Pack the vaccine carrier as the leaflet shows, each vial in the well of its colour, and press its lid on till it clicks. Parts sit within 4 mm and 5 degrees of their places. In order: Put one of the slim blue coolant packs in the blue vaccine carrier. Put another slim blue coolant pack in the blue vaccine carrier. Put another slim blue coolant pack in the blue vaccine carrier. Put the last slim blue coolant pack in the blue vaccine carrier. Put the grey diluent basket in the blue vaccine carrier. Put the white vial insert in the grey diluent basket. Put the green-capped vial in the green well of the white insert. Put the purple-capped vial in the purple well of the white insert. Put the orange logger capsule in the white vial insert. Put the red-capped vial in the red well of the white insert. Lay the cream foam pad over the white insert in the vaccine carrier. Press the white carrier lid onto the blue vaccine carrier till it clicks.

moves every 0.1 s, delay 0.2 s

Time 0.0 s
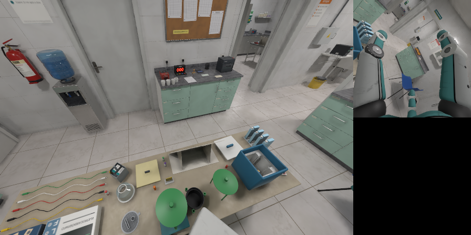C542 R672614268560507579580494440158t500410647i585472647m553573647r447573647l415472647e566534223

hold
R500497499
R500489499e499491500
R500481500e500482500
R500478500e501478500
R500482500e503479500
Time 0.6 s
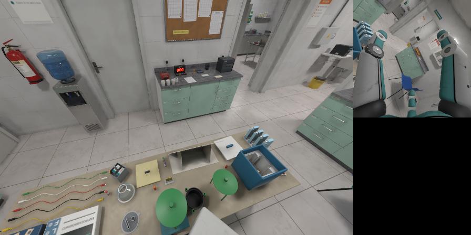C542 R672613268560507579580494440158t500410647i585472647m553573647r447573647l415472647e566535223

R500487499e503485500
hold
hold
hold
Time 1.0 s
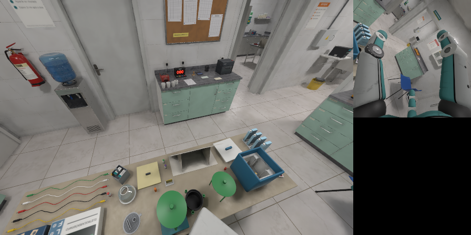C542 R672614268560507579580494440158t500410647i585472647m553573647r447573647l415472647e567534223

hold
hold
B500499501
B502495504
B505489510
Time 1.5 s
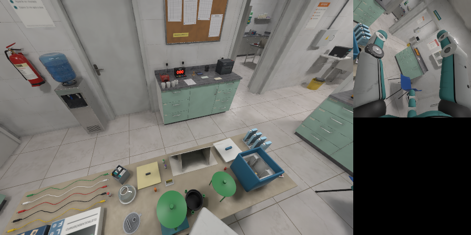C542 R672614268560507579580494440158t500410647i585472647m553573647r447573647l415472647e566534223

B508483516
B511476521
B514470527
B517464533
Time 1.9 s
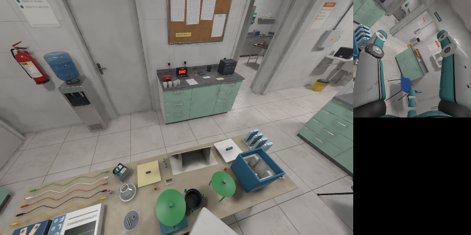C542 R672614268560507579580494440158t500410647i585472647m553573647r447573647l415472647e567534223

B519459537
B522455541
R501500500 B524451546
B526446550
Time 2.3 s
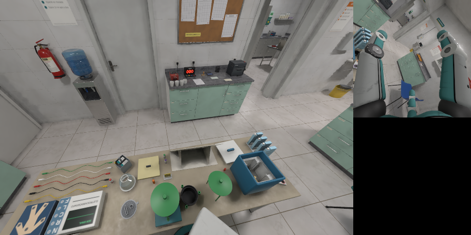C542 R672614268560507579580494440158t500410647i585472647m553573647r447573647l415472647e567534223

B528443552
B530440555
B531438557
B532437559
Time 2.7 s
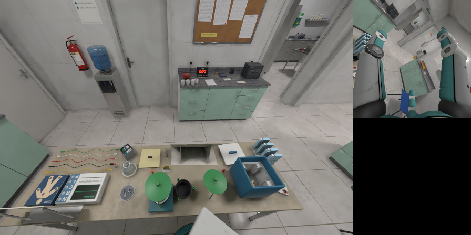C542 R672614268560507579580494440158t500410647i585472647m553573647r447573647l415472647e567534224

B532436560
B532436560
B532436559
B532437558
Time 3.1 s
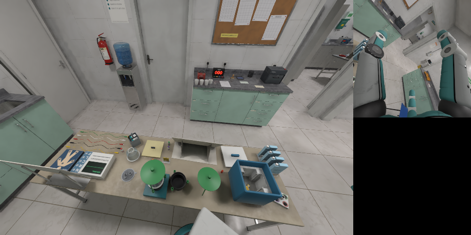C542 R672614268560507579580494440158t500410647i585472647m553573647r447573647l415472647e566534224

B531438557
B529441555
B528444552
B526447549
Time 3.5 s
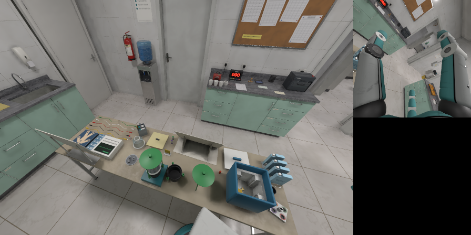C542 R672614268560507579580494440158t500410647i585472647m553573647r447573647l415472647e566534224

B524451546
B521455542
B519460537
B516465532
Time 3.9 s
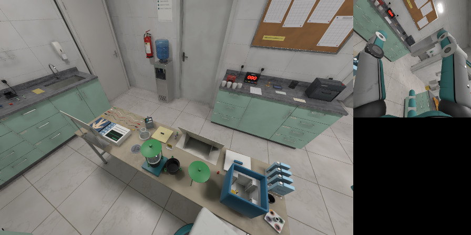C542 R672614268560507579580494440158t500410647i585472647m553573647r447573647l415472647e566534224

B514471526
B511477521
B508483515
B504489510
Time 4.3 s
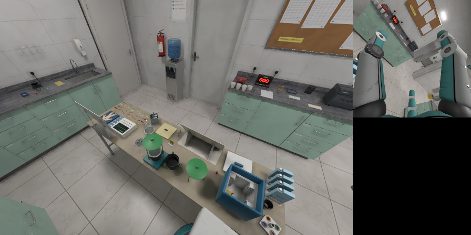C542 R672614268560507579580494440158t500410647i585472647m553573647r447573647l415472647e566534224

hold
hold
hold
hold
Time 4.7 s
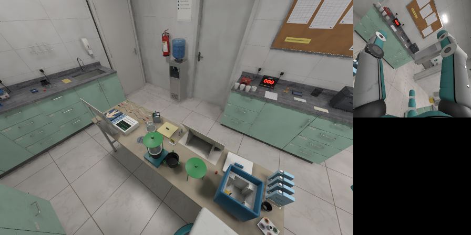C542 R672614268560507579580494440158t500410647i585472647m553573647r447573647l415472647e565534224

hold
hold
R500505502500500504500
R500512504499501509500
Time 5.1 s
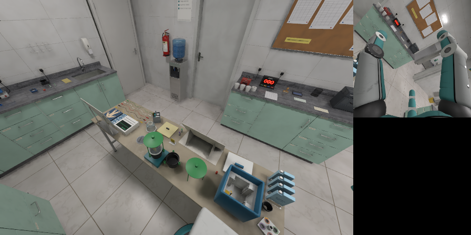C542 R672614268560507579580494440158t500410647i585472647m553573647r447573647l415472647e567534223

R500522508498502516500
R500532513497503523500
R500541516496506530500
R500546518495508533500
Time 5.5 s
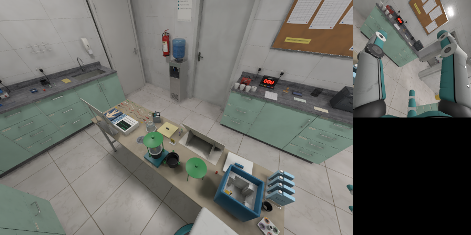C542 R672620270560516578579504439158t500410647i586472647m553573647r447573647l415472647e567534224

R500547519494511534500
R501547518494513533500
R501542516494513528500
R500537515494513524500
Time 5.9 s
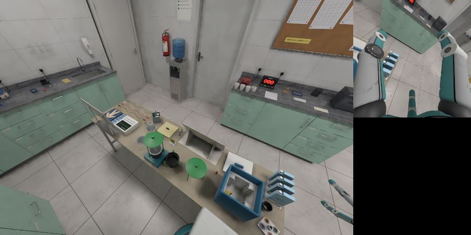C542 R672640278553548570562534429158t500410647i586472647m553573647r447573647l415472647e571535226

R500533513494512521500
R500529511495511518500
R500525510495511515500
R499523509495511514500
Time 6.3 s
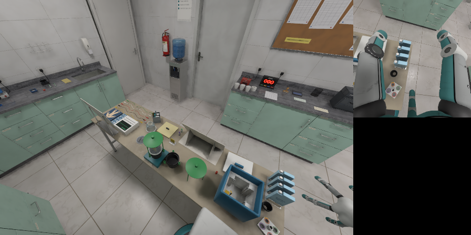C542 R672658284542572555531546417158t500410647i586472647m553573647r447573647l415472647e580538232

R500522509495511513500
R500522508495511512500
R500521508495510511500
R500521508495510511500
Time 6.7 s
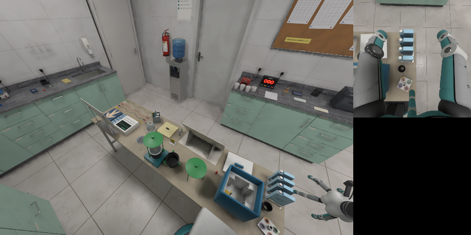C542 R672670288533584543507543410158t500410647i586472647m553573647r447573647l415472647e588541237

R500521508494511511500
R500522509494512511500
R500524509493513511500
R500526509492513511500
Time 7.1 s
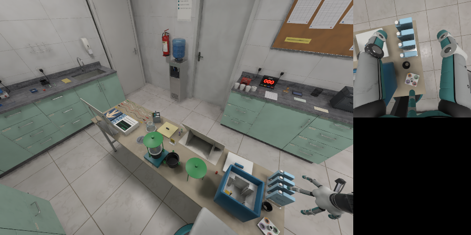C542 R672680292524592531487535407158t500410647i586472647m553573647r447573647l415472647e595546244

R500526509492514511500
R500529511490516511500
R500532512488518511500
R500528511490515509500
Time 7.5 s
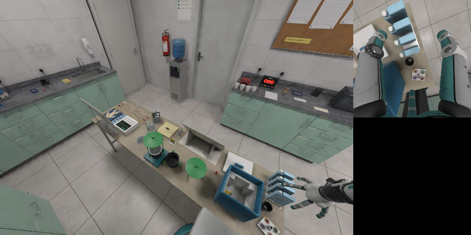C542 R672691296512598517464520409158t500410647i586472647m553573647r447573647l415472647e604555252

R500518507493510506500
R500508502497505503500
hold
R499499499
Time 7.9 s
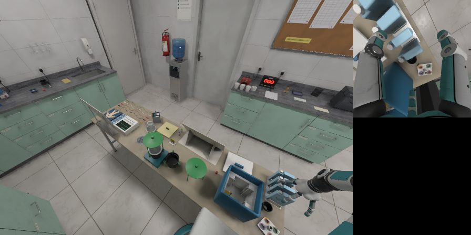C543 R672703300500600501443501418158t500410647i586472647m553573647r447573647l415472647e612567261

R499499500500500499500
hold
R500499500500500500500
hold
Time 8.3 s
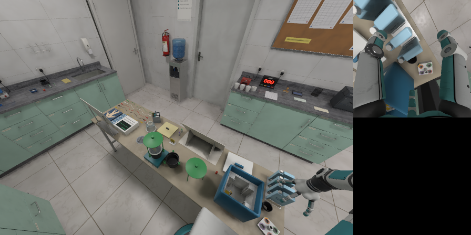C542 R672704300500600500442500418158t500410647i586472647m553573647r447573647l415472647e612568262

hold
R499499499
hold
R499498499
R498498499
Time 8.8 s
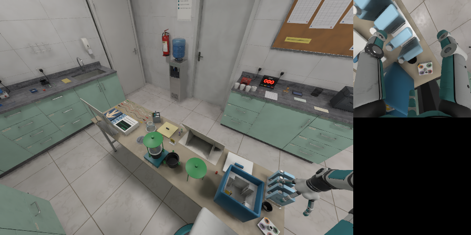C542 R672704300500600500442500418158t500410647i586472647m553573647r447573647l415472647e612568262

hold
R499499499
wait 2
Rt500487493i498501499m507510493r493510493l502501499
Rt500476485m509513492r491513492
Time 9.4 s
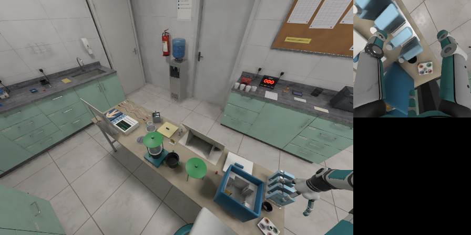C542 R672703300500600500442500418158t500410647i586472647m553573647r447573647l415472647e612568262

Rt500475483i497501500m510514491r490514491l503501500
Rt500484487i494502501m509512490r491512490l506502501
Ri494502501m507509492r493509492l506502501
Ri494502500m505507492r495507492l506502500
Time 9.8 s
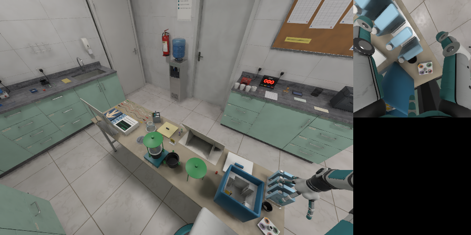C542 R672703300500600500442500418158t500385631i582473646m563586638r437586638l418473646e612568262

Ri495502500m503504495r497504495l505502500
Ri494502500l505502500
Ri495502500l505502500
Rl504501500
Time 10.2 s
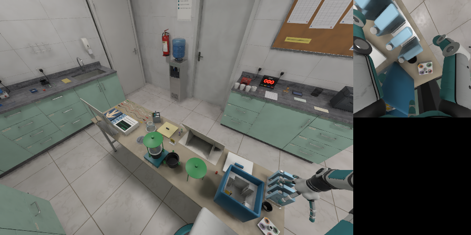C542 R672704300500600500442500418158t500381627i574476647m568594630r432594630l426476647e612568262

hold
Ri499500500
R500500499
R499505499
R499512498
R498521498
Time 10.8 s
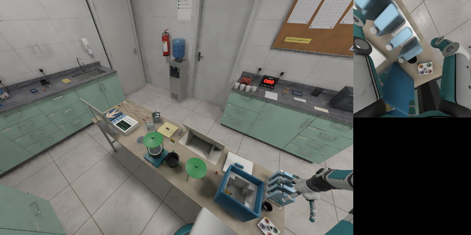C542 R672704300500600500442500418158t500381627i570477647m568594630r432594630l430477647e612568262

R498527498
R498526499
R499520499
R499512499
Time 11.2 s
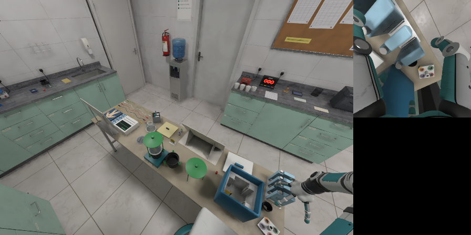C542 R671714300500600500442500418158t500381627i570477647m568594630r432594630l430477647e615573264

R499505499
hold
hold
R500499499
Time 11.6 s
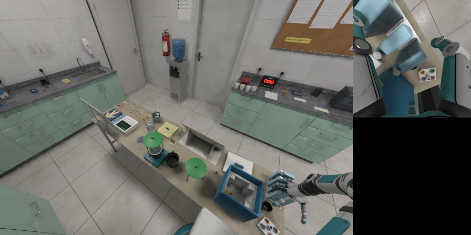C542 R671719300500600500442500418158t500381627i570477647m568594630r432594630l430477647e617577265

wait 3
Ri482506501l518506501
hold
Ri483505501l517505501
Ri486504500l514504500
Ri487504500l513504500
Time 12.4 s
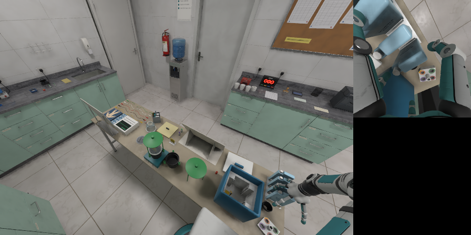C542 R671719300500600500442500418158t500381627i558481648m568594630r432594630l442481648e617577265

Ri487504500l513504500
Ri486504499l514504499
R499500499i486503499
Ri487502498
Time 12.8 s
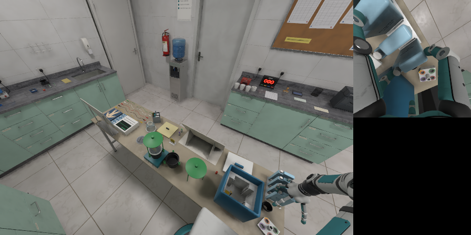C542 R671719300500600500442500418158t500381627i550485649m568594630r432594630l451485649e617577265

Ri487501498l512501498
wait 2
R499497499
R499493499
R499482499
R499470499
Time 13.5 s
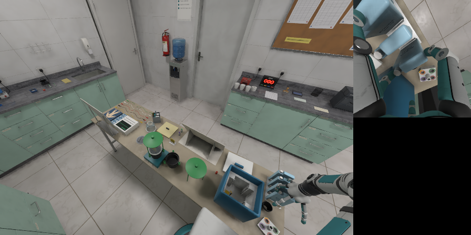C542 R671718300500600500442500418158t500381627i549486649m568594630r432594630l452486649e617576265

R500458499
R500451499
R500452499
R499459500
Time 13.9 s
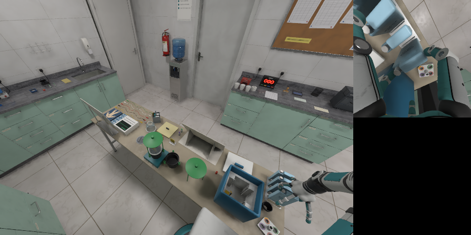C543 R671707300500600500442500418158t500381627i549486649m568594630r432594630l452486649e613569262

R500470500
R500480500
R500490499
hold
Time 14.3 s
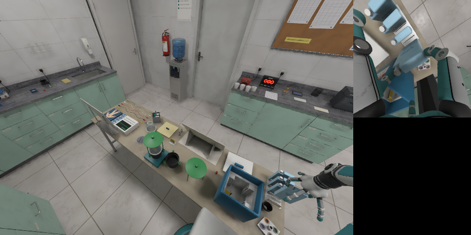C542 R671690300500600500442500418158t500381627i549486649m568594630r432594630l452486649e607560258

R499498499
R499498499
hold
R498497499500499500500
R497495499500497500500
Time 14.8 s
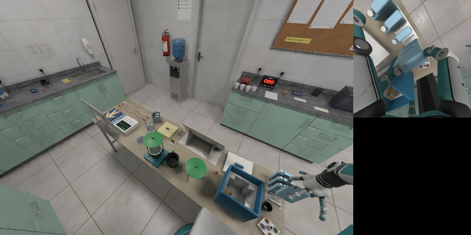C542 R671688300500600500442500418158t500381627i549486649m568594630r432594630l452486649e606559258

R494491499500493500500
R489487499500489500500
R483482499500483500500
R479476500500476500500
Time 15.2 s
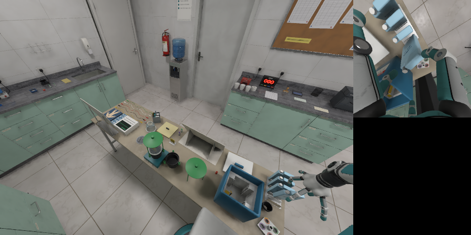C542 R670686300500600500447500415158t500381627i540487648m568594630r432594630l460486648e604558257

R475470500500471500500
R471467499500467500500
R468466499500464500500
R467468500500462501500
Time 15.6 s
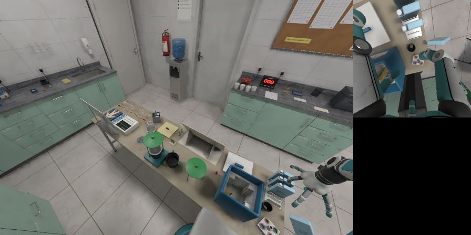C542 R662676300500600500478500402158t500381627i537487647m568594630r432594630l463487647e596550254

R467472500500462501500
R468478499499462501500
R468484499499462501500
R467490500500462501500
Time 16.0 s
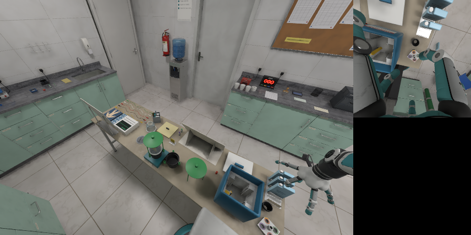C542 R648663300501600500534500406158t500381627i537487647m568594630r432594630l463487647e582541248

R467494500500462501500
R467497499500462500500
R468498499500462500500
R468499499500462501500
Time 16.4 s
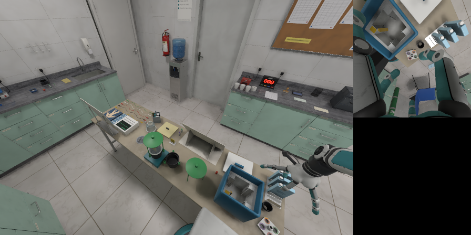C542 R633658301501600500580499440158t500381627i537487647m568594630r432594630l463487647e573537243

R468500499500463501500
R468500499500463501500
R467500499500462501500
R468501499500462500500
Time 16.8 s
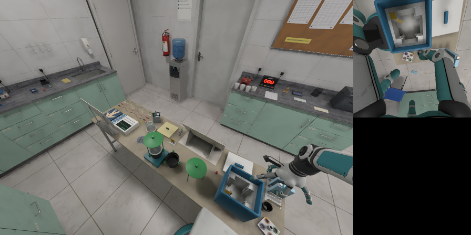C542 R619658301501600500600499494158t500381627i537487647m568594630r432594630l463487647e565535238

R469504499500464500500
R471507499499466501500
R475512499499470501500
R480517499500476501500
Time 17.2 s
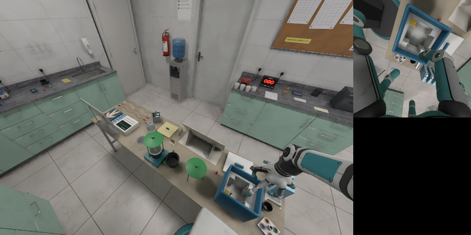C542 R605659301501600500587499549158t500381627i537487647m568594630r432594630l463487647e560534234

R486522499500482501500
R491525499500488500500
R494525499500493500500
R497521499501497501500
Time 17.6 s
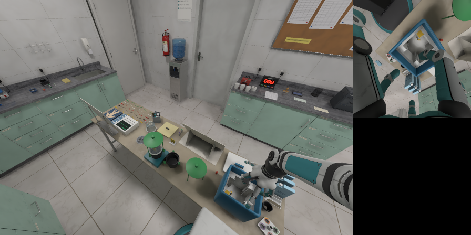C542 R596666302501600499563500578158t500381627i537487647m568594630r432594630l463487647e560534236

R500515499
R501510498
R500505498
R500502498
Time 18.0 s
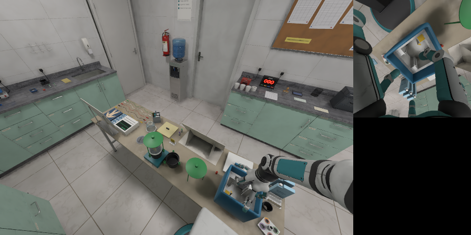C542 R594676302500600499557500582158t500381627i537487647m568594630r432594630l463487647e563536243

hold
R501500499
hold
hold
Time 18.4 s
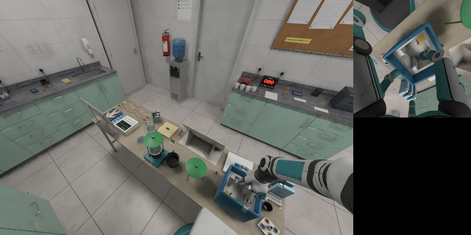C542 R594677302500600500558500582158t500381627i537487647m568594630r432594630l463487647e564536244

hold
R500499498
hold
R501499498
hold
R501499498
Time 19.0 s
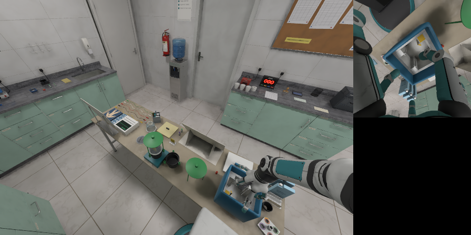C542 R594677302500600500558500582158t500381627i537487647m568594630r432594630l463487647e564536244

hold
hold
R506500499502500498500
R513501500505500497500
R523502501509500494500
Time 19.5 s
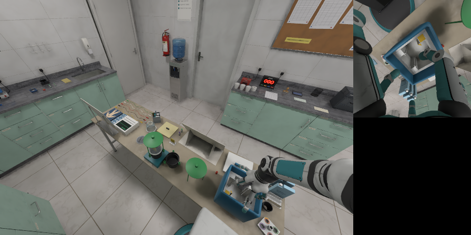C542 R595677301501600500558500582158t500381627i537487647m568594630r432594630l463487647e564536244

R533503503513500491500
R542505505516500487500
R545506505517500485500
R532504503512500489500
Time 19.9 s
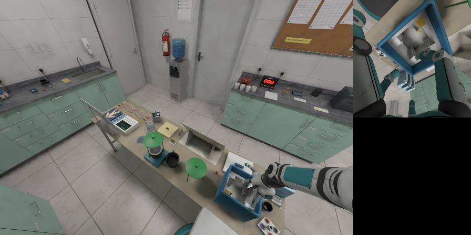C542 R607679303511598515557481580158t500381627i537487647m568594630r432594630l463487647e565536243

R517501501506500494500
R511500500504500496500
R511500499503501497500
R511501499503501497500
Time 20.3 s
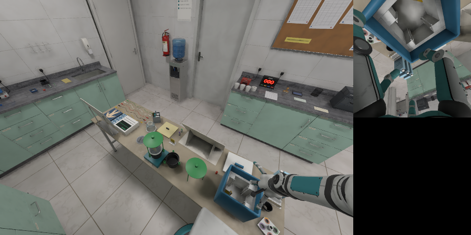C542 R619680306524593529553462576158t500381627i537487647m568594630r432594630l463487647e569537244

R509501501503500497500
R508501501503500497500
R509500500502500497500
R510500498502501496500
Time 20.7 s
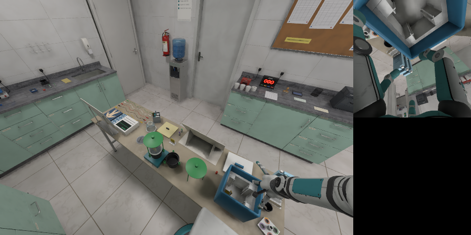C542 R623681307528590533551457574158t500381627i537487647m568594630r432594630l463487647e571537245

R511500499502501496500
R511501500502500496500
R524505503503500495500
R542510506504501493500
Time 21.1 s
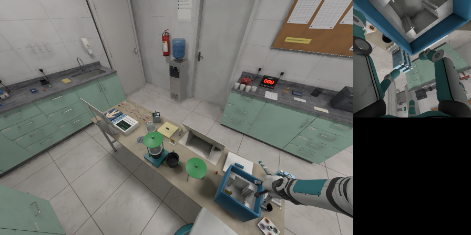C542 R627681307533587536549452572158t500381627i537487647m568594630r432594630l463487647e573538246

R552514508500502496500
R553516508495501501500
R541513506494501503500
R526508502494501504500
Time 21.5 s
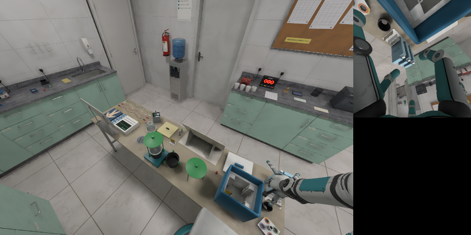C542 R645686310538585536547448571158t500381627i537487647m568594630r432594630l463487647e583543252

R518504500495501504500
R516504501496500504500
R516506502496500505500
R517506502496500505500
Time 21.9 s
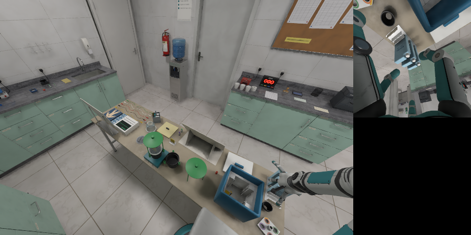C542 R656691312533590528551458575158t500381627i537487647m568594630r432594630l463487647e592549257

R521507503494500506500
R531512504491500510500
R540517506488500513500
R542518508488501514500
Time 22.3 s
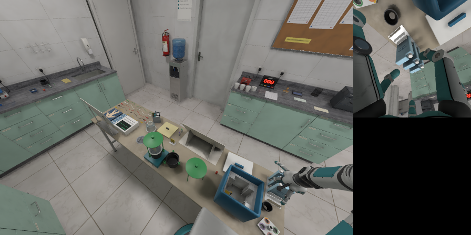C542 R665694313525595520554469578158t500381627i537487647m568594630r432594630l463487647e598554260

R538517507489501513500
R528512504492500510500
R518507502495500506500
R509502500498500503500
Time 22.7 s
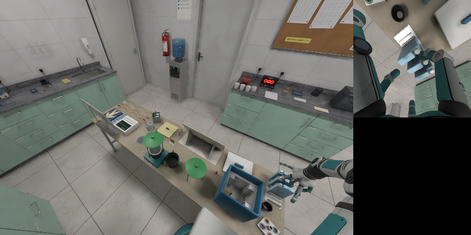C543 R681702316504600503558495581158t500381627i537487647m568594630r432594630l463487647e612573267

hold
hold
R499499500
hold
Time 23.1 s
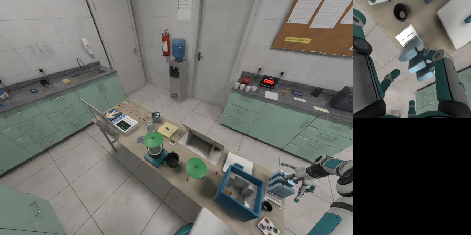C542 R684704316500600500559500581158t500381627i537487647m568594630r432594630l463487647e617581269

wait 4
R500499500
hold
R499499500
hold
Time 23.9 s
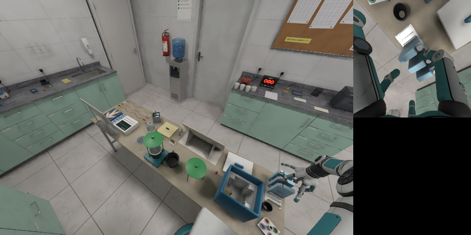C542 R685704316500600500559500581158t500381627i537487647m568594630r432594630l463487647e617581269

hold
Ri508498499l492498499
Ri518495502l482495502
Ri518495502l482495502
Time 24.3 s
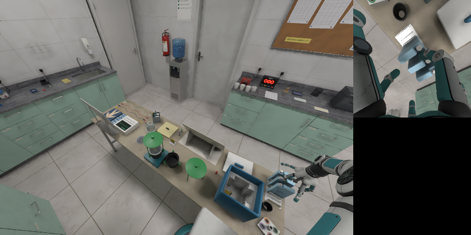C542 R684704317500600500558500581158t500381627i537487647m568594630r432594630l463487647e617581269

Ri518495501l482495501
Ri516495499l484495499
Ri514495498l486495498
Ri510497498
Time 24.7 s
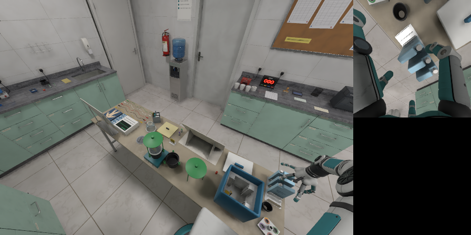C542 R684704317500600500558500581158t500381627i558481649m568594630r432594630l442481649e617581269

hold
hold
R499505499
R499512500500499500500
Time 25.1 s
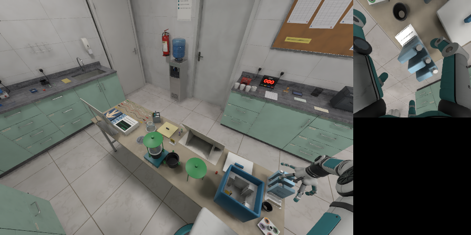C542 R684704317500600500558500581158t500381627i569478647m568594630r432594630l431477647e617581269

R500521500
R500527500500499500500
R499526500500499500500
R499520500
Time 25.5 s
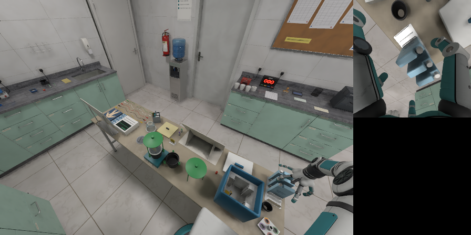C542 R685711317500600500558500582158t500381627i570478647m568594630r432594630l431477647e619584270

R500511499
R499505498
hold
hold
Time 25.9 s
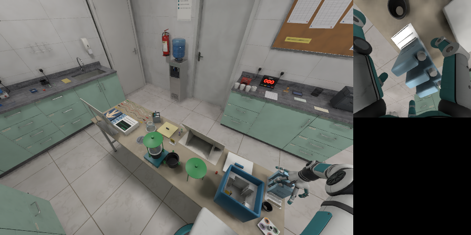C543 R684719317499600500557500582158t500381627i570478647m568594630r432594630l431477647e620591271

hold
Ri482506501l518506501
hold
Ri483505501l517506501
Ri486504500l514505500
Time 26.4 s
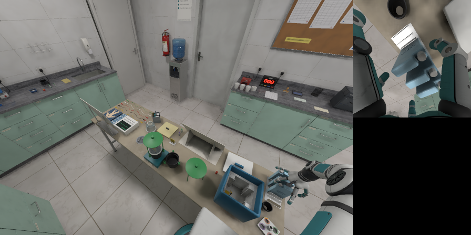C542 R684719317500600500557500582158t500381627i561480648m568594630r432594630l439480648e621591272

Ri486504500l513505500
Ri486504499l513504499
Ri484504499l514504499
Ri486502498
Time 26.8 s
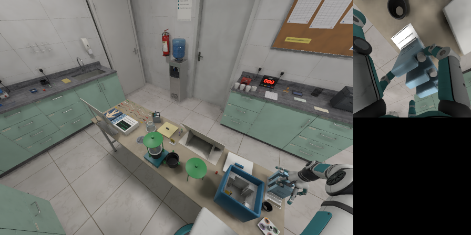C542 R684719317499600500557500582158t500381627i551485649m568594630r432594630l451485649e621591272

Rl514502498
hold
Ri487501499
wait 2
R500497500
R500492500
R500480499
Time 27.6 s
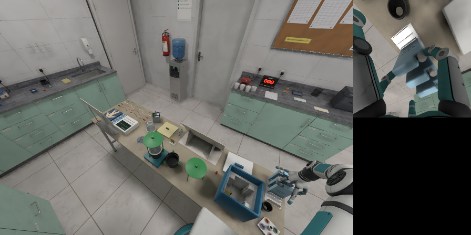C542 R684718317499600500557500582158t500381627i549486649m568594630r432594630l452486649e621591272

R499467499
R499453499
R499445499
R500441500
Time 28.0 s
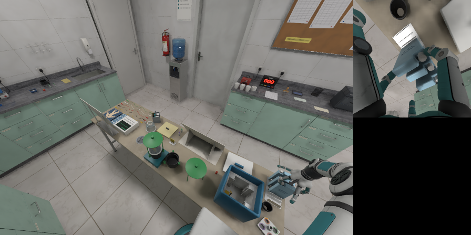C543 R684711317500600500557500582158t500381627i549486650m568594630r432594630l453486649e618585270

R499442499
R500446499
R500454499
R500467500
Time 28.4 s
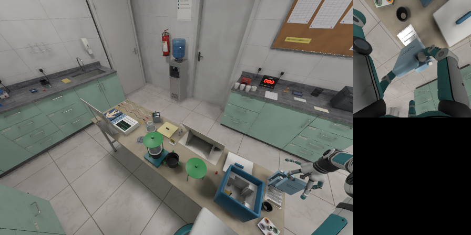C543 R684687317500600500557500582158t500381627i549486650m568594630r432594630l453486649e613572266

R500478500
R499489499
hold
hold
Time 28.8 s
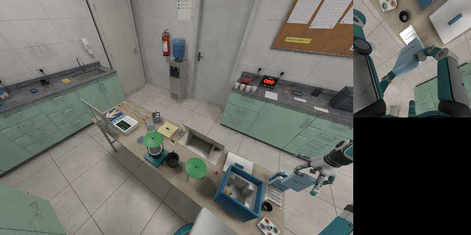C542 R685672317500600500557500582158t500381627i549486650m568594630r432594630l453486649e609566264

hold
hold
R498497499500499500500
R496496499500498500500
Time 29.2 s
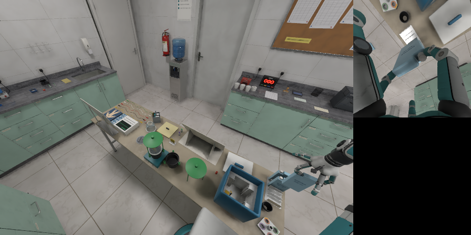C543 R684672317500600500557500582158t500381627i549486650m568594630r432594630l453486649e609566263

R490493500500496500500
R484490500500493500500
R476485500500490500500
R469481501499486500500
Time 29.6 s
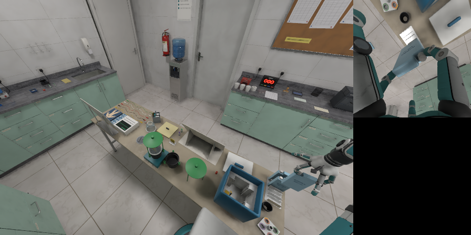C543 R682671317500600500554500584158t500381627i549486650m568594630r432594630l453486649e607564263

R461478502499483500500
R456476502500480501500
R452477501500478501500
R449480501500477501500
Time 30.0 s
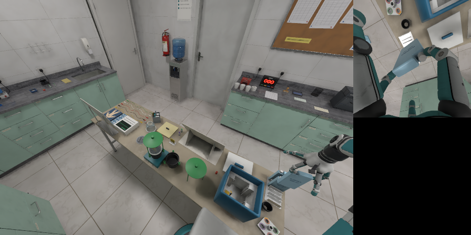C543 R670664318500600500536500593158t500381627i549486650m568594630r432594630l453486649e598555261

R447485502499476501500
R446488502499476501500
R446492502500475501500
R446495502500475501500
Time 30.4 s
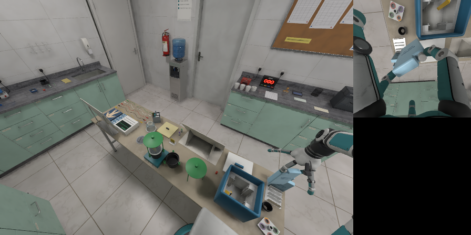C542 R648656319500600500502500600158t500381627i549486650m568594630r432594630l453486649e585545256

R445498502499475501500
R445499502500475501500
R445500502500475501500
R446501501500475501500
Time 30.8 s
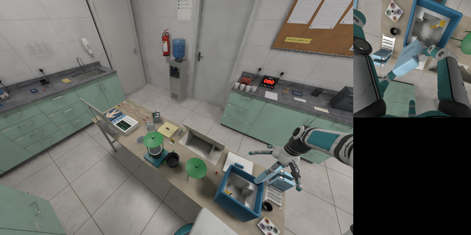C542 R624654321500600499465501594158t500381627i549486650m568594630r432594630l453486649e573539251

R451504501500477502500
R456509501500480502500
R465515501500484501500
R473521500500487501500
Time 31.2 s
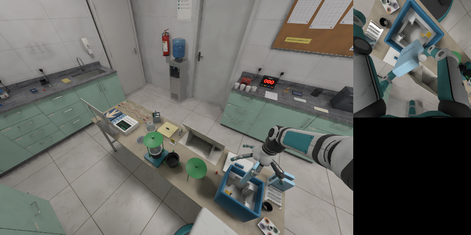C542 R601656322500600499433501574158t500381627i549486650m568594630r432594630l453486649e564537247

R482526499500492501500
R490527499500496500500
R495525498500498500500
R498521498
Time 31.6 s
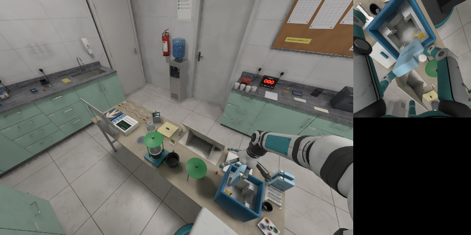C542 R588665323499600498420500559158t500381627i549486650m568594630r432594630l453486649e563538250

R500515498
R500509498
R500503498
R500500498
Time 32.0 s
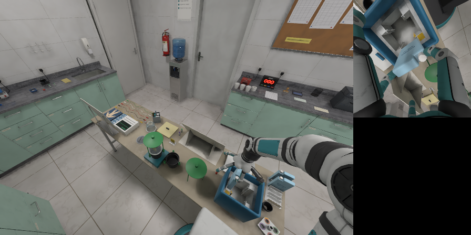C543 R587676323499600498418500558158t500381627i549486650m568594630r432594630l453486649e565540256

hold
hold
hold
hold
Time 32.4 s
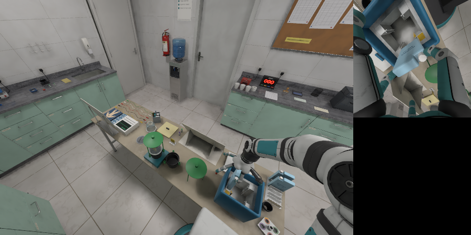C543 R587677323499600498419500558158t500381627i549486650m568594630r432594630l453486649e565540257

hold
hold
hold
R501499498
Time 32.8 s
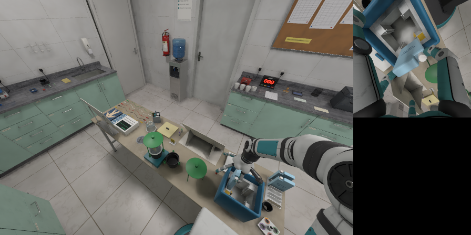C543 R587677323499600498419500558158t500381627i549486650m568594630r432594630l453486649e565540257

hold
hold
hold
R500498498500499500500
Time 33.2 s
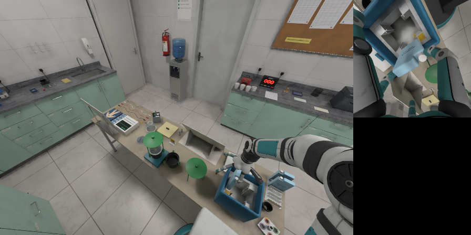C543 R587677323499600498419500558158t500381627i549486650m568594630r432594630l453486649e565541257

hold
R501500498
R501501497500499500500
R501503497
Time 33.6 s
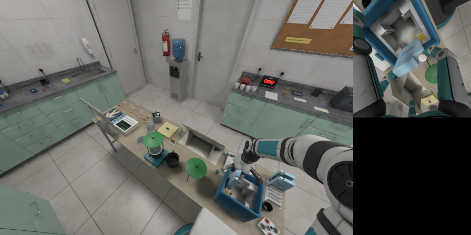C543 R587677323499600498418500557158t500381627i549486650m568594630r432594630l453486649e565540257

R501504498
R501504499
R500504499
R500503498
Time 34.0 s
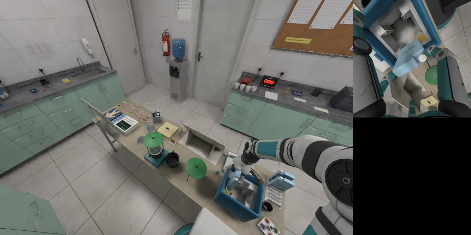C542 R587679322499600498418500557158t500381627i549486650m568594630r432594630l453486649e566541259

R500501498
hold
R500499499
hold
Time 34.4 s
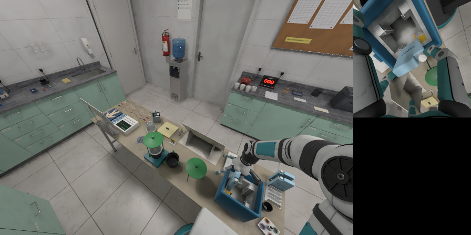C543 R587681322499600498418500557158t500381627i549486650m568594630r432594630l453486649e566542260

hold
R500505498
R500515498
R501528498
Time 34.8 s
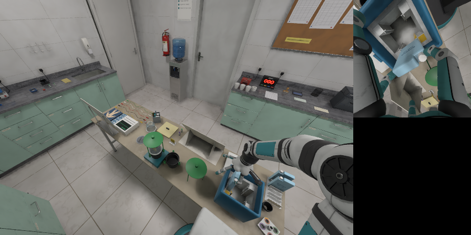C543 R587682323499600498418500557158t500381627i549486650m568594630r432594630l453486649e566542260

R501538499
R501543498
R500542498
R500536498
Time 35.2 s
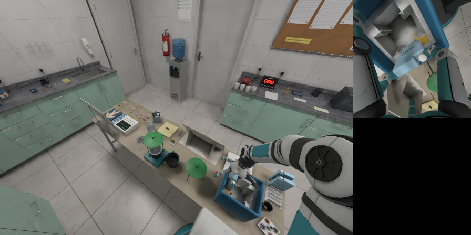C542 R588694323499600498418500557158t500381627i549486650m568594630r432594630l453486649e569547269

R500529498
R500517498
R500507498
R501501498
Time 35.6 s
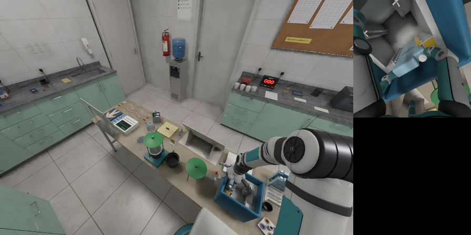C543 R588711322499600498417500556158t500381627i549486650m568594630r432594630l453486649e573557280

hold
hold
hold
Ri518494499l482494500
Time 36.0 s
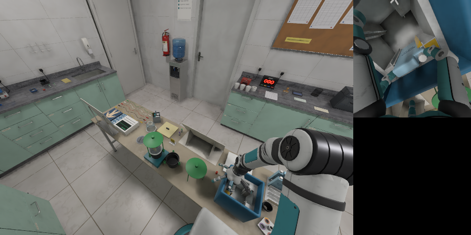C543 R588713322499600498418500557158t500381627i549486649m568594630r432594630l453487649e574558282

hold
Ri518494499l482494499
R500500499i515495497l484494497
Ri507497498l491496497
Ri502498498l496498498
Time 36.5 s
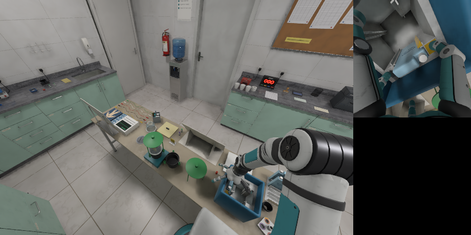C543 R588713322499600498418500557158t500381627i565480649m568594630r432594630l437481650e574558282

Rl501499499
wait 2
R500492498
R500484498501500500500
R503475499503501499500
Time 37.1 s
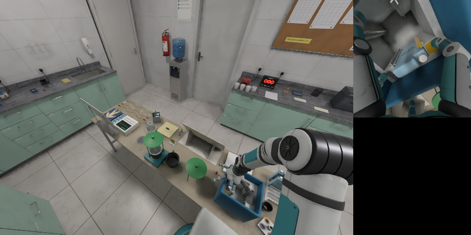C543 R588713322499600498418500557158t500381627i570477646m568594630r432594630l430477647e574558282

R509468499505503498500
R519466499509508496500
R530469499513513494500
R540477499518518493500
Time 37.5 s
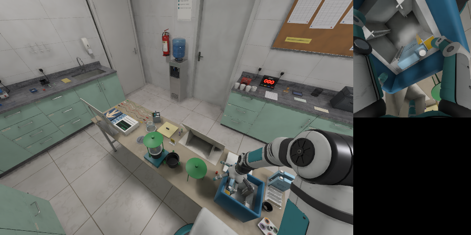C543 R589703322501600502419499558158t500381627i570477646m568594630r432594630l430477647e572551274

R545485499520520493500
R537491499516516494500
R523494500510510496500
R517496500508507498500
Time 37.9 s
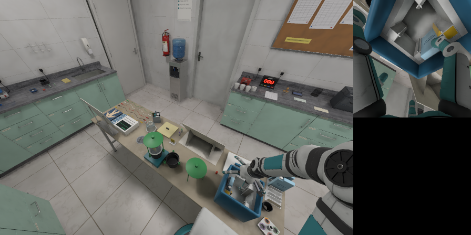C542 R606693323514596525435490575158t500381627i571477646m568594630r432594630l430477647e574545263

R518496498507507497500
R518496498507507497500
R518495498507507497500
R524494499508510498500
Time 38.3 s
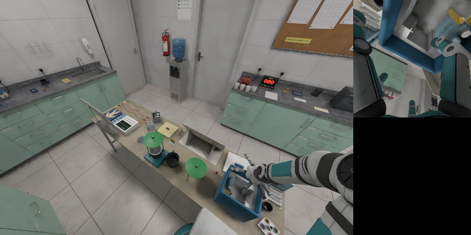C542 R615691324521591535445482581158t500381627i571477646m568594630r432594630l430477647e576544261

R539491500511516499500
R552490501512520500500
R558492501510522503500
R558497501506523506500
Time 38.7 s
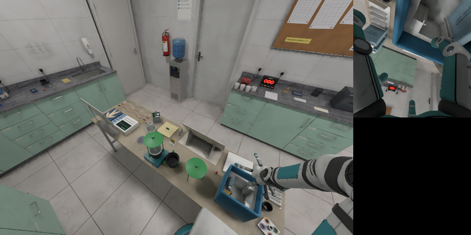C542 R627689325531585542458472586158t500381627i571477646m568594630r432594630l430477647e580545260

R557503502503522509500
R553508502499520511500
R545511501497517512500
R537511500496515513500
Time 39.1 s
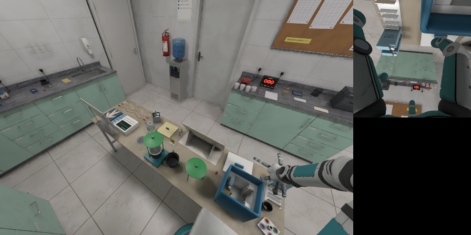C542 R651688326537584539491461592158t500381627i571477646m568594630r432594630l430477647e589550261

R535512500494514513500
R537514501492515514500
R539515502492516515500
R539515502492515514500
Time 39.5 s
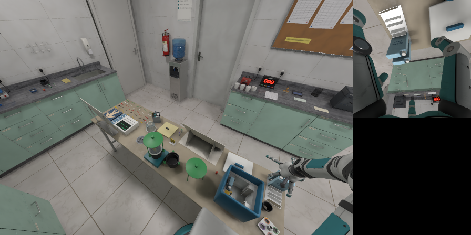C542 R669693327527593525521469593158t500381627i570477646m568594630r432594630l430477647e600559266

R534513502492514512500
R531511502492513511500
R525509501493511509500
R518507500495508506500
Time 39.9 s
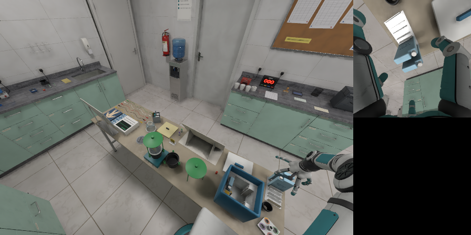C543 R684700327510599509547488587158t500381627i570477646m568594630r432594630l430477647e613577271

R510503500498504503500
hold
R500499500500500500500
hold
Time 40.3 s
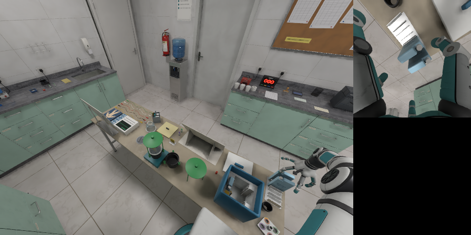C543 R692704327500600500558500581158t500381627i570477646m568594630r432594630l430477647e620593273

hold
R499499499
hold
hold
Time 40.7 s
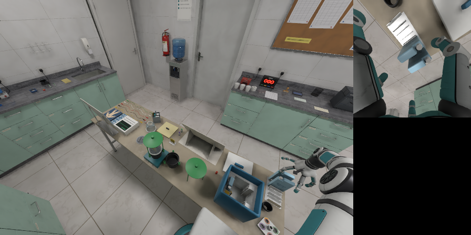C543 R693704328500600500558500581158t500381627i570477646m568594630r432594630l430477647e620594274

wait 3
R499499500
hold
hold
R499499499
hold
R499500499
R499506499
R498513499
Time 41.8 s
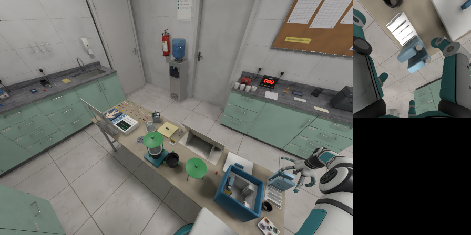C543 R693704328500600500558500581158t500381627i570477646m568594630r432594630l430477647e620593274

R498522499
R499527499
R499525499
R499518499
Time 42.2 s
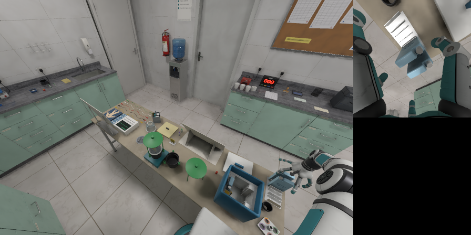C542 R692710328500600500558500581158t500381627i570477646m568594630r432594630l430477647e621597275

R499510499
R499504499
hold
hold
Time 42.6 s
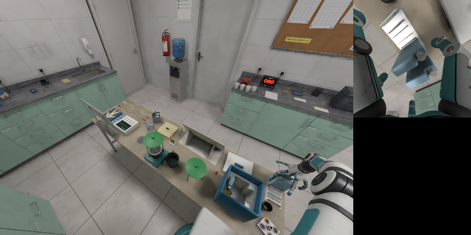C543 R692719328500600500558500581158t500381627i570477646m568594630r432594630l430477647e622603275

hold
Ri485505500l514505500
Ri482506501l518506501
Ri484505501l516505501
Ri487504501l513504501
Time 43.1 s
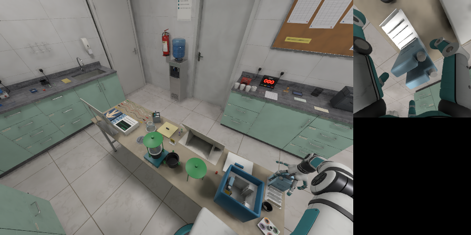C543 R692719328500600500558500581158t500381627i563480647m568594630r432594630l437480647e622603276

Ri488504501l513504501
Ri488504501l512504500
R500499499i487503500l513504499
Ri486502499l514503498
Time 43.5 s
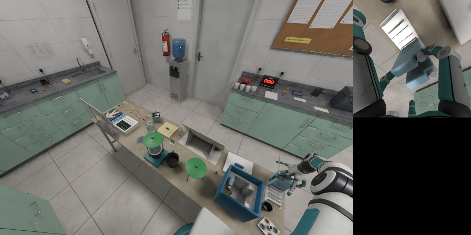C543 R692719328500600500558500581158t500381627i551484648m568594630r432594630l451485649e622603276

Rl514502499
hold
hold
R499497499i487501499l513502498
R499492499
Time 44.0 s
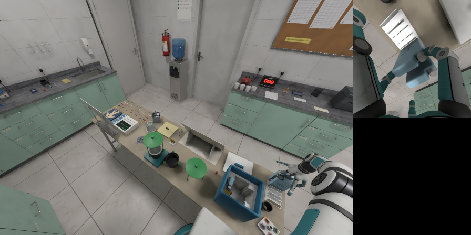C542 R692718328500600500558500581158t500381627i550485649m568594630r432594630l452486650e622603275

R499480499
R499467499
R499453499
R499445499
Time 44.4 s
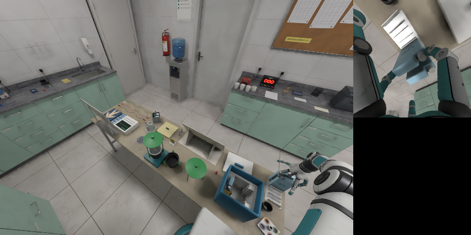C543 R692713328500600500558500581158t500381627i550485650m568594630r432594630l453486650e621600275

R500440500
R500442499
R500446499
R500454499
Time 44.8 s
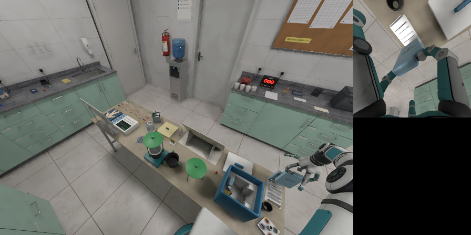C543 R692690328500600500558500581158t500381627i550485650m568594630r432594630l453486650e618586272

R499467499
R499479499
R499490499
R500495500
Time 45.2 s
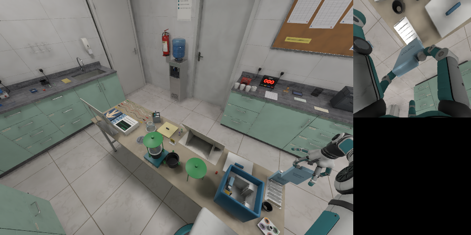C543 R692673328500600500558500581158t500381627i550485650m568594630r432594630l453486650e615578270

hold
hold
R497498498
R495496498
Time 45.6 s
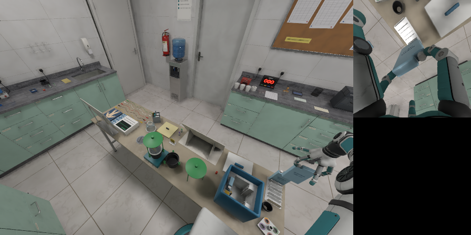C543 R692672328500600500558500581158t500381627i550485650m568594630r432594630l453486650e614578270

R489494499
R483492499
R474489498
R466485498
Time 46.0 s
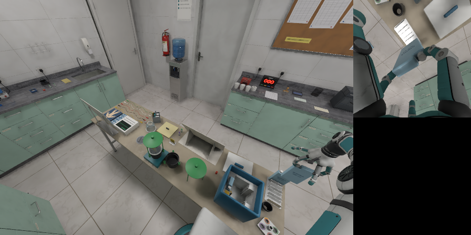C543 R689671328500600500558500581158t500381627i550485650m568594630r432594630l453486650e613575269

R457482499
R451481498500500501500
R447480498
R446480498
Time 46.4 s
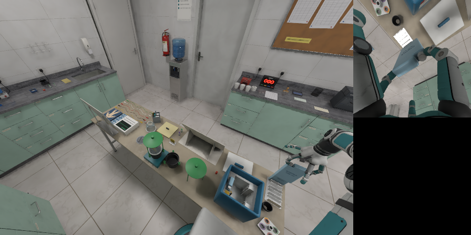C543 R673665328500600500558500581158t500381627i550485650m568594630r432594630l453486650e604563267

R445481498
R445484498
R445488498500500502500
R446492498
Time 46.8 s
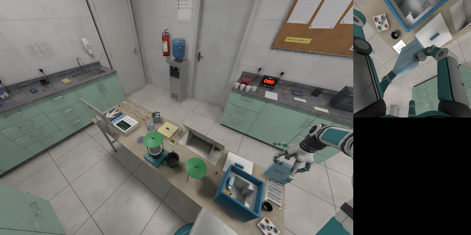C543 R650658327500600500558499581158t500381627i550485650m568594630r432594630l453486650e589550261

R450498498
R454505498
R462513498
R470520498
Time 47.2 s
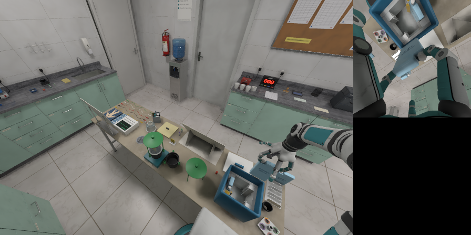C542 R627656327499600501558500581158t500381627i550485650m568594630r432594630l453486650e577542256

R480526498
R489529498
R495527498
R498522498
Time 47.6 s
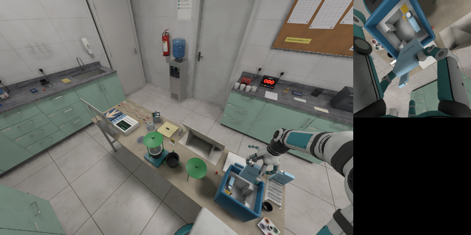C542 R616665327499600500558500581158t500381627i550485650m568594630r432594630l453486650e574542257

R499515498
R500509498
R500504498
hold
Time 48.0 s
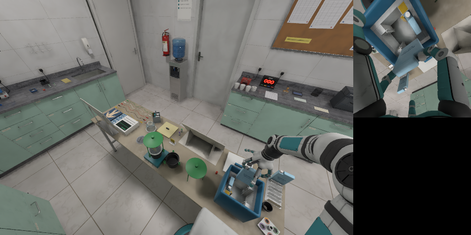C543 R614676327499600500558501581158t500381627i550485650m568594630r432594630l453486650e576545261

hold
hold
hold
hold
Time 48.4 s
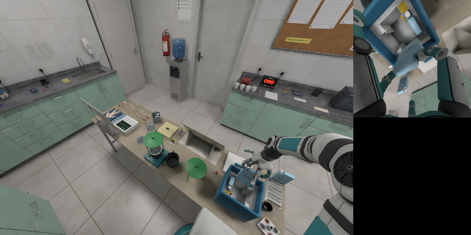C543 R614677327499600500558500581158t500381627i550485650m568594630r432594630l453486650e576545262

hold
hold
hold
R501499498
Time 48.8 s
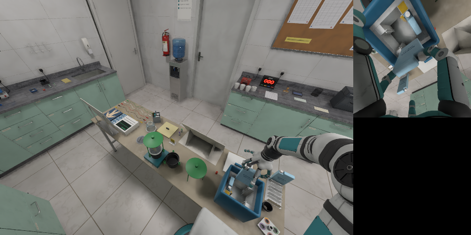C543 R614677327499600500558500581158t500381627i550485650m568594630r432594630l453486650e576545262

hold
R501498498
hold
hold
hold
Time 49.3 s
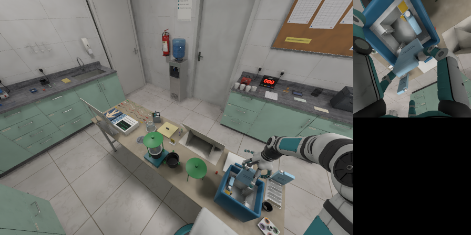C543 R614677327499600500558500581158t500381627i550485650m568594630r432594630l453486650e577545262

R500499498
R500500498500499500500
R500501498
R500502498
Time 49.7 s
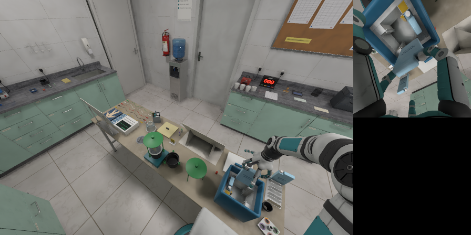C543 R615677327499600500558500581158t500381627i550485650m568594630r432594630l453486650e577545262

R500504498
R500504498
R500504498
R500502498
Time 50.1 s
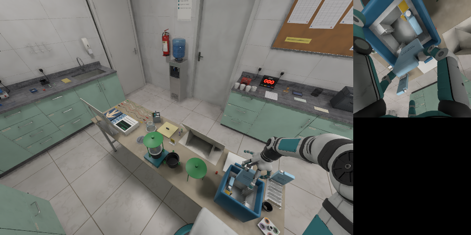C543 R614679327499600500557500582158t500381627i550485650m568594630r432594630l453486650e577546263

R501501498
hold
hold
R500498499
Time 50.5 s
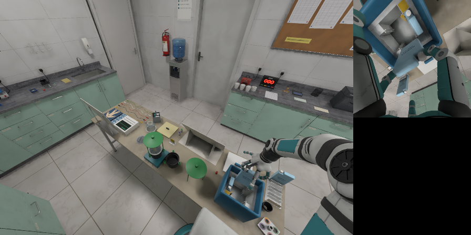C543 R614681326499600500557500582158t500381627i550485650m568594630r432594630l453486650e578547264

hold
R500500499
R500506498
R500515498
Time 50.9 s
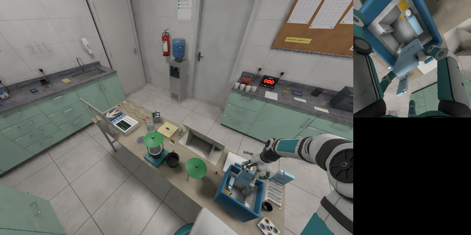C543 R615681327499600500557500582158t500381627i550485650m568594630r432594630l453486650e578547264

R500527498
R500537498
R500543498
R499543498
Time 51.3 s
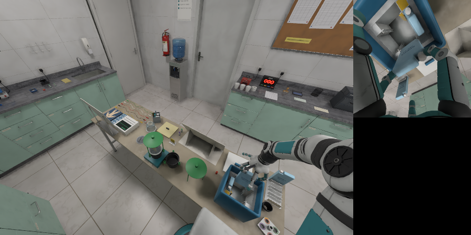C542 R615689327499600500557501582158t500381627i550485650m568594630r432594630l453486650e580550268

R499537497
R500528497
R500517498
R500507499
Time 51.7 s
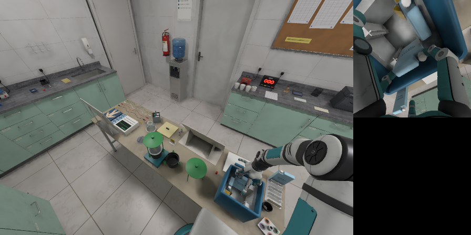C543 R614707326499600500557501582158t500381627i550485650m568594630r432594630l453486650e586560278

R500501499
hold
hold
hold
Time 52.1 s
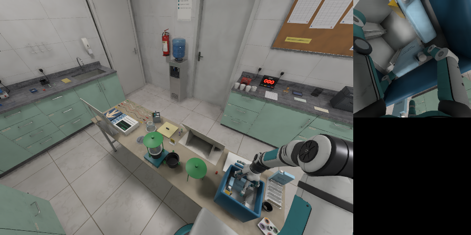C543 R614713326499600500557500582158t500381627i550485650m568594630r432594630l453486650e587563280

Ri518494499l482494500
hold
Ri519495499l481494499
Ri515495497l484494497
Ri506497498l492496497
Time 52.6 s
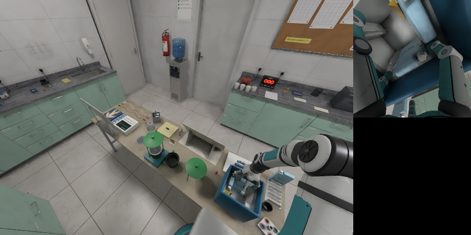C543 R614713326499600500557500582158t500381627i563480649m568594630r432594630l439482650e588563280

Ri501498498l497498498
Ri498500499
Rl501500499
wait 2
R500493499
R500485499501500499500
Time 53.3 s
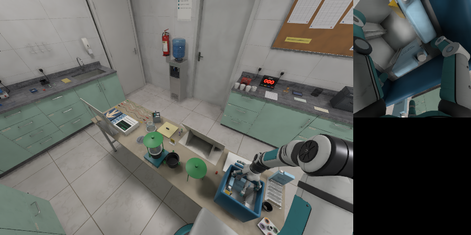C543 R614713326499600500557501582158t500381627i570477647m568594630r432594630l430478647e588563280

R502475498502502498500
R506467498503506498500
R513464499507515496500
R520466500512523494500
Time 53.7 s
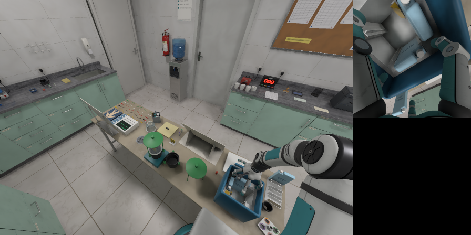C543 R614707326500600502558498581158t500381627i570477647m568594630r432594630l430478647e585559277

R527473500517531493500
R533480500522536493500
R533484500523535495500
R531486500523533497500
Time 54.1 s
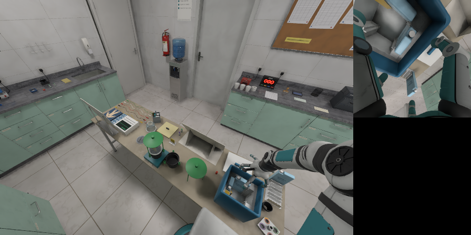C542 R623693327511598517581481556158t500381627i570477647m568594630r432594630l430478647e582549266

R531489500521532500500
R531492500519531503500
R532494500518531505500
R535498501518533509500
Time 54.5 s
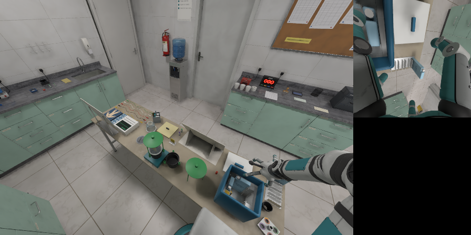C542 R637687329530588537595468500158t500381627i570477647m568594630r432594630l430478647e583547261

R539503501517536513500
R541510501516538516500
R540513502515538517500
R538514502512536517500
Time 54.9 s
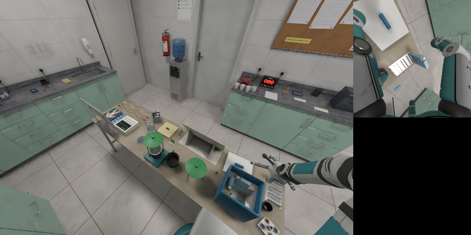C542 R653686330539582541584487447158t500381627i570477647m568594630r432594630l430477647e589550262

R536513502509534518500
R531511501505530518500
R527509500501526516500
R525508500499524515500
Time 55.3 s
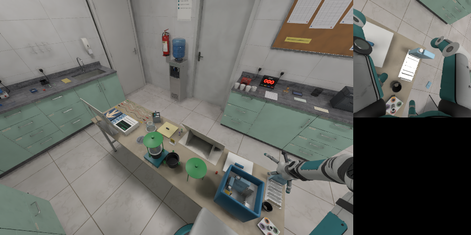C542 R670693331538586535542518411158t500381627i570477647m568594630r432594630l430477647e599559266

R525508502498525516500
R528509502496528518500
R529510502495529518500
R526510502494526516500
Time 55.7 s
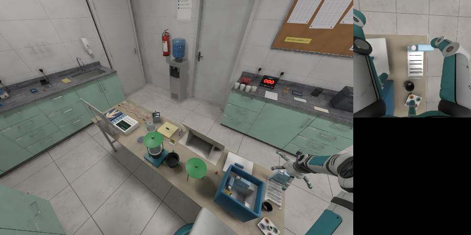C542 R681697332527594522500523403158t500381627i570477647m568594630r432594630l430477647e607569270

R522508502494524513500
R518506502494521511500
R514504501495515508500
R509503500497510504500
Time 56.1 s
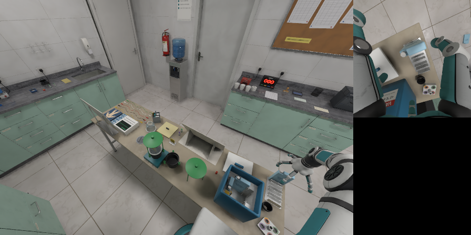C543 R692702332508599506457509410158t500381627i570477647m568594630r432594630l430477647e617588274

R504500499498505502500
hold
hold
hold
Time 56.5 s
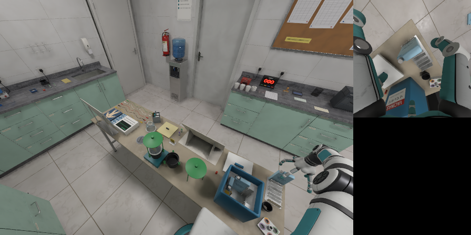C543 R696704332500600500442500419158t500381627i570477647m568594630r432594630l430477647e621600276

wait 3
R499499500
hold
hold
R499499499
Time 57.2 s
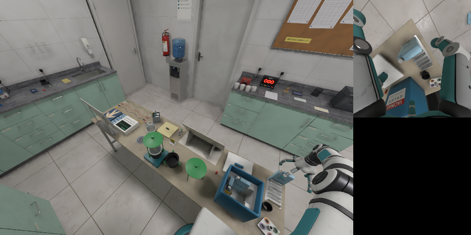C543 R696704333500600500442499419158t500381627i570477647m568594630r432594630l430477647e621601276

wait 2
R499503499
R498510499
R497519499500501499500
R497526499
R497526499
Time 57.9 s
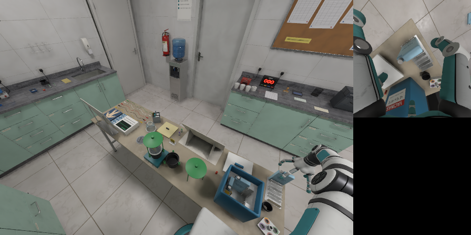C543 R696706333500600500442499419158t500381627i570477647m568594630r432594630l430477647e621602276

R499521499
R499513499
R499507498
hold
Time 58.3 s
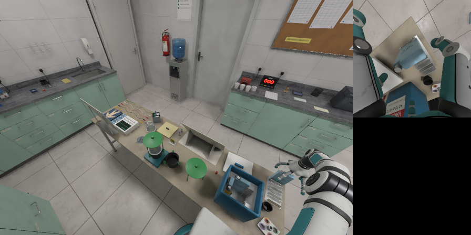C543 R695717333500600499441500419158t500381627i570477647m568594630r432594630l430477647e622608277

hold
hold
Ri485505501l516505501
Ri482506501l518506501
Ri483505501l516505501
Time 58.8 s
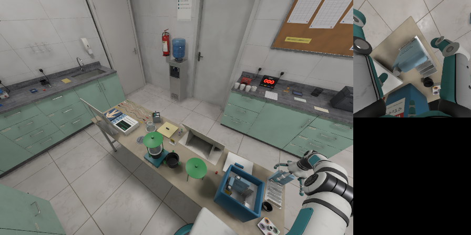C543 R695719333500600499441500419158t500381627i570477647m568594630r432594630l430477647e622610277

Ri486504501l514504501
Ri487504500l513504500
Ri487504500l513504500
Ri485504499l514504499
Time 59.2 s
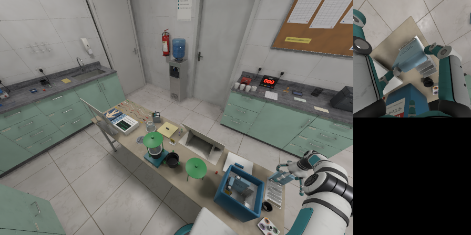C543 R695719333500600499441500419158t500381627i551483648m568594630r432594630l449484648e622610277

Rl512502499
Ri486502498
Rl512501499
hold
hold
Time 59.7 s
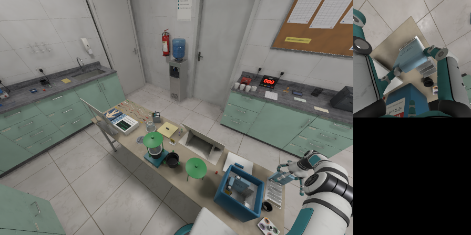C543 R695718333500600500441500419158t500381627i549486649m568594630r432594630l451486649e622609277

R499497499
R499493499
R499482499
R499469500
R499458499
R499451499
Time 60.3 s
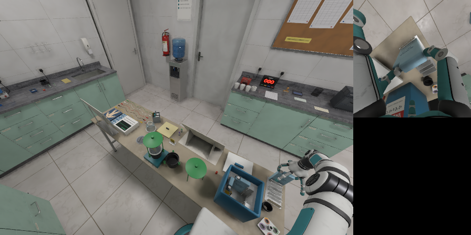C543 R695715332500600499441500419158t500381627i548486649m568594630r432594630l451486650e622607277

R500451499
R500457499
R499469499
R499480499
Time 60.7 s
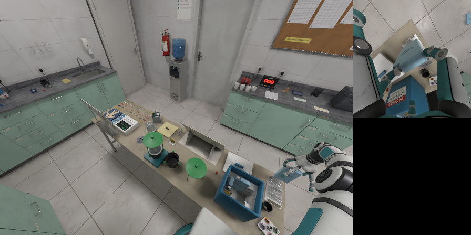C543 R695696333501600500441500419158t500381627i548486649m568594630r432594630l451486650e620594275

R499491499
hold
hold
R498496498
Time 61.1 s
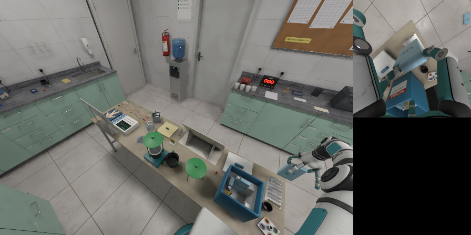C543 R695688333501600499441500419158t500381627i548486649m568594630r432594630l451486650e618590274

R496494498501497500500
R491491497501493500500
R486487495500489500500
R479480493500482500500
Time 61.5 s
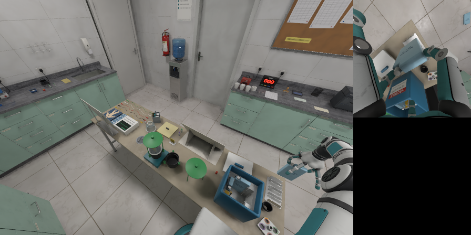C543 R694687332500600500443500418158t500381627i548486649m568594630r432594630l451486650e618589274

R472475490500475500500
R466470488500470500500
R461466487500466500500
R458464486500463501500
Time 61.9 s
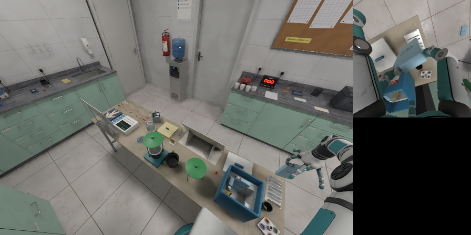C543 R686680330501600500466500406158t500381627i548486649m568594630r432594630l451486650e612576271

R457464486500462501500
R457467486500461501500
R456471485499461501500
R456477485499461501500
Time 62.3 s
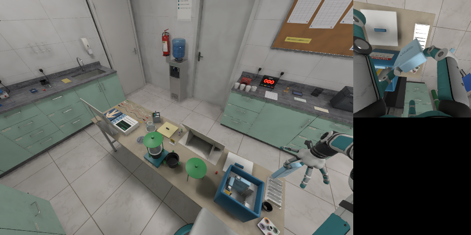C543 R668666324501600500520500402158t500381627i548486649m568594630r432594630l451486650e599557264

R456482485500461500500
R456488486500461501500
R457492485499461501500
R457496485499461501500
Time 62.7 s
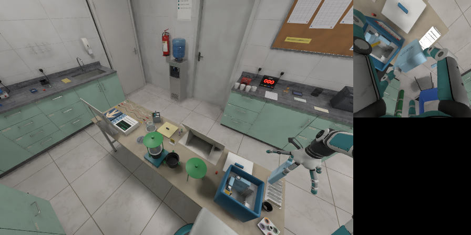C543 R649656318501600501572499430158t500381627i548486649m568594630r432594630l451486650e584545255

R457498485499461501500
R457498485499461501500
R457499485500461501500
R457500485500461501500
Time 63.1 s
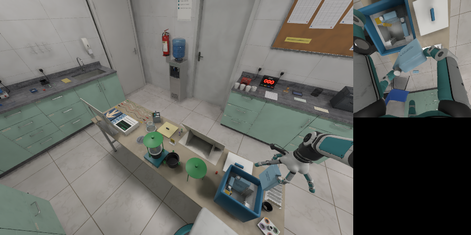C542 R630654313501600500599499483158t500381627i548486649m568594630r432594630l451486650e573538247

R458501485500462501500
R460503486499464501500
R464507487499467501500
R470514489500473501500
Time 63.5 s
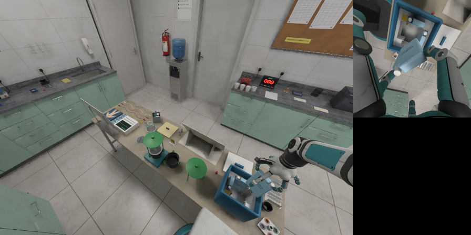C542 R612655307501600500591499541158t500381627i548486649m568594630r432594630l451486650e563535238

R476520491500478501500
R484525494500485500500
R490528495500491500500
R495527497500495501500
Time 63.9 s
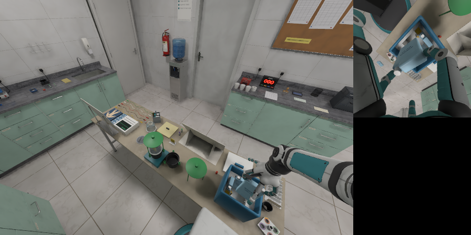C542 R598661303501600500566499575158t500381627i548486649m568594630r432594630l451486650e559534234

R499523498
R500516498
R500510498500500500500
R500504498
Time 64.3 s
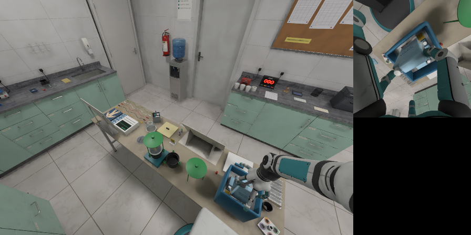C542 R595674302501600500558500581158t500381627i548486649m568594630r432594630l451486650e563535241

R500501498
hold
hold
hold
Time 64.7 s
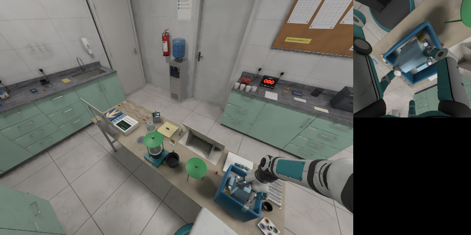C542 R595677302501600500558500581158t500381627i548486649m568594630r432594630l451486650e564536244

hold
hold
hold
hold
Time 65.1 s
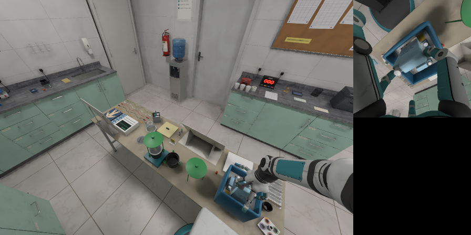C542 R595677302501600500558500581158t500381627i548486649m568594630r432594630l451486650e564536244

R502498498
hold
hold
hold
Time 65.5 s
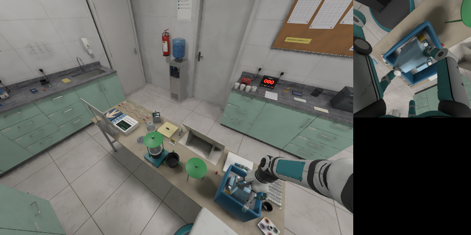C542 R595677302501600500558500581158t500381627i548486649m568594630r432594630l451486650e564536244

R500500498
R500501498
R500504498500501500500
R500506498
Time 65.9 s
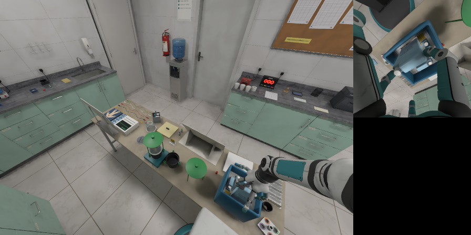C542 R595677302501600500558500581158t500381627i548486649m568594630r432594630l451486650e564536244

R501506498
R501505498
hold
R500500499
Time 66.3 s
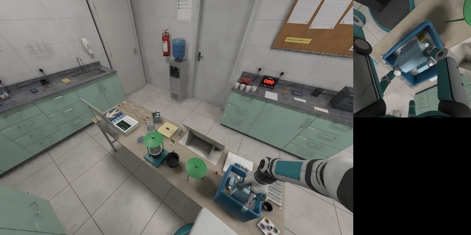C542 R595680301501600500559500581158t500381627i548486649m568594630r432594630l451486650e565537246

hold
hold
R500505498
R500515498
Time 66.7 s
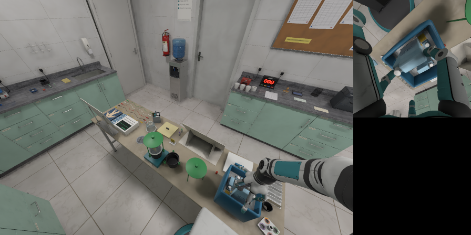C542 R595681301501600500559500581158t500381627i548486649m568594630r432594630l451486650e566537248

R500529498
R500538499
R500543498
R500542498
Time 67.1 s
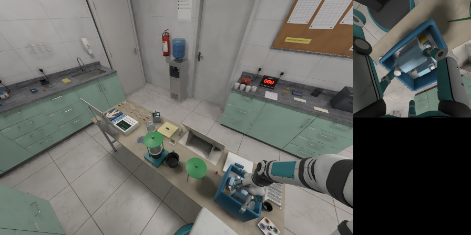C542 R595689301501600500559500581158t500381627i548486649m568594630r432594630l451486650e569540254

R500536498
R500529498
R500517497
R500507498
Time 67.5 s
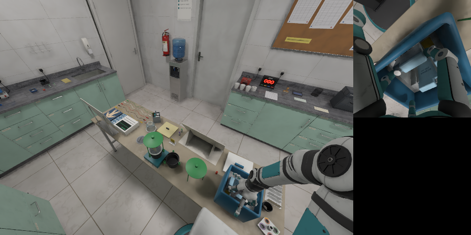C543 R595707301501600499559500581158t500381627i548486649m568594630r432594630l451486650e577549269

R500501499
hold
hold
Ri512496500l488496500
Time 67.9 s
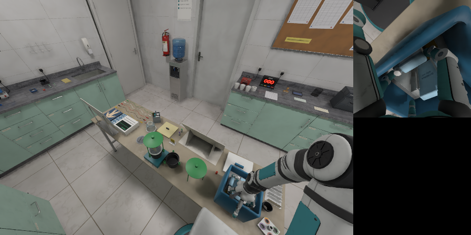C542 R595713301501600500559500581158t500381627i548486649m568594630r432594630l451486650e580553273

Ri518494499l482494499
Ri518494499l482494499
R500500498i518494498l482494497
Ri510496498l492496498
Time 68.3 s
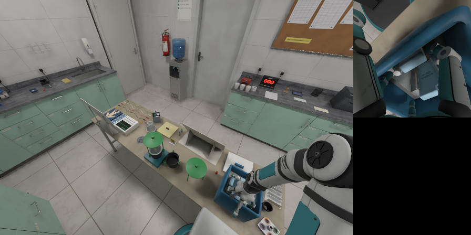C542 R595713301501600499559500581158t500381627i560482649m568594630r432594630l439482649e580553273

Ri504497498l498498498
hold
Ri499500499
hold
hold
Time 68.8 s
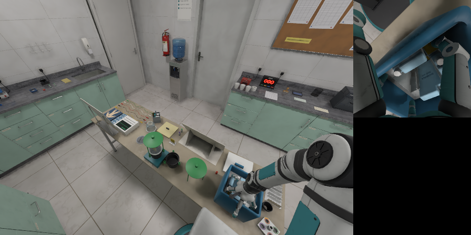C542 R595713301501600500559500581158t500381627i570477647m568594630r432594630l430478647e580553273

R500493499
R500485499
R500472498
R500462498
R500458498
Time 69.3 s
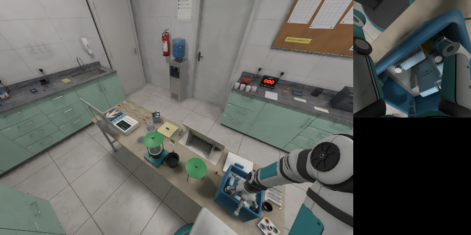C543 R595709301501600500559500581158t500381627i570478646m568594630r432594630l430478647e578551271

R500460499
R501469499
R501480499
R501491499
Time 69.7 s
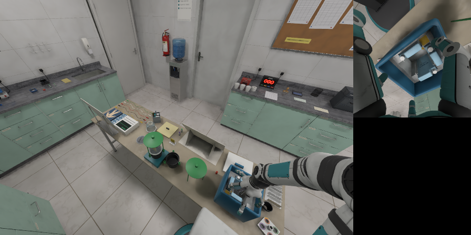C542 R595691301501600500559499581158t500381627i570478646m568594630r432594630l430477647e571541257

hold
hold
hold
R500499498
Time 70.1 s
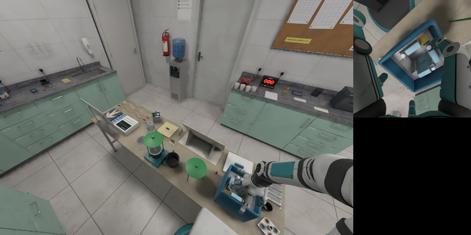C542 R595688301501600500559500581158t500381627i570478646m568594630r432594630l430477647e569539253

B498495500
B495485500
B491475500
B487466500
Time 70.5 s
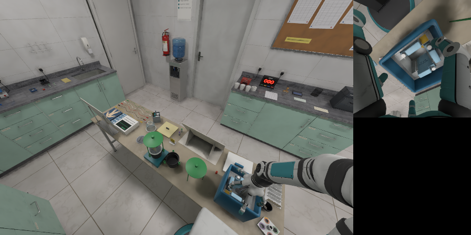C543 R595688300501600499559500581158t500381627i570478646m568594630r432594630l430477647e569539252

B484457500
B482451500
B481447500
B480445500
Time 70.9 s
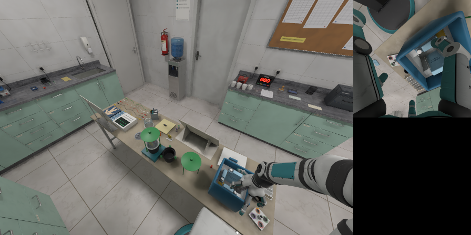C543 R595688300501600500559500581158t500381627i570478646m568594630r432594630l430477647e568539254

B480445500
B481447500
B482451500
B484457500
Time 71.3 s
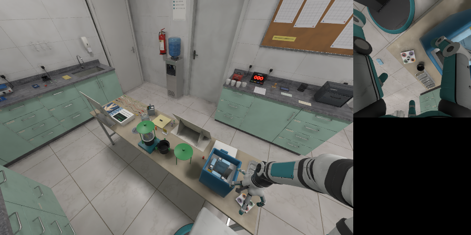C542 R595688301501600500559500581158t500381627i570478646m568594630r432594630l430477647e567539256

B487464500
B490473500
B494483500
B498492500
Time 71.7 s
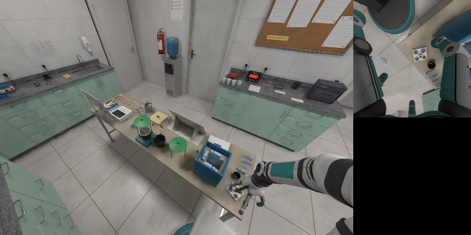C542 R595688301501600500559500581158t500381627i570478646m568594630r432594630l430477647e567539255

B502494500
B507488500
B511478500
R504500498500500500500 B516468500
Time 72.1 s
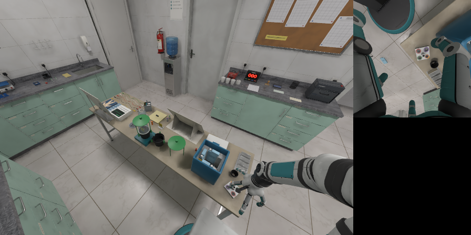C542 R595688301501600500559500581158t500381627i570478646m568594630r432594630l430477647e569539253

B520460500
B523454500
B525449499
B528444499
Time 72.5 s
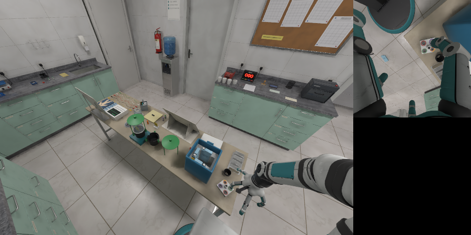C542 R596688301501600500559500581158t500381627i570478646m568594630r432594630l430477647e570539253

B529441500
B530440500
B530440499
R500499499 B529442499
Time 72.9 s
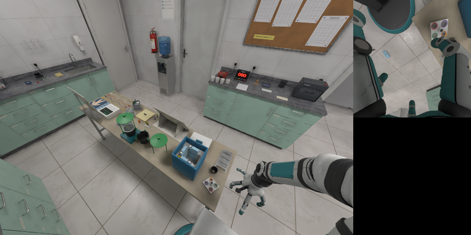C542 R595688301501600499559500581158t500381627i570478646m568594630r432594630l430477647e565539253

B527446500
B525450500
B522456500
B518463500
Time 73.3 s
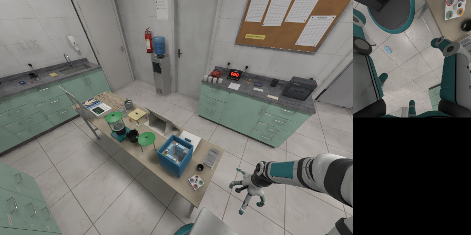C542 R595688301501600499559500581158t500381627i570478646m568594630r432594630l430477647e565539254

B514471499
B510480499
B505490500
hold
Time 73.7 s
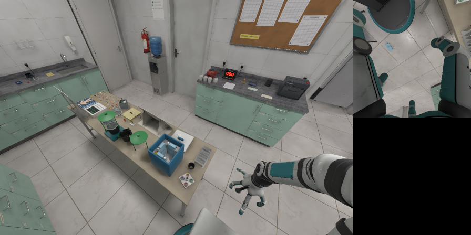C542 R594688301501600500559500581158t500381627i570478646m568594630r432594630l430477647e566539253

hold
hold
hold
hold
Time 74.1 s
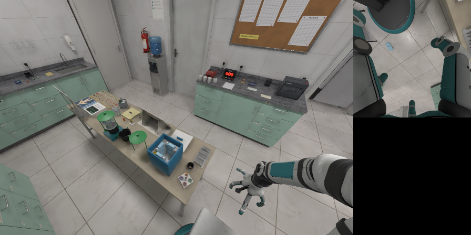C542 R595688301501600499559500581158t500381627i570478646m568594630r432594630l430477647e569539253

hold
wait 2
R500500499
R500503499e500504500
R501507498e500508499
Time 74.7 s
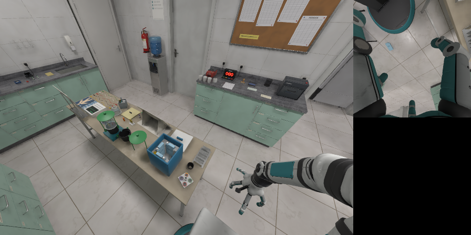C542 R595688301501600499559500581158t500381627i570478646m568594630r432594630l430477647e569539253

R501511498e500512499
R500515498e500516499
R500519499e500520500
R500522499e501522501
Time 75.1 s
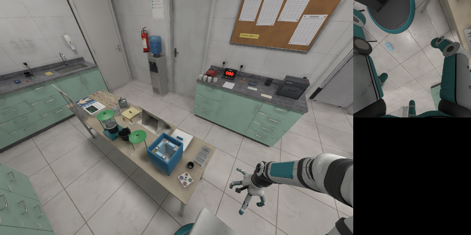C542 R595688301501600499559500581158t500381627i570478646m568594630r432594630l430477647e569539253

R500525499e502523504
R500524499e502522503
R501521499e501521501
R501520498e500520500
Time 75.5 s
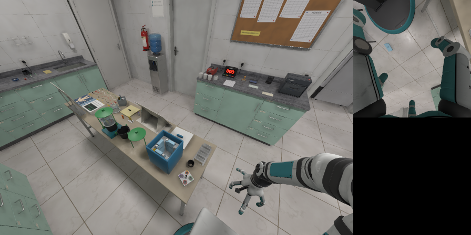C542 R595689301501600499559500581158t500381627i570478646m568594630r432594630l430477647e569540254

R500520498e500520500
R500519499e499520499
R500519499e499521499
R500520499e500521500
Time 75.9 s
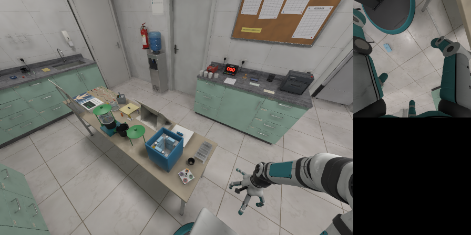C542 R595690301501600499559500581158t500381627i570478646m568594630r432594630l430477647e570540255

R500520498e500520500
R501518498e500520499
R501519499e500520500
R500520499e500521500
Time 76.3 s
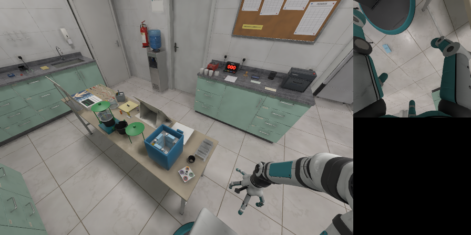C542 R595690301501600499559500581158t500381627i570478646m568594630r432594630l430477647e570540255

R500521499e500521500
R500520499e500521499
R501520499e500521500
R500519498e500520499
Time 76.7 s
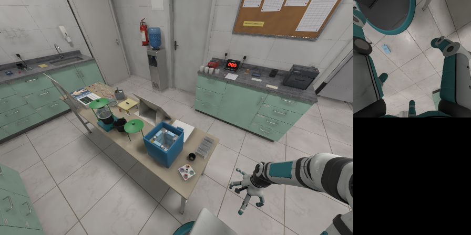C542 R595690301501600499559500581158t500381627i570478646m568594630r432594630l430477647e570540254

R500519498e500520500
R500518499e500520500
R501519499e500520500
R500519499e500520500
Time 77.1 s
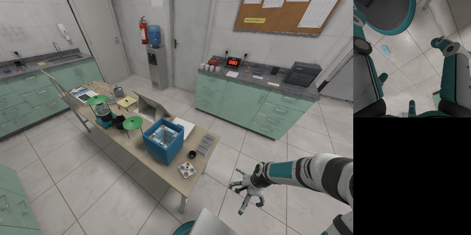C542 R595690301501600499559500581158t500381627i570478646m568594630r432594630l430477647e569540254

R500519499e500520500
R500519499e500520500
R501520499e500520500
R500520499e500521500
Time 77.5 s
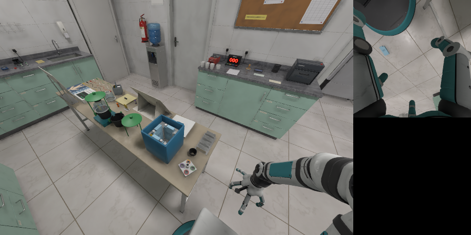C542 R595690301501600499559500581158t500381627i570478646m568594630r432594630l430477647e569540254

R500520499e500521500
R500520498e500520500
R501518498e499519498
R500514499e497518495
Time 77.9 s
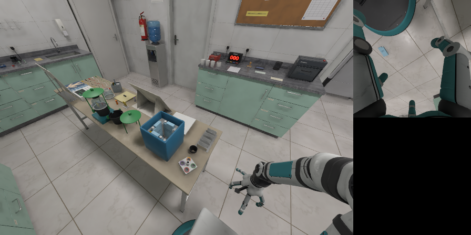C542 R595690301501600499559500581158t500381627i570478646m568594630r432594630l430477647e569540255

R500509499e497514495
R500505499e499508498
Re500503500
hold
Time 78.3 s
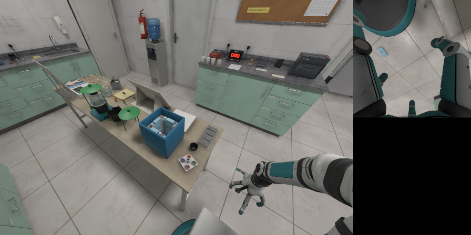C542 R595688301501600499559500581158t500381627i570478646m568594630r432594630l430477647e569539253

hold
R500501499
R500503499
R501506499e500506500
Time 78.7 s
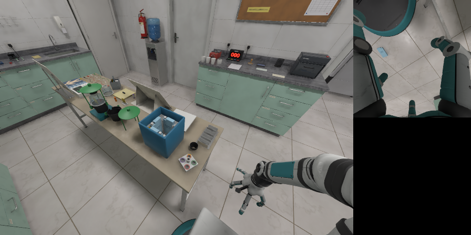C542 R595688301501600499559500581158t500381627i570478646m568594630r432594630l430477647e569539253

R501510499e499511499
R500513499e499515498
R500517499e499518499
R500521499e500521501
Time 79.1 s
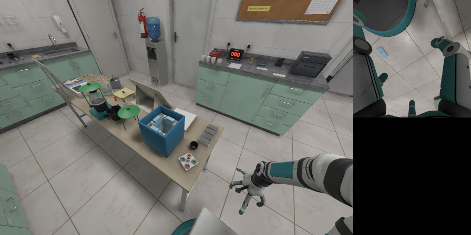C542 R595688301501600499559500581158t500381627i570478646m568594630r432594630l430477647e569539253

R500524499e502522503
R500524499e502522504
R500523499e502522503
R501521499e501521501
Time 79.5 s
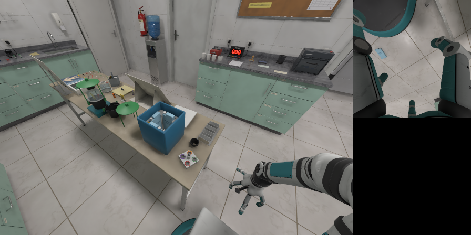C542 R595689301501600499559500581158t500381627i570478646m568594630r432594630l430477647e569539254

R501520499e500521500
R500520499e500521499
R500520499e500521500
R500519499e500520499
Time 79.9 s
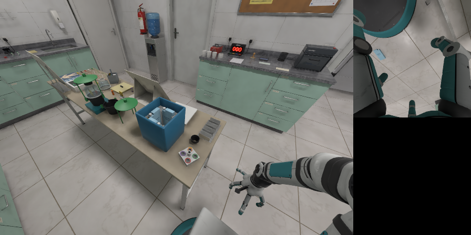C542 R595690301501600499559500581158t500381627i570478646m568594630r432594630l430477647e570539255

R500520499e500520500
R500520499e500520500
R500519499e500520499
R500519499e500520500
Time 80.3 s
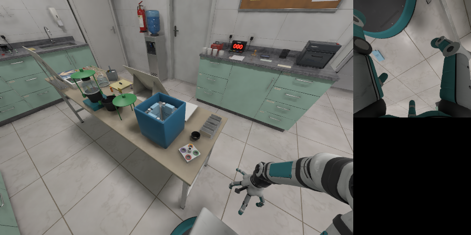C542 R595690301501600499559500581158t500381627i570478646m568594630r432594630l430477647e570539255

R500519499e500520500
R500519499e500520500
R500518499e500520499
R501520500e500520500
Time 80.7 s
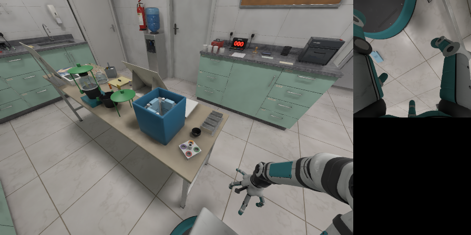C542 R595690301501600499559500581158t500381627i570478646m568594630r432594630l430477647e570539255

R501520500e500521500
R500520499e500521499
R500519499e499521499
R500521499e500521501
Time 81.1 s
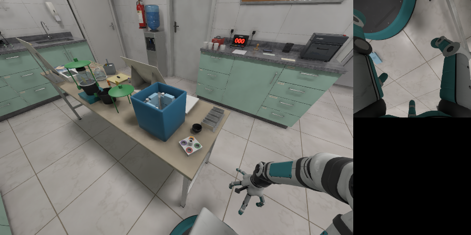C542 R595690301501600499559500581158t500381627i570478646m568594630r432594630l430477647e570540255

R500521499e500521501
R500519499e500520499
R500518499e499520499
R500520500e500520500
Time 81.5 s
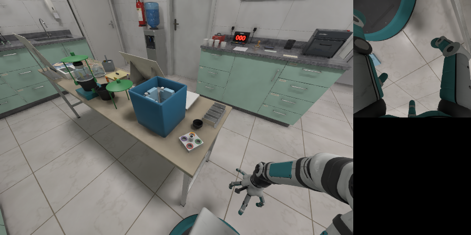C542 R595690301501600499559500581158t500381627i570478646m568594630r432594630l430477647e570540255

R500520500e500521500
R500520499e500521500
R501519499e500520499
R501516499e498519497
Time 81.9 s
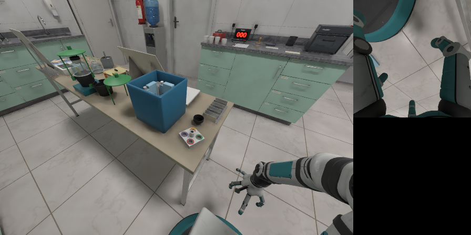C542 R595689301501600499559500581158t500381627i570478646m568594630r432594630l430477647e569539254

R500511500e497516495
R500507499e498510497
R500504499e500504500
hold
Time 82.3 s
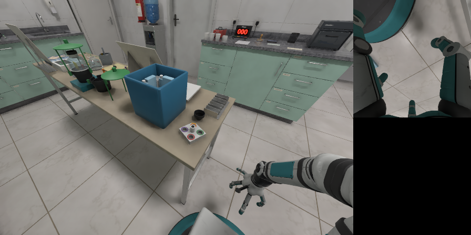C542 R595688301501600499559500581158t500381627i570478646m568594630r432594630l430477647e569539253

hold
hold
R505500500502500499500
R513501502503501499500
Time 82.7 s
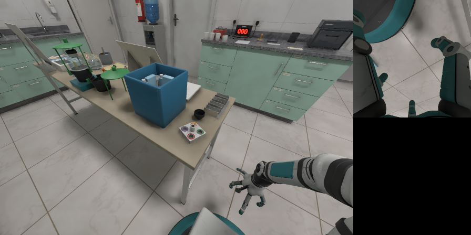C542 R595688301501600499559500581158t500381627i570478646m568594630r432594630l430477647e569539253

R524504503506501497500
R534508504509501495500
R544511503510502492500
R551514501510503490500
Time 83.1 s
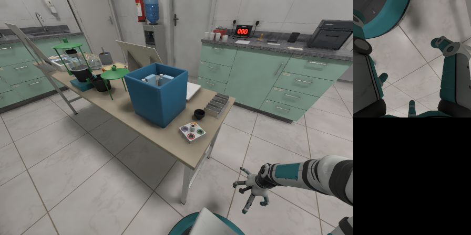C542 R603689302504600506560492580158t500381627i570478646m568594630r432594630l430477647e571540253

R552516498510503490500
R552518494509502490500
R550519490507502490500
R547520486505503491500
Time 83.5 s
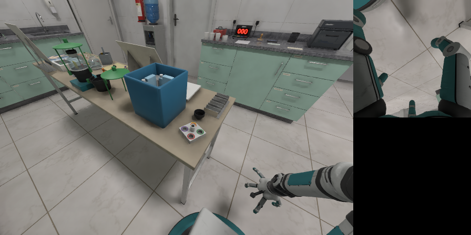C542 R624696303518596520560474575158t500381627i570478646m568594630r432594630l430477647e581544256

R547522482503503491500
R547523478502503491500
R545525474501503492500
R543526472500503493500
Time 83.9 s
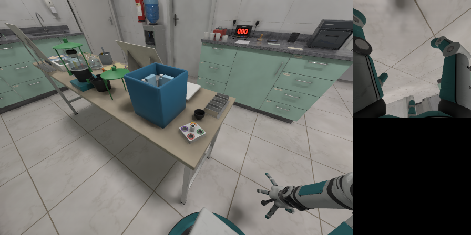C542 R645705297531592524559461571158t500381627i570478646m568594630r432594630l430477647e595552259

R540527470499503494500
R537527467498503496500
R534528464497504497500
R531529463496504498500
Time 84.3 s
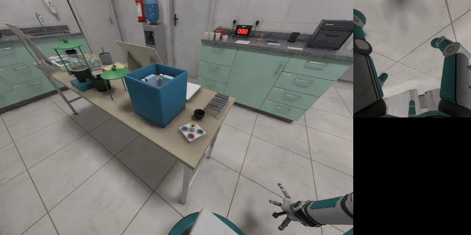C542 R663717285540589523558457569158t500381627i570478646m568594630r432594630l430477647e610562257

R528530461495503500500
R525529460495503502500
R522530458495503503500
R519530457495503504500
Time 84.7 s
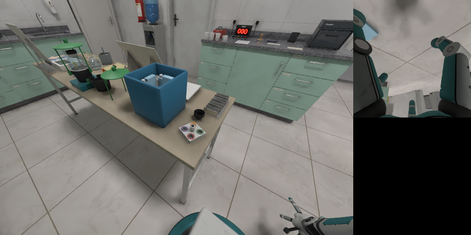C542 R676730268541590515561460569158t500381627i570478646m568594630r432594630l430477647e623574250

R516531457495503505500
R513531456495503506500
R510532455496503508500
R508531456496502509500
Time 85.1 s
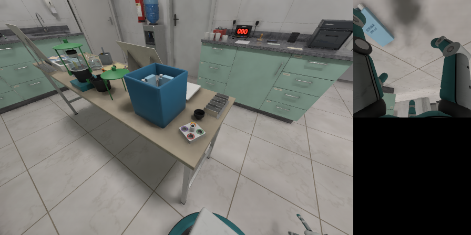C542 R684744249535593507566470568158t500381627i570478646m568594630r432594630l430477647e632586241

R505523467497501506500
R502512482499501503500
R501506488499501502500
R501504489499501502500
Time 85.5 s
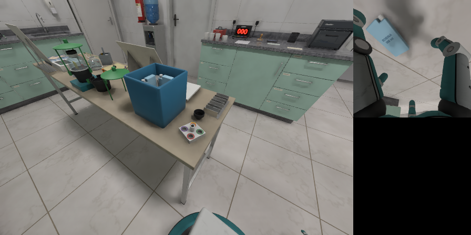C542 R686756234525597502571480568158t500381627i570478646m568594630r432594630l430477647e638598231

R500505490500501502500
R501505492500500502500
R501505492500500502500
R500505491500500502500
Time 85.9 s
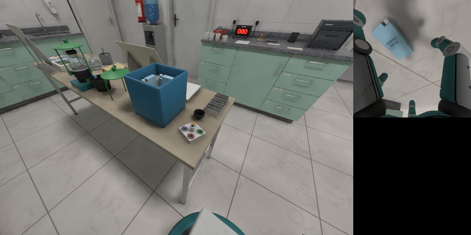C542 R686759230522598501572483567158t500381627i570478646m568594630r432594630l430477647e639601228

R500506490500500502500
R500506490500501502500
R500512483500501504500
R498523469500501508500
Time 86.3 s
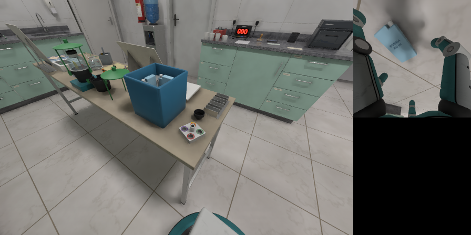C542 R687762226518598500573486567158t500381627i570478646m568594630r432594630l430477647e640604226

R497530462500502510500
R496528464500502509500
R496522471500501507500
R497514480500500505500
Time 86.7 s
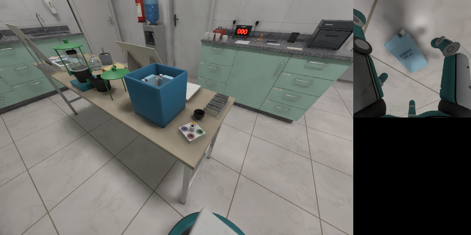C542 R685773213506600500576495565158t500381627i570478646m568594630r432594630l430477647e641615218

R499507490
R500502496499501501500
hold
hold
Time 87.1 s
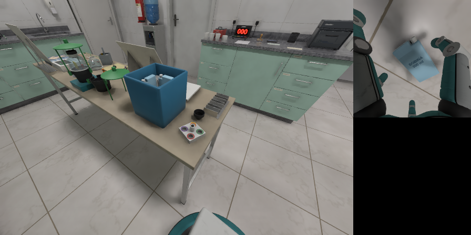C542 R684778205500600501576500565158t500381627i570478646m568594630r432594630l430477647e640624212

hold
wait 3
R499499501
R499499502
R500499501
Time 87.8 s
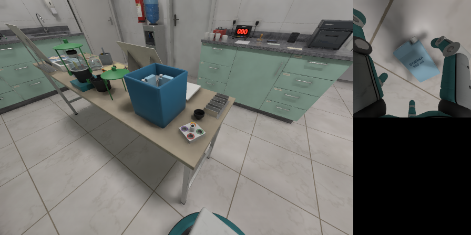C542 R684778205500600500576500564158t500381627i570478646m568594630r432594630l430477647e641624212

hold
hold
R500504500
R500510501
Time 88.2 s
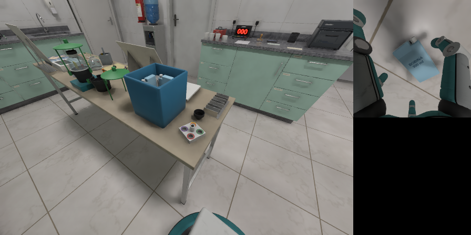C542 R684778206500600500576500564158t500381627i570478646m568594630r432594630l430477647e641624212

R499518502
R499524502
R498526501
R500523500
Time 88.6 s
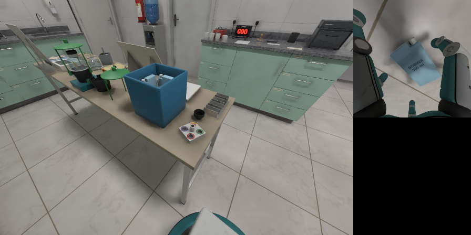C542 R684784206499600500576501564158t500381627i570478646m568594630r432594630l430477647e640629212

R500517500
R500512500
R500507500
R500503500
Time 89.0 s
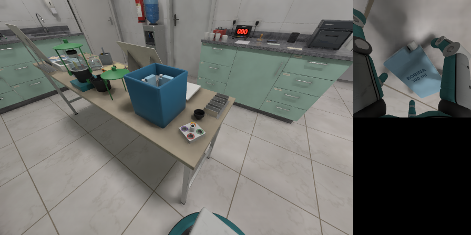C542 R684794206499600500576501564158t500381627i570478646m568594630r432594630l430477647e639640213

hold
hold
Ri488503500l510503500
Ri482506501l518506501
Rl517505501
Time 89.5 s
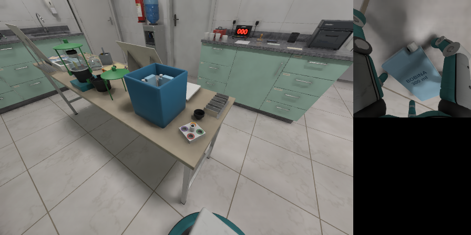C542 R684796206500600500576500564158t500381627i570478646m568594630r432594630l430477647e638642213

Ri487504501l514504501
Ri488504501l513504501
Ri488504501l512504500
Ri487503500l513504500
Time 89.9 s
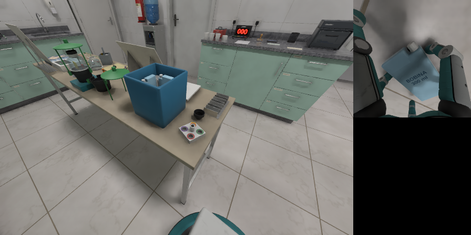C542 R684796206500600500576500564158t500381627i553483647m568594630r432594630l448483648e638642213

Ri486503499l513504499
Rl513503499
hold
Ri487502499
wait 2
R500497501
R501492501
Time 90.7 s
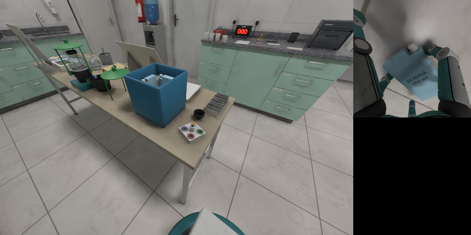C542 R684795206499600500577501564158t500381627i551485649m568594630r432594630l450485649e638642213

R503484502
R505477504
R507472506
R509471508
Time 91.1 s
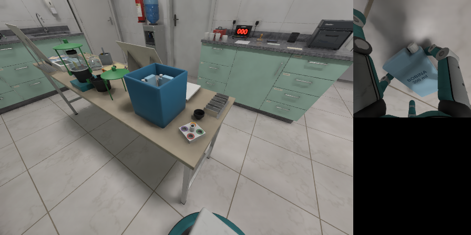C542 R685791207500600500576500564158t500381627i551485650m568594630r432594630l450486650e639639213

R512471510
R514473512
R516475513
R517478515
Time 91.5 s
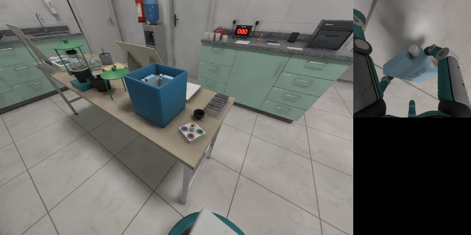C542 R689779211500600500576500564158t500381627i551485650m568594630r432594630l450486650e641628215

R518480515
R518483515
R518486516
R518489515
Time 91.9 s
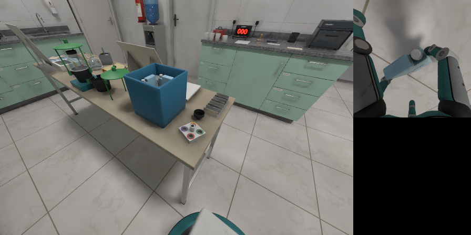C542 R697771217500600500577500564158t500381627i551485650m568594630r432594630l450486650e641623219

R516492514
R515494513
R513496511
R511497509
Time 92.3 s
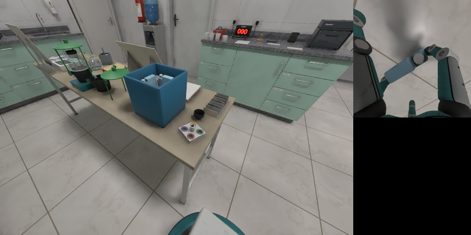C542 R704767224499600500576501564158t500381627i551485650m568594630r432594630l450486650e641624224

R509498508
R508498507
R506499505
R504500504
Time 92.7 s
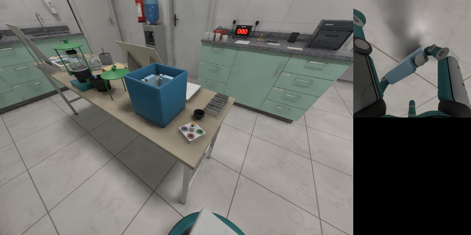C542 R709766227499600500576501564158t500381627i551485650m568594630r432594630l450486650e641627226

hold
hold
hold
R501500501
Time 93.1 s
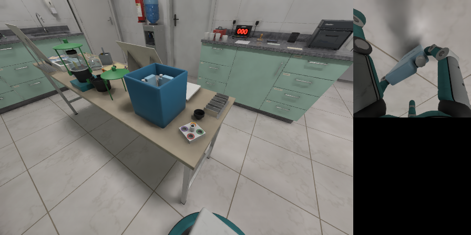C542 R711766229499600500576501564158t500381627i551485650m568594630r432594630l450486650e641629227

R503500503
R505500504
R506500505
R506499506
R506499506
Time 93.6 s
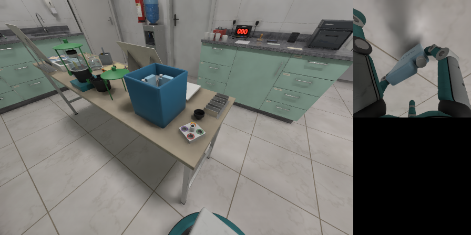C542 R712766230499600500577501564158t500381627i551485650m568594630r432594630l450486649e641630227

R505500505
R504500504
R503500503
R503499502
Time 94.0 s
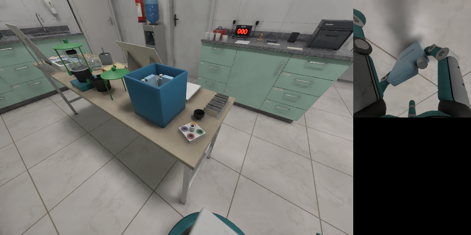C542 R715766232499600500576501564158t500381627i551485650m568594630r432594630l450486649e641634229

hold
hold
R500500500
hold
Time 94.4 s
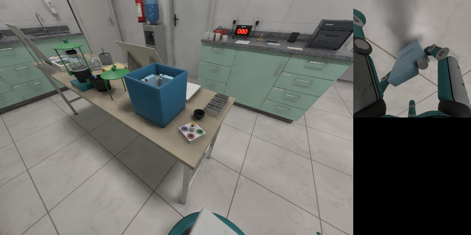C542 R716766233499600500576501564158t500381627i551485650m568594630r432594630l450486649e640635229

hold
Ri512496500l488496500
Ri518494499l482494499
Ri518494499l482494499
Ri517494497l483494497
Ri506497498l492496498
Ri501499498l498498498
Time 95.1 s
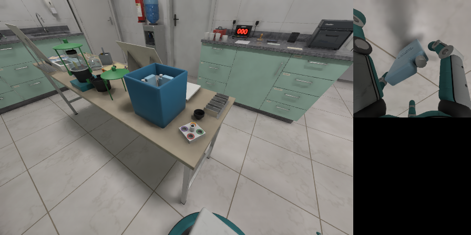C542 R716766233500600500576500564158t500381627i566480649m568594630r432594630l435481649e640636229

Ri498500499l502499499
Ri498500499
hold
hold
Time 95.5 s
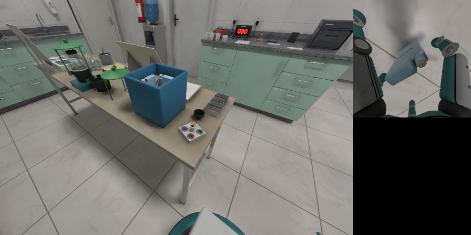C542 R716766233500600500576500564158t500381627i571478647m568594630r432594630l429478647e640635229

hold
hold
R500495500
R500492500
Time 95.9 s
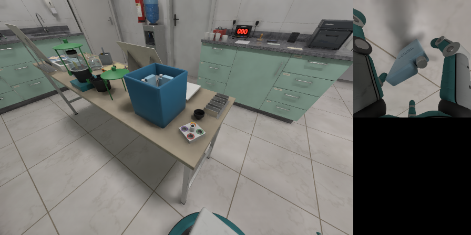C542 R716766233500600500576500564158t500381627i570478646m568594630r432594630l430477647e640635229

R500488499
R500486499
R500487499
R500491499
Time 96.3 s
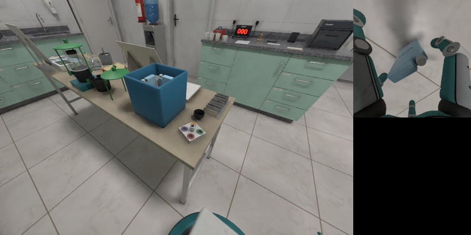C542 R716763233500600500576500564158t500381627i570478646m568594630r432594630l430477647e641632229

R500495499
R501497500499499500500
hold
R499499500500500500500
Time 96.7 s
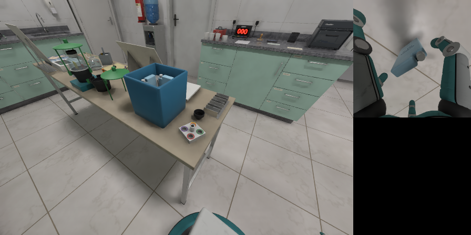C542 R716760233500600500576500564158t500381627i570478646m568594630r432594630l430477647e641628229

hold
Ri489504500l510503500
Ri482506501l518506501
Rl517506501
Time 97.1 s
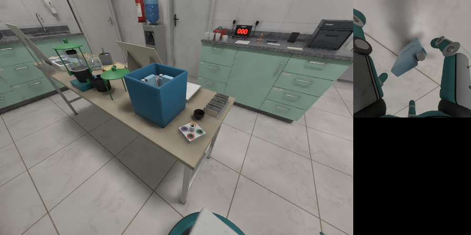C542 R716760233499600499576501565158t500381627i570478646m568594630r432594630l430477647e641628229

Ri487504501l514505501
Ri488504501l513504501
Ri488504500l513504500
Ri488503500l513504500
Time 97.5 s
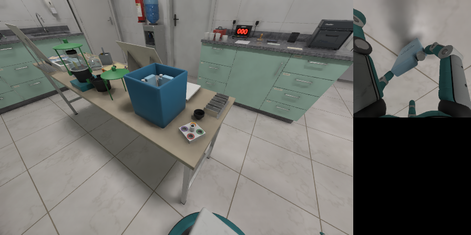C542 R716760233499600499576501565158t500381627i552483647m568594630r432594630l448483648e641628229

Ri486502500l514503499
hold
hold
hold
R500498500
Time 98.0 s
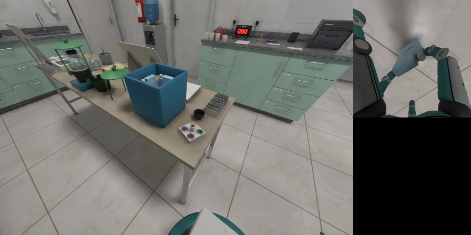C542 R716759233499600500576501565158t500381627i550486650m568594630r432594630l452486650e641628229

R500493500
R500484500
R500473500
R500461500
R500454500
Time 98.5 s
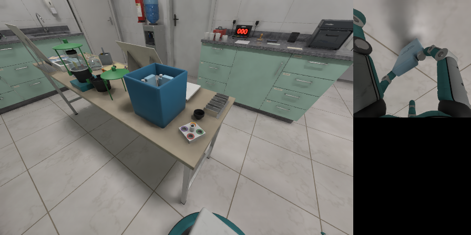C542 R716757233499600500576501565158t500381627i549486650m568594630r432594630l452486650e641625229

R500450500
R500449500
R500448500
R499448500
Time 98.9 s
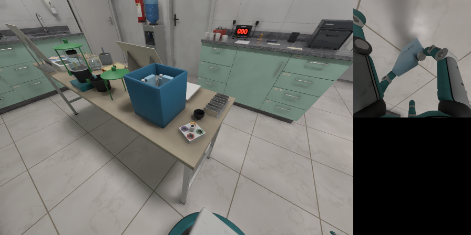C542 R716739233500600499576500565158t500381627i549486650m568594630r432594630l452486650e640608229

R500448500
R500448500
R500449500
R499450500
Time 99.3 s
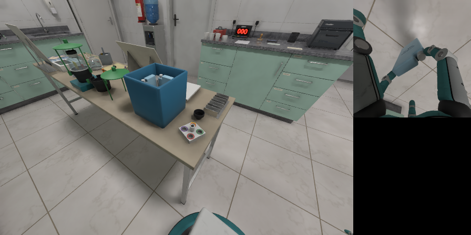C542 R716717233500600499576500565158t500381627i549486650m568594630r432594630l452486650e636591229

R499454500
R499460500
R500471500
R500481500
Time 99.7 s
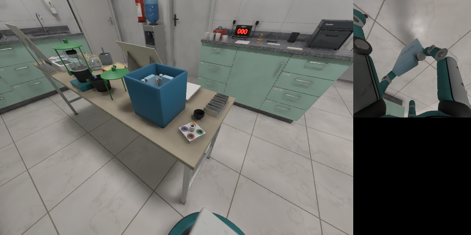C542 R716696233500600499576500565158t500381627i549486650m568594630r432594630l452487650e630579229

hold
R500495500
hold
hold
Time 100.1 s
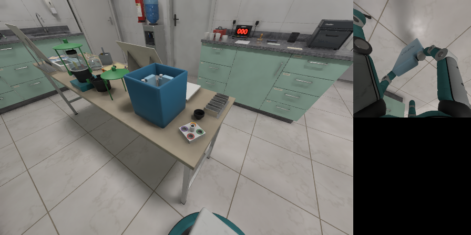C542 R716688233500600499576501565158t500381627i549486650m568594630r432594630l452487650e628575228

hold
R499496499
R499492499e500494500
R499488500e500489500
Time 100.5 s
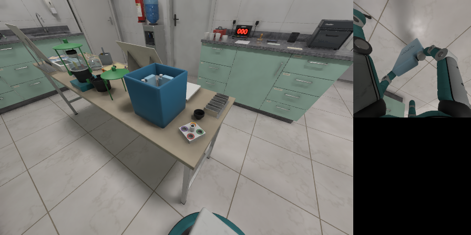C542 R716688233500600499576501565158t500381627i549486650m568594630r432594630l452487650e628575228

R499484500e501486500
R499481500e501483500
R500476500e500479500
R500473500e499477500
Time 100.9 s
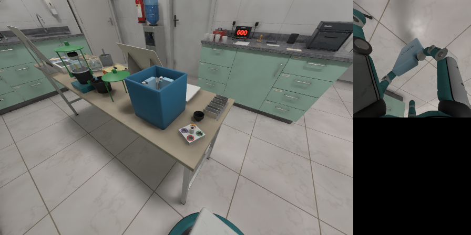C542 R716688233500600499576501565158t500381627i549486650m568594630r432594630l452487650e628575228

R499470500e498476500
R499473500e499478500
R499477500e500480500
R499479500e501481500
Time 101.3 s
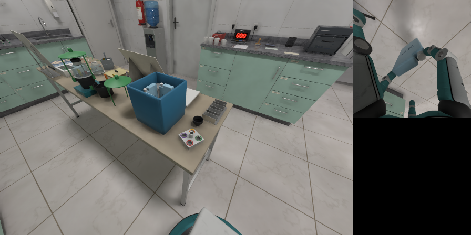C542 R716686233500600499576501565158t500381627i549486650m568594630r432594630l452487650e627574228

R499477500e500480500
R499478500e500481500
R499479500e500482500
R499480500e500482500
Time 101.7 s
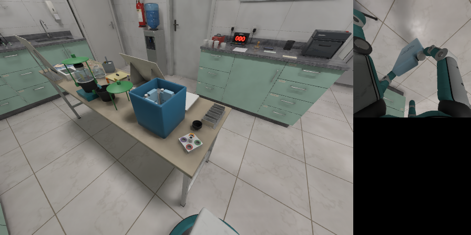C542 R716686233500600499576501565158t500381627i549486650m568594630r432594630l452487650e627574228

R499479500e501481500
R500479500e501480500
R500477499e501479500
R499475499e500478500
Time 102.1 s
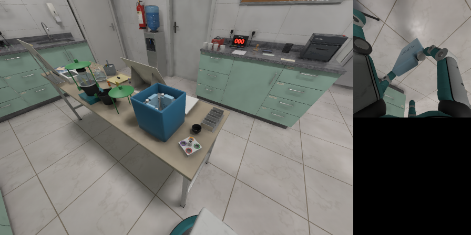C542 R716686233500600499576501565158t500381627i549486650m568594630r432594630l452487650e627574228

R499474500e499478500
R499477500e500480500
R499479500e501481500
R499478500e500480500
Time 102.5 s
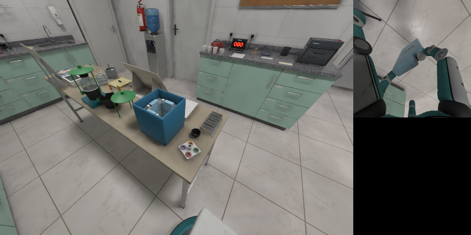C542 R716686233500600499576501565158t500381627i549486650m568594630r432594630l452487650e627574228

R499478500e500480500
R499477500e500480500
R499477500e500480500
R499477500e500480500
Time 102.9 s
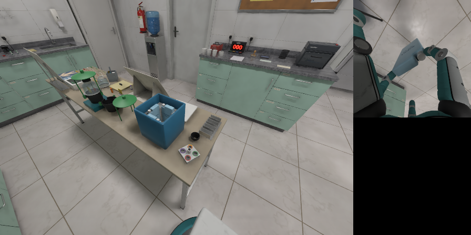C542 R716686233500600499576501565158t500381627i549486650m568594630r432594630l452487650e627574228

R499479500e500481500
R499480500e501481500
R499477500e500479500
R499475500e500478500
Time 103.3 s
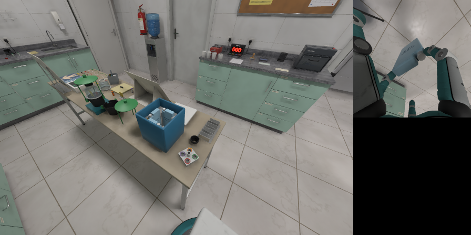C542 R716686233500600499576501565158t500381627i549486650m568594630r432594630l452487650e627574228

R499475499e500479500
R499478499e500480500
R499480500e501481500
R499484500e502483501
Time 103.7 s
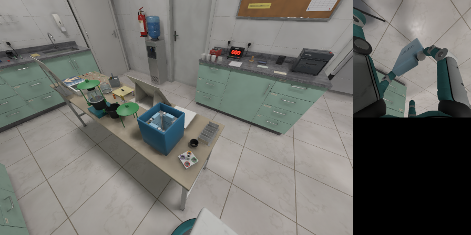C542 R716686233500600499576501565158t500381627i549486650m568594630r432594630l452487650e627574228

R499489500e502489500
R499493500
hold
hold
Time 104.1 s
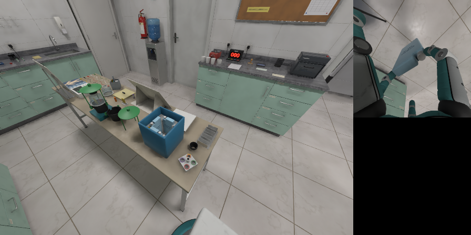C542 R716688233500600499576501565158t500381627i549486650m568594630r432594630l452487650e628575228

hold
hold
hold
R499495500
R499492500e500494500
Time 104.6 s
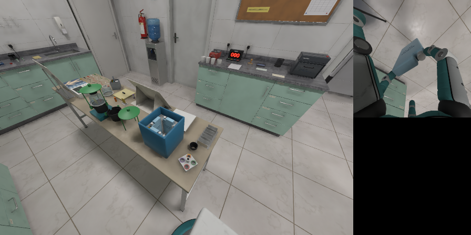C542 R716688233500600499576501565158t500381627i549486650m568594630r432594630l452487650e628575228

R498487500e500489500
R498484499e500485500
R499480499e501483500
R499476500e500480500
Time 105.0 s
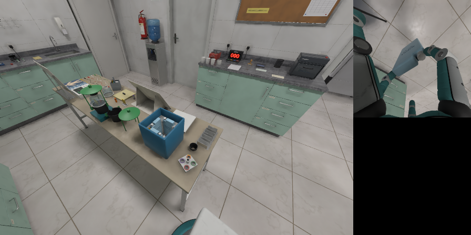C542 R716688233500600499576501565158t500381627i549486650m568594630r432594630l452487650e628575228

R499473500e499478500
R499473500e499478500
R499474500e500479500
R499477500e500480500
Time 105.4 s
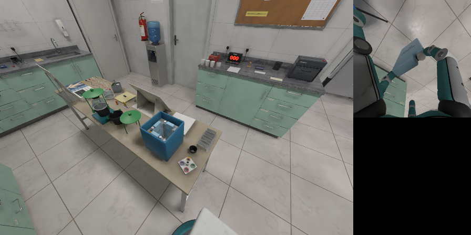C542 R716687233500600499576501565158t500381627i549486650m568594630r432594630l452487650e627575228

R499477500e500480500
R498479500e500481500
R498480500e500482500
R499480500e501482500
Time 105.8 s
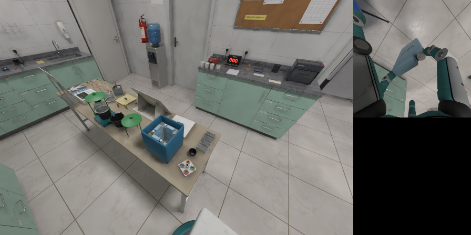C542 R716686233500600499576501565158t500381627i549486650m568594630r432594630l452487650e627575228

R499477500e501480500
R499475499e500479500
R499476499e500480500
R499478500e500481500
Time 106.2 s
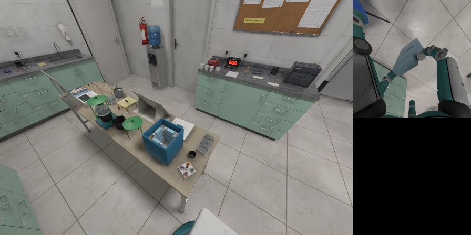C542 R716686233500600499576501565158t500381627i549486650m568594630r432594630l452487650e627575228

R498479500e500481500
R498479500e500481500
R499479500e501481500
R499477500e501480500
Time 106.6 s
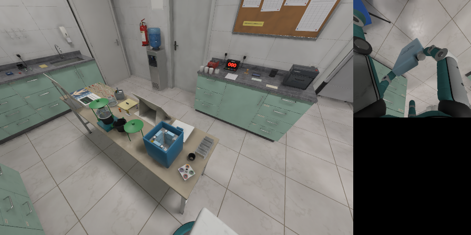C542 R716686233500600499576501565158t500381627i549486650m568594630r432594630l452487650e627575228

R499477500e500480500
R498477500e500480500
R498478500e500480500
R499478500e501480500
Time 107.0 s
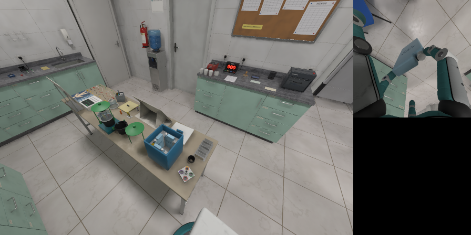C542 R716686233500600499576501565158t500381627i549486650m568594630r432594630l452487650e627575228

R499477499e501479500
R499475499e500478500
R498475500e500478500
R498476500e500479500
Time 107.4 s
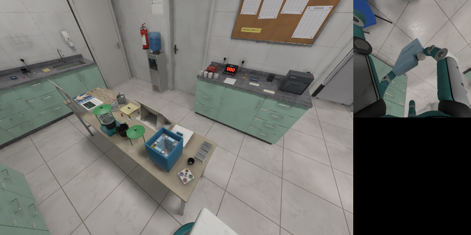C542 R716687233500600499576501565158t500381627i549486650m568594630r432594630l452487650e627576228

R498476500e500480500
R499478500e500481500
R499478500e501481500
R499480500e501481500
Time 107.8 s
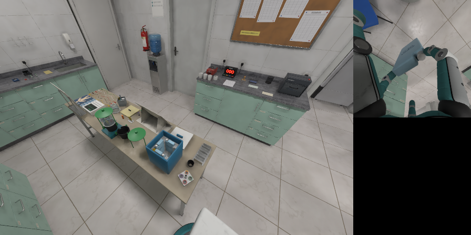C542 R716686233500600499576501565158t500381627i549486650m568594630r432594630l452487650e627575228

R498483499e502482500
R498488499e502488500
R498492500e501494500
hold
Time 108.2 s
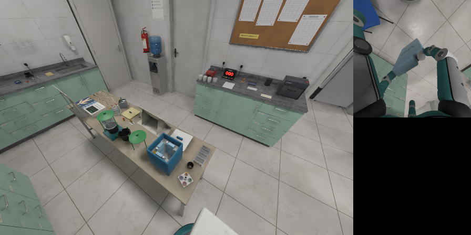C542 R716688233500600499576501565158t500381627i549486650m568594630r432594630l452487650e627576228

hold
hold
R497496500
R495495502500501500500
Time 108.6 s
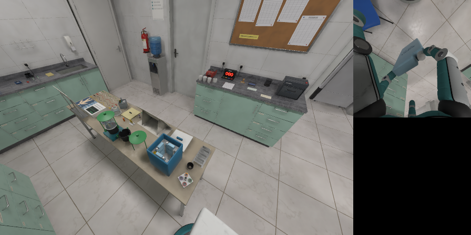C542 R716688233500600499576501565158t500381627i549486650m568594630r432594630l452487650e628575228

R489494506500502500500
R482494510500503500500
R472492516500504500500
R463490522500506500500
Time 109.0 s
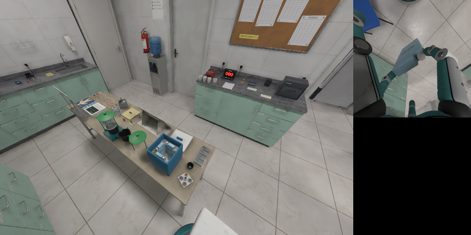C542 R713687235500600500577501563158t500381627i549486650m568594630r432594630l452487650e626573229

R454489527500507500500
R448488531500508500500
R444488533500509500500
R442489534501510501500
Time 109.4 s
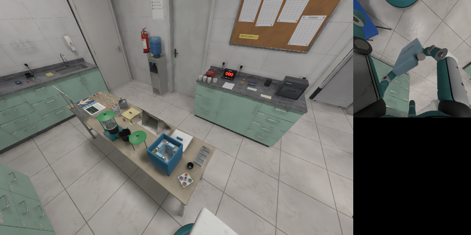C542 R696684245500600499583500556158t500381627i549486650m568594630r432594630l452487650e617562233

R441489535501510501500
R441489535500510501500
R441489535500510501500
R442489535500509501500
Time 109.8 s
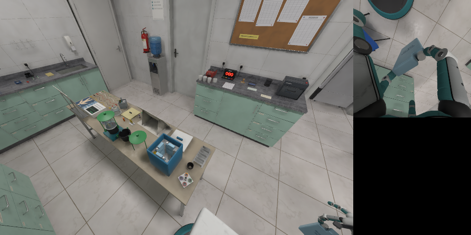C542 R672680260501600500590499543158t500381627i549486650m568594630r432594630l452487650e602549238

R442489535501509501500
R442489535501510501500
R442489535500510501500
R442489535500509501500
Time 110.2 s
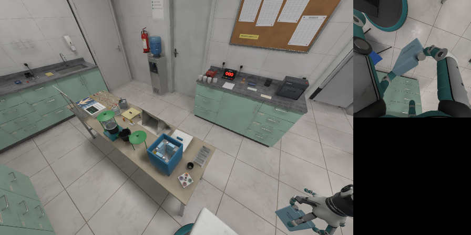C542 R647676276501600500596499529158t500381627i549486650m568594630r432594630l452487650e586541241

R442489535501509501500
R442489535501510501500
R442489535501510502500
R442490535501510502500
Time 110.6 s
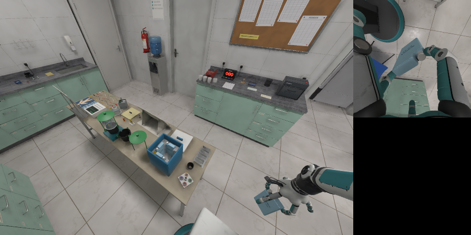C542 R622672291501600499599499514158t500381627i549486650m568594630r432594630l452487650e572537241

R443489536501510501500
R443489536500509501500
R443489536501509501500
R442489535501510502500
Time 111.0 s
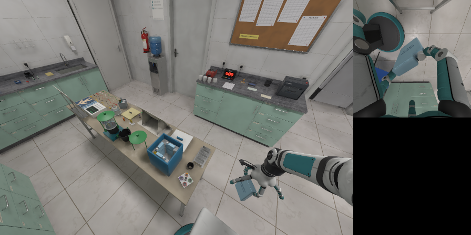C542 R597668307501600500600499499158t500381627i549486650m568594630r432594630l452487650e563535241

R442489535501510502500
R443489536501509501500
R443489536500509501500
R442489536500510501500
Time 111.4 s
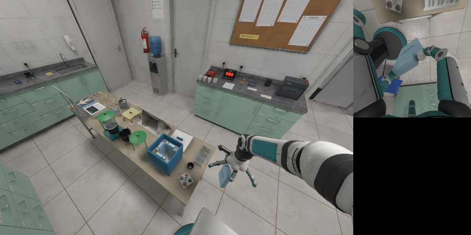C542 R572665323501600500599499484158t500381627i549486650m568594630r432594630l452487650e558536245

R442489536501510501500
R442488536501510502500
R442488536501510502500
R442489536501509501500
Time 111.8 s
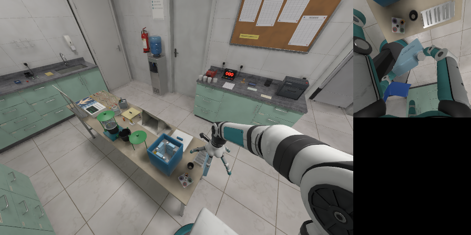C543 R547661338501600500595499470158t500381627i549486650m568594630r432594630l452487650e552538254

R442490535501509501500
R443490535501510501500
R445493533501510501500
R448498531501508501500
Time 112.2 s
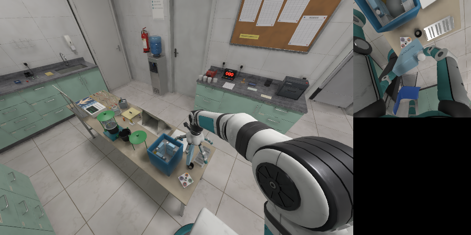C543 R521657354501600500590499456158t500381627i549486650m568594630r432594630l452487650e544544265

R455506527501507501500
R462514522501506501500
R473522515500505501500
R482527510501503501500
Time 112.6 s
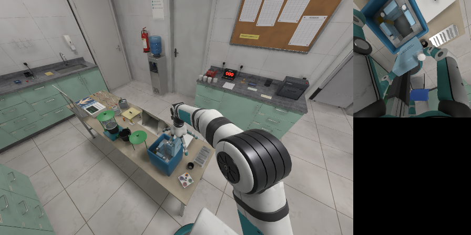C543 R500658367501600500584499445158t500381627i549486650m568594630r432594630l452487650e534554277

R490528505501502501500
R495525502
R499519500
R500512499
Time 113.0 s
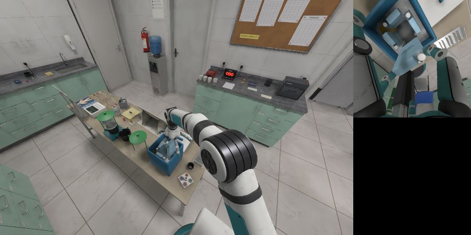C543 R493669371500600500581499441158t500381627i549486650m568594630r432594630l452487650e529564285

R501505498
R501501498
hold
hold
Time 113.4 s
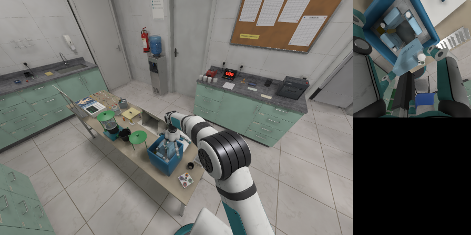C543 R493676372500600500581500441158t500381627i549486650m568594630r432594630l452487650e528566287

hold
hold
hold
R500497497
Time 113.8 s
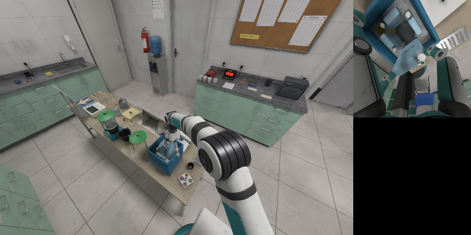C543 R493676372500600500581500441158t500381627i549486650m568594630r432594630l452487650e528566288

hold
hold
hold
R501498498
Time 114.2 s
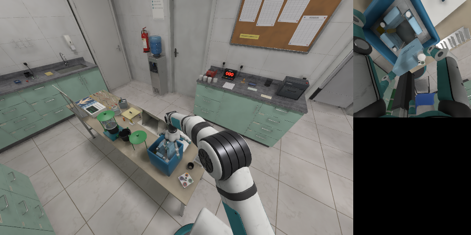C543 R493676372500600500581500441158t500381627i549486650m568594630r432594630l452487650e528566287

hold
hold
hold
hold
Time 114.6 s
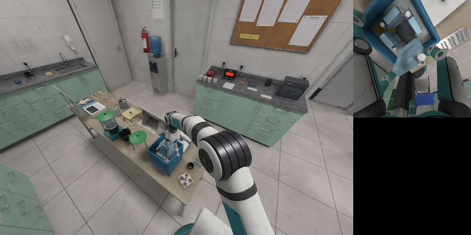C543 R493676372500600500581500441158t500381627i549486650m568594630r432594630l452487650e528566287

R500498498
R500498498501500500500
R501499498
R501500498
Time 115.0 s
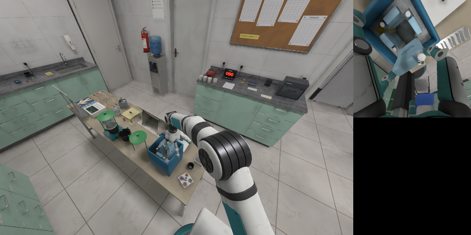C543 R493676372500600500581500441158t500381627i549486650m568594630r432594630l452487650e528566287

R501502498
R501504498501499499500
R501505498
R500504498500500500500
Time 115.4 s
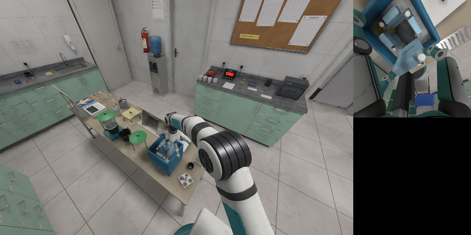C543 R493678371500600501581500442158t500381627i549486650m568594630r432594630l452487650e528566287

R500502498
R501501498
hold
hold
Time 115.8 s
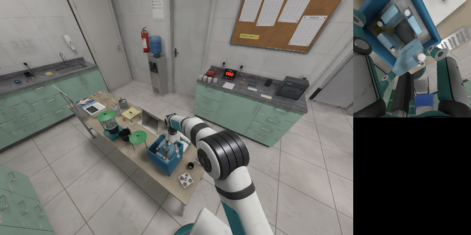C543 R493680371501600501581500442158t500381627i549486650m568594630r432594630l452487650e527567288

hold
R500506499
R500516499
R500528499
R499537499
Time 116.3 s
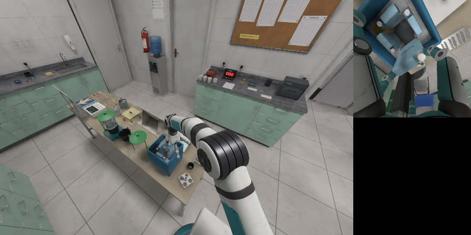C543 R493682371501600501581500442158t500381627i549486650m568594630r432594630l452487650e527568289

R499542499
R500542499
R500536498
R500529498
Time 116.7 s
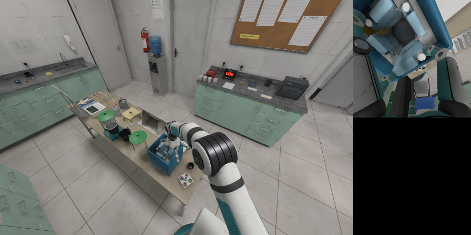C543 R493698372501600500581499442158t500381627i549486650m568594630r432594630l452487650e525576294

R500517499
R501507499
hold
R500498498
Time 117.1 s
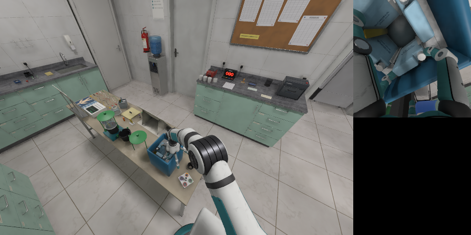C543 R493712371501600500581499442158t500381627i549486650m568594630r432594630l452487650e523584297

hold
hold
Ri512496500l488496500
Ri518494499l482494500
Ri519494499l482494499
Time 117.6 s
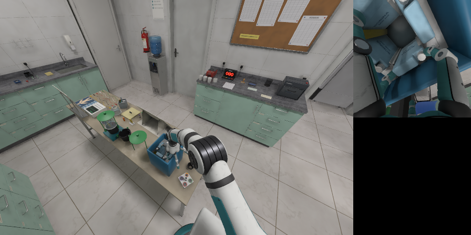C543 R493712372501600501581500442158t500381627i549486650m568594630r432594630l452487650e523585298

R501500498i517494497l483494498
Ri508496497l490496497
Ri502498498l496497498
R500499499
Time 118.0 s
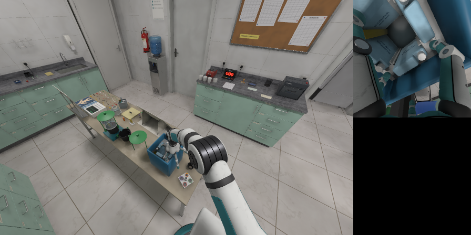C543 R493712372501600501581500442158t500381627i568479649m568594630r432594630l433480649e523584298

Ri499500499l501499499
hold
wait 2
R500492498
R500483498
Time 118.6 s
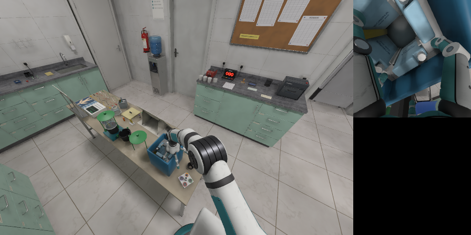C543 R493712372501600501581500442158t500381627i570477647m568594630r432594630l430477647e523585298

R500470498
R501458499
R500447499
R500442498
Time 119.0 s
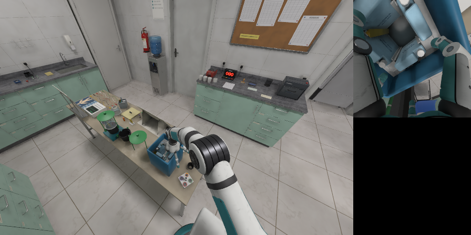C543 R493706371501600501581500442158t500381627i570477647m568594630r432594630l430477647e524580296

R500445498
R500453499
R500466499
R500478499
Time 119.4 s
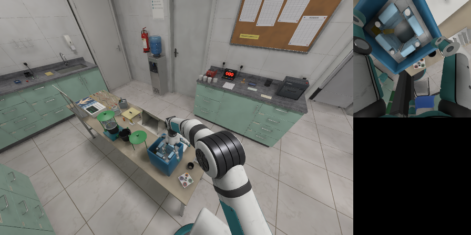C543 R493682372500600501581500442158t500381627i570477647m568594630r432594630l430477647e527568289

R500489499
hold
hold
hold
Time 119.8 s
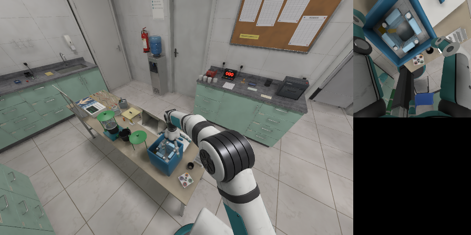C543 R493672372501600501581500442158t500381627i570477647m568594630r432594630l430477647e528564286

hold
R501499498
B499503500
B497507500
B494512500
B491517500
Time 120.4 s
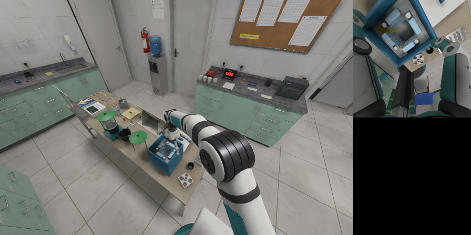C543 R493672372501600501581500442158t500381627i570477647m568594630r432594630l430477647e527564286

B489521500
B487525500
B485530500
B483533500
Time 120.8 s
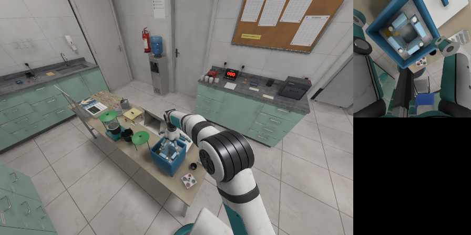C543 R492672372501600501581500442158t500381627i570477647m568594630r432594630l430477647e527565286

B482536500
B481539500
B480541500
B478542500
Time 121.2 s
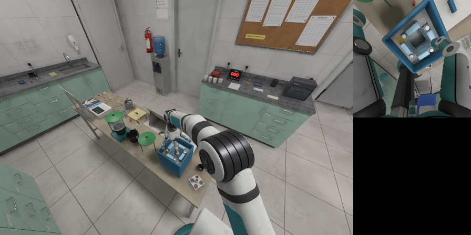C543 R492672372501600501581500442158t500381627i570477647m568594630r432594630l430477647e528565286

B478543500
B478543500
B478543500
B479542500
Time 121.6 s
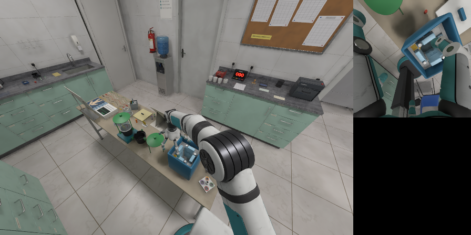C543 R493672372501600501581500442158t500381627i570477647m568594630r432594630l430477647e528564286

B480541501
B480539501
B481537500
B483534500
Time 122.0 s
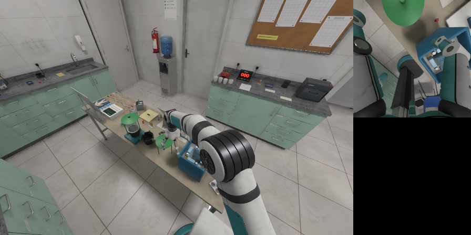C543 R493672372501600501581500442158t500381627i570477647m568594630r432594630l430477647e528564286

B485530500
B487526500
B489522500
B491518500
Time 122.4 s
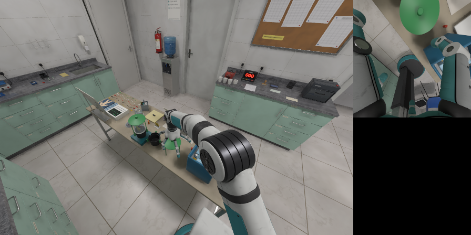C543 R493672372501600501581500442158t500381627i570477647m568594630r432594630l430477647e529564286

B493513500
B496508500
hold
B500503500
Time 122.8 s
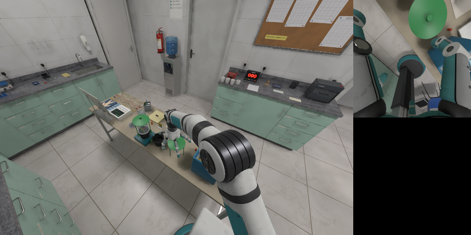C543 R493672371501600501581500442158t500381627i570477647m568594630r432594630l430477647e529564286

B501506500
B503511500
B504515500
B504520500
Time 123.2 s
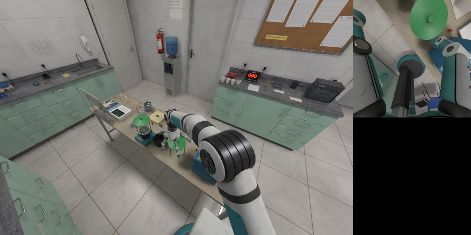C542 R493672372501600501581500442158t500381627i570477647m568594630r432594630l430477647e527564286

B505524500
B506528500
B507532500
B508536500
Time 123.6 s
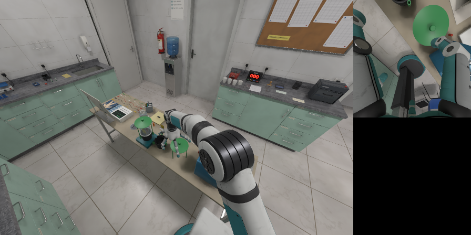C542 R492672372501600501581500442158t500381627i570477647m568594630r432594630l430477647e528565287

B508539500
B509543500
B510546500
B511550500
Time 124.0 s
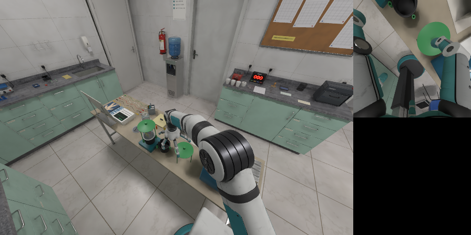C543 R492672372501600501581500442158t500381627i570477647m568594630r432594630l430477647e528565286

B511553500
B512555500
B513557500
B513560500
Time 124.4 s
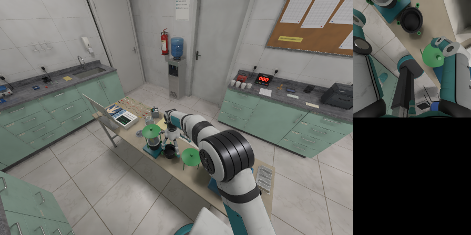C543 R492672372501600501581500442158t500381627i570477647m568594630r432594630l430477647e528565286

B513562499
B514563499
B514565500
B514566500
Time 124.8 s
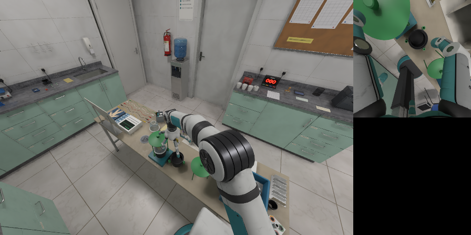C543 R493672372501600501581500442158t500381627i570477647m568594630r432594630l430477647e528565286

B514567500
B514567500
B514567500
B515567500
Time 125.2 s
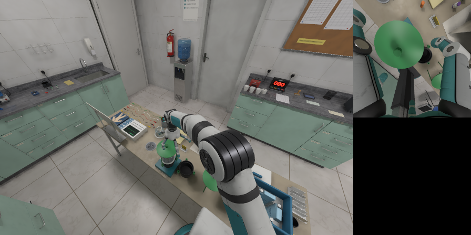C543 R493672372501600501581500442158t500381627i570477647m568594630r432594630l430477647e528564286

B515567500
B514566500
B514565500
B514564500
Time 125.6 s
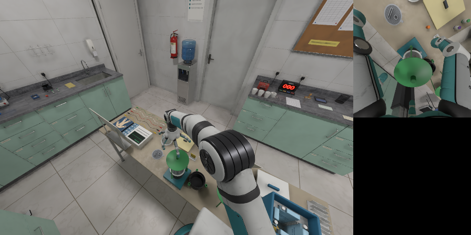C543 R493672372501600501581500442158t500381627i570477647m568594630r432594630l430477647e528564286

B513562500
B513560500
B512558500
B512556500
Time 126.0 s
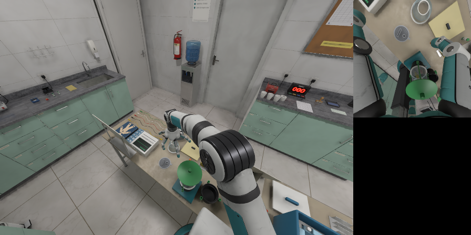C543 R493672372501600501581500442158t500381627i570477647m568594630r432594630l430477647e528564286

B511553500
B511550500
B510547500
B510544500
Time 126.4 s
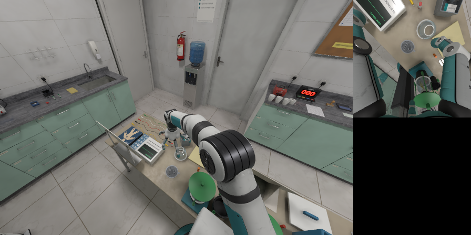C543 R493672371501600501581500442158t500381627i570477647m568594630r432594630l430477647e528564286

B509540500
B508537500
B507533500
B506529500
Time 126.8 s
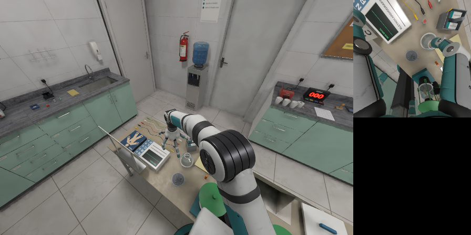C543 R493672371501600501581500442158t500381627i570477647m568594630r432594630l430477647e528564285

B505524500
B504520500
B503516500
B503512500
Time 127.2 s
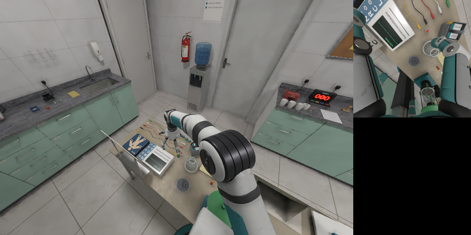C543 R493672371501600501581500442158t500381627i570477647m568594630r432594630l430477647e529564285

B502507500
hold
hold
hold
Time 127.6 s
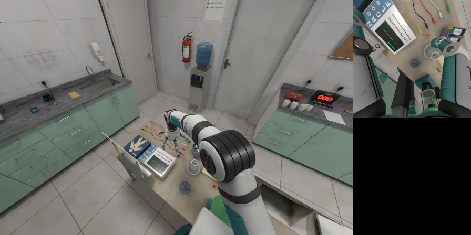C543 R493672371501600501581500442158t500381627i570477647m568594630r432594630l430477647e529564285

hold
hold
hold
hold
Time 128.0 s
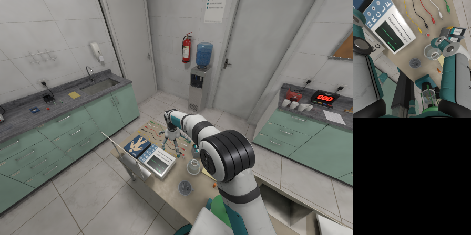C543 R493672372501600501581500442158t500381627i570477647m568594630r432594630l430477647e528564286

hold
R505501501502500501500t500532520i497501500m482476517r518476517l503501500
R510505503505501502500t500536520i493502500m480473517r520473517l506502500
R520510507509502504500t500532514i490503500m481475513r519475513l509503500
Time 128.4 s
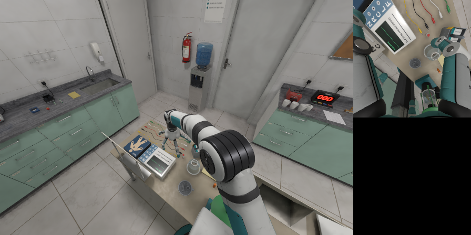C543 R493672372501600501581500442158t500383628i570477647m568593631r432593631l430477647e528564286

R528515512513502505500t500516503i489503500m489484504r511484504l510503500
R536521516517503505500t500508501i489503500m492489501r508489501l511504500
R540524519520504505500t500504500i489504500m493490500r507490500l511504500
R543526520517504504500t500504500i489504500m494491500r506491500l511504500
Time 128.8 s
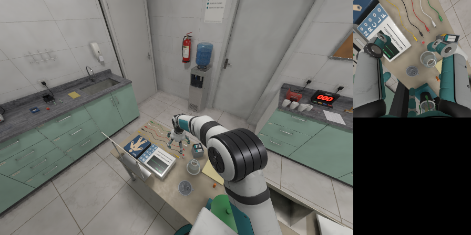C543 R502678377495598517579514441141t500421647i559481646m546564647r454564647l440480647e532561285

R543526521512504502500t500507500i489504500m494491500r506491500l511503500
R542526522503505500500t500509500i489503500m494491500r506491500l511503500
R542525523495505498500t500510500i489503500m493491500r507491500l511503500
R541524523488504497500t500510500i490503500m493491500r507491500l510503500
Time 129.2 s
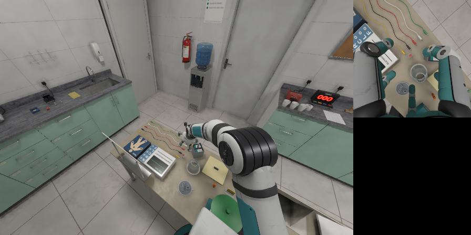C543 R520690387492593537575530440118t500428647i546485647m538552647r462552647l453485647e540562288

R539523522483503497500t500511500i495502500m493491500r507491500l505502500
R535520519483503497500t500511500i497501500m493491500r507491500l504502500
R531518517484503497500t500511500m493490500r507490500l502501500
R524513512488503498500t500511500m493490500r507490500
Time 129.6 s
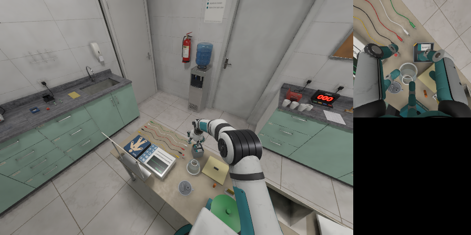C543 R538701397497598517572514432091t500442647i536488647m530541647r470541647l463488647e546578300

R516509507492502499500t500511500m497495500r503496500
R509503503496501500500t500511500m497496500r503496500
R503501500t500506500
Rt500506500
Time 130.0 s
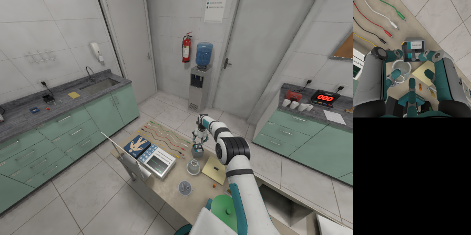C543 R547706401500600501569501428067t500456647i535488647m523532647r477532647l465489647e550597308

R500499499t500506498i492503498m495493498r505493498l507502498
Rt500502500i500501500m499499500r501499500l501500500
Ri501500500l499499500
Rl497499501
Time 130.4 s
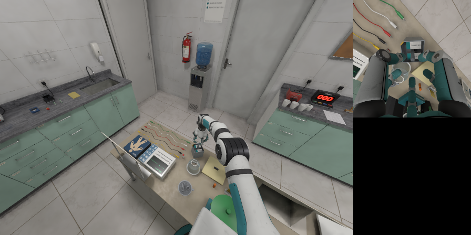C543 R548707402500600500569500428054t500464646i532490646m520528646r480528646l468490646e551599309

hold
Rt500501499m500499500r500499500
R500502498t500505500i497501501m498496500r502496500l504501500
R501508498t500508500i493502501m495494500r505494500l507502500
R501516498t500510500i490503500m494492500r506492500l510503500
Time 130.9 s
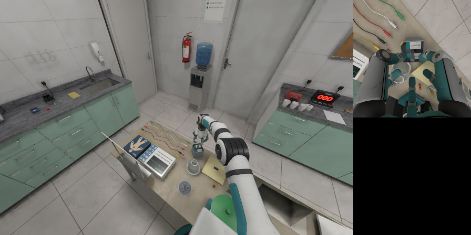C543 R548707402500600500569501428055t500464647i534489646m521528647r479529647l466489647e551600309

R501524498t500511500i489503500m493491500r507491500l511504500
R501526498t500506500i494502500m497495500r503495500l507503500
R501522498t500505500i494502500m496495500r503495500l506502500
R500514498t500505498i493502497m496495497r504495497l506502497
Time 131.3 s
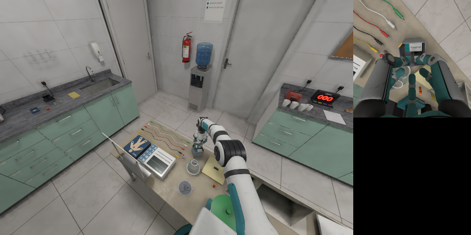C543 R548716401500600500569500428033t500476647i524492647m514520647r486520647l476492647e551604310

R500507498t500513493i482506490m489485490r511485490l517506490
R500501499t500501499i497501499m499498499r502498499l502501499
Rt500505498i492503496m495493496r505493496l508502496
Rt500509495i486505491m491488491r509488491l514505491
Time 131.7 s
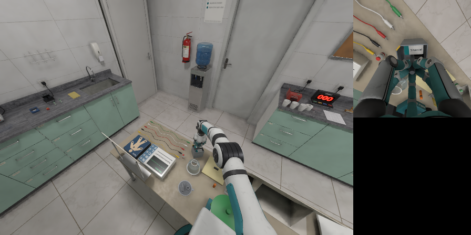C543 R548721401500600500569500428011t500485643i513496642m508510642r492510642l487496642e551610311

Rt500512493i483505489m490486489r510486489l517505489
Rt500507496i488504493m493490493r507490493l512504493
Rt500515490i478507483m486482483r513482483l522508483
Rt500521485i471510474m482475474r518476474l530510474
R500496498t500521484i470510473r518475474l530510473
R500493498
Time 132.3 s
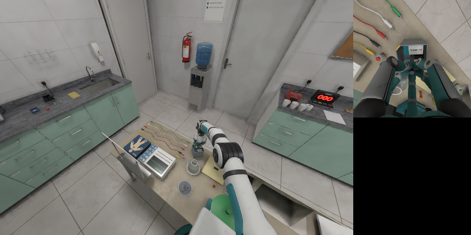C543 R548722401500600500569500428008t500487642i511496642m507509642r493509642l489496642e551610311

R500484499m482475474
R500473499
R501461498
R501452498
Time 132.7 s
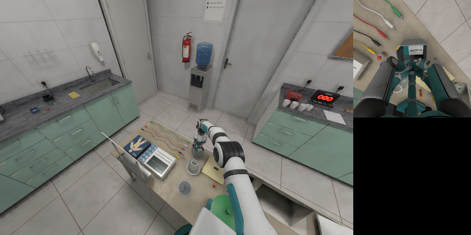C543 R548717401500600500569501428007t500487642i511496642m507509642r494509642l489496642e551608310

R500449498
R500453498
R500464498
R500476499
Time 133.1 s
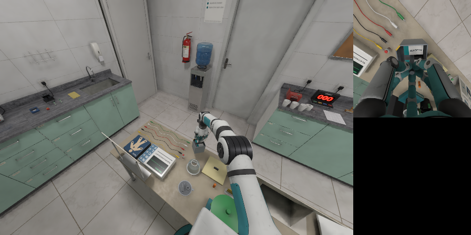C543 R548698401500600501569501428007t500487642i511496642m507509642r494509642l489496642e551595308

R500486499
hold
hold
hold
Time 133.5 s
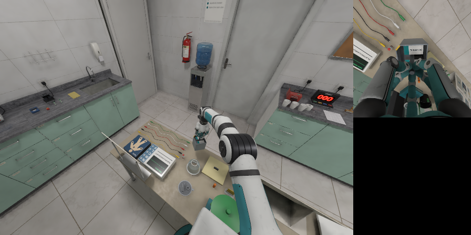C543 R548689402500600501569501428007t500488642i511496642m507509642r494509642l489496642e551589306

hold
R504495493
R509492487500499499500
R516485479500497499500
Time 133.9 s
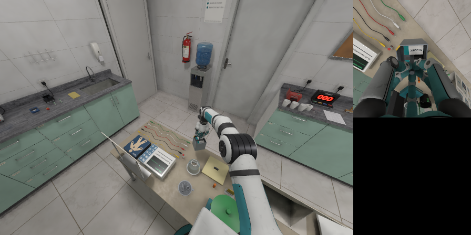C543 R548689401500600500569500428007t500488642i511496642m507509642r494509642l489496642e551589306

R523480471500497500500
R529475463500496500500
R532473458500496500500
R534472456499496500500
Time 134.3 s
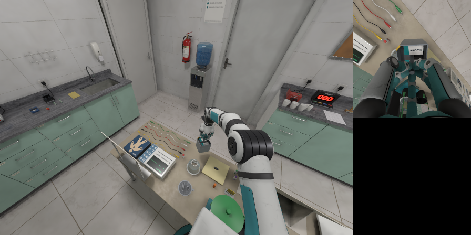C543 R556683391500600501572500431007t500488642i511496642m507509642r493509642l489496642e554578300

R534473456499495500500
R534473456499495500500
R534472456499495500500t500520485m481475473r518477475l529511473
R535472456499496500500
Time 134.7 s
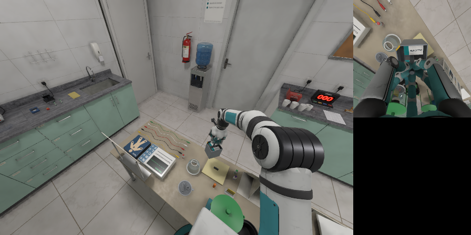C543 R570672373500600501577500436007t500488642i511496642m507509642r493509642l489496642e560560286

R535472457499496499500
R534472457499495499500
R534472457500495500500
R535473456500495500500
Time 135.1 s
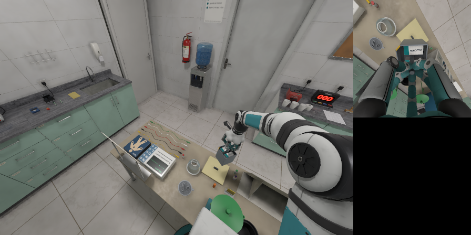C543 R585661355501600501581500441007t500488642i511497642m507509642r494509642l489497642e564547271

R535475455499496500500
R535480455499496500500
R536485455499495499500
R538490454499495499500
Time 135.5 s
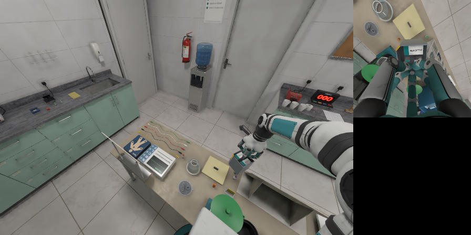C542 R600650336500600501585501447007t500488642i511497642m507509642r494509642l489497642e565539254

R538495452499495500500
R538497452499495500500
R539498452499495499500i469510472
R539499452499495499500
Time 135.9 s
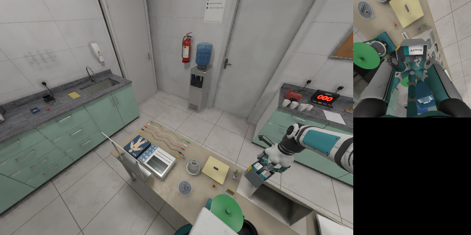C542 R616647316500600501589500454007t500488642i511497642m507509642r493509642l489497642e565536243

R538499451500495500500
R539499452500495500500
R539499452499495499500
R539501452499495499500
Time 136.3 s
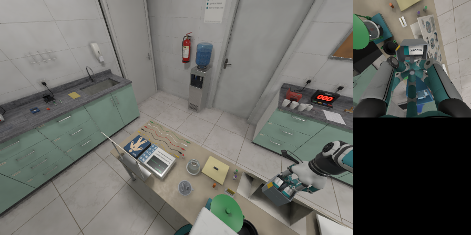C542 R632647295500600501592501461007t500488642i511497642m507509642r493509642l489497642e566535236

R539502452499495499500
R539503452499495499500
R539505453499494499500
R539505453500495499500
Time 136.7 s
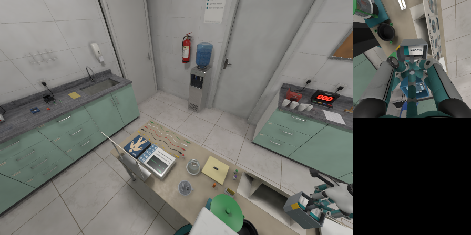C542 R649648275500600501595500468007t500488642i511497642m507509642r493509642l489497642e570535233

R538505452500495499500
R538505452499495499500t500520486r519478476l529510474
R538505452499495500500
R539505453499495500500
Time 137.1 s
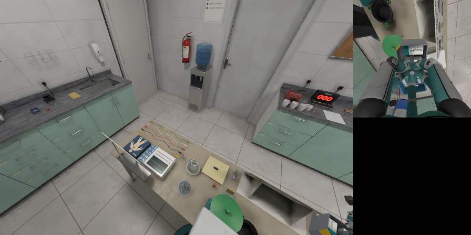C542 R665651254501600501597500476007t500488642i511497642m507509642r493509642l489496642e578537231

R539506453499495499500
R538506452499495499500
R537505452500495499500
R538505453500495499500
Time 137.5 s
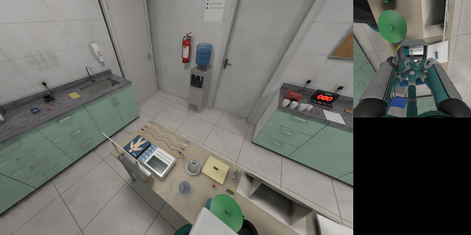C542 R682654234500600501599500483007t500488642i511497642m507509642r493509642l489496642e591542228

R537506453499495499500
R536509454499495499500
R534512456499495499500
R530518462499496499500
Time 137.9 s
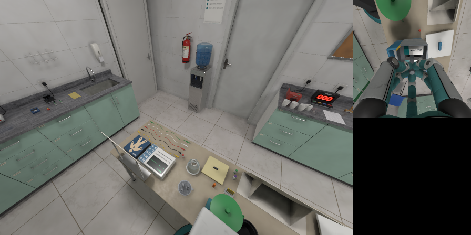C542 R698657213500600501600500491007t500488642i512497642m507509642r493509642l489496642e604550221

R525522468500497499500
R517522477500498499500
R510520486499498499500
R504513494
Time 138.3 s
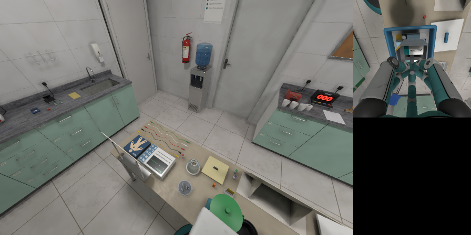C542 R710666198500600501600500496007t500488642i512497642m507509642r493509642l489496642e617562214

R500506499
R499501501
hold
hold
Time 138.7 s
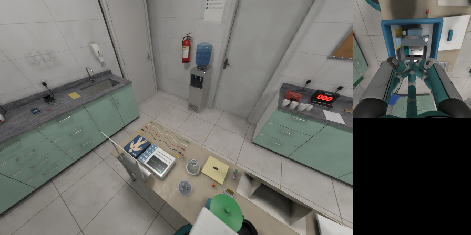C542 R713672195501600500600499498007t500488642i512497642m507509642r493509642l489496642e621567212

hold
hold
hold
R497498501t501520486i469510471m482474472r520479476l529511474
hold
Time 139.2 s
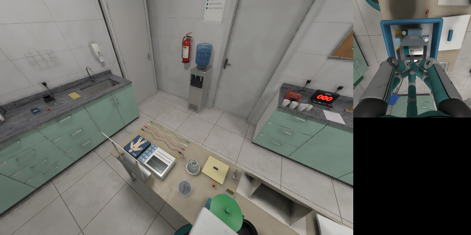C542 R713672195501600500600499498007t500488642i512497642m507509642r493509642l489496642e621567212

R497498501
hold
hold
hold
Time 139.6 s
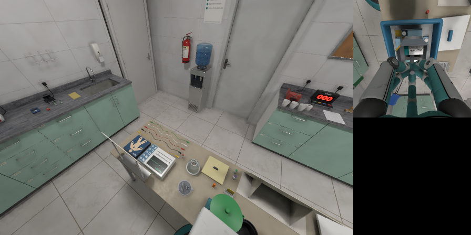C542 R712672196501600500600499498007t500488642i512497642m507509642r494509642l489497642e620566212

hold
hold
hold
hold
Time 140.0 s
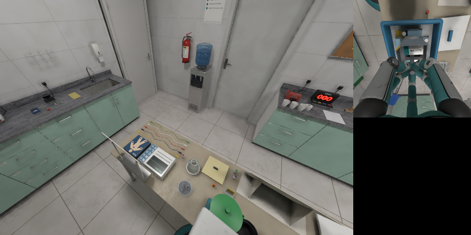C542 R712672196501600500600499498007t500488642i512497642m507509642r494509642l489497642e620566212

R499501500501500500500
R500505500
R500512501
R500518501500500501500
R499519501
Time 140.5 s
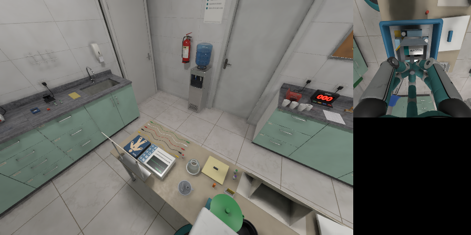C542 R713674196501600501600499498007t500488642i512497642m507509642r494509642l489497642e621567212

R499517500
R498515500
R498512500
R499509500
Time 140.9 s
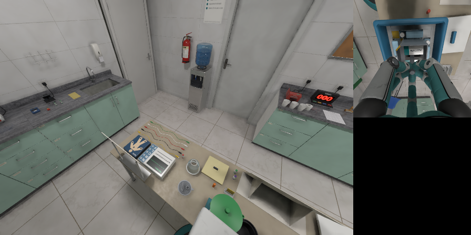C542 R713683196500600501600500498007t500488642i512497642m507509642r494509642l489497642e624571211

R499505500
R499501500
R498499500t501519485i468510470m481474471r520479477l529510474
hold
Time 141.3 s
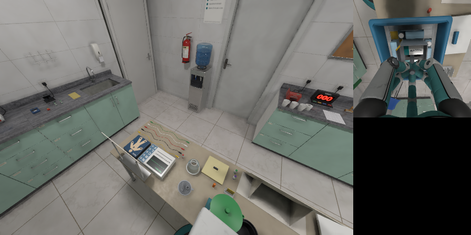C542 R713687196500600501600500498007t500488642i512497642m507509642r494509642l489497642e626574211

hold
R499505500
R499513500
R499525500
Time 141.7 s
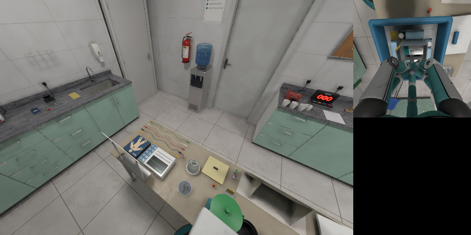C542 R713687196500600501600500498007t500488642i512497642m507509642r494509642l489497642e626574211

R499534500t501519486
R498541500
R498540500
R498534500
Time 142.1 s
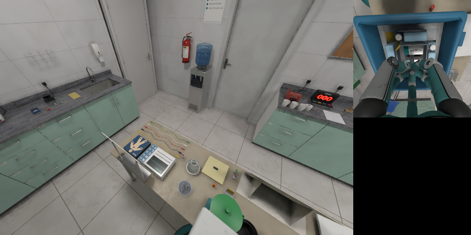C542 R713701196499600501600501498007t500488642i512497642m507509642r494509642l489497642e629580211

R499526500
R499515500
R499506500
hold
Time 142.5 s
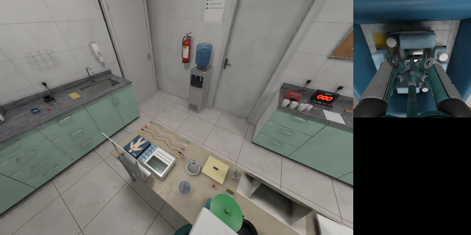C542 R713715196499600501600501498007t500488642i512497642m507509642r494509642l489497642e633589210

hold
R498500500501500500500t501510494i482506487m489485487r511488490l516505489
Rt500499500i499500500m500499500r500499500l501500500
Ri501500500m501500500r500501500l499500500
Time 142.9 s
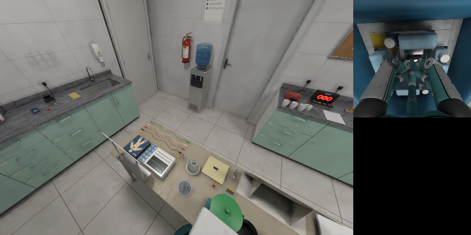C542 R713716196500600501600500498007t500488642i512497642m507509642r494509642l489497642e634590210

R498501500
Rt500500499i500500499m500500499r500500499l500500499
Rt500499499m500500499r500501499l499500499
Rt500496500i503499500m501503500r498503500l496499500
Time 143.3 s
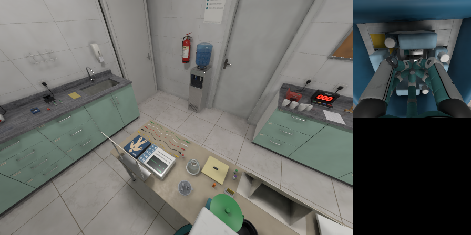C542 R713716196500600502600500498011t500486643i514496643m509511643r493510642l488496642e634590210

Rt500496500r498503500
Rt500498500m501503500
Rt500498502i504498502m503504502r497504502l496499502
Rt500495503i505498503m504505503r496505503l494498503
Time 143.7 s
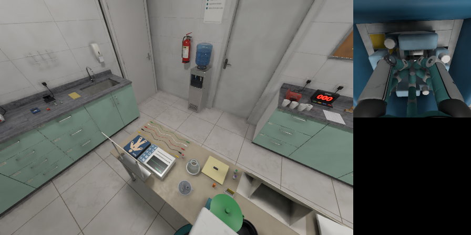C542 R713716196500600502600500498017t500482642i516495643m509513643r491513642l484495642e634590209

Rt500494503i506498502m504505503r496506503l494498503
Rt500495502i505498502m503504502r497504503l495498503
Rm502503501r497503502l496499502
Rr498503502l498499501
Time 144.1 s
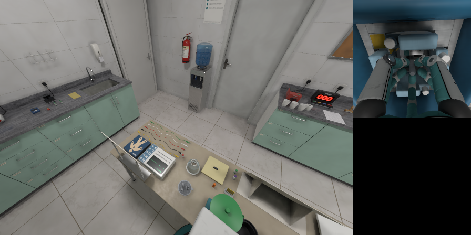C542 R713716196500600502600500498029t500477645i522493645m513518645r487518645l479493645e634590210

R499495499r498503501
R499489499r498503501
R499479500
R499468500
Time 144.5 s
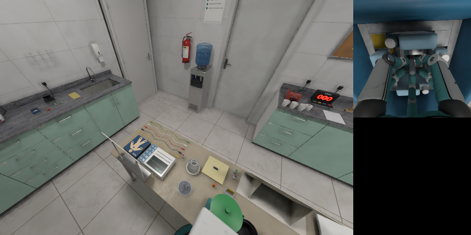C542 R713715196500600502600500498034t500475646i524492646m515520646r485520646l476492646e634590209

R499459500t500499500i501500500r500499500l499500500
R498457500
R498464500
R499475500t500500501
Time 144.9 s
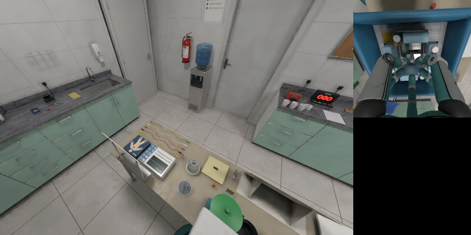C542 R713701196500600502600500498035t500475646i524492646m515520646r484521647l476492646e630582210

R499486500
R499494500r500501500
Rm501501501
hold
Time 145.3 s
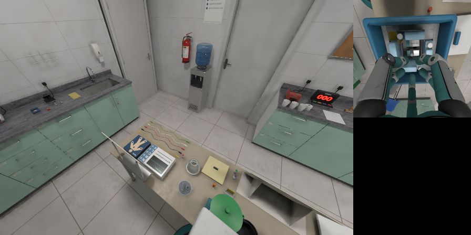C542 R713692196500600502600500498035t500474647i525492646m515520646r485521647l475492646e627576211

hold
B500497500
B501487500
B502474500
B503461500
B503452499
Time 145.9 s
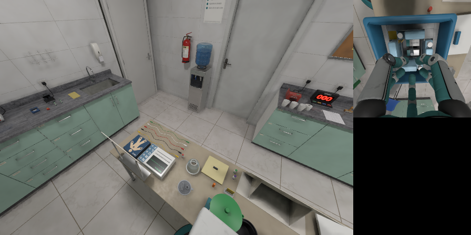C542 R714691196500600502600500498036t500474647i525492646m516521647r485521647l475492646e629576210

B504447499
B504446500
B504450500
B503457500
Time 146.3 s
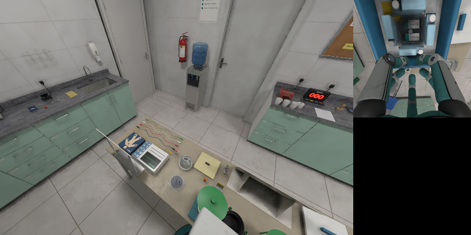C542 R713692196500600502600500498036t500474647i525492646m516521647r485521647l475492646e627576211

B502467500
B501480500
hold
hold
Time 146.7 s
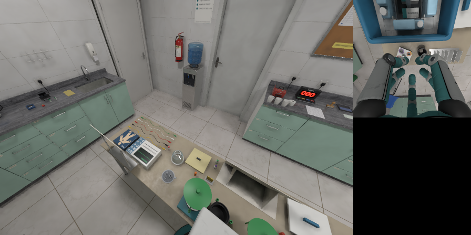C542 R712692197500600502600501498036t500474647i525492646m516521647r485521647l475492646e626576212

hold
hold
hold
hold
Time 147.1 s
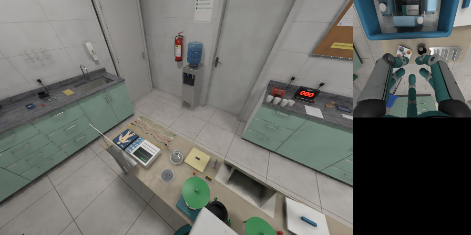C542 R712691197500600502600500498036t500474647i525492646m516521647r485521647l475492646e627575211

hold
hold
R499503497499502498500t500498500i502499500m501501500r499501500l498499500
R500509493498506497500t500494500i505498500m503504500r497504500l495498500
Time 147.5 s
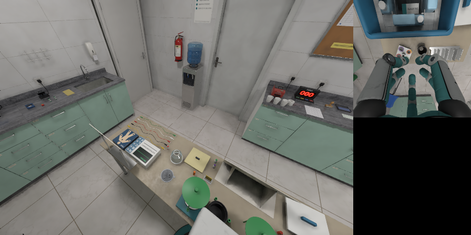C542 R713692196500600502600500498036t500474647i525492646m516521647r485521647l475492646e627576211

R502518487498511494500t500491500i508497500m505507500r495507500l492497500
R504527481498516492500t500490500i510497500m506509500r494509500l490497500
R504537475499520494500t500491500i509497500m506508500r494508500l491497500
R506543473501522497500
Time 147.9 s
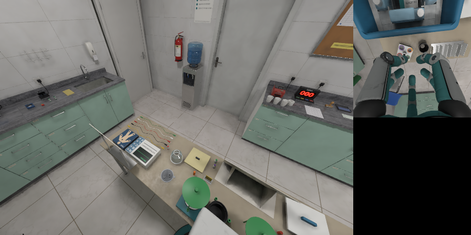C542 R714696193505600500599495489046t500469647i529490646m518525647r482525647l471490646e628577210

R506546474502521502500
R506546477502519505500
R504542483502515505500
R502536488501510504500
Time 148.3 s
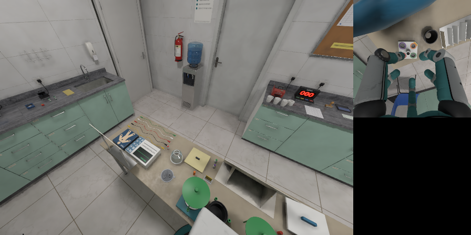C542 R717714182507600498591493459064t500460647i537488646m524532647r477532647l463488646e633591204

R500525494501505502500
R499515498
R499506500
R499501500500500500500
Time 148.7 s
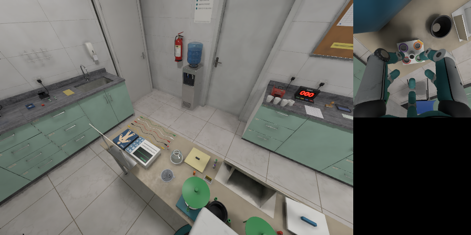C542 R718731177500600500583500444065t500460647i538488646m524533647r476533647l462488646e637610200

hold
hold
hold
R499505500t500504500i497501500m497497500r502497500l503501500
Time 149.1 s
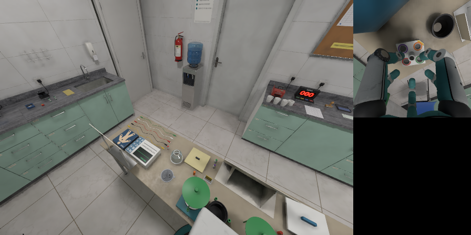C542 R718732176500600500583500444065t500460647i538488646m524533647r476533647l462488646e637612200

R499512500t500508500i494502500m495494500r504494500l506502500
R498521501t500511500i491503500m494491500r506492500l509503500
R498526501t500511500i490503500m493491500r507491500l510504500
R499526500t500506500i490503500m496495500r506491500l510503500
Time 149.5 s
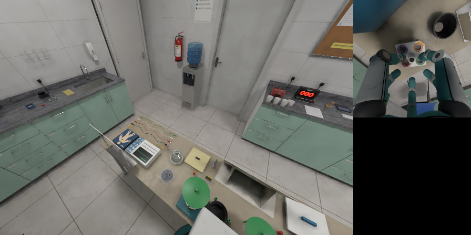C542 R718736176500600500583500444055t500466647i534489646m521529647r479529647l466489646e637615200

R499520500t500505500i496502500m496495500r503495500l505502500
R499511500i496502500r502497500l504501500
R499504500t500506498i495502498m496494497r504495497l505502498
R499500500t500501499i498501500m499498499r501499499l502500500
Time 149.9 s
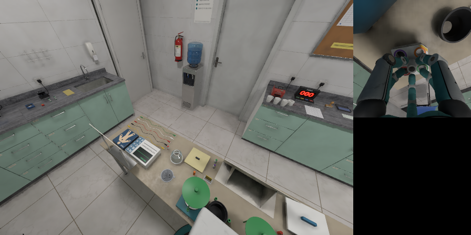C542 R718747177500600500583501444035t500475647i525492646m515521647r485520647l476492647e637625200

hold
Rt500498501m501501501r499501501
hold
Rt500501500i499500500m500500501l501501500
Rt500505500i495501500m497496500r502497500l505502500
Rt500505500r503497500
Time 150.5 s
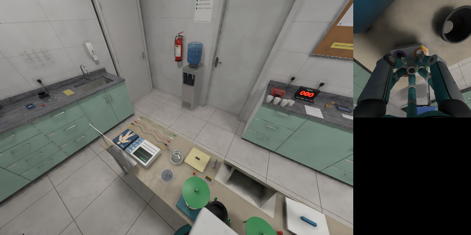C542 R718747176500600500583500444031t500476647i523493646m514519646r486519646l478492647e637626200

Rt500505500i495501500m497495500r503497500l505502500
Rt500505500i495502500m497496500r503496500l505502500
Rt500505500i495502500m497496500l505502500
Rt500500499i500500499m500500499r503496500l501500499
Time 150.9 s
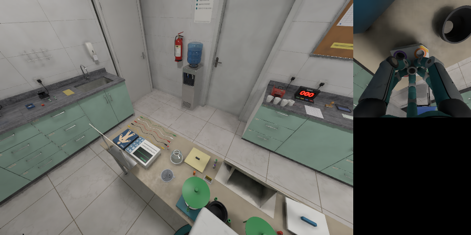C542 R718747176500600500583500444022t500482647i518494647m511515647r489516646l482494647e637626200

R499497500t500505497i494502496m496494496r503495497l507502496
R499492500t500511494i485504491m490487491r508488492l515505491
R499481500t500517491i478507486m486481486r512483486l522507486
R499470500t500517490i478507486m486480485r513482486l523508485
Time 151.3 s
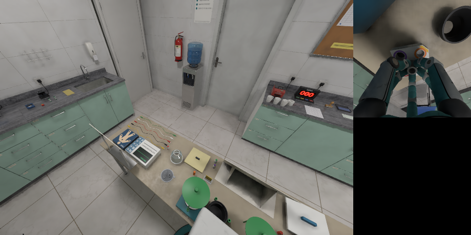C542 R718747176500600500583500444019t500483647i517495646m510514647r490514647l484495647e637626200

R499458500m487481486
R499451500t500516491r512483487l522508486
R499452500
R498458501
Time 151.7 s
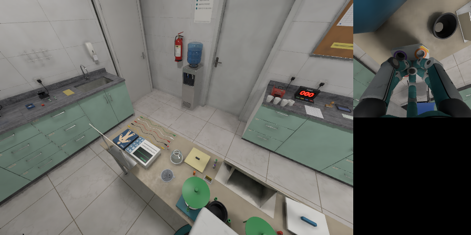C542 R718732176501600500583500444017t500484646i516495646m509513646r491514646l485495646e637614200

R498469501
R499480500
R499491500
R499496500
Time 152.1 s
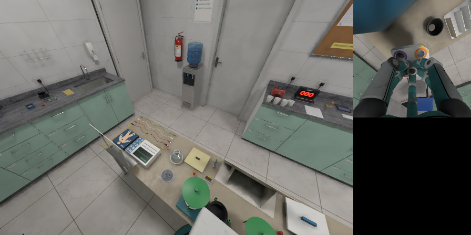C542 R718717177500600500583500444017t500484646i516495646m509513646r491514646l485495646e635600201

hold
hold
R499497500
R498495501500498500500
R496489503500496500500
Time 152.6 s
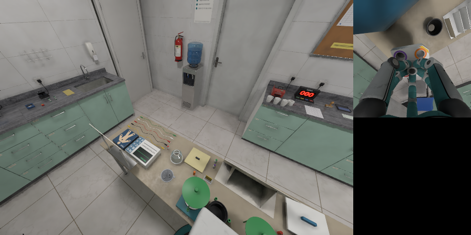C542 R718716177500600500583500444017t500484646i516495646m509513646r491514646l485495646e635599201

R494483506499493500500i478505487m488480486r511482487l521509486
R491475509499489500500
R488467511500485500500
R485461514500481500500
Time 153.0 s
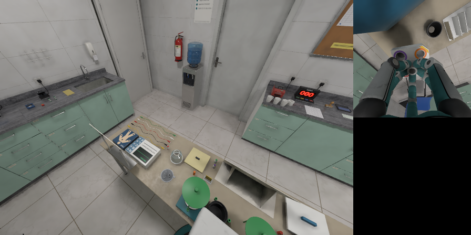C542 R717712178500600500586500449017t500484646i516495646m510513646r491514646l485495646e633594202

R482459517500478500500
R480462520500474500500
R478467522500471501500
R476475524500468501500
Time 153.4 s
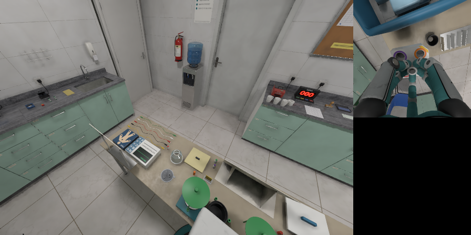C542 R711696184501600499597499475017t500484646i516494646m510513646r491514646l485495646e627578206

R475482526500465500500
R473490527500464500500i479507487m487481486
R473495528500464501500
R473498528500463501500
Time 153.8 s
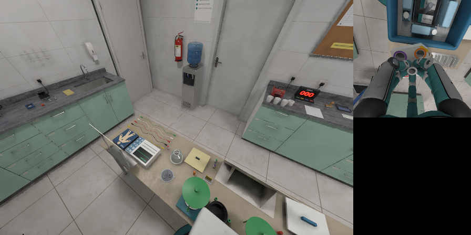C542 R701685194501600499597499523017t500484646i516494646m510513646r491514646l485495646e619564211

R473501527500463500500
R473505527500464500500
R474509526500466500500
R477514523500470500500
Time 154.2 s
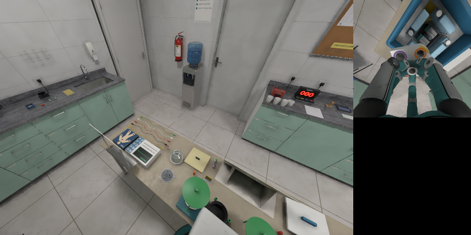C542 R690685206501600500570499571017t500484646i516494646m510513646r491514646l485495646e612556217

R481517519500474500500
R485518514500480500500
R489517510500486500500i479507487r510481487l521508486
R493513506500492500500
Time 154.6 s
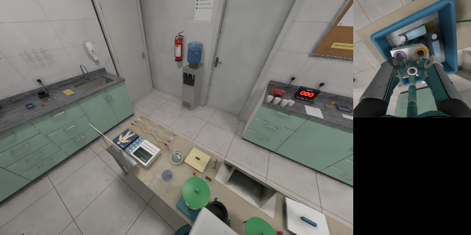C542 R681691216502600500531500595017t500484646i516494646m510513646r491514646l485495646e610554221

R496509503500496500500
R498505501
R499502500
R499500499
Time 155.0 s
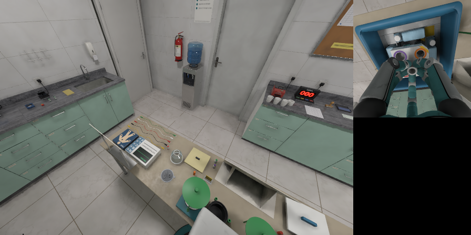C542 R678697220501600500517500599017t500484646i516495646m510513646r491513646l485495646e612556222

hold
hold
hold
hold
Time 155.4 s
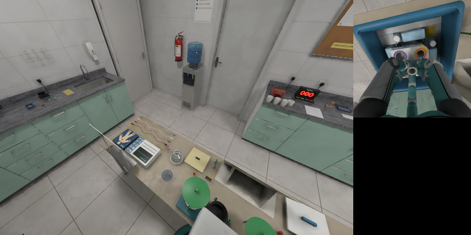C542 R678698220501600500517500599017t500484646i516495646m510513646r491513646l485495646e612556222

hold
R498500500
R498502500
R498504500
R498506500
R498508500
R499511500
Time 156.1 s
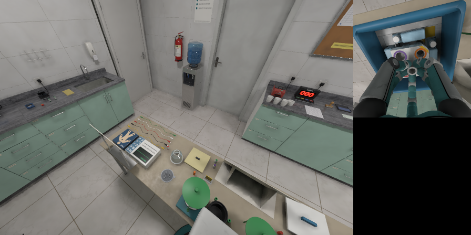C542 R677699220502600500517500599017t500484646i516495646m510513646r491513646l485495646e613557222

R499512500
R499509500
R499506500
hold
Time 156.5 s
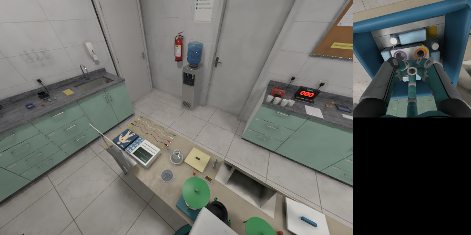C542 R677705220501600500517500599017t500484646i516495646m510513646r491513646l485495646e616559222

hold
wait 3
R499500500
R499502500
R499504500
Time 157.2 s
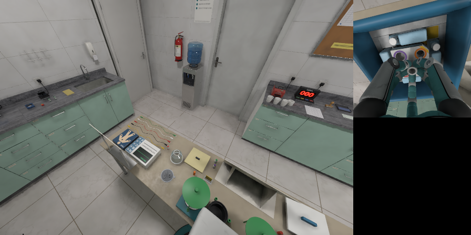C542 R677706220501600500517500599017t500484646i516495646m510513646r491513646l485495646e617560222

R499506500
R499506500i479508487m488480487r511481486l521509486
R499504500
R498503500
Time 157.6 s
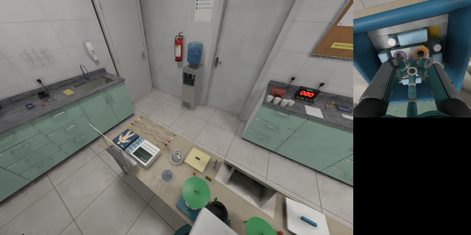C542 R677708220501600500517500599017t500484646i516495646m510513646r491513646l485495646e618562222

hold
hold
R499498501t501517490i479507487m489482487r510482487l521510486
R499494501
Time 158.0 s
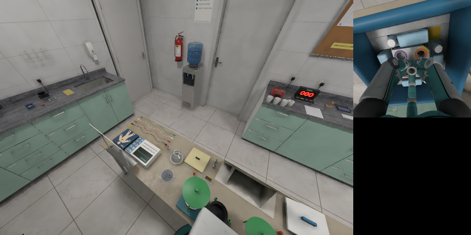C542 R678709220502600500517500599016t500483647i516495646m509512646r491513645l485494647e619562222

R499486500
R499480500
R498478500
R498480500
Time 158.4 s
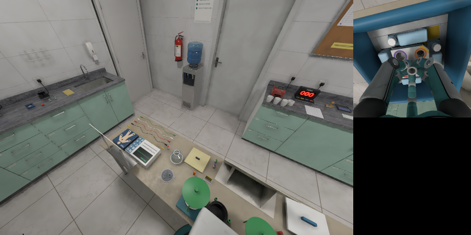C542 R677706220501600500517500599016t500483647i516495646m510513646r490513646l485494647e617561222

R499486499
R500492499
hold
hold
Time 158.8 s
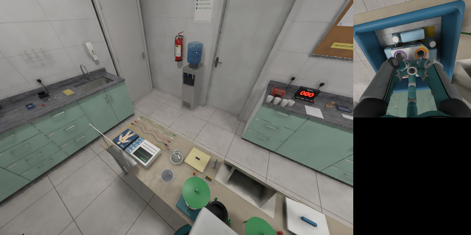C542 R677698220502600500517500599016t500483647i516495646m510513646r490513646l485494647e613556222

hold
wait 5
Rt501517489i479506486r511483487
hold
hold
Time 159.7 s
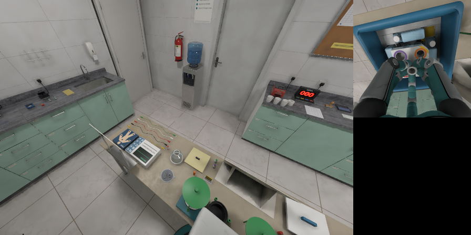C542 R678698220501600500517500599016t500483647i516495646m510513646r490513646l485494647e612556222

R499500500499500500500
R499500500498499501500
R498502500498499500500
R498504500498500500500
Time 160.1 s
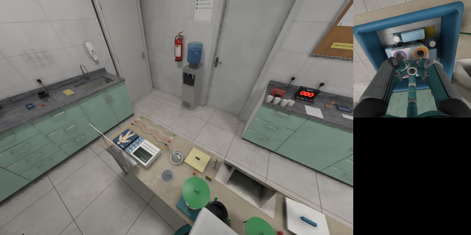C542 R678698220501600499517501599017t500484646i516494646m510513646r491514646l485495647e612556222

R498507500
R499509500
R499511500
R499511500
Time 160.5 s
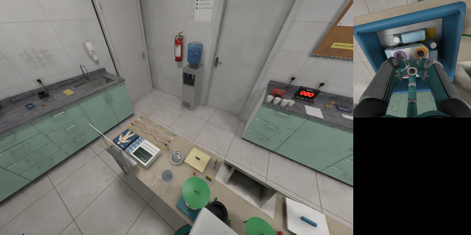C542 R677700220501600497516503599017t500484646i516494646m510513646r491514646l485495647e614557223

R498509500
R499506500t501517490i479506487r510481487l522509485
R499502499
R499500499
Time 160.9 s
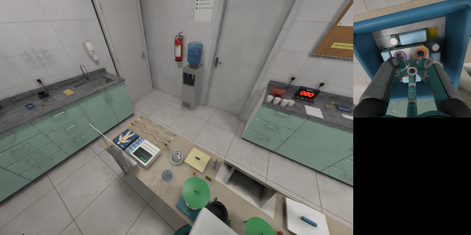C542 R677705220501600497516503599017t500484646i516494646m510513646r491514646l485495647e616560223

hold
hold
hold
hold
R498501499
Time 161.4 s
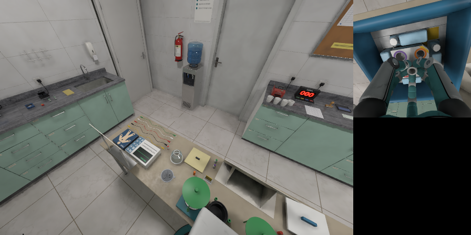C542 R677706220501600497516503599017t500484646i516494646m510513646r491513646l485495647e617561223

R498504499501501499500t501517490i480507487
R499507499
R499506500501500500500
R499505500
hold
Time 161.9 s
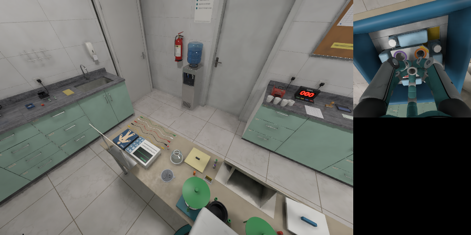C542 R677708219501600498517502598017t500484646i516495646m510513646r491513646l485495646e618562223

hold
R500499500
R500494500
R499487500
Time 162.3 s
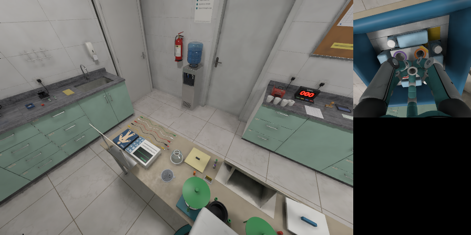C542 R677709220501600498517502599016t500484646i516495646m510513647r491513645l485495646e619562222

R499480500
R499478500
R499480500
R499486500
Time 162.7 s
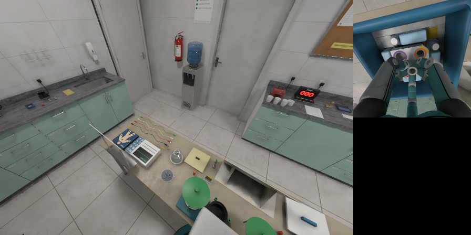C542 R677703220501600498517502599017t500484646i516495646m510513647r491513646l485495646e616559223

R499492500
R499496500
Rt501516490m488481486l521509486
Rt501516490
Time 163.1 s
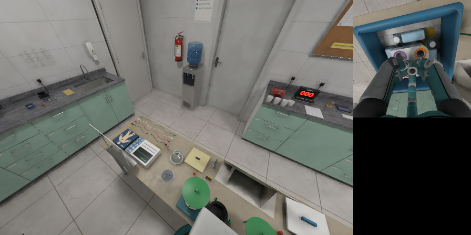C542 R677698220501600498517502599017t500484646i516495646m510513647r491513645l485495646e612556223

Rt501516490
Rt501517490
Rt501516490
Rt501516490
Rt501516490
Rt501516490
Rt501516490
R499500499500500501500t501516490
R499503499501500501500t501516490
R499505499501500501500t501516490
R499507500t501516490
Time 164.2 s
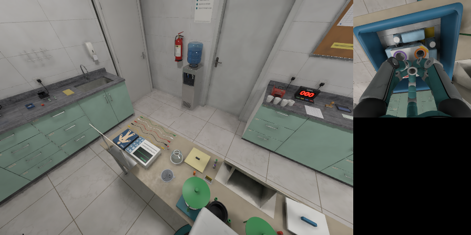C542 R677698219500600498517502599017t500484646i516495646m510513646r491513645l485495646e613556223

R499509500t501516490l520510486
R499510500t501516490
R499511500t501516490
R499509500t501516490r509481487l521509486
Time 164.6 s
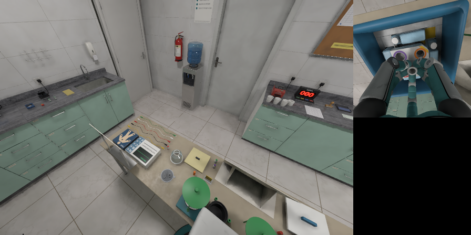C542 R677702220499600499517501599017t500484646i516495646m510513647r491513646l485495646e615559222

R499506499t501516490
Rt501516491i479507487
R498500500t501516491r509482488
Rt501516491
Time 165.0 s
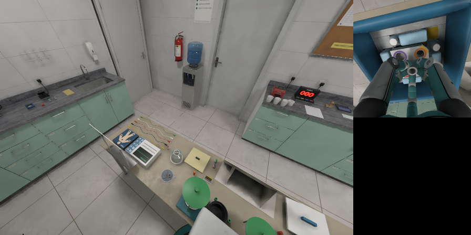C542 R677706219499600499517501599017t500484646i516495646m510513647r491513646l485495646e617561222

Rt502517491m488480486
Rt502517491
Rt502517490
Rt502517490
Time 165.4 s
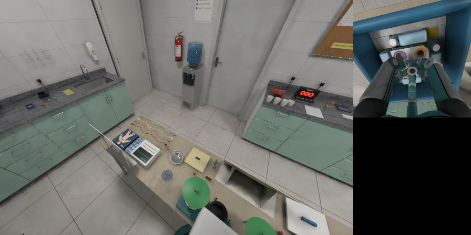C542 R677706220499600499517501599017t500484646i516495646m510513647r491513646l485495646e617561222

Rt502517490
Rt502517490
R499500500t502517490
R499501500t502517490
R499504500t502517490
R499506500t502517490
R499506499t502517490
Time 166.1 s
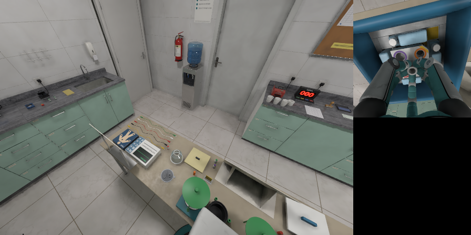C542 R677706220499600499517501599017t500484647i516495646m510513647r491513646l485495646e618561222

R499504499t502517490
R499502500t502517490
Rt502517490m487481486
R498499500499500500500t502517490
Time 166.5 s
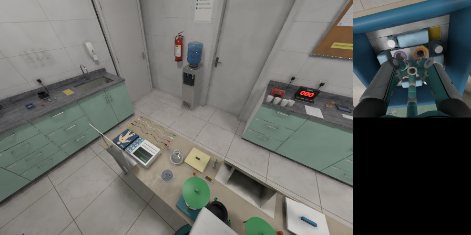C542 R677709219499600499517501599017t500484647i516495646m510513647r491513646l485495646e619563222

Rt502517490
R499499500t502517490
Rt502517490
R499503500t502517490l520509487
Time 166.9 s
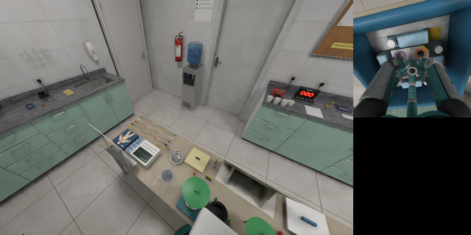C542 R677710219499600498517502599017t500484647i516495646m510513647r491513646l485495646e619563222

R499508500t502517490
R499512500t502517490
R499514499t502517490
R499511499t502517490
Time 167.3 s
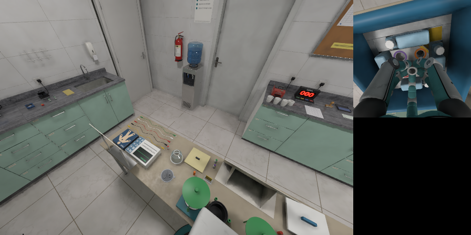C542 R677712220499600498517502599017t500484647i516495646m510513647r491513646l485495646e620565222

R499506500t502517490
Rt502517490
Rt502517490
Rt502517490
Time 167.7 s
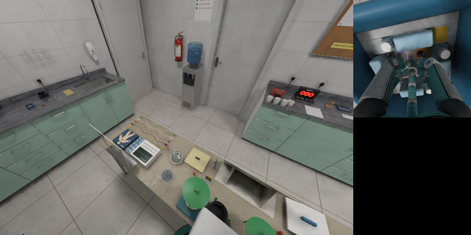C542 R677716220499600498517502599017t500484647i516495646m510513646r491513646l485495646e623568222

Rt502517489l521509486
Rt501513492i484506490m490485490r507486491l516507490
Rt500504498i494502497m497495497r503495497l506502497
Rt500499500i501500500m501500500r499500500l499500500
hold
Rm500501500r499500500
Rt500499500i501500500m500501500r500501500l499500500
Rt500497500i502499500m501502500r498502500l497499500
Rt500493500i507498500m504506500r496506500l493498500
Rt500493500r495506500
Rt500496500i504499500m503504500
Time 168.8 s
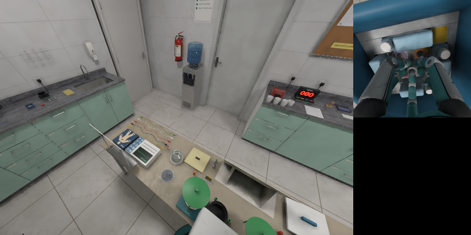C542 R677717220499600498517502599022t500481647i518494647m511515647r489516646l482494647e623568222

hold
Rl498499500
Rr499503501
hold
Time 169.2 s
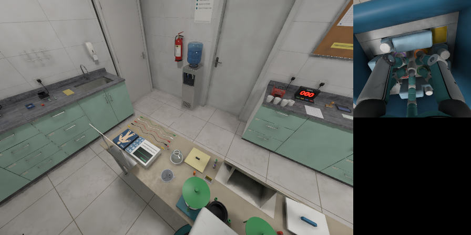C542 R677717220499600498517502599035t500475647i524492647m515521647r485520646l477493646e623568222

Rr498503502
Rl497499501
hold
R500498500t500499500i502499500m501501500r497504501l495498501
R500493500t500495500i505498500m503504500r495508501l491496501
R499486501501500500500t500492500i508497500m505507500r492512500l487495501
R497475505501500497500t500490500i510497500m506509500r490515500l483494500
R493466510501500493500r491514500l485495500
R486462520501499489500t500496500r498503500l497499500
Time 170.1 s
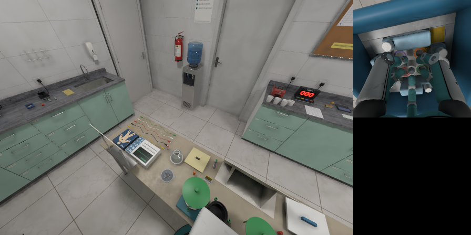C542 R677714220499600499517501599045t500470647i528491646m517524647r482525647l471490647e622566222

R480462528502498485500r503496500l503501500
R475468536503497482500l505502500
R473476540504497482500
R474484540504498486500r501498500
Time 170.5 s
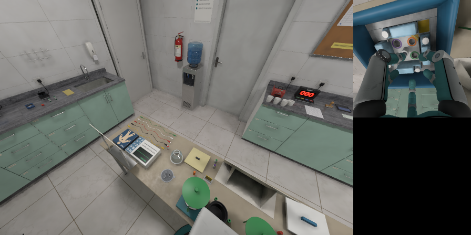C542 R673699228516599501515497599062t500463647i535489647m522530647r475534647l461487647e607551226

R477490537504498490500
R478493538505497493500
R475493545505497496500
R472493551506496499500
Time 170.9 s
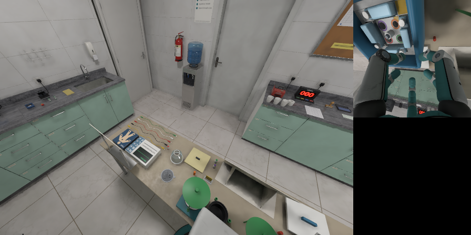C542 R663691245537593507510489599059t500463647i535489647m522531647r478531647l464488647e593543232

R470493552506496501500
R470493552506496503500
R470493552505495503500
R470493552505495503500
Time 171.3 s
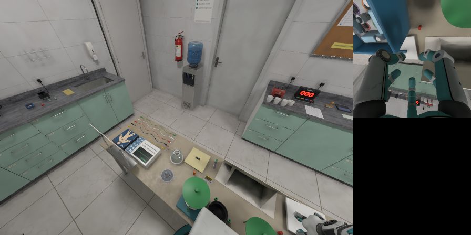C542 R652688265539591516505481598059t500463647i535489647m522531647r478531647l464488647e585540237

R470494552505496504500
R470494553505496504500
R469493553504496504500
R469492553504496504500
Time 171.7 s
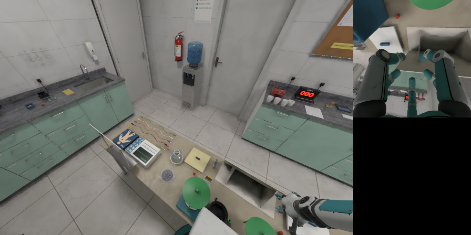C542 R640685287534591524500474597059t500463647i535489647m522531647r478531647l464488647e579539243

R469492553504496504500
R469493553503496504500
R468493553503495504500
R469494553503496503500
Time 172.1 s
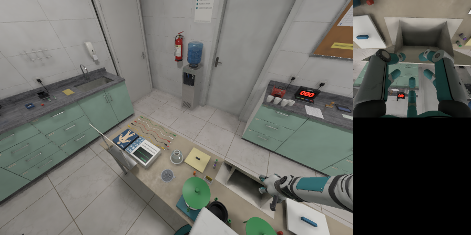C542 R628683309528591532496468595059t500463647i535489647m522531647r478531647l464488647e575539248

R469495551502496503500
R470497551502496503500
R470498551501496504500
R471501550499497504500
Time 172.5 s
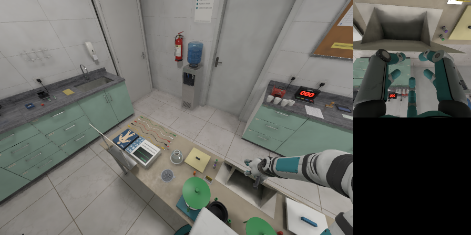C542 R615681331521591536492465593059t500463647i535489647m522531647r478531647l464488647e572541256

R471505548496497503500
R473510546491497502500
R476517543485498501500
R479525538481499500500
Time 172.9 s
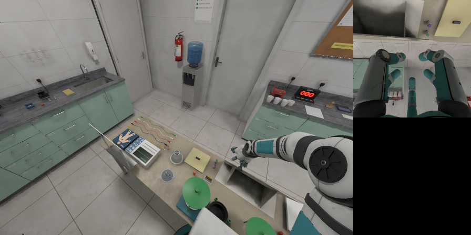C542 R602682353515593535489467594059t500463647i535489647m522531647r478531647l464488647e569547268

R482531532481500499500
R485536528482500499500
R487540523484500498500
R489544519487500498500
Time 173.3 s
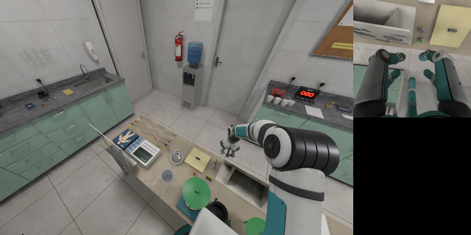C543 R592692370515598509488493599059t500463647i535489647m522531647r478531647l464488647e567563289

R491547514490500498500
R494549510492500499500
R497544505
R499537502499500500500
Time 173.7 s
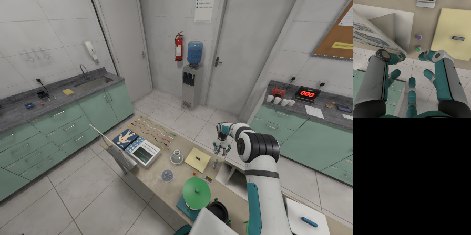C543 R587712378517598487488515598059t500463647i535489647m522531647r478531647l464488647e565589305

R500526500
R500517499
R500507499
hold
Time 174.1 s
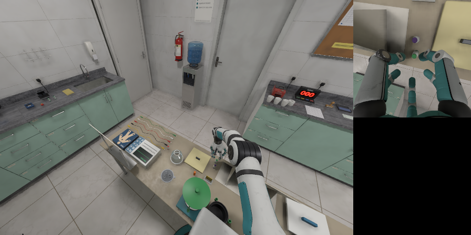C543 R586729380517597483488520597059t500463647i535489647m522531647r478531647l464488647e565606310

hold
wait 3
R501499498
R502498497
hold
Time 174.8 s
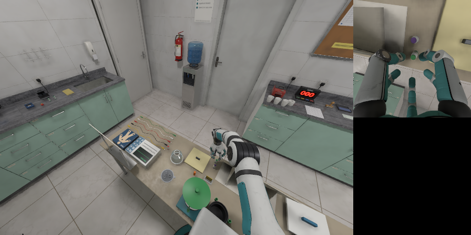C543 R586731380517597483488519597059t500463647i535489647m522531647r478531647l464488647e565608310

hold
hold
R501501498t500504500i497501500m498497500r502497500l503501500
R502504497t500507500i494502500m496494500r504494500l506502500
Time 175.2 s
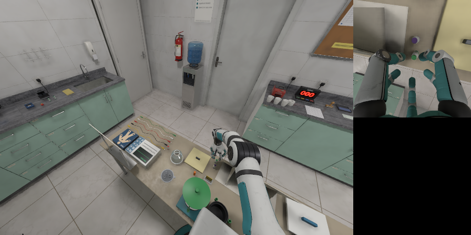C543 R587731380517597483488519597059t500463647i535489647m522531647r478531647l464488647e565607310

R503508496t500510500i491503500m494491500r506492500l509503500
R504512495t500511500i489503500m493490500r507491500l510503500
R504515495t500506500i490503500m496495500r504495500l511503500
R503517496t500506500i495502500m496495500r504495500l505502500
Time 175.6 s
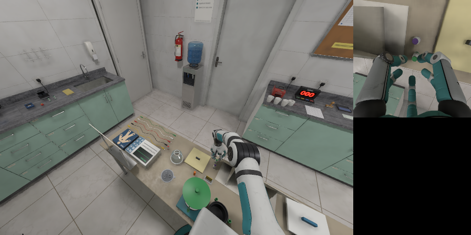C543 R588734379517597483488519597043t500471647i529491647m517524647r482524647l471490647e566609310

R502519497t500501499m499498499r501498499
R501520498t500506498i494502497m495493497r505493497l506502497
R500517498t500501500i498500500m499498500r501498500l502501500
R500513498t500502499i496501498m497496498r503496498l504501498
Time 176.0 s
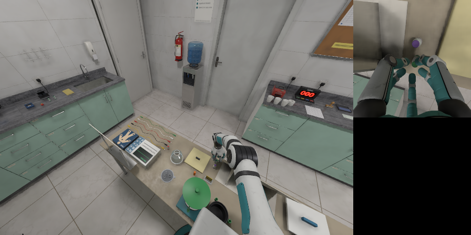C543 R589742378517597483488519597030t500478646i522493647m513518647r486519647l478493647e567614311

R500507499t500507497i490503495m494491495r506491495l510503495
R500503499t500499501i501500501m501501501r499501501l499500501
hold
Ri506498503m504506503l494498503
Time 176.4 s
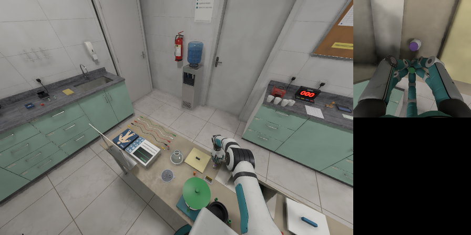C543 R589748378517597483488519597015t500483644i515495643m509512644r491512643l485495643e567620311

Ri503499501m502503501l498499501
Ri501500500
Rt500502500i498500500m499498500r501498500l502500500
Rt500506500i495501500m497496500r503496500l505501500
Rm497496500r503496500l505502500
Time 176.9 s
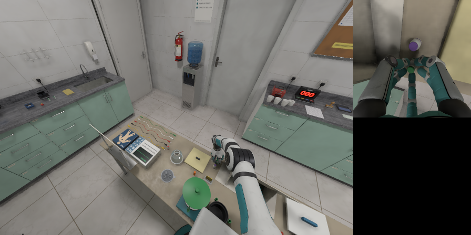C543 R589748378517597483488519597026t500479647i520494646m513517647r488517647l480493647e567621311

Rt500506500i495502500m497495500r504495500l505502500
Rt500506500i495502500m497495500r504495500l505502500
Rt500502500i495502500m499499500r504495500l505502500
Rt500500499i495502500r501499499l501500500
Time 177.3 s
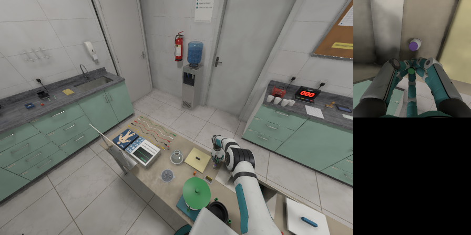C543 R589748378517597483488519597015t500485647i515495647m510513648r491512647l485495647e567621311

R500496498t500507497i495502497m495493496r504494496l506502497
R500491498t500514493i487504491m490486491r509487490l515505491
R500480499t500518490i480507485m486481486r514480484l522507485
R500469499t500517490i479507485m486481485r515479483l522506485
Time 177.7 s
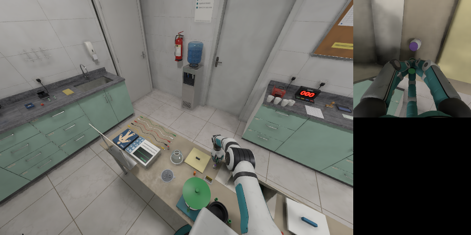C543 R589747378517597483488519597012t500487647i513496647m508511647r492511648l487496647e567620311

R500456499
R500448499
R500449499
R500456498499500500500
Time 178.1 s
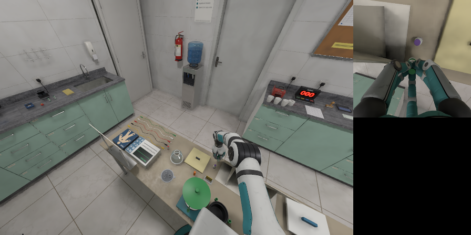C543 R589732378517597484488518598009t500488647i512496646m508510646r492511647l488497646e566608310

R501467498
R501479499
R500490499
hold
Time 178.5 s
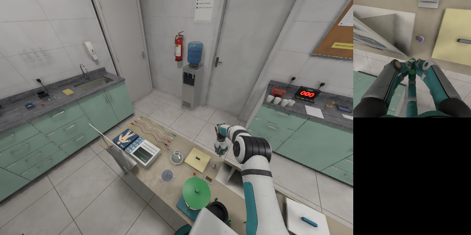C543 R589715378517597483488519597009t500488647i512496646m508510646r492511647l488497646e566594307

hold
hold
R501492498
R502484496
R504473492
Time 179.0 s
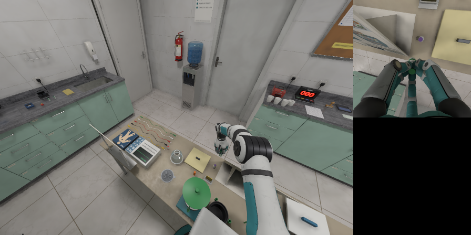C543 R589714378517597483488519597009t500488647i512496646m508510646r492511647l488497646e566593306

R507464487501501500500
R511455481502502500500
R514451475501503501500
R517452470501504501500m485482485
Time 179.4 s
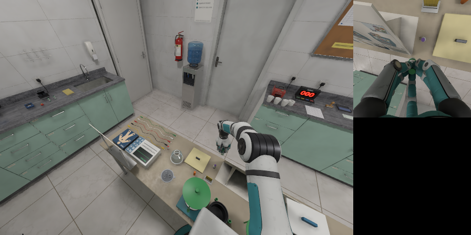C543 R590703375517597484488518598009t500488647i512496646m508510646r492511647l488497646e566584302

R520457466502504501500
R522463461502504501500
R524469457502504501500
R526478454502505501500
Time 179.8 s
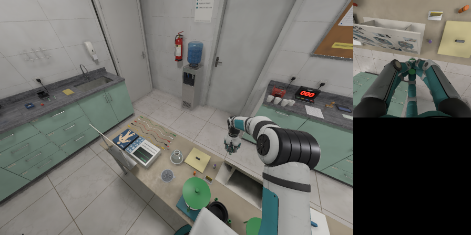C543 R597684363516598486493515599009t500488647i512496646m508510646r492511647l488496646e569564289

R528485452502506501500
R529492450502506501500
R529496449503505501500
R529498448503505501500
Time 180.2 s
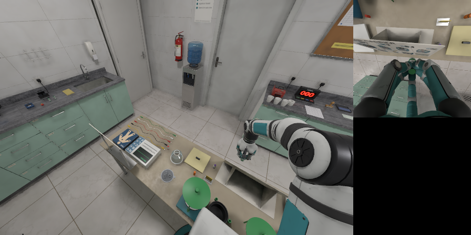C543 R608674344513599489500511599009t500488647i512496646m508510646r492511647l488496646e572551274

R529498448502506501500
R530499449502506501500
R530500449503506501500
R529501448503506501500
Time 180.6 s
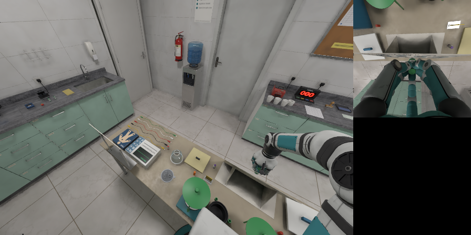C542 R621673322510599493508506599009t500488647i512496646m508510646r492511647l488496646e575544260

R529502448502505502500
R530504449502505502500
R530506449502506501500
R529507449502506501500
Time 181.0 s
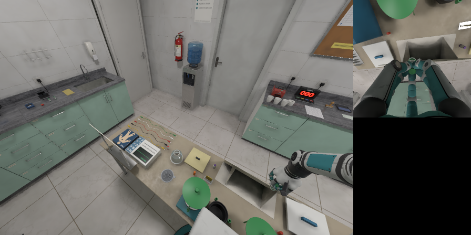C542 R634674301507600497516502599009t500488647i512496646m508510646r492511647l488496646e578541250

R528508449502506501500
R528509449502506501500
R528508449502505502500
R529508449502505502500
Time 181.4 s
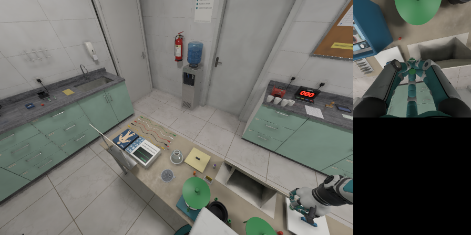C542 R646677279505600500525499597009t500488647i512496646m508510646r492511647l488496646e583540242

R529508449502506501500m484483485
R529509450502506501500
R528511451502505501500
R527515452502505501500
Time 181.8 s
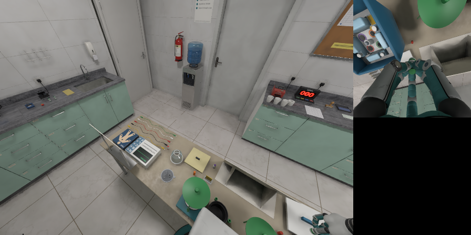C542 R659681257502600504533496594009t500488647i511496646m508510646r492510647l488496646e592543235

R526518455501505502500
R521520462501504502500
R516520471501504501500
R510515481
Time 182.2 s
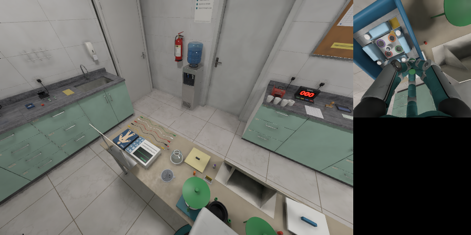C542 R671688237499600507540494591009t500488647i511496646m508510646r492510647l488496646e604549228

R505508489
R502503496
R500500499r516480484
hold
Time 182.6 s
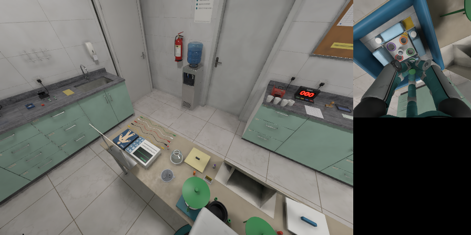C542 R676695227498600509544493590009t500488647i511496646m508510646r492510647l488496646e611555223

R498499500
hold
hold
hold
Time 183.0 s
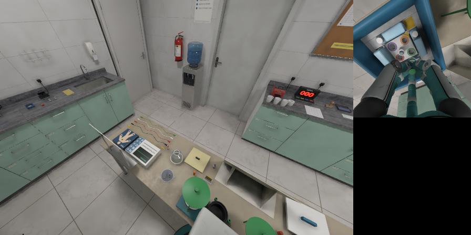C542 R676695227498600508544493590009t500488647i511496646m508510646r492511647l488496646e611555223

hold
hold
R498499501
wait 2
Rt499516491r516480483
hold
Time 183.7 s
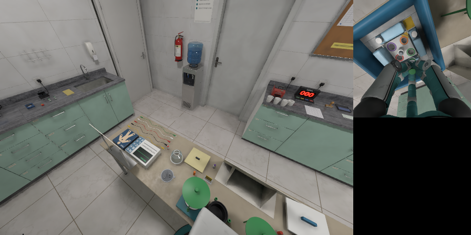C542 R676695227498600508544493590009t500488647i511496646m508510646r492511647l488496646e611555223

hold
R498503500
R498508500
R499515500
R499522500
R499526500
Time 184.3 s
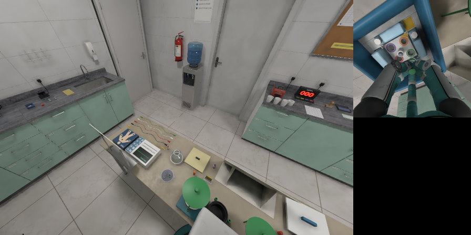C542 R676698227498600508544493590009t500488647i511496646m508510647r492511647l488496646e612556223

R499526500
R499521500
R499515500t499516490m483484485r517480482l520507486
R499509500
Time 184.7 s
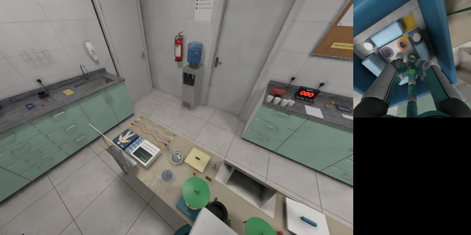C542 R676709228498600508544494590009t500488647i511496646m508510647r492511647l488496646e618562223

R499504499
R499501499
hold
hold
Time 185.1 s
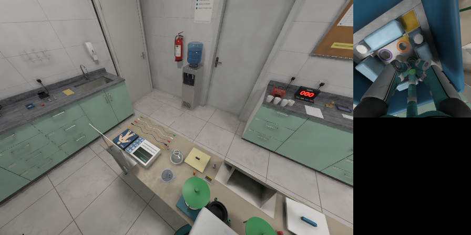C542 R676713227498600508544493590009t500489647i511496646m508511647r492511647l488497646e621565223

Rt499512493i484505490m487487489r513484487l516505490
Rt500504498i495502497m495495497r505494496l506502497
Rt500499500i501500500m500501500r500501500l499500500
hold
Rm500501499r500500499
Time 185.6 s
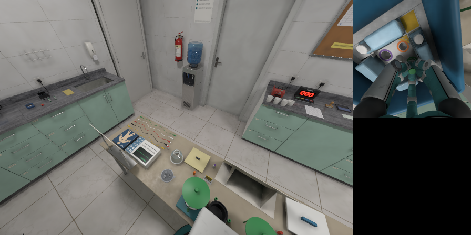C542 R676713227498600508544493590011t500488647i512496646m508511647r492511648l487496647e621565223

Rt500499499i501500499m500501499r500500499l500500499
Rt500497499i503499499m501502499r499502499l498499499
Rt500492500i507497500m504505500r496505500l494497500
Rt500491500i510496500m505507500r495507499l492497500
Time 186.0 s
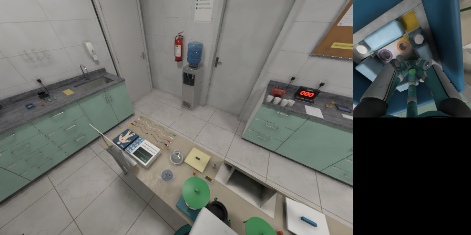C542 R676713227498600508544493590014t500486647i513496646m509513646r491513647l486496647e621565223

Rt500494500i510496501m503504500r495507500l495498500
Rt500498500i510497501r495507500l498499500
Ri509498502
Ri508498503r496506502
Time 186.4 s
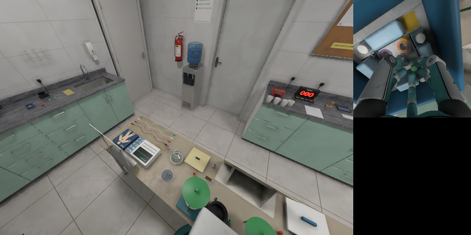C542 R676713227498600508544493590027t500478647i519493644m513518646r488516645l479493646e621565223

R498501501i508499503r496506503
Ri508499504r496506504
Ri508499504
Ri508499504r496506504
R498500502t500497500i512498504m502502500r494509504l497499500
R497495502499500500500t500494500i516496504m504505501r492513504l494498501
R497488503497500499500t500491500i521495503m505508500r489517503l491497500
R494477507496500496500t500490500i524494502m506509500r488519501l490497500
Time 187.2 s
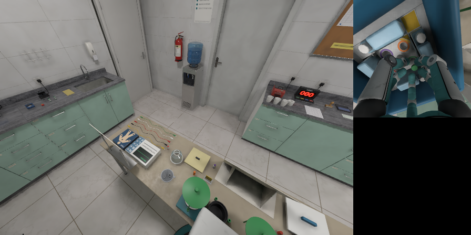C542 R676712227499600508544493590029t500477647i521492646m513518646r487517646l479493646e621565223

R490467513495499492500t500491500i524495500m506508500r488519500l490497500
R484463520496497488500i506498499r497506499
R478466527499496484500i493501499r503496499
R473475534502495481500i489502499r505492499
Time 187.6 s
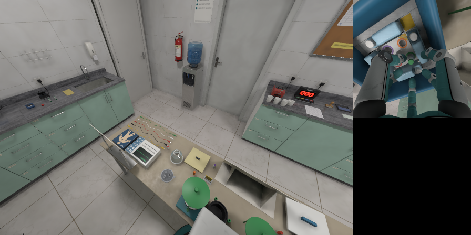C542 R674703230505600503543495590059t500465647i544487648m520528646r474536648l468490647e613557226

R471484537504495482500i492502499
R477491529504496488500
R486496519503497494500
R491498514502498497500
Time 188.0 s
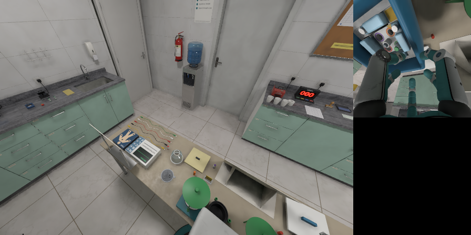C542 R665692244530595505534484593060t500463647i538488647m522530647r477532647l464489647e596544232

R491498513501498498500
R490498513501498498500
R490497514502498497500
R489497516502497497500
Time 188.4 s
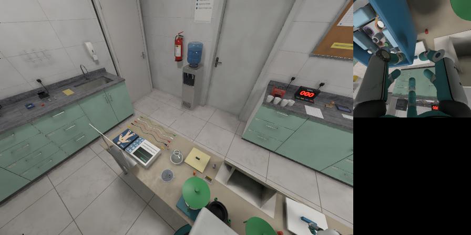C542 R659691251536593509529480593059t500463647i536488646m522530647r477531647l464488647e591542234

R481496526503496498500
R472495539504494500500
R468494546504492501500
R467494548504492502500
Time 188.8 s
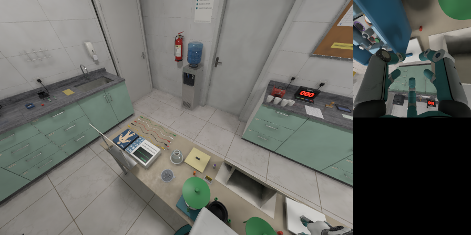C542 R654690259539591513524476594059t500463647i536488646m522530647r477531647l464488647e587541236

R466494548504492502500
R466494548504492502500
R466494548503492503500
R466494549503492503500
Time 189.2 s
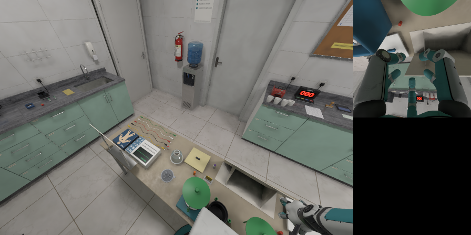C542 R641687279536591522514471595059t500463647i536488646m522530647r477531647l464488647e580539241

R465494549503492503500
R464494549503492503500
R465494549503493503500
R464494549503493503500
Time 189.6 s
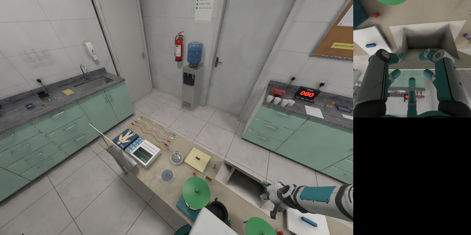C542 R627685300529591530504468595059t500463647i536488646m522530647r477531647l464488647e574538246

R464493550502492503500
R464493549502492502500
R464494548501492502500
R465495548500493502500
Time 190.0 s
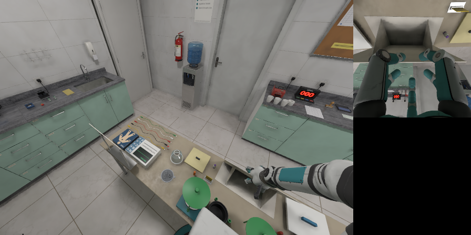C542 R613682321522591536495464593059t500463647i536488646m522530647r477531647l464488647e570539252

R468497544497494501500
R472499539493495499500
R474501536489496497500
R476504534484497495500
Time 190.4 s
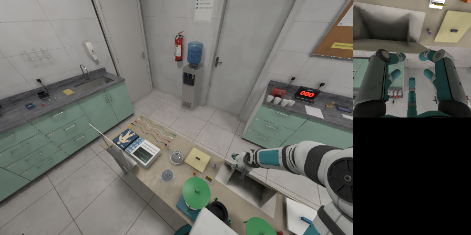C542 R598681341517592536486466593059t500463647i536488646m522530647r477531647l464488647e567542260

R478506533479498493500
R479508531477499491500
R481513528479500491500
R483519524481500491500
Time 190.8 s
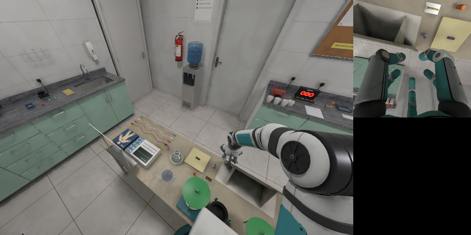C542 R588683356522597514480490598059t500463647i536488646m522530647r478531647l464488647e562550276

R487526518484499492500
R491533511489499494500
R495539506494500497500
R498544502498500499500
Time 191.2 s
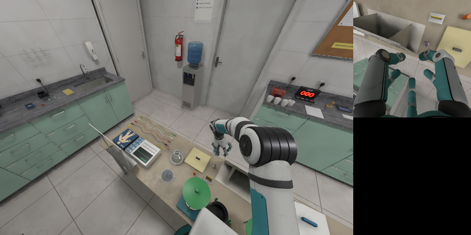C543 R581691366535593486481522596059t500463647i536488646m522530647r478531647l464488647e556569295

R500547499
R500548498
R500545498
R500539499
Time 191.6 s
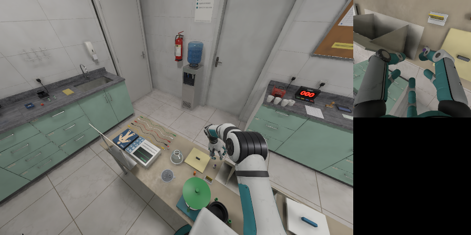C543 R579710368537591480482529594059t500463647i536488646m522530647r478531647l464488647e555585304

R501530499
R501520498
R500510498500500500500
hold
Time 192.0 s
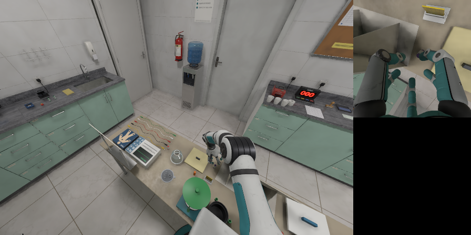C543 R579728368537591480481528594059t500463647i536488646m522530647r478531647l464488647e555598309

hold
hold
hold
hold
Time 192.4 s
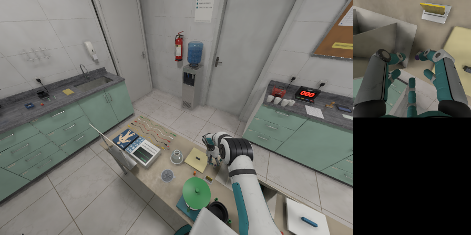C543 R579731368537591480481529594059t500463647i536488646m522530647r478531647l464488647e555600309

hold
hold
R502499498
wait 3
R501501498t500504500i497501500m498497500r502497500l504501500
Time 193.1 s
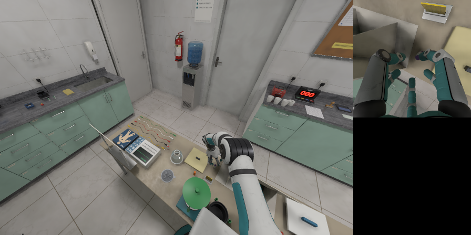C543 R580731368537591480481529594059t500463647i536488646m522530647r478531647l464488647e555600309

R502504497t500507500i494502500m496494500r504494500l507502500
R503508496t500510500i491503500m494492500r506492500l510503500
R504512496t500511500i490504500m493491500r507491500l511503500
R504515496t500505500i489504500m494492500r507491500l506502500
R504518497t500505500i495502500m497496500r503496500l506502500
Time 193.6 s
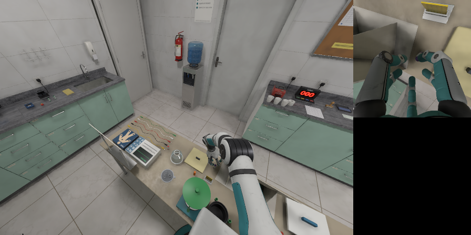C543 R581733367537591480481529594047t500470647i531490647m519525647r481526647l470490647e556602310

R502519498t500503500i495501500m498497500r502496500l504502500
R501520498t500505498i495501497m496495497r503495497l507502497
R500517499t500501500i499500500m499499500r501499500l502501500
R500513498i500500501
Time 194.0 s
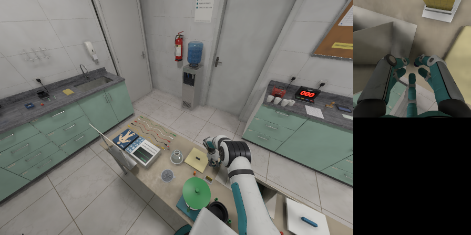C543 R582741366537590480482529594030t500477647i522493647m514519647r486519647l478493647e556608311

R500507498m501501501l499500501
R500503499
hold
hold
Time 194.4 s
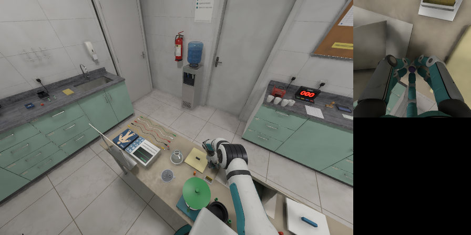C543 R582747366537590480482529594027t500478647i521493647m512517647r487517647l480494647e557613311

hold
Rt500504500i496502500m498497500r502497500l504501500
Rt500506500i494502500m497496500r503496500l505501500
Rt500506500i494502500m497496500r503495500l505502500
Rt500506500i494502500m497496500r503495500l506502500
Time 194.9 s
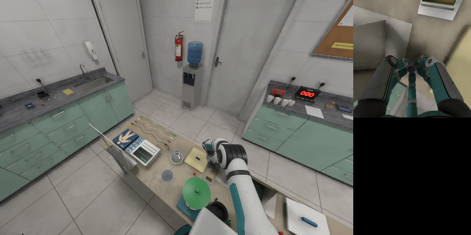C543 R582748366537591480481529594024t500480647i519494647m512516647r488516647l482494647e557614312

Rt500500499i498501499m500499499r503495499l501500499
Rr504495500
R500498499r503497500
R500495499t500509496i489503494m494491495r505494495l511504495
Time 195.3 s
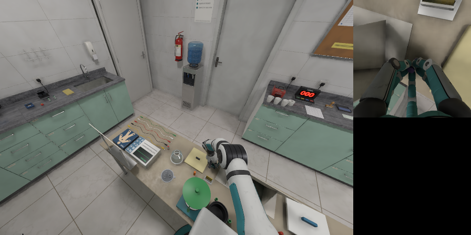C543 R582747366537591480481529594017t500483647i515495648m510515647r492511647l484495648e557614312

R500488498t500515494i481506490m489485491r509488490l519506491
R500479498t500514494r508487490l517505491
R500468499r508486490l516503491
R500459499i483504490m492488491r508486489l516502490
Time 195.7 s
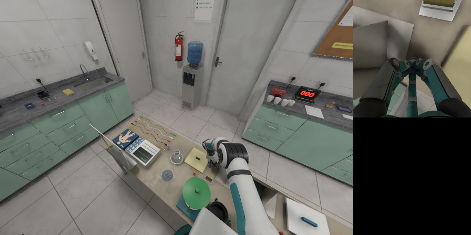C543 R582744366537591480481529594010t500486646i513496646m508511645r494510647l487497646e556612311

R500453499l517502490
R501450498t500512493i482505489m491487490r509485488l518503489
R501449498t500513493i481506488m490486490r510484488l519504489
R500449499t500515491i479506486m489484488r511482486l521504487
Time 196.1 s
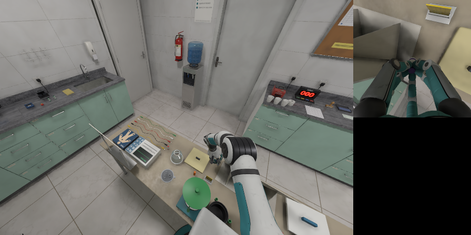C543 R582726366537591480481528594010t500486646i513496647m507510645r493510646l487497646e556598309

R500449499i478507485m489483487r512482485l522504486
R500448499
R500451499
R501458498
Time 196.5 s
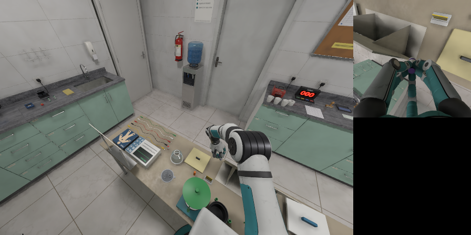C543 R582704366537591480481528594009t500487646i512496647m507510645r493510646l488497646e556582302

R501467498
R500477499
R500487499
hold
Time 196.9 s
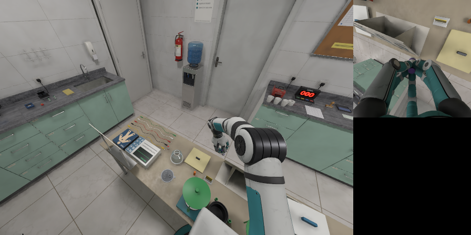C543 R582688366537591480481528594009t500487646i512496647m507510645r493510646l488497646e556571296

Ri479506486m489483486
hold
hold
R501493496
R503486493
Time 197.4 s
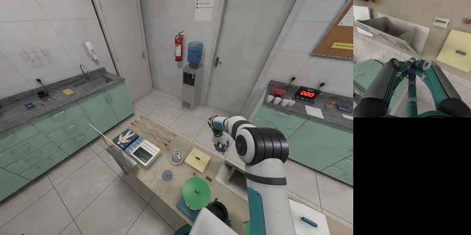C543 R582686366537591480481529594009t500487646i512496647m507510645r493510646l488497646e556570295

R509479486501500501500
R514474477
R521475466501501502500
R526480458501501503500
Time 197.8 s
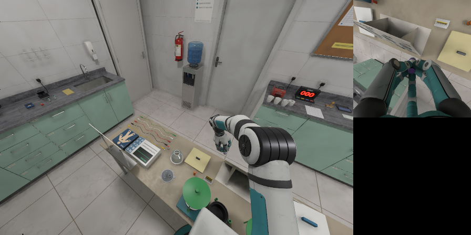C543 R584681364537591480481528594009t500487646i512496647m507510645r493510646l488497646e557565292

R530488452501501503500
R532494449501501503500m489482486r511481486
R532497449501501503500
R532499449501501503500l523503486
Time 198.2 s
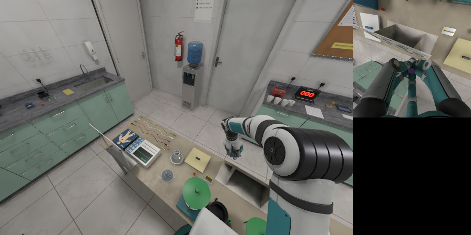C543 R594673347533593482481525595009t500487646i512496647m507510645r493510646l488497646e562552278

R532500448501501504500
R533501448501501504500
R532503448501501503500
R532504448500501503500
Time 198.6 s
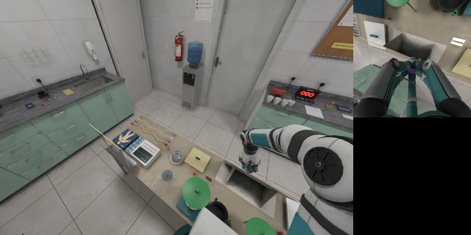C543 R608673325528595484481522596009t500486646i512496647m507510645r493509646l488496646e567544264

R532505448500501503500i480506487l523504485
R532505449501501503500
R532505448501500502500
R532505448501500502500
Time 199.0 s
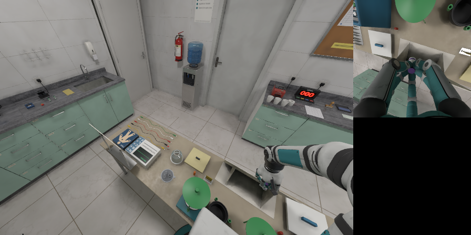C542 R622675303522596485481520596009t500486646i512496647m507509645r493509646l488496646e572540253

R532506448501501503500
R532506448501501503500t500514492m490481485l523504484
R533505449500501503500
R532505449500501503500
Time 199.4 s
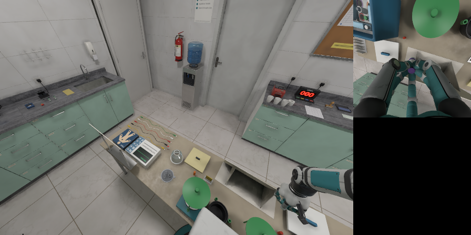C542 R635678281518598487481517597009t500486646i512496647m507509645r493509646l488496646e576539245

R532505449501501503500
R532506449501501503500
R533506449500501502500
R532508449500501502500
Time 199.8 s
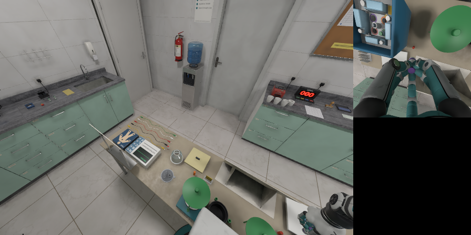C542 R649681259512599488481514597009t500486647i512496647m507509645r493509646l488496646e584540239

R532510450501501503500
R532512450501501503500
R531514451500501503500
R529516453500501503500
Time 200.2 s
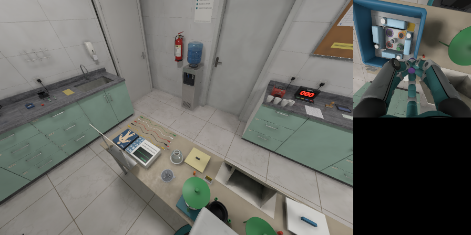C542 R663685237507599490482511598009t500486647i512496647m507509645r493509646l488496646e595544232

R525516460500500502500
R521514468500500501500
R513509479
R506505488500500500500
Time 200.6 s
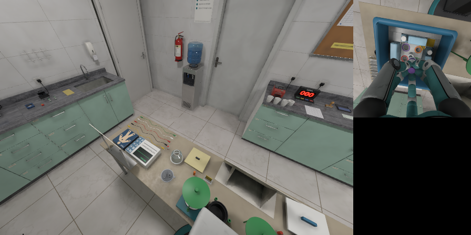C542 R675692217502600491483509598009t500486647i512496647m508509645r493509646l488496646e607552224

R502501496
R500500499
Ri481506488m489482485r510482486l524504484
hold
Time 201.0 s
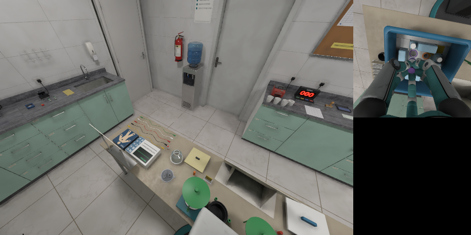C542 R679695211501600492483508598009t500486647i512496647m508509645r493509646l488496646e611555221

hold
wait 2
R498499501
R497499502
R498499501
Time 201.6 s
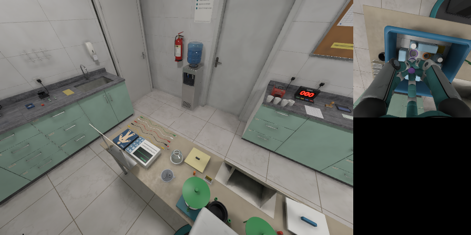C542 R679695211502600492483509598009t500486647i512496647m507509645r493509646l488496646e612556220

hold
hold
R499503500
R498508500
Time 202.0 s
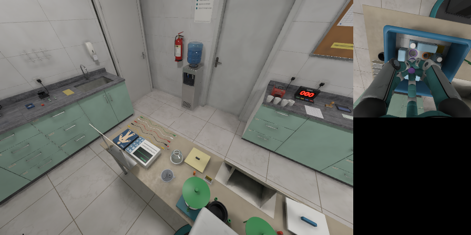C542 R679695211502600492483509598009t500486647i512496647m507509645r493509646l488496646e611555221

R498515500
R499521500
R499526500
R499526500
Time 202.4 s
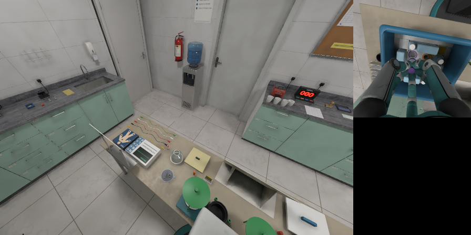C542 R679700211502600492482509598009t500486647i512496647m507509645r493509646l488496646e614557221

R499521500r509482487l524504483
R498515500
R498509500
R499504500
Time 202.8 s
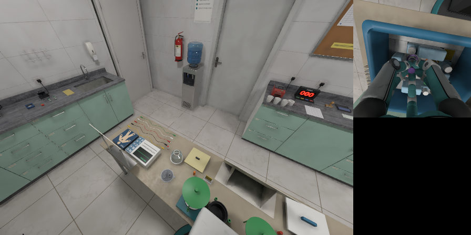C542 R679711211501600492483508598009t500486647i512496647m507509645r493509646l488496646e619564220

R499501500
Ri482506489m488481484l525504483
hold
hold
Rt500507496i490503495m494490493r505490494l513502492
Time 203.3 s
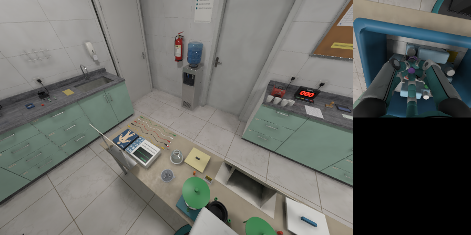C542 R679713211502600492483509598009t500486647i512496647m507509645r493509646l488496646e621566220

Rt500501500i499500500m500499500r501500500l501500500
Rt500499500i501500500m500501500r500501500l499500500
Rm500501500r499501500
Rt500500499i501500499m500500499l500500499
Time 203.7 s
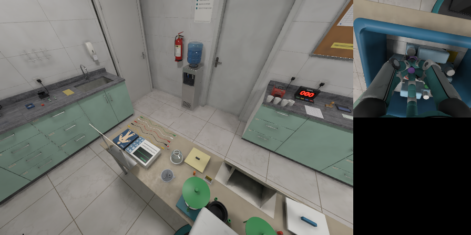C542 R679713211502600492483509598011t500484647i513495647m508510645r493510646l486495647e621566220

Rt500499499m501500499r499500499l500499499
Rt500495499i505498499m503504499r497504499l496498499
Rt500493500i508497500m506508501r494508500l493497500
Rt500495500i509497500m504507502r496506501l491497501
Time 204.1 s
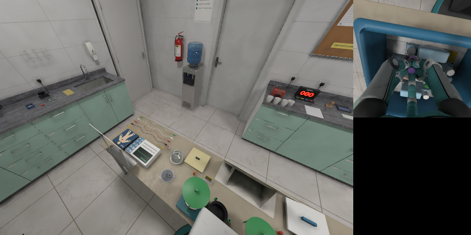C542 R679713211502600492483509598014t500483647i515495647m509511645r492511646l486495646e621565220

Rt500499500i509497501m502504502l491497502
Ri508497502m500501501l491497502
R499501499i508497503l492497503
Rl492497503
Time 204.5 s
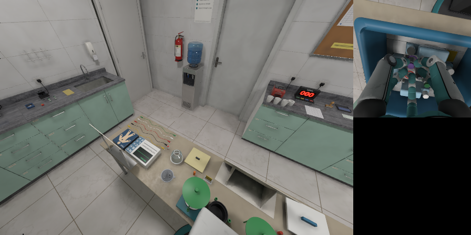C542 R679712211502600492483509598028t500478646i519494644m513518646r487517646l482494644e621565220

Ri508497504l491496504
hold
R499498499501500500500t500495500i513495504m502504500r497504500l486494504
R499492499502500501500t500492500i518493503m505506500r495507500l481493504
R495484501504500501500t500489500i522492502m506509500r494509500l477492503
R490476506505499501500t500489500i523491501m507509500r493510500l476491501
R482471515505497501500t500492500i512496500m505507500l488496500
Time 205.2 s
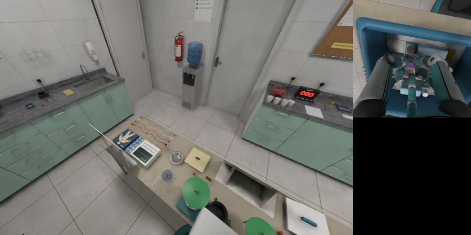C542 R679711212501600493482507598035t500474646i525492646m515521646r485520646l475492646e620564220

R474471524504496501500i498501499l503501499
R467476532502495501500i492503499l508503499
R462482536501494500500l508503499
R460489539500493500500i496502500
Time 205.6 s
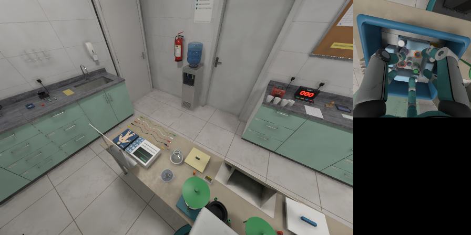C542 R672700218500600499479501598057t500463646i543486647m521529646r479529646l456486647e611555222

R459494540500493500500i498501500
R458498540501494501500
R458499539501494501500
R460500540501493500500
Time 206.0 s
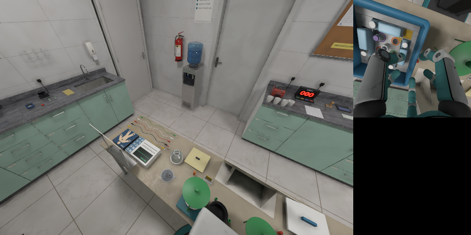C542 R655694235501600499469501595059t500463646i536488647m522530646r478530646l464488646e599546229

R461500542501493500500
R463500544500493501500
R466500545500493501500
R468500546501494501500
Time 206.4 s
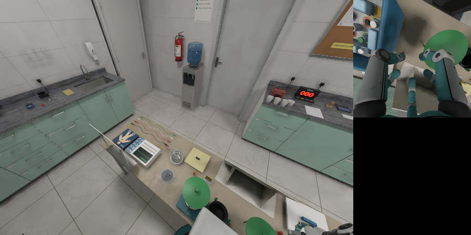C542 R638694253501600500460501592059t500462646i536488647m522530646r478530646l464488646e591543237

R468499547501494500500
R466500546501494500500
R463500544501494501500
R461500540501494501500
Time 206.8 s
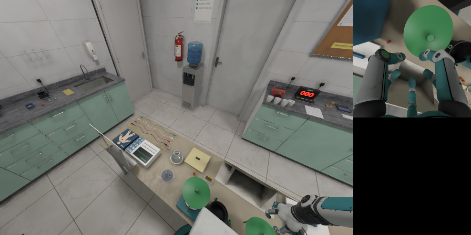C542 R623694273501600499451501587059t500462646i536488647m522530646r478530646l464488646e584542246

R458500538501494501500
R455500535501494501500
R453500532501493501500
R453499531501493501500
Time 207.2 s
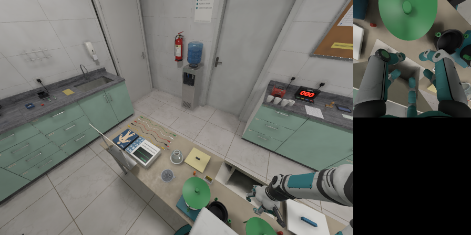C542 R606695291501600499443501582059t500462646i536488647m522530646r478530646l464488646e577542254

R453499531501494501500
R455500534501494501500
R457500536501493501500
R458500538501493501500
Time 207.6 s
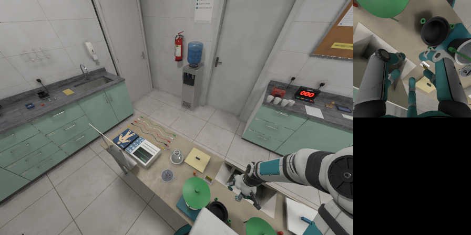C542 R586695305501600499435501576059t500462646i536488647m522530646r478530646l464488646e568542261

R459499540501494501500
R459500540501494501500
R460502540501493501500
R462507538500493501500
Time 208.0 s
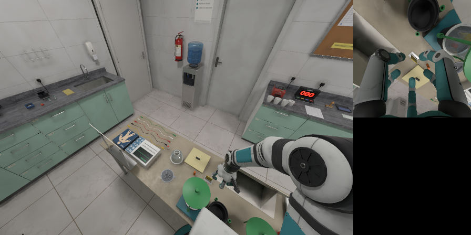C542 R567695322501600499428501569059t500462646i536488647m522530646r478530646l464488646e560545269

R465514534500494501500
R469524530501495501500
R474535526501496501500
R478543522501497501500
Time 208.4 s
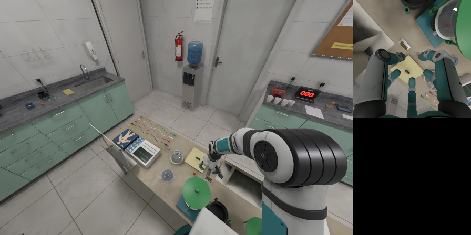C543 R551698338501600499422501562059t500462646i536488647m522530646r478530646l464488646e552553279

R481547518501497500500
R485545514501498500500
R488541511501498501500
R493531506
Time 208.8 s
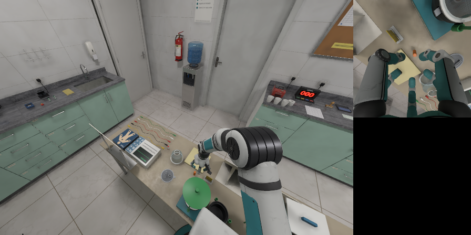C543 R540716349500600499418501558059t500462646i536488647m522530646r478530646l464488646e546568294

R497520502
R500510500501500500500
R500504499
hold
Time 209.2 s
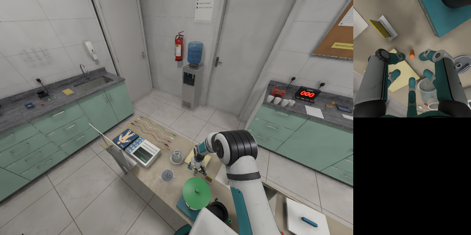C543 R537730352500600499417500556059t500462646i536488647m522530646r478530646l464488646e544580301

hold
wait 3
R501499498
R502499498
R502498498
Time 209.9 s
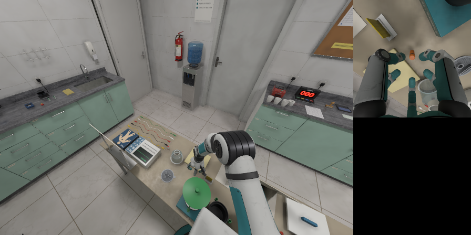C543 R537732352500600500417500556059t500462646i536488647m522530646r478530646l464488646e544581301

hold
hold
hold
R500505499t500503500i497501500m498497500r502498500l503501500
R500512499t500507500i493502500m496495500r504495500l506502500
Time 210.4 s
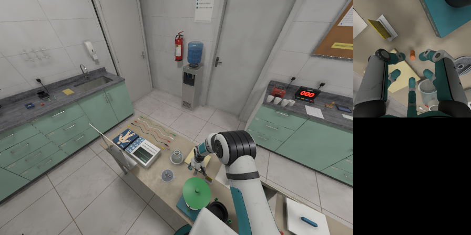C543 R537732352500600500417500556059t500462646i536488647m522530646r478530646l464488646e544580301

R500521498t500509500i491503500m494492500r506492500l509503500
R500527498t500510500i489503500m494491500r506491500l511503500
R500526498t500510500i490503500m494492500r506491500l511503500
R500519499t500504499i494502498m496495498r503495498l506502498
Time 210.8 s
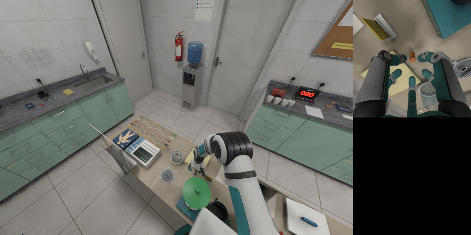C543 R537737352500600500417500556047t500469646i530490647m518526647r481526647l469490647e544585303

R500511499t500501500i499501500m499499500r500499500l501500500
R500505499t500502500i498501500m499498500r501499500l502501500
Rt500504499i495502498m497496498r503496498l505502498
Rt500510495i486504493m492488493r509488493l514505493
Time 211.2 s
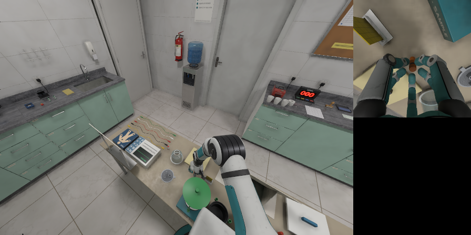C543 R537746352500600500417500556030t500477646i522493646m513518646r486518646l478493646e543592306

Rt500500501i500500501m500500501r501500501l500500501
Rt500502499i497501499m498498499r502498499l503501499
Rt500506497i491503495m494493495r505493495l509503495
Rt500513493i482506489m489485489r510486490l518506489
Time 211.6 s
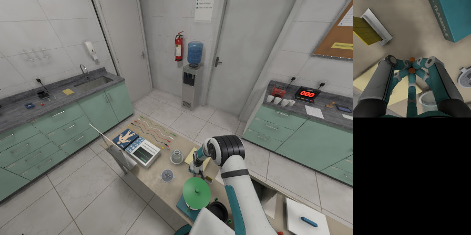C543 R537747352500600500417500556016t500483644i515495644m509512643r491513643l485495644e543593307

hold
Rl515505491
R500498498m492488492
R500495498
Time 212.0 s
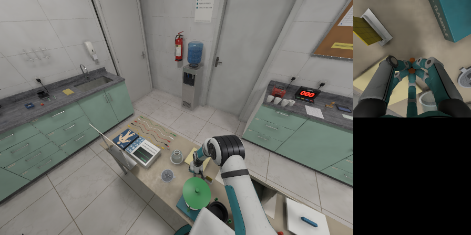C543 R537747352500600500417500556012t500485643i514496643m508511643r492511642l486496643e543593307

R500491499
R500482499
R500471499
R500459499
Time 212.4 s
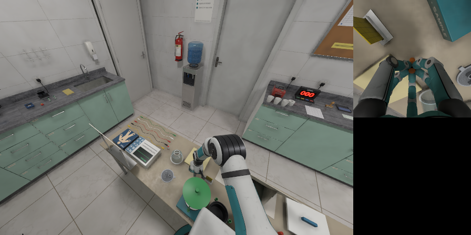C543 R537744352500600500417500556012t500485643i514496643m508511643r492511643l486496643e543591306

R500452499
R501452498
R501458499
R500470499
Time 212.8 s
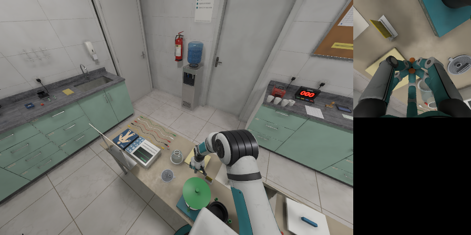C543 R537726352500600500417500556012t500485643i514496643m508511643r492511643l486496643e544578300

R500481499
R500491499
hold
hold
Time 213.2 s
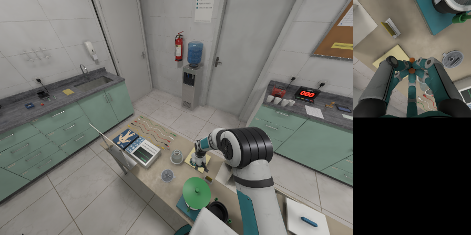C543 R537715352500600500417500556012t500485643i514496643m508511643r492511643l486496643e545569294

R502493497
R505486494500501500500
R511477488500503500500
R517470482500504500500
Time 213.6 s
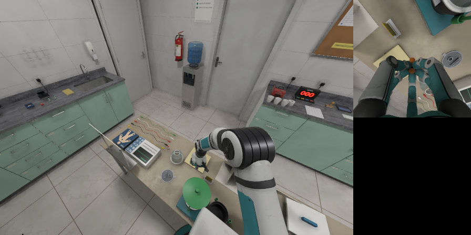C543 R538713351500600500417500556012t500485643i514496643m508511643r492511643l486496643e545568293

R525466475500505500500
R530467468500507501500
R535473463499509501500
R538480461499509500500
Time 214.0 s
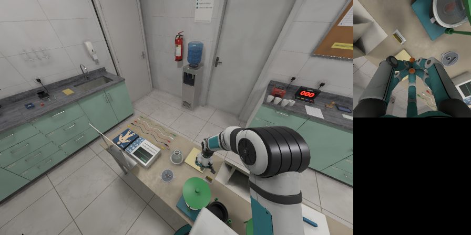C543 R546701343500600500421499562012t500485643i514496643m508511643r492511643l486496643e549557284

R540487460499509500500
R541492458499510501500
R542494457499510501500
R542495458499510500500
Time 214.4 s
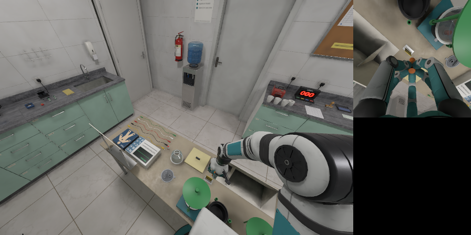C542 R560693329498600500429499571012t500485643i514496643m508511643r492511643l486496643e557547271

R544495460499510500500m491488491
R546495462499510500500
R548494465499510500500
R549495467499510500500
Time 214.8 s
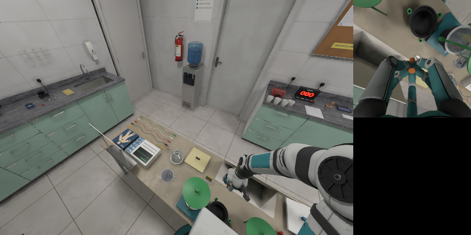C542 R581691309496600500443498582012t500485643i514496643m508511643r492511643l486496643e565542260

R550495467499510500500
R549495466499509499500
R547495463499509499500
R544495460499509500500
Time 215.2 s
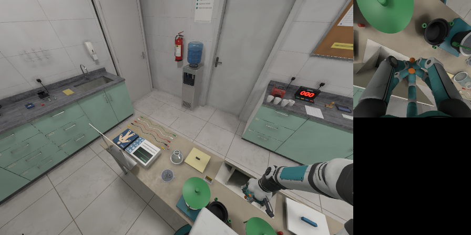C542 R602689295495600500456498590012t500485643i514496643m508511643r492511643l486496643e573540252

R542495457499509500500
R539496454499509500500
R535496451498510500500
R533495450498510500500
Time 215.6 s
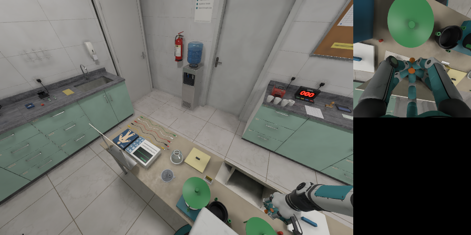C542 R620687277494600500469498595012t500485643i514496643m508511643r492511643l486496643e579539245

R533494450498510500500
R534495451498510500500
R536495453498510500500
R539495455498510500500
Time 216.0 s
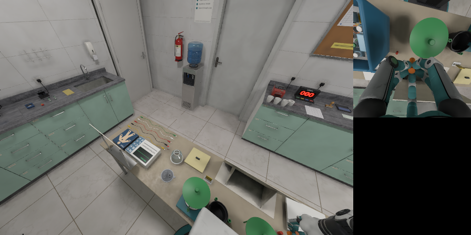C542 R635685256493600500484499599012t500485643i514496643m508511643r492511643l486496643e583539236

R541497456498509500500
R542501457498509500500
R541507459498509500500
R539513462498509500500
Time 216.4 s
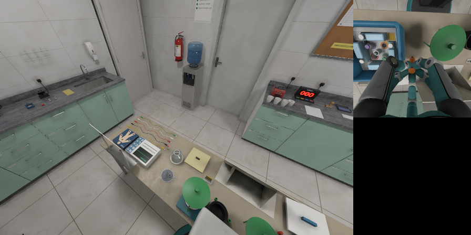C542 R651684236492600499498501600012t500485643i513496643m508511643r492511643l486496643e591542230

R533518468499508500500
R526520475499506499500
R516516484499504499500
R509510491
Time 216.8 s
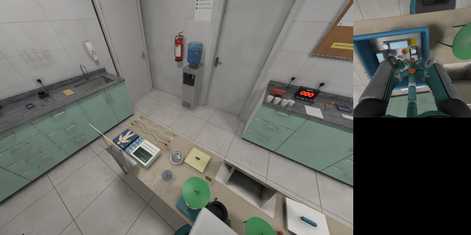C542 R665689223491600499510502600012t500485643i513496643m508511643r492511643l486496643e604549224

hold
Ri485504491m490489491r507489493l516504490
hold
hold
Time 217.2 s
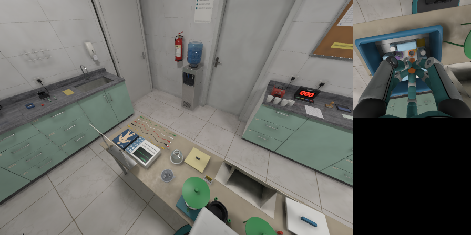C542 R670694218491600499513502599012t500485643i513496643m508511643r492511643l486496643e609554222

R499500500
hold
hold
hold
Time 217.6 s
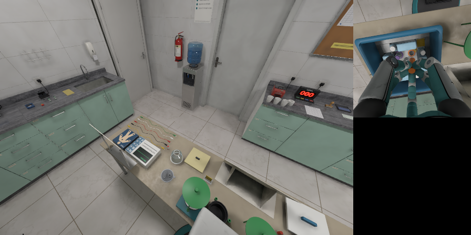C542 R670694218492600499513502599012t500485643i513495643m508511643r492511643l486495643e609554222

hold
hold
R498499500
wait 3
R499502500
R498506500
R498513500
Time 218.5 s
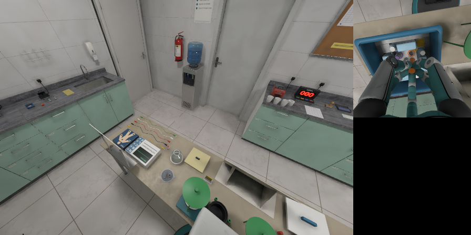C542 R670694218492600499513502599012t500485643i513495643m508511643r492511643l486495643e609554222

R499519500r508489492l515506490
R499524500
R499525500
R499522500
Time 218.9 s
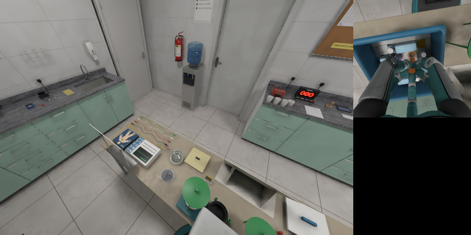C542 R669700218491600499513502599012t500485643i513495643m508511643r492511643l486495643e613557222

R499517500
R499513500
R499509500
R498506500
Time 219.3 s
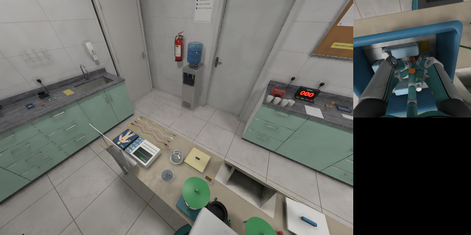C542 R669710218491600499513502599012t500485643i513495643m508511643r492511643l486496643e618562221

R498503500
hold
hold
Rt500507496i489504493m493491493r506492494l512504492
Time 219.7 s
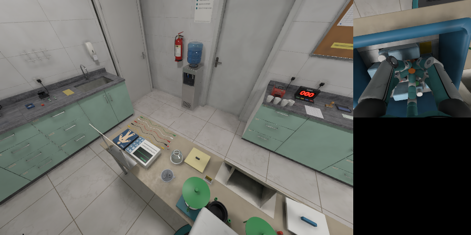C542 R669713218491600499513502599012t500485643i513495643m508511643r492511643l486496643e620564221

Rt500502499i496501498m497497498r502497498l504501498
Rt500499500i501500500m500501500r499500500l499500500
hold
Rt500499500m500501500r500501500
Ri501500500m501501500l500500499
Rt500497500i503499500m502502500r499502500l498499500
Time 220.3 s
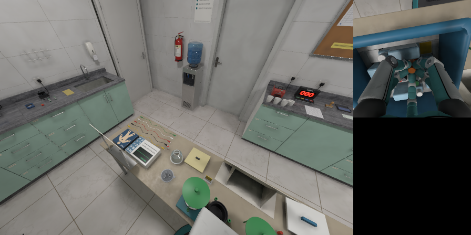C542 R669713218492600499513502599016t500483644i515495644m508512644r491512643l484495644e620564221

Rt500496500i504498500m503503500r498503500l496499500
Rt500496500i503499500m503503500l497499500
Rt500498500i501499500m503504500
R499500500
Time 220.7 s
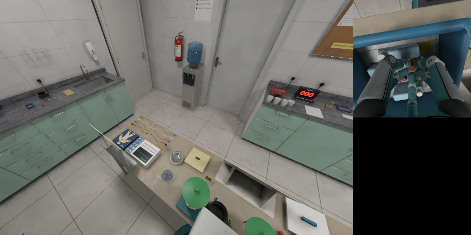C542 R669713218492600499513502599019t500481644i517494644m509513643r490514643l482494644e620564221

Rm502503501
Rm502503502
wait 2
R499494500t500493502i506498502m507510504r496505502l494498502
R498487500t500487503i511497502m511515505r493509502l490497502
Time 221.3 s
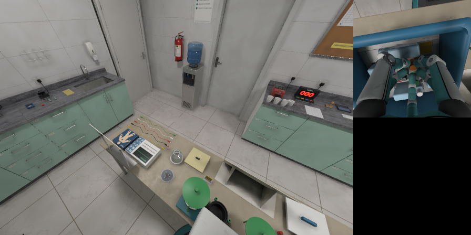C542 R669713218491600499513502599023t500480644i518493644m511515642r489516644l481494644e620564221

R498476500l490497502
R498467500i507498501m504505501r496506501
R500463499i504499501m500499500r498503501l497499501
R499464500t500500501m499498500l498499501
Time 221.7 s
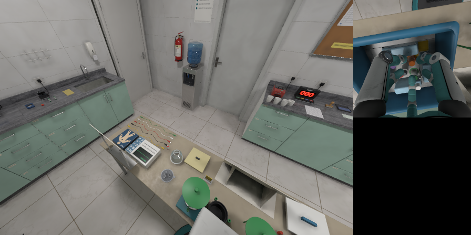C542 R669708218491600499513502599046t500469646i527491646m519527647r483523645l473491645e617561221

R499473500t500501500r499501501
R499483500
R499492499
hold
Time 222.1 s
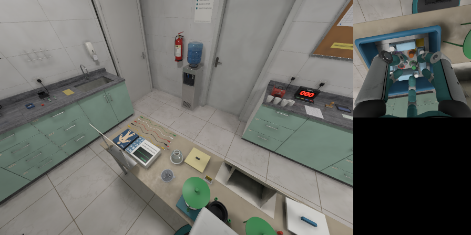C542 R669693218492600499513502599049t500467647i530490646m519526647r481526647l469490647e609553222

hold
hold
B500504500
B500517500
B500531500
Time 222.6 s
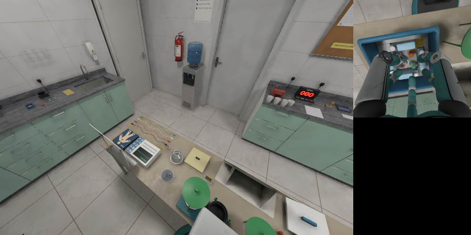C542 R669692218492600499513502599049t500468647i530490646m519526647r481526647l469490647e608552222

B501539500
B501536500
B500523500
hold
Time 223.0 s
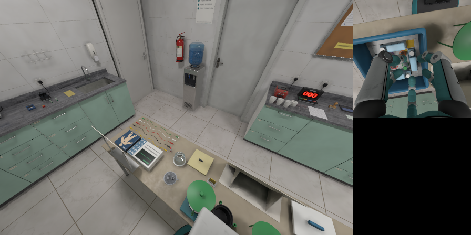C542 R668691219492600499513502599049t500468647i530490646m519526647r481526647l469490647e607552223

hold
hold
hold
hold
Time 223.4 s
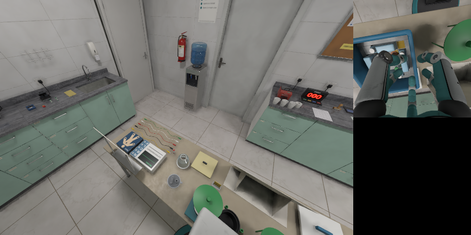C542 R670692217492600499513502599049t500468647i531490646m519526647r481526647l469490647e608552221

hold
hold
R500499500
hold
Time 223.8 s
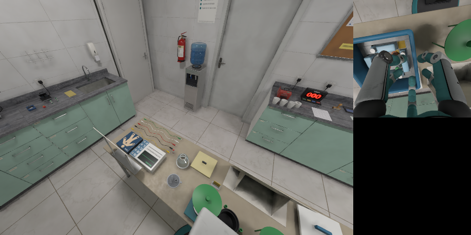C542 R669691218492600499513502599049t500468647i531490646m519526647r481526647l469490647e608552222

hold
R497499502500500498500t500497500i503499500m501502500r498503500l497499500
R493499505501500496500t500495500i505498500m503504500r497504500l495498500
R485499513502499495500
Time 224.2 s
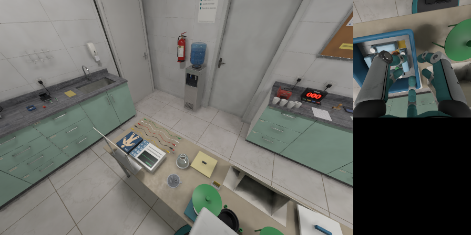C542 R669691218492600499513502599049t500468647i531490646m519526647r481526647l469490647e608552222

R476500522502499495500i503499500
R467500533502499496500t500499500l499500500
R460500540503498498500
R456499544503498499500
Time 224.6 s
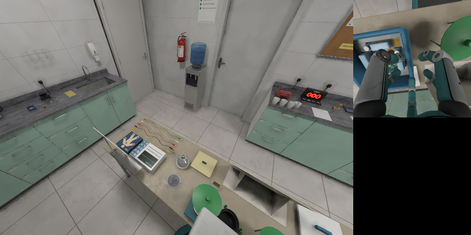C542 R664692224498600501513500599058t500463647i535488646m522530647r478530647l465488647e602548224

R455500546503498500500
R456500547503498501500
R459500548504498501500
R461500550504498500500
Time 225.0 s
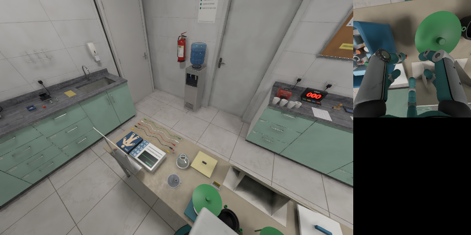C542 R646692243501600504510496599059t500463647i536488647m522530647r478530647l464489647e593543231

R463500551503498500500
R464500552503498501500
R463500552504498501500
R460500549504498500500
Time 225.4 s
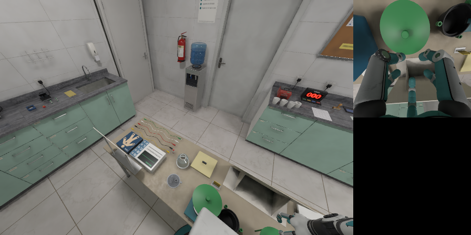C542 R629692265501600508507492599059t500463647i536488647m522530647r478530647l464489647e585540239

R456500546504498500500
R453499543504498501500
R450499540504498501500
R449500538504498501500
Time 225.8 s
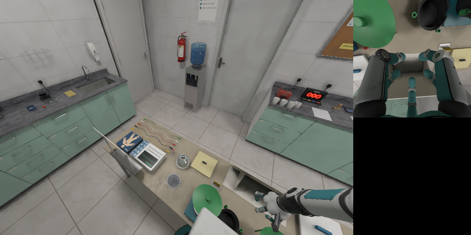C542 R612693286501599512504488599059t500463647i536488647m522530647r478530647l464489647e578540247

R449500538503498501500
R450500540503498501500
R452500543504498501500
R454503544504498501500
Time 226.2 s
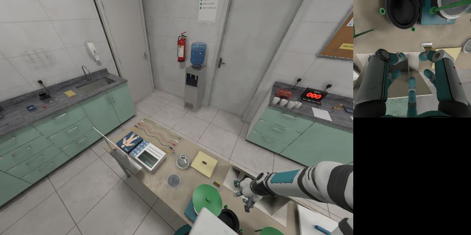C542 R590693303500599515501485599059t500463647i536488647m522530647r478530647l464489647e569540254

R456506545503498500500
R457509546503498500500
R456512546504498501500
R456514545504498501500
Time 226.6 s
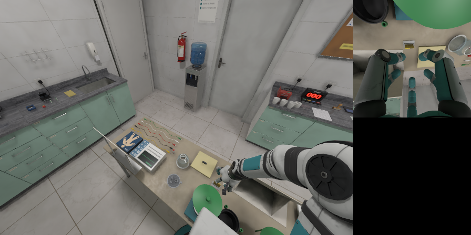C542 R570695322500598520498480598059t500463647i536488647m522530647r478530647l464489647e561543264

R456514545503498500500
R456514545503498500500
R456514545503498501500
R457514544503498500500
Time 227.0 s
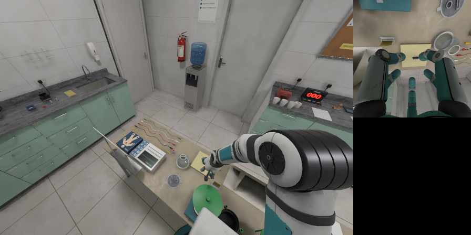C543 R551701342500597524495476597059t500463647i536488647m522530647r478530647l464489647e552551277

R457514544504498500500
R457514544504498500500
R457514544503498500500
R457514544503498500500
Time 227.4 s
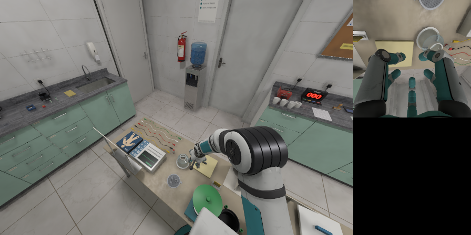C543 R532707362500596527493473596059t500463647i536488647m522530647r478530647l464489647e542562289

R457514544504498500500
R458514544504498500500
R459515544503498500500
R462518540503498500500
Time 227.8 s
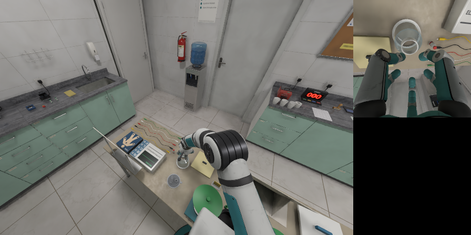C543 R513714382500595531490469595059t500463647i536488647m522530647r478530647l464489647e533578297

R467522534503498500500
R476525524503499500500
R485525515
R494521507
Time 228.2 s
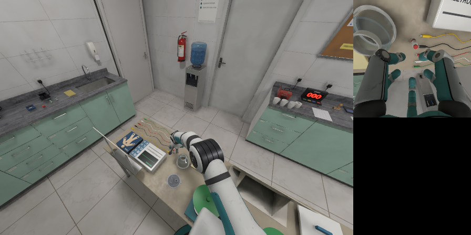C543 R497723400499594534487466593059t500463647i536488647m522530647r478530647l464489647e525599304

R500515501
R501507499
hold
hold
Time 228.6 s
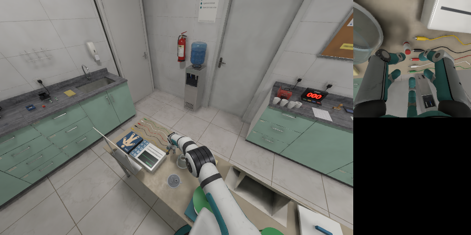C543 R493732404499594535487465593059t500463647i536488647m522530647r478530647l464489647e523612305

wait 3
R501498498
R502498498
R502498498
R501498498
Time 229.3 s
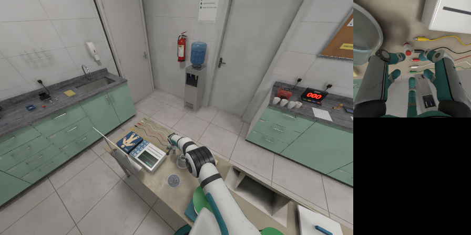C543 R493733404499593536487465593059t500463647i536488647m522530647r478530647l464489647e523612306

hold
hold
R500504498t500502500i499501500m499498500r501498500l502500500
R500511497500499500500t500505500i495502500m497495500r503495500l505502500
R500521497t500508500i492503500m495493500r505493500l508503500
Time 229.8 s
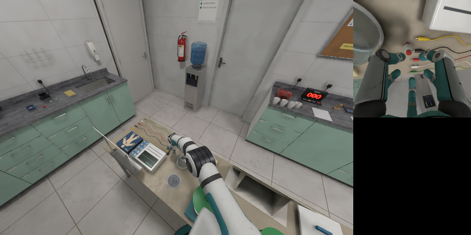C543 R493733404499593536487465593059t500463647i536488647m522530647r478530647l464489647e523611306

R500527497t500510500i490503500m493492500r507491500l510503500
R500525497t500511500i489503500m493491500r507491500l511503500
R500518498t500505500i495502500m496495500r504495500l505502500
R500511498t500505500i495502500m497496500r503496500l505502500
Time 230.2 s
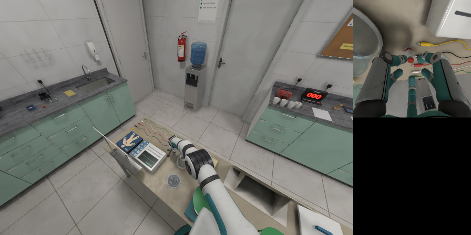C543 R493741403499594535486465593043t500471647i529491647m518524647r483524647l471491647e523619306

R500505498t500503499i496501498m497496498r503496498l505502498
Rt500508496i489504494m493490494r507490494l512504494
Rt500501499i499500499m499498499r501499499l502500499
Rt500498501i502499502m502502502r498503502l498499502
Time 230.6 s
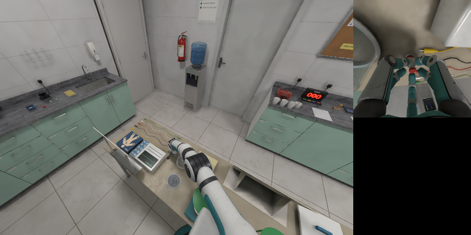C543 R493748403499594535486465593027t500478647i522493646m513518647r487517647l479493647e522625306

Rt500499501i502499501m501501501r500501501l499499501
Rt500505498i494502497m496494496r505494496l507502496
Rt500500501i501500501m500500501r500500501l500500501
Rt500502501i500500502m499499502r500499502l500500502
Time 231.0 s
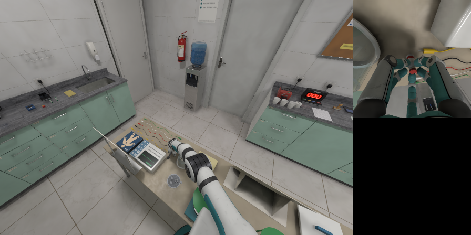C543 R493748403499593535486465593023t500480646i519494645m512516646r489516646l482494646e522625306

Rt500497502i500500503m502504503r497504503l499500503
R501495498i497501501l503501501
R500490498t500497500i496501500m502503500r498502500l504502500
R500481499i495502500l505502500
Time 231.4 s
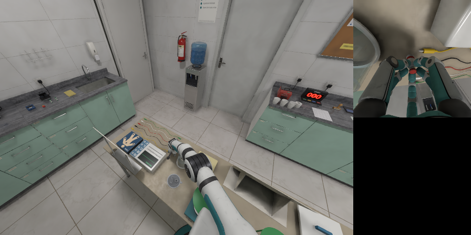C543 R493748403499593535486465593020t500482646i518494646m511514647r490514647l484494646e522625306

R500471499i495502500l505502500
R501458499i495502500l505502500
R501451498i494502500l506502500
R500451498i494502500l507502502
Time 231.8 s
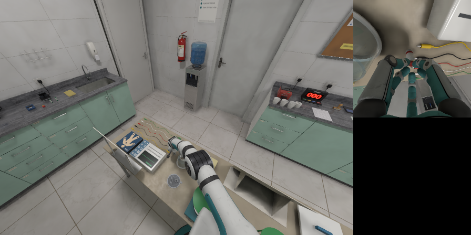C543 R493740403499593536486464592026t500479646i513496647m512517647r488516647l488496647e522617306

R500458498i493502502
R500469499t500504499i493502498m497495498r504496498l508502496
R500480499t500510496i486504489m491488493r509488493l515505487
R500490499t500502500i496501499m499498500r502498500l503501499
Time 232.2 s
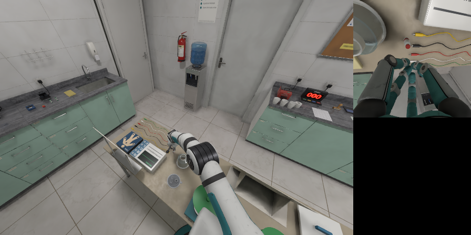C543 R493721403499593536486464592026t500479646i508498649m512517647r488516647l493498651e523601304

Rt500502502m499499502r501499502
Rt500501502r500499502
Rt500504501m498497501r502497501
Rt500505500m497496500r503495500
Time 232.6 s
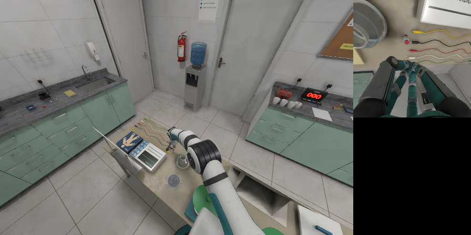C543 R493715403499593536486465593016t500483646i507498651m509513646r491513646l493498650e524597303

Rt500506499m497495499r503495499
R502499497t500507499m496494499r504494499
R506498494500502501500t500507499m496494499r505492501
R511496489500504501500t500508498m495493500
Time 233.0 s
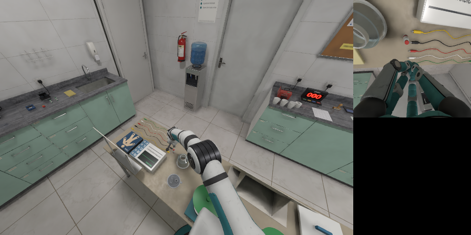C543 R493716403499593535486465593011t500487648i507498650m508511648r493511648l493498650e524597303

R520494480500507502500t500506496i492502496m493490498r507489496l508502496
R529493472499510504500t500513493i482505491m490485489r512481488l518505491
R538492465499513505500t500519489i473508484m485478481r517474481l527508484
R543492460498515505500t500521488i471509481m484477478r519473478l529509481
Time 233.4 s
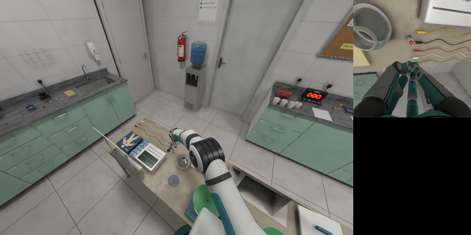C543 R498715398499594535492465593008t500489649i507499651m506510651r494511652l493499650e526591301

R544491458498515505500i471509481
R544491458498515505500m485477480
R544492459498515505500
R544492459498516505500t500519488
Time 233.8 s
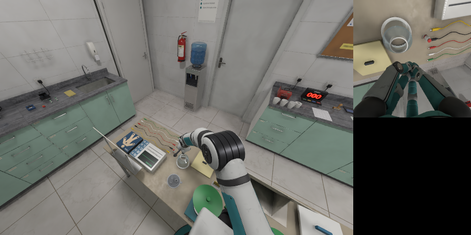C543 R515712382499594534515467593005t500490648i505499650m506509649r495509651l495499650e534575296

R544491459498516505500
R544491458498515505500
R544492458498515505500
R543492460498515505500
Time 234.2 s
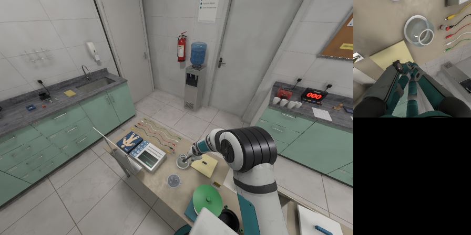C543 R534708365499595532539471587005t500490648i505499650m506509649r495509651l495499650e544563289

R538492465498513504500
R533493470498511503500
R530495472499511503500
R530495472499511503500
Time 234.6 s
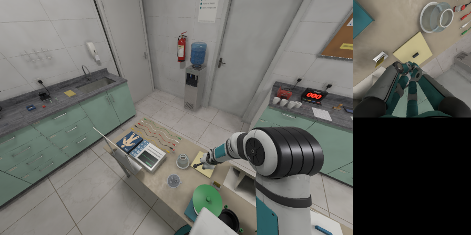C543 R552705348499595530559476577005t500490648i505499650m506509649r495509651l495499650e553555282

R530495472499510503500
R531496471499510503500
R536495466499512504500
R541494460499514504500
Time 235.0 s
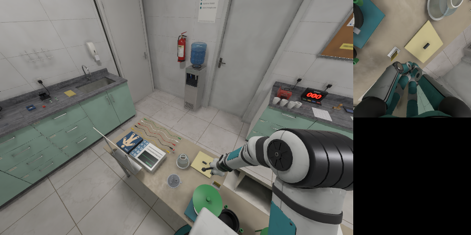C543 R565702337499596528571481567005t500490648i505499650m506509649r495509651l495499650e560550276

R544494457499515504500
R544494457499516504500
R544493458498516504500
R544493458498516503500
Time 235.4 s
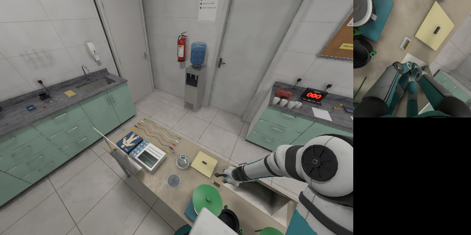C542 R582700321499596527584487552005t500490648i505499650m506509649r495509651l495499650e569546267

R544493458498516503500
R544493458498516504500
R544493458498515504500
R544493458498515503500
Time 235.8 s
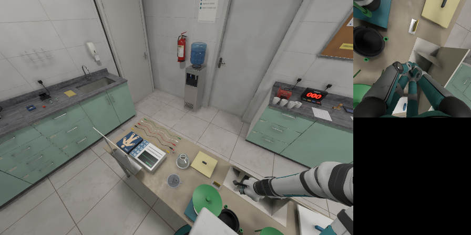C542 R601696304499597525595493530005t500490648i505499650m506509649r495509651l495499650e577542255

R544493458497516503500
R544493459497516503500
R545493459498516503500
R545493458498516503500
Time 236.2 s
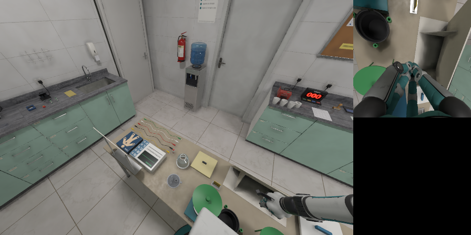C542 R620693286499597523600500507005t500490648i505499650m506509649r495509651l495499650e583541245

R545492458497516503500
R545492459497516503500
R544492459497516503500
R544492459497516502500
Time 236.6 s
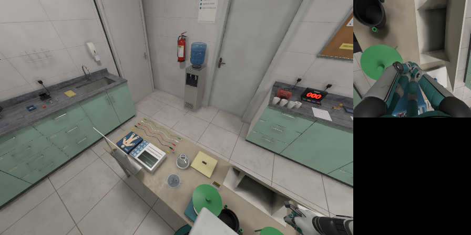C542 R639690268499598522598505483005t500490648i505499650m506509649r495509651l495499650e589542237

R545493459498516502500
R545493460498516503500
R544493460498516503500
R544495459497516502500
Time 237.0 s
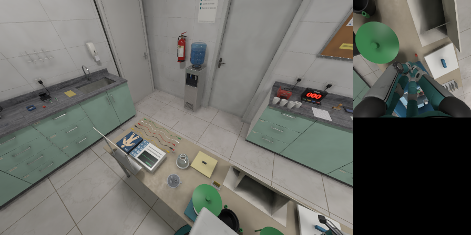C542 R658687250500598520591508460005t500490648i505499650m506509649r495509651l495499650e597545230

R544499459497516502500
R543504460498516502500
R542511461498516502500
R540515463498515502500
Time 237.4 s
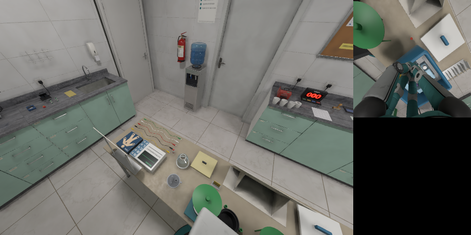C542 R677685232499599517578511439005t500490648i505499650m506509649r495509651l495499650e606551223

R534516468498512501500
R527515474499510500500
R517511483499507500500
R508506491499504500500
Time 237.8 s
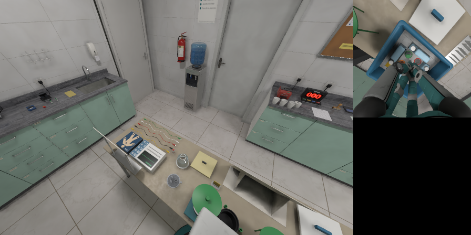C542 R694691216499599515563512423005t500490648i505499650m506509649r495509651l495499650e618563216

R503502497
hold
hold
hold
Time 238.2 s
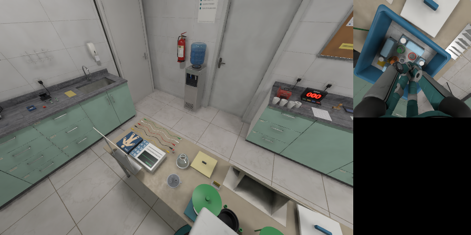C542 R700695211499599514557512419005t500490648i505499650m506509649r495509651l495499650e622568214

hold
hold
R497499501
R497499502
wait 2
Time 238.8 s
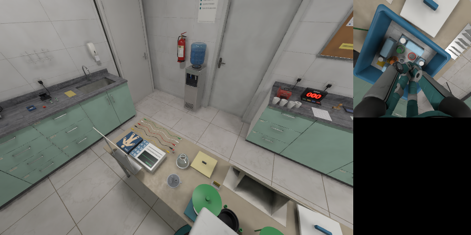C542 R700695211500599514557512419005t500490648i505499650m506509649r495509651l495499650e622568214

hold
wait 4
R493498505t500515490i476507485m487481484r515477482l524507485
R485498512t500498496i497500495m498496493r502494492l503500495
R475497522501499500500t500482500i523492500m512515498r488514496l477492500
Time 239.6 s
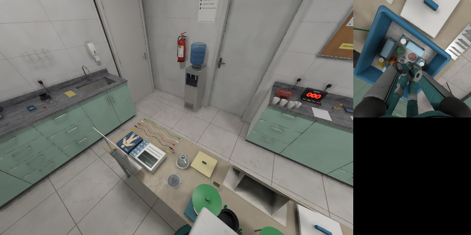C542 R700695212500599514557512419005t500490648i505499650m506509649r495509651l495499650e622568214

R466496530501498500500t500478500i530490497m516521499r486517496l470490497
R457496538501498500500t500479500r485520499
R451496543501498500500i516495498
R449497545501497500500r495507500l493498499
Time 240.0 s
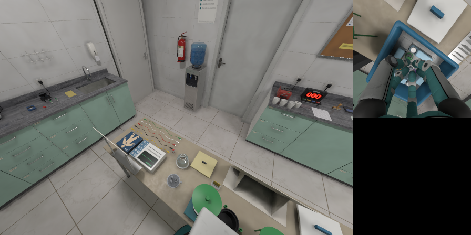C542 R690694221499599515558512420031t500475647i519494648m514519646r488517647l481494648e617561218

R449499546501497501500t500498500
R449502546501498501500
R449504546501498501500
R449505545501497501500
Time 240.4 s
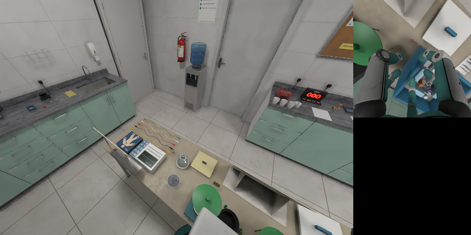C542 R669694240499599516561513422058t500463647i535489647m522530647r478530647l465489647e607552227

R449505545502497500500
R449504545502498500500
R449504545502498501500
R450505545502497501500
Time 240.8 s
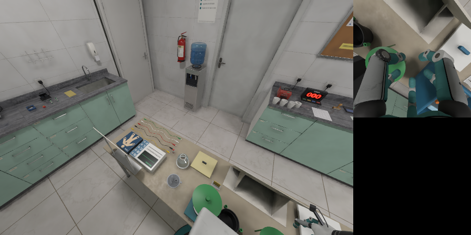C542 R647696261498599517564514424059t500463647i535489647m522530647r478530647l465489646e598547236

R450505545502497501500
R450504545502497500500
R450504546502498500500
R451505546502498501500
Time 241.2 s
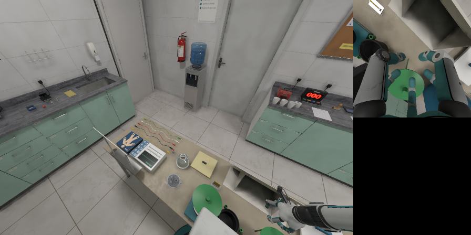C542 R625698280497598518567515427059t500463647i535489647m522530647r478530647l465489646e590544247

R451505546502497501500
R451505546502497501500
R450505546502498501500
R451506546502498501500
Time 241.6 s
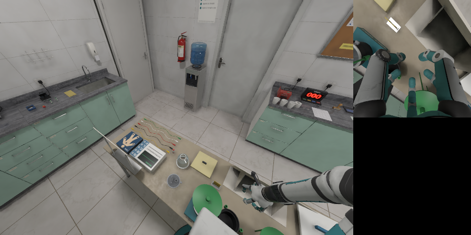C542 R604701300497598519569516430059t500463647i535489647m522530647r478530647l465489646e582545259

R451507547502497501500
R451507547502497501500
R451507546502497501500
R451507546502498501500
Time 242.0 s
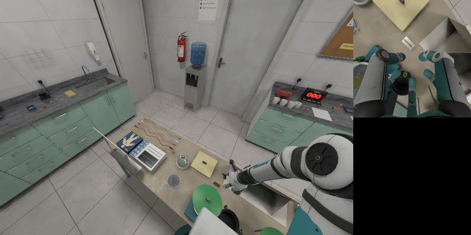C542 R582705320496598520572517432059t500463647i535489647m522530647r478530647l465489646e571549271

R450508547502498501500
R450508547502497501500
R450508547
R450507547502498501500
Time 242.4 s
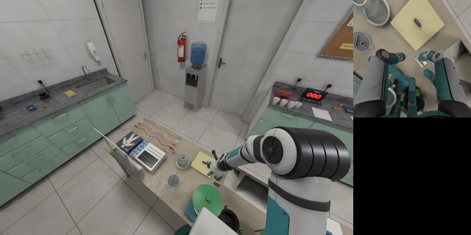C543 R561709340495597522574519435059t500463647i535489647m522530647r478530647l465489646e560556283

R450508547502497500500
R451508546502497500500
R451509545502498501500
R451509545502498501500
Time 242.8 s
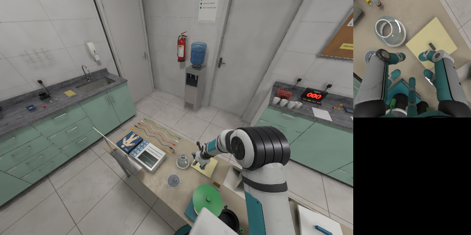C543 R539713361494597523576520438059t500463647i535489647m522530647r478530647l465489646e548565292

R451508545502497501500
R451508545
R452509544502498500500
R455512541502497500500
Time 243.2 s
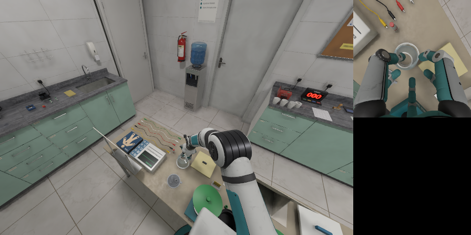C543 R517717381492597524579521442059t500463647i535489647m522530647r478530647l465489646e537579300

R460516537
R470520527
R481523518502499501500
R491520509
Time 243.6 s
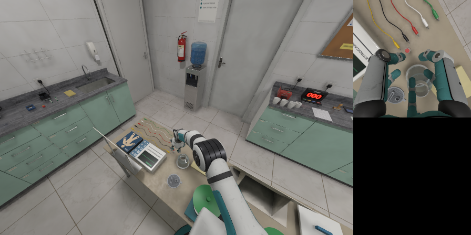C543 R498723399492597525580521444059t500463647i535489647m522530647r478530647l465489646e528601305

R498514502
R501507499
hold
hold
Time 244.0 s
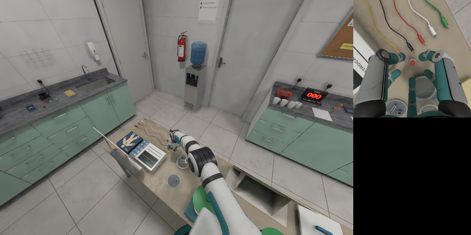C543 R492732404491596526581522445059t500463647i535489647m522530647r478530647l465489646e525615307

hold
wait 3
R501498497
R502498497
hold
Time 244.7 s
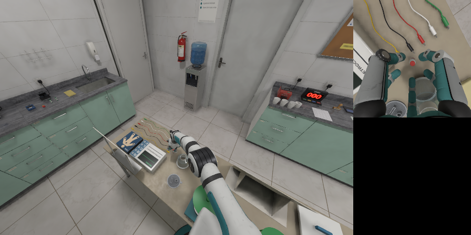C543 R492733404491596526581523445059t500463647i535489647m522530647r478530647l465489646e526615307

hold
R500502498t500501500m499499500
R500506498t500504500i496501500m497496500r502497500l504501500
R501513497t500508500i493502500m495493500r504494500l507502500
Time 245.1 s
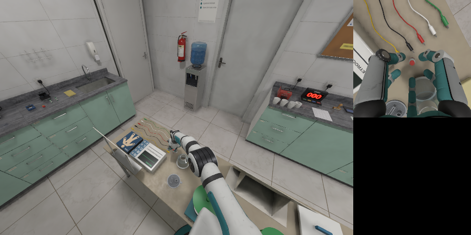C543 R493733404491596526581523445059t500463647i535489647m522530647r478530647l465489646e526615307

R501518497t500510500i490503500m494492500r506491500l510503500
R501521498t500511500i489504500m494491500r507491500l511504500
R501520498500500500500t500505500i495502500m497495500r504494500l507502500
R501517498t500505500i495502500m497495500r503496500l505502500
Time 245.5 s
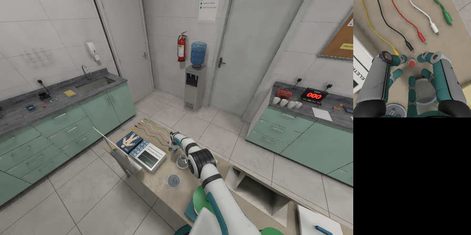C543 R493738403491596526581522445045t500470647i529490647m518525647r481525647l470490647e526620307

R501512498t500502499i497501499m498497499r502498499l503501499
R500507498t500508497i490503496m493491495r506492496l509503496
R500503499t500501500i498501500m499499500r501498500l502501500
Rt500504498i494502497m496495497r504495497l506502497
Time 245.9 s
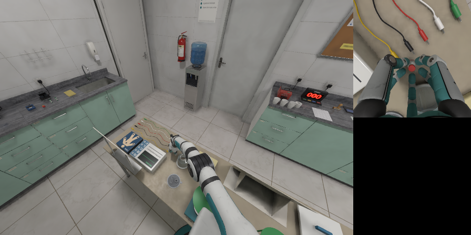C543 R493746403491596526581522445030t500478647i522493647m514518647r486519647l478493647e526628307

Rt500498502i502499502m502503502r498502502l497499502
Rt500498501
Ri503499502
Rt500501501i500500501m500500501r500500501l500500501
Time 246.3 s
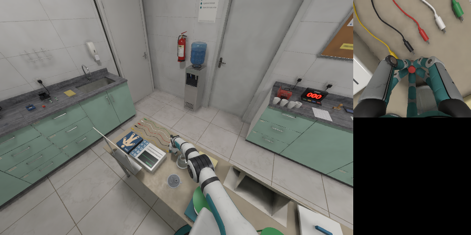C543 R493748404491596526581522445022t500480646i518494645m511515645r489515645l482494645e526629307

Rt500505500i496501500m497497500r503496500l504501500
Rt500505500i495502500m497496500l505501500
Rt500506500i495502500m497496500r504495500l505502500
Rt500505500i495502500m497496500r503496500l505502500
Rt500500499i499500500m497496500r500500499l505502500
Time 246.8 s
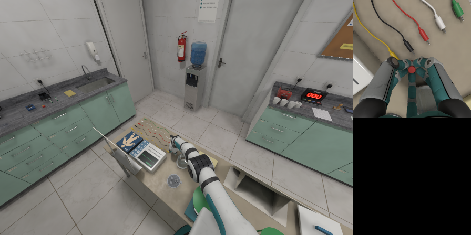C543 R493748404491596526581522445019t500483647i517495647m510514647r489514647l483494647e526629307

Rt500499499m497495500l506502500
Rt500506497i493502496m497496497r505494496l505501497
Rt500513494i484505491m492490491r510487492l513504491
Rt500518491i477508486m488483486r514482488l520507485
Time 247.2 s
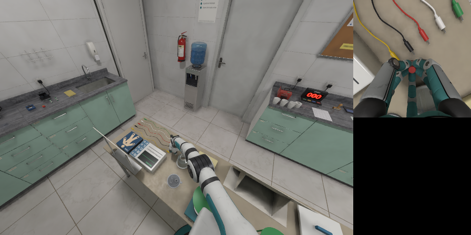C543 R493747404491596526581522445016t500483647i516495648m508511648r490514647l487496648e526629307

Rt500517490i477507485m486481484r513482486l522507484
R500498498t500515491i478506486r513481486l521507485
R500495498
R500491498r513481485
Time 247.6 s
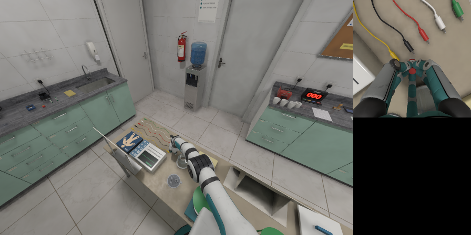C543 R493748404491596526581522445010t500488646i512497646m508511646r493511646l488496646e526629307

R501480499i478505486
R501470499
R500458499
R500452498
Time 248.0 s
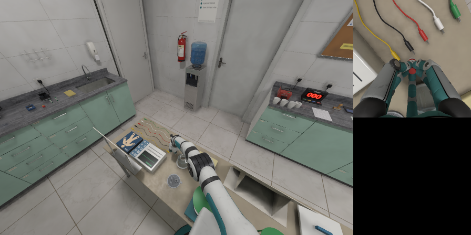C543 R493744403491596526581522445009t500488646i512497646m507511646r493510646l488496646e526625307

R500451498
R500458498
R500469499
R500481499
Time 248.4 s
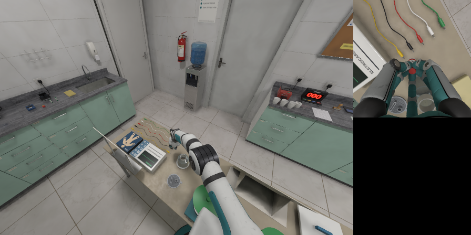C543 R493725403491596527581523445009t500488646i512497646m507511646r493510646l488496646e526607306

R501490499
R501496498t500514492i479504487r514481484l521508485
hold
hold
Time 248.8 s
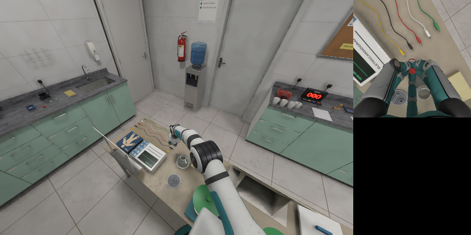C543 R493716404491596526581522445009t500488646i512497646m507511646r493510646l488496646e526601305

R505497494
R511496488499501500500
R521495480499503500500
R529493472499505500500
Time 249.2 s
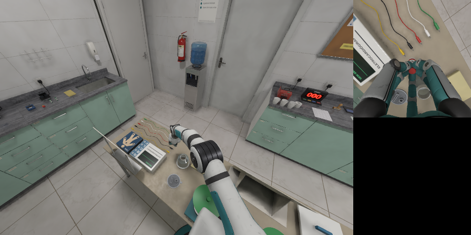C543 R494716402491596526581522445009t500488646i512497646m508510646r493510646l488496646e527599305

R537492464498506501500
R542491460498506501500r514480483
R544491458498506500500
R544491458497506500500
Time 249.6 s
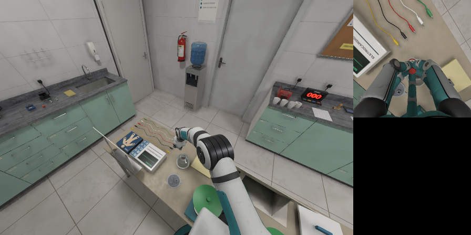C543 R506713391492597525577522440009t500488646i512497646m508510646r493510646l488496646e532586301

R544492459497507500500
R544492459498507500500
R544491458498506500500
R544491458497506500500
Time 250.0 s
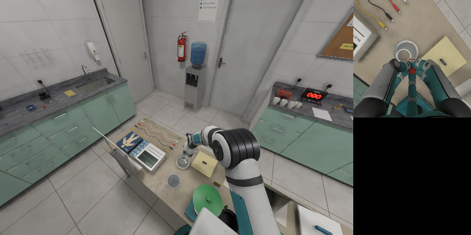C543 R525710374493597523570521432009t500488646i512497646m508510646r493510646l488496646e541571295

R544491458497507500500
R544492459498507500500
R544492459498506500500
R544491458498506500500
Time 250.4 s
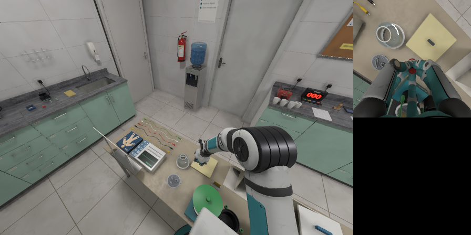C543 R544707356495598520563519425009t500488646i512497646m508510646r493510646l488496646e550560287

R544491458498507499500
R544492458498507499500
R544492458497506500500
R544492459497506500500t500513492i480504487m486482484r514479482
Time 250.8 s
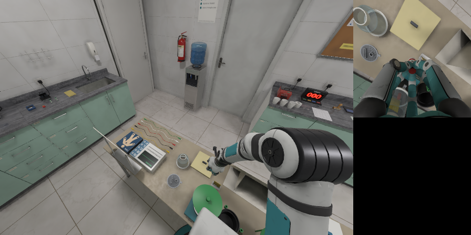C543 R563703338497598519555517418009t500488646i512497646m508510646r493510646l488496646e560552278

R544492459498507499500
R544492458498507499500
R544492458498507500500
R545492458498506500500
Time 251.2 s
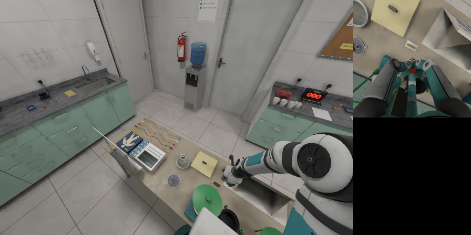C543 R582700320498599516547515413009t500487646i512496646m507510646r493510646l488496646e568546268

R545492458498506499500
R545492458498507499500
R544492459498507499500
R545492459498506499500
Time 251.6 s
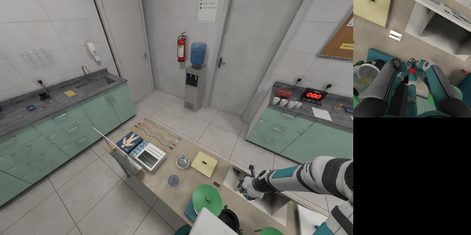C542 R601697303499599514538513408009t500487646i512496646m507510646r493510646l488496646e576543257

R545492458498506499500
R545492458498507499500
R545492459497507499500
R545492459497507499500
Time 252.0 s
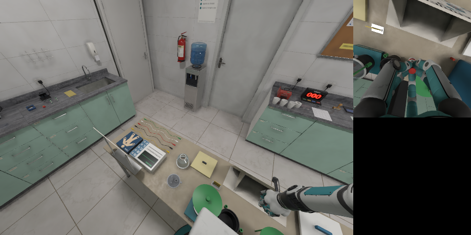C542 R620693285501599512529511405009t500487646i513496646m507510646r493510646l488496646e582541247

R546492459498507498500
R546492459498507498500t500513493i480504488r515479481
R545492458498506499500
R545492459498506499500
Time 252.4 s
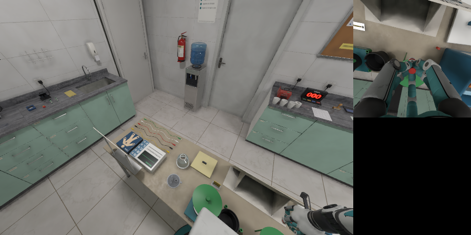C542 R639690267503599510518509402009t500487646i513496646m507510646r493510646l488496646e587541239

R545492459498507499500
R545492459498507499500
R545493459498507499500
R545495459498507499500
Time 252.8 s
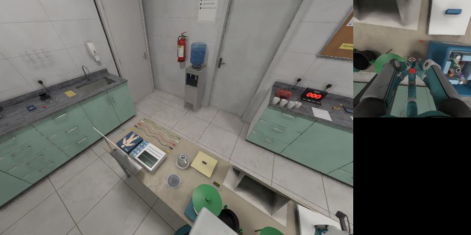C542 R658687249505600508509507401009t500487647i513496647m507510646r493510646l488496646e594544232

R544499459498506498500
R543504460498506498500
R542511461498507499500
R540515463498507499500
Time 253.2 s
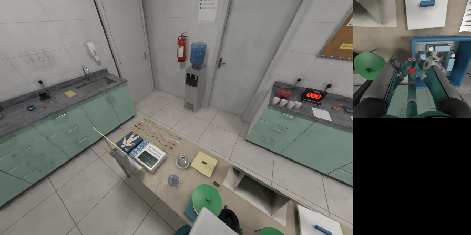C542 R677685231506600505499505400009t500487647i513496647m507510646r493510646l488496646e603549226

R534517468499505498500
R527515474499504498500
R517510483499503499500
R509506492
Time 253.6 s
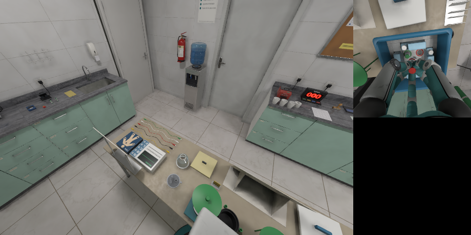C542 R694691216508600503489504401009t500487647i513496647m507510646r493509646l488496646e615559220

R502502497
hold
hold
R499499500r516479481l521507485
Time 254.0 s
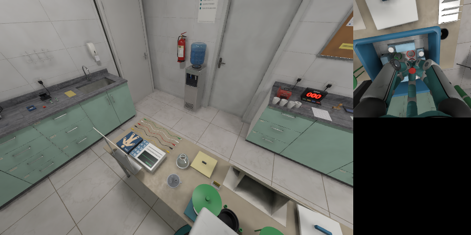C542 R700695211508600502487503401009t500487647i513496647m507510646r493509646l488496646e619564217

hold
hold
R498499501
R497499502
hold
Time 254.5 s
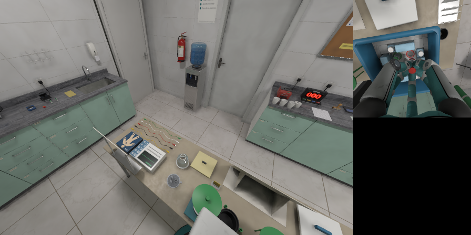C542 R700695210508600502487503401009t500487647i513496647m507510646r493509645l489496646e619564217

hold
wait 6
R498502500
R498507500
R498515500
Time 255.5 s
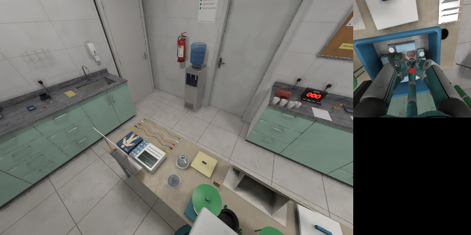C542 R699695211508600502487503401009t500487647i513496647m507510646r493509645l489496646e619564218

R499521499t501514492i480504488m487482485r516479480l521506485
R498526500
R499526500
R498521500
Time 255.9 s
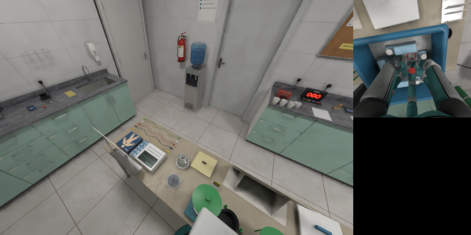C542 R699703211508600502487503401009t500487647i513496647m508510646r493509645l489496646e622567217

R498515500t501514493
R498508500
R499504500
hold
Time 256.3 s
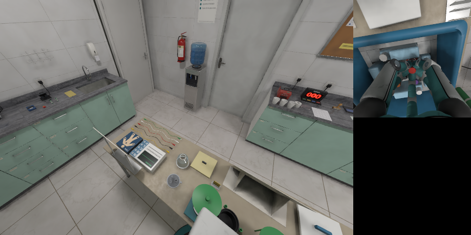C542 R699712211508600502487503401009t500487647i513496647m508510646r493509645l489496646e626573217

Rt501514492
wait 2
Rt501507496i489502494m493491493r509489491l511503493
Rt500500501i499500500m500499500r500499500l501500500
Rt500499500i501500500m500501500r500501500l499500500
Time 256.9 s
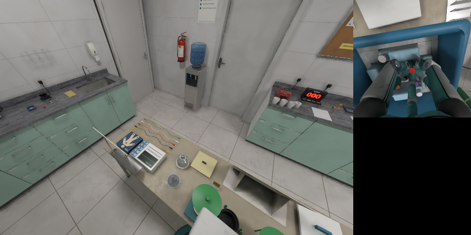C542 R699713211508600502487503401009t500487647i513496647m508510646r493509645l489496646e627574217

Rm500501500r499501500
Rt500500499i500500499m500501499l499500499
Rt500499499i500499499m501501499r499501499
Rt500495499i504498499m503504499r497504499l496499499
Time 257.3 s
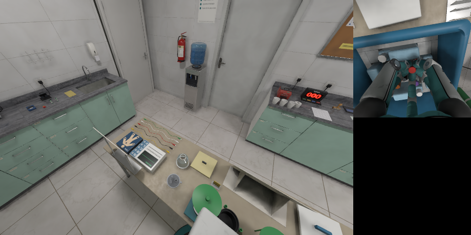C542 R699713211508600502487503401012t500485648i515496648m508511647r492511646l487495647e627574217

Rt500491499i508497499m506508500r495508500l492498500
Rt500491499i506498500m507509501r496506501
Rt500496500m508510503l496499501
Rt500497502i500500501m507510504r499501501
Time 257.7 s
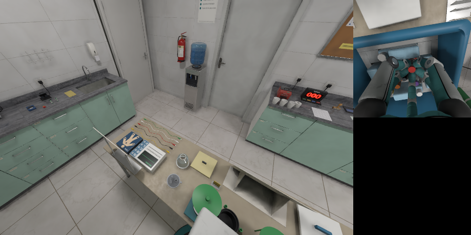C542 R699713211508600502487503401019t500481646i518494646m509513644r489514645l483494646e627574217

Rt500497502m507510504
Rt500497502m508510505
hold
Rm509510505
R500498499t500491502i504499500m512514505r498504500l496499500
R500493499t500486502i508498500m515518505r496506500l492497500
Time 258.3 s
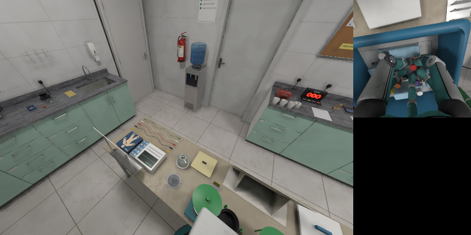C542 R699712211508600501487503401026t500479646i521493647m511516644r487518646l479493647e627573217

R501483499t500483501i510497500m517521504r494508500l490497500
R501472500t500483501m516520502
R500465500t500491500m511512501
R499463500t500503500m496495499
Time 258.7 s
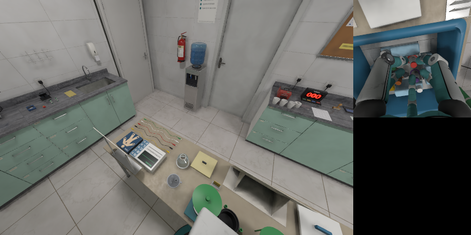C542 R699709211509600501487503401046t500469647i527491647m519527647r484523646l473491646e625571217

R498468500t500507500m491489499
R498477500m491489499
R499487500m495494499
hold
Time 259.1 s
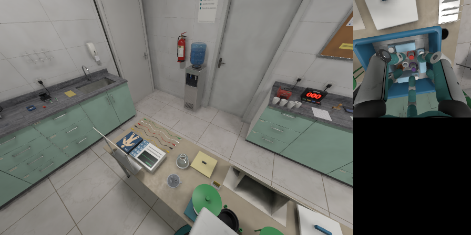C542 R699694211509600502487503401057t500464647i531490647m524533648r481526646l469490647e619563218

hold
hold
Rt500498501i504498501m501502501r498502501l496498502
Rt500484504i519494505m509513504r490513504l483494504
Rt500465505i552483500m521528504r479530505l454485502
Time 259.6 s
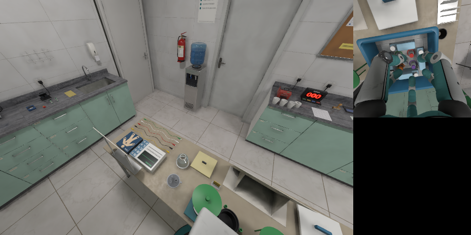C542 R699692211508600502487503401050t500467647i531490647m519527647r481526646l469490647e618562218

Rt500454500i570477485m526536500r474536501l436479490
Rt500463496m524533496r476533496l445482484
Rt500476495m515521495
Ri512496491l487496491
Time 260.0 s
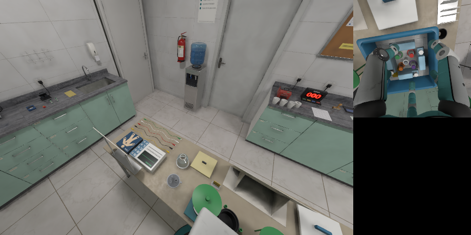C542 R699692211508600502487503401115t500433652i579474649m538552652r462553652l426476650e618562218

Rt500495498i509497493l488496491
Rt500500499
R498498501t500504500m499498500r502498500
R497498502499500501500t500508500m496495500r504495500
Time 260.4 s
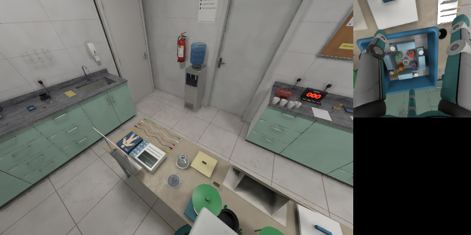C542 R699692211508600502487503401158t500409647i610464632m552572647r447572647l394465634e618562218

R492498507498497500500t500510500m495492500r506493500
R485498515498493496500t500510499m494492499r506492499
R477497524498489490500t500509500m494492499r505492499
R470497532498485484500t500507500m494492499r505492499
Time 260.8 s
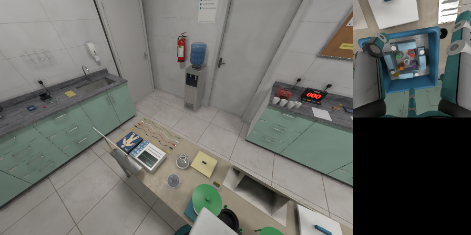C542 R698691212508600500488501401149t500417647i612464630m549567647r452567648l388463629e617561219

R465497537498483481500t500506500m494492500r506492500
R463496540498482482500t500505500m494491500r506492500
R462496541497481486500t500506500m493491500r507491500
R463496542497481491500t500507500m493491500r507491500
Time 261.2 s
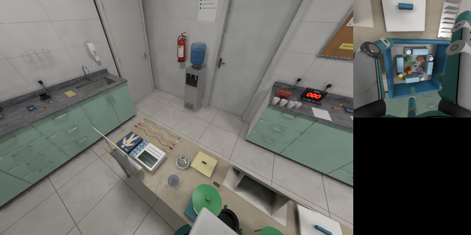C542 R687690225529596501509498400126t500428647i612464630m541557646r459557647l387463629e606551225

R464497542497481496500t500508500m493491500r507491500
R466497541497482499500t500508500m493490500r507491500
R466496541498482500500t500508500m493490500r507491500
R465496543498482499500t500508500m493490500r507490500
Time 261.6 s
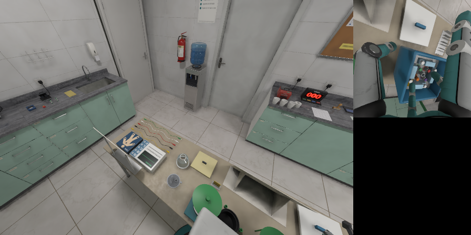C542 R672689243542591507537490407102t500436647i612464630m533546646r467546647l387463629e595544231

R463496545498481499500t500509500m497496500r503495500
R462496546498480500500t500510500m497496500r503496500
R462496546498480500500t500510500m498497500r502497500
R461497546499480500500r502497500
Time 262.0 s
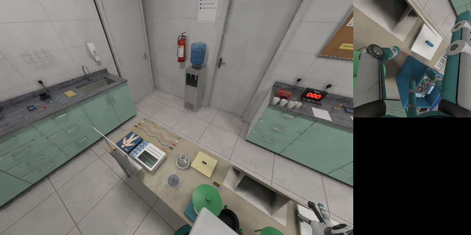C542 R657688261540590514560485422078t500447647i612464630m525535646r474536647l387463629e587541236

R461497546499479499500t500503499i501500499m498497499r503496499l501500501
R462497546499479499500t500501500m500500501r500499500l499500500
R462497546499480499500t500503500m500500501
R461497546499480499500t500505499i501500499m498497499r502497499l501501501
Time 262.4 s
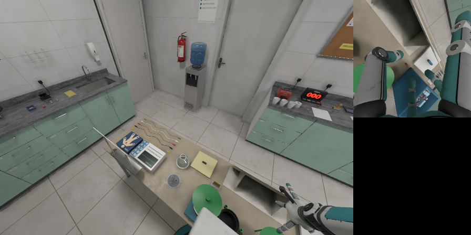C542 R641686280536591523581482444066t500456647i612464630m523532646r477532647l388463629e579539241

R460497546499480499500t500501500i502499498m500500499r500501500l501500500
R461497546499480499500t500501500i503499497m501501500l498499498
R461497546499480499500
R460497547499480499500
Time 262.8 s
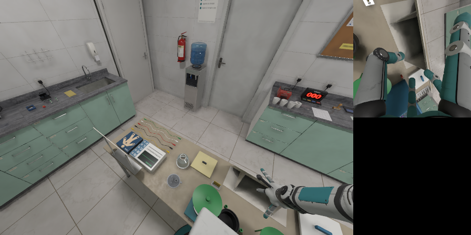C542 R627685297530590530592480468062t500460646i610464631m522531646r477531646l389464631e574538245

R460498547499480498500l499500499
R460499546499480498500
R459500545499480498500
R460502545499480497500
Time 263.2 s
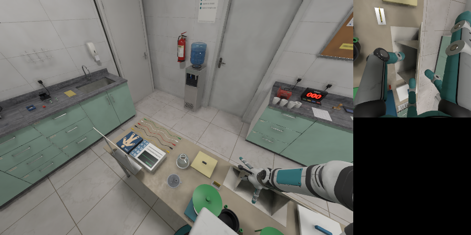C542 R609683320522591537597476501064t500460646i612464630m524532647r477532646l387463629e570539252

R461506544499480497500
R462512542499481497500
R465519539499483498500
R468528536497484498500
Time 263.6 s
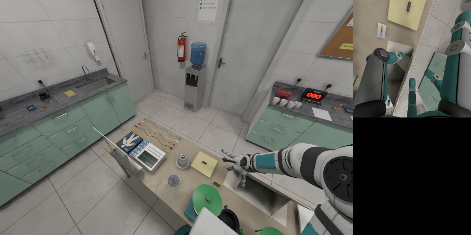C542 R593685339514591540591472530064t500460646i612464630m524532647r477533646l387463629e566542261

R470535534494485499500
R472539532490486499500
R474540531487486500500
R475540530484486501500
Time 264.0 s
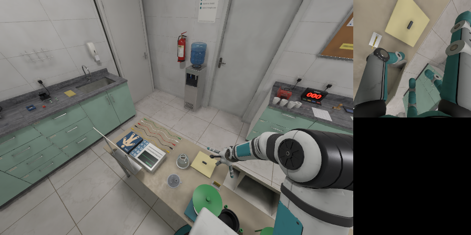C542 R579696355508593537580472553064t500460646i612464630m524532647r477533646l387463629e564552278

R476540529483487501500
R479541526485488501500
R483541521487490501500
R488537514491493501500
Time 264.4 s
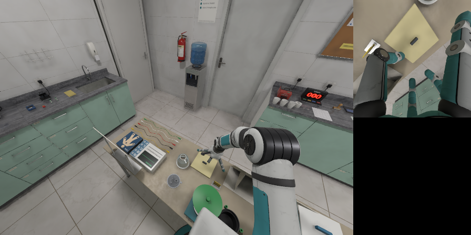C543 R568715368502599515567488573064t500460646i612464630m524533647r477533646l387463629e561572297

R493531508496496500500
R497522503499498500500
R499513499
hold
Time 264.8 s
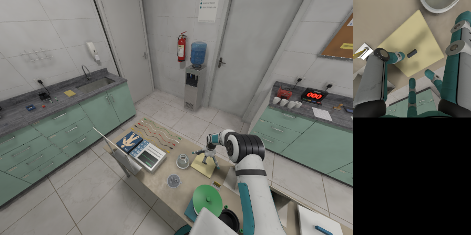C543 R562730374500600500558500581064t500460646i612464630m524533647r477533646l387463629e558592307

R501500499
hold
R500499499
hold
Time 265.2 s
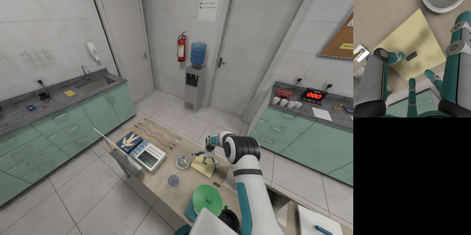C543 R562735375500600500557500582064t500460646i612464630m524533647r477533646l387463629e558596308

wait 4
R501498497
hold
hold
R501499499
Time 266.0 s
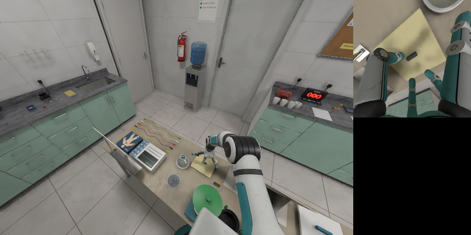C543 R562735375500600500558500582064t500460646i612464630m524533647r477533646l387463629e558595308

hold
R500501499t500501500i501500499m498498500r501498500
R500506499t500505500m496495500r503495500
R500513498t500508500m495493500r505493500
R501522498t500510500i502499498m494491500r506491500
R501527498t500511500m493491500r507491500
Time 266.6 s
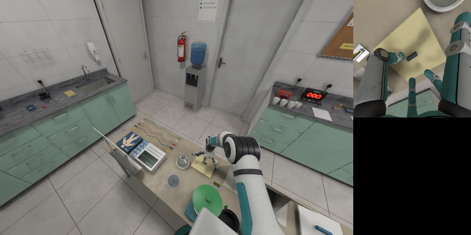C543 R562737375500600500558500582060t500462646i611464631m522531647r478531646l387463629e558596308

R500524498t500502499m498497499r502498499
R500518499t500499500m499499500r500499500
R500510499t500501501m499498500r501498500
R500503499t500503501
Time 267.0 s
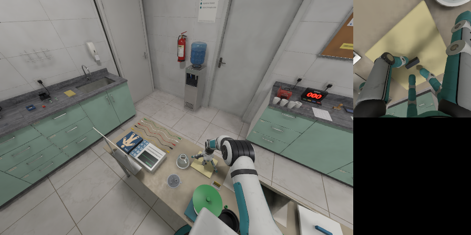C543 R562747375500600500558500582038t500473646i612464630m516522647r484522646l387463629e559605310

R500500498t500504500m498497500r502497500
Rt500506498m496495498r503496498l501500501
Rt500501500m500499500r500500501l500500499
Rt500502499m499498499r501499499l501500500
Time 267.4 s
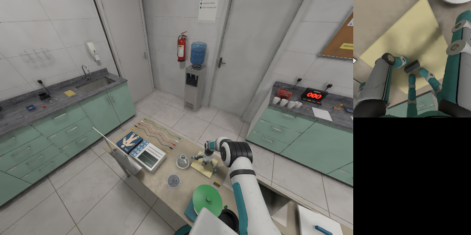C543 R562750375500600500558500582035t500474647i612464630m515520647r485520646l387463629e559608311

Rt500498501m501501501r499501501l499500499
Rt500502500m498498500r502498500
Rt500503501m498497501r502497501
Rt500504500m497496500r503496500
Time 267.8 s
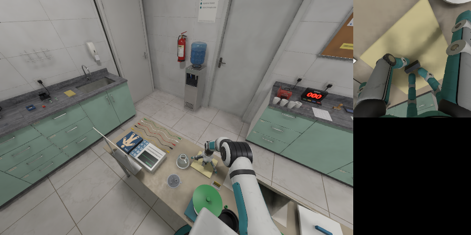C543 R562750375500600500558500582031t500476646i612464630m513518646r486519646l387463629e559608311

Rt500504500m497496500r503496500
Rt500505500m497496500r503496500
Rm497496500r503496500
Rt500505500m497496500r503495500
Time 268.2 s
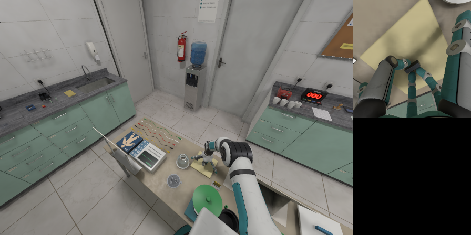C543 R562750375500600500558500582020t500481646i612464630m510514647r489515647l387463629e559608311

Rt500505500m496495500r503495500
Rt500503500m498497500r504495500
R500498499t500503498m498497498r502497498
R500496499t500512493i498501501m494491493r506492493l504501504
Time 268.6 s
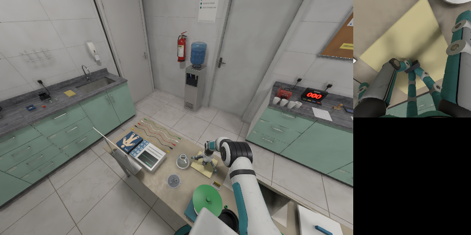C543 R562750375500600500558500582011t500485647i612464630m508511648r492511648l387463629e559608311

R500490499t500519487i496502504m489485488r510486488l506502505
R501479499t500521486i493502506m488484487r511485488l506502505
R501467499t500521486i494502505m489484488l506502505
R500457498t500520487i494502504l506502505
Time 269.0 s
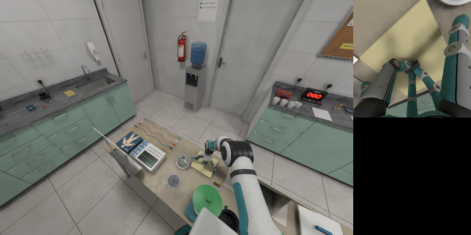C543 R562748374500600500558500582008t500487646i608465634m506509647r493509646l391465633e559606310

R500451499i495501503r510485489l506502505
R500453499i496501503m490484488l506502504
R500460499i494502504l506502504
R500472499
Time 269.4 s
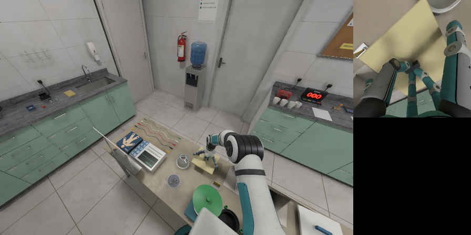C543 R562729375500600501558499582008t500487646i601467639m506509646r494509646l398467638e558592307

R500483499i498501501l505502503
R500492498i499500501
Ri498501501r509485489l504501502
Ri499500501l503501502
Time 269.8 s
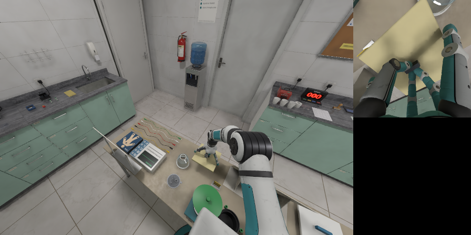C543 R562719375500600500558500582008t500487646i596469642m506509646r494509646l404469642e558583303

Ri501500499l503501501
Ri504499497m492486490l496498497
Ri504499497l494498496
Ri505498497l491497494
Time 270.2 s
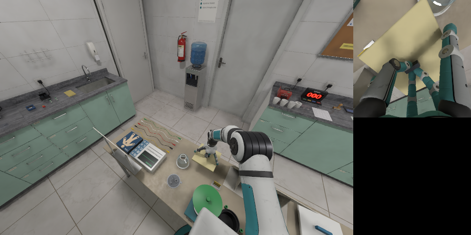C543 R562719375500600500558500582008t500487646i596469643m506509646r493509646l408470644e558583303

Rl492497494
Ri504498497l492497494
Ri504499497l492497494
Ri504499497l492498493
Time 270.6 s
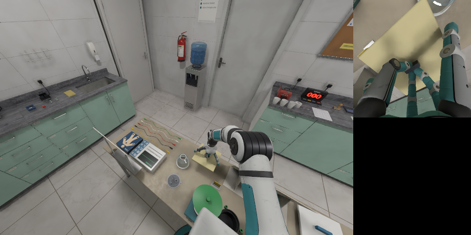C543 R562719375500600500558500582008t500487646i599468641m506509646r493509646l398467637e558583303

Ri504499497l494498494
hold
hold
Ri504499496
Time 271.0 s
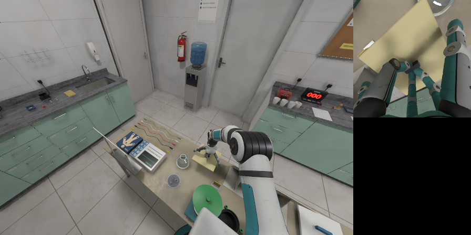C543 R562719375500600500558500582008t500487646i603467638m506509646r493509646l390464630e558583303

hold
Ri504499496
Ri505498495
Ri505498495
hold
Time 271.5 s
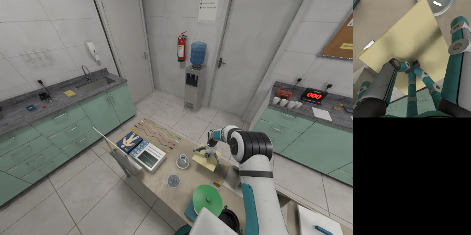C543 R562719375500600500558500582008t500487646i607466634m506509646r493509646l391464631e558583303

hold
hold
hold
R502493496
R505486493
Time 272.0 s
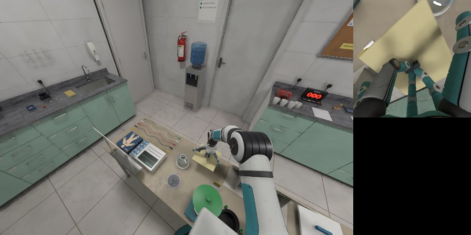C543 R562719375500600500558500582008t500487646i611464630m506509646r493509646l391464631e558583303

R509474488
R513465483
R516455479
R518451476
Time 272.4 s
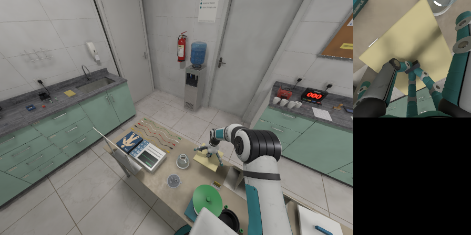C543 R565711371500600500558500582008t500487646i611464630m506509646r493509646l391464631e559577300

R519449474
R520450473
R523456470
R526465466
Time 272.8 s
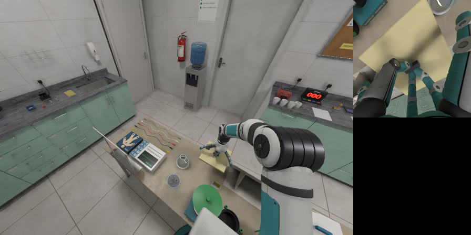C543 R573690361500600501558499582008t500487646i611464630m506509646r493509646l391464631e562561287

R530477461
R533486458
R535493455
R536497453
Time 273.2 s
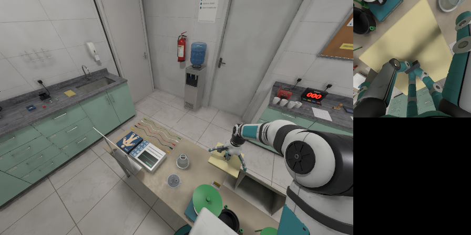C543 R584677346500600501558499582008t500487646i611464630m506509646r493509646l391464631e565549273

R537499452
R537499452
R537498452
R537498452
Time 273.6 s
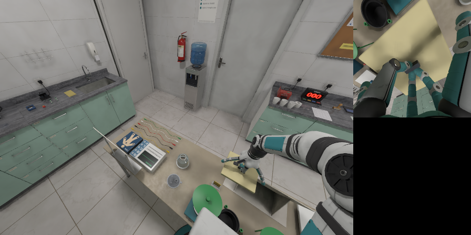C542 R600676326500600501558500582008t500487646i611464630m506509646r494509646l391464631e569543261

R537499452
R537500452
R537499452
R537499452499499500500
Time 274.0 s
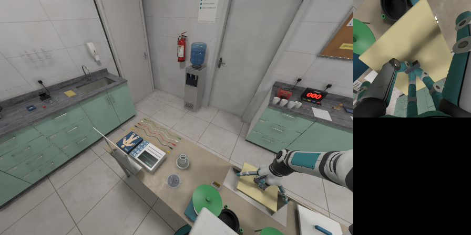C542 R616676306500600501558500582008t500487646i611464630m506509646r494509646l391464631e573540251

R537499452
R537500452
R537500452
R537500453
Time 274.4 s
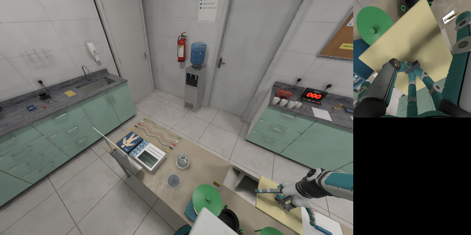C542 R632676286499600501557500582008t500487646i611464630m506509646r494509646l391464631e577539244

R537501453
R537502453
R538504453
R538506453
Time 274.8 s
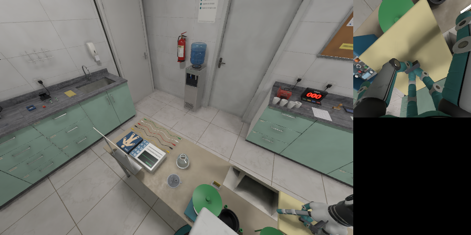C542 R647677265499600501557500582008t500487646i611464630m506509646r494509646l391464631e583539238

R537508453
R537509453
R537509453500500500500
R537509453
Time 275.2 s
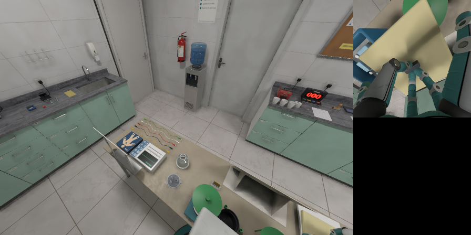C542 R663680245499600501557500582008t500487646i611464630m506509646r494509646l391464631e593543233

R537509453
R536509454
R532510458
R528511463
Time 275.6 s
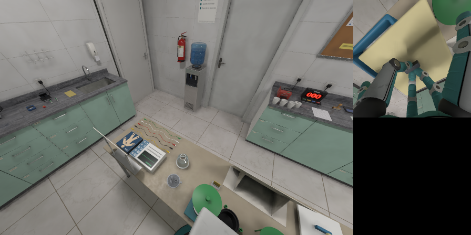C542 R679684225498600501557500582008t500487646i611464630m506509646r494509646l391464631e605550225

R520512473
R513511483
R506508492
R501505498
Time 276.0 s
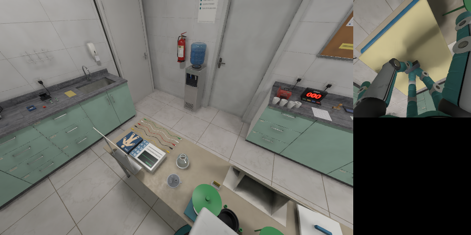C542 R690689211498600501557500582008t500487646i611464630m506509646r494509646l391464631e614558218

R499502500
hold
hold
hold
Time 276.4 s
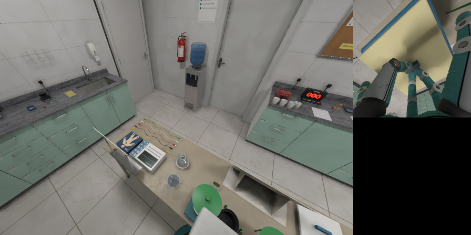C542 R691692209499600501557500582008t500487646i611464630m506509646r494509646l391464631e616561217

hold
R498499501
R497499501
R497499501
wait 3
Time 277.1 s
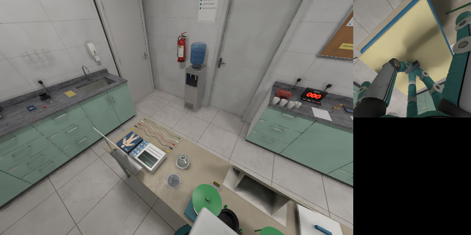C542 R691692210499600501557500582008t500487646i611464630m506509646r494509646l391464631e616560217

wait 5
R499500500
hold
R499502501
R499505501499501501500
R498508500
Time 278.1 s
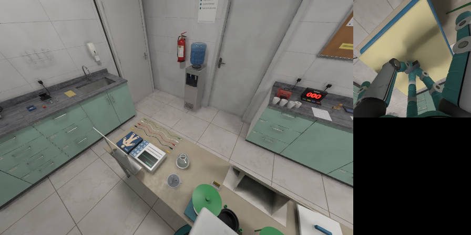C542 R691692210499600501557500582008t500487646i611464630m506509646r494509646l391464631e616561217

R498510500500500500500
R499513500
R499515500
R499515500
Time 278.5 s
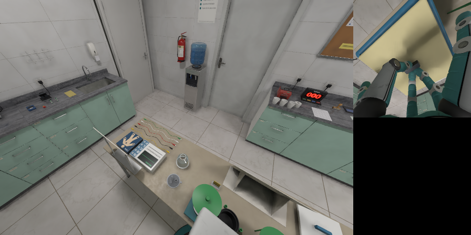C542 R691696210498600500557501582008t500487646i611464630m506509646r494509646l391464631e618563218

R499513500
R499510500
R499505500
hold
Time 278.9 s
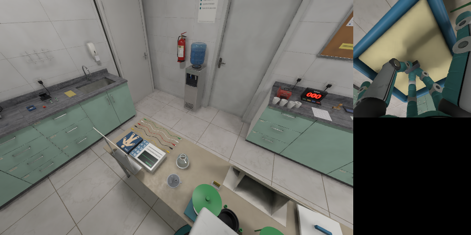C542 R691703210498600500557501582008t500487646i611464630m506509646r494509646l391464631e621566217

hold
Rt500505495m502503500r498502499
Rt500493499m503504500r497504500
Rm503504500r497504500l497499498
Rt500492499m504504500r496504500
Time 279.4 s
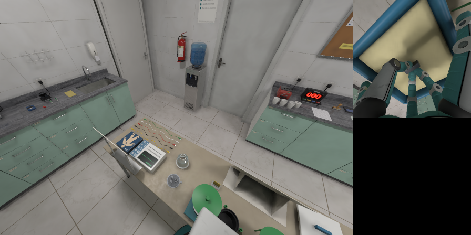C542 R691704210498600500557501582009t500487646i611464630m507510646r493510646l391464631e622567217

Rt500492499m504504500r496504500l497499498
Rt500489501m504504500r497504500l499500500
Rt500488503m503504500r497504500l501500500
Rm503504499r497504499l501501501
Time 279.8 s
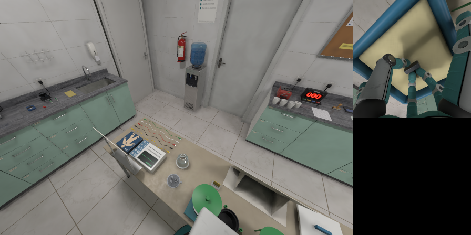C542 R691704210498600500557501582023t500478644i611464630m511515646r489515646l388463629e622567217

Rm503504499r497505500
Rt500498500m504505500r496506501
Rm504506501r495507501
Rm505507501r495507501
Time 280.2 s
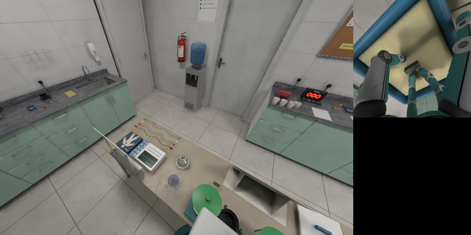C542 R691704210498600500557501582039t500466647i611464630m514519645r486520645l388464629e622567217

Rt500501500i499500502r497504501
R499494501500500499500t500497500m504506501r496505501
R500487503500500497500t500494500i500500501m505507500r495506500
R504480510500500493500t500492500i501500499m505507500r495507500
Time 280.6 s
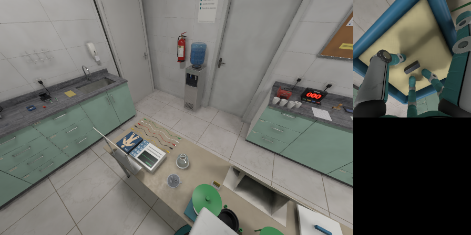C542 R691704210498600500557501582051t500465646i612464629m519526646r481527646l388464629e622567217

R508476519500499489500t500495500
R514475530500499483500i501500499
R519476539501499479500i504499496
R521481544502499480500i504499496
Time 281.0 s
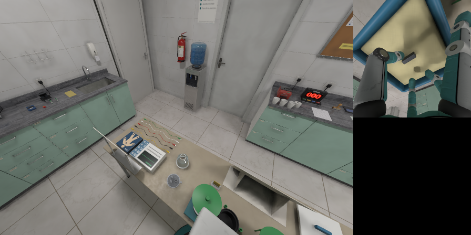C542 R693697214508600500557496582067t500458647i610464631m524534646r476534647l388464629e617561220

R523487545502498484500
R524499544502498491500
R523512541502498499500
R521526537501499507500
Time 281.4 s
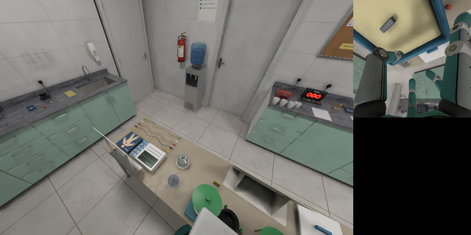C542 R704689232535594502552479583069t500458647i610464631m525535646r475535647l388464629e612556227

R519536534500499512500
R518543531499499514500
R517545528499499514500
R514545525499499513500
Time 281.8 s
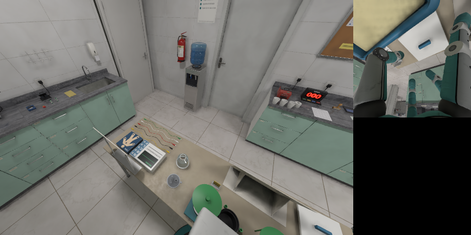C542 R714699249527596503552482584069t500458647i610464632m525535646r475535647l388464629e623569235

R512543522499499512500
R510540518498499509500
R508536513499499506500
R504526508500500503500
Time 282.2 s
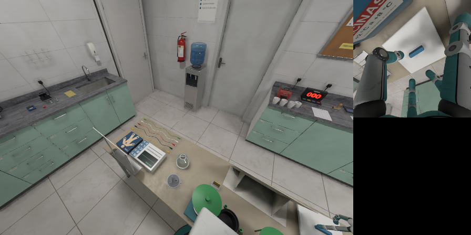C542 R720719260506600501553495585069t500458647i610464632m525535646r475535647l388464629e635596242

R501516503500500501500
R499507501
hold
hold
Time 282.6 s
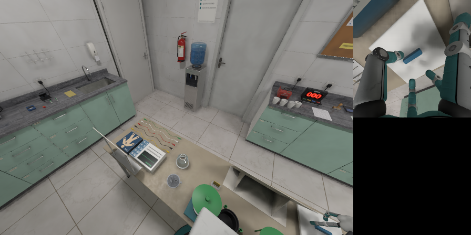C542 R722732264499600500553500585069t500458647i610464632m525535646r475535647l388464629e638614244

hold
hold
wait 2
R500498499
hold
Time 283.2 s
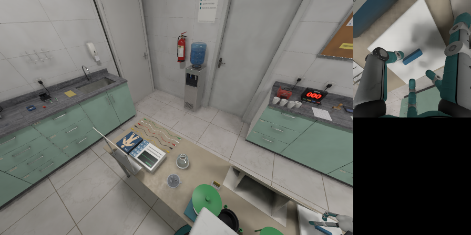C542 R722733264500600500552500585069t500458647i610464632m525535646r475535647l388464629e638615244

hold
hold
R498504500t500503500i503499497m499498500r502498500l499499500
R499512500t500506500m497495500r504495500
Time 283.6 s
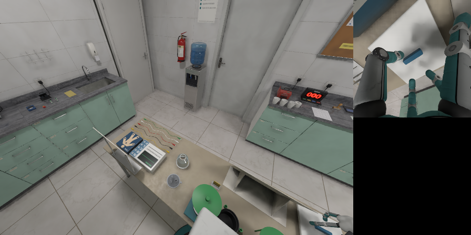C542 R722733264500600500552500585069t500458647i610464632m525535646r475535647l388464629e638615244

R499521500t500509500m495493500r505492500
R499527500t500510500m493491500r506491500
R499525500t500510500m493491500r506491500
R499519500t500504499i502499498m498497499r503496499l501501501
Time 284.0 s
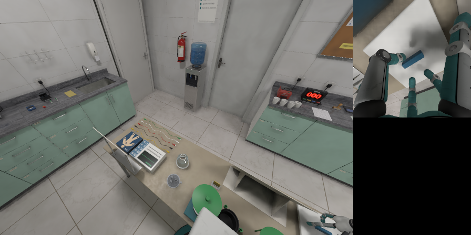C542 R722740264500600500552500585055t500465647i610464631m522529646r479529647l387463629e639620244

R499511500t500514494i499500500m493490495r508489495l503501503
R498505500t500502500i502499498m499498500r501498500l500500499
R499500500t500502500m499498500r502498500l500500499
Rt500510495i501500499m494492496r506491495l502501502
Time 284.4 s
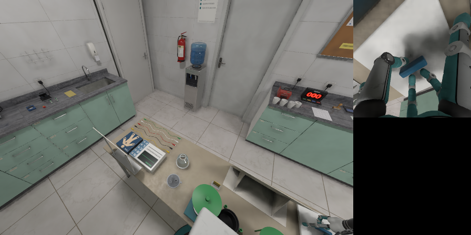C542 R722747264500600500552500585031t500478643i609465633m515520644r486519644l388464630e638630244

Rt500497501i503499497m500501501r499501501l498499498
Rt500502500i502500498m498498500r502498500l498499498
Rt500491505i504499496m503505504r496506504l496499496
Rt500496503m502502502r499502502l497499497
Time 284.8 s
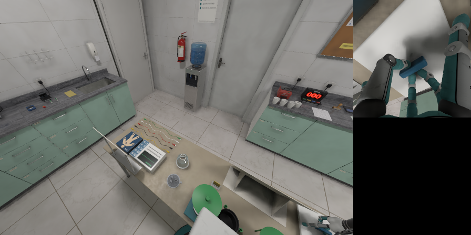C542 R722747264500600500552500585026t500479644i609465633m513518644r488517644l390464632e638630244

Rt500500501m499499501r501499501
Rt500505500m497496500r502496500
Rt500505500r503496500
Rt500505500m497496500r503496500
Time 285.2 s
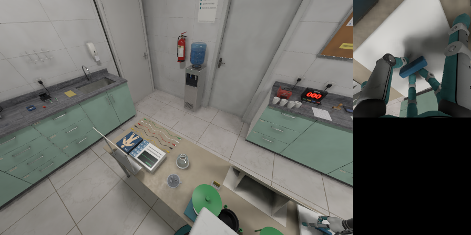C542 R722747264500600500552500585030t500476647i609465632m514519647r487518647l390464632e638630244

Rt500505500m497496500r503496500
Rt500505500m497496500r503496500
Rt500501500m497496500r500499500
Rt500506497i503499497m497495497r504495497
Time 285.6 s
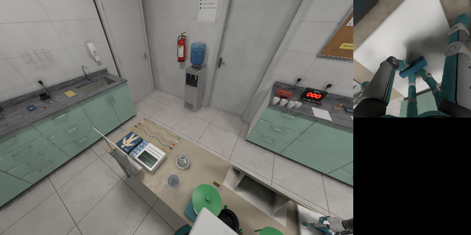C542 R722747264500600500552500585019t500482647i609465632m510515647r490514647l390464632e638630244

Rt500518488i501499499m491487490r510486489l501500500
Rt500528479i498500502m485480482r516478482l503501503
Rt500530477i495501504m485478481r516477481l505502504
Rt500529478i494502505m486478482l505502504
R499494500t500528479i494502505r514477482l505502504
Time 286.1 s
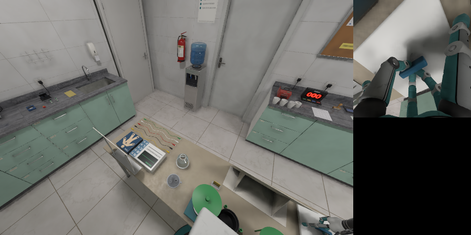C542 R722748264500600500552500585014t500485646i609464633m508513646r492513646l393465634e638630244

R499489500l506502504
R499480500i497501502m487478483r513477482
R499470500
R499457500i499501501l504501503
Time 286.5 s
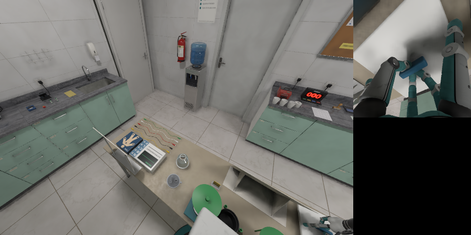C542 R722746264500600500552500585014t500485645i602467638m508513645r492513646l398467639e638628244

R498450500i497501502l505501503
R498450500m488478483l503501502
R498457499i499500501l499500499
R499468499i499500500m488477483r512476482l499500499
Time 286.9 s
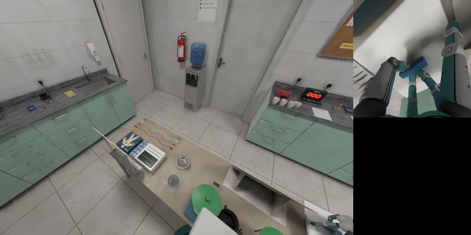C542 R722730264500600500552500585014t500485645i600467640m508513645r492513646l404469642e638612244

R499480500
R499490500i499501501l503501501
Ri496501502l503501502
Ri497501502l504501502
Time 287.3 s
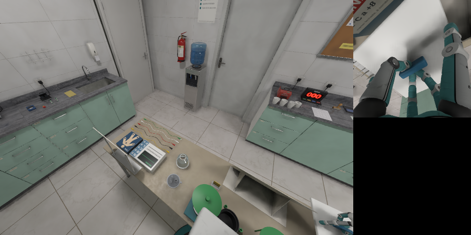C542 R722716264500600500552500585014t500485645i597468641m508512645r492512646l404469642e636602244

Ri499500500m489477483
R499496500i499500500
R499491500
R499483500i497501501r511476482l502501500
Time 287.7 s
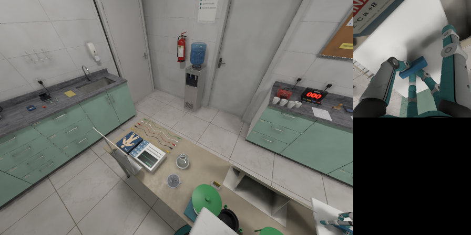C542 R722716264500600500552500585014t500485645i595469643m508512645r492512646l409470644e636601244

R498470500i497501501
R497459499i497501502
R496450495
R493449489500501500500
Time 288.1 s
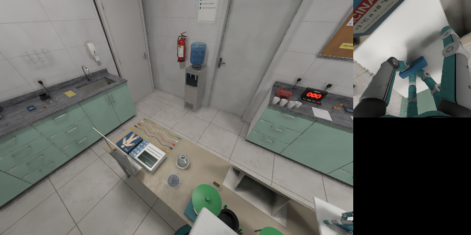C542 R722709264500600500552500585014t500485645i592470644m508512645r492512646l411471645e635597244

R487455480
R482466470i501500499m490476483
R477479459500501501500
R472490452
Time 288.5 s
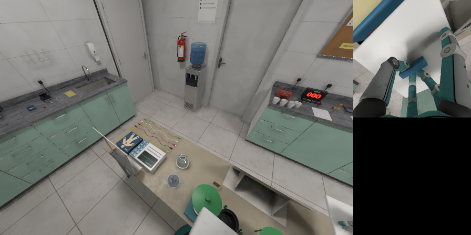C542 R719689260501600500553500585013t500485645i590470645m508512645r492512645l411471645e629581240

R470496449499502501500i498501500r510475482
R470497449
R470498449500501500500
R471499450500501500500
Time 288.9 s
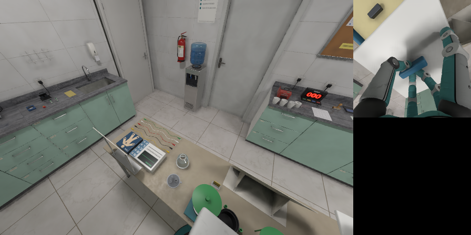C542 R709684240500600500555500584013t500485646i590471644m508512645r492512645l411471645e622567231

R473500454
R476503460499502501500
R482505470
R488507481m491476483r509475482
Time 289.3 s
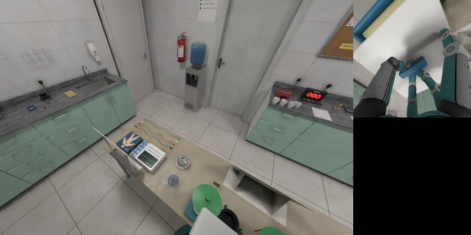C542 R697684219500600500556500583013t500485646i588471645m507512645r492512645l411471645e616560222

R494506491
R496504497
R498501500
hold
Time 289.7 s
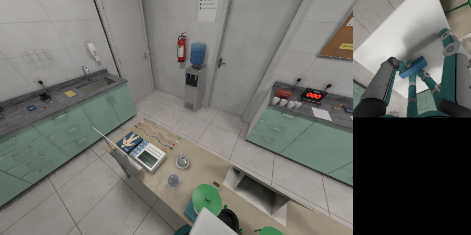C542 R691688210499600500557501582013t500485646i588471645m508512645r492512645l411471645e615559218

hold
Rt500529478m492476483r508475483
hold
hold
R498499500
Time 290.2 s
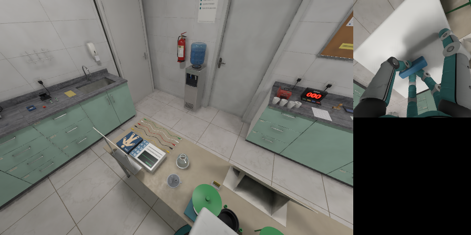C542 R691688210499600500557501582013t500485646i588471645m508512645r492512645l411471645e615559218

R498500500
R498501500m493476484
R498503500
R498505500
R499506500
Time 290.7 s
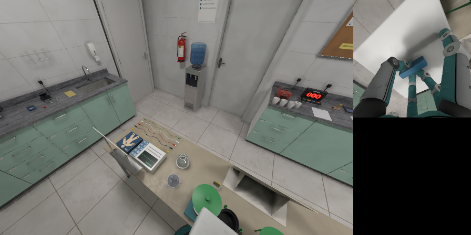C542 R691689210499600500557501582013t500485646i588471645m508512645r492512645l411471645e615559218

R499507500
R499507500m494476484r507475483
R498505500
R498503500
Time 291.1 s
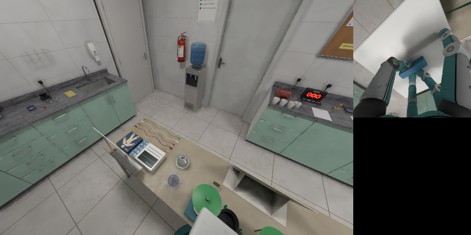C542 R691693210499600500557501582013t500485646i588471645m508512645r492512645l411471645e617561218

hold
hold
R499501500
R499503500r506475484
R498507500
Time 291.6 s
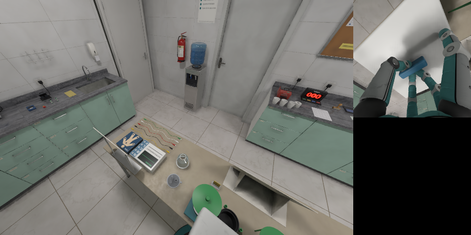C542 R691695210499600499557501582013t500485646i588471645m508512645r492512645l411471645e618562218

R498510500
R498511500
R498512500m486479483r515479482
hold
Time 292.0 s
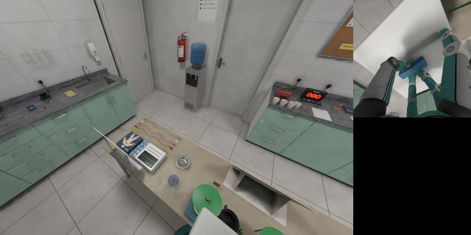C542 R692695209500600499557501582013t500485645i588471645m508512645r492512645l411471645e619562218

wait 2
R498509501
R498507501
R498504501
R498500501
R498498501
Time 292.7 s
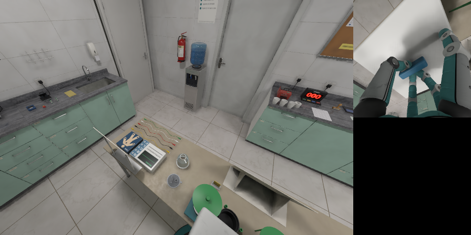C542 R692695210500600499557501582013t500485645i588471645m507512645r493512645l411471645e619562218

R498497501
R498496501
hold
hold
R498497501t500516491m493489492r508488492
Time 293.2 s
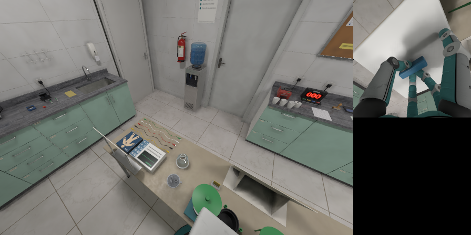C542 R691695210499600499557501582013t500485645i588471645m507512645r493512645l411471645e617562218

Rt500501500m500499500r501500500
Rt500499500m500501500r500501500
R499498500r500500499
R499499500t500500499m501500499r500500499
Rt500500499i502499499m501501500r499501500l498499499
Rt500496499i506498497m505505500r496505500l494498497
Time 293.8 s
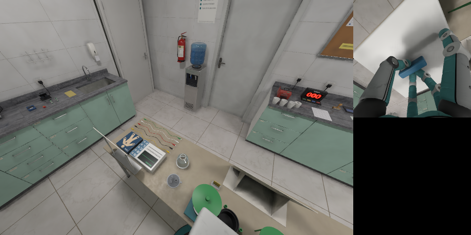C542 R691694210499600499557501582018t500482646i588471645m507514646r492514646l411471645e618562218

Rt500490500i514495492m507508501r493508501l488496494
Rt500487501i513496492m509509501r491510501l483495490
Rt500490501i515495491m508508501r492508501
Ri509497494l489496492
Ri507498495l493497494
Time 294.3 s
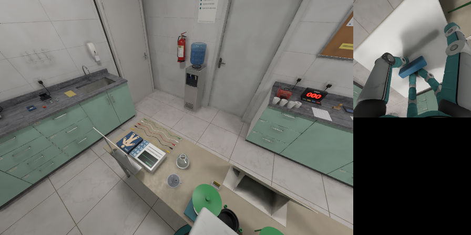C542 R691694210499600500557501582036t500472646i600467639m514521646r486521646l400468639e618562218

Ri505499496
hold
Ri502499498l499500499
Rl499500499
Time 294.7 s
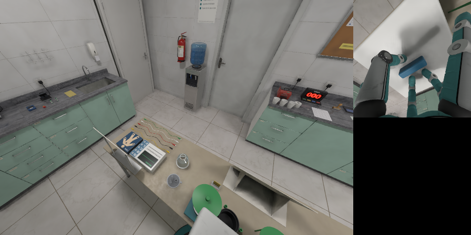C542 R691694210499600500557501582049t500467647i612464630m519526647r481526647l388463630e618562218

hold
hold
R498492500i502499498
R498483500
R499469500
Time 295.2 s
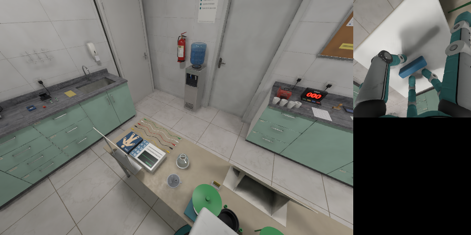C542 R691694210499600500557501582049t500467647i611464631m519526647r481526647l388463629e618562218

R499458500i501500499
R499453500
R498455500
R498466500
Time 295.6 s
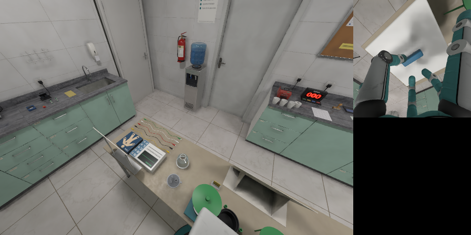C542 R691680210499600499557501582049t500467647i612463629m519526647r481526647l387463629e612556218

R499478500
R499490500
hold
hold
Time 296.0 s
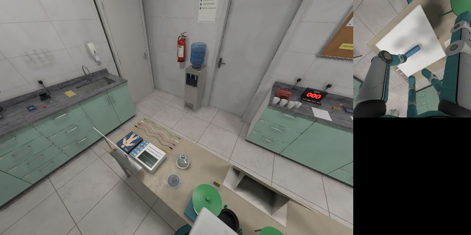C542 R691668210499600499557501582049t500467647i611464631m519526647r481526647l387463629e606551219

hold
hold
hold
hold
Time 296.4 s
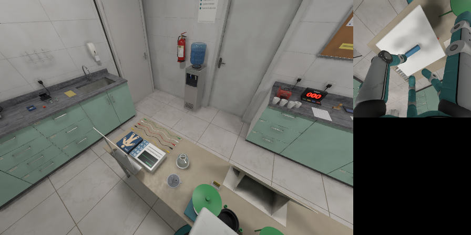C542 R691667210499600500557501582049t500467647i611464631m519526647r481526647l387463629e605551219

hold
hold
hold
hold
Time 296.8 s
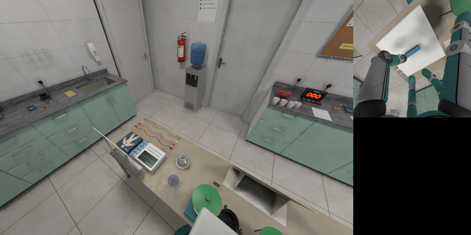C542 R691667210499600500557501582049t500467647i611464631m519526647r481526647l387463629e605551219

done
